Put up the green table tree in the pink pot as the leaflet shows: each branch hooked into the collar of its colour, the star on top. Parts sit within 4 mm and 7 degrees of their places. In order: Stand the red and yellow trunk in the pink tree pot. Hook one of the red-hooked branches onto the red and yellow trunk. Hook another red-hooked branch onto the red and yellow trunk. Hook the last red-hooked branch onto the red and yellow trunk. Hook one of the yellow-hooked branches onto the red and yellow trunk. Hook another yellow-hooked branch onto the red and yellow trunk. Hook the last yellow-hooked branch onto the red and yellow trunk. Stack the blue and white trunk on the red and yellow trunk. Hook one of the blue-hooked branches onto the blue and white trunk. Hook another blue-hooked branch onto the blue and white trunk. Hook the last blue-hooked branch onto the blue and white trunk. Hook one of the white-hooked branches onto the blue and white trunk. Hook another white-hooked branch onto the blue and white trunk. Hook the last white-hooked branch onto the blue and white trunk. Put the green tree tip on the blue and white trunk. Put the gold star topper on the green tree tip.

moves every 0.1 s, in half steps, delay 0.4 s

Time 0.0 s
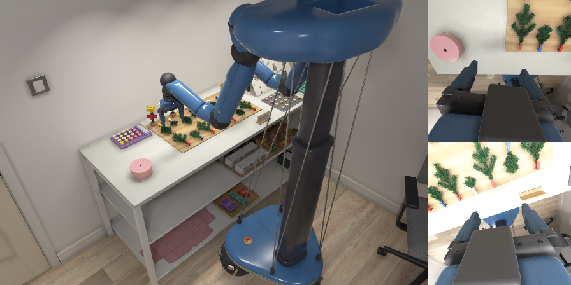C537 R522741681500600500584500554094e579704630 L432741610500600500584500554094e493707564

hold
B501498495
B505494482
B509490466
B512485452
B514481441
B516479436
B515480437
B513482443
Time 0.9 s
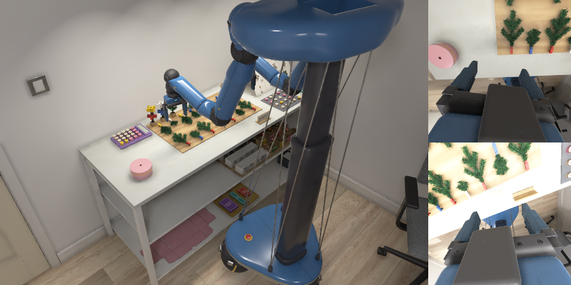C537 R535741690500600500589499545094e588704634 L439741628500600500589500545094e495707577

B511485452
B508490466
B504495483
hold
hold
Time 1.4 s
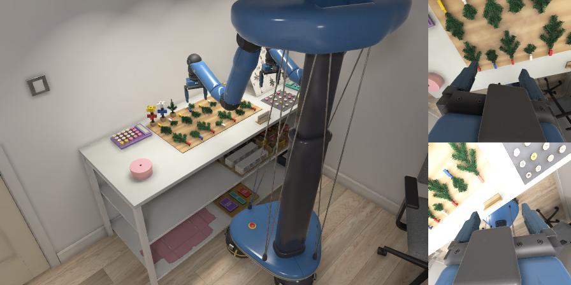C537 R572741708500600500597500524094e610704641 L464741669500600500597500524094e507707606

hold
hold
hold
R515502496500504500500 L490496503503490502483
R529502486500508500500 L472490505508478503500
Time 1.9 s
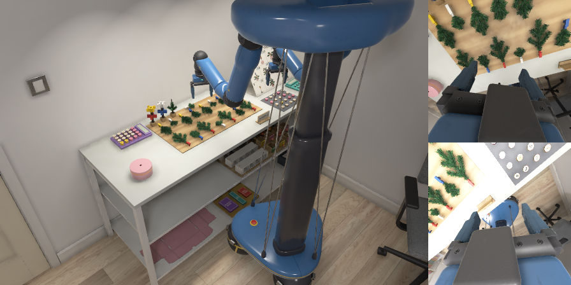C537 R576741709500600500598500521094e613704641 L467741673500600500598500521094e509707610

R553504474502514501500 L446482503508460503500
R577508464503520502500 L423476504506440502500
R598512455504526501500 L403472505504424501500
R612514450504530501500 L392466507503414502500
R618514449502530501500 L388464506504410505500
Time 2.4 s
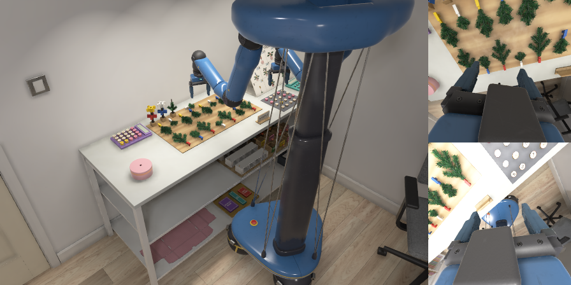C537 R581742707500600500599500517094e615705639 L463740674498600503594500533079e508707610

R619514450500530500500 L385464506504410508500
R619514447497530498500 L383466505503408510500
R618512444495532497500 L384466504500408510500
R618512444495532497500 L384464504499410512500
R619514447496530499500 L386464505499412512500
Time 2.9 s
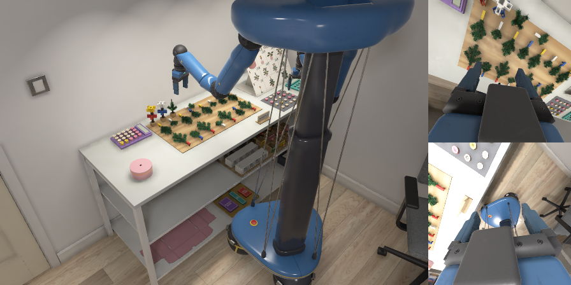C537 R611745694498600504600502491094e627711620 L434731675492600504543500590077e493700618

R620516448496530499500 L398468501497420510500
R622514447497532498500 L416472501497432508500
R619514447500532497500 L442480503498454506500
R619514447500530497500 L467486501499472504500
R607512453500528497500 L487494501499488502500
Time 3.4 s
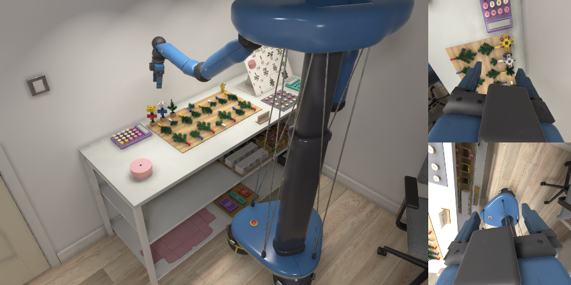C537 R644749680499600501592502462094e630712605 L402722676484599493459500591077e473681629

R591510462500524497500
R564508472500516497500
R540504485498510499500
R519500494
hold
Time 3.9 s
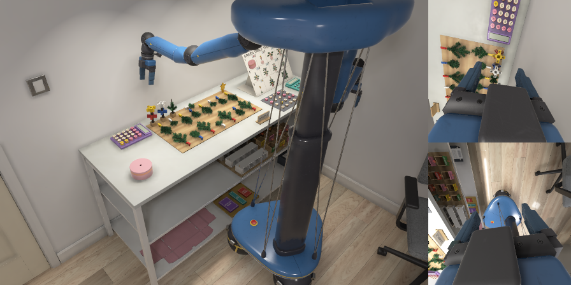C537 R677752665499600501576501435094e628712604 L391718676485598486432500573077e462663635

R501500498500500497500
hold
hold
hold
R500506500e502506501 L500506500e500508500
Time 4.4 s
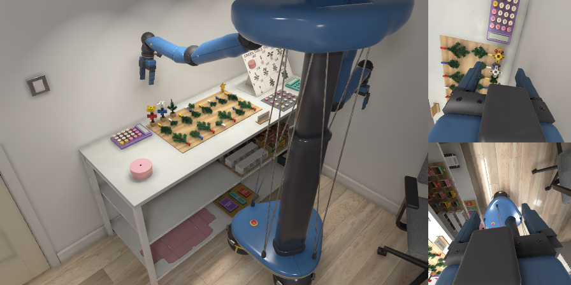C537 R682753663499600500573501432094e629712606 L391718676485598486432500573077e462663635

R500518500e502518501 L500518500e500520500
R500530500e502532501 L500530500e500534500
R500542500e502540501 L498542499e500542500
R500550500e500542500 L500550500e500544500
R500552500e498542499 L500552500e500542500
R500546500e500540500 L500544500e500542500
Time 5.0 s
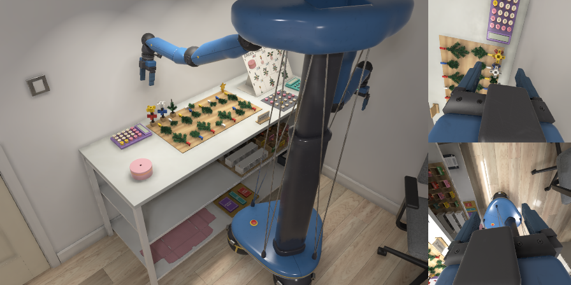C537 R682756663500600500573500432094e629716606 L391721676485598486432500573077e462667635

R500540500e500540500 L500538500e500542500
R500538500e502540501 L500538500e500542500
R500540500e500540500 L500542500e500542500
R500540500e500540500 L500540500e500542500
R500538500e500540500 L500536500e500542500
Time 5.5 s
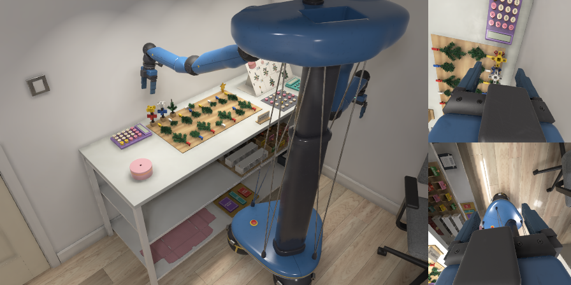C537 R682770663500600500573500432094e629728605 L391735676485598486432500573077e462679635

R500540500e500540500 L500540500e500542500
R500540500e502540501 L500540500e500542500
R500540500e500540500 L500540500e500542500
R500536500e502540501 L500534500e500540500
R501526498e503540502 L500526500e500540500
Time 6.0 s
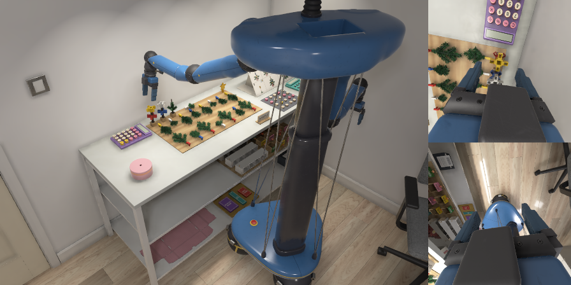C537 R682780663500600500573500432094e629737605 L391745676485598486432500573077e462688635

R501512498 L498512499
hold
hold
R500502500
hold
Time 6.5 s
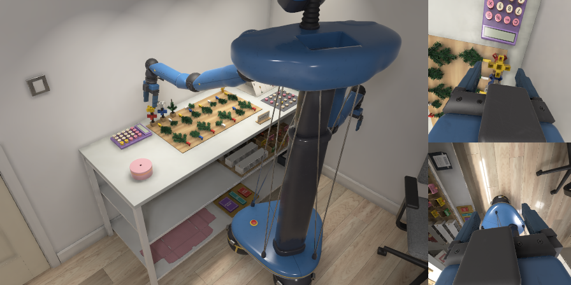C537 R682790663500600500573500432094e629749606 L391755676485598486432500573077e462700635

hold
L502506501
L502514501
L500524500
L500534500
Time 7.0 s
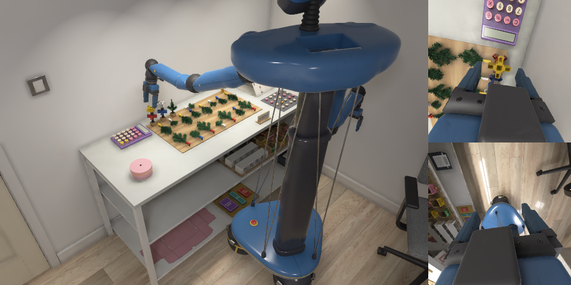C537 R682790663500600500573500432094e629749606 L391755676485598486432500573077e462700635

L502534501
L502526501
L500514500
hold
hold
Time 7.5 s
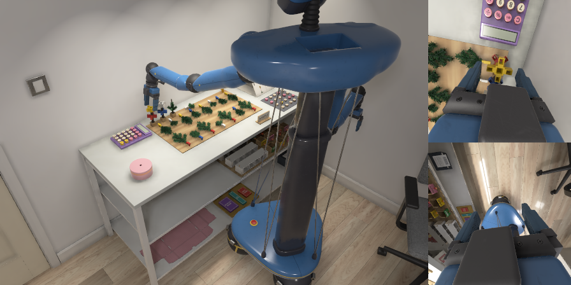C537 R682790663500600500573500432094e629750606 L391762676485598486432500573077e462700635

L500500500500500500460
L500500500500500500460
L500500500500500500460
hold
L501498498500500500460
L501498498500500500460
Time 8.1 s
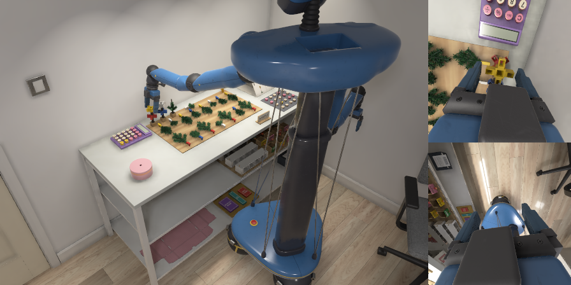C537 R682790663500600500573500432094e629750606 L391764676485598486432500573077e462699635

L500500500500500500490
L500500500500500500490
L500498500500500500490
hold
hold
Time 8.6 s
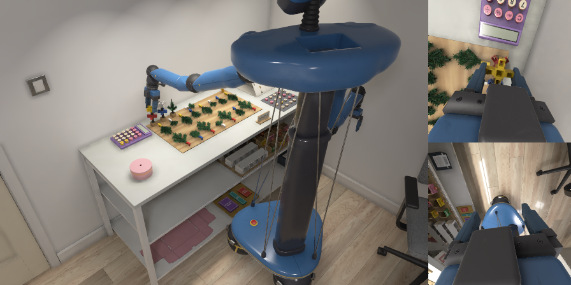C537 R682790663500600500573500432094e629750606 L391764676485598486432500573056e462700635

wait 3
R500498500 L500498500
R500488500e500490500 L500488500e501492498
R500472500e500472500 L500472500e501476498
R501462498e500462500 L501460498e501464498
R501464498e500460500 L501460498e500462500
R500474500e500470500 L500474500e500472500
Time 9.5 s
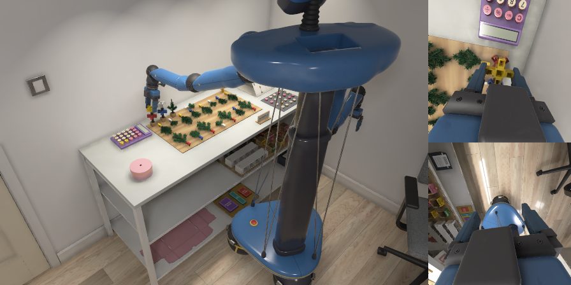C537 R682790663500600500573500432094e629750606 L391764676485598486432500573056e462699635

Re500488500 L500490500e500488500
L500498500
hold
hold
hold
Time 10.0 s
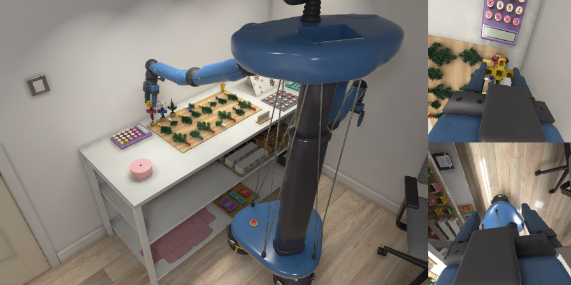C537 R682781663500600500573500432094e629741606 L391755676485598486432500573056e462691635

hold
L500496497
L499494487
L500494473
L499492446
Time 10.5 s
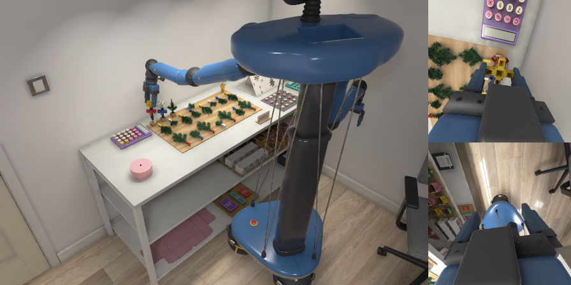C537 R682781663500600500573500432094e629741606 L391755676485598486432500573056e462691635

L498490417
L497492394500498500500
L497492380
L496492374
L495492376
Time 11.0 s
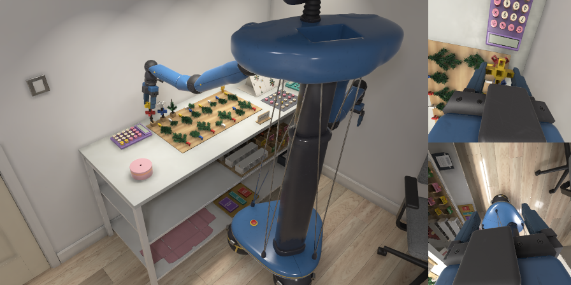C537 R682781663500600500573500432094e629741606 L391754667485598486432500574056e464699630

L495492376
L496492374
L496492374
L496492374498498499500
L495492376
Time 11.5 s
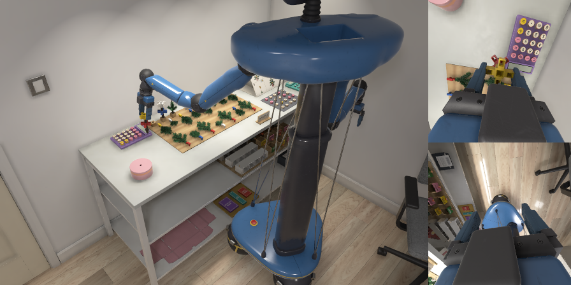C537 R682781663500600500573500432094e629741606 L390751634484598487432499573056e468715612

L497492377
L497492377
L495490379499498502500
L496496392
L496502409
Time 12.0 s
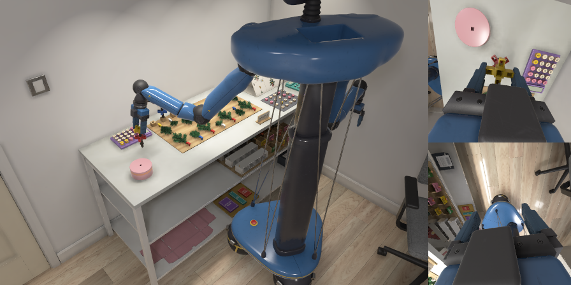C537 R682781663500600500573500432094e629741606 L389749599485598486431500572056e471722596

L498508437
L499510463
L500510483
L500508497
hold
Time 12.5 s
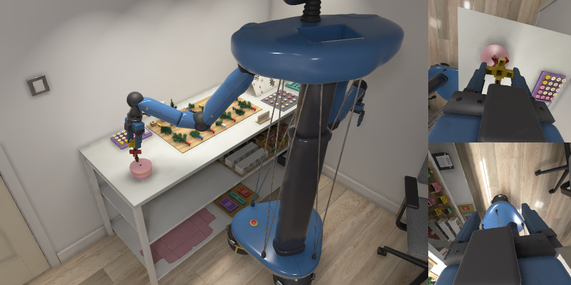C537 R682781663500600500573500432094e629741606 L388749570485598486430499572056e471723582

hold
hold
L503500502
L507502505
L507502507
L507500507500502500500
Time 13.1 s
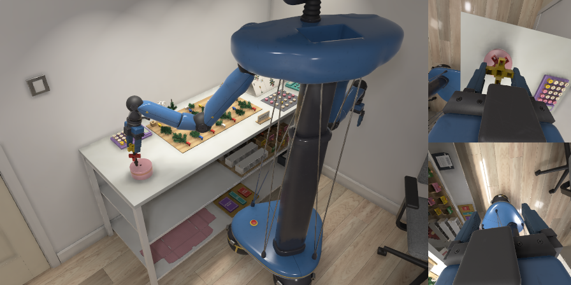C537 R682781663500600500573500432094e629741606 L388751567485598485430500572056e471723580

L507500507
L507502507
L509504509
L509502509
L507502507500502500500
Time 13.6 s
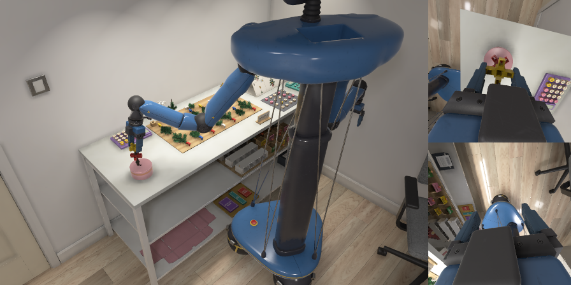C537 R682781663500600500573500432094e629741606 L390751568484598486431500572056e473724581

L505504506
L502506504
L500508500
L500512500
L500512500
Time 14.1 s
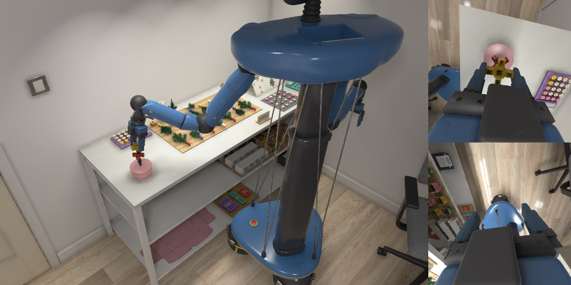C537 R682781663500600500573500432094e629741606 L392752570484598486432500573056e475725582

L500510500
L500510500
L500510500
L502510501
L502510501
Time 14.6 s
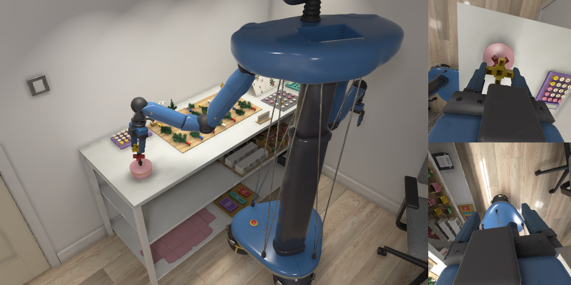C537 R682781663500600500573500432094e629741606 L392755571484598486432500573056e476726582

L500510500
L500508500501500498500
hold
hold
L500502500500500500521
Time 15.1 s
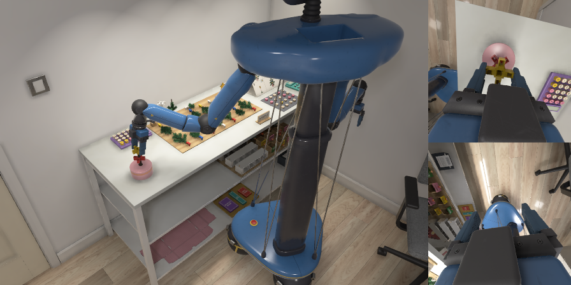C537 R682781663500600500573500432094e629741606 L392758571484598485432500573056e477727582

hold
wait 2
L500500500
hold
L501494498
L500486500
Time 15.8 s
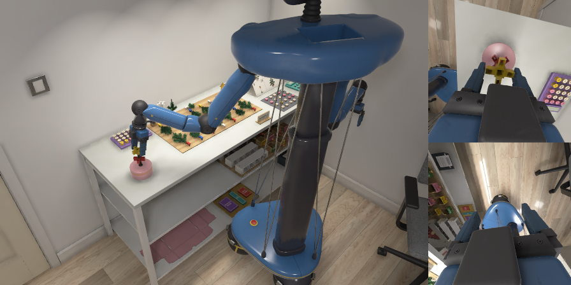C537 R682781663500600500573500432094e629741606 L392759571484598486432500573069e477727582

L504478505500502500500
L511470513501506498500
L526472526501514498500
L545482547501524498500
L562500564502532501500
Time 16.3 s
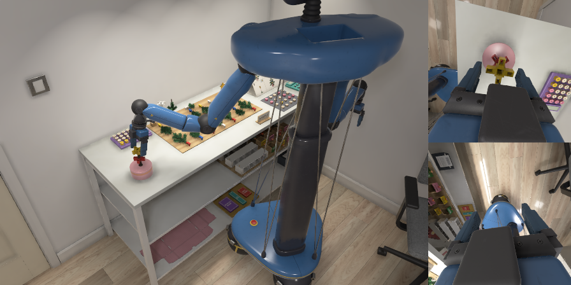C537 R682781663500600500573500432094e629741606 L392757571484598486432500573077e477727582

L575516578503540502500
L585526585503546500460
L588530587502546497460
L587532589502546494460
L586530586502546494465
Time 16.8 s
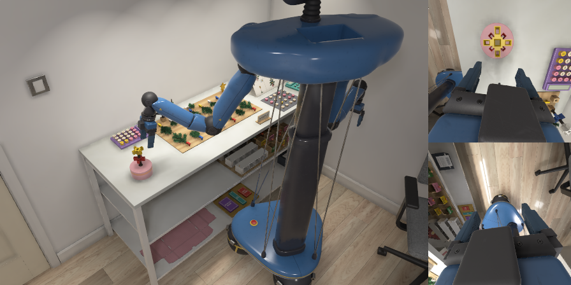C537 R682781663500600500573500432094e629741606 L406754586481598492453498588077e488733586

L588530587500546493500
L588530587500546493500
L588532587500546493500
L589532585499546492500
L589530585497544490500
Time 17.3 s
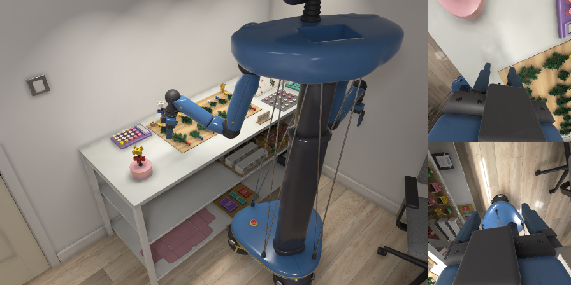C537 R682781663500600500573500432094e629741606 L430762610484599501496499600035e509739589

L589530585496544488500
L591530587496546488500
L589530585495546489500
L584530579496544492500
L572530571497538493500
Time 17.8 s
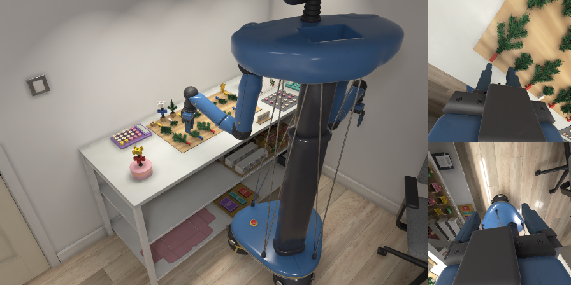C537 R682781663500600500573500432094e629741606 L452770632491600503534500594034e518741588

L557530558498530496500
L537526538500520497500
L519520521501510498500
L507514507501504498500
L502508501
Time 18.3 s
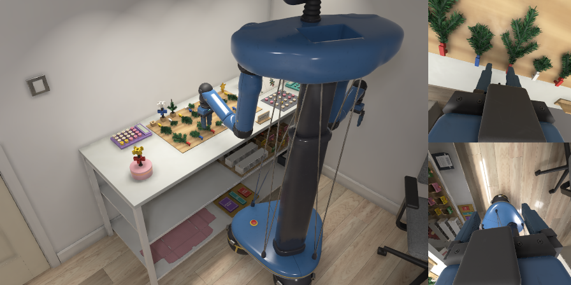C537 R682781663500600500573500432094e629741606 L476779655499600500570501571034e520740591

hold
hold
L500500500
hold
L500504500
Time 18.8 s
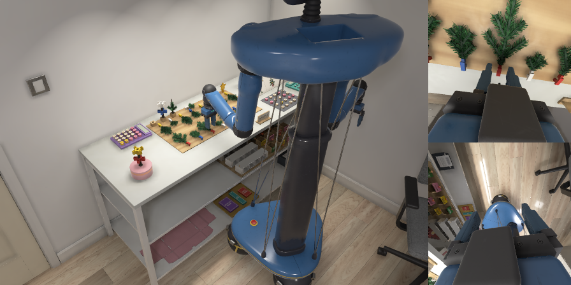C537 R682781663500600500573500432094e629741606 L478782657500600500574500568034e521740592

L500510500
L500520500
L500532503
L502536501
L502528501
L500516503
L500506500
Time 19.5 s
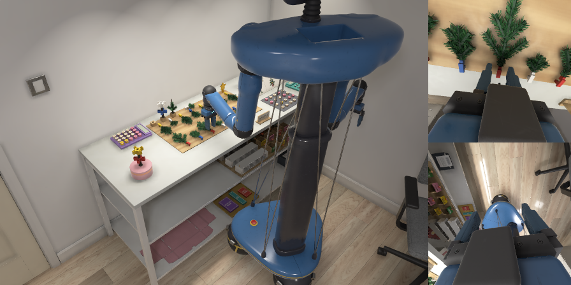C537 R682781663500600500573500432094e629741606 L478785657500600500574500568034e521741591

hold
hold
L500498500500500500466
hold
hold
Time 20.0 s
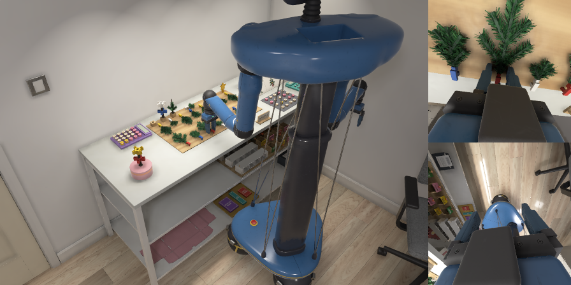C537 R682781663500600500573500432094e629741606 L479791658500600500574500568034e521741591

hold
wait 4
L500490500
L498480499
L489466495500498500500
L474454489500494500500
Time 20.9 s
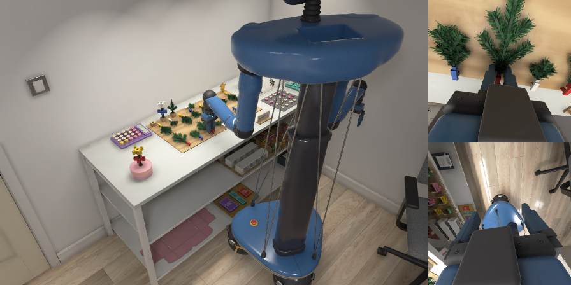C537 R682781663500600500573500432094e629741606 L479791658500600500574500568023e521741591

L451450475500490500500
L431454463500488500500
L410460453499484502500
L397466444500480503500
L395468440504480505500
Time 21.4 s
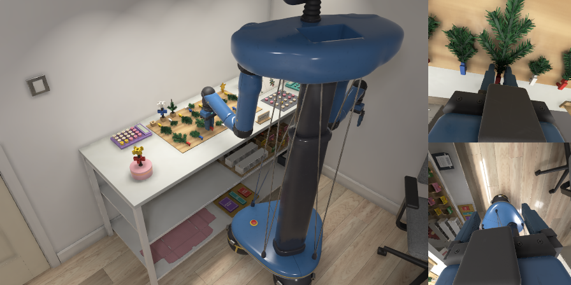C537 R682781663500600500573500432094e629741606 L476784656500600500572500569023e520740592

L396468436504480508500
L397468434503478510500
L399468431503478510500
L401468429501480508500
L403468426500480507500
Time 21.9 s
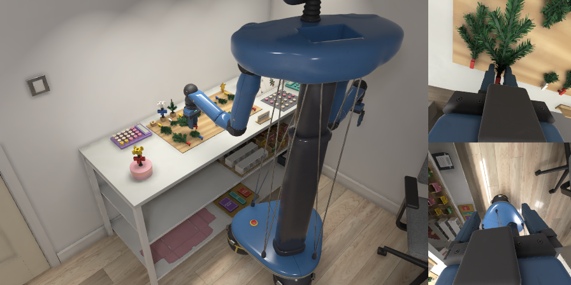C537 R682781663500600500573500432094e629741606 L451773643499600503560499580023e512739595

L407468424501480506500
L408468422501478506500
L410468419499478504500
L413466416499480502500
L417466414498480499500
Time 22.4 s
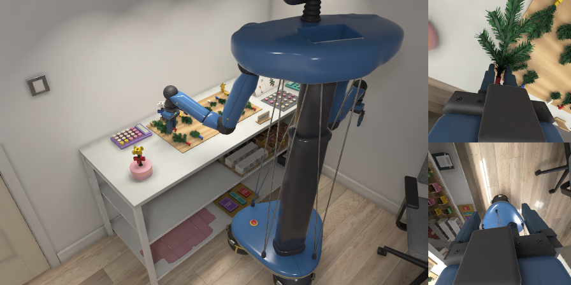C537 R682781663500600500573500432094e629741606 L424764623491600504543500590023e498736594

L419468410498480496500
L422468410497480493500
L427470409498480489500
L435480415499480487500
L447492426500484490500
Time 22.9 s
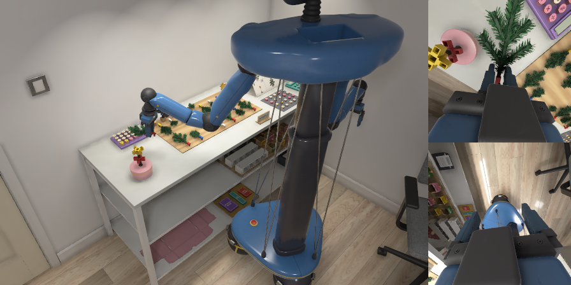C537 R682781663500600500573500432094e629741606 L399755600489599503525500597023e479728590

L465518446499488494500
L480544466498492499500
L493558485
L500558497
L503546502
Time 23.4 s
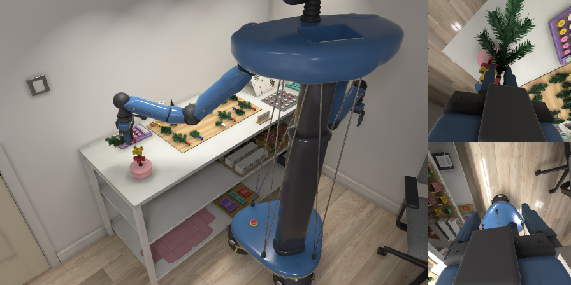C537 R682781663500600500573500432094e629741606 L381749576499600501507499600023e458711580

L503528502
L502512501
hold
hold
L500500500
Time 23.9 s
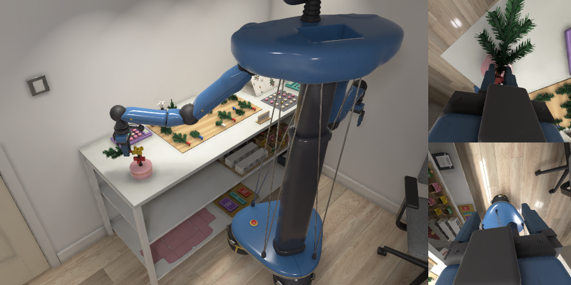C537 R682781663500600500573500432094e629741606 L379763571500600500503500600023e458711578

L503504500
L506506499
L508508499
L508508499
L506508499
L502508501
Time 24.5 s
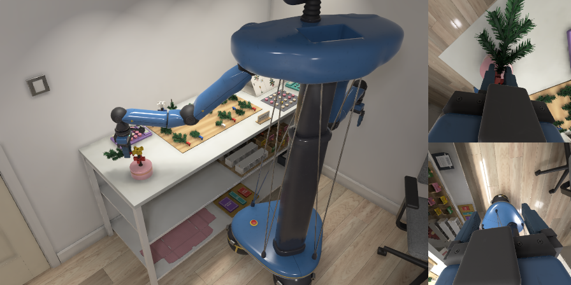C537 R682781663500600500573500432094e629741606 L379765571500600500503500600023e459712578

L500510500
L500510500
L500510500
L500512500
L500508500
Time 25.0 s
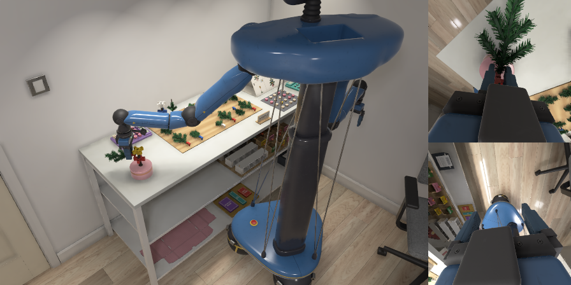C537 R682781663500600500573500432094e629741606 L380767571500600500503500600023e460713578

L500504500
hold
hold
L500502500503500500511
hold
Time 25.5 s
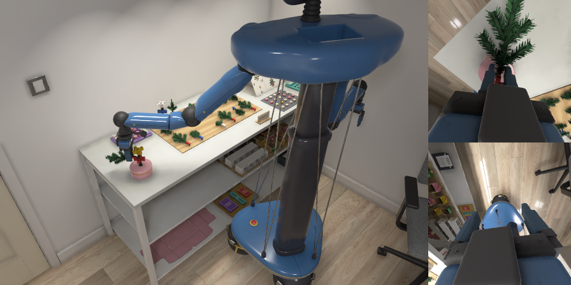C537 R682781663500600500573500432094e629741606 L380770571500600500503500600023e460713578

L500502500500500500500
hold
L500498500
hold
L500496500
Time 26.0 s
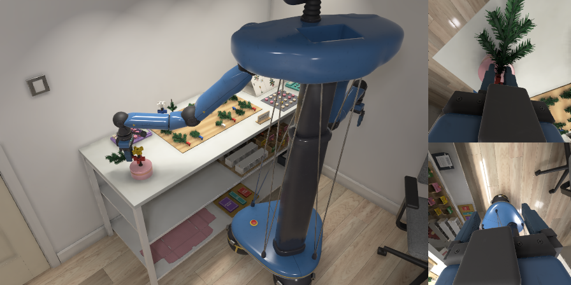C537 R682781663500600500573500432094e629741606 L380770571501600501503499600031e460712578

L500490500
L498480499
L498466499
L497450500
L497438500
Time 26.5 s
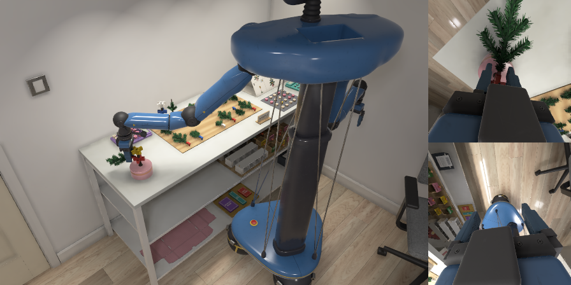C537 R682781663500600500573500432094e629741606 L380770571500600501503499600034e460713578

L496434499
L497442498
L498454499
L497470500
L499484502
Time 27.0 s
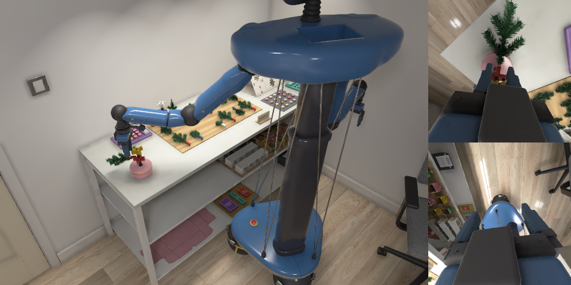C537 R682781663500600500573500432094e629741606 L380759571500600501503499600034e458711578

hold
L500498500
hold
hold
B501498500
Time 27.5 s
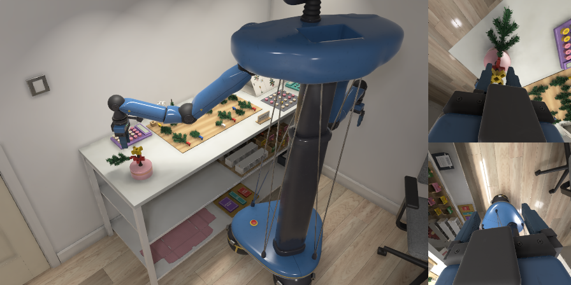C537 R682781663500600500573500432094e629741606 L379748571500600501503499600034e456709578

B507488500
B515475499
B520466499
B519466499
B514475499
B507489500
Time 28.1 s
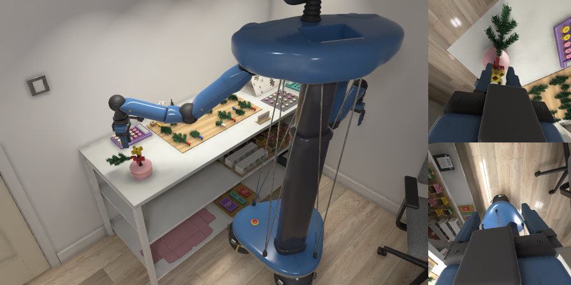C537 R684780665501600501573500432094e631741607 L381749573501600502503498600034e458708579

hold
hold
hold
hold
hold
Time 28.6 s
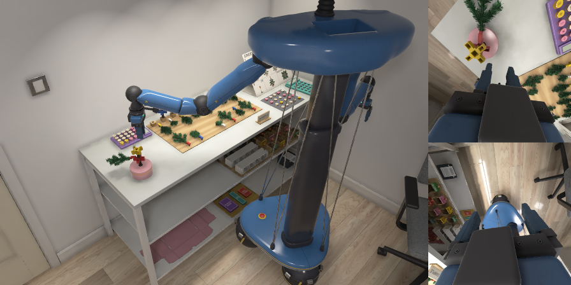C537 R697782676500600500573500432094e643741619 L394747585500600501504499600034e470708591

hold
hold
hold
hold
L507500507499504502500
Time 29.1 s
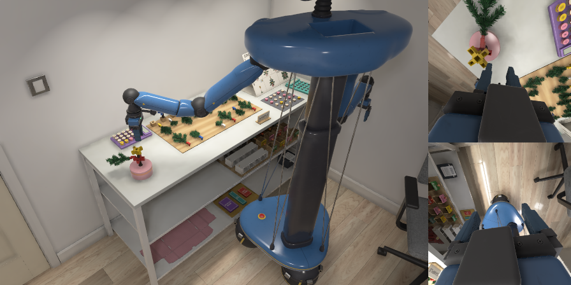C537 R697782676500600500573500432094e643741618 L393747585500600501504499600034e470708591

L522498518499508504500
L537504531499514509500
L547510541499522512500
L561520553500530514500
L572528561498534513500
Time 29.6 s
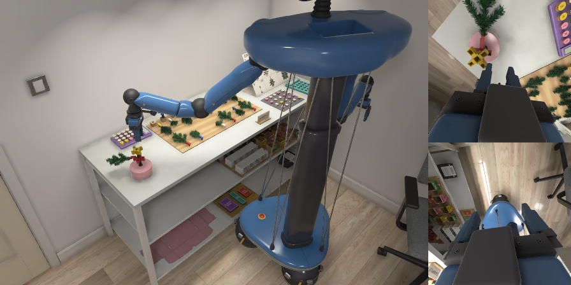C537 R696781675500600500573500432094e643741618 L393748585499600501506499600034e470709591

L577534564499534509500
L579538565499536504500
L582548568498536496500
L583556566495536489500
L583562563498536486500
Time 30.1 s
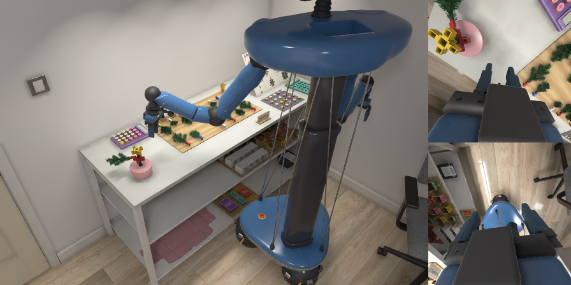C537 R696781675500600500573500432094e643741618 L410753599488599501531503595034e488725597

L581566562498534486500
L570564554496530488500
L556558545499524492500
L538548529501516496500
L521536515500508497500
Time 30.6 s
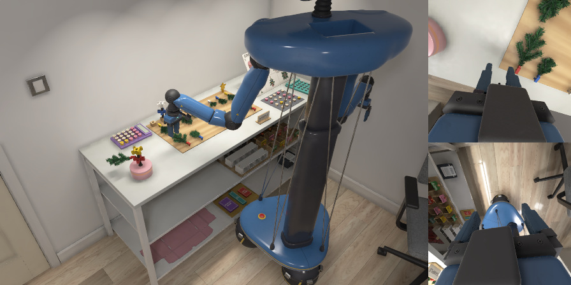C537 R696781675500600500573500432094e643741618 L432768618494600502561502579034e508735602

L508520506501504498500
L502510501
hold
hold
hold
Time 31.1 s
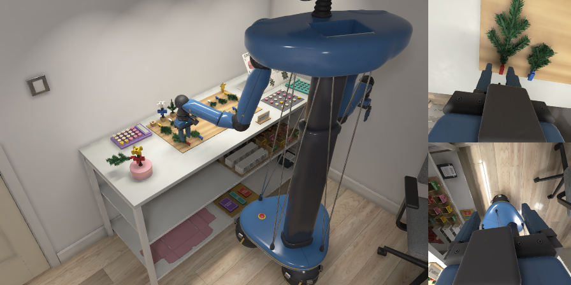C537 R696781675500600500573500432094e643741618 L444781627500600500574500567034e518738603

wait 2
L500498500
L502498501
hold
L500500500
hold
L500500500
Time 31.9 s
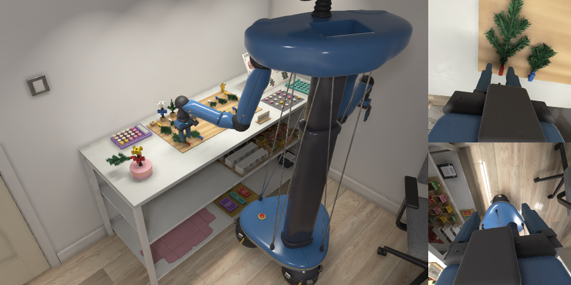C537 R696781675500600500573500432094e643741618 L444782627500600501574499567034e519738603

L500504503
L503508507499500502500
L504516508497498500500
L504524508
L502530504
L502532501
L500526500
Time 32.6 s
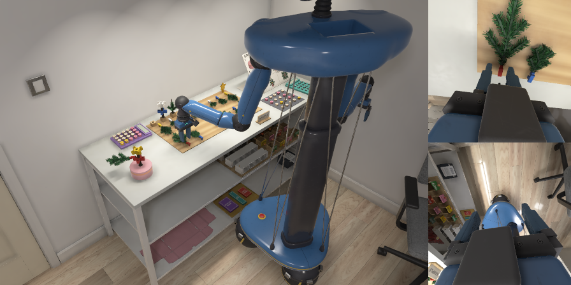C537 R696781675500600500573500432094e643741618 L444783628500600501574500567034e519738603

L500514500
L500506500
hold
hold
L500498500499500502466
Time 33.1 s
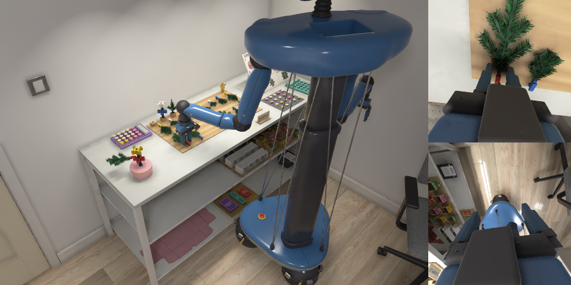C537 R696781675500600500573500432094e643741618 L445790629500600500573500568034e520739603

hold
L500500500500500500500
hold
hold
hold
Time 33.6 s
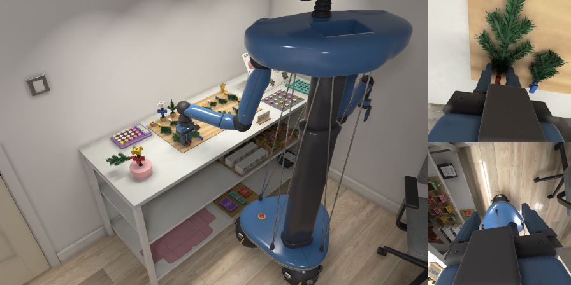C537 R696781675500600500573500432094e643741618 L445791629500600499573501568034e520739603

hold
hold
L501490498
L500480497
L493462493500504500500
L482442487500508500500
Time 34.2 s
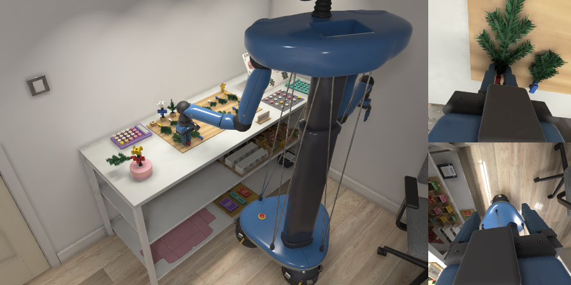C537 R696781675500600500573500432094e643741618 L445791629500600500573500568023e520739603

L465424473500514503500
L447414460503520507500
L432418447500528510500
L419428438499532512500
L415440433497534510500
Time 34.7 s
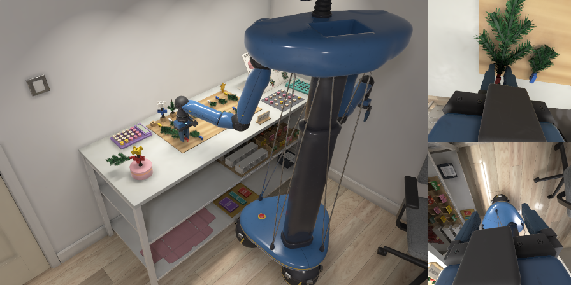C537 R696781675500600500573500432094e643741618 L440778625498600500578501563023e516738603

L417450434495534507500
L420464433494534498500
L420478433494534491500
L420494433496534488500
L424506434498534489500
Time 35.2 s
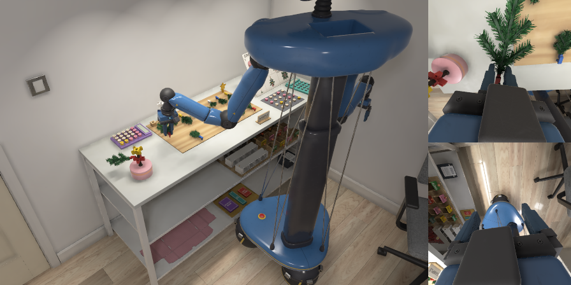C537 R696781675500600500573500432094e643741618 L421761610491600501591508540023e502733601

L434518441499530494500
L444526451500524500500
L461528465499516502500
L478524479499510502500
L491518491
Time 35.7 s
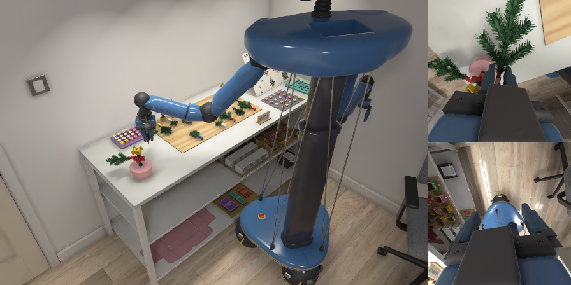C537 R696781675500600500573500432094e643741618 L398759590501600500600499505023e476716594

L498510496
hold
hold
hold
L500502500501500498500
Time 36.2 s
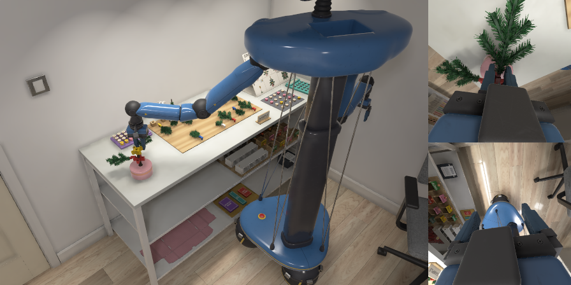C537 R696781675500600500573500432094e643741618 L392764584500600500600500497023e472711591

L497506498501500496500
L496508495499500494500
L498508496
L499508494
L501508496
L501510498
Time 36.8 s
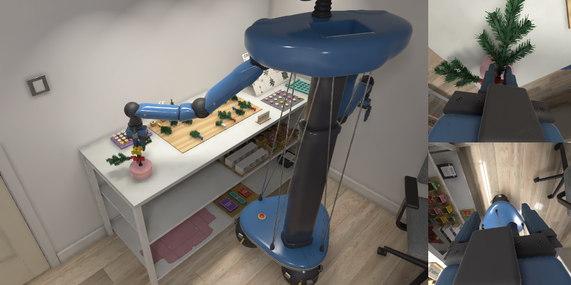C537 R696781675500600500573500432094e643741618 L392765583502600500600498497023e470709591

L502510501
L500510500
L500512500
L500508500
L500504500
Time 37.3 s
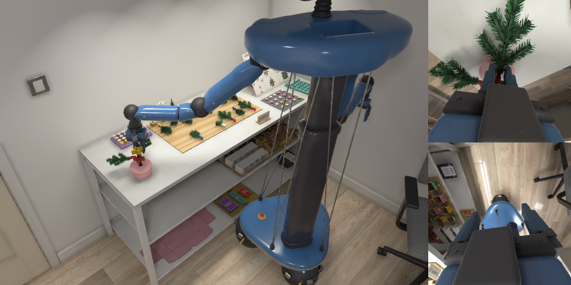C537 R696781675500600500573500432094e643741618 L392768582503600500600497497023e469708590

hold
hold
L500502500500500500511
hold
hold
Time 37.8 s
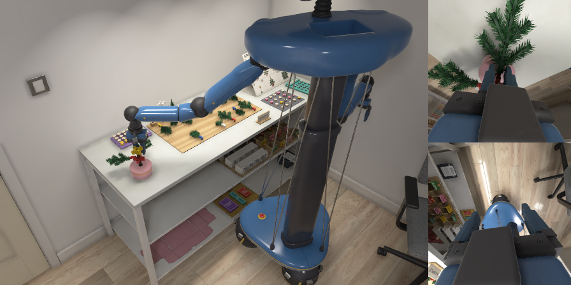C537 R696781675500600500573500432094e643741618 L392770582503600500600497497023e469708590

hold
hold
L500492500
L502484501
L507472507
L513460516500498500500
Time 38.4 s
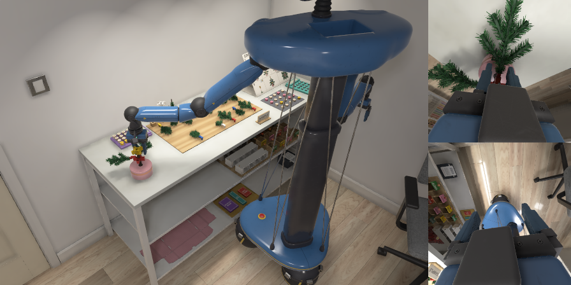C537 R696781675500600500573500432094e643741618 L392770582503600499600497497034e470708590

L528458530502494501500
L545462544501490506500
L564476558500488510500
L580490571502484511500
L589500578504482512500
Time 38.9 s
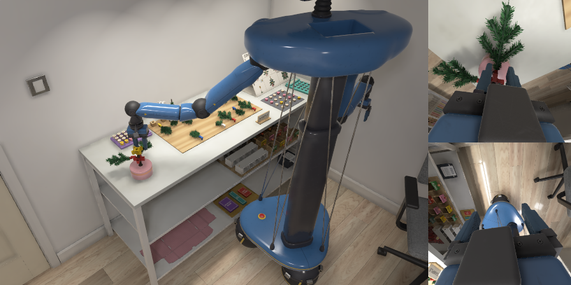C537 R696781675500600500573500432094e643741618 L394763585502600500600498498034e471710591

L591502579504482512500
L589504578506482509500
L588508580509484509500
L588510580510484507500
L591510579509482504500
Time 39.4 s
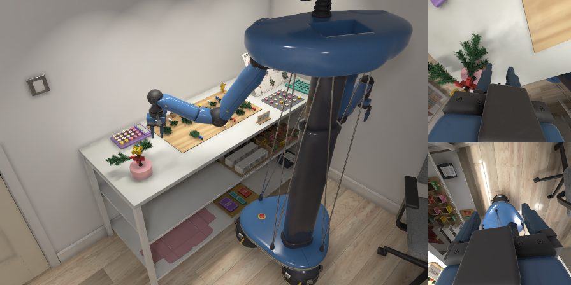C537 R696781675500600500573500432094e643741618 L416759606490599501599510514034e496730600

L593510580508482499500
L594512579509484494500
L594516579507484493500
L593518580506482492500
L593518580507482490500
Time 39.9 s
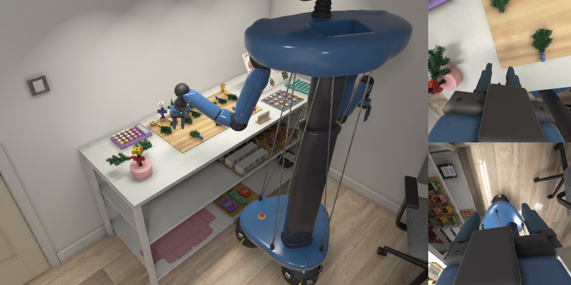C537 R696781675500600500573500432094e643741618 L438760626483598505595514529034e515738603

L594518579507482490500
L594520579504482491500
L597524578501484488500
L595526577499484487500
L594526579498482489500
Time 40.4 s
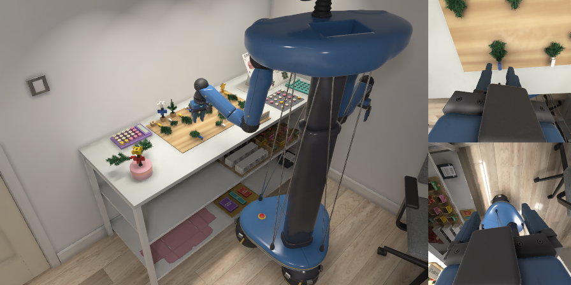C537 R696781675500600500573500432094e643741618 L464765648489599508589506545034e530740603

L594526579495482489500
L593528576493482490500
L588530570493484493500
L575532560496486495500
L554530545498490496500
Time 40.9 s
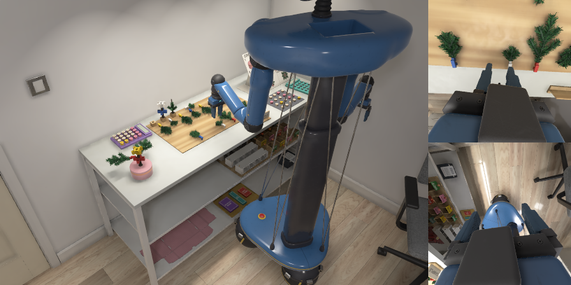C537 R696781675500600500573500432094e643741618 L490771669496600506580500560034e534741603

L534526529500494497500
L518520516501496498500
L505512506
L502506501
hold
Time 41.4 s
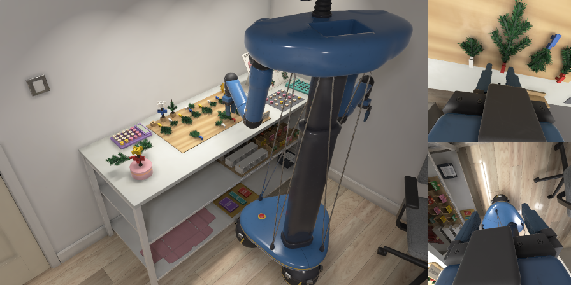C537 R696781675500600500573500432094e643741618 L510780686500600500572500570034e534740612

hold
hold
L499502502500502500500
L498508503499504502500
L498518503499504502500
L499526504500504500500
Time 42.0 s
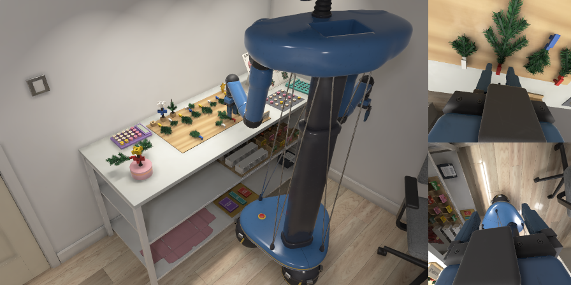C537 R696781675500600500573500432094e643741618 L511782686501600501571499570034e534740612

L500530503500504500500
L500530500
L501524498
L500516500
hold
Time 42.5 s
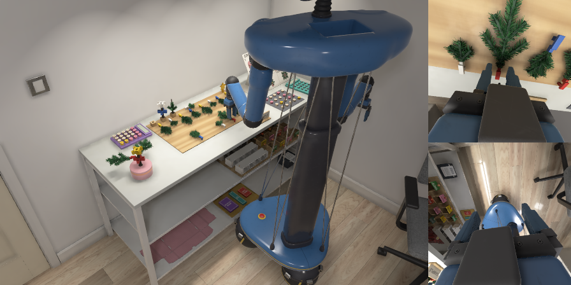C537 R696781675500600500573500432094e643741618 L510786687500600500573500568034e534740612

hold
L500500500500500500466
hold
hold
hold
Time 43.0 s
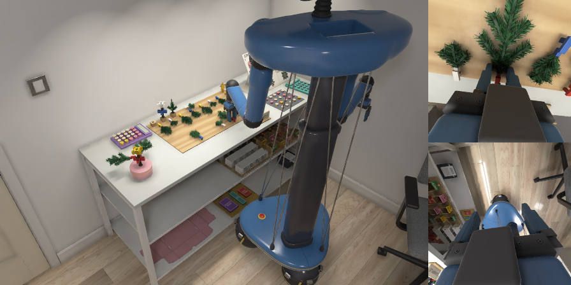C537 R696781675500600500573500432094e643741618 L510791687500600500574500567034e534740612

hold
hold
L498488499
L498476496
L491462491502494501500
L482448480503488502500
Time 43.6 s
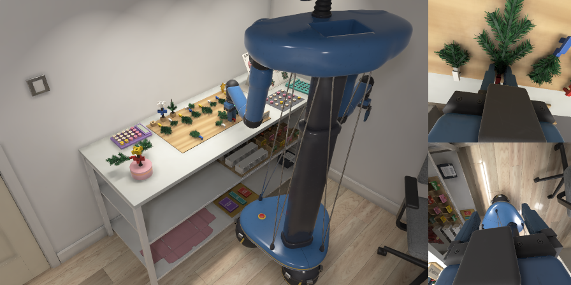C537 R696781675500600500573500432094e643741618 L510791687500600500574500567023e534740612

L462440461508480503500
L443438442512470504500
L429442428511460505500
L419448418510456507500
L414452414510454507500
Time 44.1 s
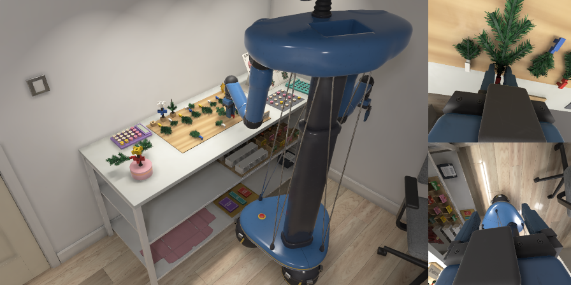C537 R696781675500600500573500432094e643741618 L507781684499600502569499572023e534740610

L412454413510452510500
L413458412509454511500
L412458410507454510500
L410462409507452510500
L412464410507452510500
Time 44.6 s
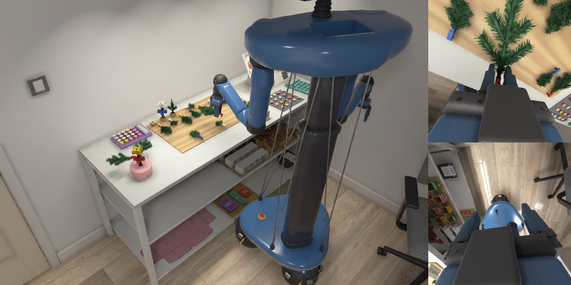C537 R696781675500600500573500432094e643741618 L486766662491599512536492593023e537741599

L411466408505452511500
L411468408503452510500
L413472409504454508500
L411474408504454508500
L411476408504454505500
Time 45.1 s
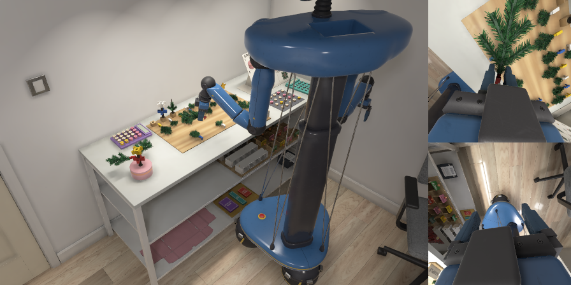C537 R696781675500600500573500432094e643741618 L462755637476596513493485599023e537741598

L414480407504452501500
L414484407506452499500
L414484407506454499500
L415486408505454496500
L415490408506454495500
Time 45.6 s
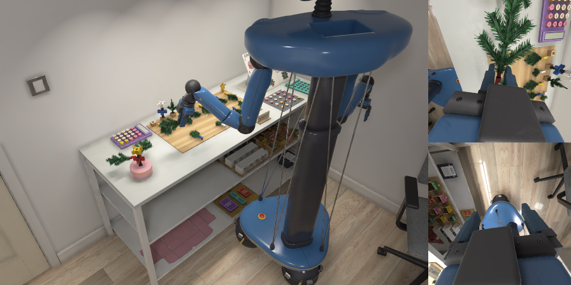C537 R696781675500600500573500432094e643741618 L439748611467594505452479585023e524740599

L418494408507454490500
L418496408508454489500
L417498409508454489500
L420500412508456489500
L427508419506458487500
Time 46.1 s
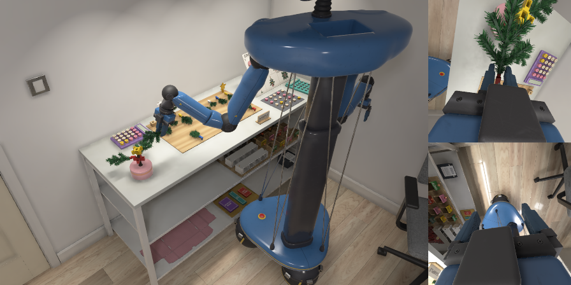C537 R696781675500600500573500432094e643741618 L416745586472596497420478555023e502733594

L438520429506462487500
L454540450505474486500
L472556470505484486500
L489564492503492485500
L499562502503496485500
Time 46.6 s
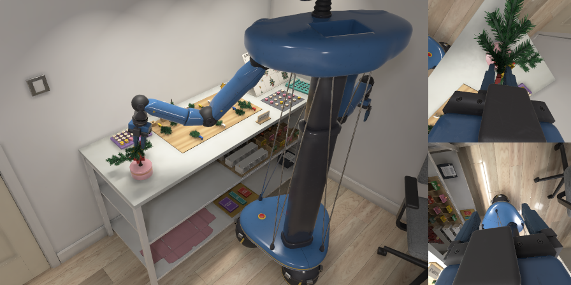C537 R696781675500600500573500432094e643741618 L395746562486599496402487516023e479717583

L502546504503500490500
L502526504502500494500
L500512503
L500502500
hold
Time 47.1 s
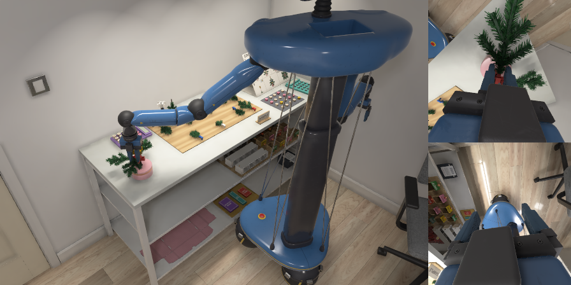C537 R696781675500600500573500432094e643741618 L391762557501600499400501504023e468703578

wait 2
L500504503
L500506507
L501508508
L500508507500502500500
L501508506
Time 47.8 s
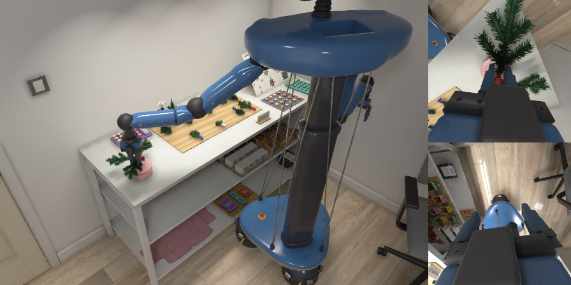C537 R696781675500600500573500432094e643741618 L391764557503600500400503504023e466701578

L500508503
L500510500
L500510500
L500510500
L500510500
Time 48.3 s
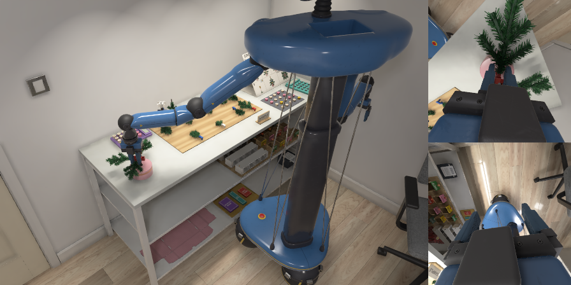C537 R696781675500600500573500432094e643741618 L391766559503600500400503505023e467702578

L500510500
hold
hold
hold
hold
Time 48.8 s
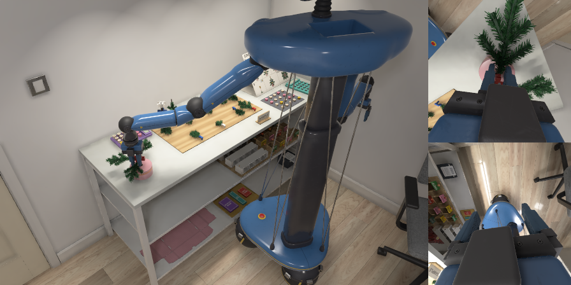C537 R696781675500600500573500432094e643741618 L391769559503600500400503505023e466701578

L502502501
hold
hold
hold
L499502502500500500511
hold
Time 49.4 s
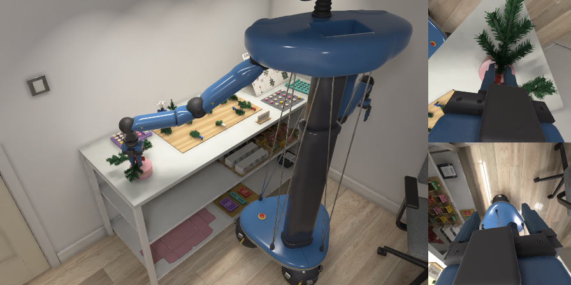C537 R696781675500600500573500432094e643741618 L391770559502600500400502505023e466702578

hold
hold
hold
hold
L501496498
L500486497499500502500
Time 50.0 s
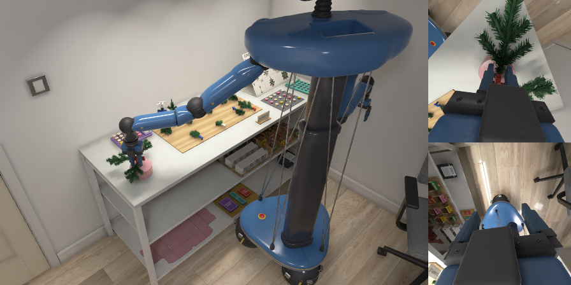C537 R696781675500600500573500432094e643741618 L391770559502600500400502505034e466702578

L500472497499500504500
L498452496499500509500
L500434497496500512500
L505426506496504512500
L518432520496510512500
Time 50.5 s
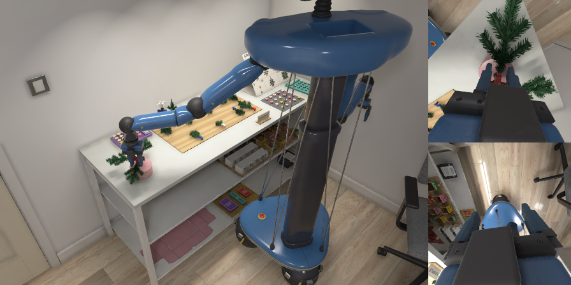C537 R696781675500600500573500432094e643741618 L391768559501600500400501505034e468703579

L538452539498518513500
L556472559497526510500
L571490577497532510500
L578502590496536512500
L583508593497538510500
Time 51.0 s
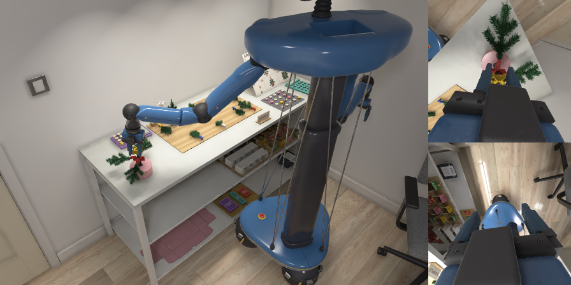C537 R696781675500600500573500432094e643741618 L392752560491600497401491509034e473711581

L586510593499540509500
L586510593497540508500
L585510595498538506500
L583512593498538506500
L585512592499538504500
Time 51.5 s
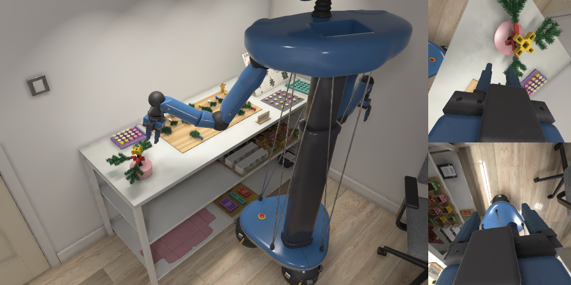C537 R696781675500600500573500432094e643741618 L411749582478598499410480538034e494729591

L588514594502540501500
L589514595501540498500
L589516595500540497500
L588516594501540496500
L588516594502540494500
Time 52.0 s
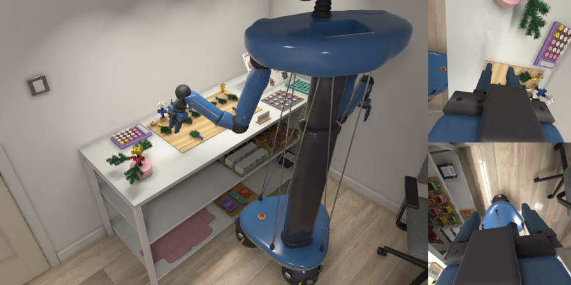C537 R696781675500600500573500432094e643741618 L437751610472596507434476571034e523739599

L591518594501540491500
L591520594501540491500
L591520594501540491500
L591520594501540491500
L592520592500540490500
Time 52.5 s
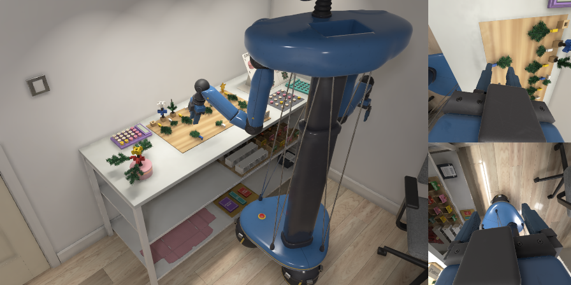C537 R696781675500600500573500432094e643741618 L462756636479596516464477591034e536741598

L592522592499540492500
L592524592499540492500
L592524592495538489500
L593524590493538490500
L591524589490540490500
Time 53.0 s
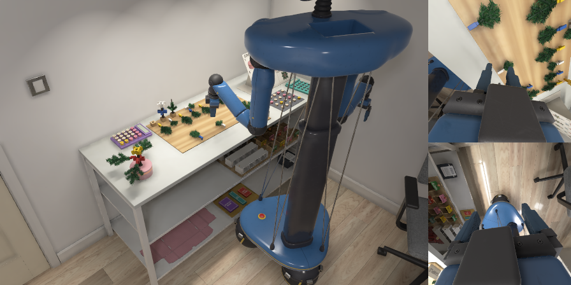C537 R696781675500600500573500432094e643741618 L484760659492598520495479598034e538741598

L591526589490540490500
L591526589489540492500
L591528586486540492500
L591528586486538492500
L588528584486536495500
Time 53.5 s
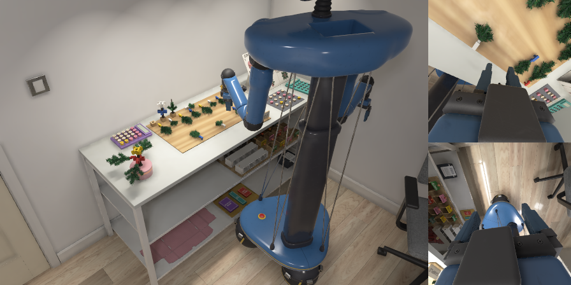C537 R696781675500600500573500432094e643741618 L509767684506599514530485594034e534740608

L577528574486534495500
L564528562486528495500
L544526541490518497500
L525522523493512500500
L510516510
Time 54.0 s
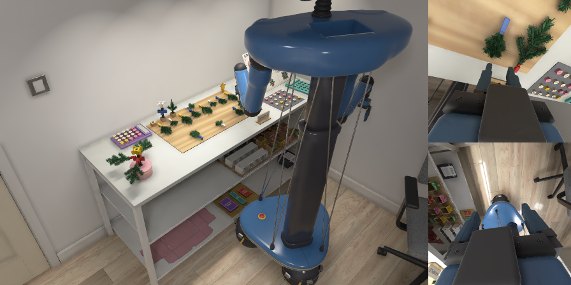C537 R696781675500600500573500432094e643741618 L533775708514599496561495579034e535733633

L503508502
hold
hold
L500504500
L501508498
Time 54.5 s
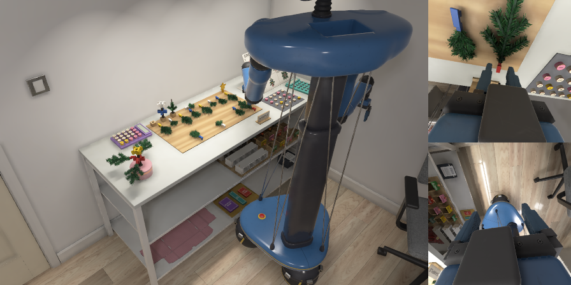C537 R696781675500600500573500432094e643741618 L544781718514598484573500568034e538725647

L504516498
L505524496
L502528497
L501530498
L500522500
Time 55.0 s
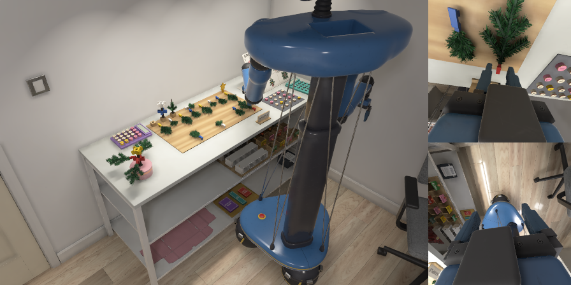C537 R696781675500600500573500432094e643741618 L544783718514598485573500568034e538726647

L500514500
hold
hold
L500500500501502498466
hold
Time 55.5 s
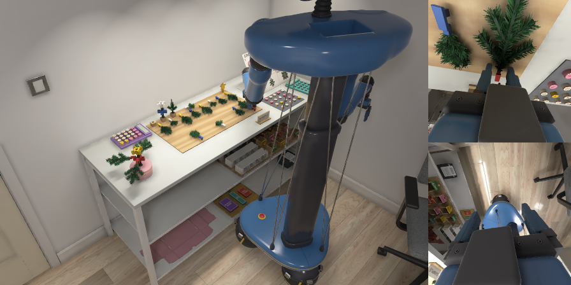C537 R696781675500600500573500432094e643741618 L544790718514598485573500568034e538726647

L498500499500500500500
hold
hold
hold
hold
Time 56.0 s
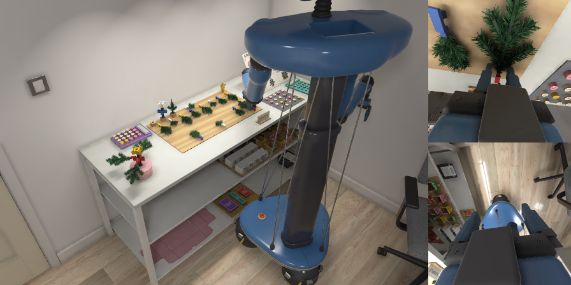C537 R696781675500600500573500432094e643741618 L544791718515598485574499568034e538726647

hold
hold
hold
L501498498
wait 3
L500488500
L500476500
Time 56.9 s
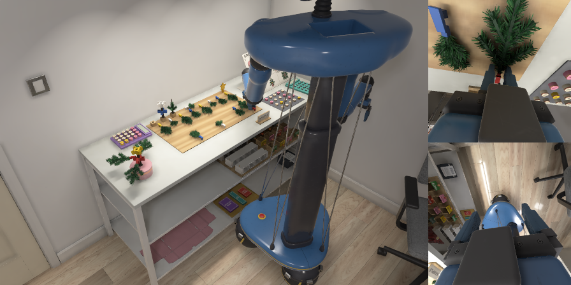C537 R696781675500600500573500432094e643741618 L544790718514598485574499568023e538726647

L498458496500496500500
L494444488500492500500
L482442470503480500500
L467450450506466499500
L452466426510450500500
L440478411512438501500
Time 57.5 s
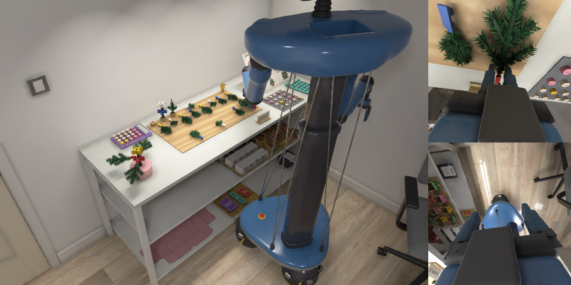C537 R696781675500600500573500432094e643741618 L544785717515598486573499569023e538727646

L433486401508434499500
L430488399505432496500
L428488400502430497500
L425488402501430498500
L422490403500430500500
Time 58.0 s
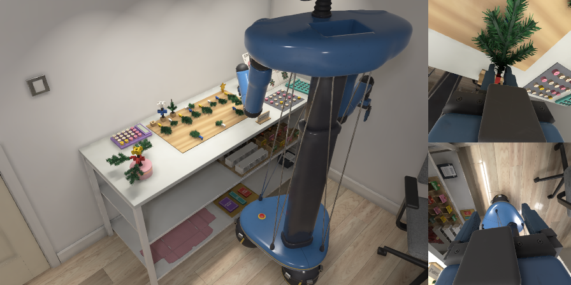C537 R696781675500600500573500432094e643741618 L534773701517598500542493591023e535736625

L422490403498430499500
L421488405498428499500
L418488405500428500500
L415488405500430500500
L414488407500430500500
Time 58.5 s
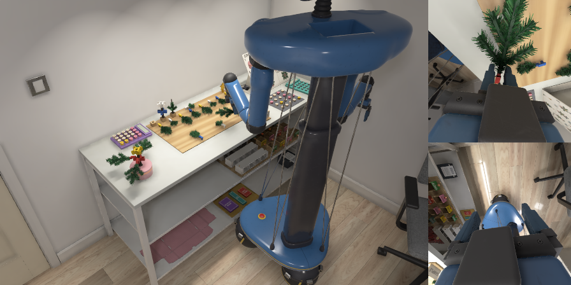C537 R696781675500600500573500432094e643741618 L514770674515598515477489597023e538741598

L412490410499430502500
L410490409499430502500
L407488410500430500500
L407488410500430500500
L406490411500428500500
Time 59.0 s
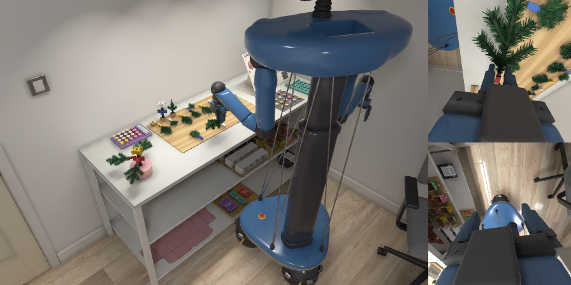C537 R696781675500600500573500432094e643741618 L491766647504597523421489561023e548740590

L405490413500428500500
L403488412501430498500
L402486413502430497500
L401488415502430497500
L399488414501430496500
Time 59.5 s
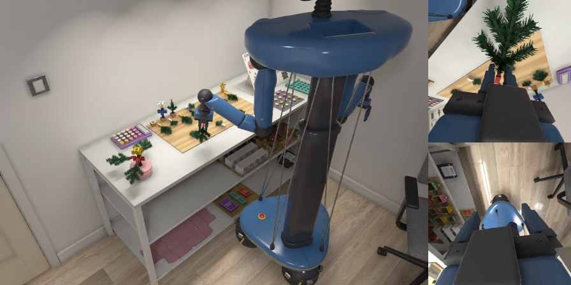C537 R696781675500600500573500432094e643741618 L464762620488597521401490491023e540741597

L400488417500430493500
L400486417501428491500
L399486418501428491500
L399488421501430496500
L406496431498438499500
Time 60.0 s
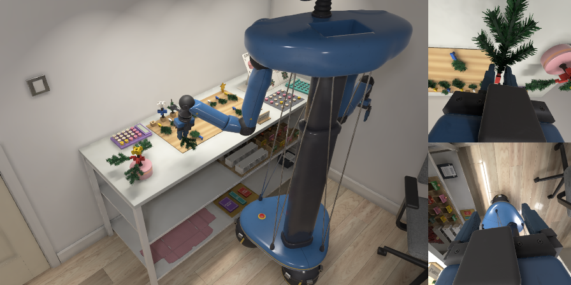C537 R696781675500600500573500432094e643741618 L440759598481597514423495437023e522739595

L418504442498448499500
L440516457499462502500
L460524474499476502500
L479522488
L492516497
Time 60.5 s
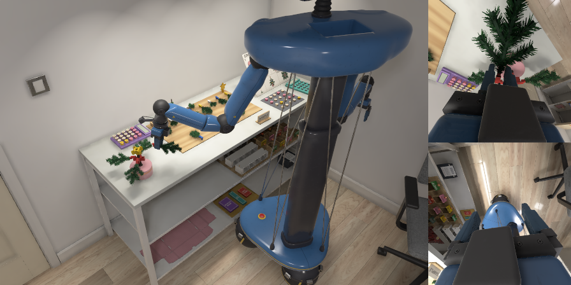C537 R696781675500600500573500432094e643741618 L414757577482598504477500403023e496730589

L497510500
hold
hold
hold
L498502499
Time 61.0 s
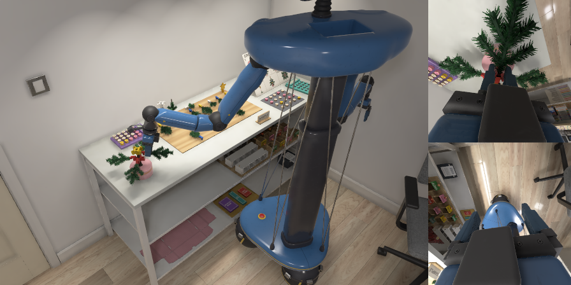C537 R696781675500600500573500432094e643741618 L404762570482598500496499400023e490726586

L497506498
L497508498502500501500
L496508499
L496508499
L496508499
L496510499
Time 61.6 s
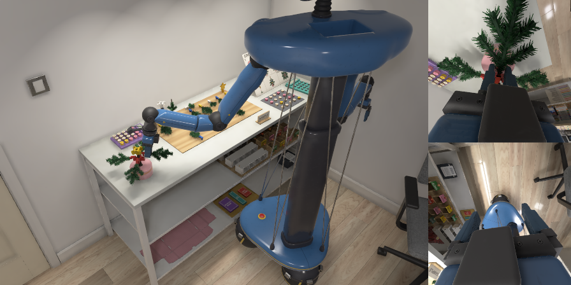C537 R696781675500600500573500432094e643741618 L403763570482598500496499400023e490726586

L498510499
L500510500
L500512500
L500510500
L502508501
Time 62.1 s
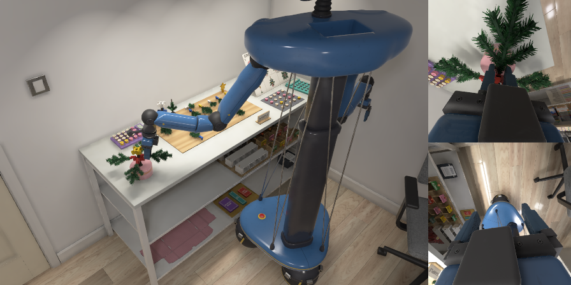C537 R696781675500600500573500432094e643741618 L402766570482598501496500400023e489725586

hold
L500500500
hold
hold
L500500500500500500511
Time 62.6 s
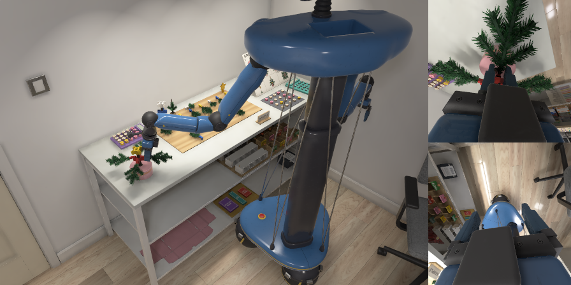C537 R696781675500600500573500432094e643741618 L402769570482598500496500400023e490726586

hold
hold
hold
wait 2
L501496498
L501488498
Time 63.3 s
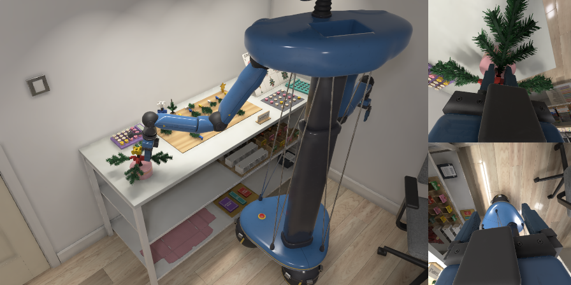C537 R696781675500600500573500432094e643741618 L402769570482598500496500400031e490726586

L505476503
L511462513500502500500
L520456527499506502500
L534460549500510503500
L544472570502516504500
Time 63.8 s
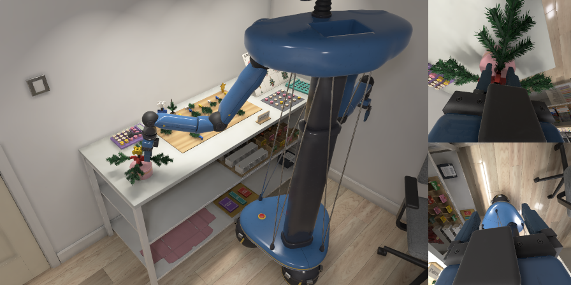C537 R696781675500600500573500432094e643741618 L403768570482598500496500400034e490726586

L548488591502520504500
L551498605501524506500
L550504609501524506500
L547508610502524504500
L543510612502524504500
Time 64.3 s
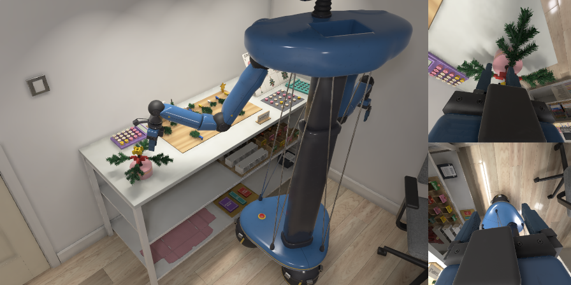C537 R696781675500600500573500432094e643741618 L410758581479598502488500401034e495730590

L538510613504524505500
L534514615504524505500
L531516615504524505500
L527518615505524503500
L521520615505524503500
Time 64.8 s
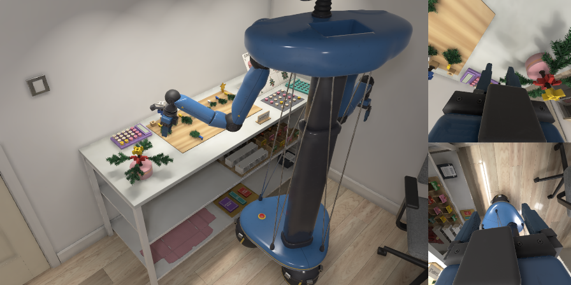C537 R696781675500600500573500432094e643741618 L423759611475597508466499406034e509736600

L517522618505524506500
L513524620505524506500
L509528622507524505500
L505530621507526505500
L502530622505526503500
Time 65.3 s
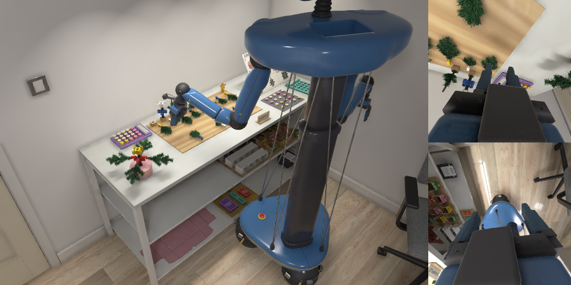C537 R696781675500600500573500432094e643741618 L431763643474595517446500416034e515737606

L498532616505522503500
L496534603505518503500
L494532581505516503500
L495526553505512503500
L496520527
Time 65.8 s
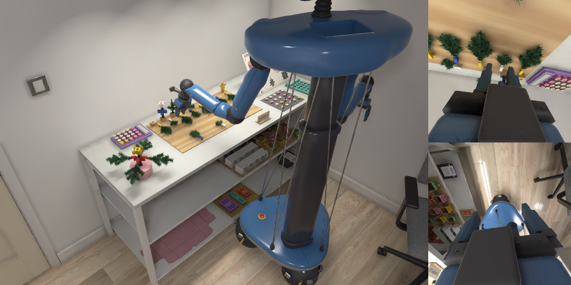C537 R696781675500600500573500432094e643741618 L433771677475593527427500431034e511734616

L496514509
L499508502
hold
hold
hold
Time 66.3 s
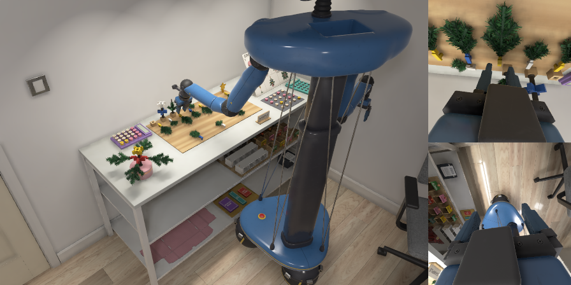C537 R696781675500600500573500432094e643741618 L432780696476592532419500441034e506730625

L498506499
L500516500501498498500
L500528500501496498500
L500538500500494500500
L503532500500494500500
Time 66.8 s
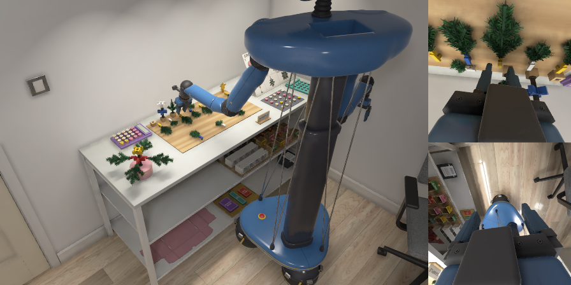C537 R696781675500600500573500432094e643741618 L432781696476591533419500441034e506730625

L503520500
hold
L500502500
L500500500500500500466
hold
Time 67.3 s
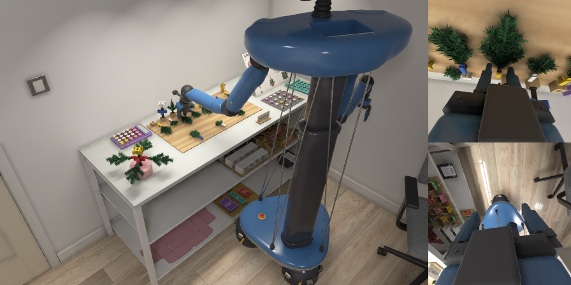C537 R696781675500600500573500432094e643741618 L432789696475591532422501438034e507730625

hold
hold
hold
hold
L500490500
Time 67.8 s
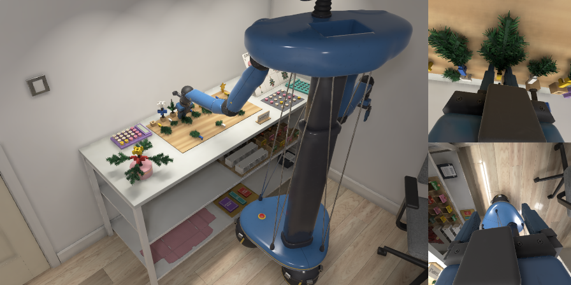C537 R696781675500600500573500432094e643741618 L432790696475591532422501438024e507730625

L500480497
L501466488
L501452474
L501444450
L502444425
L502450404
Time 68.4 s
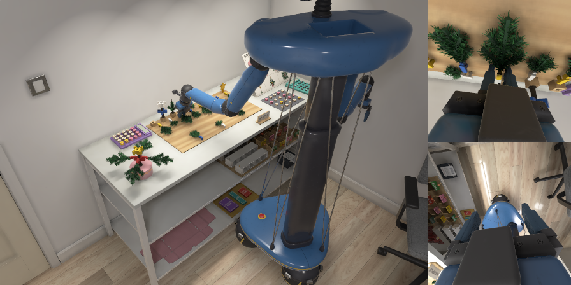C537 R696781675500600500573500432094e643741618 L432785695475591532422501438023e507731624

L500454390
L496458382
L493462382
L490464383500500497500
L484464384
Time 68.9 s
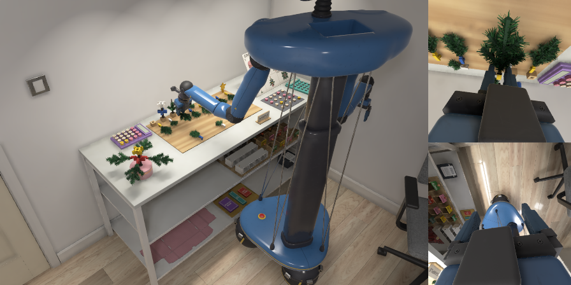C537 R696781675500600500573500432094e643741618 L433772676475591532422501438023e512735616

L482466384
L478468386498500499500
L475470387
L471470389498500499500
L468474389
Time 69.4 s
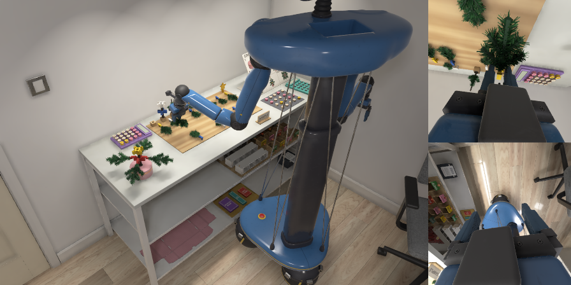C537 R696781675500600500573500432094e643741618 L430761644476591533422502438023e516738605

L464476389
L463478390
L460478391498500499500
L456480393
L453482393
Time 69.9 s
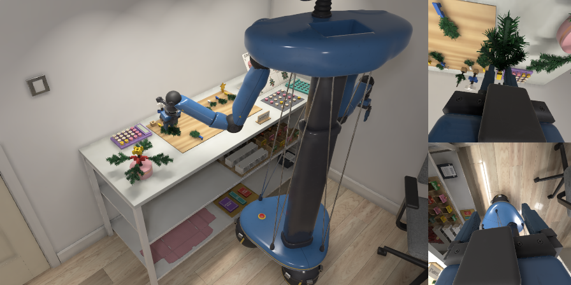C537 R696781675500600500573500432094e643741618 L422752610476592533422502438023e507735595

L449484395
L447486399
L452494412
L456500430498498499500
L468506455
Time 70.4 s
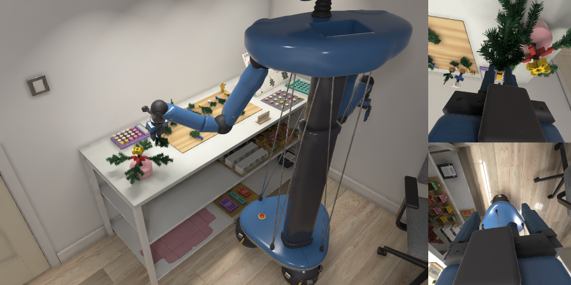C537 R696781675500600500573500432094e643741618 L411748582477592532422502438023e495729585

L479510475
L489512492
L497508500
L500504503
hold
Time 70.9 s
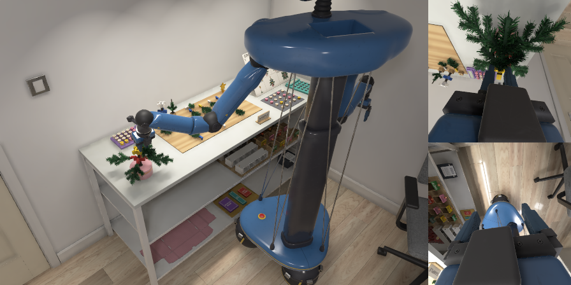C537 R696781675500600500573500432094e643741618 L400747563478592532422503437023e483718574

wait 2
L499504502
L499508504500502503500
L501510506499502504500
L500510503
L498508503500500503500
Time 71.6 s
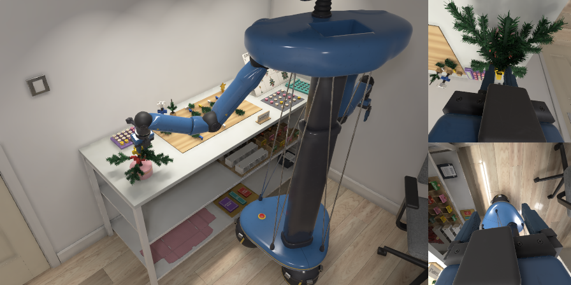C537 R696781675500600500573500432094e643741618 L399749562477592532422503437023e483718573

L498508503
L499510502
L500512500
L502510501
L500510500
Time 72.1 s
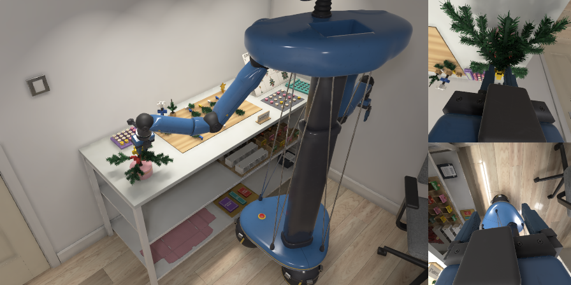C537 R696781675500600500573500432094e643741618 L399752564475592532422501438023e484719574

L500510500
L500508500
hold
hold
L500502500500500500511
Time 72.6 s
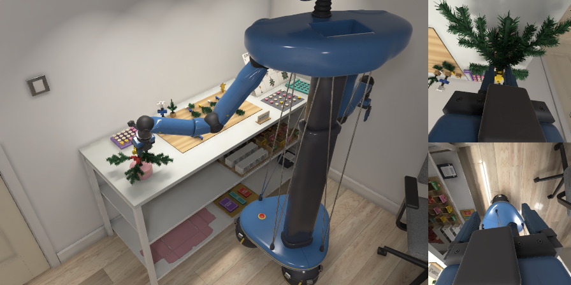C537 R696781675500600500573500432094e643741618 L398755564475591532422500438023e485720575

hold
hold
hold
L500498500
L500492500
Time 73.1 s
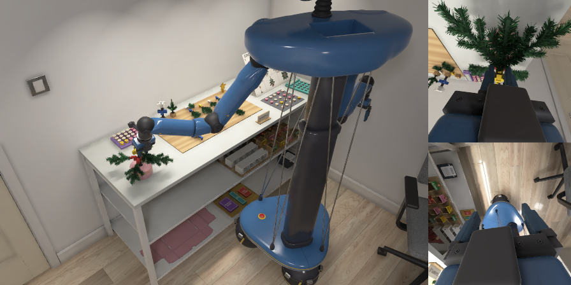C537 R696781675500600500573500432094e643741618 L399756564475591532422500438024e485720575

L501486498
L504478505498500499500
L504466515
L504462540498500496500
L506462568495500494500
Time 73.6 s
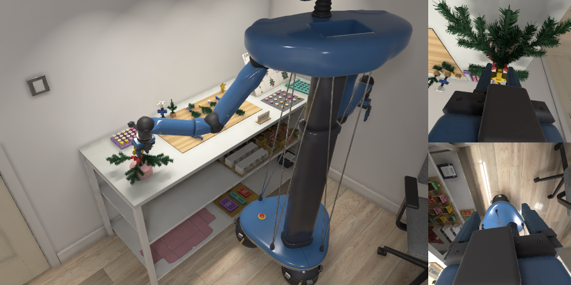C537 R696781675500600500573500432094e643741618 L398755564475591532422500438034e485720575

L506470592490500493500
L506480609489500492500
L506490617490500490500
L506498617491500491500
L506504617490500493500
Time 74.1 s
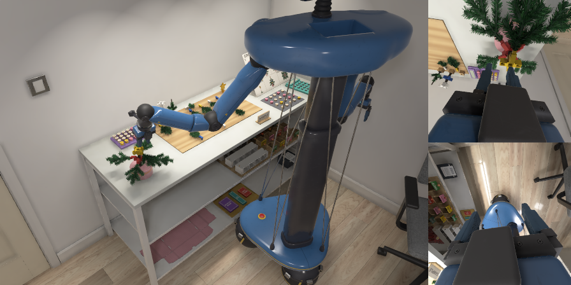C537 R696781675500600500573500432094e643741618 L400746575478593528422500438034e484720579

L507510618489500492500
L506516617490500490500
L506524617491500491500
L506530617490502493500
L508538616490500493500
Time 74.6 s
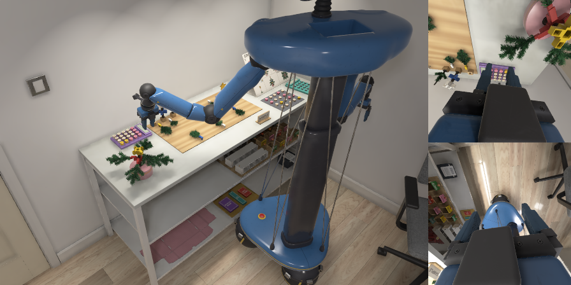C537 R696781675500600500573500432094e643741618 L401745608486597518422500437034e482721595

L507544615490500493500
L506550617491500491500
L506552609491500491500
L505552597492500494500
L504540571495500497500
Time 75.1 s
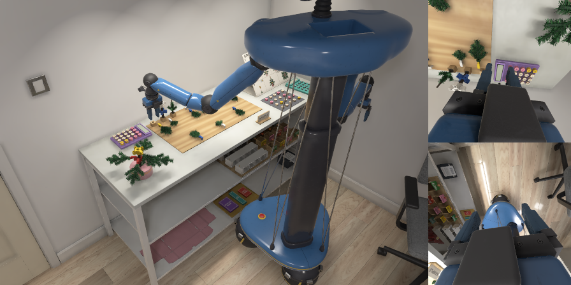C537 R696781675500600500573500432094e643741618 L402753640494599508422500437034e480718612

L503526544497500498500
L501512523
hold
hold
hold
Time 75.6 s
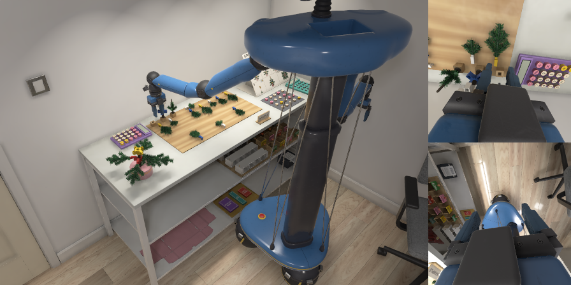C537 R696781676500600500573500432094e643741618 L404767667501600500422501438034e474704630

hold
R500506500 L500506500
R500520500e500518500 L500520500e500518500
R500534500e500536500 L500534500e500536500
R500544500e500542500 L500546500e500544500
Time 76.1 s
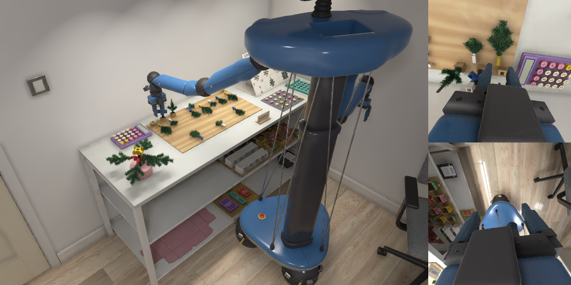C537 R696781675500600500573500432094e643741618 L404768668501600500422501438034e474704631

R500548500e498540499 L500548500e500540500
R500544500e498540499 L500542500e500540500
R500532500e502540501 L500532500e500542500
R500518500e502532501 L500518500e500534500
hold
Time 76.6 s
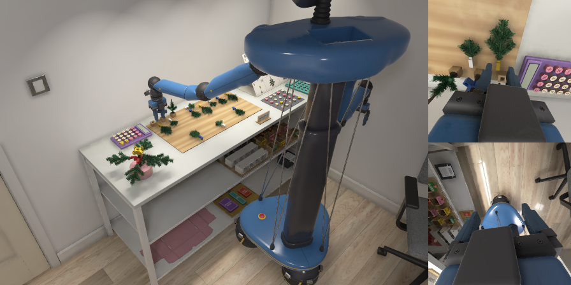C537 R696790675500600500573500432094e643747618 L404777668501600500422501438034e474710631

hold
hold
R501500498
hold
L500502500500498500500
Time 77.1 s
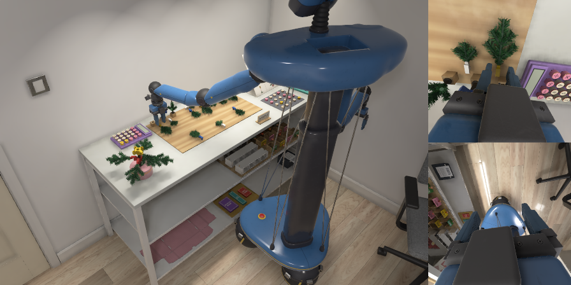C537 R696796675500600500573500432094e643756618 L404782668501600500422501438034e474719631

L500504500500496500500
L502510501500492500500
L500520503499490502500
L500528503
L502530501500496500500
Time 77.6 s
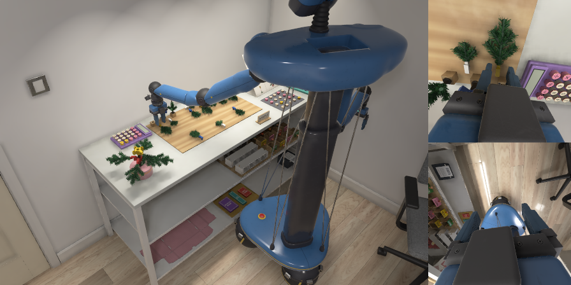C537 R696796675500600500573500432094e643756618 L404783668501600500423501436034e474718631

L500526500
L500516500
L500508500
hold
hold
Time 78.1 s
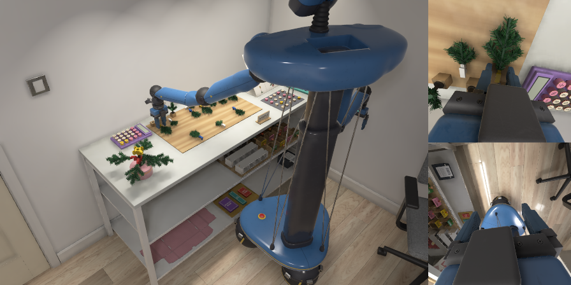C537 R696796675500600500573500432094e643756618 L404790669500600500427500432034e473717632

L500500500500500500466
hold
hold
hold
hold
hold
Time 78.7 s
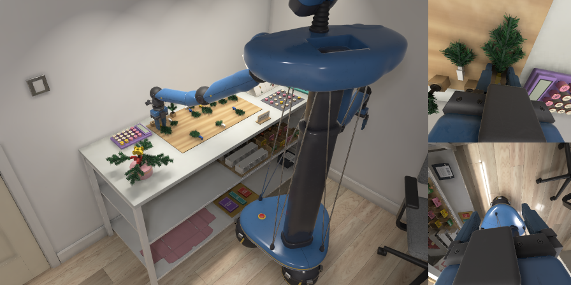C537 R696796675500600500573500432094e643756618 L404791669500600500427500432034e473716632

hold
hold
L501488498
L500474497
L496452495500502500500
L494432488500506500500
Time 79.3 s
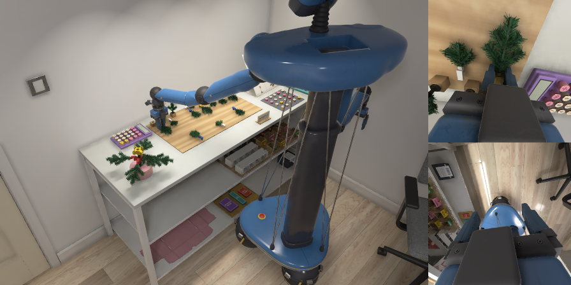C537 R696796675500600500573500432094e643756618 L404791669500600500427500432023e473716632

L483414468500516500500
L470402445500524500500
L461402421500534500500
L455408404498542499500
L454418396498546499500
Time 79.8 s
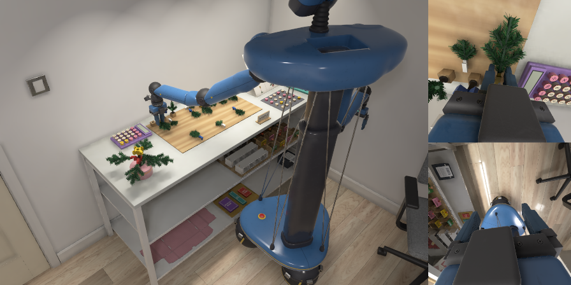C537 R696796675500600500573500432094e643756618 L403781667500600500425500434023e474719630

L456428393498546499500
L461438392500546503500
L464444391500546507500
L467456391497546510500
L470464390496546512500
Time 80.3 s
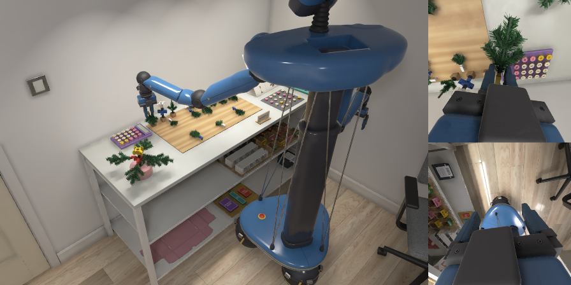C537 R696796675500600500573500432094e643756618 L393755645499600500407499463023e467715621

L475476389497546508500
L481486388496546502500
L487494388493546495500
L492502387494548491500
L497512387497548490500
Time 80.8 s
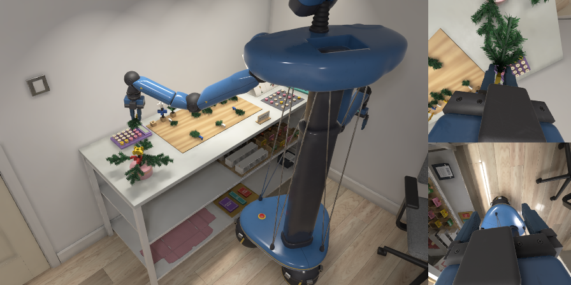C537 R696796675500600500573500432094e643756618 L383741611492600501401492511023e461711602

L501522388499546492500
L503530399499540494500
L505534413498534499500
L506532440499526502500
L507530466500516500500
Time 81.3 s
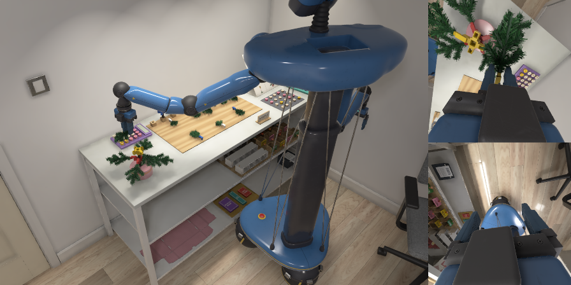C537 R696796675500600500573500432094e643756618 L380741583497600500414498550023e458706589

L505520486
L501510498
L500504503499500502500
hold
hold
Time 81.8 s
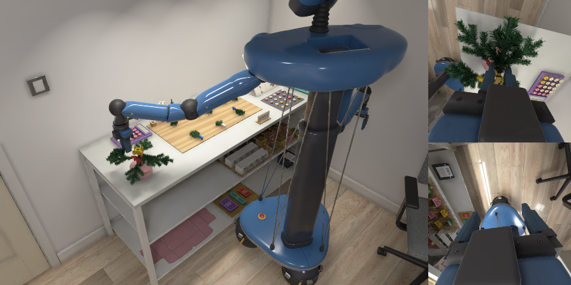C537 R696796675500600500573500432094e643756618 L382750562500600500431499573023e459704579

hold
L503500500
L506504502
L508506503
L508504503502500501500
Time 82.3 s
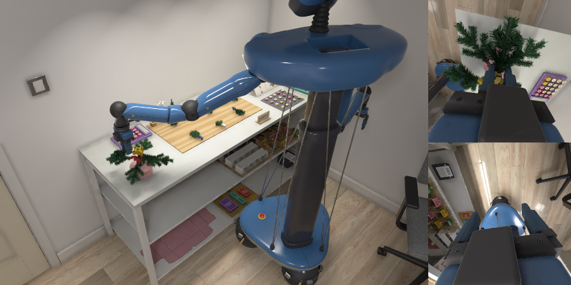C537 R696796675500600500573500432094e643756618 L382751562499600500432499573023e460705579

L508506503
L506508502
L503508502
L502510501
L500510500
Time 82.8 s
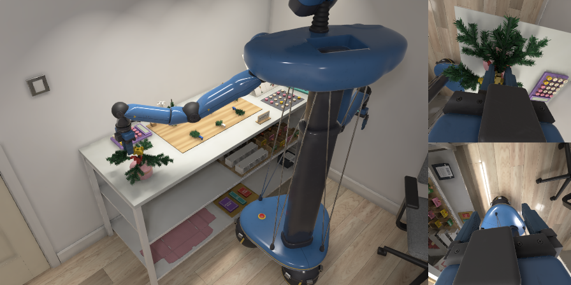C537 R696796675500600500573500432094e643756618 L384753562498600500432499573023e461708579

L500510500
L500510500
L500510500
L500506500
hold
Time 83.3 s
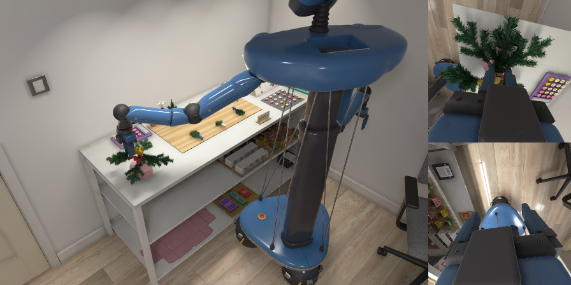C537 R696796675500600500573500432094e643756618 L384755563499600501432499573023e462710580

hold
L501500498500500500511
hold
hold
hold
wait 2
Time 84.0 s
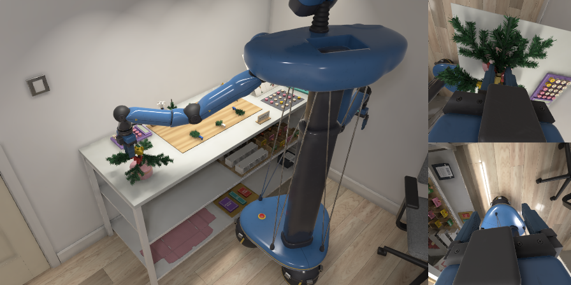C537 R696796675500600500573500432094e643756618 L384757563498600501432499573023e462710580

L497498500499500504500
L493490500495500524500
L490482497491500540500
L495468504492504536500
L501454516495512521500
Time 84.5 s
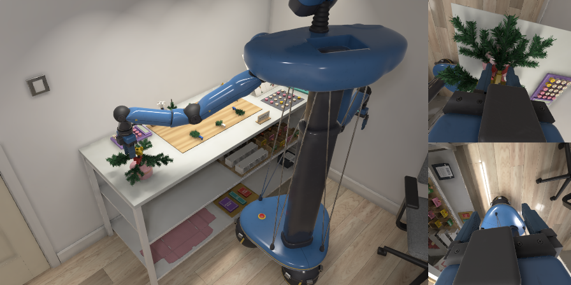C537 R696796675500600500573500432094e643756618 L384757563499600501432499573034e462710580

L511454540494526513500
L523462565490542507500
L538476588487554505500
L546488604484564506500
L552494613482568504500
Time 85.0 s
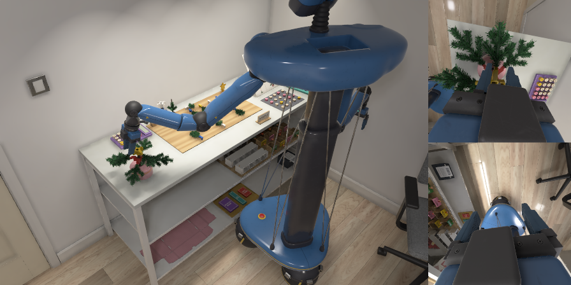C537 R696796675500600500573500432094e643756618 L383750564473596496437486576034e471723582

L554496614482568504500
L554500614481568506500
L555502613480568508500
L556502611480566508500
L558504612479566509500
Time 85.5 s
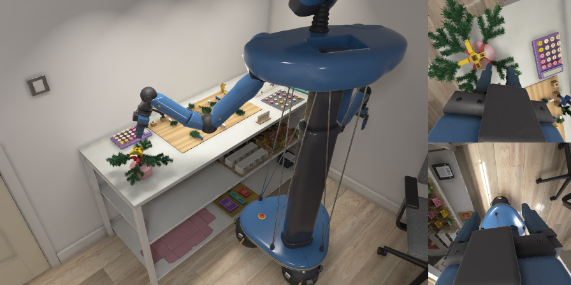C537 R696796675500600500573500432094e643756618 L395743592465594500492497600034e482735596

L558506612477566508500
L559506610478564507500
L560508606477564505500
L561510607477564505500
L563512608478562504500
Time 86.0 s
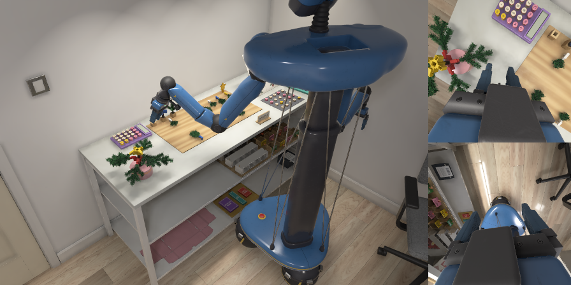C537 R696796675500600500573500432094e643756618 L408744620459591505547517587034e492742606

L564512604476562503500
L565514602475564504500
L565516605474564506500
L566518603474564506500
L568518602473564503500
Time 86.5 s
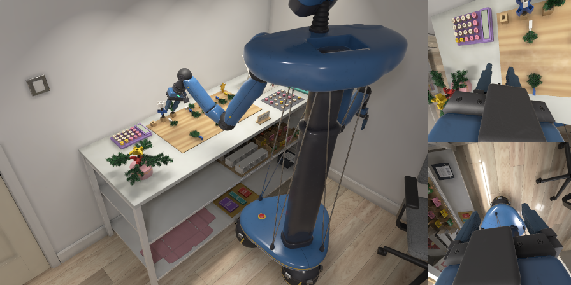C537 R696796675500600500573500432094e643756618 L425746651458590510586535537034e502746617

L569520603474564506500
L569522603475564507500
L570522601476566510500
L569522600477566511500
L570526601477566511500
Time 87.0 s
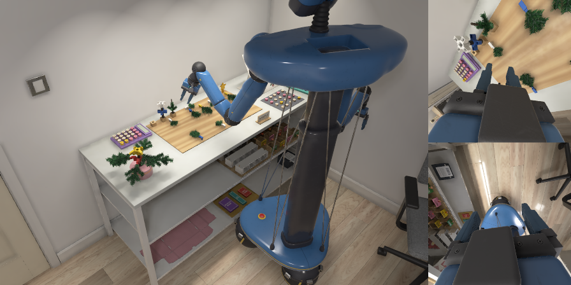C537 R696796675500600500573500432094e643756618 L443751680461592511587540471034e510745628

L573526601479566512500
L573528601484566513500
L573530601484568513500
L574532599485568514500
L576532600488568514500
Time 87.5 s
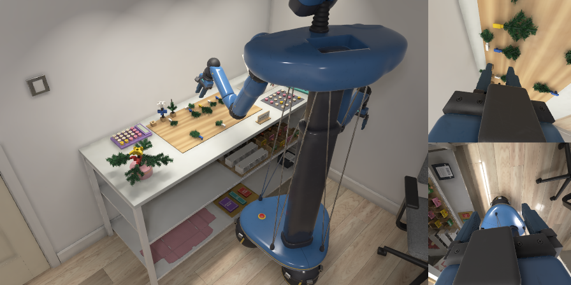C537 R696796675500600500573500432094e643756618 L463758709460591513546532417034e518743639

L579534600488570514500
L579534600489570512500
L574538589487564508500
L566538576482556504500
L548534556484542501500
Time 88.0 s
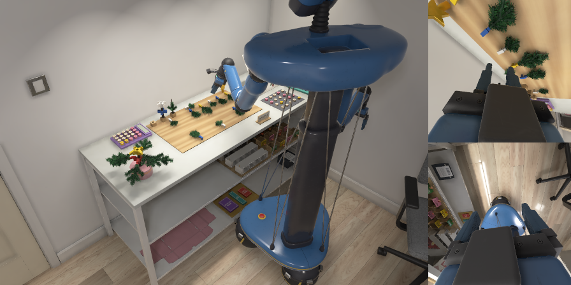C537 R696796675500600500573500432094e643756618 L484767738460588524481518403034e526738649

L529528535491526499500
L514520515496514499500
L502510504
L498506499498500499500
hold
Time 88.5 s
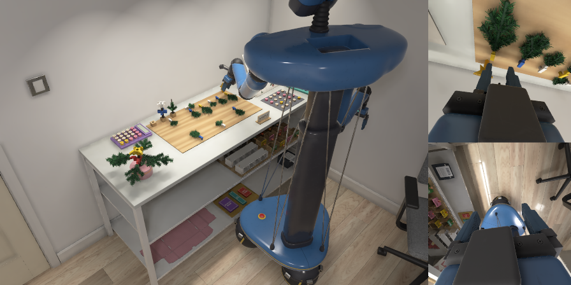C537 R696796675500600500573500432094e643756618 L503777761470590530431501427034e530726663

hold
L499508502
L500516503
L503528502501500498500
L503538502
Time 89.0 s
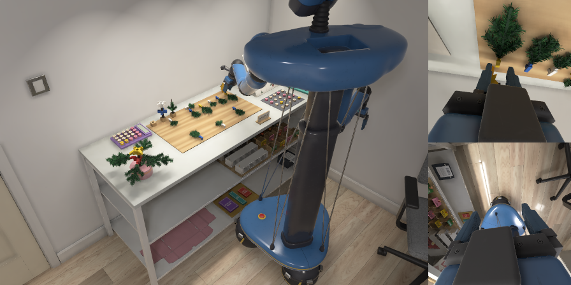C537 R696796675500600500573500432094e643756618 L504781763472591529427500432034e531723666

L502532501
L502520501
L502510501
hold
hold
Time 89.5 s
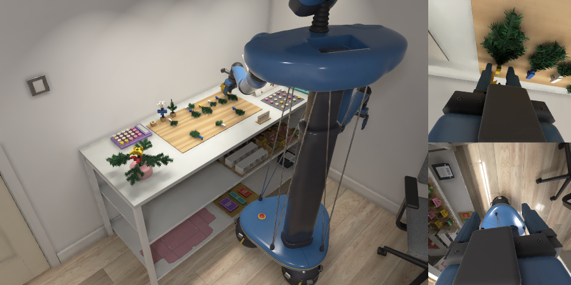C537 R696796675500600500573500432094e643756618 L505787763473592530427500432034e530722667

L500498500502502501466
hold
L500500500500500500500
hold
hold
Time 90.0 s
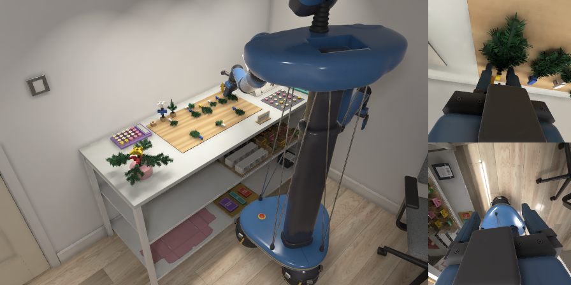C537 R696796675500600500573500432094e643756618 L505790763473591530427500432034e530721668

hold
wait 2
L498490499
L497478498
L494464488500496500500
L484452474500494500500
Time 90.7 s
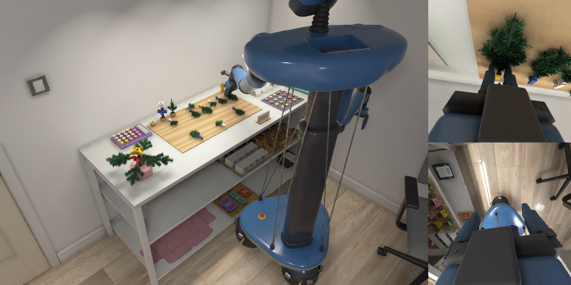C537 R696796675500600500573500432094e643756618 L505790764473591530426500432023e530721668

L470448449500488500500
L457452426498482499500
L444458406498476499500
L436464396500472500500
L434468389499472502500
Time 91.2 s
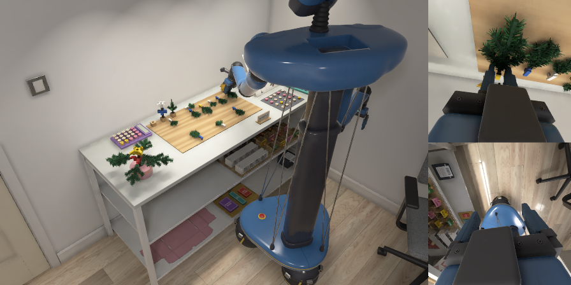C537 R696796675500600500573500432094e643756618 L503782761472591530428501431023e530726664

L434470389497472500500
L434470389498472499500
L434470389498472499500
L434472389497472500500
L434474389499472502500
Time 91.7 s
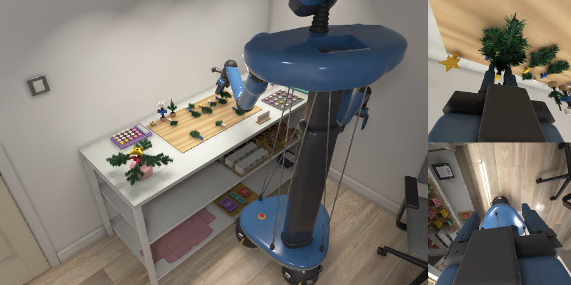C537 R696796675500600500573500432094e643756618 L488770735466591524445502417023e527740647

L434474389499470502500
L435474388497470500500
L434474389500472500500
L434476389503472502500
L434476389505472506500
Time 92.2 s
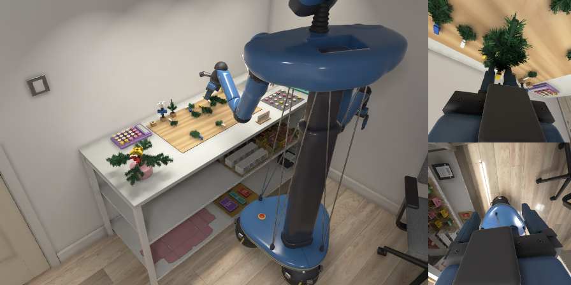C537 R696796675500600500573500432094e643756618 L469762701461591514471502404023e522748630

L433476391507472507500
L433478391505472506500
L434480389503472507500
L435482388501472506500
L434482389501472506500
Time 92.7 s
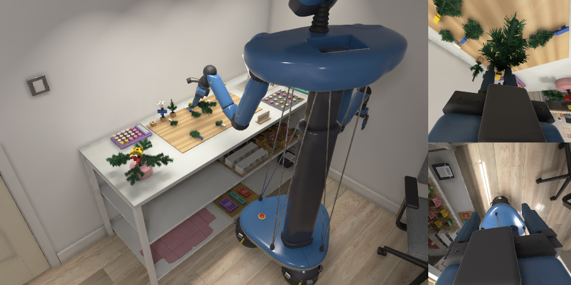C537 R696796675500600500573500432094e643756618 L453755673457590506495504400023e519750621

L432482388501470506500
L433482387499472504500
L435484388497472500500
L437486389497472498500
L438486387498472496500
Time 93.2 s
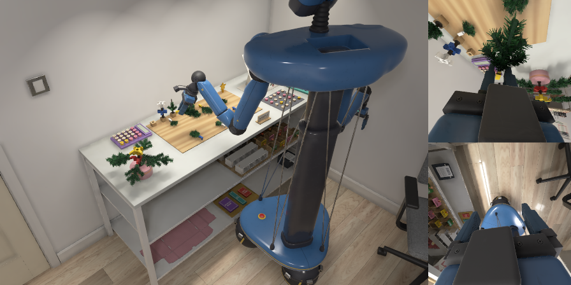C537 R696796675500600500573500432094e643756618 L436750643452588498520509402023e514751612

L436488386498472496500
L436488386498472496500
L438490390498472496500
L444498399499474494500
L452508412500478490500
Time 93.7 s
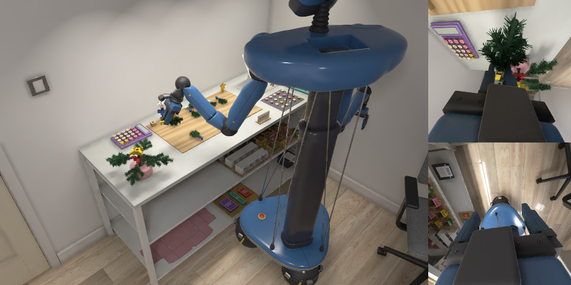C537 R696796675500600500573500432094e643756618 L417745609456588484548508412023e499746604

L465520439499486492500
L476526461499492494500
L487524481
L496516492500498500500
L500508497
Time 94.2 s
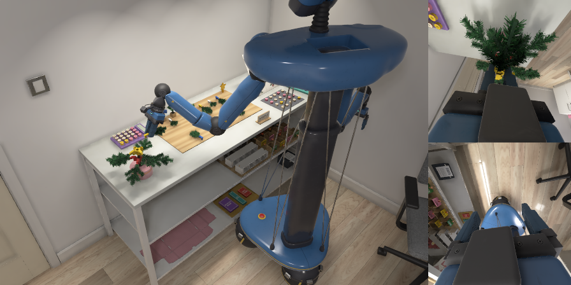C537 R696796675500600500573500432094e643756618 L403745583466591475566504425023e487740597

L500502500
hold
hold
L500500500
L497502498
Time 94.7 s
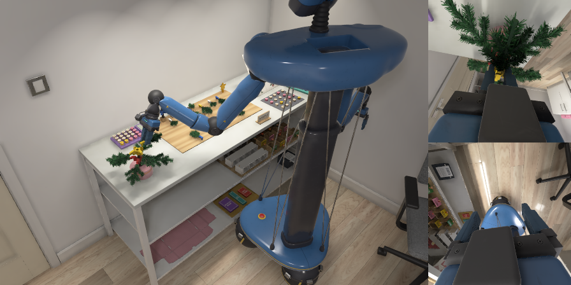C537 R696796675500600500573500432094e643756618 L400750578469591473569502427023e486739595

L495502494501500498500
L494502491502502497500
L495506494
L495508497
L498510499
L500510500
L500510500
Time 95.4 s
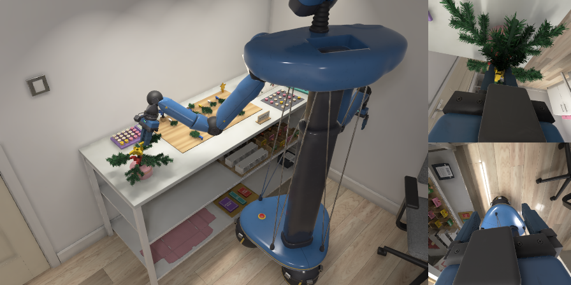C537 R696796675500600500573500432094e643756618 L399751577470592474568502427023e485738595

L500510500
L500510500
L500508500
L500504500
hold
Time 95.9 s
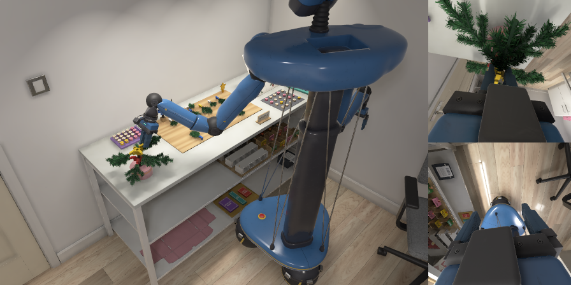C537 R696796675500600500573500432094e643756618 L399754576471592474568501427023e486738594

hold
hold
L500502500500500500511
hold
hold
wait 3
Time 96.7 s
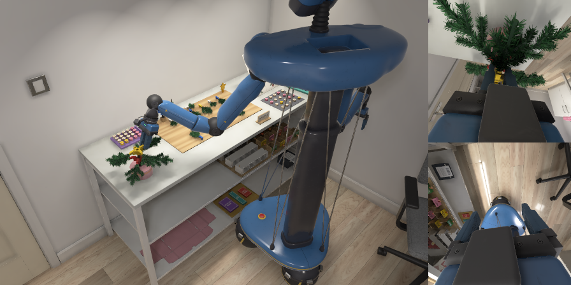C537 R696796675500600500573500432094e643756618 L399755576470592474568502427023e486739595

L501498498
L503490500
L502480501
L505468511503502500500
L511460523503504500500
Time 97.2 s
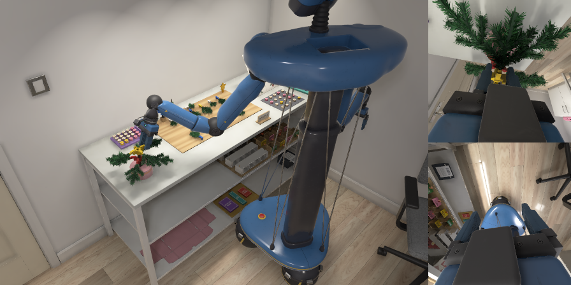C537 R696796675500600500573500432094e643756618 L399756576470592474568502427034e487739594

L518462544500512503500
L527470568501520506500
L537486590505526506500
L541502605505530506500
L543510612505534503500
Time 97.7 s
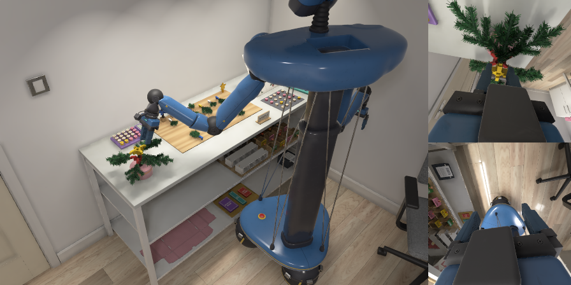C537 R696796675500600500573500432094e643756618 L400748580469592476566503425034e485738595

L545514613504534501500
L545516613503534500500
L546516611504534498500
L548518612503534495500
L548520612503536495500
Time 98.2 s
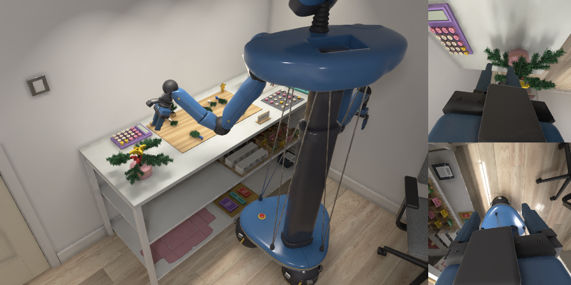C537 R696796675500600500573500432094e643756618 L411746607460591490543508410034e494744603

L548522612502536494500
L548524612500534493500
L551526612498534489500
L552526610496534488500
L550528609496534488500
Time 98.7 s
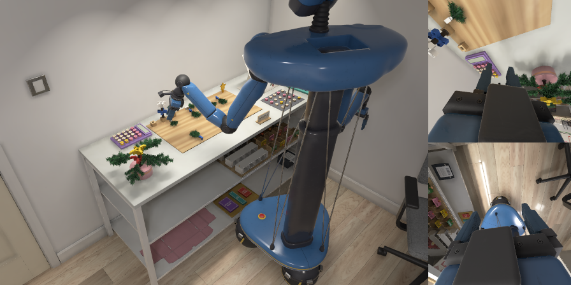C537 R696796675500600500573500432094e643756618 L425752642462592506507510401034e505747612

L550530609495534487500
L551530607492534484500
L552532606488534482500
L553534606487534484500
L550534606487534484500
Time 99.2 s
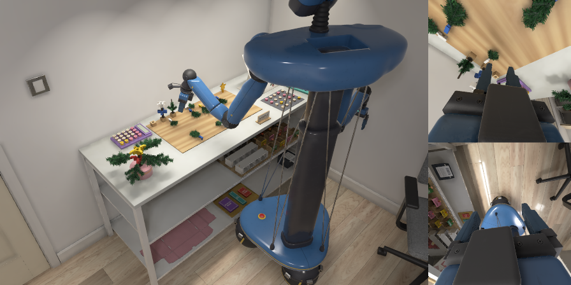C537 R696796675500600500573500432094e643756618 L438759670474596512479507402034e506746621

L550536606489534485500
L549536603491534489500
L543538594493530493500
L537536580496524495500
L526532557500518497500
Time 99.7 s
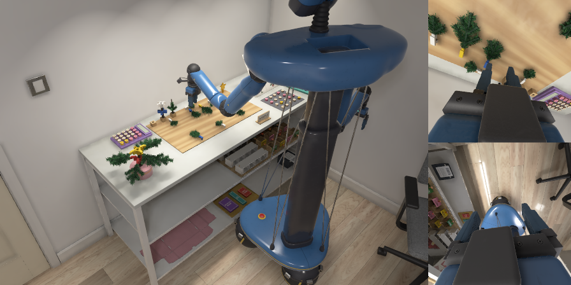C537 R696796675500600500573500432094e643756618 L452769700493600505449501414034e504738637

L513526534501510498500
L504518515500504500500
L499510504
L499504502
hold
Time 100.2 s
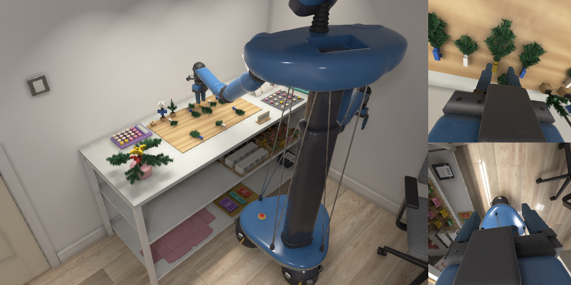C537 R696796675500600500573500432094e643756618 L462780723500600500430500429034e504726654

hold
L501508498501502498500
L501518498
L501532498500504500500
L501540498500506500500
L504534498500504500500
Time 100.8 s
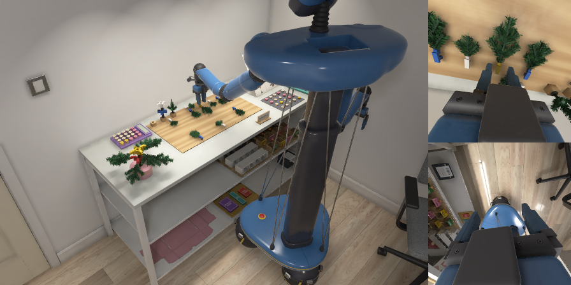C537 R696796675500600500573500432094e643756618 L463782724500600500429500429034e504725655

L501522498
L500510500502502501500
L500502500
hold
L501500498500500500466
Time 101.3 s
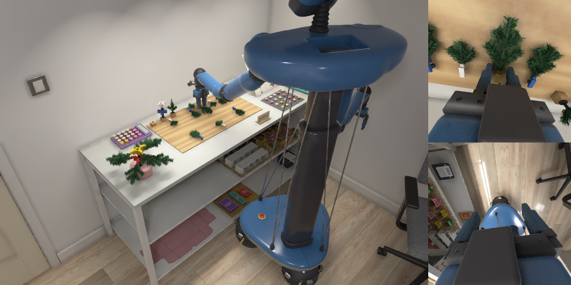C537 R696796675500600500573500432094e643756618 L463790723501600500427501432034e504726655

hold
hold
hold
hold
hold
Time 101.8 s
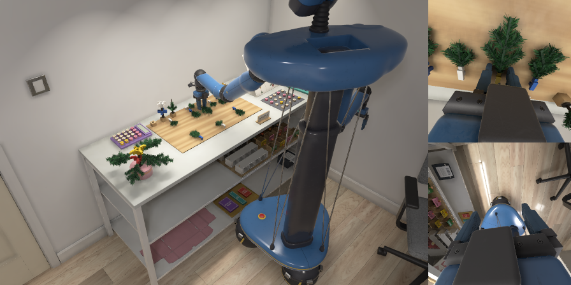C537 R696796675500600500573500432094e643756618 L463791723500600501426501432034e504726654

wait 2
L500490500
L498476499500498500500
L490460490500492500500
L479446478500484500500
L461436455500470500500
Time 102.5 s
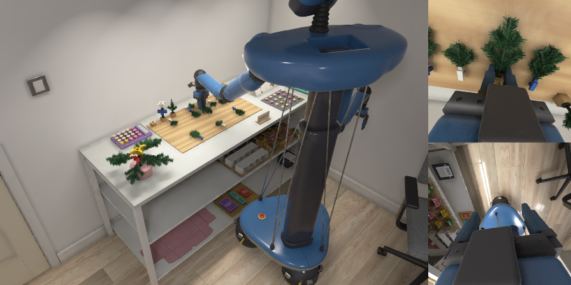C537 R696796675500600500573500432094e643756618 L463791723500600501426501432023e504726654

L443434435502454501500
L430440419505442503500
L422444410508436506500
L421450405510432507500
L422454403511432505500
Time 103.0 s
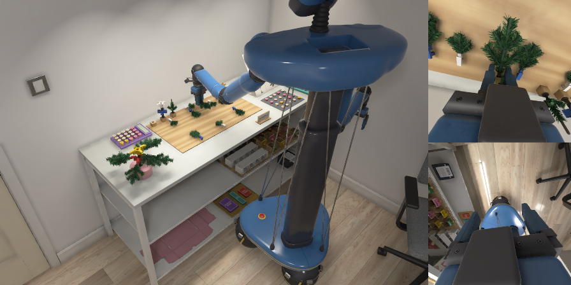C537 R696796675500600500573500432094e643756618 L458779718500600502436501423023e503728651

L423456401511432505500
L424458400511432505500
L427460399511434505500
L430464399513434506500
L431468397513434506500
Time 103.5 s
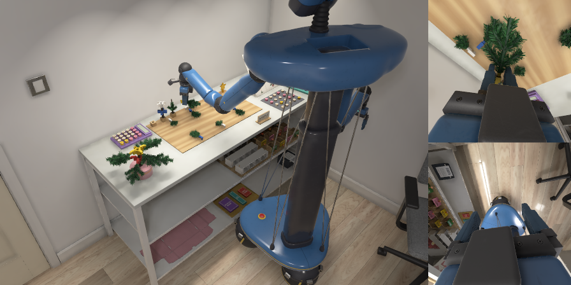C537 R696796675500600500573500432094e643756618 L436763690491599509498509400023e495735634

L434470397513434506500
L435472395514434505500
L439476393512436501500
L441480390511436498500
L443482391511434495500
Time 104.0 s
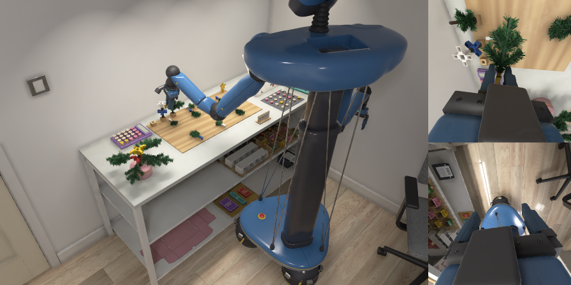C537 R696796675500600500573500432094e643756618 L418753664480597512552521417023e490736624

L447484389510434493500
L449490388510436490500
L452494388508436489500
L456494386508434486500
L459498385507434483500
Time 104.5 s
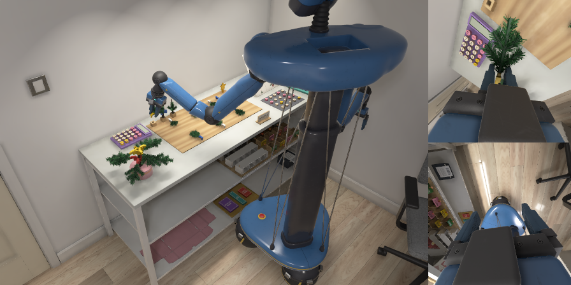C537 R696796675500600500573500432094e643756618 L401747634473596508591528468023e482734612

L460500386507436483500
L466506395506442482500
L476510409504450481500
L487514435502464484500
L493516461501478488500
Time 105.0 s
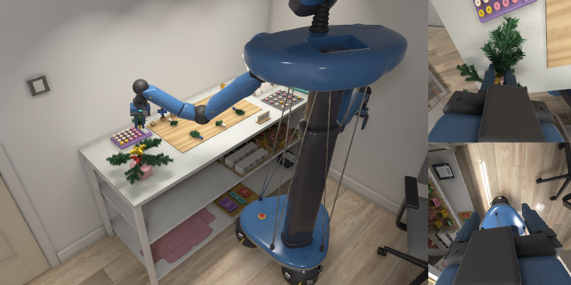C537 R696796675500600500573500432094e643756618 L388745602484599502594515531023e469723599

L498514482500490493500
L502510494
hold
hold
hold
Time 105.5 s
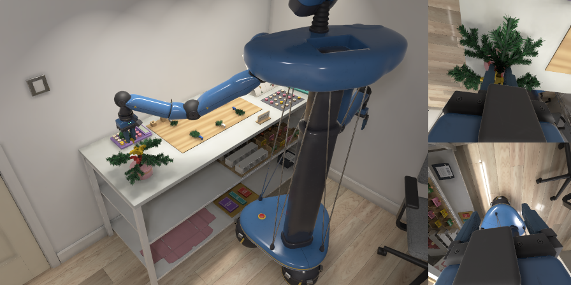C537 R696796675500600500573500432094e643756618 L383749579500600502574498568023e460708587

L500502500
L503506500497500500500
L506508499
L506508502497500500500
L506510499497500500500
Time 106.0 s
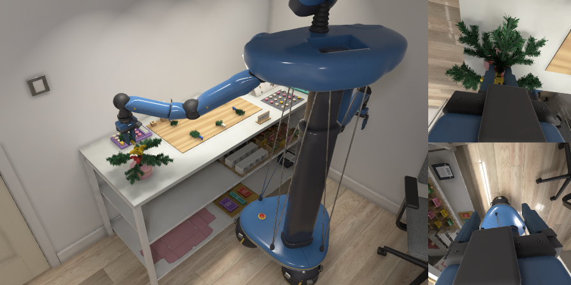C537 R696796675500600500573500432094e643756618 L383750579500600502574498568023e460709587

L504510498
L502508497
L501510498
L500510500
L500510500
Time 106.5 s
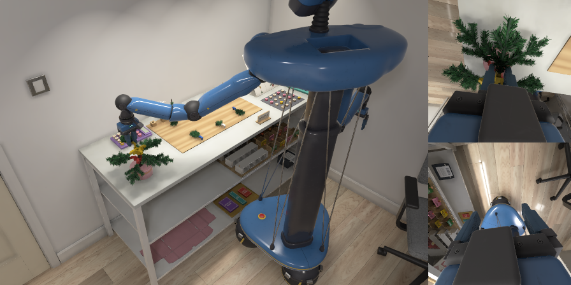C537 R696796675500600500573500432094e643756618 L384753579500600500573500568023e461711588

L500510500
L500512500
hold
hold
hold
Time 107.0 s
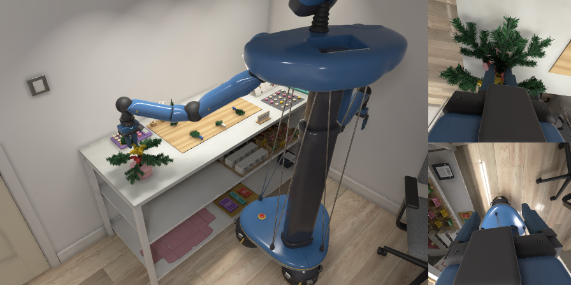C537 R696796675500600500573500432094e643756618 L384756579500600500573500568023e462712588

L501500498500500500511
hold
hold
hold
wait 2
L500496503
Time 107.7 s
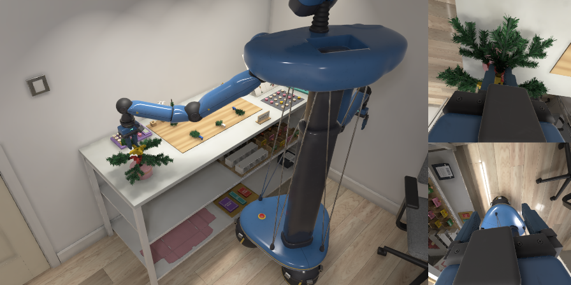C537 R696796675500600500573500432094e643756618 L384757579500600500573500568023e462713588

L500488503
L499476504500500503500
L497462515501500508500
L500452532501500513540
L506452558503500517540
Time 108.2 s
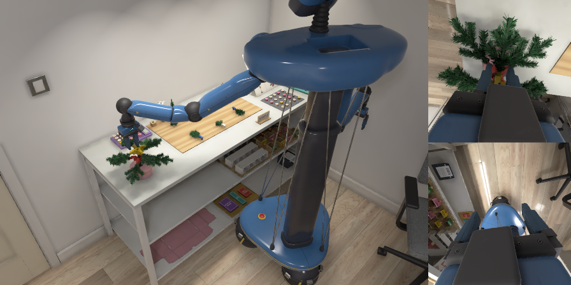C537 R696796675500600500573500432094e643756618 L384756579500600500573500568034e462713588

L511460584508502520540
L518474606511502520535
L522484621511502515500
L524492625513500509500
L525496623514500505500
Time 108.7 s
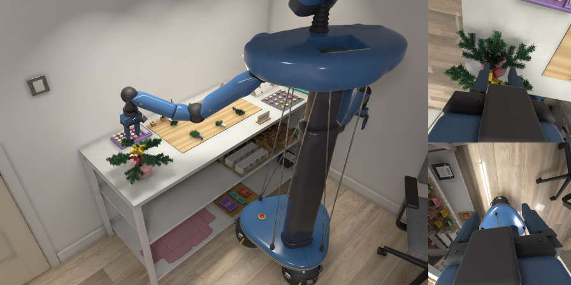C537 R696796675500600500573500432094e643756618 L385745589488599502573508568049e464717591

L527500622513502499500
L528502623512502496500
L529506621511500495500
L529510621508500496500
L528514623507502500500
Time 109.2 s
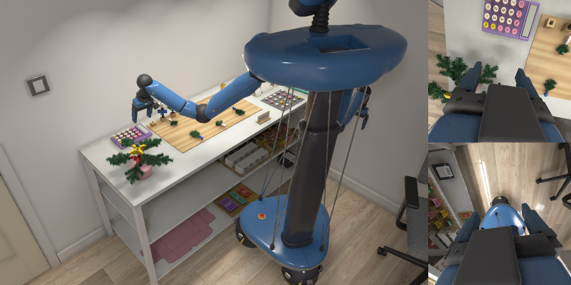C537 R696796675500600500573500432094e643756618 L391742626478597514573507568077e472726607

L527516622509502504500
L527520622511500505500
L524522618511500508500
L521526605510500510500
L518528586509500509500
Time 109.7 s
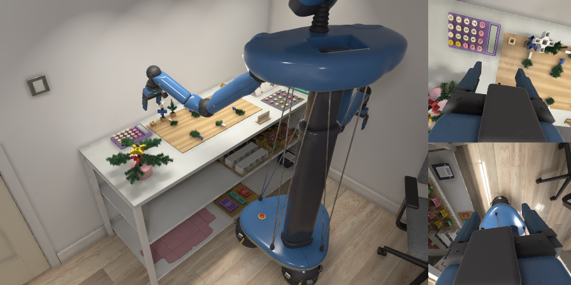C537 R696796675500600500573500432094e643756618 L398745657479596521574501568077e476726619

L513526558507500505500
L506522533503500502500
L502516514
L500508503
L500504500
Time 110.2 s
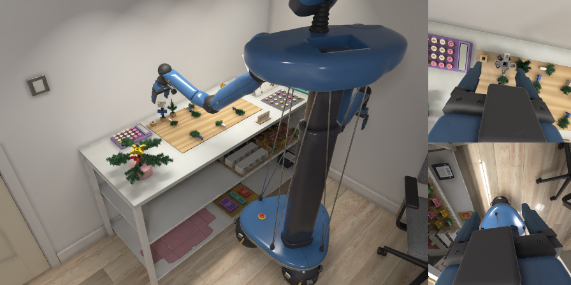C537 R696796675500600500573500432094e643756618 L404752686473592529573500568077e483728630

hold
hold
hold
L500506500
L500514500
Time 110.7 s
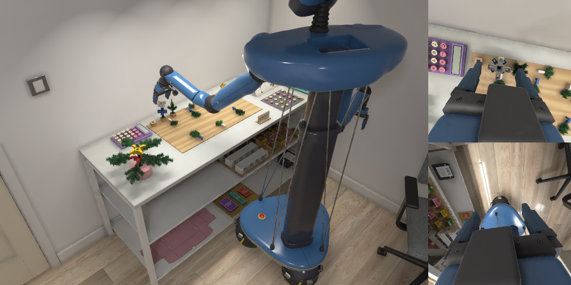C537 R696796675500600500573500432094e643756618 L404755689472591530573500568077e484729631

L500528500
L500536500
L499530502502500501500
L499518502
L501508498
hold
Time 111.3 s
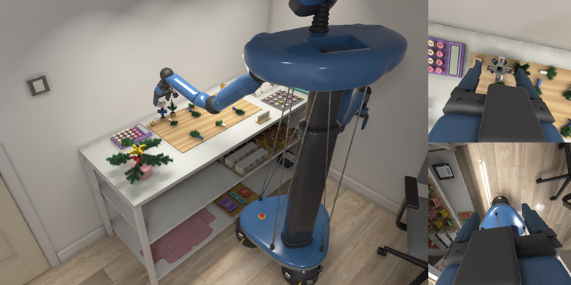C537 R696796675500600500573500432094e643756618 L404760689472591530573500568077e485730631

hold
L499498502500500500460
L499500502500500500460
L500500500500500500460
hold
hold
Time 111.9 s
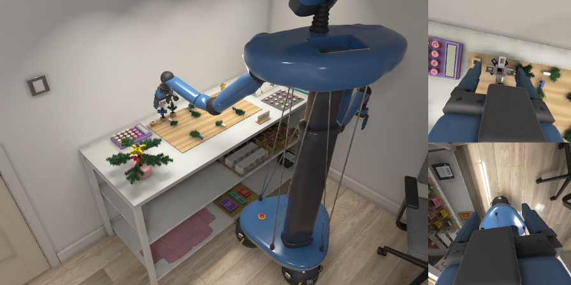C537 R696796675500600500573500432094e643756618 L404764689472591530573500568077e486731630

L500498500500500500460
L500500500500500500460
L500500500500500500490
L500498500500500500490
L500498500500500500490
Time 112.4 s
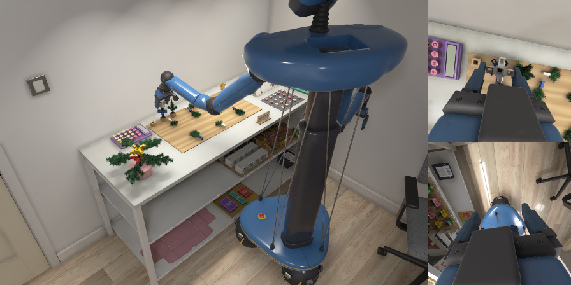C537 R696796675500600500573500432094e643756618 L404764689472591530573500568057e486731630

hold
hold
hold
L501500498
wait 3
R500496500 L500494500
R500484500e500484500 L500482500e500482500
R500468500e500466500 L500468500e500464500
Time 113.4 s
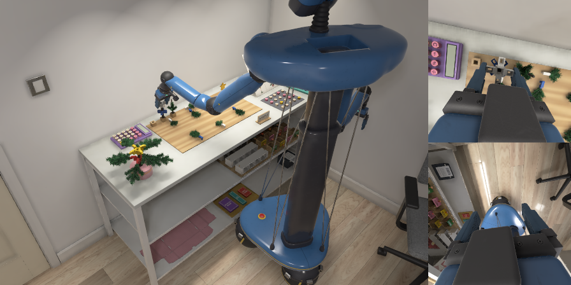C537 R696796675500600500573500432094e643756618 L404764689472591530573500568056e486731630

R500454500e500458500 L500454500e500456500
R500448500e502460501 L501446498e497456500
R500450500e502460501 L500450500e497458500
R500460500e500460500 L500460500e500460500
R500462500e500460500 L502462501e500460500
R500462500e500460500 L503462500e500460500
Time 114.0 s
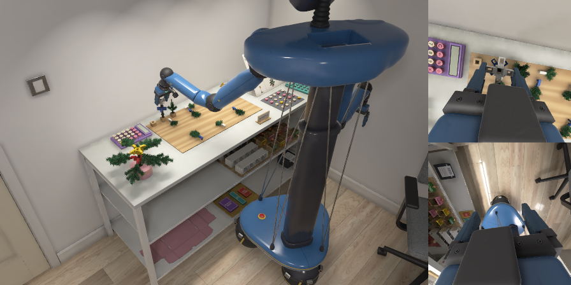C537 R696789675500600500573500432094e643750618 L404757689472591530573500568056e486725630

R501468498e498460499 L501468498e501462498
R501484498e497470498 L500484500e501474498
L500496500
hold
hold
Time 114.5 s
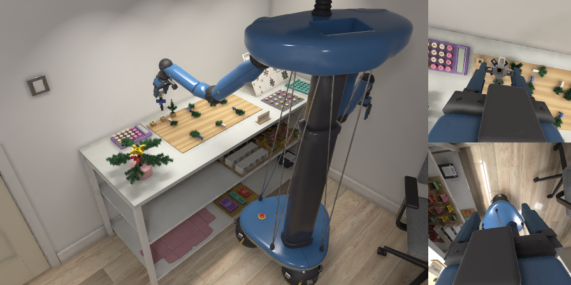C537 R696777676500600500573500432094e643738619 L404744689472591530573500568056e486713630

hold
L500494500
L500490497
L498482489
L496476475
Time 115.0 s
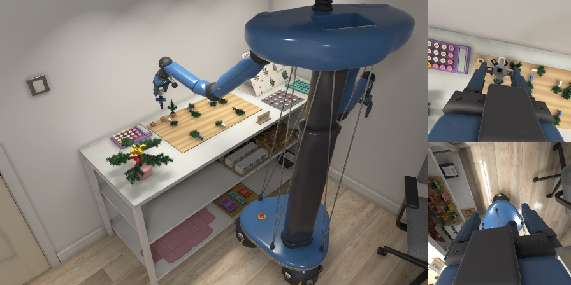C537 R696775675500600500573500432094e643735618 L404743689472591530573500568056e486710630

L493468451
L489462426
L485462404
L484464388
L483466382
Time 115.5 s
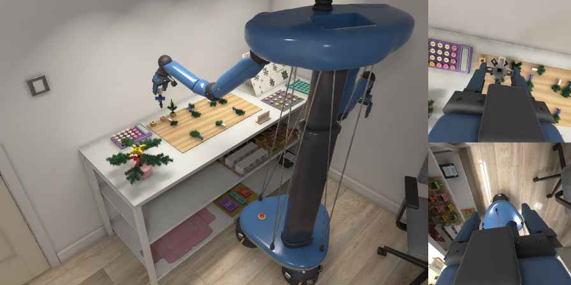C537 R696775675500600500573500432094e643735618 L404738685472591530573500568056e485710628

L483466382
L483470382
L483474382
L482476384
L482480384
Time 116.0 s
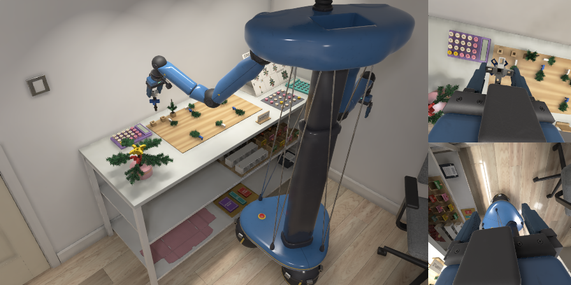C537 R696775675500600500573500432094e643735618 L400728656472591531573500568056e483713614

L482482384
L482484384
L483488382
L483492382
L482494384
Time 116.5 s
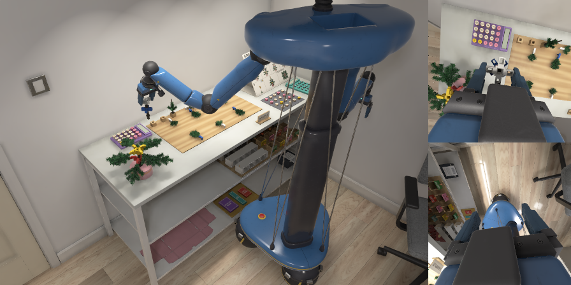C537 R696775675500600500573500432094e643735618 L396722627472591530573500568056e479712602

L484496388
L486502399
L487508418
L492514445
L495514469
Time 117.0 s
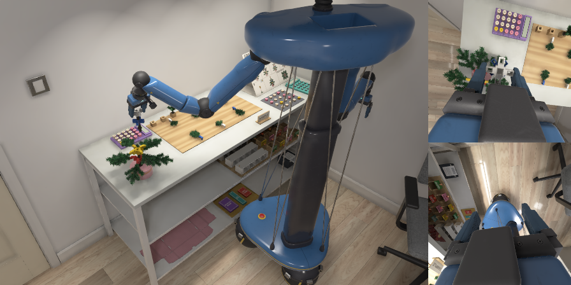C537 R696775675500600500573500432094e643735618 L391719591472591531573500568056e474706584

L499512487
L500508497
hold
hold
hold
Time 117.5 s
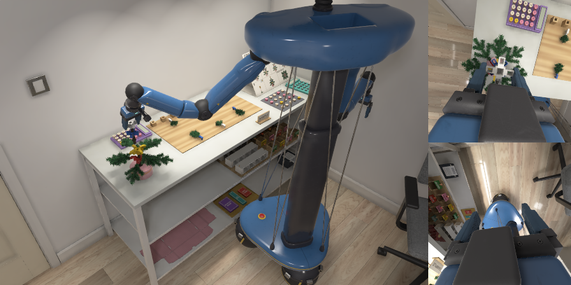C537 R696775675500600500573500432094e643735618 L388722574472591530573500568056e473704577

L503500500
L505502496
L507502493
L509502491
L507504493
L507504493
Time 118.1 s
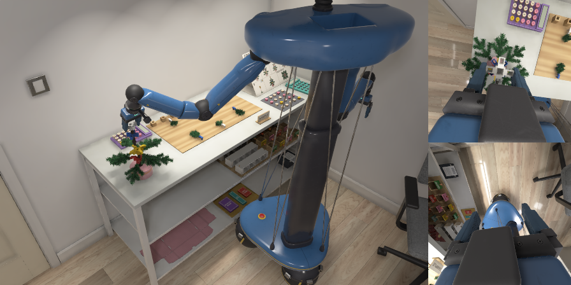C537 R696775675500600500573500432094e643735618 L389723573472591530573500568056e474704577

L507504493
L507504493
L507504493
L505506496
L501508498
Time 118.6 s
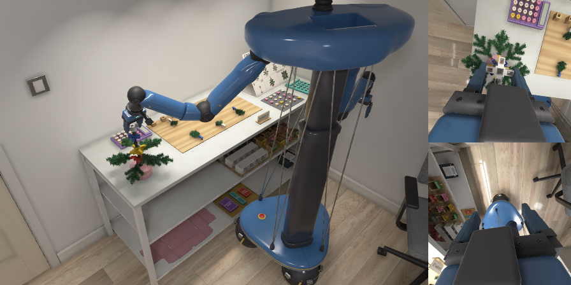C537 R696775675500600500573500432094e643735618 L391724572472591530573500568056e475705576

L500510500
L500510500
L500510500
L500512500
L500512500
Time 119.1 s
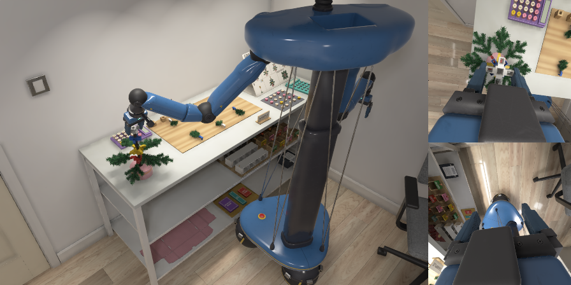C537 R696775675500600500573500432094e643735618 L392727570472591530573500568056e477707576

L500510500
L500510500
L502510501
L503510500
hold
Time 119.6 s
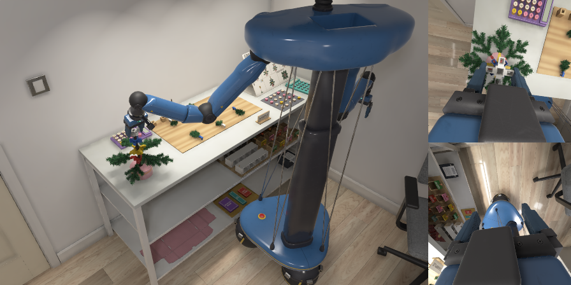C537 R696775675500600500573500432094e643735618 L392730570472591530573500568056e478708576

hold
L500502500500498500500
hold
hold
L500502500500500500521
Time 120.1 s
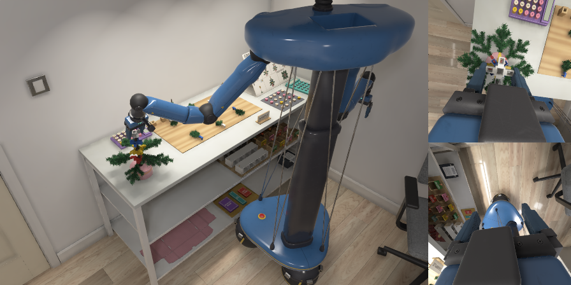C537 R696775675500600500573500432094e643735618 L392732570472591530573500568056e479709576

hold
hold
hold
hold
L500498500
L500496500
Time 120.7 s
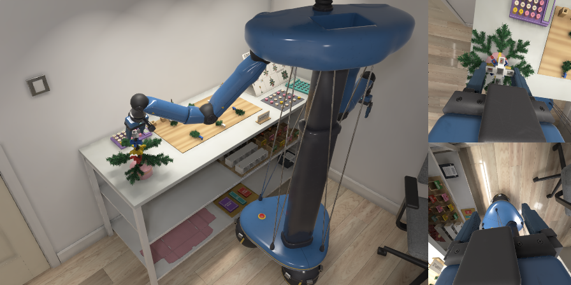C537 R696775675500600500573500432094e643735618 L392732570471591530573501569065e479709577

L500488500500500503500
L498478499498500506500
L500464503496500509500
L506452509495500511500
L519454521493500510500
L533466536490500507500
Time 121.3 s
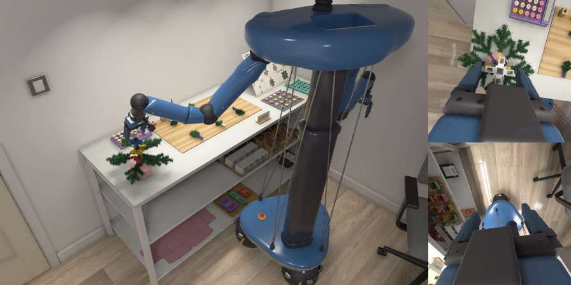C537 R696775675500600500573500432094e643735618 L392730570470591530573502569077e479709576

L551488553489498505500
L564512565489498502460
L568526570489498502460
L570534571492498501460
L571540572494496498500
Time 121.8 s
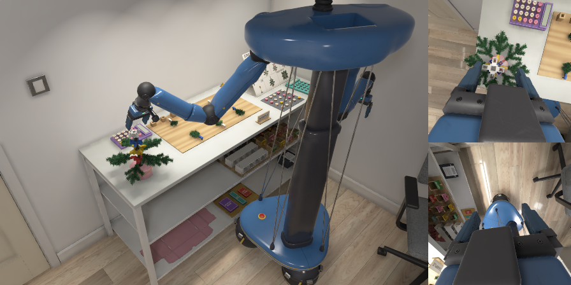C537 R696775675500600500573500432094e643735618 L396720575462589524572512568077e482712580

L571548572495496494471
L572554571494498491500
L574560572495498487500
L574564572496498482500
L576570573495498479500
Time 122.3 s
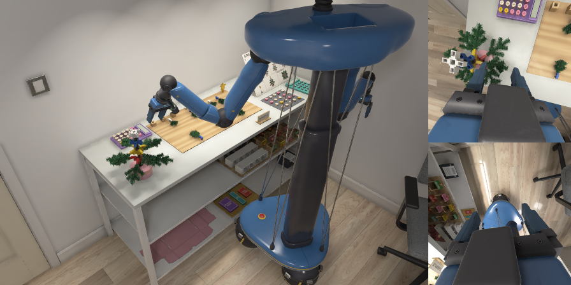C537 R696775675500600500573500432094e643735618 L415727595460591514570520569049e499725593

L577578572495498477500
L577584572491498474500
L577588572490498473500
L578592570490500473500
L569590561489500475500
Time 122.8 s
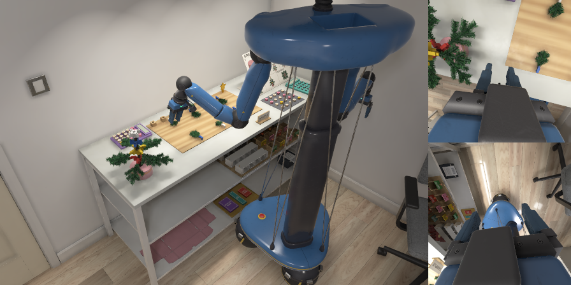C537 R696775675500600500573500432094e643735618 L437747617475596507570513570034e520733601

L559584552489500475500
L542566537489500477500
L527546521492500484500
L513526509496500492500
L503512502498500496500
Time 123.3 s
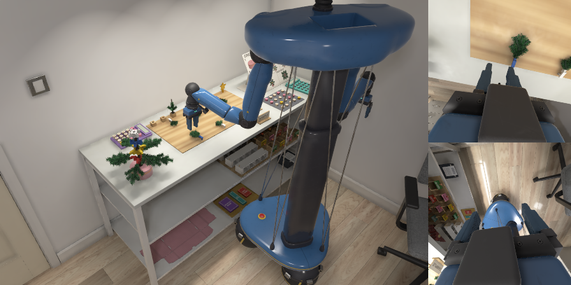C537 R696775675500600500573500432094e643735618 L456770635497600497571504570034e527734603

hold
hold
L499502502
L499508502502502501500
L500516503502504501500
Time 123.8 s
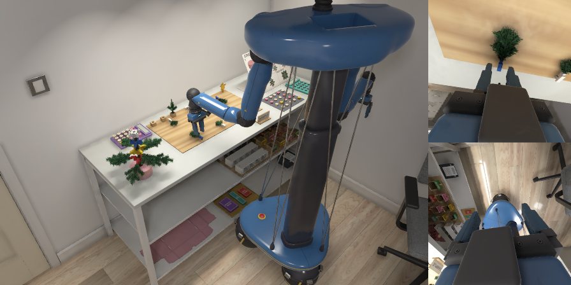C537 R696775675500600500573500432094e643735618 L463781640510599490571500570034e525733605

L502524504500504500500
L500530503500504500500
L499530502
L500524500
L500514500
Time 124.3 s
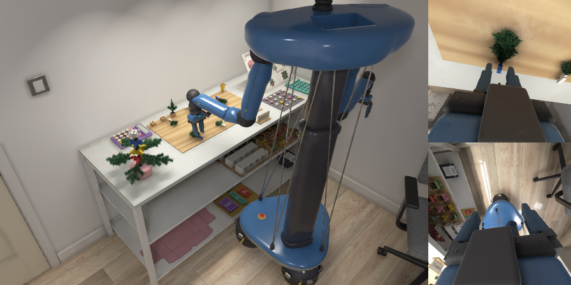C537 R696775675500600500573500432094e643735618 L463783641510599490572500569034e525733605

L500506500
hold
hold
L500500500500500500466
hold
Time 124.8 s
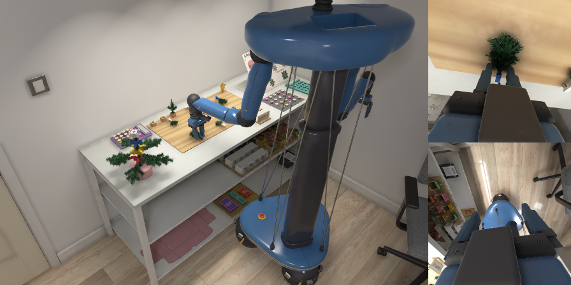C537 R696775675500600500573500432094e643735618 L463790641509599490574500568034e525733605

hold
hold
hold
hold
hold
hold
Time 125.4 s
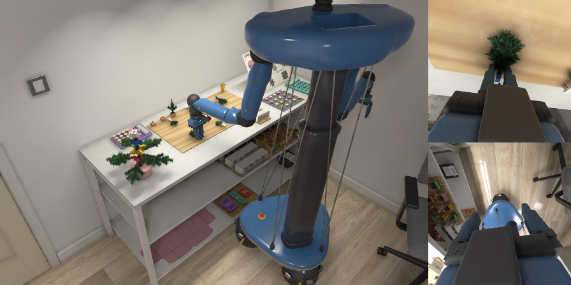C537 R696775675500600500573500432094e643735618 L463791641509599490574500568023e525733605

L493492503516500526500
L487478505531498546500
L488454496525494537500
L483432486515488520500
L469414471509474511500
L456402454510462507500
L442396440513452506500
L433394428514444508500
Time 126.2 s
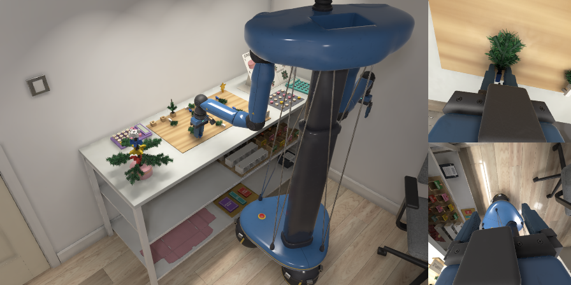C537 R696775675500600500573500432094e643735618 L460785641486599505571507570023e537735598

L432398423514442508500
L432404423516440509500
L432412423517440510500
L431418421517442510500
L429426423519442511500
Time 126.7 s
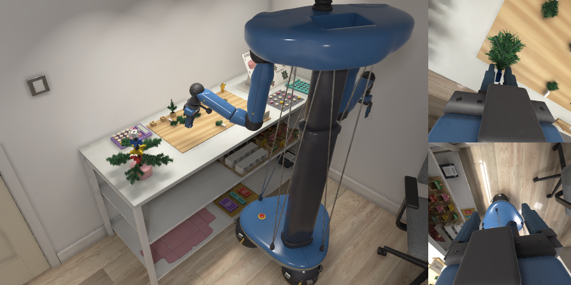C537 R696775675500600500573500432094e643735618 L447758628474596509539502592023e532734599

L431434424519444511500
L433442421521444508500
L435448422521446505500
L434456424520446502500
L434464424523446499500
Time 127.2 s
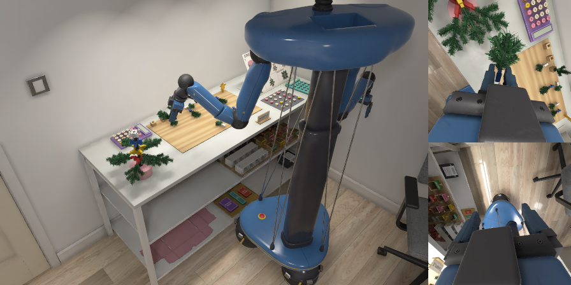C537 R696775675500600500573500432094e643735618 L429734606460591507485486598023e514731598

L437472423525446493500
L438480424525446489500
L440488426525444486500
L442496427524444483500
L450510435522450476500
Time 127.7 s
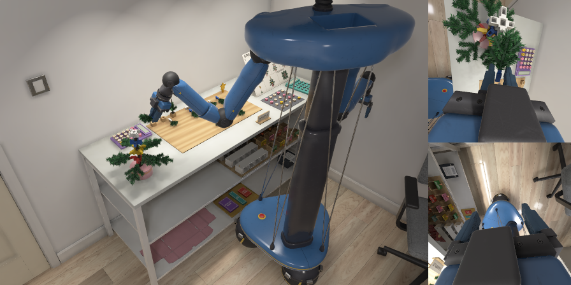C537 R696775675500600500573500432094e643735618 L410721584455589503439466571023e495723590

L460526449520458468500
L474546467518468461500
L489562485515480462500
L500566497511492471500
L505560503506498482500
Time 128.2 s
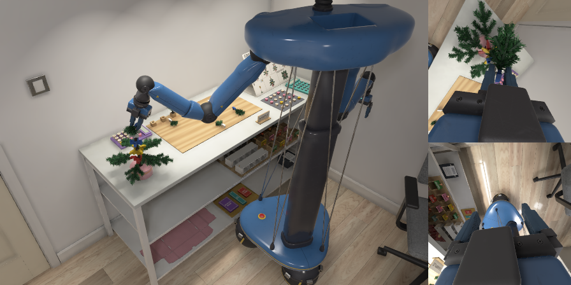C537 R696775675500600500573500432094e643735618 L394719563469595505408468522023e477708579

L505542506503500490500
L504524505502502494500
L502512501
hold
hold
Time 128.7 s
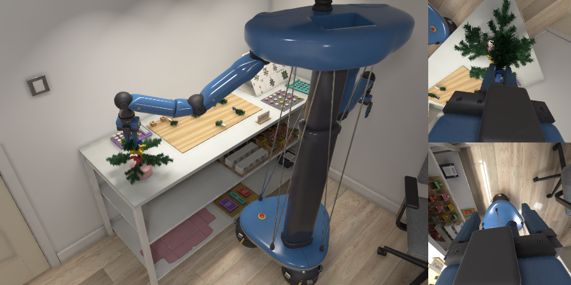C537 R696775675500600500573500432094e643735618 L391734559497599514400497502023e467695574

hold
L500500503498500499500
L500504507
L500506510
L501506508498498499500
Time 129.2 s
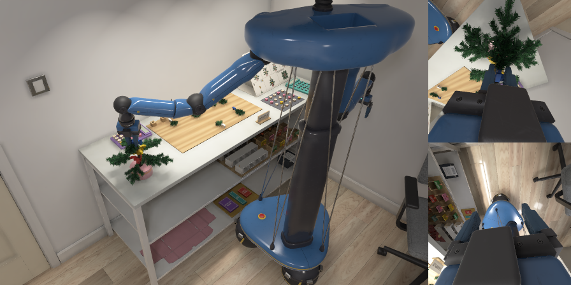C537 R696775675500600500573500432094e643735618 L392738559500599515400499503023e467694574

L500506507
L499508504
L500510503
L499510502
L500510500
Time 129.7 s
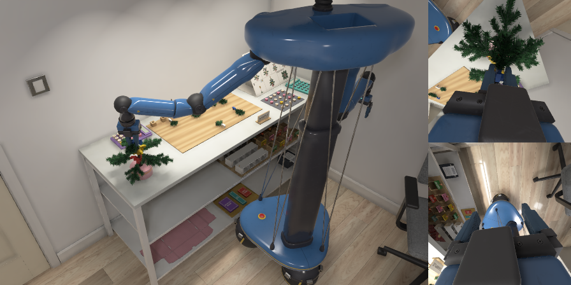C537 R696775675500600500573500432094e643735618 L392739561500599513400500502023e467695575

L500510500
L500510500
L500508500
hold
hold
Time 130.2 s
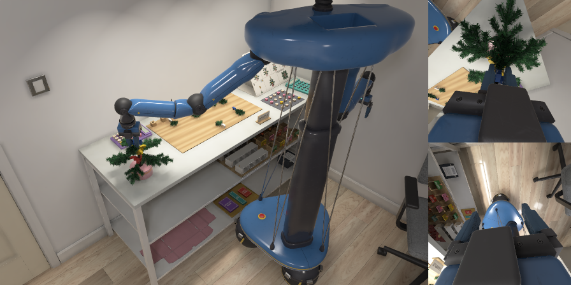C537 R696775675500600500573500432094e643735618 L391743562500599513400500502023e467696576

L500500500500500500511
hold
hold
hold
hold
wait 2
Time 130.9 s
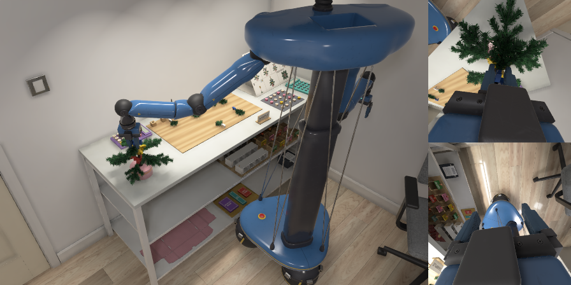C537 R696775675500600500573500432094e643735618 L391744562500599513400500502023e467696576

L497492498497500515500
L492480497492500531500
L495458497492500529500
L497438498494502518500
L498428503496506512500
L497428515495514511500
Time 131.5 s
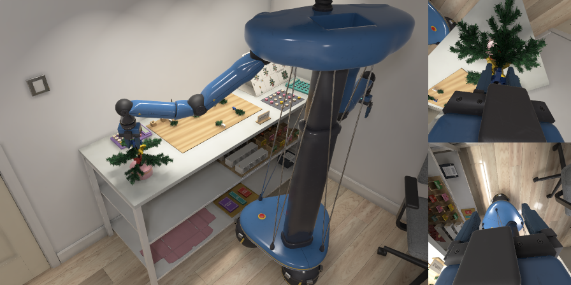C537 R696775675500600500573500432094e643735618 L391743561496599512400496502034e469698576

L499444543492532511500
L502464573490548510500
L506484599487564508500
L508498616483576507500
L515508621481580509500
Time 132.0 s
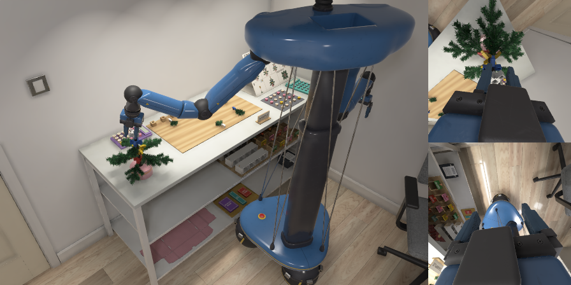C537 R696775675500600500573500432094e643735618 L390726562477597507403477508034e473703578

L518510620481580509500
L520514617480582508500
L522514614478580507500
L527514615478578504500
L531516612478578504500
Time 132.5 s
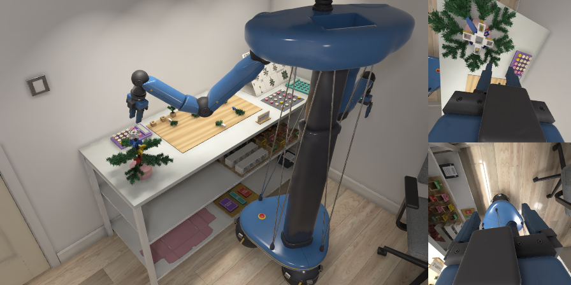C537 R696775675500600500573500432094e643735618 L392722590474596509430474567034e475708591

L533518609476580503500
L536520609474578501500
L540520607476578500500
L542522603474578499500
L546524601471578496500
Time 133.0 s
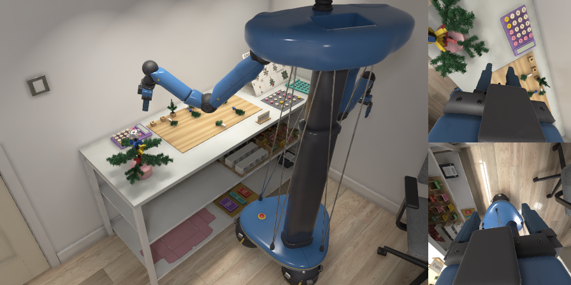C537 R696775675500600500573500432094e643735618 L398727623476597508500491600034e480712607

L550526599471580496500
L551526597473580496500
L552528596473580496500
L555528595474580499500
L559530593474580501500
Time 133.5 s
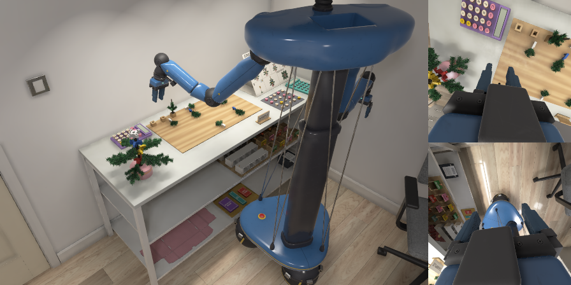C537 R696775675500600500573500432094e643735618 L409733652480598499569515571034e485712622

L560532592476580503500
L563534591477582501500
L566536591479582502500
L568536590479582505500
L571538590480582503500
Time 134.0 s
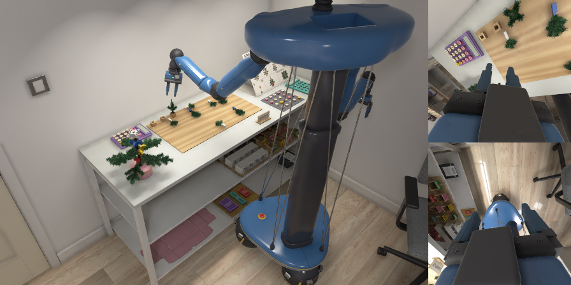C537 R696775675500600500573500432094e643735618 L424741679477597489597522497034e494712636

L575540588482582504500
L580542588485584504500
L584544586486584502500
L588544584486584502500
L590546584489584502500
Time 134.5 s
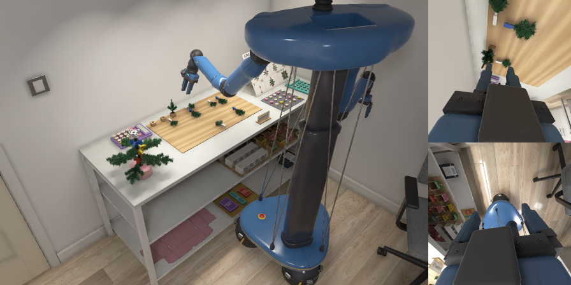C537 R696775675500600500573500432094e643735618 L443751705466594491563515424034e506713646

L593550583493584503500
L596550583496582502500
L591548572500574503500
L578546560503564502500
L556540542503546500500
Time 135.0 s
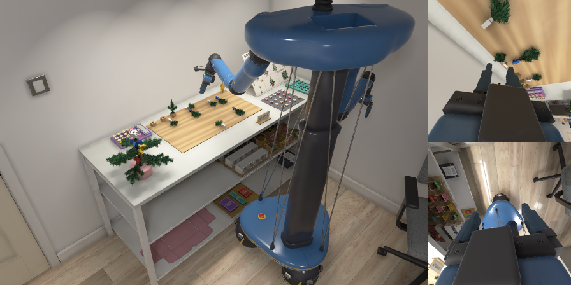C537 R696775675500600500573500432094e643735618 L469765732463592510479502402034e520713652

L533528526503526500500
L515518510503512500500
L503510502
L498506499
hold
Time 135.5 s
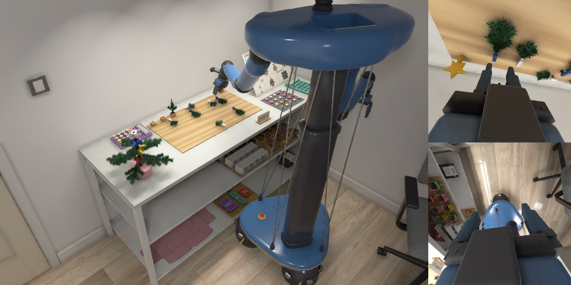C537 R696775675500600500573500432094e643735618 L489778749472592528428499430034e525712655

hold
hold
L497502500
L496506502
L496516502
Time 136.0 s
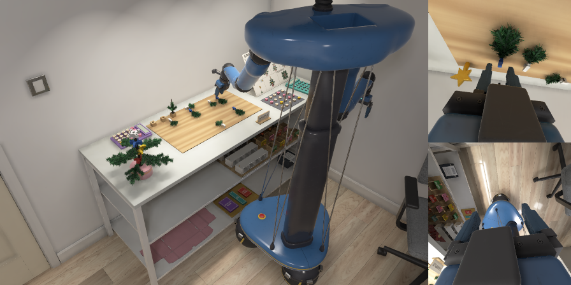C537 R696775675500600500573500432094e643735618 L490780750473591530426500432034e525712655

L496526499
L497530500
L499530502
L500522500
L501514498
L500506500
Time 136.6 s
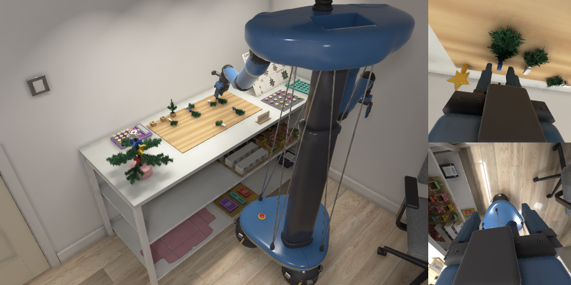C537 R696775675500600500573500432094e643735618 L489784750473591530426500432034e524710657

hold
hold
L500498500500500500466
hold
hold
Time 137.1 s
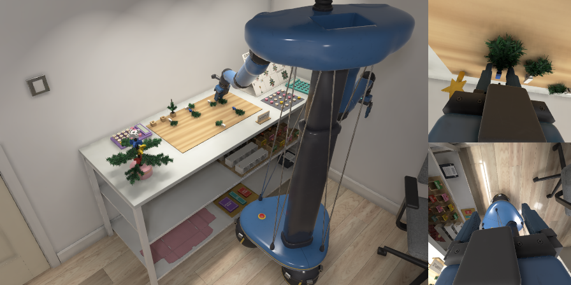C537 R696775675500600500573500432094e643735618 L489790750473591530426500432034e523708660

hold
hold
hold
hold
hold
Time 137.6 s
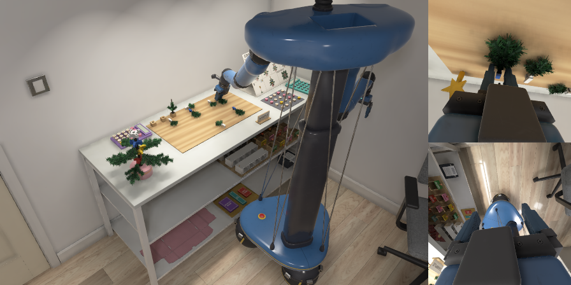C537 R696775675500600500573500432094e643735618 L489789750473591530426500432023e523708660

L500490500
L498478496
L492458487500494500500
L484440474500488500500
L469430451498480499500
L453424428498470499500
L440426408499462502500
L434430397499458502500
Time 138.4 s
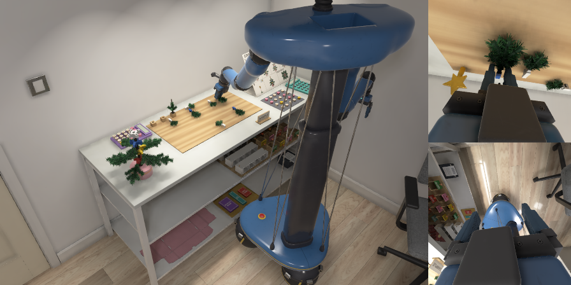C537 R696775675500600500573500432094e643735618 L488784749472591530428500431023e524711656

L431434393497456500500
L433436391497454500500
L433440391497454500500
L433444391497456500500
L434450392500456500500
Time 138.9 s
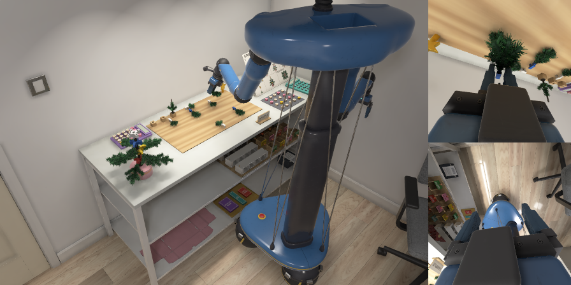C537 R696775675500600500573500432094e643735618 L476764728465591521450501413023e523722641

L433452391500454500500
L433454391499454502500
L433458394500456503500
L433462394504456505500
L431464393507454507500
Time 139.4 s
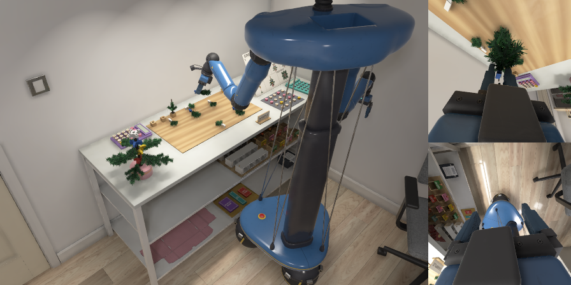C537 R696775675500600500573500432094e643735618 L456747695460591503495501400023e517725630

L433468391510454510500
L434472392510456510500
L435476395506456509500
L435478395504456508500
L434482392504456505500
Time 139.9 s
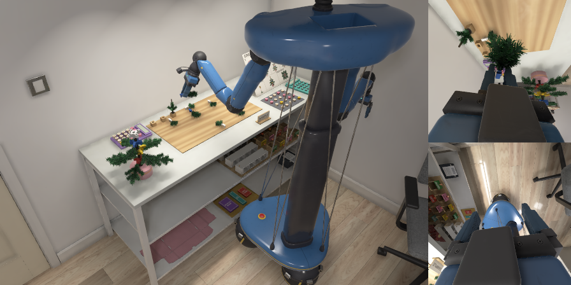C537 R696775675500600500573500432094e643735618 L438736665458590490536507407023e510726623

L436488393505456503500
L438490394503456502500
L439494393500458500500
L439498393501458496500
L440502394500456493500
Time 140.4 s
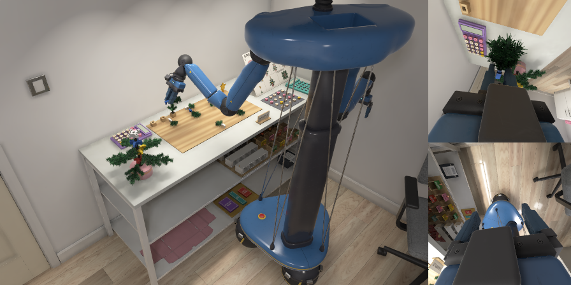C537 R696775675500600500573500432094e643735618 L422730638458588479568515428023e503725618

L443504394500456490500
L444508396498458489500
L449514405496462488500
L457518418499468487500
L471520440500476490500
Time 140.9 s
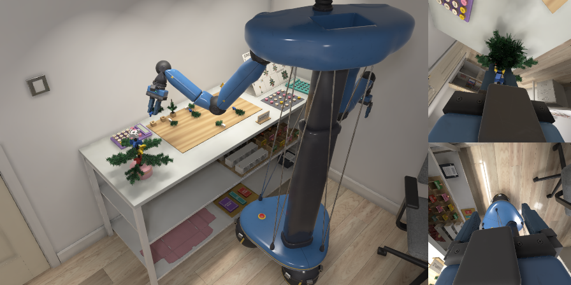C537 R696775675500600500573500432094e643735618 L404730605475590464593513466023e484715609

L483518461499486492500
L493514483
L498508496
L500506500500500500500
L500502500
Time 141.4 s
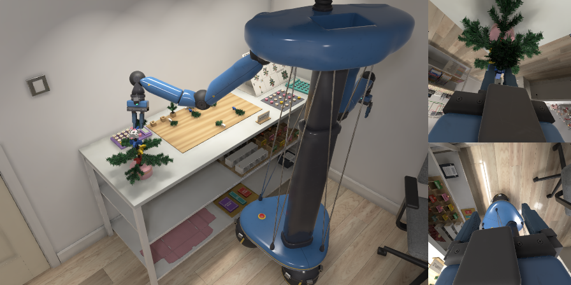C537 R696775675500600500573500432094e643735618 L393734583496591459600502495023e471704602

hold
hold
L501500498
L501502496504500501500
L500506493506500502500
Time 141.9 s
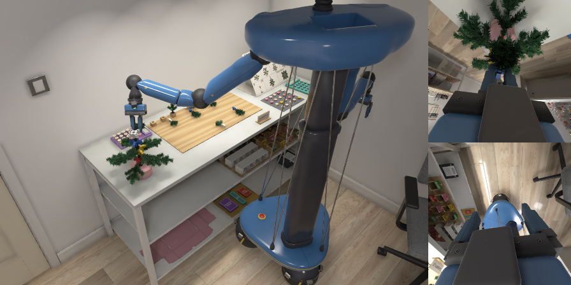C537 R696775675500600500573500432094e643735618 L392736581499591459600500497023e470703601

L500506490504500501500
L499508492503500500500
L499508494
L501510498
L500510500
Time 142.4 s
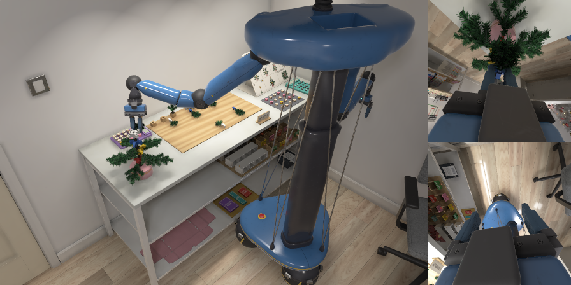C537 R696775675500600500573500432094e643735618 L392737580498592461600501497023e470703599

L500510500
L500510500
L500510500
L500508500
L502506501
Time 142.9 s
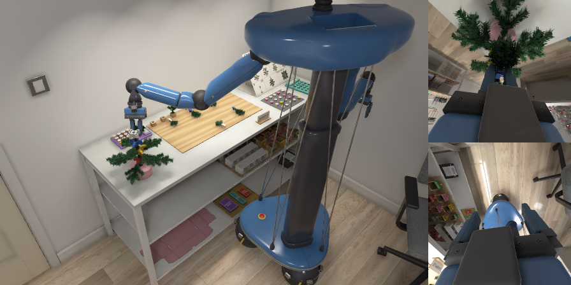C537 R696775675500600500573500432094e643735618 L392740579499592462600500497023e470703599

hold
hold
hold
L498500499502500501511
hold
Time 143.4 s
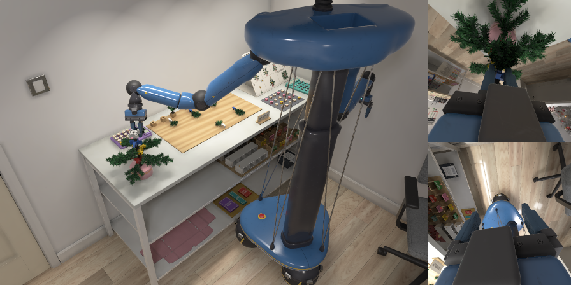C537 R696775675500600500573500432094e643735618 L392742579499592462600500497023e471704599

hold
hold
hold
hold
L502496501
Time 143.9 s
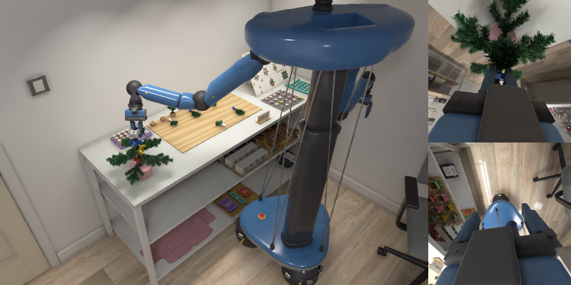C537 R696775675500600500573500432094e643735618 L392742579498593462600501497023e471704599

L502486501
L502476504500502500500
L507464515500506503500
L514460529501510506500
L526468550501520508500
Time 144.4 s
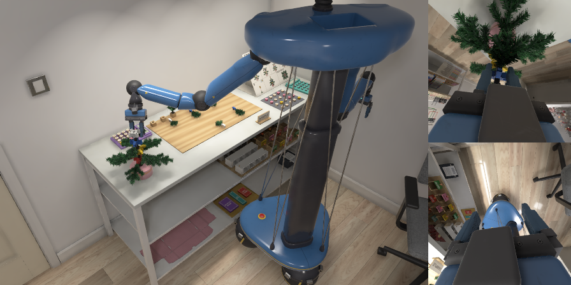C537 R696775675500600500573500432094e643735618 L392742579498593462600501497034e471704599

L539482569503530510500
L552500586503538510500
L562514596504542508500
L567518596504544505500
L568520597503546502500
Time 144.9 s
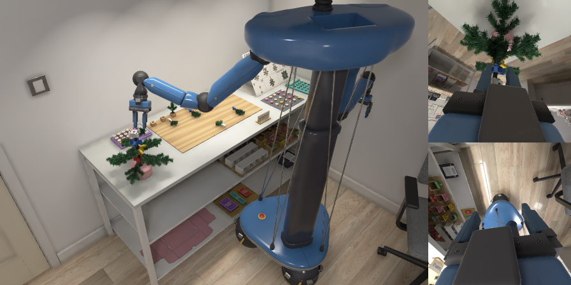C537 R696775675500600500573500432094e643735618 L397733590486593465598508481034e478711603

L571522597503546500500
L572524595501544496500
L572526595499546494500
L575526595500546493500
L577526592500544493500
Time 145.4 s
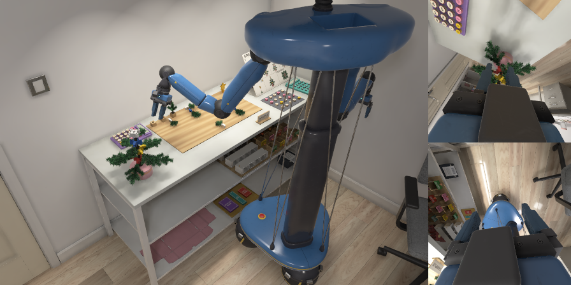C537 R696775675500600500573500432094e643735618 L416737617469593478581513443034e499724610

L580528591500546493500
L581530589499546492500
L582530588499544492500
L584532586497544490500
L585532585496546488500
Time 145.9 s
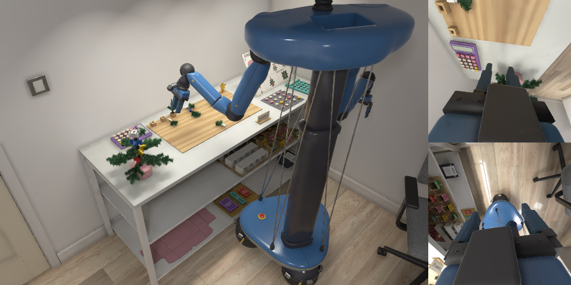C537 R696775675500600500573500432094e643735618 L435743641467594489554509416034e511729612

L588534584495546487500
L589536582495546489500
L589536582497546493500
L590536581499544494500
L591538579499544494500
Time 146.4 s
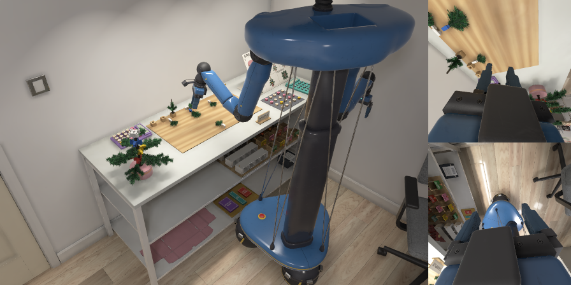C537 R696775675500600500573500432094e643735618 L460753667475597500509502400034e523731615

L592540578499546494500
L595540577499546494500
L595540577499544494500
L596542575499544494500
L594542571499544494500
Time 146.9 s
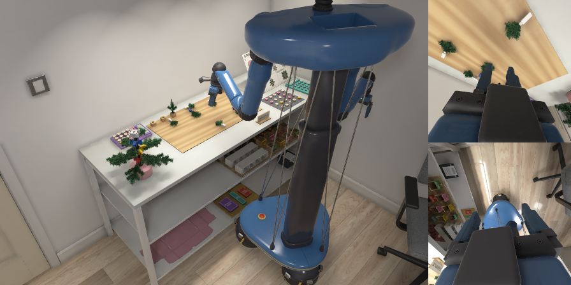C537 R696775675500600500573500432094e643735618 L485763690481598507466500406034e529732618

L582542561498538496500
L569540549500530497500
L546534532500520497500
L525526520500512497500
L510516507
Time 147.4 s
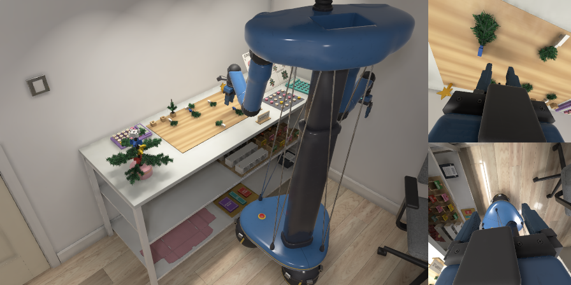C537 R696775675500600500573500432094e643735618 L510774709488599510431500427034e533730626

L502508501
hold
hold
L500508500
L499518502
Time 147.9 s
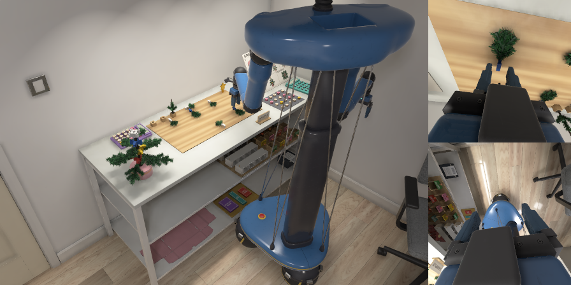C537 R696775675500600500573500432094e643735618 L517781714491599511424500435034e534729629

L499532502
L499540502
L500534500
L500522500
hold
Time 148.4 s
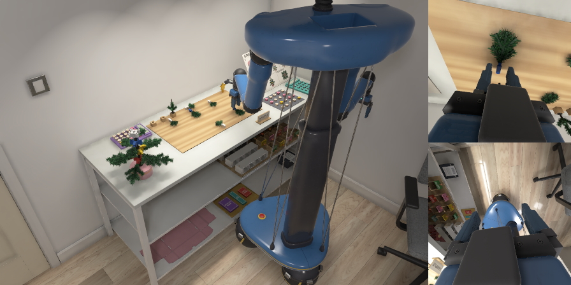C537 R696775675500600500573500432094e643735618 L517784715491599511424500435034e534729629

L500502500
L500500500500502500466
hold
hold
hold
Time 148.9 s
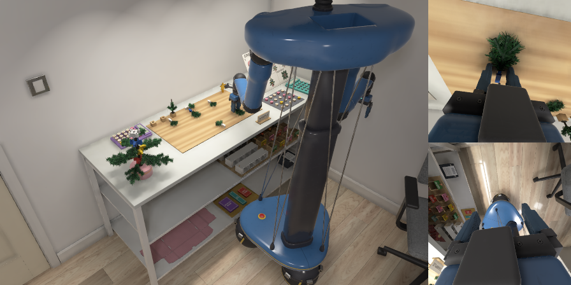C537 R696775675500600500573500432094e643735618 L517791715491599511424500435034e534729629

hold
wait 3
L500490500
L500478500
L500466500
L500460500
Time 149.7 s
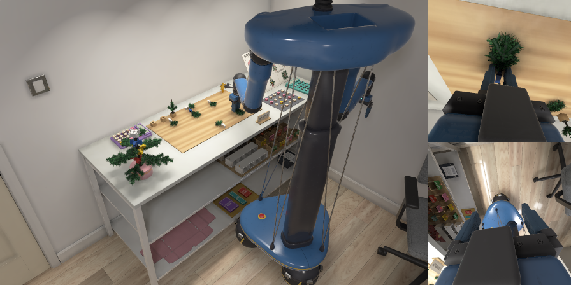C537 R696775675500600500573500432094e643735618 L517791715491599511424500435023e534728629

L500466500
L498476499
L498486499
hold
hold
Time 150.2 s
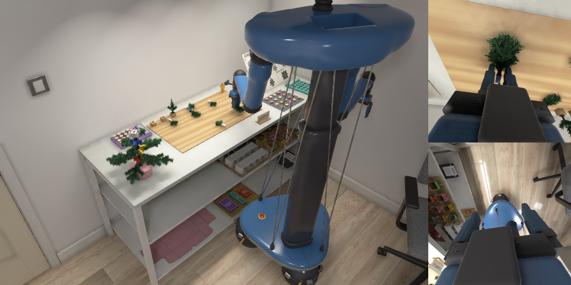C537 R696775675500600500573500432094e643735618 L517784715491599511424500435023e534729629

hold
B499502500
B494509500
B489517500
B489518500
B494511500
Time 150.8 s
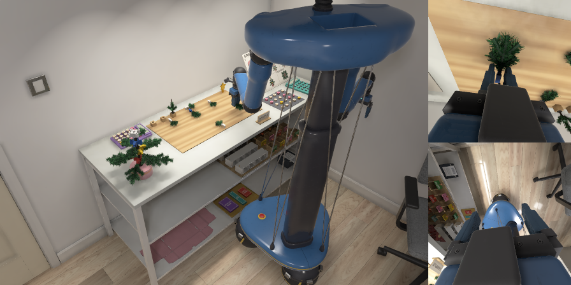C537 R696775675500600500573500432094e643735618 L517781715491599511424500435023e534728629

L500500500
hold
hold
hold
hold
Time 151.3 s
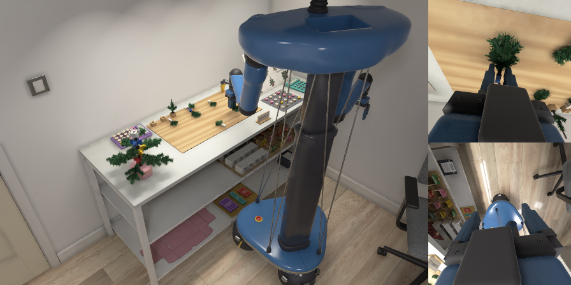C537 R689774669500600501573500432094e637735613 L510780708492599511424501435023e528728624

hold
hold
hold
hold
L489494495500492500500
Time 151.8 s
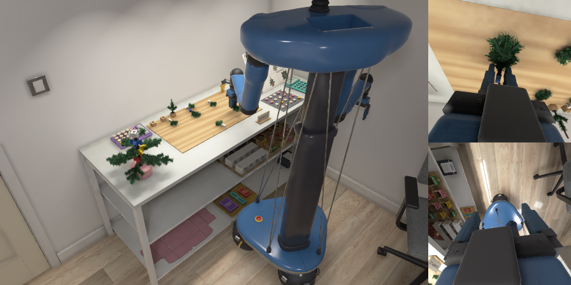C537 R691775670500600500573500432094e638735613 L512781710491599511424500435023e529728624

L470484486500484500500
L445472474500470500500
L422462462500456500500
L405456450498444499500
L396450443497436500500
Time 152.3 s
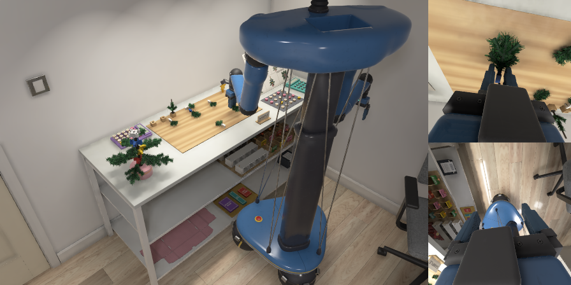C537 R691775670500600500573500432094e637735613 L510780709491599511426500432023e528729624

L392448441499432502500
L393450439502432501500
L396452436505432503500
L394452435508432506500
L397454434511432505500
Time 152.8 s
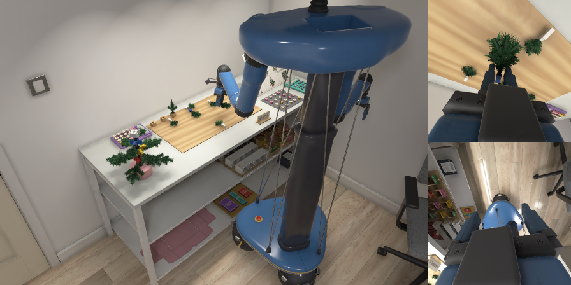C537 R690775670500600500573500432094e637735613 L488769698488599506461501408023e523729621

L399456431513432506500
L402460431513432506500
L403462429511434505500
L406462426511434505500
L408464423514434505500
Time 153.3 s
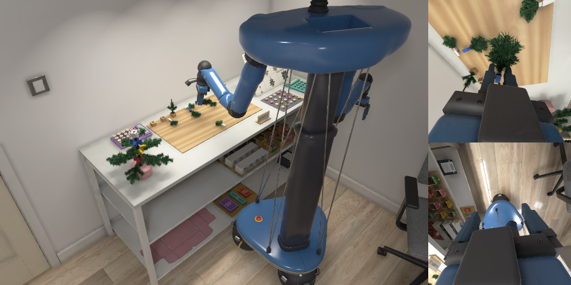C537 R690775670500600500573500432094e637735613 L460756680483598503526508404023e514728618

L411468422514434505500
L413468422514434505500
L416470418514434505500
L417472417512434504500
L419476413513434499500
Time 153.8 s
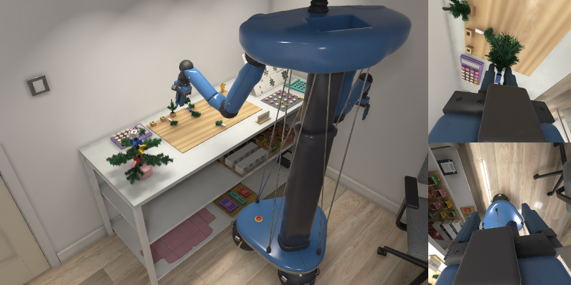C537 R690775670500600500573500432094e637735613 L431745657476597502581521446023e500725614

L423478411512436496500
L426480411511436495500
L429480410511436495500
L431482407512436494500
L433484404510436490500
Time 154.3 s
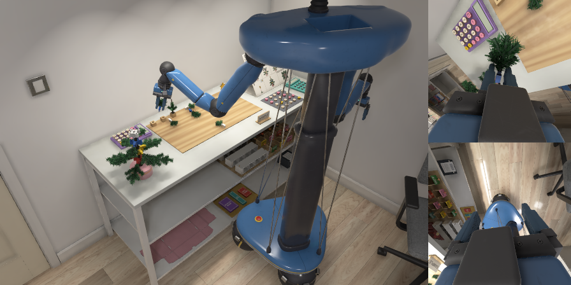C537 R690775670500600500573500432094e637735613 L407737633475597498596525509023e485719608

L436486403509434487500
L439488403509434487500
L445490407508440486500
L451492414506444485500
L459496422506450485500
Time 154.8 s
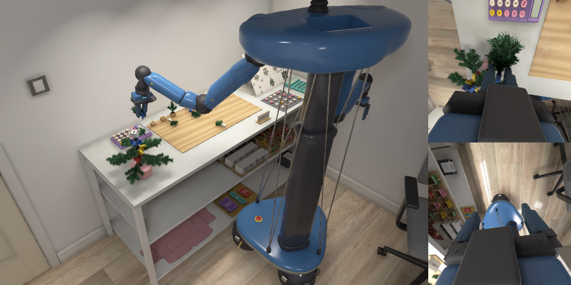C537 R690775670500600500573500432094e637735613 L388733606485599495573514566023e467706599

L467498432505456489500
L475502438503460492500
L493510448503468492500
L511518461501476491500
L524524480501486491500
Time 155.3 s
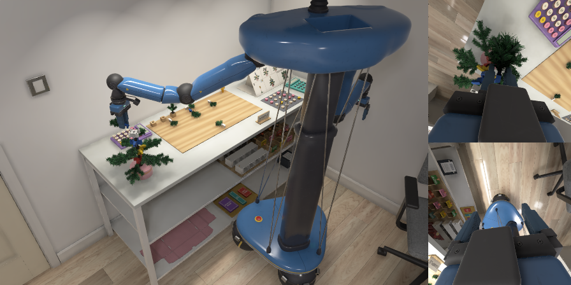C537 R690775670500600500573500432094e637735613 L376731584501600498532501595023e453687588

L531524495501496491500
L527520500500500493500
L517512500499500494500
L509504501
hold
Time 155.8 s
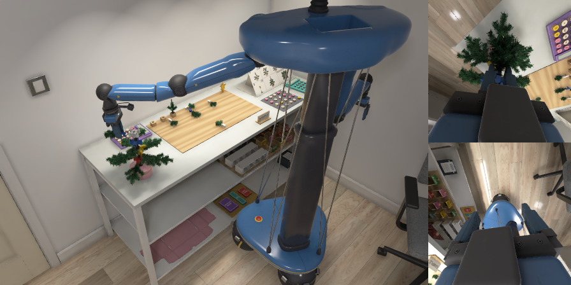C537 R690775670500600500573500432094e637735613 L375735571510599502505497600023e449675580

hold
hold
hold
hold
L500500497
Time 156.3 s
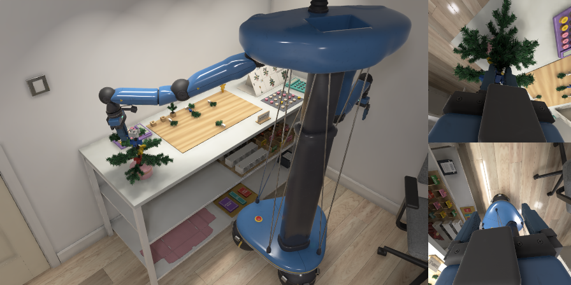C537 R690775670500600500573500432094e637735613 L380738571514599502504497600023e451680581

L498500496
hold
L500498500
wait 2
L504502501
L507506500497500500500
L510506500496500499500
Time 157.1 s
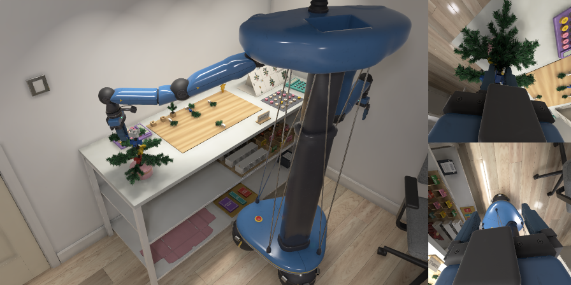C537 R690775670500600500573500432094e637735613 L379738571514599502505497600023e450679580

L510504500
L508506499497500500500
L506508499
L504510501
L503510500
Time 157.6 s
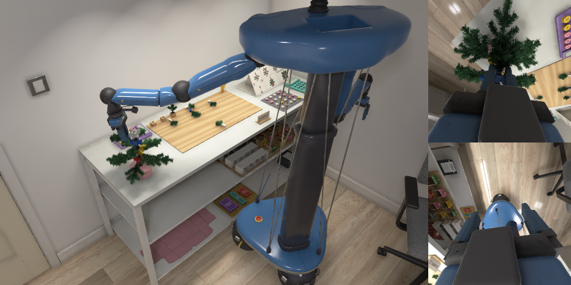C537 R690775670500600500573500432094e637735613 L381739571514599500505499600023e452683581

L500510500
L500510500
L500510500
L500510500
hold
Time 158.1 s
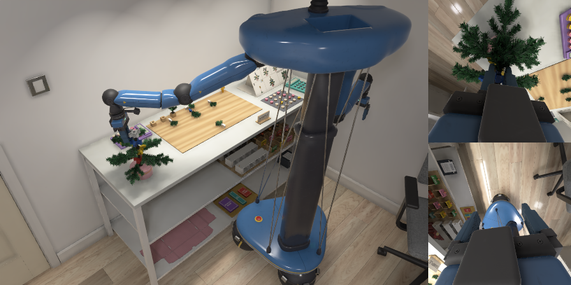C537 R690775670500600500573500432094e637735613 L382741571514599499505500600023e453685581

hold
L500500500500500500511
hold
hold
hold
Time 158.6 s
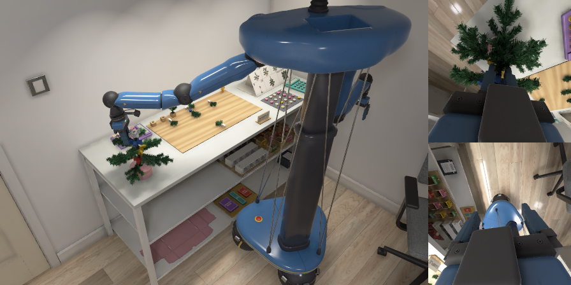C537 R690775670500600500573500432094e637735613 L382744571514599499505500600023e453685581

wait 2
R500498500 L500498500
R500488500e500488500 L500488500e500488500
R500472500e500472500 L500472500e500470500
R500458500e500460500 L500456500e500460500
R500450500e502458501 L501448498e500458500
R501450498e502458501 L501450498e500458500
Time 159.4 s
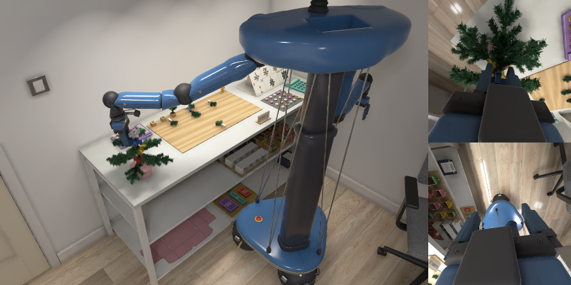C537 R690775670500600500573500432094e637735613 L382744571514599499505500600034e453685581

R501456498e502460501 L500456500e500458500
R500460500e502460501 L502460501e500460500
R500464500e500460500 L502464501e500460500
R500472500e498460499 L500472500e500458500
R500486500e498474499 L500486500e500474500
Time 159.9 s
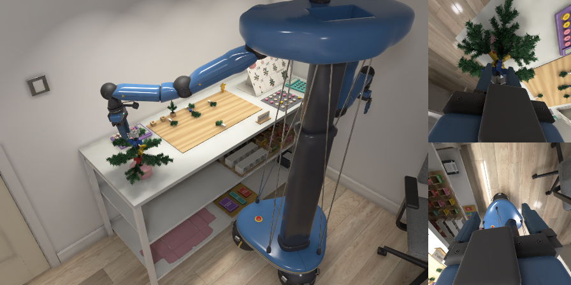C537 R690763670500600500573500432094e638725613 L382732571514599499505500600034e453675581

hold
hold
hold
hold
L498494499
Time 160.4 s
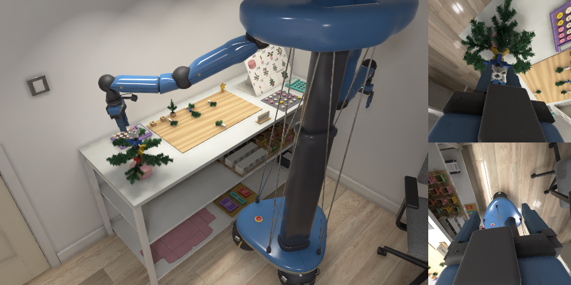C537 R690755670500600500573500432094e637714613 L382724571514599499505500600034e453665581

L498490499
L497486500
L494484501
L496486499
L497490500
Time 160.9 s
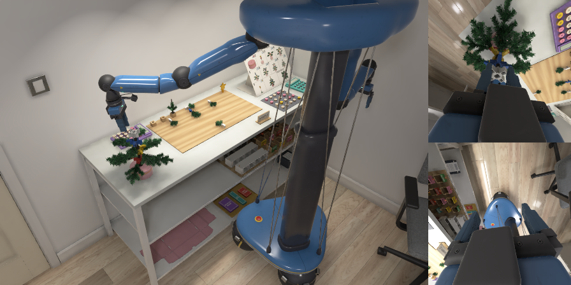C537 R690755670500600500573500432094e637715613 L382723571514599499505500600034e453665581

hold
L500498500
hold
hold
B502497500
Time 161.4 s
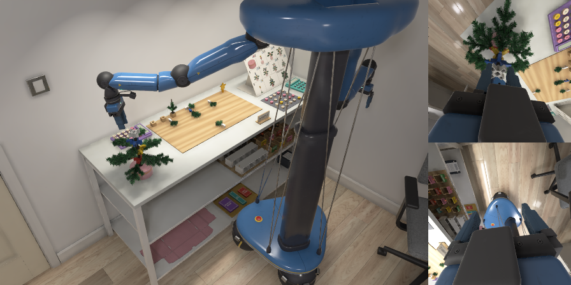C537 R690755670500600500573500432094e637715613 L381720571514599499505500600034e452663581

B508486500
B516473500
B521467500
B520469500
B513478499
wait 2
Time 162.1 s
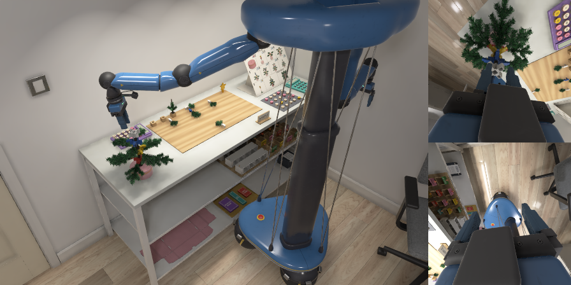C537 R694754674501600501573500432094e642715618 L384722574515599500505499600034e457663586

hold
hold
hold
hold
hold
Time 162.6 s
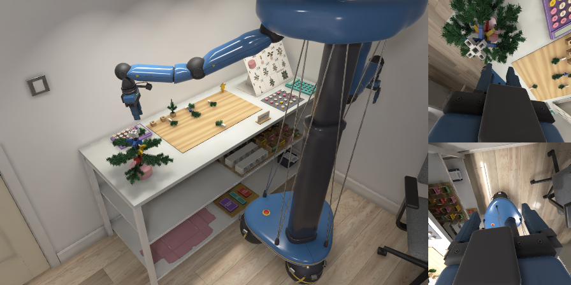C537 R705756683499600500573500432094e651715626 L395719585513599499505501600034e465663594

hold
hold
hold
L503506510500494500500 B500500500
L514506532500486500500
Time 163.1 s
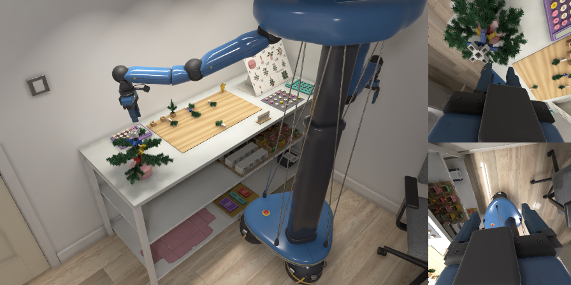C537 R704756683500600500573500432094e650715625 L394719585514599499505500600034e465663594

L529514560500474500500
L538522578500462500500
L544532594500454500500
L546538605500448500500
L549540611500444500500
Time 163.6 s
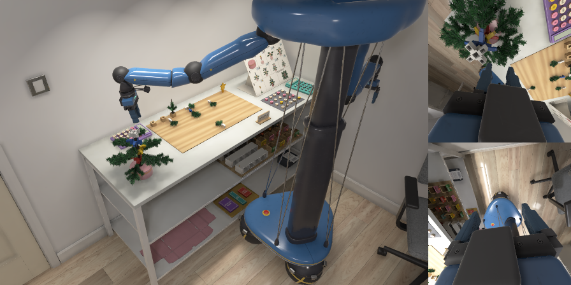C537 R703755682500600500573500432094e650715625 L395721588514599501497500600034e468669597

L549538611501444498500
L551536615501444498500
L551536612500444500500
L551536612502442501500
L548536609502442501500
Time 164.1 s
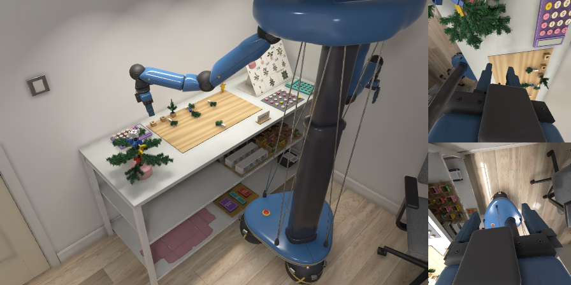C537 R704755682500600500573500432094e651715625 L407730614512599506456500590034e479684607

L546538611501444498500
L548538609501444498500
L549536611500444500500
L549536611502444501500
L549536611502444501500
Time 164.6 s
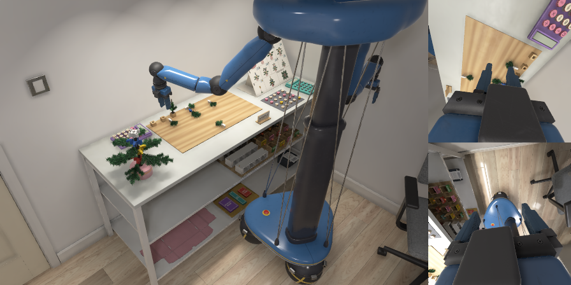C537 R704755682500600500573500432094e651715625 L420740645507599511415500553034e492695618

L549536608500444500500
L547536607500444500500
L546536608502444501500
L543532599502450501500
L537528583502458501500
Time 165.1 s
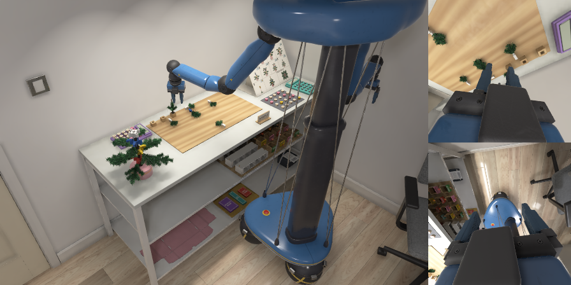C537 R704755682500600500573500432094e651715625 L434751677500599513400500502034e503699629

L526518557502470501500
L514510532501482498500
L506502516501492498500
hold
hold
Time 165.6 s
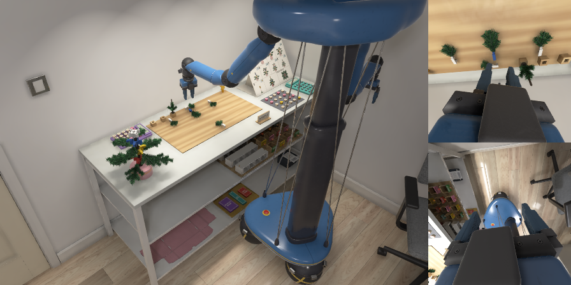C537 R704755682500600500573500432094e651715625 L447761706493599512412499453034e507695644

hold
L501502498
R500510500e500510500 L501510498e501512498
R500524500e500524500 L498524499e501526498
R500538500e500536500 L498538499e500538500
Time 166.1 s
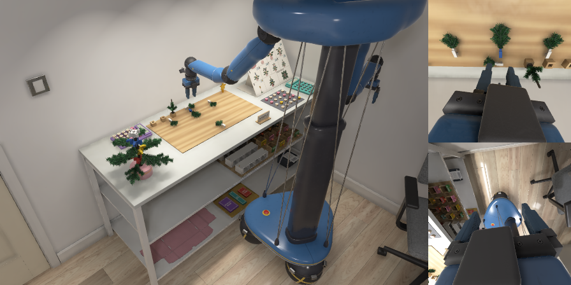C537 R704755682500600500573500432094e651715625 L448762709493599512415500448034e507694645

R500548500e498540499 L500548500e500540500
R500548500e498540499 L500548500e500540500
R500542500e500540500 L499542502e500540500
R500540500e500540500 L500540500e500542500
R500540500e500540500 L500538500e501542498
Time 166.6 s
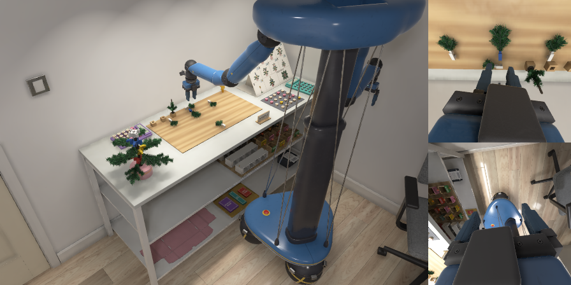C537 R704760682500600500573500432094e651719625 L448767709493599512415500448034e507699645

R500532500e502540501 L500530500e501542498
R500516500e502530501 L500516500e502532497
hold
hold
R501500498
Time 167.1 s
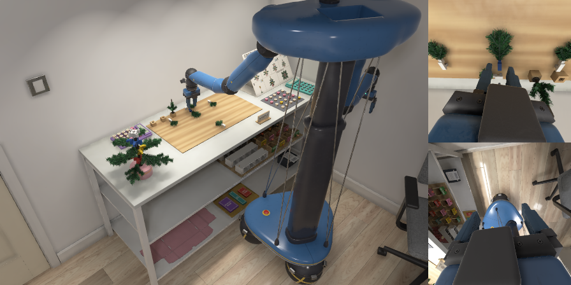C537 R704774682500600500573500432094e650733625 L448781709493599512415500448034e507713645

hold
hold
L499502502500498500500
L499506502500496500500
L499512502500496500500
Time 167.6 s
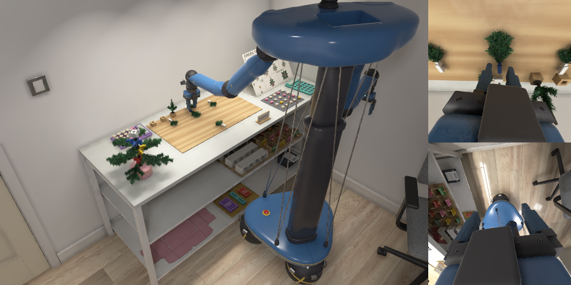C537 R704775682500600500573500432094e651735625 L448782709493599512415500448034e507714645

L499520504502496501500
L499528504502496501500
L499530502
L500524500
L501518498
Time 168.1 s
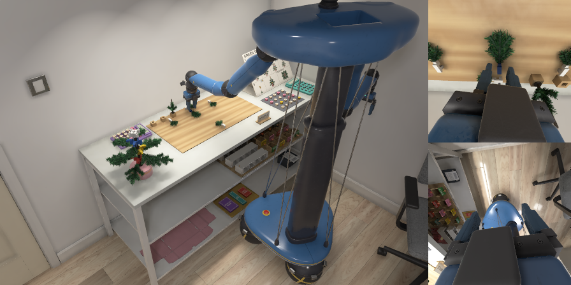C537 R704775682500600500573500432094e651735625 L447783709493599511416500446034e507714646

L500508500
hold
L500500500
L500500500500500500466
hold
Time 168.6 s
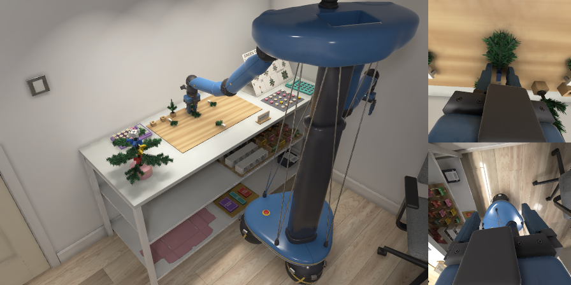C537 R704775682500600500573500432094e651735625 L447790710492599512417500444034e506713647

hold
hold
hold
hold
hold
hold
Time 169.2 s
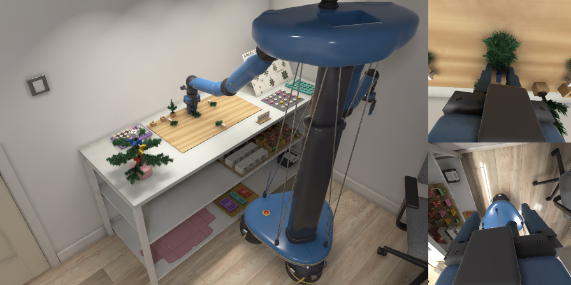C537 R704775682500600500573500432094e651735625 L447791710492599512417500444029e505712647

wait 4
L500494500
L500486500
L500472490500498500500
L501456474500496500500
L499438450498494499500
L496424426498490499500
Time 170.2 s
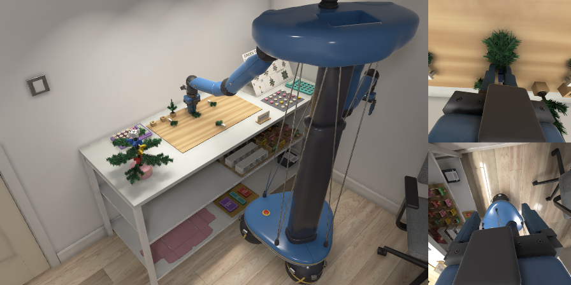C537 R704775682500600500573500432094e651735625 L447790710492599512417500444022e506713647

L495418406500486500500
L493418392500482500500
L488422389500482500500
L484426388499482502500
L480432390501482506500
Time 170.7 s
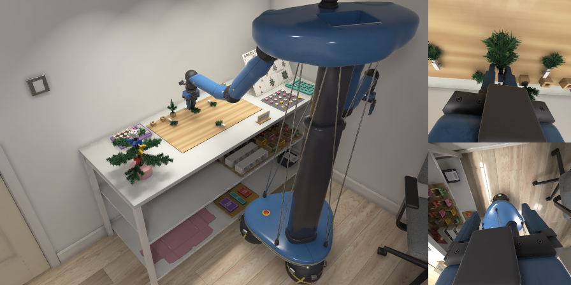C537 R704775682500600500573500432094e651735625 L447776700491599512420500440022e510720638

L477436391503482510500
L474440391505482511500
L471444392504484512500
L468450392504484512500
L464456394502482514500
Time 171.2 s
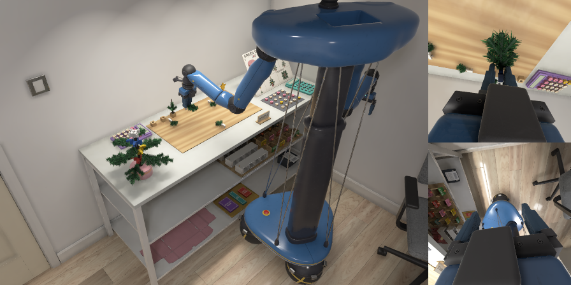C537 R704775682500600500573500432094e651735625 L444754670486598512431499428022e515727624

L462460395501482513500
L459464395499482512500
L456470396498482510500
L454474394497482508500
L455480397497482500500
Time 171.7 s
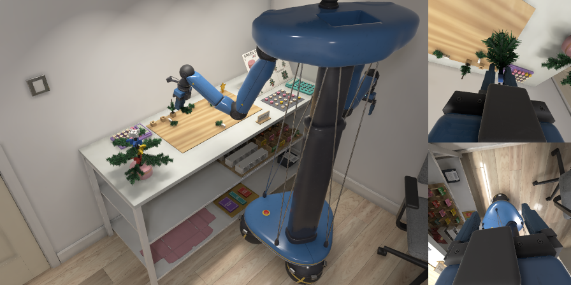C537 R704775682500600500573500432094e651735625 L436739640472595513444495417022e515729613

L454486399498482496500
L451492399499482494500
L450496401499482492500
L447502402499482487500
L448508404500484486500
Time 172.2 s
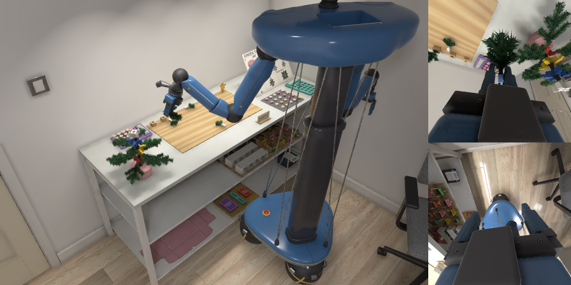C537 R704775682500600500573500432094e651735625 L423731608465593506461491408022e505725603

L451514417503486482500
L458518431503488482500
L469520454502490487500
L480518476501494491500
L489514492501498496500
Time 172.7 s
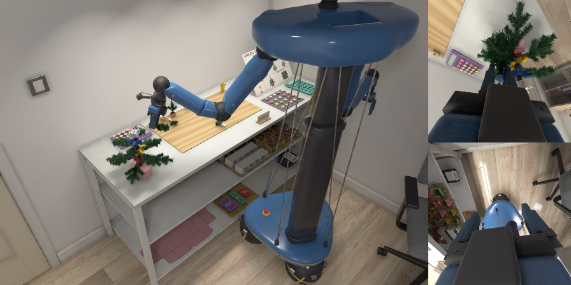C537 R704775682500600500573500432094e651735625 L411732583474597502474495404022e493716594

L496508499500500497500
hold
hold
hold
L498502499
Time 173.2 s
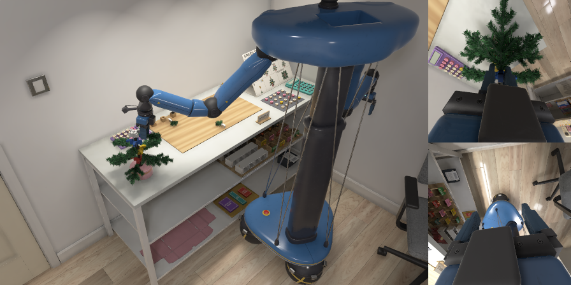C537 R704775682500600500573500432094e651735625 L403737571486599502481500402022e484707588

L496506499
L494508501
L494508501501500498500
L494508498
L494508498
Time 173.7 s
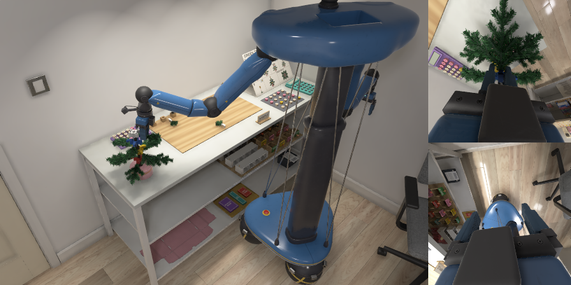C537 R704775682500600500573500432094e651735625 L402737571486599502481499402022e483707588

L496508499
L499508502
L502510501
L500512500
L500512500
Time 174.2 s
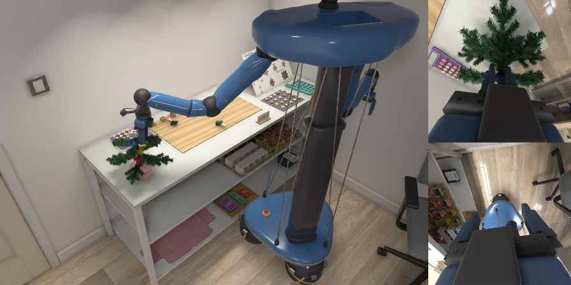C537 R704775682500600500573500432094e651735625 L401740571487599503481500402022e482706588

L500516500
L500518500
L497502500501500498500
hold
hold
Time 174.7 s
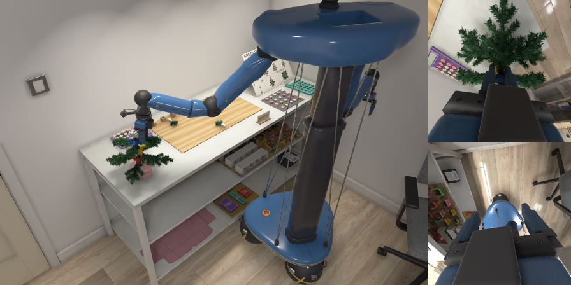C537 R704775682500600500573500432094e651734625 L401741571486599502481500402022e483707588

hold
hold
hold
L500502500
L502500501
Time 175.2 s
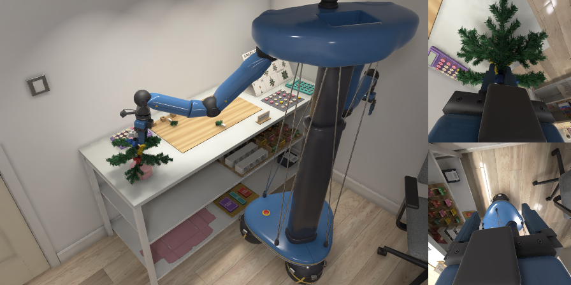C537 R704775682500600500573500432094e651735625 L400741571486599503481500402022e483706588

L503496500
L503490500
L506482499
L507482500
L507488500
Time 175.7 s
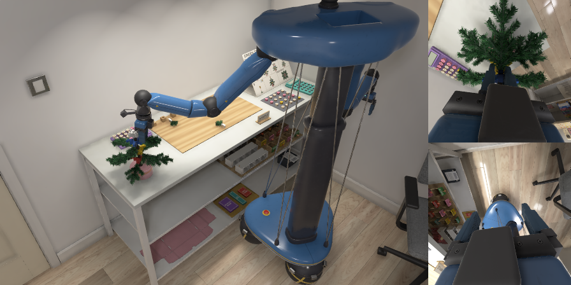C537 R704775682500600500573500432094e651735625 L401741571486599503481500402022e483707588

L507492500
hold
hold
hold
hold
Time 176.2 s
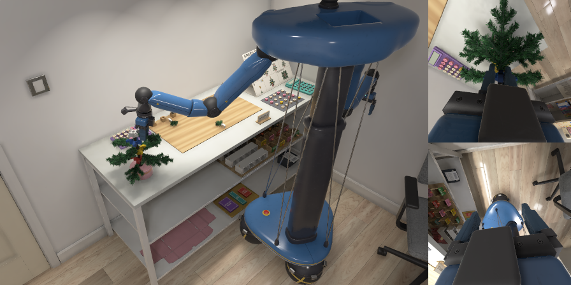C537 R704775682500600500573500432094e651735625 L403738571486599503481500402022e483707588

L498502499501502498500
L493504500500502497500
L490504500500500497500
L492504501500500497500
L494506501
L496508499
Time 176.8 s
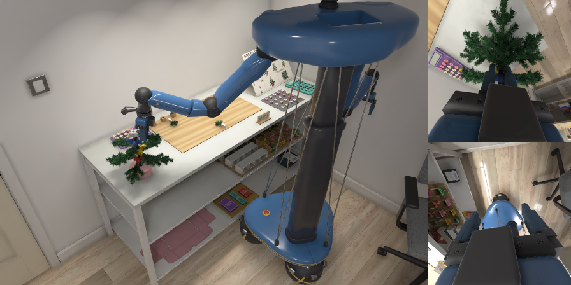C537 R704775682500600500573500432094e651735625 L402738571487599503480501402022e483707588

L497508498
L498510499
L500510500
L502512501
L502516501
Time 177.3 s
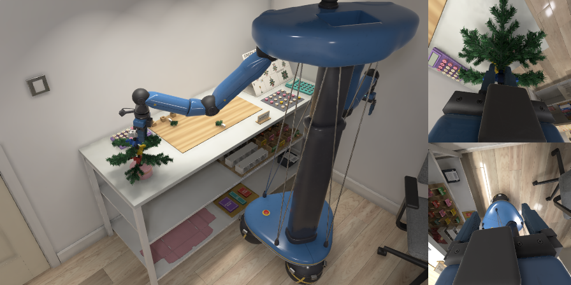C537 R704775682500600500573500432094e651735625 L400740571489599503480501402022e481705588

L502516501
L498502499500500500500
L497500500501500498500
hold
hold
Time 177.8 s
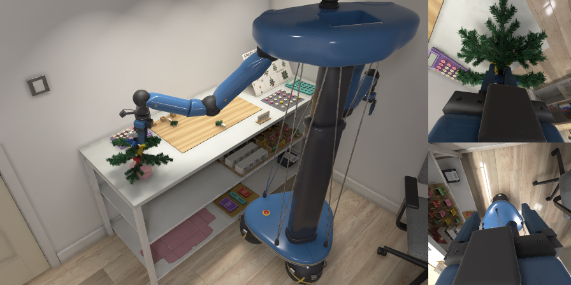C537 R704775682500600500573500432094e651734625 L400741571487599502481500402022e482706588

hold
hold
hold
L503498500500500497500
L503494500
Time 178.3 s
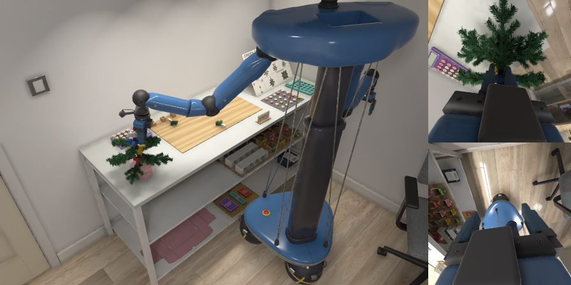C537 R704775682500600500573500432094e651735625 L400741571488599503481500402022e482705588

L503486500
L506480499
L508482499
L508488499
hold
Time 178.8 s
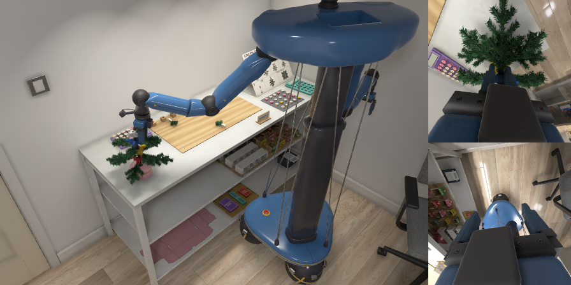C537 R704775682500600500573500432094e651735625 L401740571489599503480501402022e481705588

hold
hold
hold
R500498500 L502498501
R500490500e500490500 L502490501e500490500
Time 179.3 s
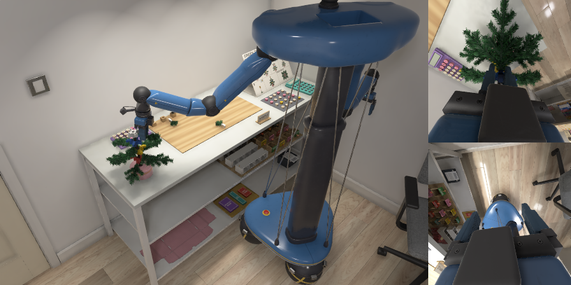C537 R704775682500600500573500432094e651735625 L402737571489599503481501402022e482705588

R500478500e500476500 L500476500e500476500
R502470501e500468500 L500470500e500468500
R500476500e500474500 L500476500e501474498
hold
L500498500
hold
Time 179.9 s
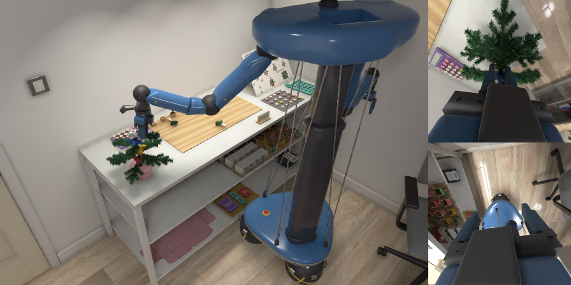C537 R704771682500600500573500432094e651730625 L402734571489599503481500402022e482701588

R500498500
hold
L500496500
L498488499500500507500
L498476499498500513500
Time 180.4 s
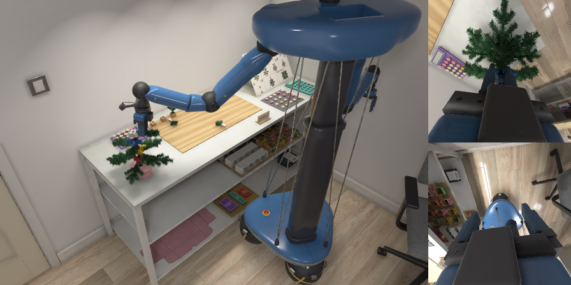C537 R704769682500600500573500432094e651729625 L402732571489599503481501402022e482700588

L500458503496502512500
L501448513496502512500
L509456533498506513500
L517474556499510512500
L524498581499512509500
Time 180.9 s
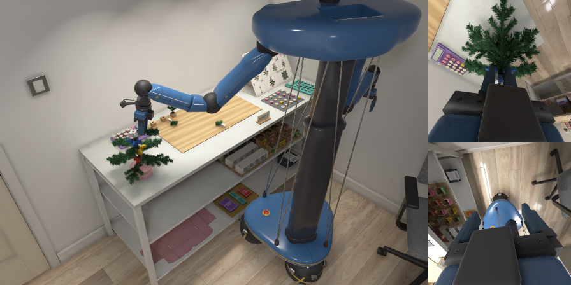C537 R704769682500600500573500432094e651729625 L402726571482598501480497402022e483701588

L531520598499516504500
L536532606502518501500
L536536609502518497500
L538540610502518494500
L539540608501516491500
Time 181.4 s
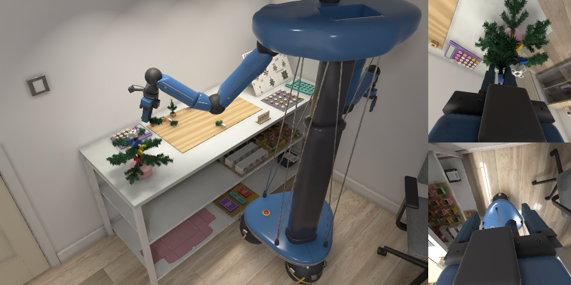C537 R704769682500600500573500432094e651729625 L406721586472596501473493404022e488706594

L539542608501516488500
L539544608499518487500
L540546606499518487500
L540546606501518488500
L540548606501518491500
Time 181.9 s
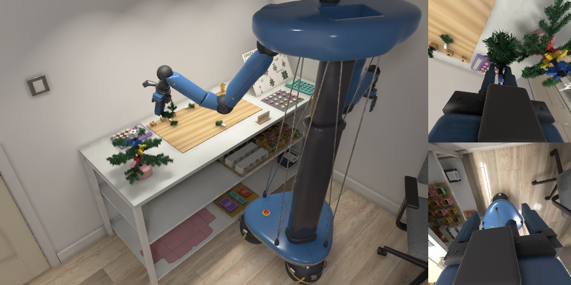C537 R704769682500600500573500432094e651729625 L416732617478597506457496410022e497714607

L538550605499518494500
L537552607500518497500
L536552609502518501500
L538554610502518501500
L537556607502516501500
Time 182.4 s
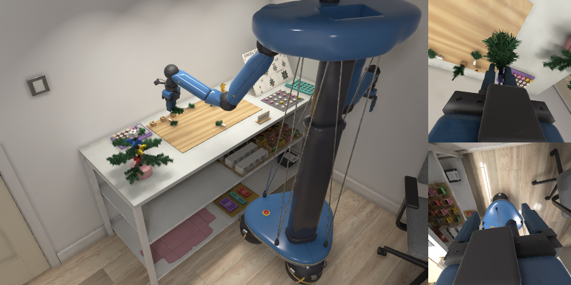C537 R704769682500600500573500432094e651729625 L427745647489599508441500419022e503717617

L537556607502516501500
L536558609502518501500
L536560609503518502500
L534560605503518502500
L529558594502516501500
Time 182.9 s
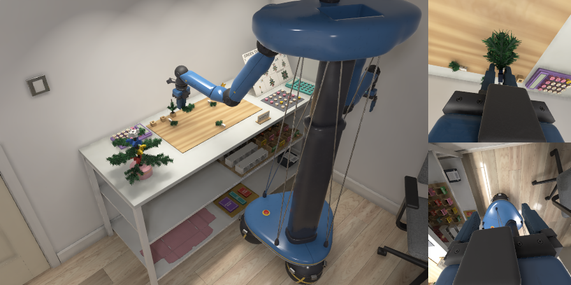C537 R704769682500600500573500432094e651729625 L437761677491599509429500430022e508717628

L525554579503512500500
L516542553503508500500
L509530529502506501500
L502518511
L500508503
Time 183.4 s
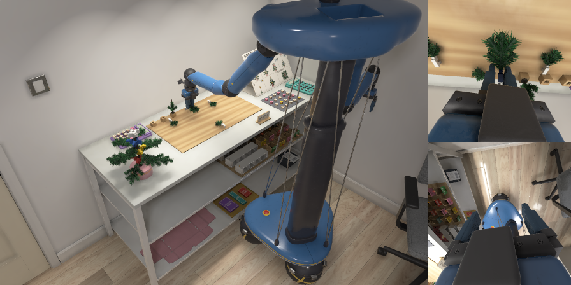C537 R704769682500600500573500432094e651729625 L446778706492599511418500442022e508711642

hold
hold
L497500500
hold
L498502499
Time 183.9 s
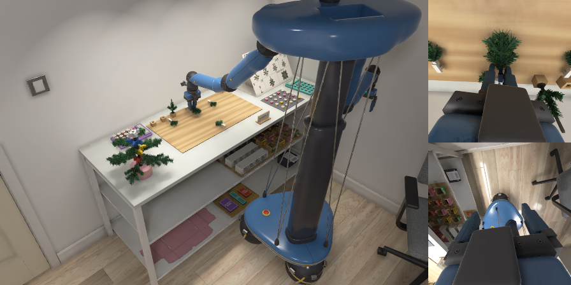C537 R704769682500600500573500432094e651729625 L448785711492599512416500445022e506706648

L501506498
L500510500500498500500
L498510499
L498510499
L498510499
L498510499
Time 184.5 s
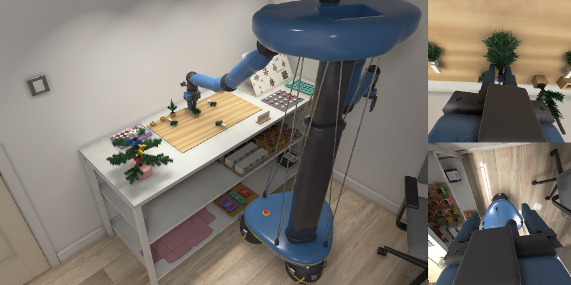C537 R704769682500600500573500432094e651729625 L448785711492599512416500445022e505706648

L498510499
L498510499
L497510500
L499510502
L500506500
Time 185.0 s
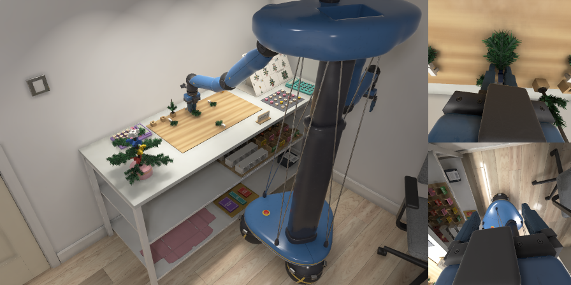C537 R704769682500600500573500432094e651729625 L447789711492599512417500445022e504705649

hold
L501500498
hold
hold
hold
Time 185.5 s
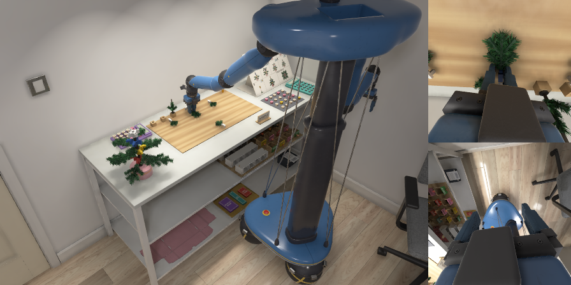C537 R704769682500600500573500432094e651729625 L447791711492599512417500445022e502702650

hold
hold
L500500500500500500512
hold
hold
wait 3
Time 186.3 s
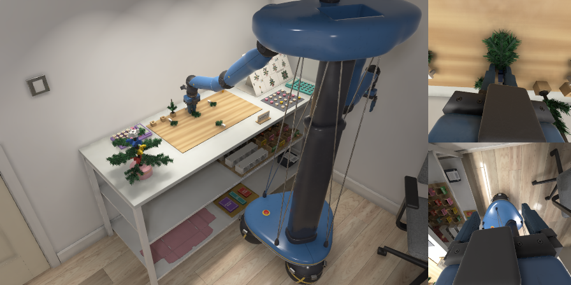C537 R704769682500600500573500432094e651729625 L447791711492599512417500445022e503703650

L500496500
L500490500
L501480498
L501468498500502500500
L500460497
L501462496498504499500
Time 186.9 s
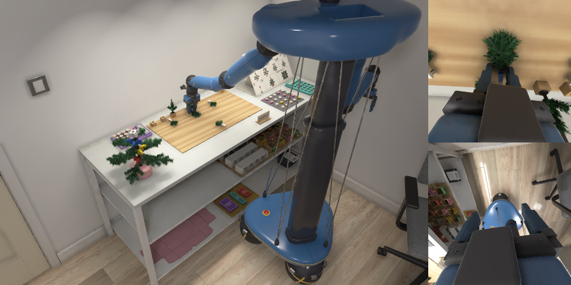C537 R704769682500600500573500432094e651729625 L447790711492599512417500445034e503704650

L501474496498506499500
L500490497
L500502497500502500500
L501506498
L501506498
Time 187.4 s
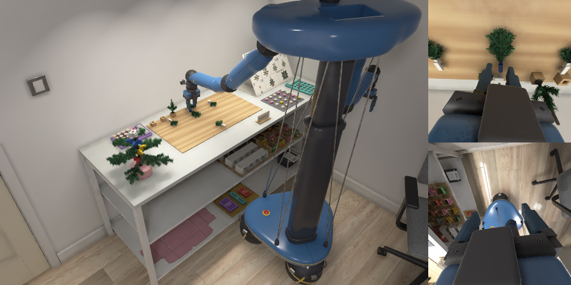C537 R704769682500600500573500432094e651729625 L447781711493599512415500447034e506707647

L500502500
hold
hold
hold
L500500500500514500500
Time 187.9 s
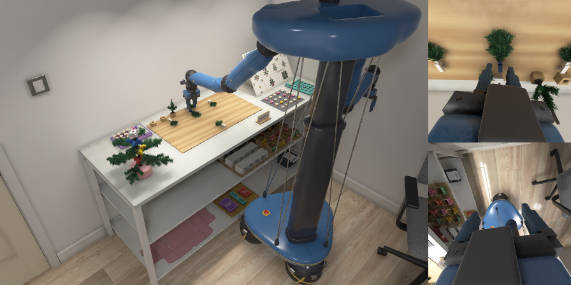C537 R704769682500600500573500432094e651729625 L447782710493599512415500448034e506707647

L502500501500530500500
L503502500500552500500
L503504500500574500500
L502504501500586500500
L503504500500590500500
L504504498501594498500
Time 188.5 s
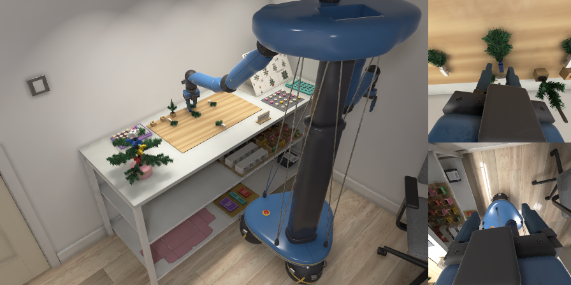C537 R704769682500600500573500432094e651729625 L448782710496599513405500469034e505707647

L503504500500594500500
L503502500502592501500
L502504497502592504500
L500504497504592508500
L498504499505594511500
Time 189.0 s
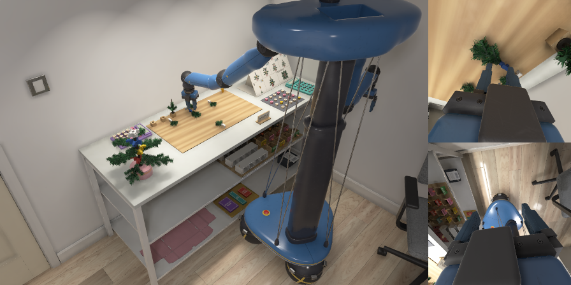C537 R704769682500600500573500432094e651729625 L448783710507599513411500545034e500702649

L498504499505592511500
L498504499502592511500
L498504499501592513500
L498504499500592514500
L500504497498592513500
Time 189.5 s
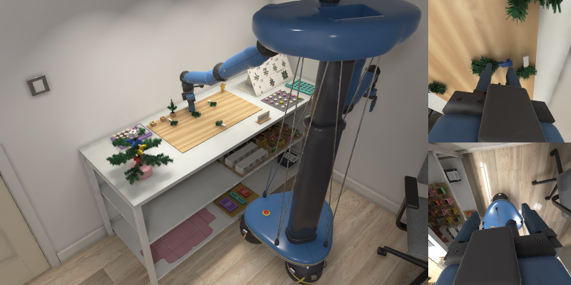C537 R704769682500600500573500432094e651729625 L448785710509599507480495598034e496694654

L498504499495592511500
L497504498490592510500
L497504498490592508500
L500504497490592508500
L500506497488592506500
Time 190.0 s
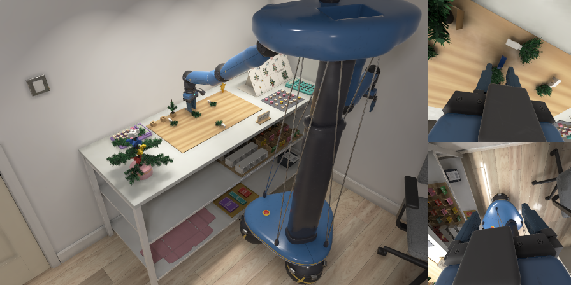C537 R704769682500600500573500432094e651729625 L448786709501600502564498577034e498696655

L498508496489592505500
L497508498489592505500
L498508499490592503500
L500508500490592500500
L498510499490592498500
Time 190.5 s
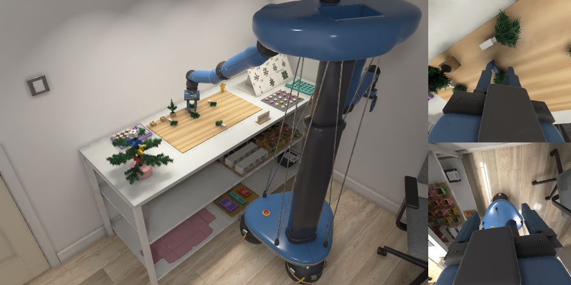C537 R704769682500600500573500432094e651729625 L447787709492600495600508498034e499694658

L499512502489592495500
L503514502491592496500
L504518501493592495500
L505518496496594495500
L502516494498592496500
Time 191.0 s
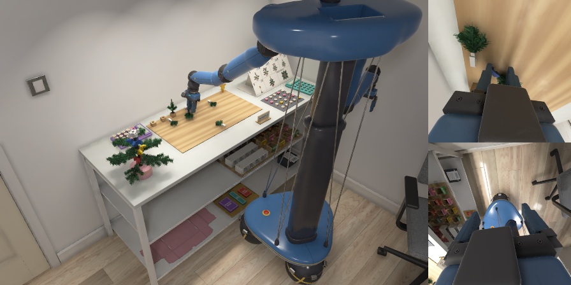C537 R704769682500600500573500432094e651729625 L446787709486599495554503416034e502697657

L499504502500588500500
L500502503500582500500
L503500502500562500500
L502500501500538500466
L500502500500518500500
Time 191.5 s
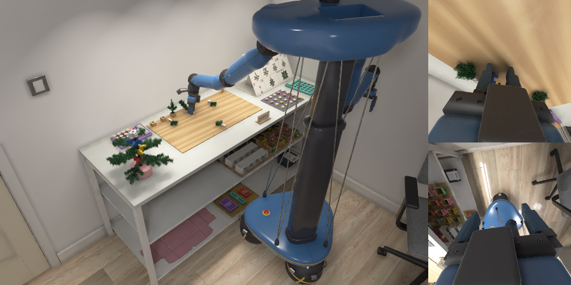C537 R703769682500600500573500432094e651729625 L447791710487599504469500405034e504703652

L499500502
hold
hold
hold
hold
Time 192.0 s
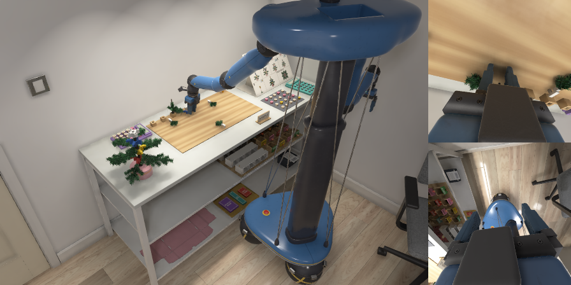C537 R704769682500600500573500432094e651729625 L447791710489599508439500421021e504704650

hold
L500500500500500500534
hold
hold
hold
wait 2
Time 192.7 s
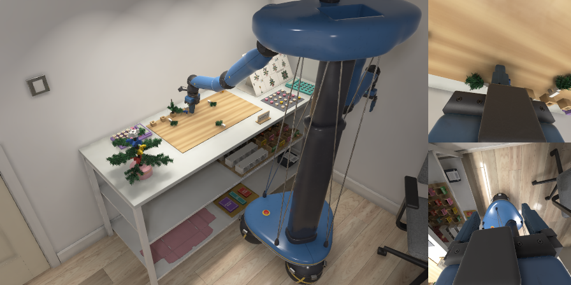C537 R704769682500600500573500432094e651729625 L447791710489599508439500420000e504704650

hold
hold
L500496500
L501492498
L501486498
L500476500
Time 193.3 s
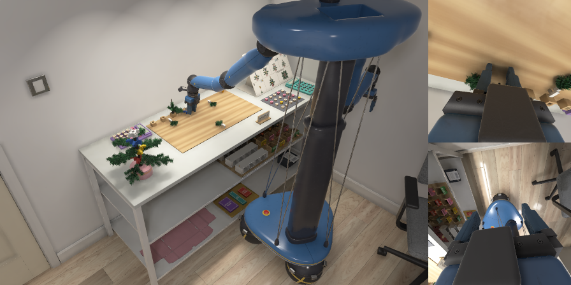C537 R704769682500600500573500432094e651729625 L447791710489599508439500420034e504704650

L499470502
L500470500
L498474499
L498482499
L500492500
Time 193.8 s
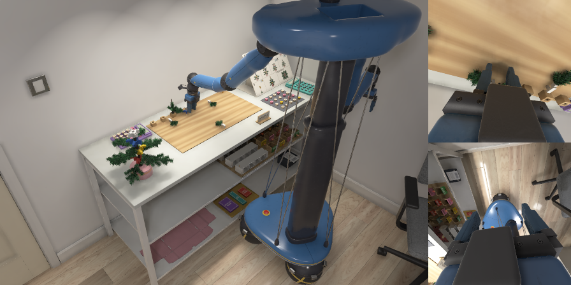C537 R704769682500600500573500432094e651729625 L447786710489599508439500420034e506706648

hold
L500498500
hold
hold
L493500495501492498500
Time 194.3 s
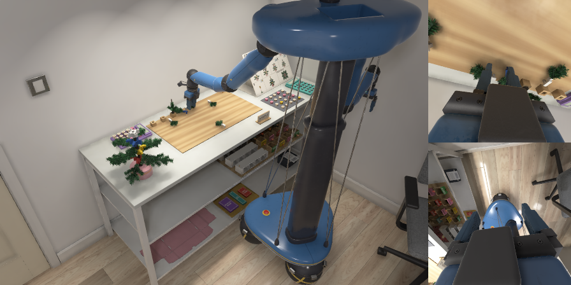C537 R704769682500600500573500432094e651729625 L447782710489599508439500420034e506707648

L484502491501482498500
L474506489500474500500
L472514488500472500500
L481528492500480500500
L491538496
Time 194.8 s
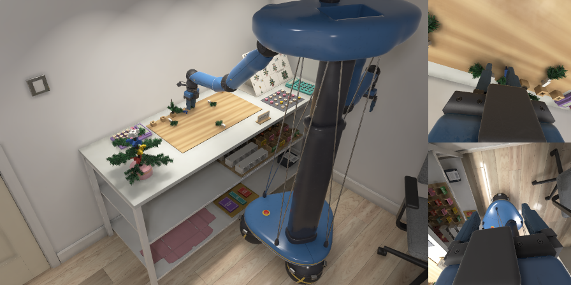C537 R704769682500600500573500432094e651729625 L445782709489599508445501416034e505706648

L498532499
L500520500
L500508500
hold
L501500498500500500466
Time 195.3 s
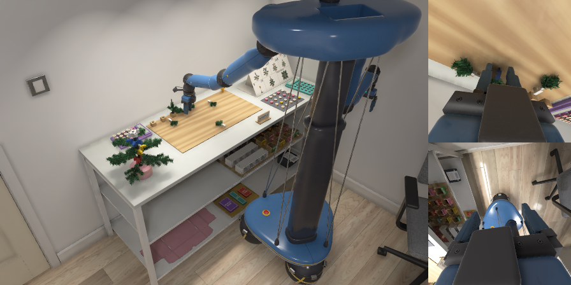C537 R704769682500600500573500432094e651729625 L441789707488599506458500409034e501701650

hold
hold
hold
hold
L500500500
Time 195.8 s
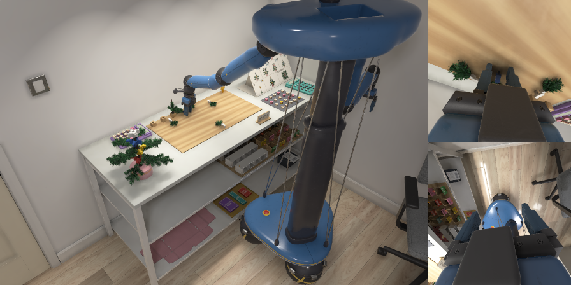C537 R704769682500600500573500432094e651729625 L441791707488599506458500409034e499699652

hold
hold
L500500500500500500524
hold
hold
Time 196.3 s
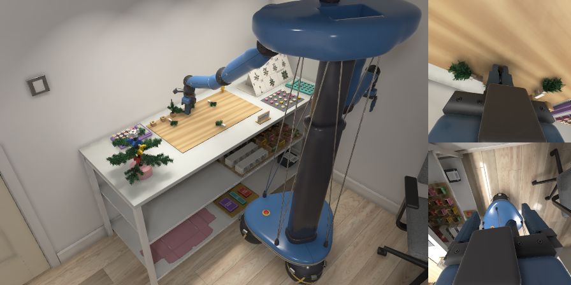C537 R704769682500600500573500432094e651729625 L441791707488599506458500409010e499699652

hold
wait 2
L500496500
L500492500
L500486500
L500476500500498500500
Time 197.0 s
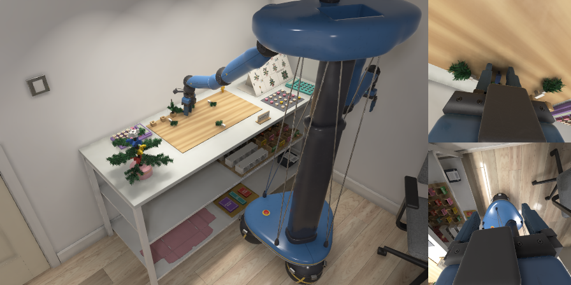C537 R704769682500600500573500432094e651729625 L441791707488599506458500409034e499699652

L500470500
L500470500
L500474500
L500482500
L500492500
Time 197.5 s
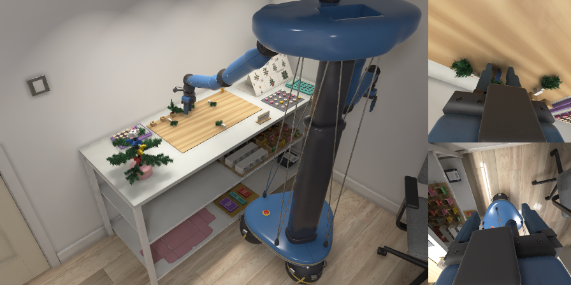C537 R704769682500600500573500432094e651729625 L441787707488599506458500409034e501702650

hold
hold
L500494500499490502500
L498488499500478503500
L497478500502460501500
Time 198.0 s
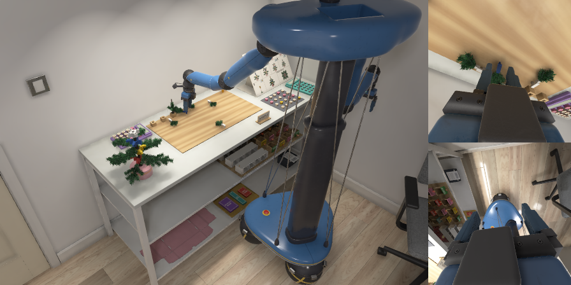C537 R704769682500600500573500432094e651729625 L441782707488599506458500409034e503704649

L494468501501442498500
L492458501500426500500
L493454500500414500500
L493452500500410500500
L493450500500410500500
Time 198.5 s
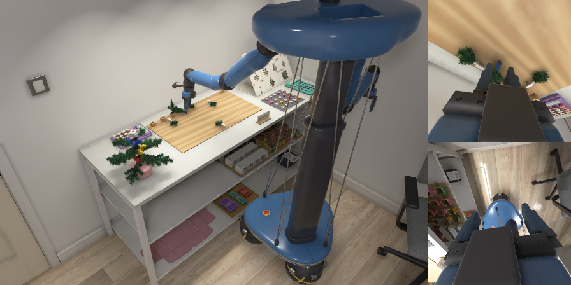C537 R704769682500600500573500432094e651729625 L440778707486599503481501402034e503704649

L494452501498410499500
L494452501498410499500
L496450502500408500500
L497452500500408500500
L494452501501410498500
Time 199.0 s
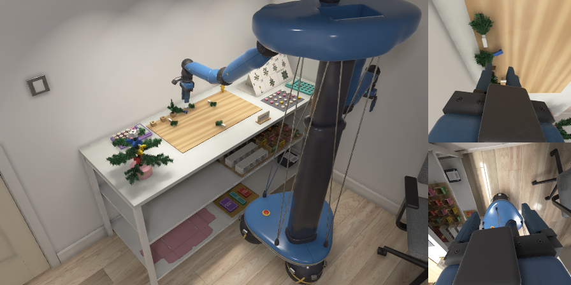C537 R704769682500600500573500432094e651729625 L438766707487599494553501415034e500699653

L495450504501410498500
L496450502500408500500
L496452502500410500500
L495452504500410500500
L495452507500410500500
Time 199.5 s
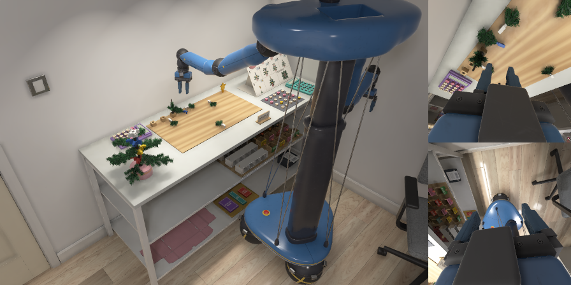C537 R704769682500600500573500432094e651729625 L437753708497599487599501486034e494689658

L497458505501420498500
L496464502501434498500
L496474502500454500500
L498484503500472500500
L499494502500486500500
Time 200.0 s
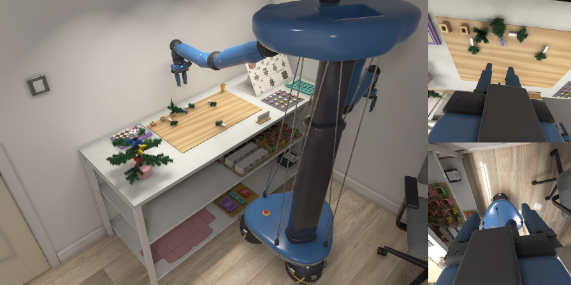C537 R704769682500600500573500432094e651729625 L436739709508599490574501567034e489680660

L500498500
hold
hold
R500502500 L500502500
R500510500e500510500 L500510500e500510500
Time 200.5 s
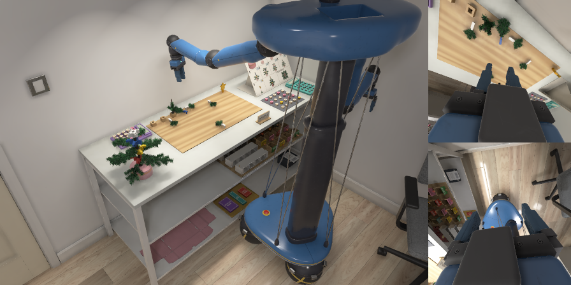C537 R704769682500600500573500432094e651729625 L435733710512599494542500591034e487679659

R500522500e500522500 L500522500e500524500
R500532500e500534500 L501532498e500534500
R500540500e500538500 L500540500e500538500
R500548500e498540499 L500548500e500540500
R500548500e498540499 L500548500e500540500
R501540498e498540499 L500542500e500540500
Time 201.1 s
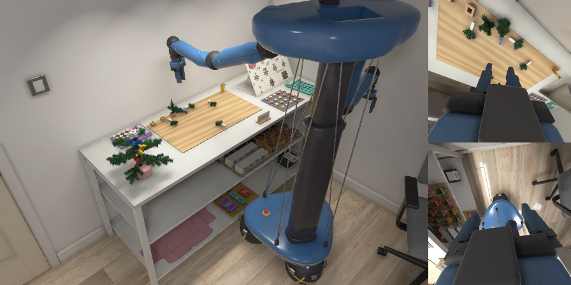C537 R704773682500600500573500432094e651733625 L435737710512599494542500591034e487683659

R501536498e500540500 L500536500e500538500
R500538500e500540500 L500538500e500540500
R500542500e500540500 L500540500e500540500
R500538500e500540500 L501538498e500540500
R500538500e500540500 L500538500e500540500
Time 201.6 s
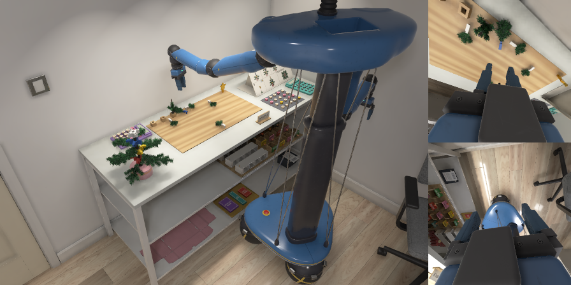C537 R704785682500600500573500432094e650744625 L435750710512599494542500591034e487694659

R500540500e500540500 L500540500e500540500
R500540500e500540500 L500540500e500540500
R500538500e500540500 L500538500e500540500
R500538500e500540500 L501538498e500540500
R500536500e500538500 L500536500e500538500
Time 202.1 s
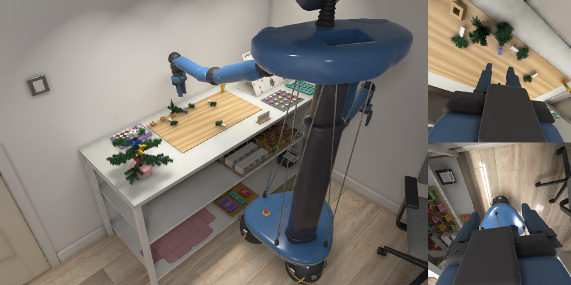C537 R704797682500600500573500432094e650756625 L435761710512599494542500591034e487706659

R500536500e500538500 L500536500e500538500
R500538500e500540500 L500538500e500538500
R500540500e500540500 L500540500e500540500
R500536500e500540500 L500536500e500540500
R501526498e502540501 L500526500e500540500
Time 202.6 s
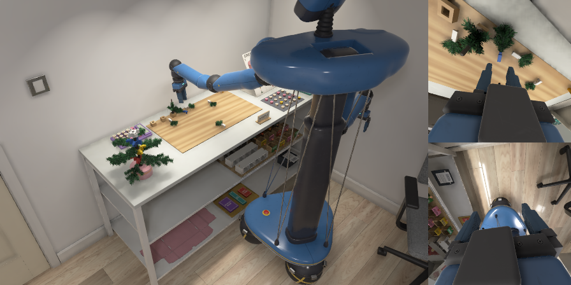C537 R704807682500600500573500432094e650764625 L435771710512599494542500591034e487714659

R501516498e502526501 L501514498e500526500
Re500510500 Le500508500
L500500500
hold
hold
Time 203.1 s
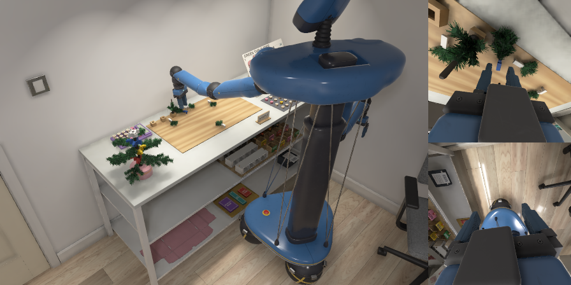C537 R704817682500600500573500432094e651777625 L435781710512599494542500591034e487727659

L500508500
L500518500
L498532499
L498540499
L500532500501500498500
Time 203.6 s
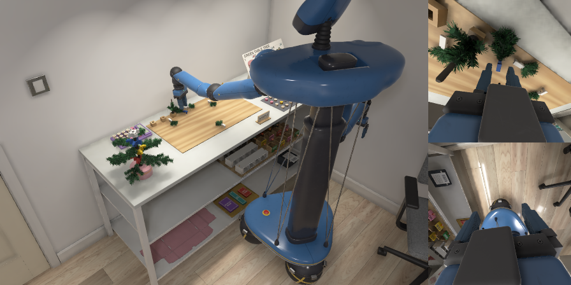C537 R704817682500600500573500432094e651777625 L435781710512599494542500591034e487727659

L500520500
L498510499
R500500500
L500500500
L500500500500500500466
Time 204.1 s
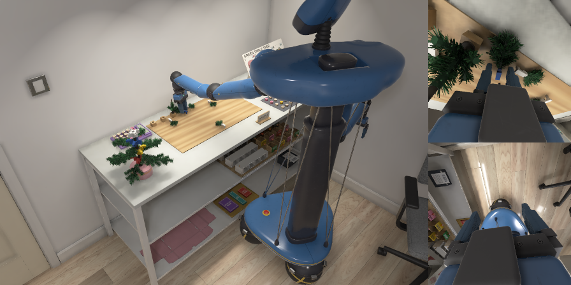C537 R704817682500600500573500432094e651777625 L435789710513599494542500591034e486726659

hold
hold
hold
hold
hold
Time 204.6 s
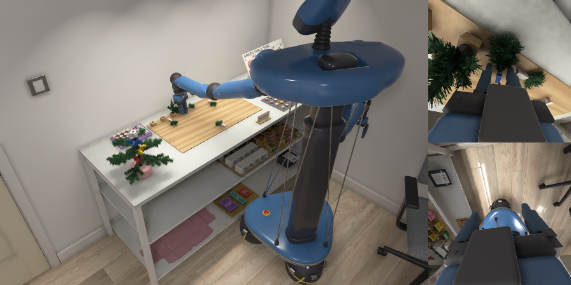C537 R704817682500600500573500432094e651777625 L435791710513599494542500591034e486725659

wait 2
L500488500
L500478500
L502474501
L503474502
L504478508
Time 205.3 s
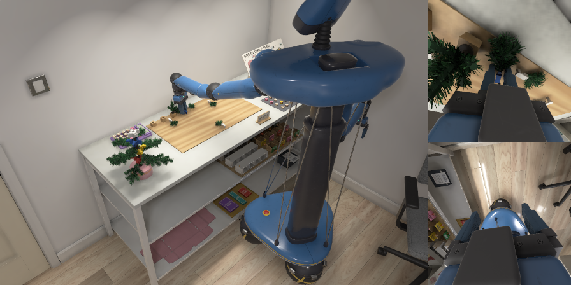C537 R704817682500600500573500432094e651777625 L435791710513599494542500591023e486726659

L506484512
L508482516
L507482515
L504488508
hold
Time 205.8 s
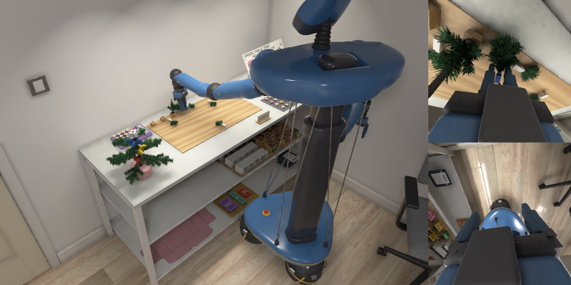C537 R704817682500600500573500432094e651777625 L435784711513599495542499591023e486725660

hold
hold
R500496500 L500498500
R500488500e500490500 L500490500e500488500
R500478500e500476500 L500476500e500476500
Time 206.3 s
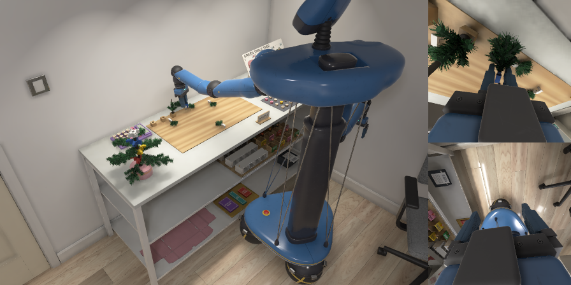C537 R704817682500600500573500432094e651777625 L437781714513599494542500591023e487723661

R500468500e500464500 L500464500e500464500
R500458500e500460500 L501456498e500460500
R501448498e502458501 L501450498e500458500
R501448498e502458501 L500450500e500458500
R500454500e502460501 L500454500e500458500
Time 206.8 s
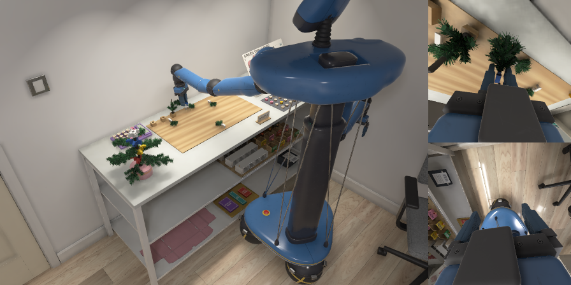C537 R704814682500600500573500432094e651774625 L437777714513599494542500591023e487721662

R500460500e500460500 L500458500e500460500
R500460500e500460500 L500460500e500460500
R500462500e500460500 L500462500e500460500
R500462500e500460500 L501460498e500460500
R500460500e500460500 L501458498e500460500
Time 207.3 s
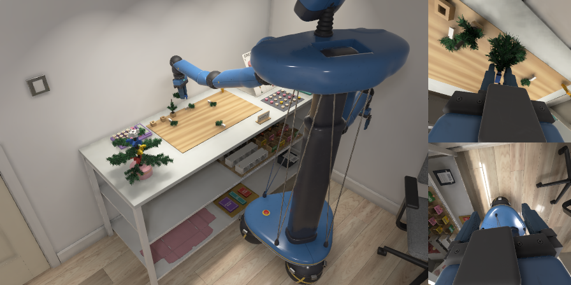C537 R704800682500600500573500432094e651763626 L437764714513599494542500591023e487709662

R500460500e500460500 L500460500e500460500
R500460500e500460500 L500460500e500460500
R500460500e500460500 L500458500e500460500
R500460500e500460500 L500460500e500460500
R501462498e498460499 L500462500e500460500
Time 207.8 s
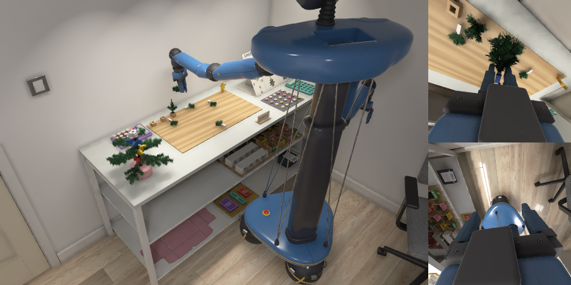C537 R704788682500600500573500432094e651749626 L437752714513599494542500591023e487696662

R501460498e500460500 L500460500e500460500
R498462499e498460499 L501460498e500460500
R500470500e497460498 L500468497e500460500
R500482500e498470499 L498482499e500470500
R500492500
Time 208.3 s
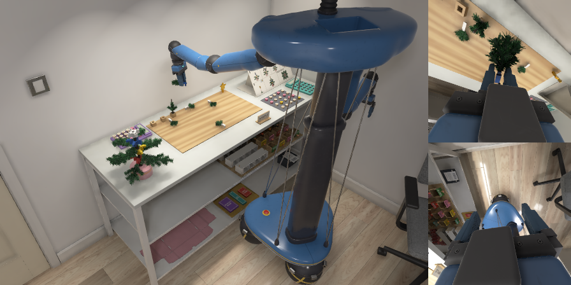C537 R704777682500600500573500432094e651738626 L437741714513599494542499591023e487684662

hold
hold
hold
hold
L496498488507492507500
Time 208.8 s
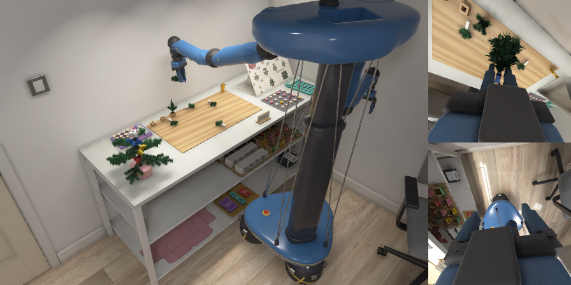C537 R704773682500600500573500432094e651732625 L437737713513599494542500591023e487678661

L492498473512478514500
L489498443514458512500
L483494417514440508500
L479494395515424506500
L477494381517414504500
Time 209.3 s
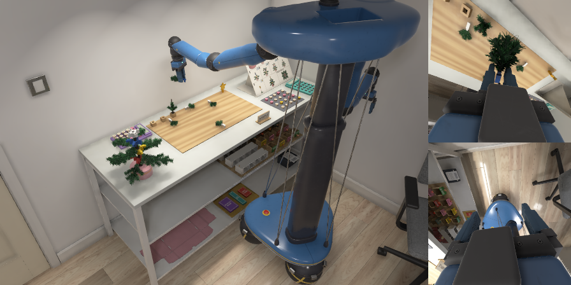C537 R704773683500600500573500432094e651732625 L436736711508600500535497594023e489688657

L474494377518412503500
L473494376518412503500
L474494374516410502500
L476494375516410499500
L476494375512414496500
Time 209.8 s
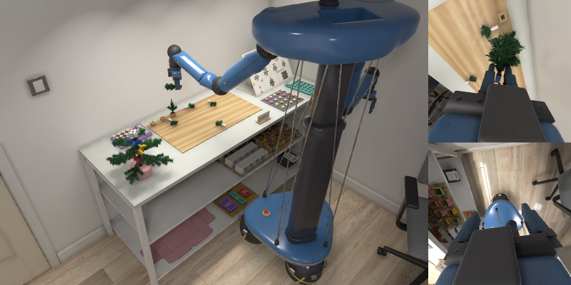C537 R704772682500600500573500432094e651732625 L430735682494598517465482592023e495710635

L475494372513414495500
L475494372513412495500
L475494372512412496500
L475494372513412495500
L477492373513412495500
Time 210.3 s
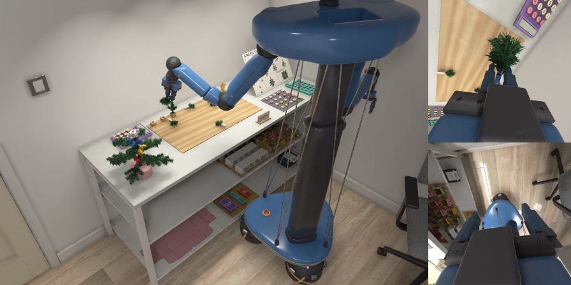C537 R704772682500600500573500432094e651732625 L423733647479596520409473531023e501719617

L478494372512412494500
L478494372513412492500
L478494372513412492500
L478494372511414491500
L479498380510418490500
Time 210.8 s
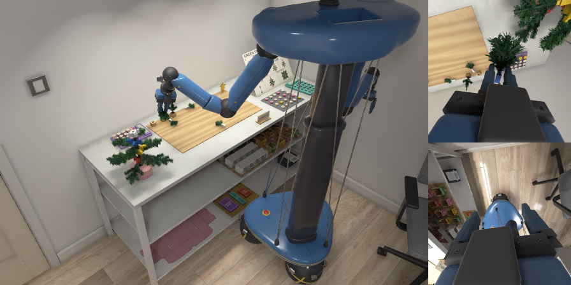C537 R704772682500600500573500432094e651732625 L417731611470595511417480448023e501720604

L477502393508426489500
L472510422506444487500
L467518450505462486500
L465524477504482488500
L466526496502496490500
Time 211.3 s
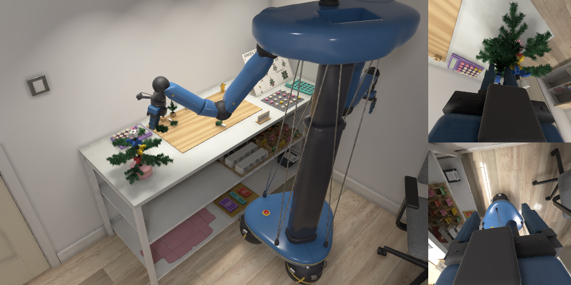C537 R704772682500600500573500432094e651732625 L412731580475597500473493404023e495715595

L475520504501500491500
L485510504
hold
L499500502
hold
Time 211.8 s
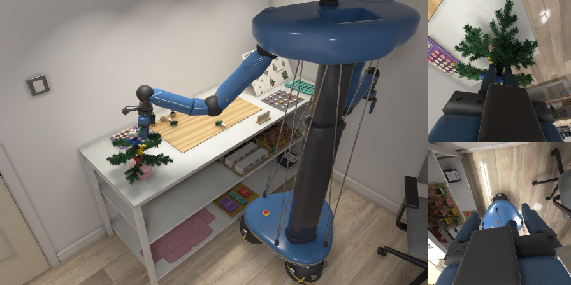C537 R704772682500600500573500432094e651732625 L403737570487599499497499400023e485706589

hold
L500500500501500498500
L498504499501502498500
L497508498501502498500
L497508498501502498500
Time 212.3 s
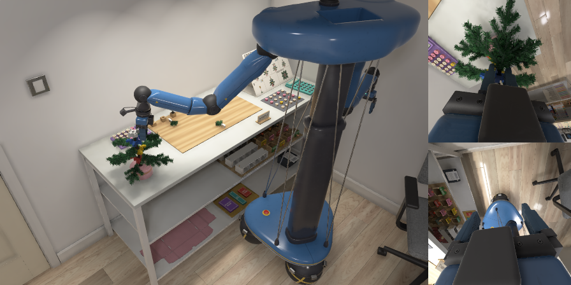C537 R704772682500600500573500432094e651732625 L402737570488599499497499400023e483704589

L498508499
L497510500
L499510502
L500510500
L501510498
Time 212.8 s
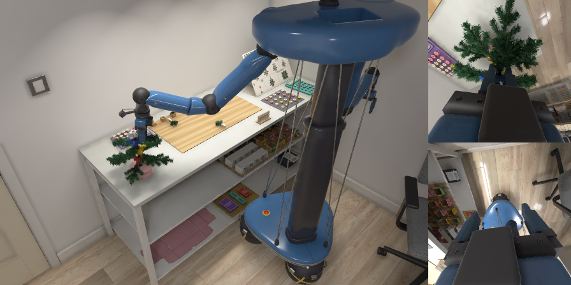C537 R704772682500600500573500432094e651732625 L401739570489599500496500400023e482703588

L501510498
L500510500
hold
hold
L502500501
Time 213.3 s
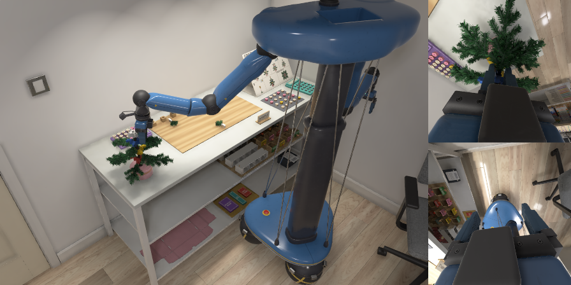C537 R704772682500600500573500432094e651732625 L401742570489599500496500400023e482704588

hold
L500500500
hold
L500500500500500500511
hold
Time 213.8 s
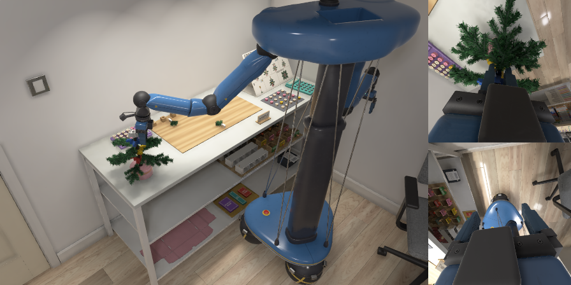C537 R704772682500600500573500432094e651732625 L401743570489599500496500400023e483704588

hold
hold
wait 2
L500498500
L501488498
L503474502
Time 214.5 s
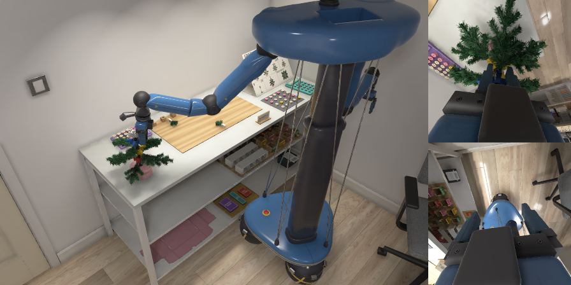C537 R704772682500600500573500432094e651732625 L401743570489599500496500400034e483704588

L509460511500502500500
L519454525500506503500
L529462550500512507500
L536474574499516512491
L541490595500518514500
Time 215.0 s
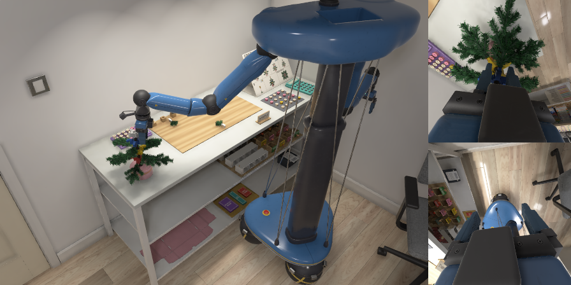C537 R704772682500600500573500432094e651732625 L402739571489599500496500400034e483704589

L543506606501522516500
L539516611501524508500
L536522611503522502500
L531528612504522498500
L525532613504522498500
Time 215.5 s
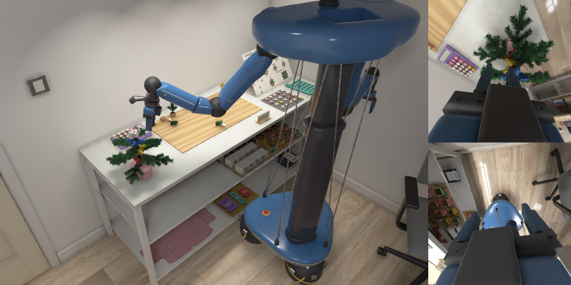C537 R704772682500600500573500432094e651732625 L410732590479598502482498402034e494715598

L521536613505522503500
L517542615505524506500
L513548614505524506500
L505552614506522509500
L501558616506522509500
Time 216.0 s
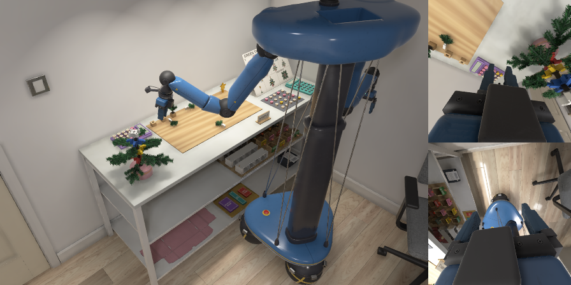C537 R704772682500600500573500432094e651732625 L418738618478597508463499407025e501720608

L496564617507522507500
L490570618507522507500
L487572616507522507500
L484572606505520506500
L484568589505516506500
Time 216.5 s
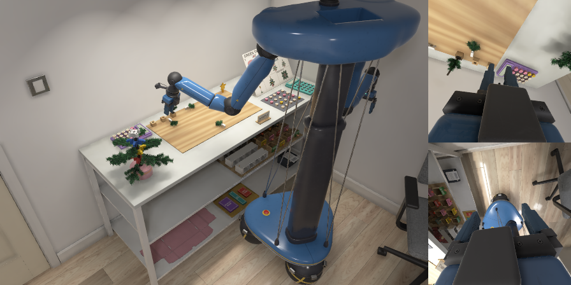C537 R704772682500600500573500432094e651732625 L421752650474595518443500418025e508722617

L489556561505512503500
L493540534503506502500
L495522514503502502500
L496508502
hold
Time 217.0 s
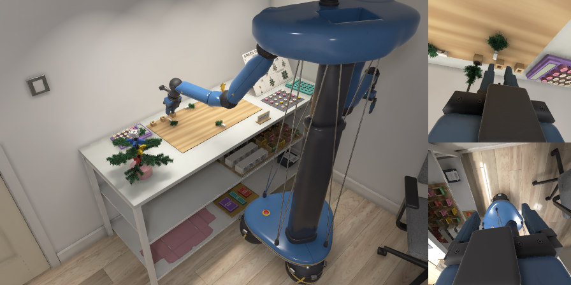C537 R704772682500600500573500432094e651732625 L417773680473592527429500430025e504718627

L498500499
hold
hold
L500508500
L500516500
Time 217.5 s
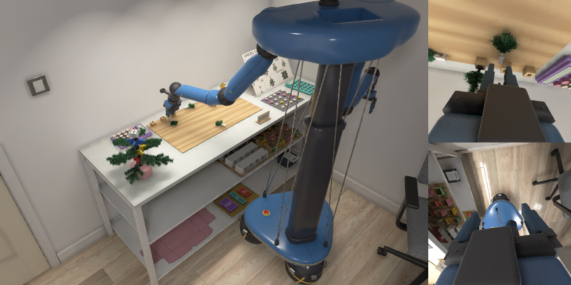C537 R704772682500600500573500432094e651732625 L416779685473591530427501432025e501716629

L500528500
L497538500
L497532500499500502500
L497520500
L500510500
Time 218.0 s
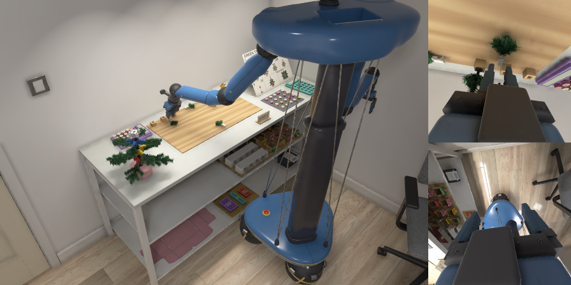C537 R704772682500600500573500432094e651732625 L416783685473592530427501432025e501715629

hold
hold
L500498500500498500475
L500500500
hold
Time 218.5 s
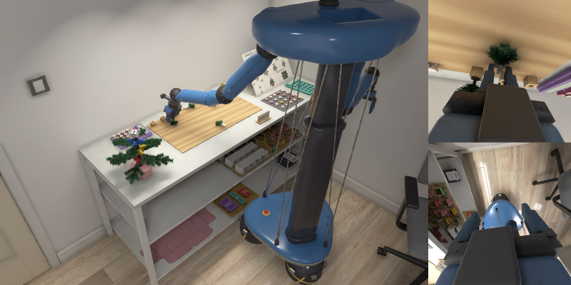C537 R704772682500600500573500432094e651732625 L415788685472591530427500432025e499714630

hold
hold
hold
hold
hold
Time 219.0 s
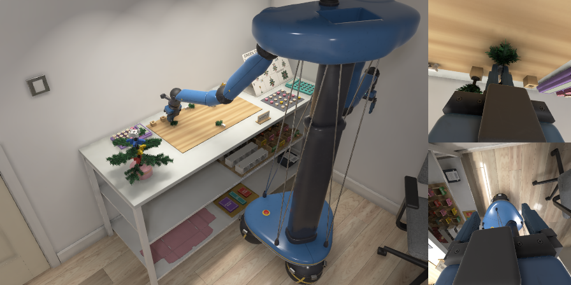C537 R704772682500600500573500432094e651732625 L415788685472591529427500431010e500714630

L500492500
L500484497
L502468487
L505450472
L509432445
L509420421501502498500
L510414402
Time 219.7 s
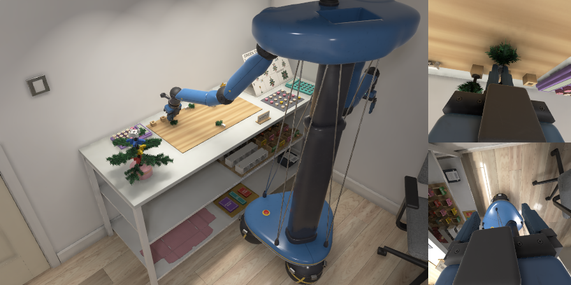C537 R704772682500600500573500432094e651732625 L416785684472592529427500431010e500715630

L508414391
L505416386
L502420386
L498426388
L494430388500502497500
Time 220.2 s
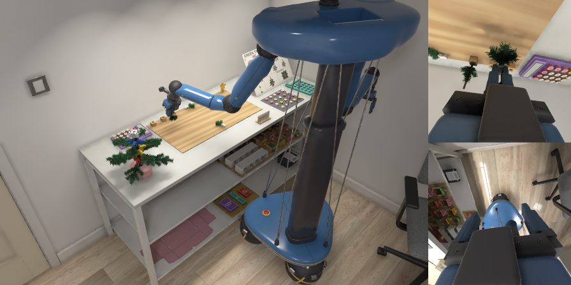C537 R704772682500600500573500432094e651732625 L418762661472591530427500432010e509723617

L488434389
L485438389
L482442390498500499500
L477446391
L471450392499500502500
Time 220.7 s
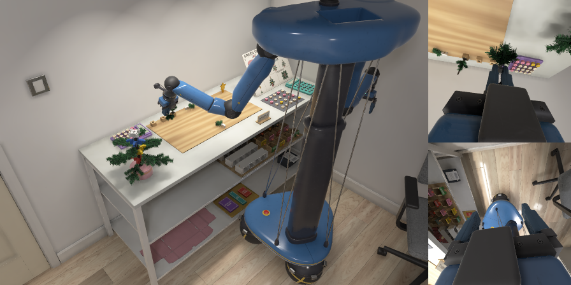C537 R704772682500600500573500432094e651732625 L418742630473591531426501433010e506722607

L468454392498502506500
L466460393497502508500
L462464395497500505500
L458470397497500500500
L457474398499500494500
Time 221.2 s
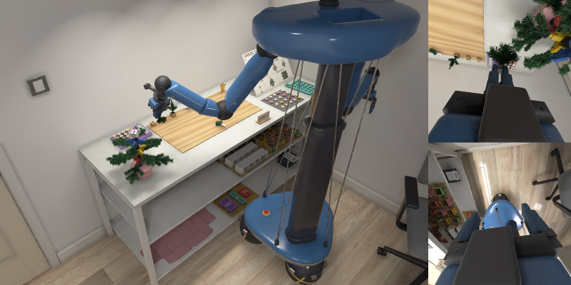C537 R704772682500600500573500432094e651732625 L412728603473591530426500433010e497717597

L459482410501500491500
L461492424503500492500
L470502449
L481508472
L490512490
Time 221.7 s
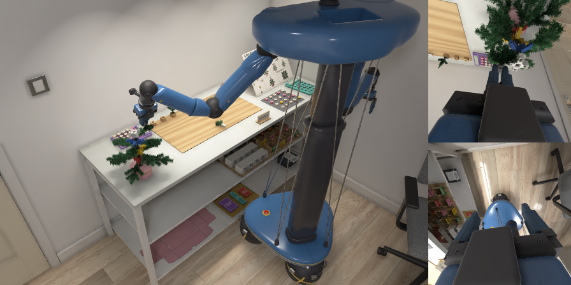C537 R704772682500600500573500432094e651732625 L400720572474592530425501434010e483701580

L494508501
hold
hold
L500500500
hold
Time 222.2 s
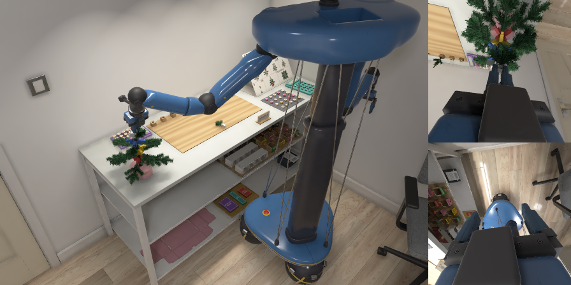C537 R704772682500600500573500432094e651732625 L396721564476592531425502434010e479695575

hold
L503504502
L505506503499498502500
L507506505498498503500
L507508505
L502508504
L498510503
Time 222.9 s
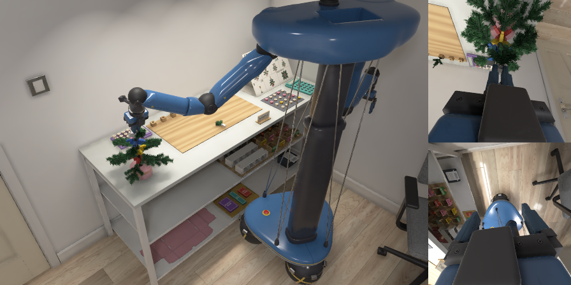C537 R704772682500600500573500432094e651732625 L396722564476592531425502434010e479695576

L497512500
L500510500
L500510500
L500510500
L500510500
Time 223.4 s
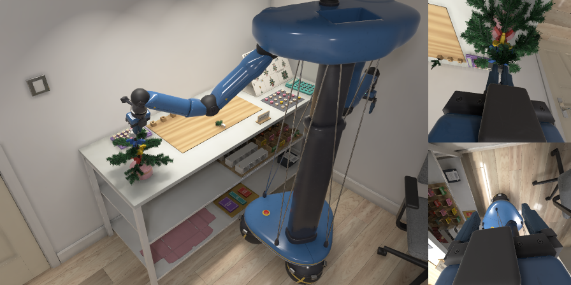C537 R704772682500600500573500432094e651732625 L396725566474592529426501433010e481698577

L501508498
hold
L500502500500500500500
hold
L500502500500500500515
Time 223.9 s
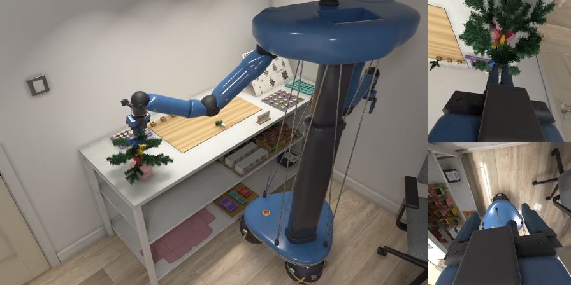C537 R704772682500600500573500432094e651732625 L396727566474592529426501433010e481699577

hold
hold
hold
L500498500499500502500
L497490498492500521500
L489480495481500548500
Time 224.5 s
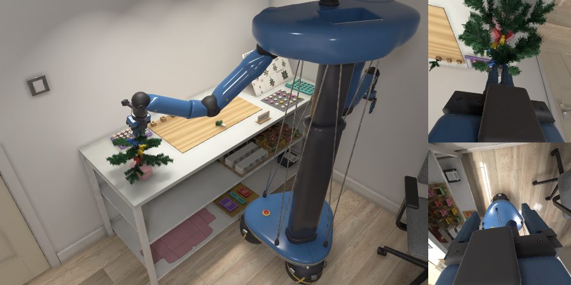C537 R704772682500600500573500432094e651732625 L396728565474592530426500433018e482699577

L498466499481504545500
L511456508486510527500
L525460523485522514500
L543472540481534506500
L559490559476546503500
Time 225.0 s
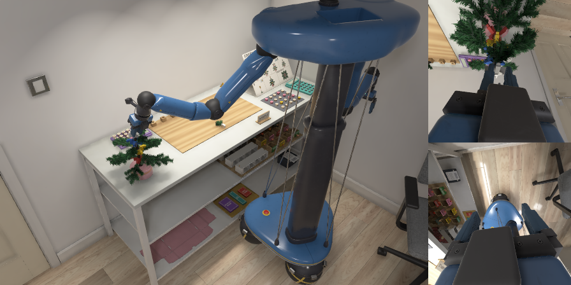C537 R704772682500600500573500432094e651732625 L395725565454586521428478434025e490708581

L570506574470556501500
L578516580466560503500
L580522581468560504500
L579526583467560506500
L577528581465560507500
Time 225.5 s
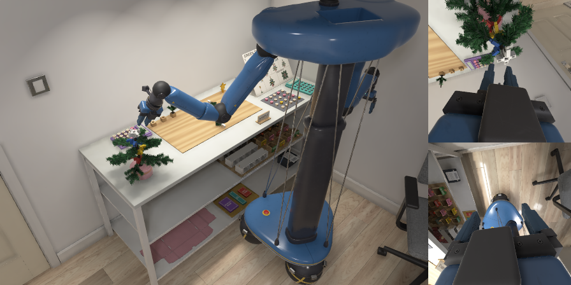C537 R704772682500600500573500432094e651732625 L406718575452585520415460465025e497715587

L577532579467560509500
L577536579470560508500
L577538581472560505500
L580542581471560499500
L581546579473560496500
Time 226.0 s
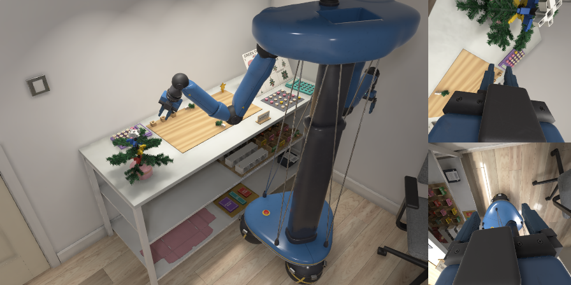C537 R704772682500600500573500432094e651732625 L426723596456588517415453524025e510724597

L578548580476560495500
L577550579479560495500
L578552580481562496500
L580556581481564499500
L578560580483564500500
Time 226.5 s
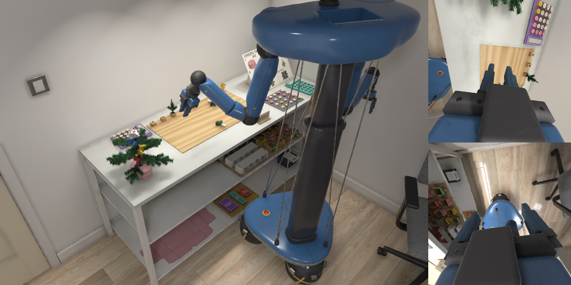C537 R704772682500600500573500432094e651732625 L447734618463592515447466577025e531731605

L580564578483566496500
L581568579483566490500
L580570578480566486500
L581572576482566485500
L574572569483560486500
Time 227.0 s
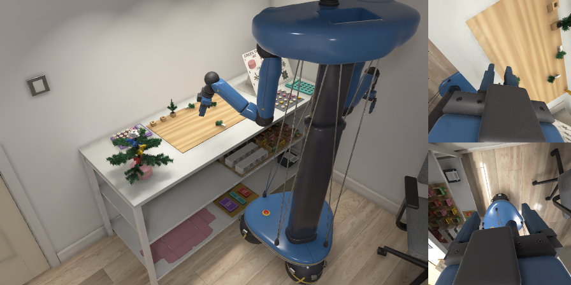C537 R704772682500600500573500432094e651732625 L469750641474595515501485599025e548732603

L562566558485552487500
L543554543488538489500
L526540526493524493500
L512526514496512495500
L505514503
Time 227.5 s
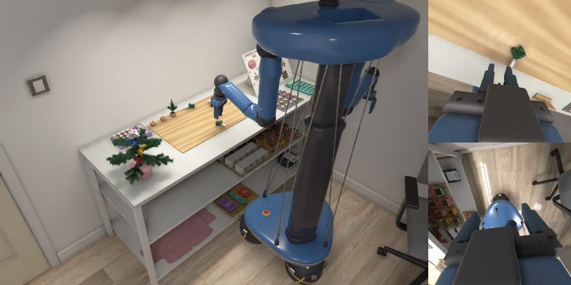C537 R704772682500600500573500432094e651732625 L491769662493600507559499581025e549732602

L500506500
hold
hold
L500506500
L499516502498500499500
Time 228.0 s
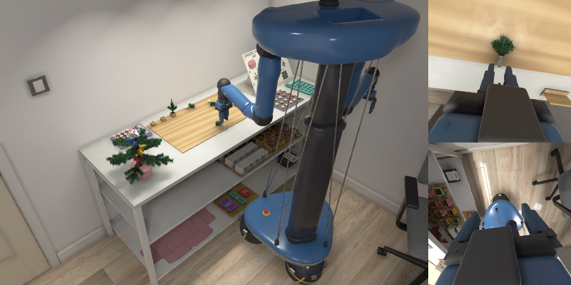C537 R704772682500600500573500432094e651732625 L498779668500600500575500566025e546732605

L499528502498498499500
L500534503
L502530501
L500520500
hold
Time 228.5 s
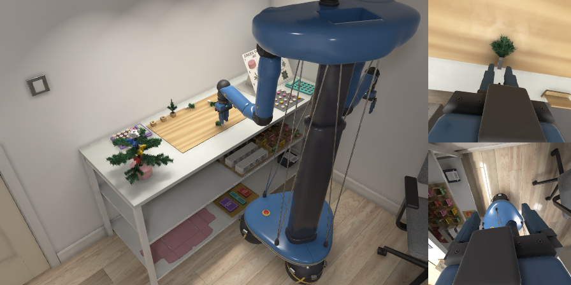C537 R704772682500600500573500432094e651732625 L498782669500600500575500567025e546732605

L500502500
L500500500500500500475
hold
hold
hold
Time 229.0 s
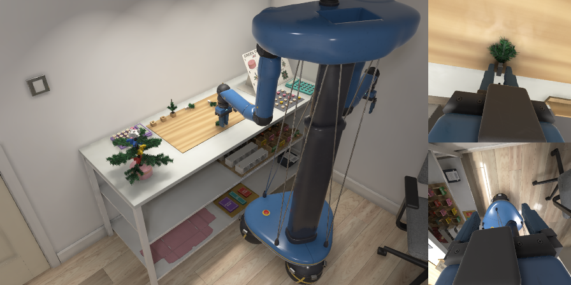C537 R704772682500600500573500432094e651732625 L498788669500600500574500567025e546732605

hold
hold
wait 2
L499494502507500505500
L496486502513500509500
L489470495513500509500
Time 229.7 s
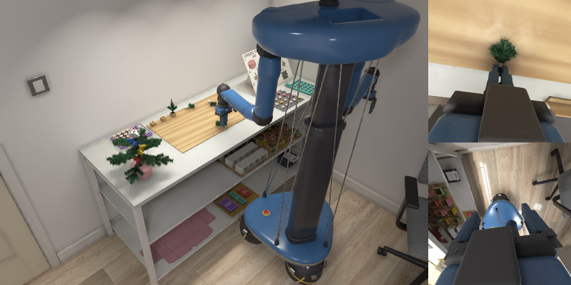C537 R704772682500600500573500432094e651732625 L498788669500600500574500567010e546732605

L479450488510500510500
L461432472508500510500
L441418459508500510500
L426412445505500513500
L415410437501498516500
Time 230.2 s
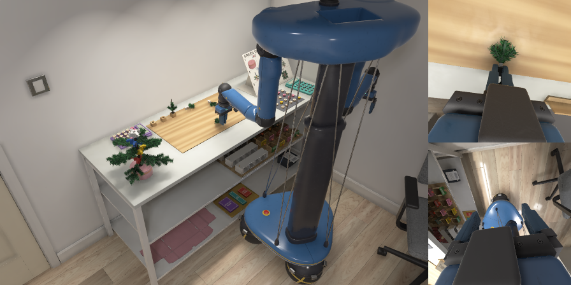C537 R704772682500600500573500432094e651732625 L495781668493599509574499567010e549732601

L410412434501498516500
L408414433498498516500
L408420430497498518500
L408426430496498517500
L409432431494498515500
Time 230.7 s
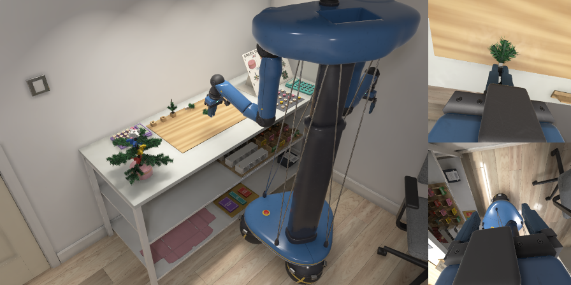C537 R704772682500600500573500432094e651732625 L477759654482597514574504568010e549732602

L409434431494498515500
L409440431493498517500
L408444430493498517500
L410450429494498513500
L412454431493498507500
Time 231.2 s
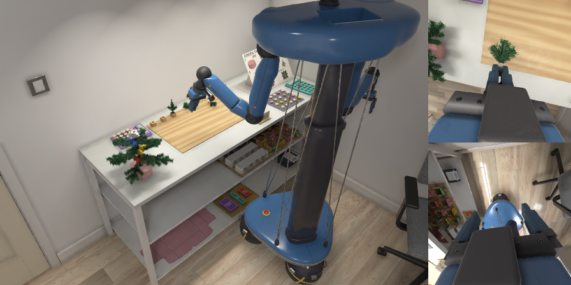C537 R704772682500600500573500432094e651732625 L452739635467594511571517568010e535731608

L412460431490498503500
L412466431490498503500
L413472429491498499500
L415478430493498493500
L416482431493498485500
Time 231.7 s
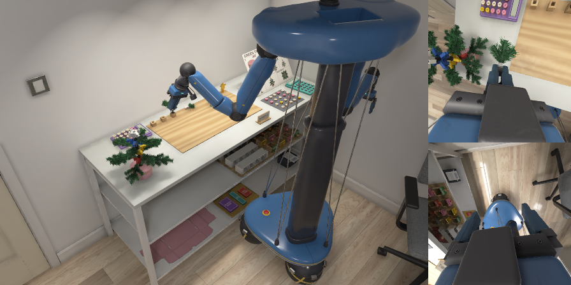C537 R704772682500600500573500432094e651732625 L425723613458591504568529568010e509724607

L421488432495498479500
L426494438498500474500
L434498444499500470500
L444500451499500470500
L456504459501500474500
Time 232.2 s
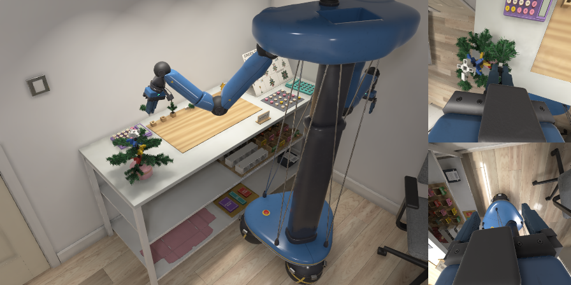C537 R704772682500600500573500432094e651732625 L405718596465594498569527567010e491713601

L464508465502500477500
L474510472501500481500
L482514477501500488500
L490514486502500494500
L496510495
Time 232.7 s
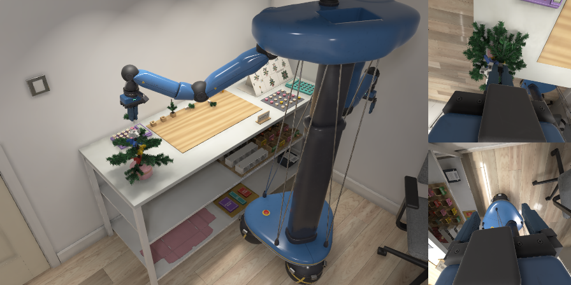C537 R704772682500600500573500432094e651732625 L389719581492600499574507567010e470689594

L500506500500500497500
hold
L500498500500500500500
hold
L501500498
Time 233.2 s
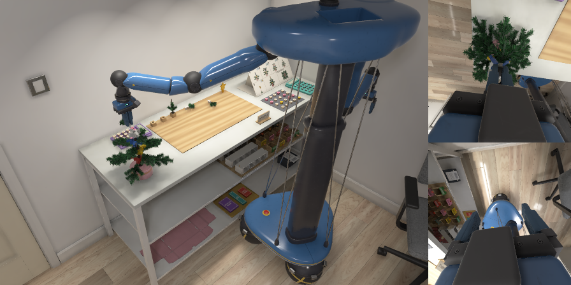C537 R704772682500600500573500432094e651732625 L386722577500600500574500567010e464675590

L504502498
L505504496
L506504495499500502500
L508506496
L506508495
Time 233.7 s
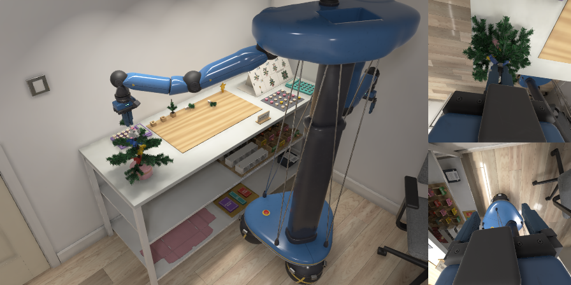C537 R704772682500600500573500432094e651732625 L386723577501600500574500567010e463675590

L503508495
L501512498
L500512500
L500510500
L500510500
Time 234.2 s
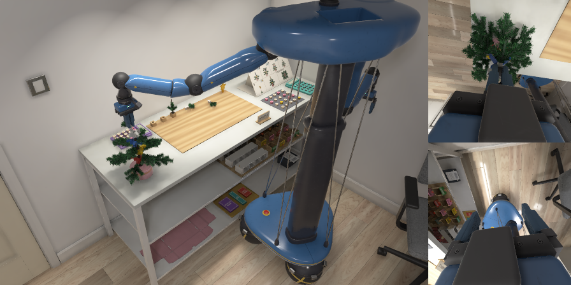C537 R704772682500600500573500432094e651732625 L387724575500600499574500567010e465678590

L500510500
L500506500
hold
hold
L500500500500500500515
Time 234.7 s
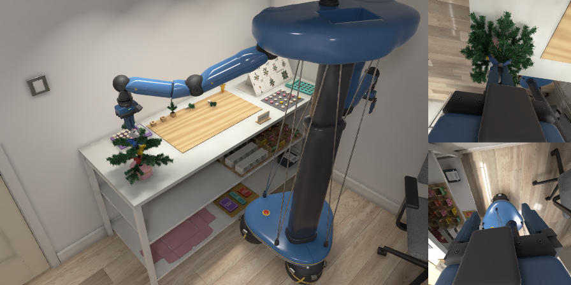C537 R704772682500600500573500432094e651732625 L387727575500600499574500567010e465679590

hold
hold
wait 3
L500494500
L500486500
L500474507500502503500
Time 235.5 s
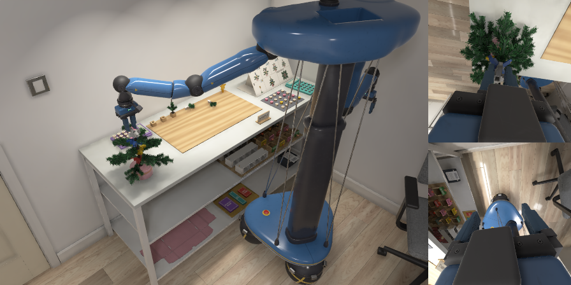C537 R704772682500600500573500432094e651732625 L387728575500600499574500567025e465679590

L500462517500508507500
L506464536496518509500
L517476563493530510500
L528494586490542510500
L535510600490550510500
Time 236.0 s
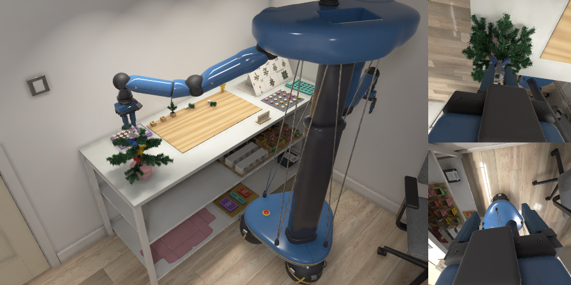C537 R704772682500600500573500432094e651732625 L387724577498600499575502566025e465679590

L540522609489556509500
L542526610487556508500
L543528609488556506500
L546528608488556504500
L549530608487556501500
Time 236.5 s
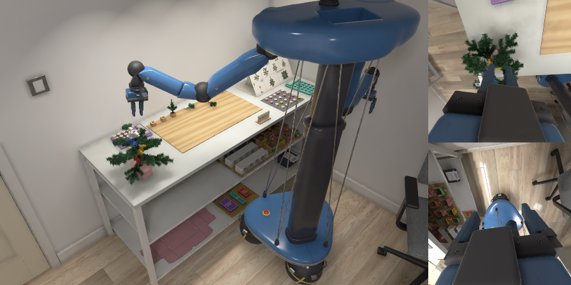C537 R704772682500600500573500432094e651732625 L394721598487599494593514534025e473694601

L550530606488556496500
L551532605486554492500
L554532604486554492500
L557534604486556492500
L558536602485558494500
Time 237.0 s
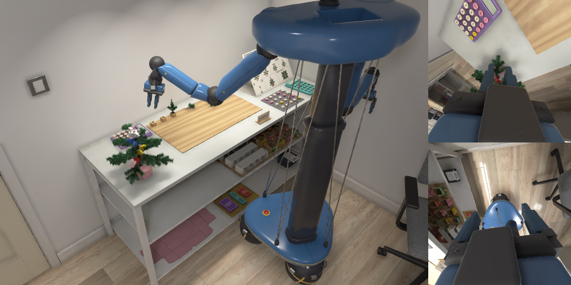C537 R704772682500600500573500432094e651732625 L408730632479597492594518472025e489710619

L558536602486558495500
L559536600489556495500
L559538600491556496500
L561540601493556503500
L559540603498558506500
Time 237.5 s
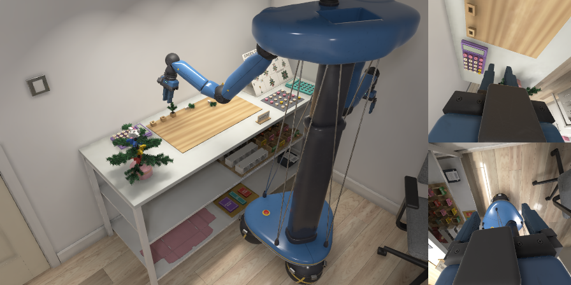C537 R704772682500600500573500432094e651732625 L421739658480597488570506429025e497713629

L561540601500558507500
L563542601500556507500
L566542601501556508500
L568544602503558507500
L569546600503558507500
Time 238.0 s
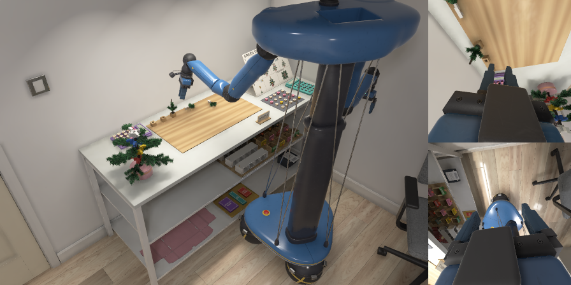C537 R704772682500600500573500432094e651732625 L438750687473596494522500402025e508716638

L571546601504558508500
L573548601505558506500
L572548595505554506500
L566546583507548505500
L552540566505538503500
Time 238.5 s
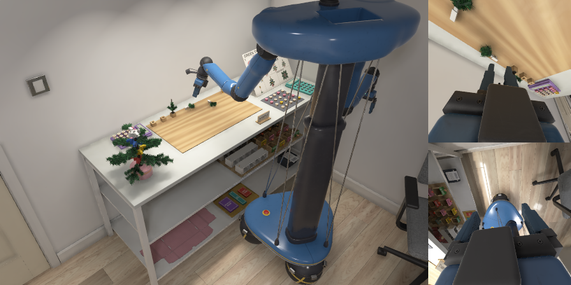C537 R704772682500600500573500432094e651732625 L456762715467594511467499406025e519719643

L532532542503524502500
L517524522504514501500
L506514509
L502508501
hold
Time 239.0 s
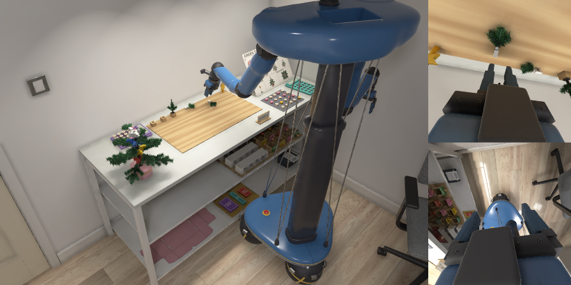C537 R704772682500600500573500432094e651732625 L474776739472592528428499430025e525717650

L498500499
hold
hold
L500506500
L498518499
L498532499498498499500
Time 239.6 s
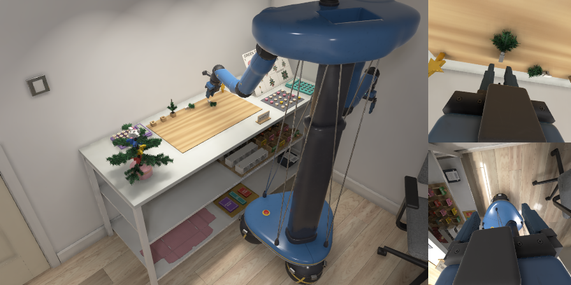C537 R704772682500600500573500432094e651732625 L475778740472591530426500432025e525717650

L498538499
L498532499
L498522499
L498510499
hold
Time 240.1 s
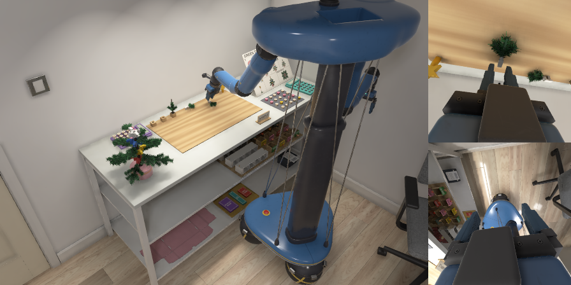C537 R704772682500600500573500432094e651732625 L475784740473591530427500432025e525716651

hold
L501498498500500500475
hold
L500500500
hold
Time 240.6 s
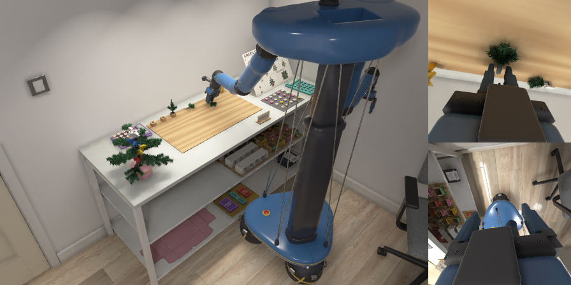C537 R704772682500600500573500432094e651732625 L474788740472591530427500432025e524715652

hold
hold
hold
hold
L500494500
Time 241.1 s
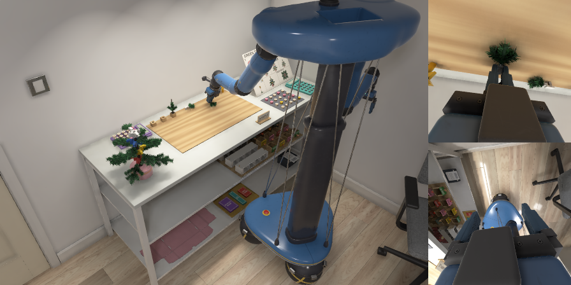C537 R704772682500600500573500432094e651732625 L474788739472591530427500432010e524715652

L498486499500498500500
L494470491500496500500
L485454480500494500500
L470440456500488500500
L453428438500482500500
L442422420498476499500
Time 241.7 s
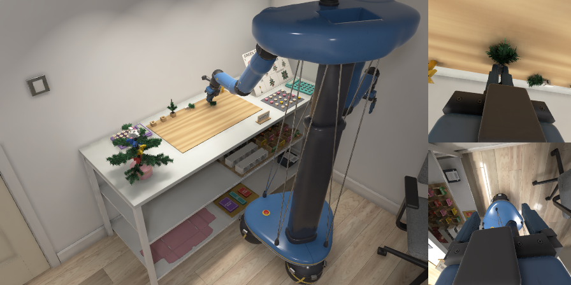C537 R704772682500600500573500432094e651732625 L474785739472591529428500431010e524715652

L435420408498472499500
L432422403500470500500
L434426402499470502500
L435430401497470500500
L435432401498470499500
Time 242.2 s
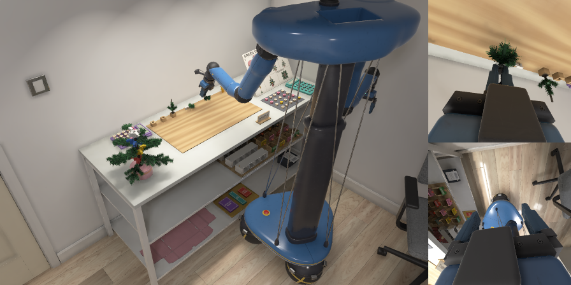C537 R704772682500600500573500432094e651732625 L463766723468591525440501420010e524720642

L438436400498470499500
L441440400497470500500
L442444398499470502500
L443448396500472500500
L444450395498472499500
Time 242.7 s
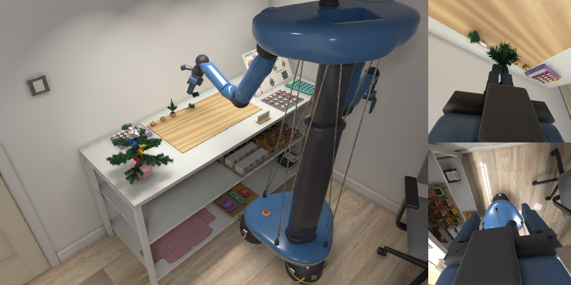C537 R704772682500600500573500432094e651732625 L445746695463592515464501407010e519723634

L446454396497470500500
L449458395499470502500
L450460394500470500500
L453466393498470499500
L454470394497470500500
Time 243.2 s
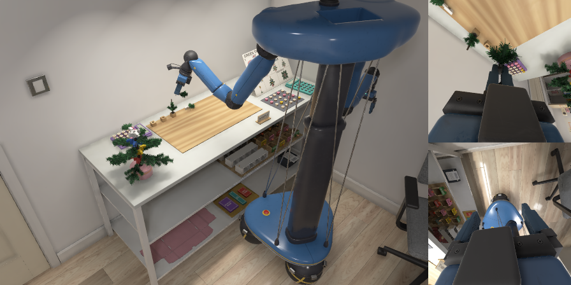C537 R704772682500600500573500432094e651732625 L430732667460592504491500400010e511721628

L456474393499472502500
L458476392500472503500
L461480392500470503500
L461482392499472502500
L462488390498472499500
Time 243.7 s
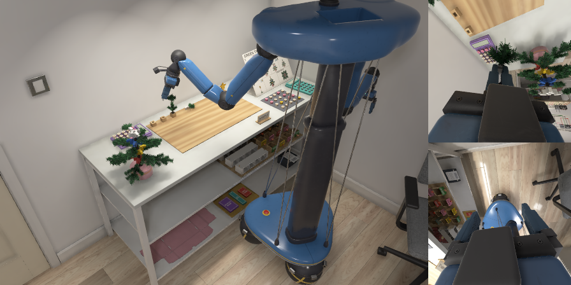C537 R704772682500600500573500432094e651732625 L416721634461591491522500402010e499717620

L465492390500470497500
L468496389498472499500
L468498392500472500500
L473504403500474500500
L478510416499480502500
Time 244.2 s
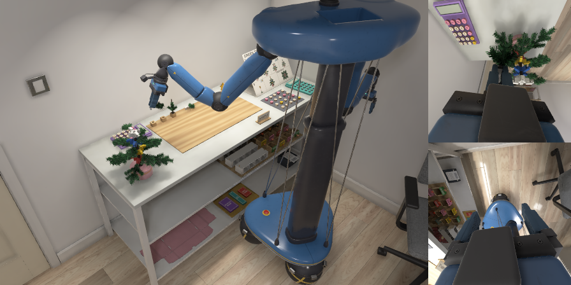C537 R704772682500600500573500432094e651732625 L406718603465592481548500413010e490712609

L483514441499486502500
L488516465500492500500
L494512484
L498508496
hold
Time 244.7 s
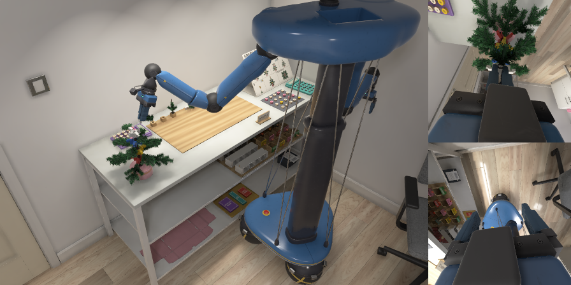C537 R704772682500600500573500432094e651732625 L399720578470592474566500425010e485708599

hold
hold
L498502499
L495504497499500502500
L492506497
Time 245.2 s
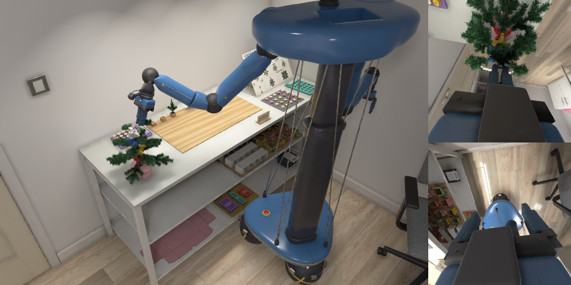C537 R704772682500600500573500432094e651732625 L398722576470592473567500426010e485708598

L494508498
L495508497
L497508498
L498510499
L500510500
L502510501
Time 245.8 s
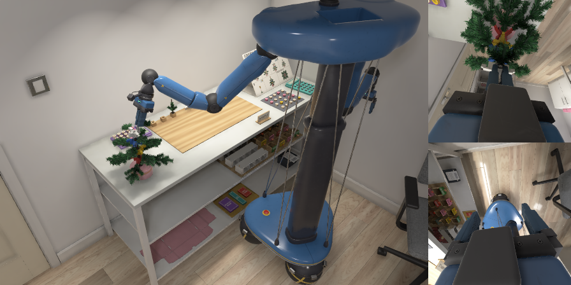C537 R704772682500600500573500432094e651732625 L397723575470591473567500426010e485708598

L502510501
L500510500
hold
L501502498
hold
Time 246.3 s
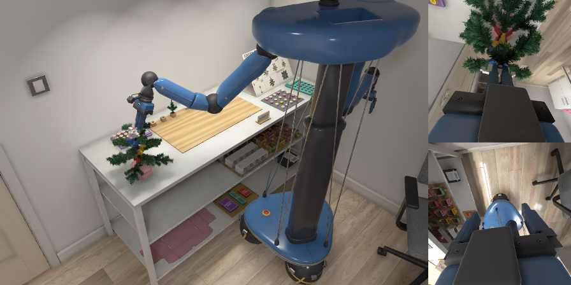C537 R704772682500600500573500432094e651732625 L397726575470591473567500426010e486708598

hold
L500498500498500499515
hold
hold
hold
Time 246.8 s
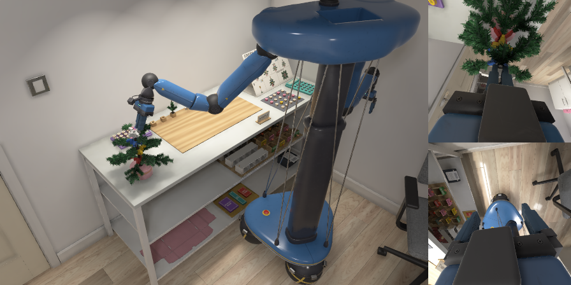C537 R704772682500600500573500432094e651732625 L397728575470591473567500426010e486709598

hold
L502492501
L504484505
L506476516
L511472532503500500500
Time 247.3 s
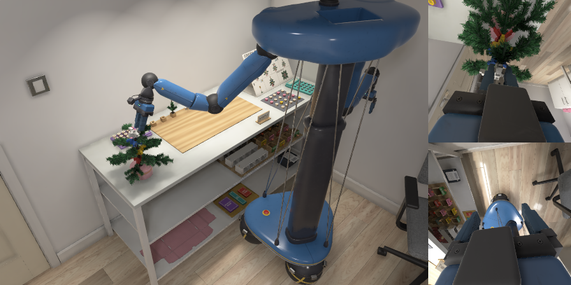C537 R704772682500600500573500432094e651732625 L397727575470591472567499426025e486708598

L518474557504500498500
L525480579506500499500
L527492600506498502500
L530502614507500505500
L531504620509500504500
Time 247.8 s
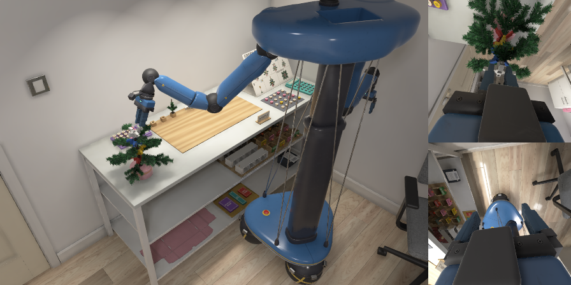C537 R704772682500600500573500432094e651732625 L398723579470592473567500426025e485708600

L531506620512500504500
L530508617514502505500
L532512618514502505500
L532514618512500501500
L533516619512502496500
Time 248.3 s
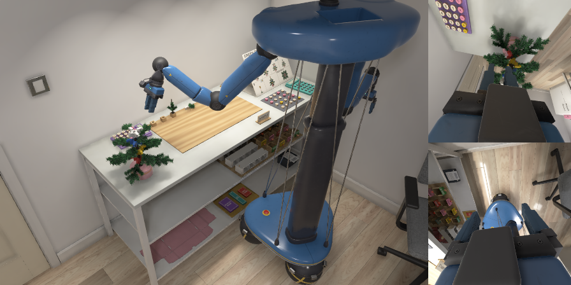C537 R704772682500600500573500432094e651732625 L407721611468592480567507426025e491712614

L533518619513502495500
L535520620513502492500
L535520620511502488500
L535522617509502484500
L536524616505502482500
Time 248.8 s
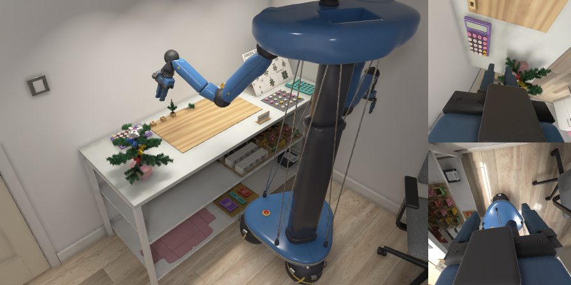C537 R704772682500600500573500432094e651732625 L415725644466594491566517427025e497714626

L539526615502502480500
L537526617501502481500
L537528617501502481500
L539530615501500481500
L536530611500500483500
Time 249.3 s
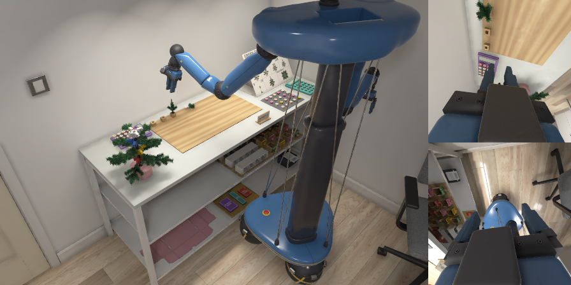C537 R704772682500600500573500432094e651732625 L425731677480598498567513427025e496708640

L532528601502500487500
L524524583503500492500
L516516558503500495500
L509508533
L502504514
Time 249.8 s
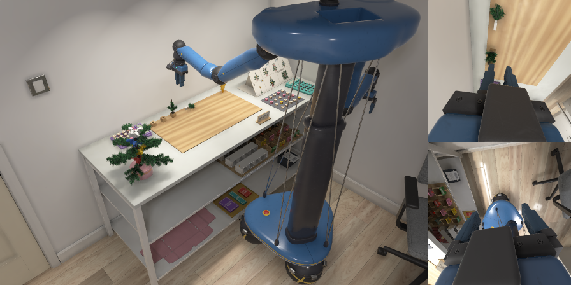C537 R704772682500600500573500432094e651732625 L435740710497600498568500427025e493692657

hold
hold
hold
hold
L498498499
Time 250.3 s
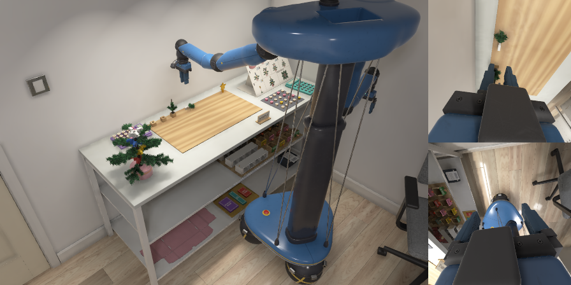C537 R704772682500600500573500432094e651732625 L439744721501600499568499427025e493685663

hold
L498498499
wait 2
L500500500
R500504500 L500504500
R500514500e500512500 L500514500e500512500
R500526500e500528500 L500526500e500528500
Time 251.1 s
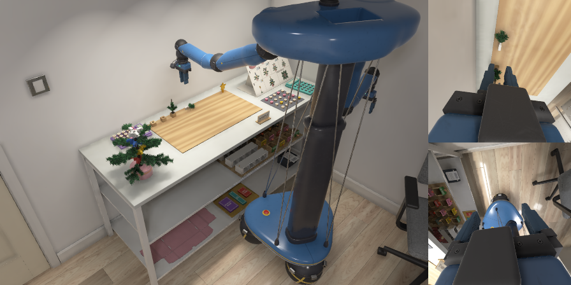C537 R704772682500600500573500432094e651732625 L438743721500600500568499427025e492685663

R498538499e500538500 L500538500e500540500
R500546500e498540499 L500546500e500542500
R500550500e498540499 L500550500e500540500
R500542500e500540500 L500544500e500540500
R501540498e500540500 L500540500e500542500
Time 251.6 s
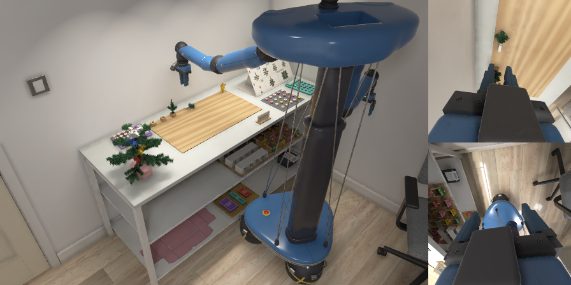C537 R704777682500600500573500432094e651735625 L438748721500600500568499427025e492688663

R501540498e500540500 L500540500e500542500
R500540500e500540500 L500540500e500542500
R500538500e500540500 L500538500e500542500
R500540500e500540500 L500538500e500542500
R500540500e500540500 L500540500e500542500
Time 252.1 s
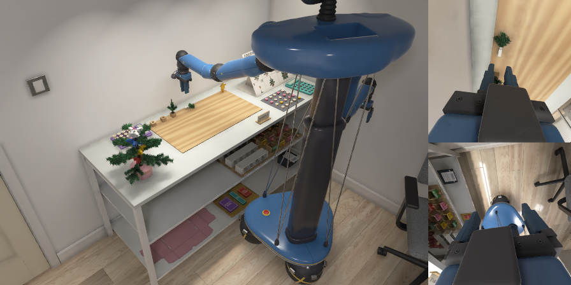C537 R704790682500600500573500432094e650746625 L438761721500600500568499427025e492699663

R500540500e500540500 L500540500e500540500
R500538500e500540500 L500538500e500540500
R500536500e500540500 L500534500e500542500
R500526500e503540502 L500526500e500542500
R500512500e502524501 L501514498e500526500
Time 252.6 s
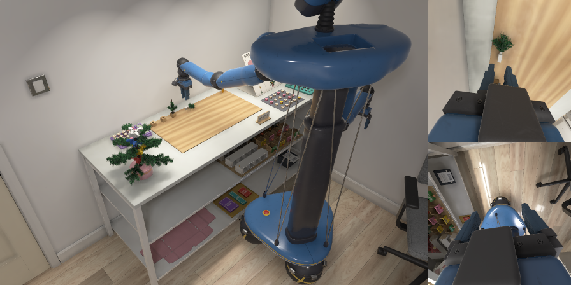C537 R704801682500600500573500432094e650758625 L438772721500600500568499427025e492711663

hold
hold
R501502498
L500500500
hold
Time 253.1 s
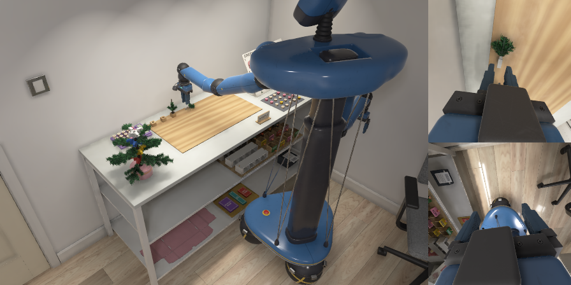C537 R704808682500600500573500432094e651768625 L438779721500600499568499427025e492721663

L500504500
L500512500
L500524500501502498500
L500536500
L500536500502502501500
L503526500
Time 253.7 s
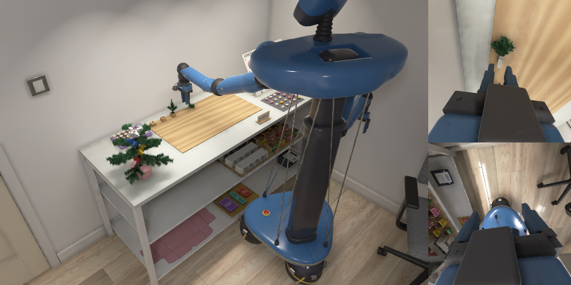C537 R704808682500600500573500432094e651768625 L438780721500600500568499427025e492721663

R500500500 L503514500
hold
hold
L500500500500500500475
L500500500
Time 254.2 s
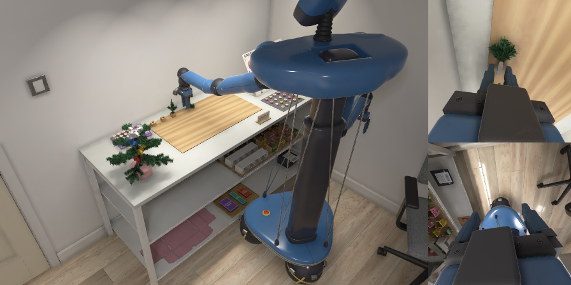C537 R704808682500600500573500432094e651768625 L438788721500600500567500426025e492721662

hold
hold
hold
hold
hold
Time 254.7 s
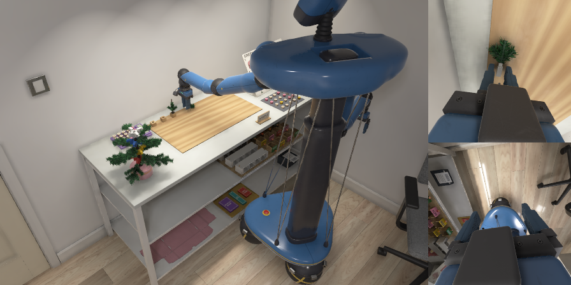C537 R704808682500600500573500432094e651768625 L438788721500600500567500426017e492721663

hold
R500498500 L500498500
R500488500e500488500 L500488500e500488500
R500472500e500472500 L500472500e500470500
R500460500e500460500 L500458500e500460500
R501456498e500458500 L501454498e500460500
R501460498e500458500 L501460498e500460500
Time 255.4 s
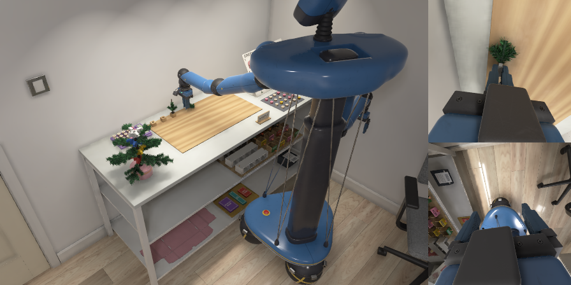C537 R704807682500600500573500432094e651767625 L438787721500600500567500426010e492720663

R500472500e500468500 L501474498e500466500
L500488500
hold
hold
hold
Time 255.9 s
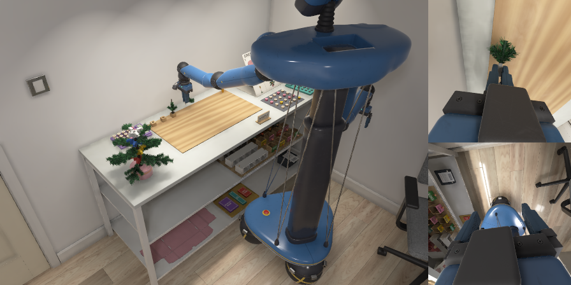C537 R704797682500600500573500432094e651758625 L438777721500600500567500426010e492711663

L498498499502498501500
L495494497509496509500
L491488491517494514500
L491486489520492517500
L486476475518484515500
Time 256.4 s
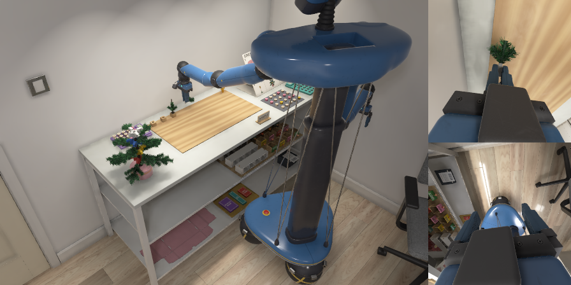C537 R704796682500600500573500432094e651756625 L438776721500600501567500426010e492709663

L478454448516468512500
L469434422515454506500
L463424403516446502500
L457420394516442502500
L457422391516440502500
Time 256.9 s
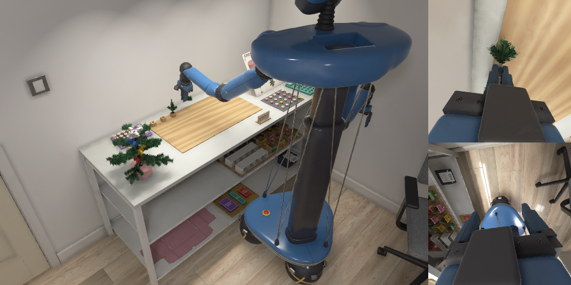C537 R704796682500600500573500432094e651756625 L434769714484597516576522439010e500728650

L457426391518438503500
L457430391518438503500
L458436390518440503500
L456440388519440504500
L455442390521440505500
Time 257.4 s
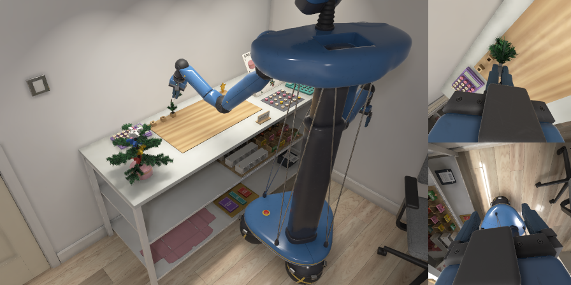C537 R704796682500600500573500432094e651756625 L425750689473594520594530486010e498734639

L455444390521440505500
L458450390521442505500
L458456390519442504500
L458460390520442502500
L460464391520444502500
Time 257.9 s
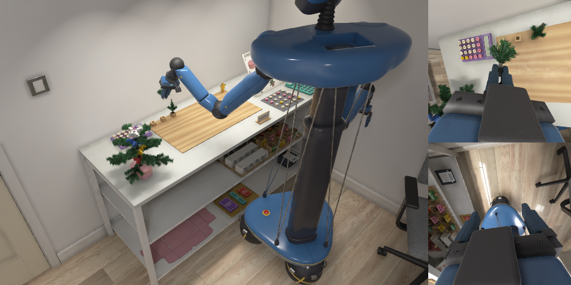C537 R704796682500600500573500432094e651756625 L413733658458589518583530546010e493735627

L461470389520444499500
L461474389520444499500
L462478390520444497500
L462482390519444494500
L464486389521444491500
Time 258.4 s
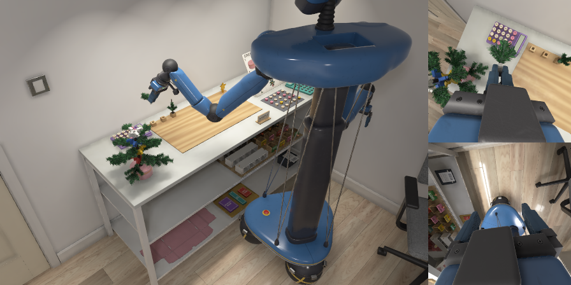C537 R704796682500600500573500432094e651756625 L402721627448585509544518588010e486732615

L465492390520444489500
L467496391519442487500
L468500392520442482500
L473506400518446474500
L480512417516454467500
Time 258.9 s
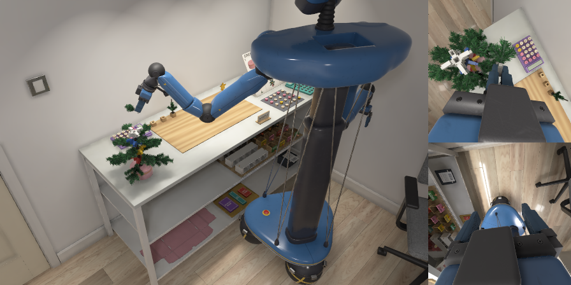C537 R704796682500600500573500432094e651756625 L392717596452588498492498600010e477723602

L486514436514464466500
L495514462510476468500
L503514482507486469500
L506512492505492472500
L507508497503496485500
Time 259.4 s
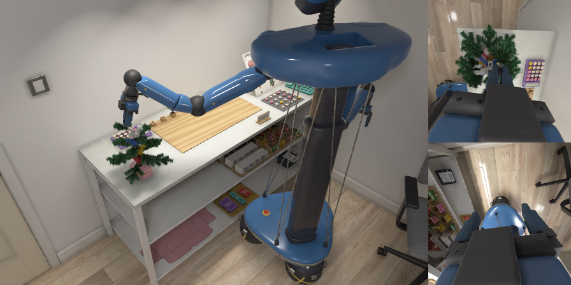C537 R704796682500600500573500432094e651756625 L385719569477597495443491581010e466705588

L504506501
L502504501501500498500
hold
hold
hold
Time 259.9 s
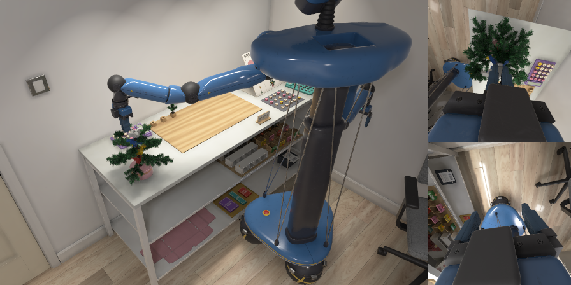C537 R704796682500600500573500432094e651756625 L385722565500600500433500574010e460685583

hold
hold
L502500501
hold
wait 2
L502500501
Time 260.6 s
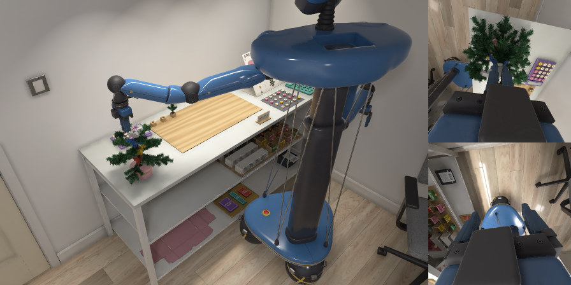C537 R704796682500600500573500432094e651756625 L385722565500600500433500574010e460684583

L503504502499500502500
L505506506497500500500
L505508506
L502508504
L502508501
L501510498
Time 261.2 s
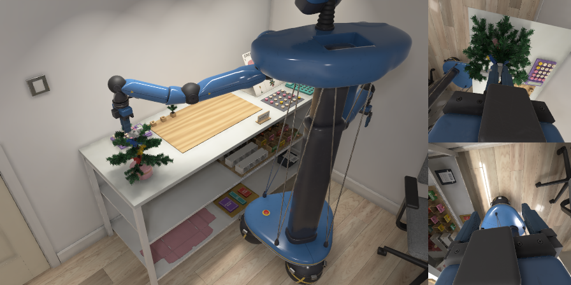C537 R704796682500600500573500432094e651756625 L386723565500600500433500574010e461688584

L501512498
L500512500
L500510500
L500508500
hold
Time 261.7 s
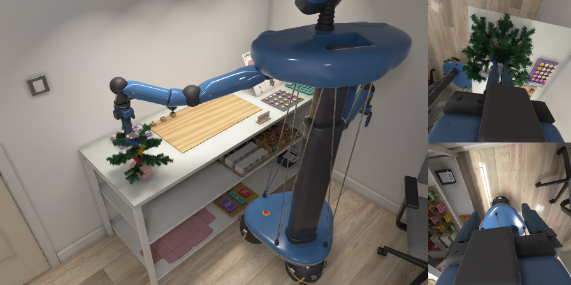C537 R704796682500600500573500432094e651756625 L387726566500600499433501574010e461690584

hold
hold
L502500501500500500515
hold
hold
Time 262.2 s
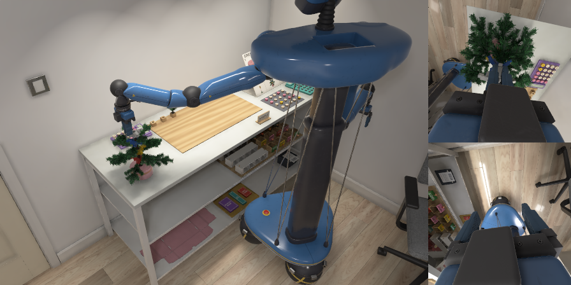C537 R704796682500600500573500432094e651756625 L387728566500600499433501574010e462690584

hold
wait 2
L497496498500500507500
L492492497495500524500
L490486498492502536500
L495476507493504531500
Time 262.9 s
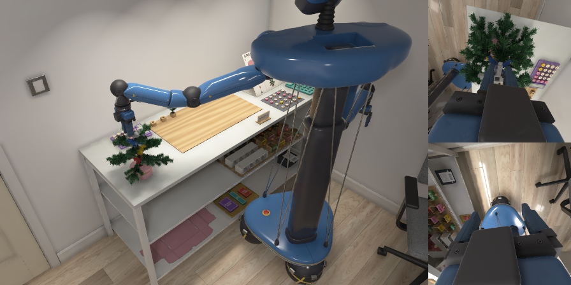C537 R704796682500600500573500432094e651756625 L387728566500600499433501574025e462691584

L499468519492506521500
L504468542492512519500
L512472567491518520503
L519482587491522520500
L525490603489526519500
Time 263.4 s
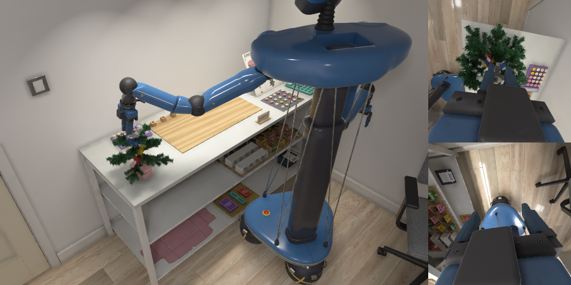C537 R704796682500600500573500432094e651756625 L385724567477597494436490576025e467706587

L528496610490528517500
L526500612491528516500
L529506611492528511500
L529510611494528505500
L531514612493528503500
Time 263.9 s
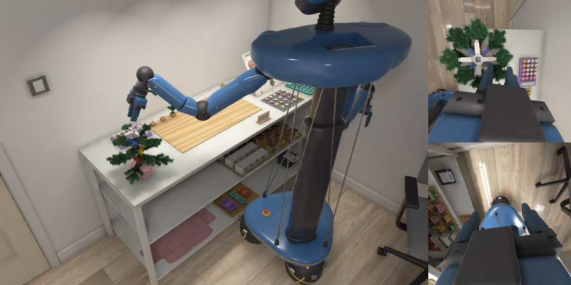C537 R704796682500600500573500432094e651756625 L390718589457590491455487588028e474720600

L531518612493528503500
L531522612493530503500
L532526611494530501500
L532528611496530502500
L533532613495530504500
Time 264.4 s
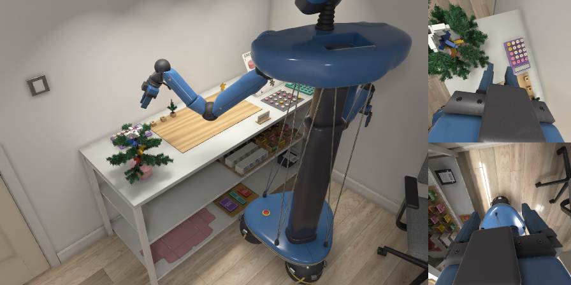C537 R704796682500600500573500432094e651756625 L397720618449586497479491597028e481728612

L533536613495530504500
L533542613498530503500
L533544613498530503500
L534548612498530503500
L532550611501530506500
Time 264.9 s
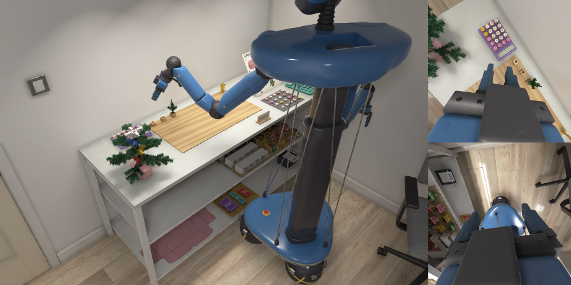C537 R704796682500600500573500432094e651756625 L405727649447584507507497600028e490733625

L530554610503530507500
L528554598504528508500
L524550581504522508500
L515540555505514506500
L507530532504508505500
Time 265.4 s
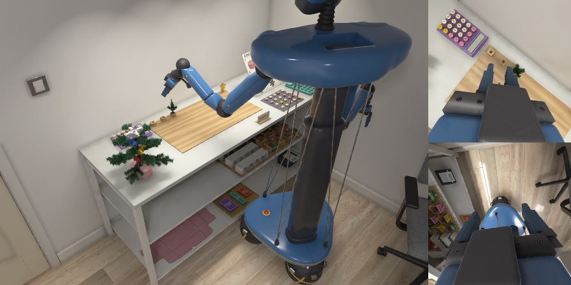C537 R704796682500600500573500432094e651756625 L415742684448582521538500592028e502738635

L502520511502504501500
L502510501
hold
L500500500
hold
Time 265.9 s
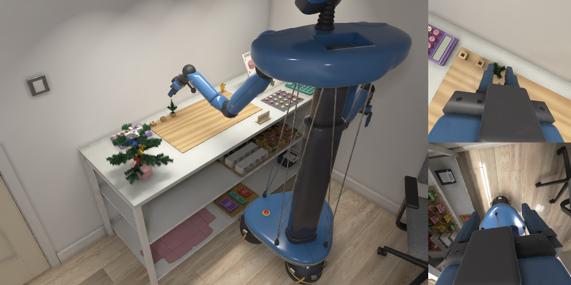C537 R704796682500600500573500432094e651756625 L419753701447579531552501586028e507740637

hold
L497502500
L494508501502496501500
L494516501502494501500
L496526499500494500500
L497532500
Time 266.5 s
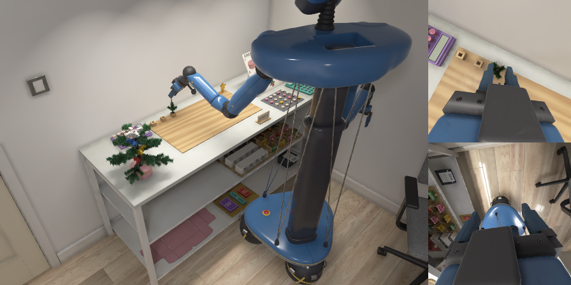C537 R704796682500600500573500432094e651756625 L420755701447579532552500585028e507740636

L499534502
L500526500
L501514498
L501508498
L500502500
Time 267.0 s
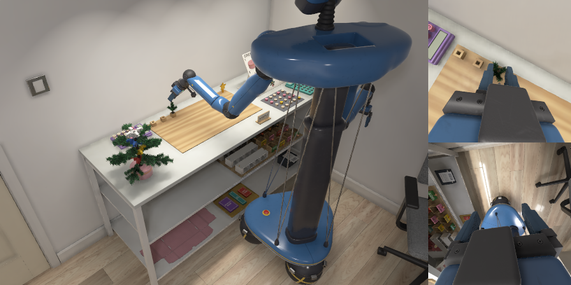C537 R704796682500600500573500432094e651756625 L418761702446578530549500587028e508741636

hold
L500498500500500500472
hold
hold
hold
hold
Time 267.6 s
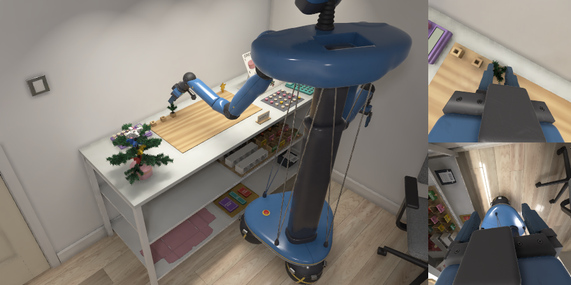C537 R704796682500600500573500432094e651756625 L418764702446578530549500587028e509742635

hold
hold
hold
L500490500
L500478497
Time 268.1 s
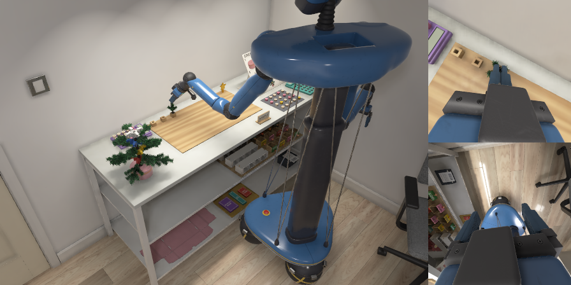C537 R704796682500600500573500432094e651756625 L418764702446578530549500587005e509742635

L498456489
L493436475
L487416452
L482402431
L476400412
L474402398
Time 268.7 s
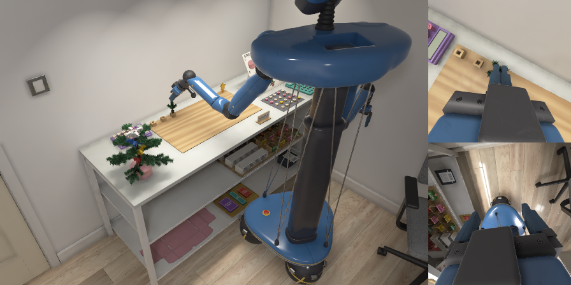C537 R704796682500600500573500432094e651756625 L418759701446578531549499587005e508741636

L472406394
L473414393
L473420393
L472424394
L472430394500500503500
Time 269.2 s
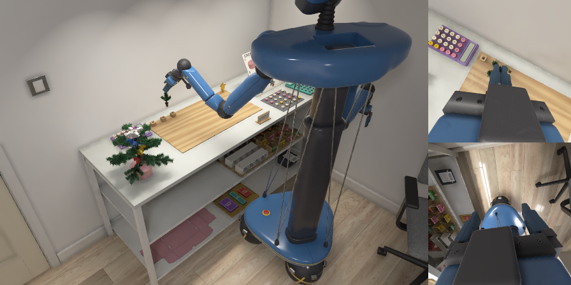C537 R704796682500600500573500432094e651756625 L413733680446578531549500587005e499737631

L472434394501500508500
L472440394500500510500
L472448394499500512500
L472454394499498512500
L472460394498498510500
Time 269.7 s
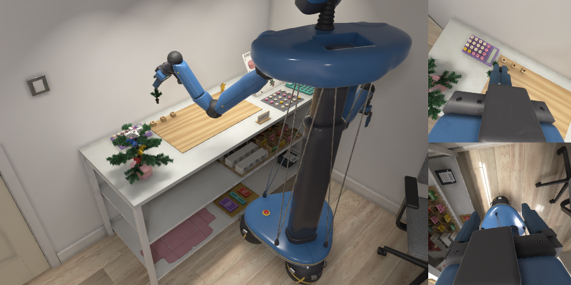C537 R704796682500600500573500432094e651756625 L406711651445578531549500587005e485729621

L472466394
L473472396496500502500
L474480394
L474486394
L476492395499498494500
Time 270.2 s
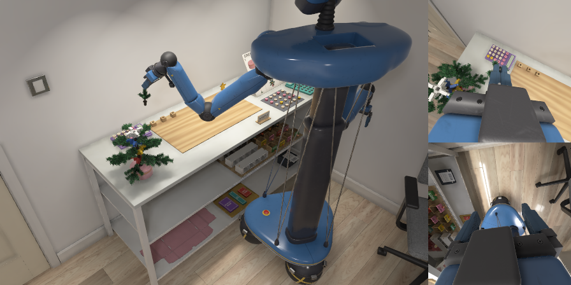C537 R704796682500600500573500432094e651756625 L398697621437572530548506587005e477723604

L478498399499498487500
L480506410502500487500
L483514424502500490500
L489518446501498491500
L493518468
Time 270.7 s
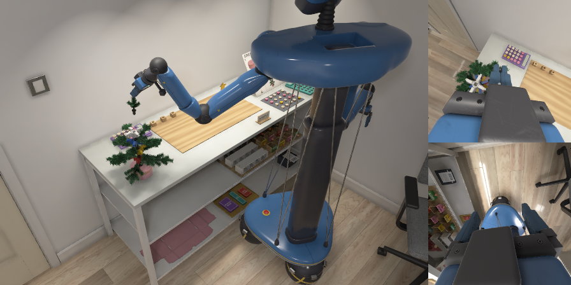C537 R704796682500600500573500432094e651756625 L391692592438573529548507587005e472714586

L498514486501500498500
L500508497
L500504500
hold
hold
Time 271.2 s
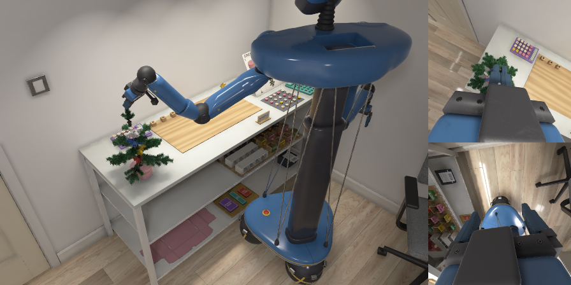C537 R704796682500600500573500432094e651756625 L388696573446578530548500588005e471708576

hold
L503500500
L507502497498500499500
L510504497
L511504495
L511504495500500497500
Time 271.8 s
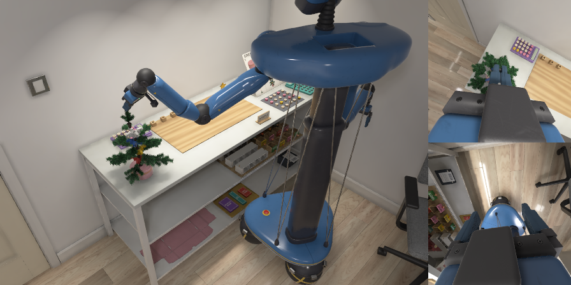C537 R704796682500600500573500432094e651756625 L388697573446578530549500587005e472708575

L509504494
L508504496
L510504497
L508506496498500499500
L505508496
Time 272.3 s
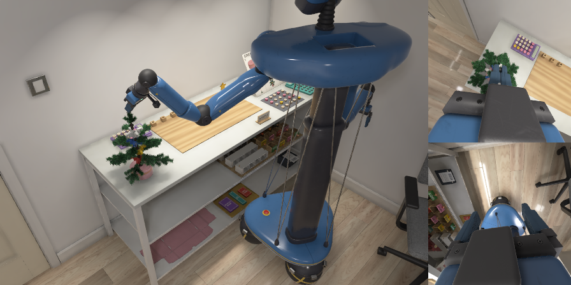C537 R704796682500600500573500432094e651756625 L390699572447580530549500587005e473709575

L503510500
L500510500
L500510500
L500510500
L500510500
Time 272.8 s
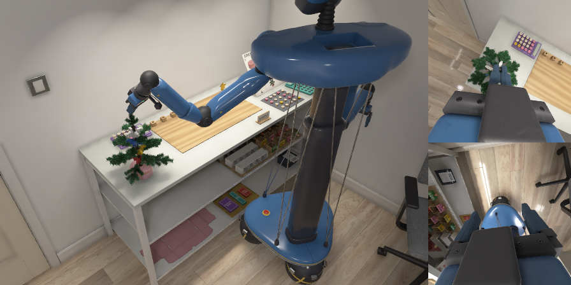C537 R704796682500600500573500432094e651756625 L392701571448580529549500587005e474711575

L500510500
L500510500
L500512500
L501512498
L501508498
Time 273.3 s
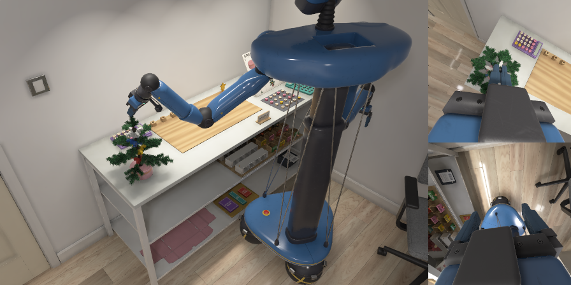C537 R704796682500600500573500432094e651756625 L392704571447580529549500587005e475713575

L500504500
hold
hold
hold
hold
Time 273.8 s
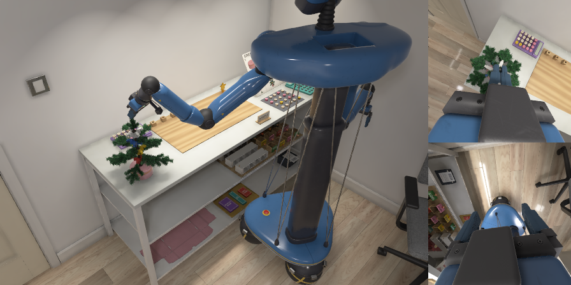C537 R704796682500600500573500432094e651756625 L392706571447580529549500587005e476715575

L500500500500500500524
hold
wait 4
L500496500499500502500
L498486499496500509500
L499474502493500517500
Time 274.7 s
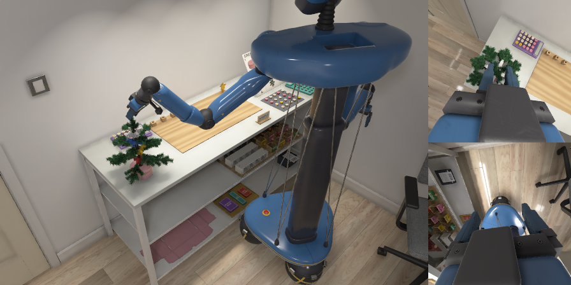C537 R704796682500600500573500432094e651756625 L392707571447580529549500587029e476715575

L505462513495502518500
L514458532494508515500
L526468557495516514500
L539486584495522514500
L548502602495526514500
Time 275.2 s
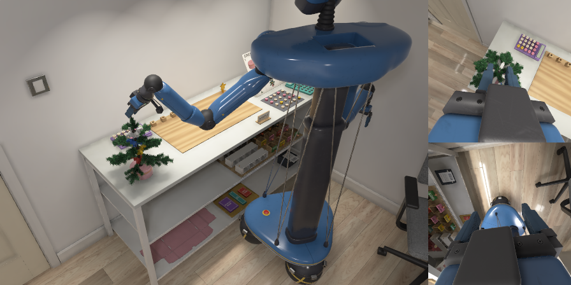C537 R704796682500600500573500432094e651756625 L392703571441576526548507587029e477716576

L553512616496530512500
L555518620496532512500
L556518618496532512500
L558516619496532512500
L558516619499532509500
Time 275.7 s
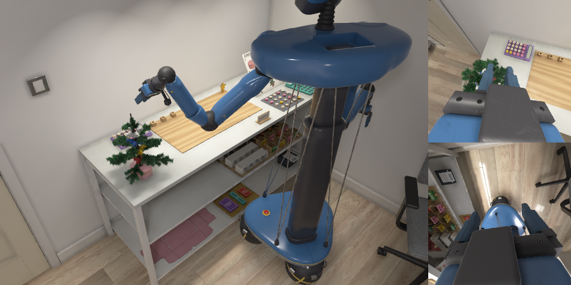C537 R704796682500600500573500432094e651756625 L401698592436569534562519576029e480723583

L559518618499532504500
L561520619502532501500
L561518619502532501500
L561518619501532498500
L561518619501532496500
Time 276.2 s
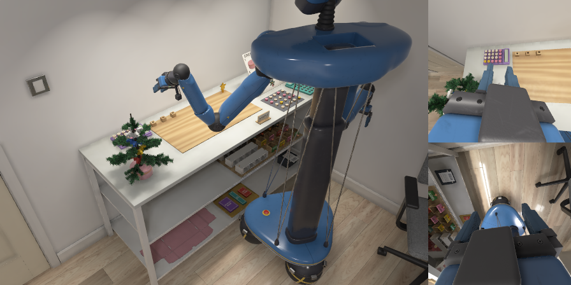C537 R704796682500600500573500432094e651756625 L417702625442564550579529554029e488734598

L562518617500532493500
L563518615501532491500
L563518615501532491500
L564520614498530489500
L564520614498530486500
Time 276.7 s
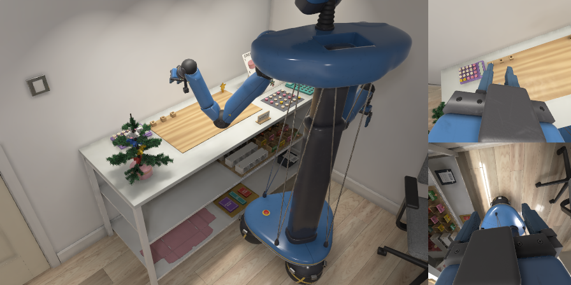C537 R704796682500600500573500432094e651756625 L434708659460564565592528528029e495739612

L563518613498532486500
L563518613496532488500
L563518613495530489500
L564518611495530489500
L562518610495530489500
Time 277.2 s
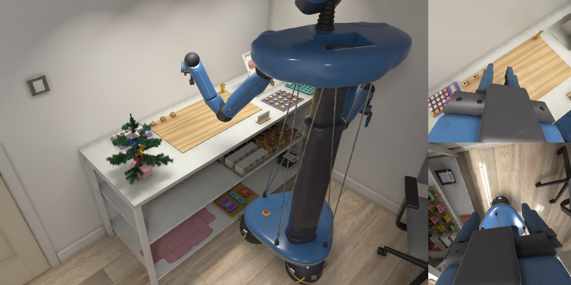C537 R704796682500600500573500432094e651756625 L451713691488568572598518500029e499739626

L562518610494530488500
L562518610492532490500
L560516609494530491500
L559516610499530494500
L559516610501530498500
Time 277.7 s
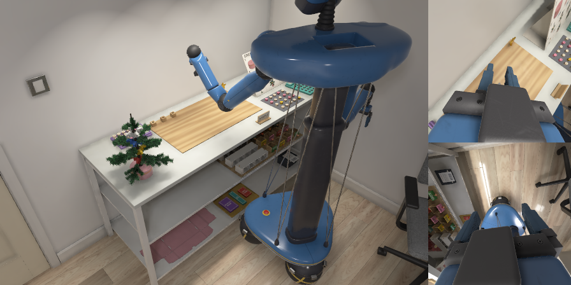C537 R704796682500600500573500432094e651756625 L470719726520572567594505467029e501732646

L559516610503528500500
L557514606503528500500
L549512593503524500500
L538510578503520500500
L526508553502514501500
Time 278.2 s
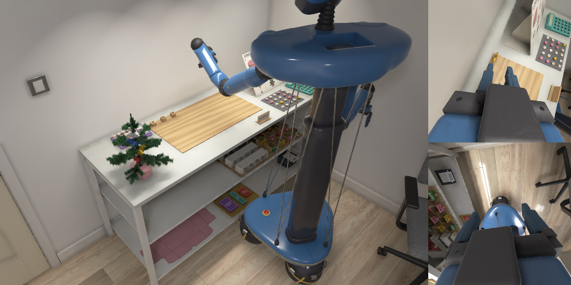C537 R704796682500600500573500432094e651756625 L486724754540572557582500443029e503721661

L515502530502508501500
L504500512
hold
hold
hold
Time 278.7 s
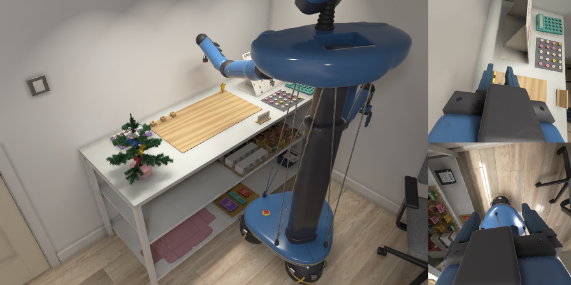C537 R704797682500600500573500432094e651756625 L497727775551571548569500427029e506701677

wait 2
R500502500 L500502500
R500512500e500512500 L500512500e499508502
R500526500e500528500 L500526500e499522502
R500536500e500538500 L500536500e499536502
R500546500e498540499 L500544500e500540500
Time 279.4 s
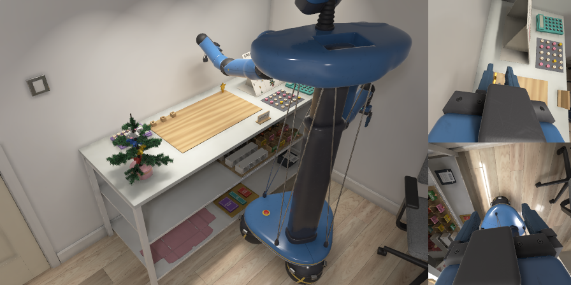C537 R704796682500600500573500432094e651756625 L497727776551571549569500427029e506698678

R500550500e498540499 L500548500e500540500
R500542497e498540499 L500544500e500538500
R501538498e500540500 L500538500e500538500
R500538500e500540500 L500538500e500538500
R500540500e500540500 L500538500e500538500
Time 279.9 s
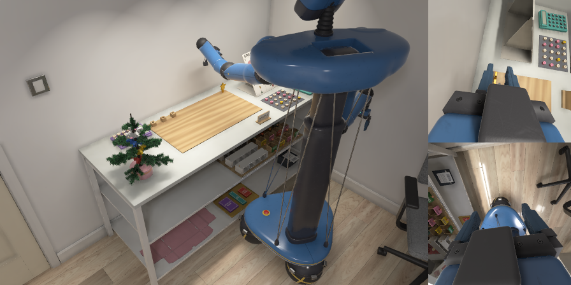C537 R704806682500600500573500432094e650765625 L497737776552571549568500427029e506708678

R500536500e500540500 L500536500e500538500
R500536500e500540500 L501536498e500538500
R500536500e500540500 L500536497e500538500
R500538500e500540500 L498538499e500538500
R500540500e500540500 L500538500e499538502
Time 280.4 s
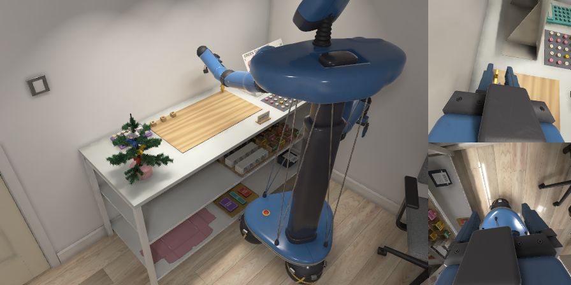C537 R704817682500600500573500432094e650774625 L497748776551571549568500427029e506717678

R500540500e500540500 L500538500e500538500
R500536500e500540500 L500538500e500538500
R500532500e502540501 L500534500e499536502
R500524500e503538502 L500522500e499532502
R500512500e502522501 L501510498e499518502
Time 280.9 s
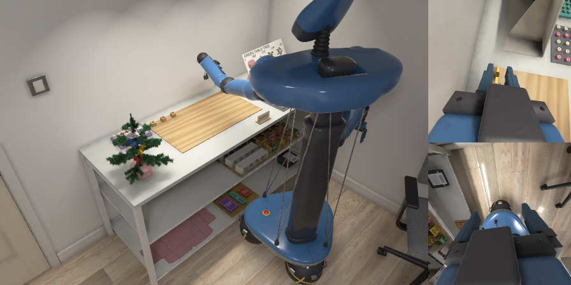C537 R704829682500600500573500432094e650787625 L497760776551571549568500427029e506730678

L501502498
hold
hold
hold
L500508500
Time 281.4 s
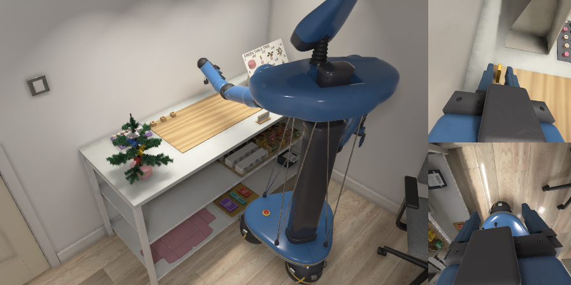C537 R704835683500600500573500432094e651795625 L497766776551571549568500427029e505737678

L501516498
L501528498
L503538500
L503544500498502499500
L501544498
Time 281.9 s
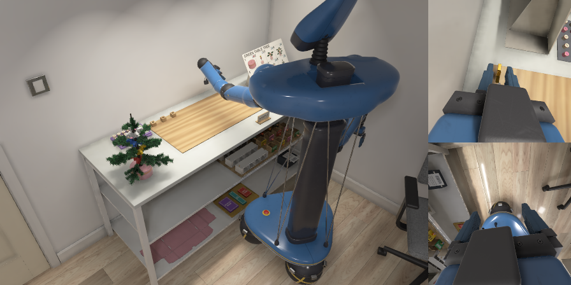C537 R704835683500600500573500432094e651794625 L497767776551571549569500427029e506737678

L501532498
L501520498
hold
hold
L500500500500500500471
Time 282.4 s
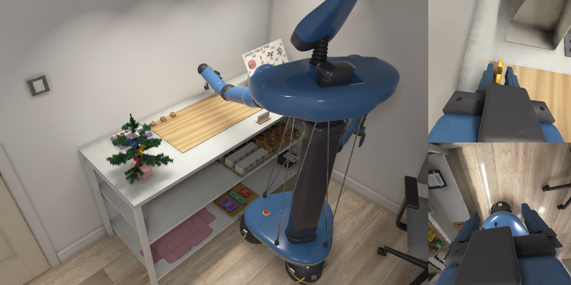C537 R704835683500600500573500432094e651794625 L498778776552571548568499426029e506739678

hold
hold
hold
hold
hold
hold
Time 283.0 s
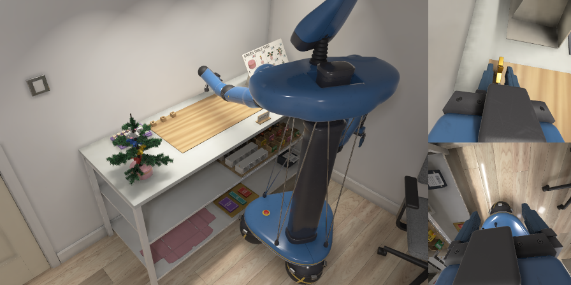C537 R704835682500600500573500432094e651794625 L498780776552571548568499427028e506739678

hold
R500496500 L500496500
R500488500e500490500 L500488500e501492498
R501476498e500474500 L501474498e501478498
R501464498e500462500 L501462498e501466498
R500454500e500460500 L500454500e500460500
R500450500e502460501 L500450500e500460500
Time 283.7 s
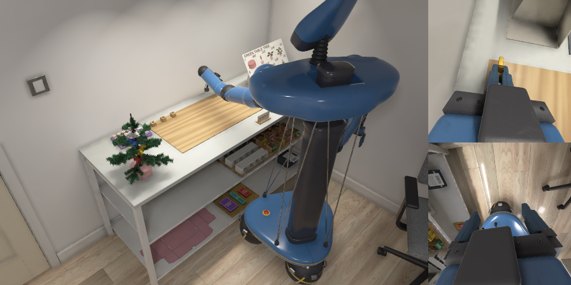C537 R704834682500600500573500432094e651794625 L498779776552571548568499427010e506738678

R500452500e502460501 L500452500e500462500
R500462500e500460500 L500462500e500462500
R500464500e500460500 L500464500e500462500
R498462499e500460500 L500460500e500462500
R500460500e500460500 L500458500e500462500
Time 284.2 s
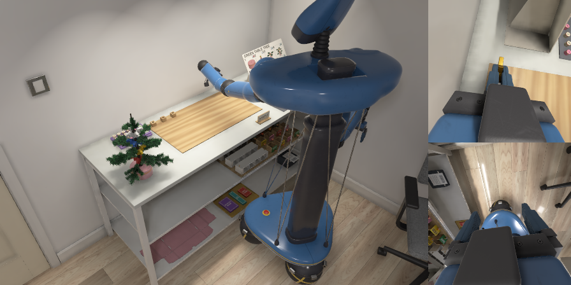C537 R704824682500600500573500432094e651785626 L498769776552571548568500427010e506729678

R500460500e500460500 L500460500e500462500
R501460498e500460500 L500462500e500462500
R501462498e498460499 L500462500e500462500
R500462500e498460499 L498462499e500462500
R500462500e500460500 L498460499e500462500
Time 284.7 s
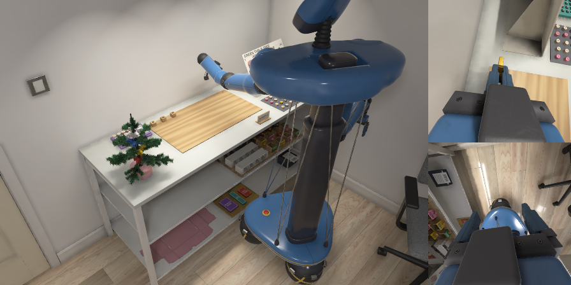C537 R704813682500600500573500432094e651774626 L498757776552571548568500427010e506718678

R500462500e500460500 L501462498e500464500
R500466500e498460499 L501466498e501462498
R500476500e497462498 L500474500e500464500
R498488499e497480498 Le500480500
Re498496499 L500496500
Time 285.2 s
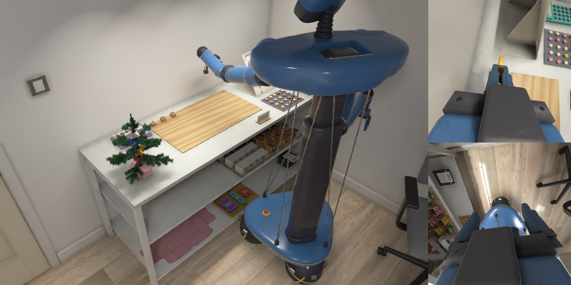C537 R704801682500600500573500432094e651761626 L498745776552571548568500427010e506705678

R500498500
hold
hold
L494494488500494500500
L484492474500488500500
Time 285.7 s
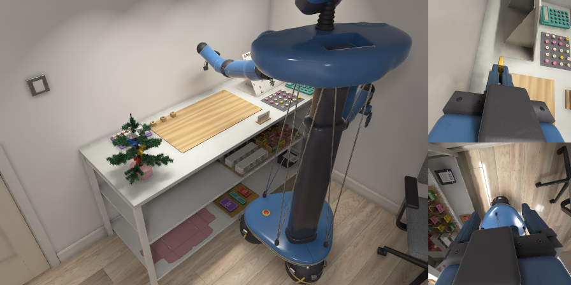C537 R704797682500600500573500432094e651756625 L498741775552571548568499427010e506700678

L474488457500480500500
L466482444500474500500
L461480434501468498500
L453476421501462498500
L444472409500458500500
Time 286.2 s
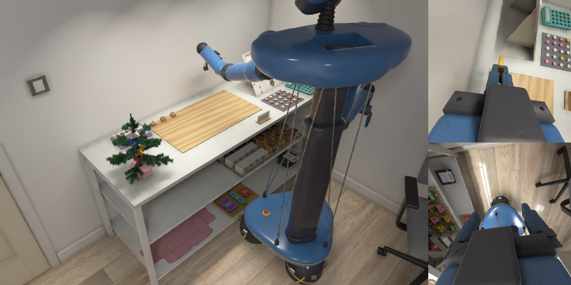C537 R704797682500600500573500432094e651756625 L496740773550571550571500430010e507707674

L438470400498454499500
L436470393498452499500
L434470392500450500500
L432470391500450500500
L432468391498450499500
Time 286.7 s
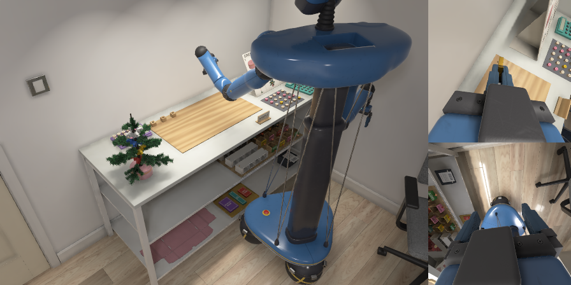C537 R704797682500600500573500432094e651756625 L483733750527570565592500461010e509732653

L432468391498448499500
L432470388500448500500
L431470386500450500500
L431470386498450499500
L431468386498448499500
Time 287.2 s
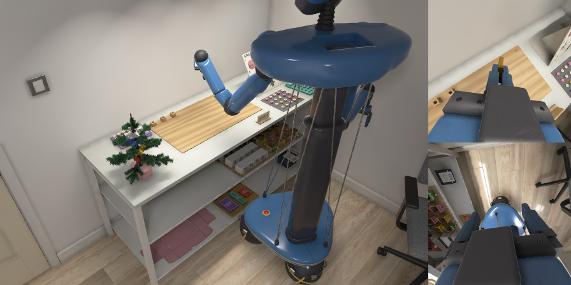C537 R704797682500600500573500432094e651756625 L465725719494570571600499509010e509741638

L433468387500448500500
L433468384499448502500
L431468383501448506500
L431466383503448510500
L432466381504448508500
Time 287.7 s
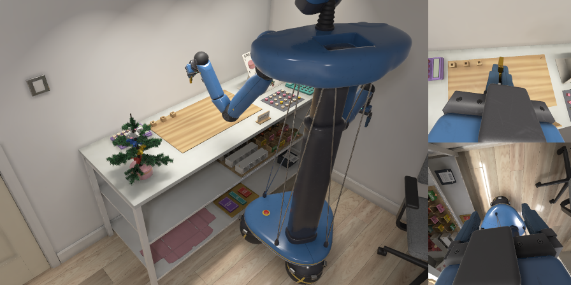C537 R704797682500600500573500432094e651756625 L447716687462570560584499555010e505742629

L435466381504448505500
L436466379503448507500
L434466378503448507500
L436466379504448505500
L439466379502448501500
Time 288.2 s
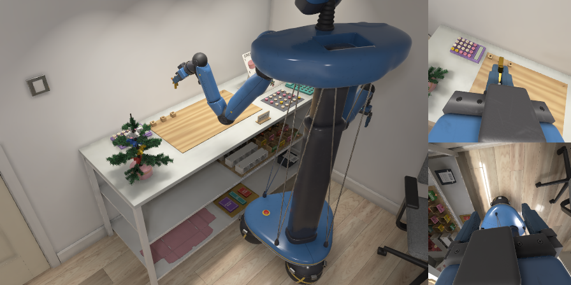C537 R704797682500600500573500432094e651756625 L429708654435566537548499588010e498741621

L440468377501448498500
L440468377502448497500
L442468378502448494500
L444468378500448493500
L446470379499448492500
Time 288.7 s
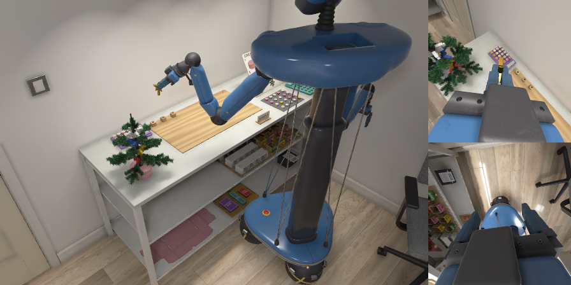C537 R704797682500600500573500432094e651756625 L413699621423564503502497600010e488734613

L448470383500450490500
L454474392500454493500
L461482409499462494500
L472494436500474497500
L483502461498484499500
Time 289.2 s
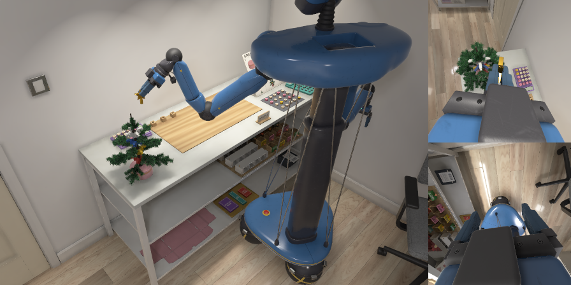C537 R704797682500600500573500432094e651756625 L399691590433568471458497591010e476722606

L493506483
L498506496499498502500
hold
hold
hold
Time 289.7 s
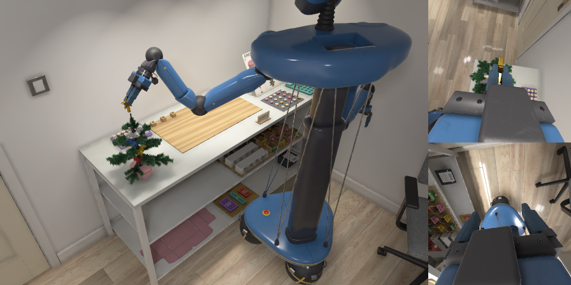C537 R704797682500600500573500432094e651756625 L391689569448571453432499574010e468711600

L500500503
L503502507
L505504511
L506504509500500497500
L505504506
L502508501
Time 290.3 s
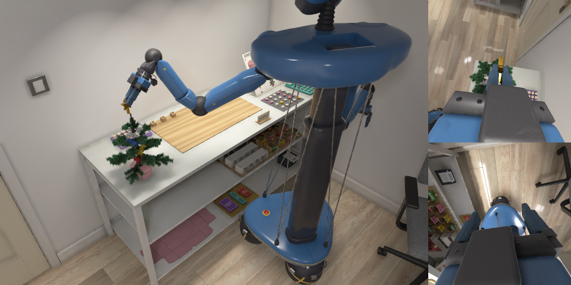C537 R704797682500600500573500432094e651756625 L391690569448571452432499573010e469712600

L500512500
L500512500
L500510500
L500508500
L500510500
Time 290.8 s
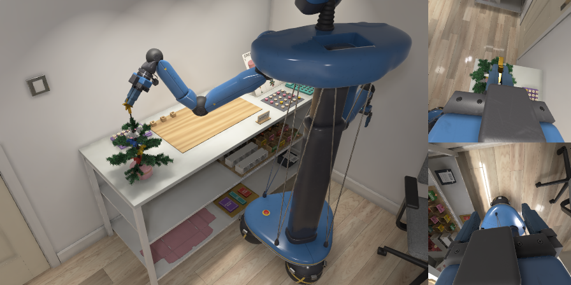C537 R704797682500600500573500432094e651756625 L392691571449571452432500573010e469713601

L500510500
L500510500
L503510500
hold
L500502500
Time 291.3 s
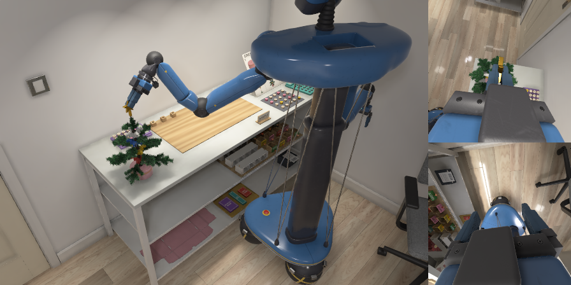C537 R704797682500600500573500432094e651756625 L391694571449571452432500573010e471715601

hold
hold
L500502500500500500519
hold
hold
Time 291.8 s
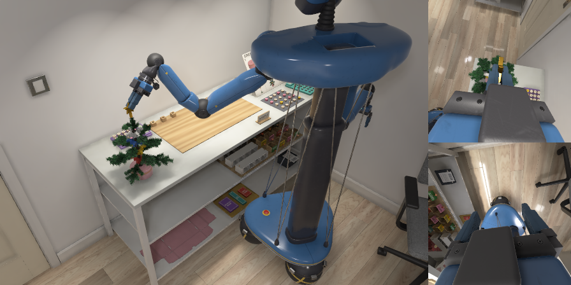C537 R704797682500600500573500432094e651756625 L392696571449571452432500573010e472717601

hold
hold
hold
L500498500
L502492501
L505484503500500500537
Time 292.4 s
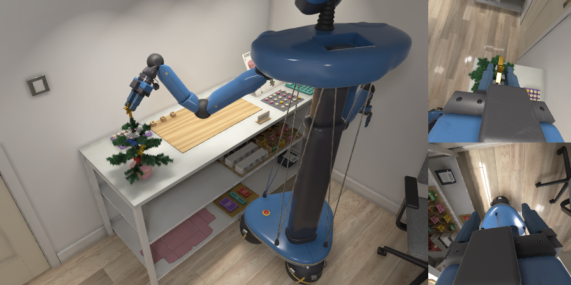C537 R704797682500600500573500432094e651756625 L392696571449571452432500573029e472717601

L507472507
L513460509500500503500
L525454513502500511500
L538452515502500521500
L555460516504500530500
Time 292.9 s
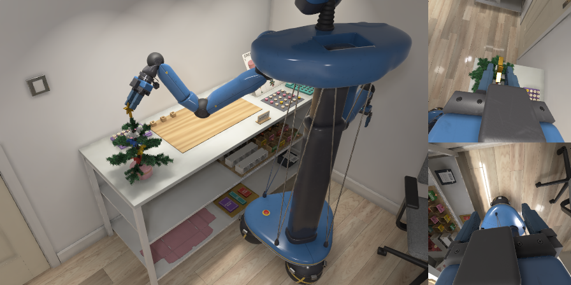C537 R704797682500600500573500432094e651756625 L392694571449571452432500573029e471715602

L569468517504500532500
L579472516503500534500
L582476516503500534500
L574480513501498533500
L562482509499498529500
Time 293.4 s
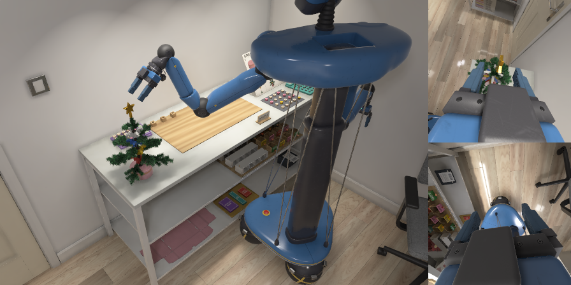C537 R704797682500600500573500432094e651756625 L401683575438563453433488573066e472718603

L541488507501498520500
L524494505499500512500
L509498501
hold
hold
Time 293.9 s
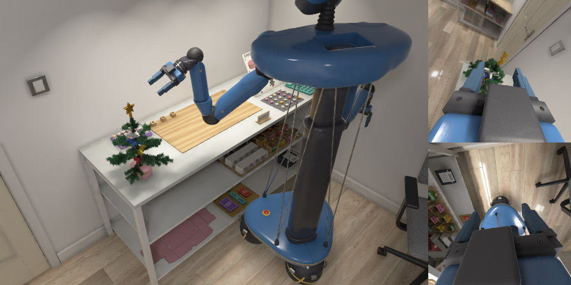C537 R704797682500600500573500432094e651756625 L421676579422541454440467573066e483730606

hold
hold
hold
hold
hold
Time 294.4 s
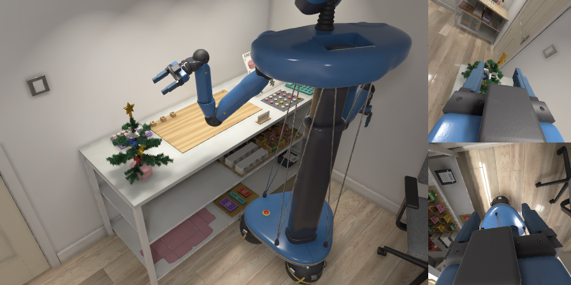C537 R704797682500600500573500432094e651756625 L424676580420537454442464573066e485732607

hold
hold
hold
hold
hold
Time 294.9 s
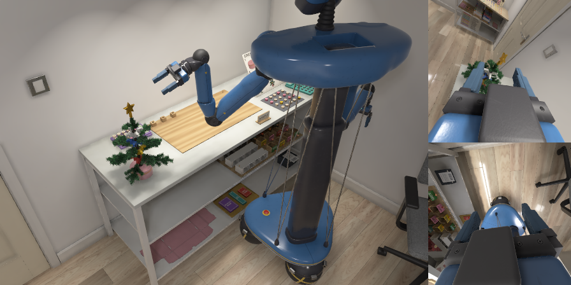C537 R704797682500600500573500432094e651756625 L424676580420537454442464573066e485732607

done
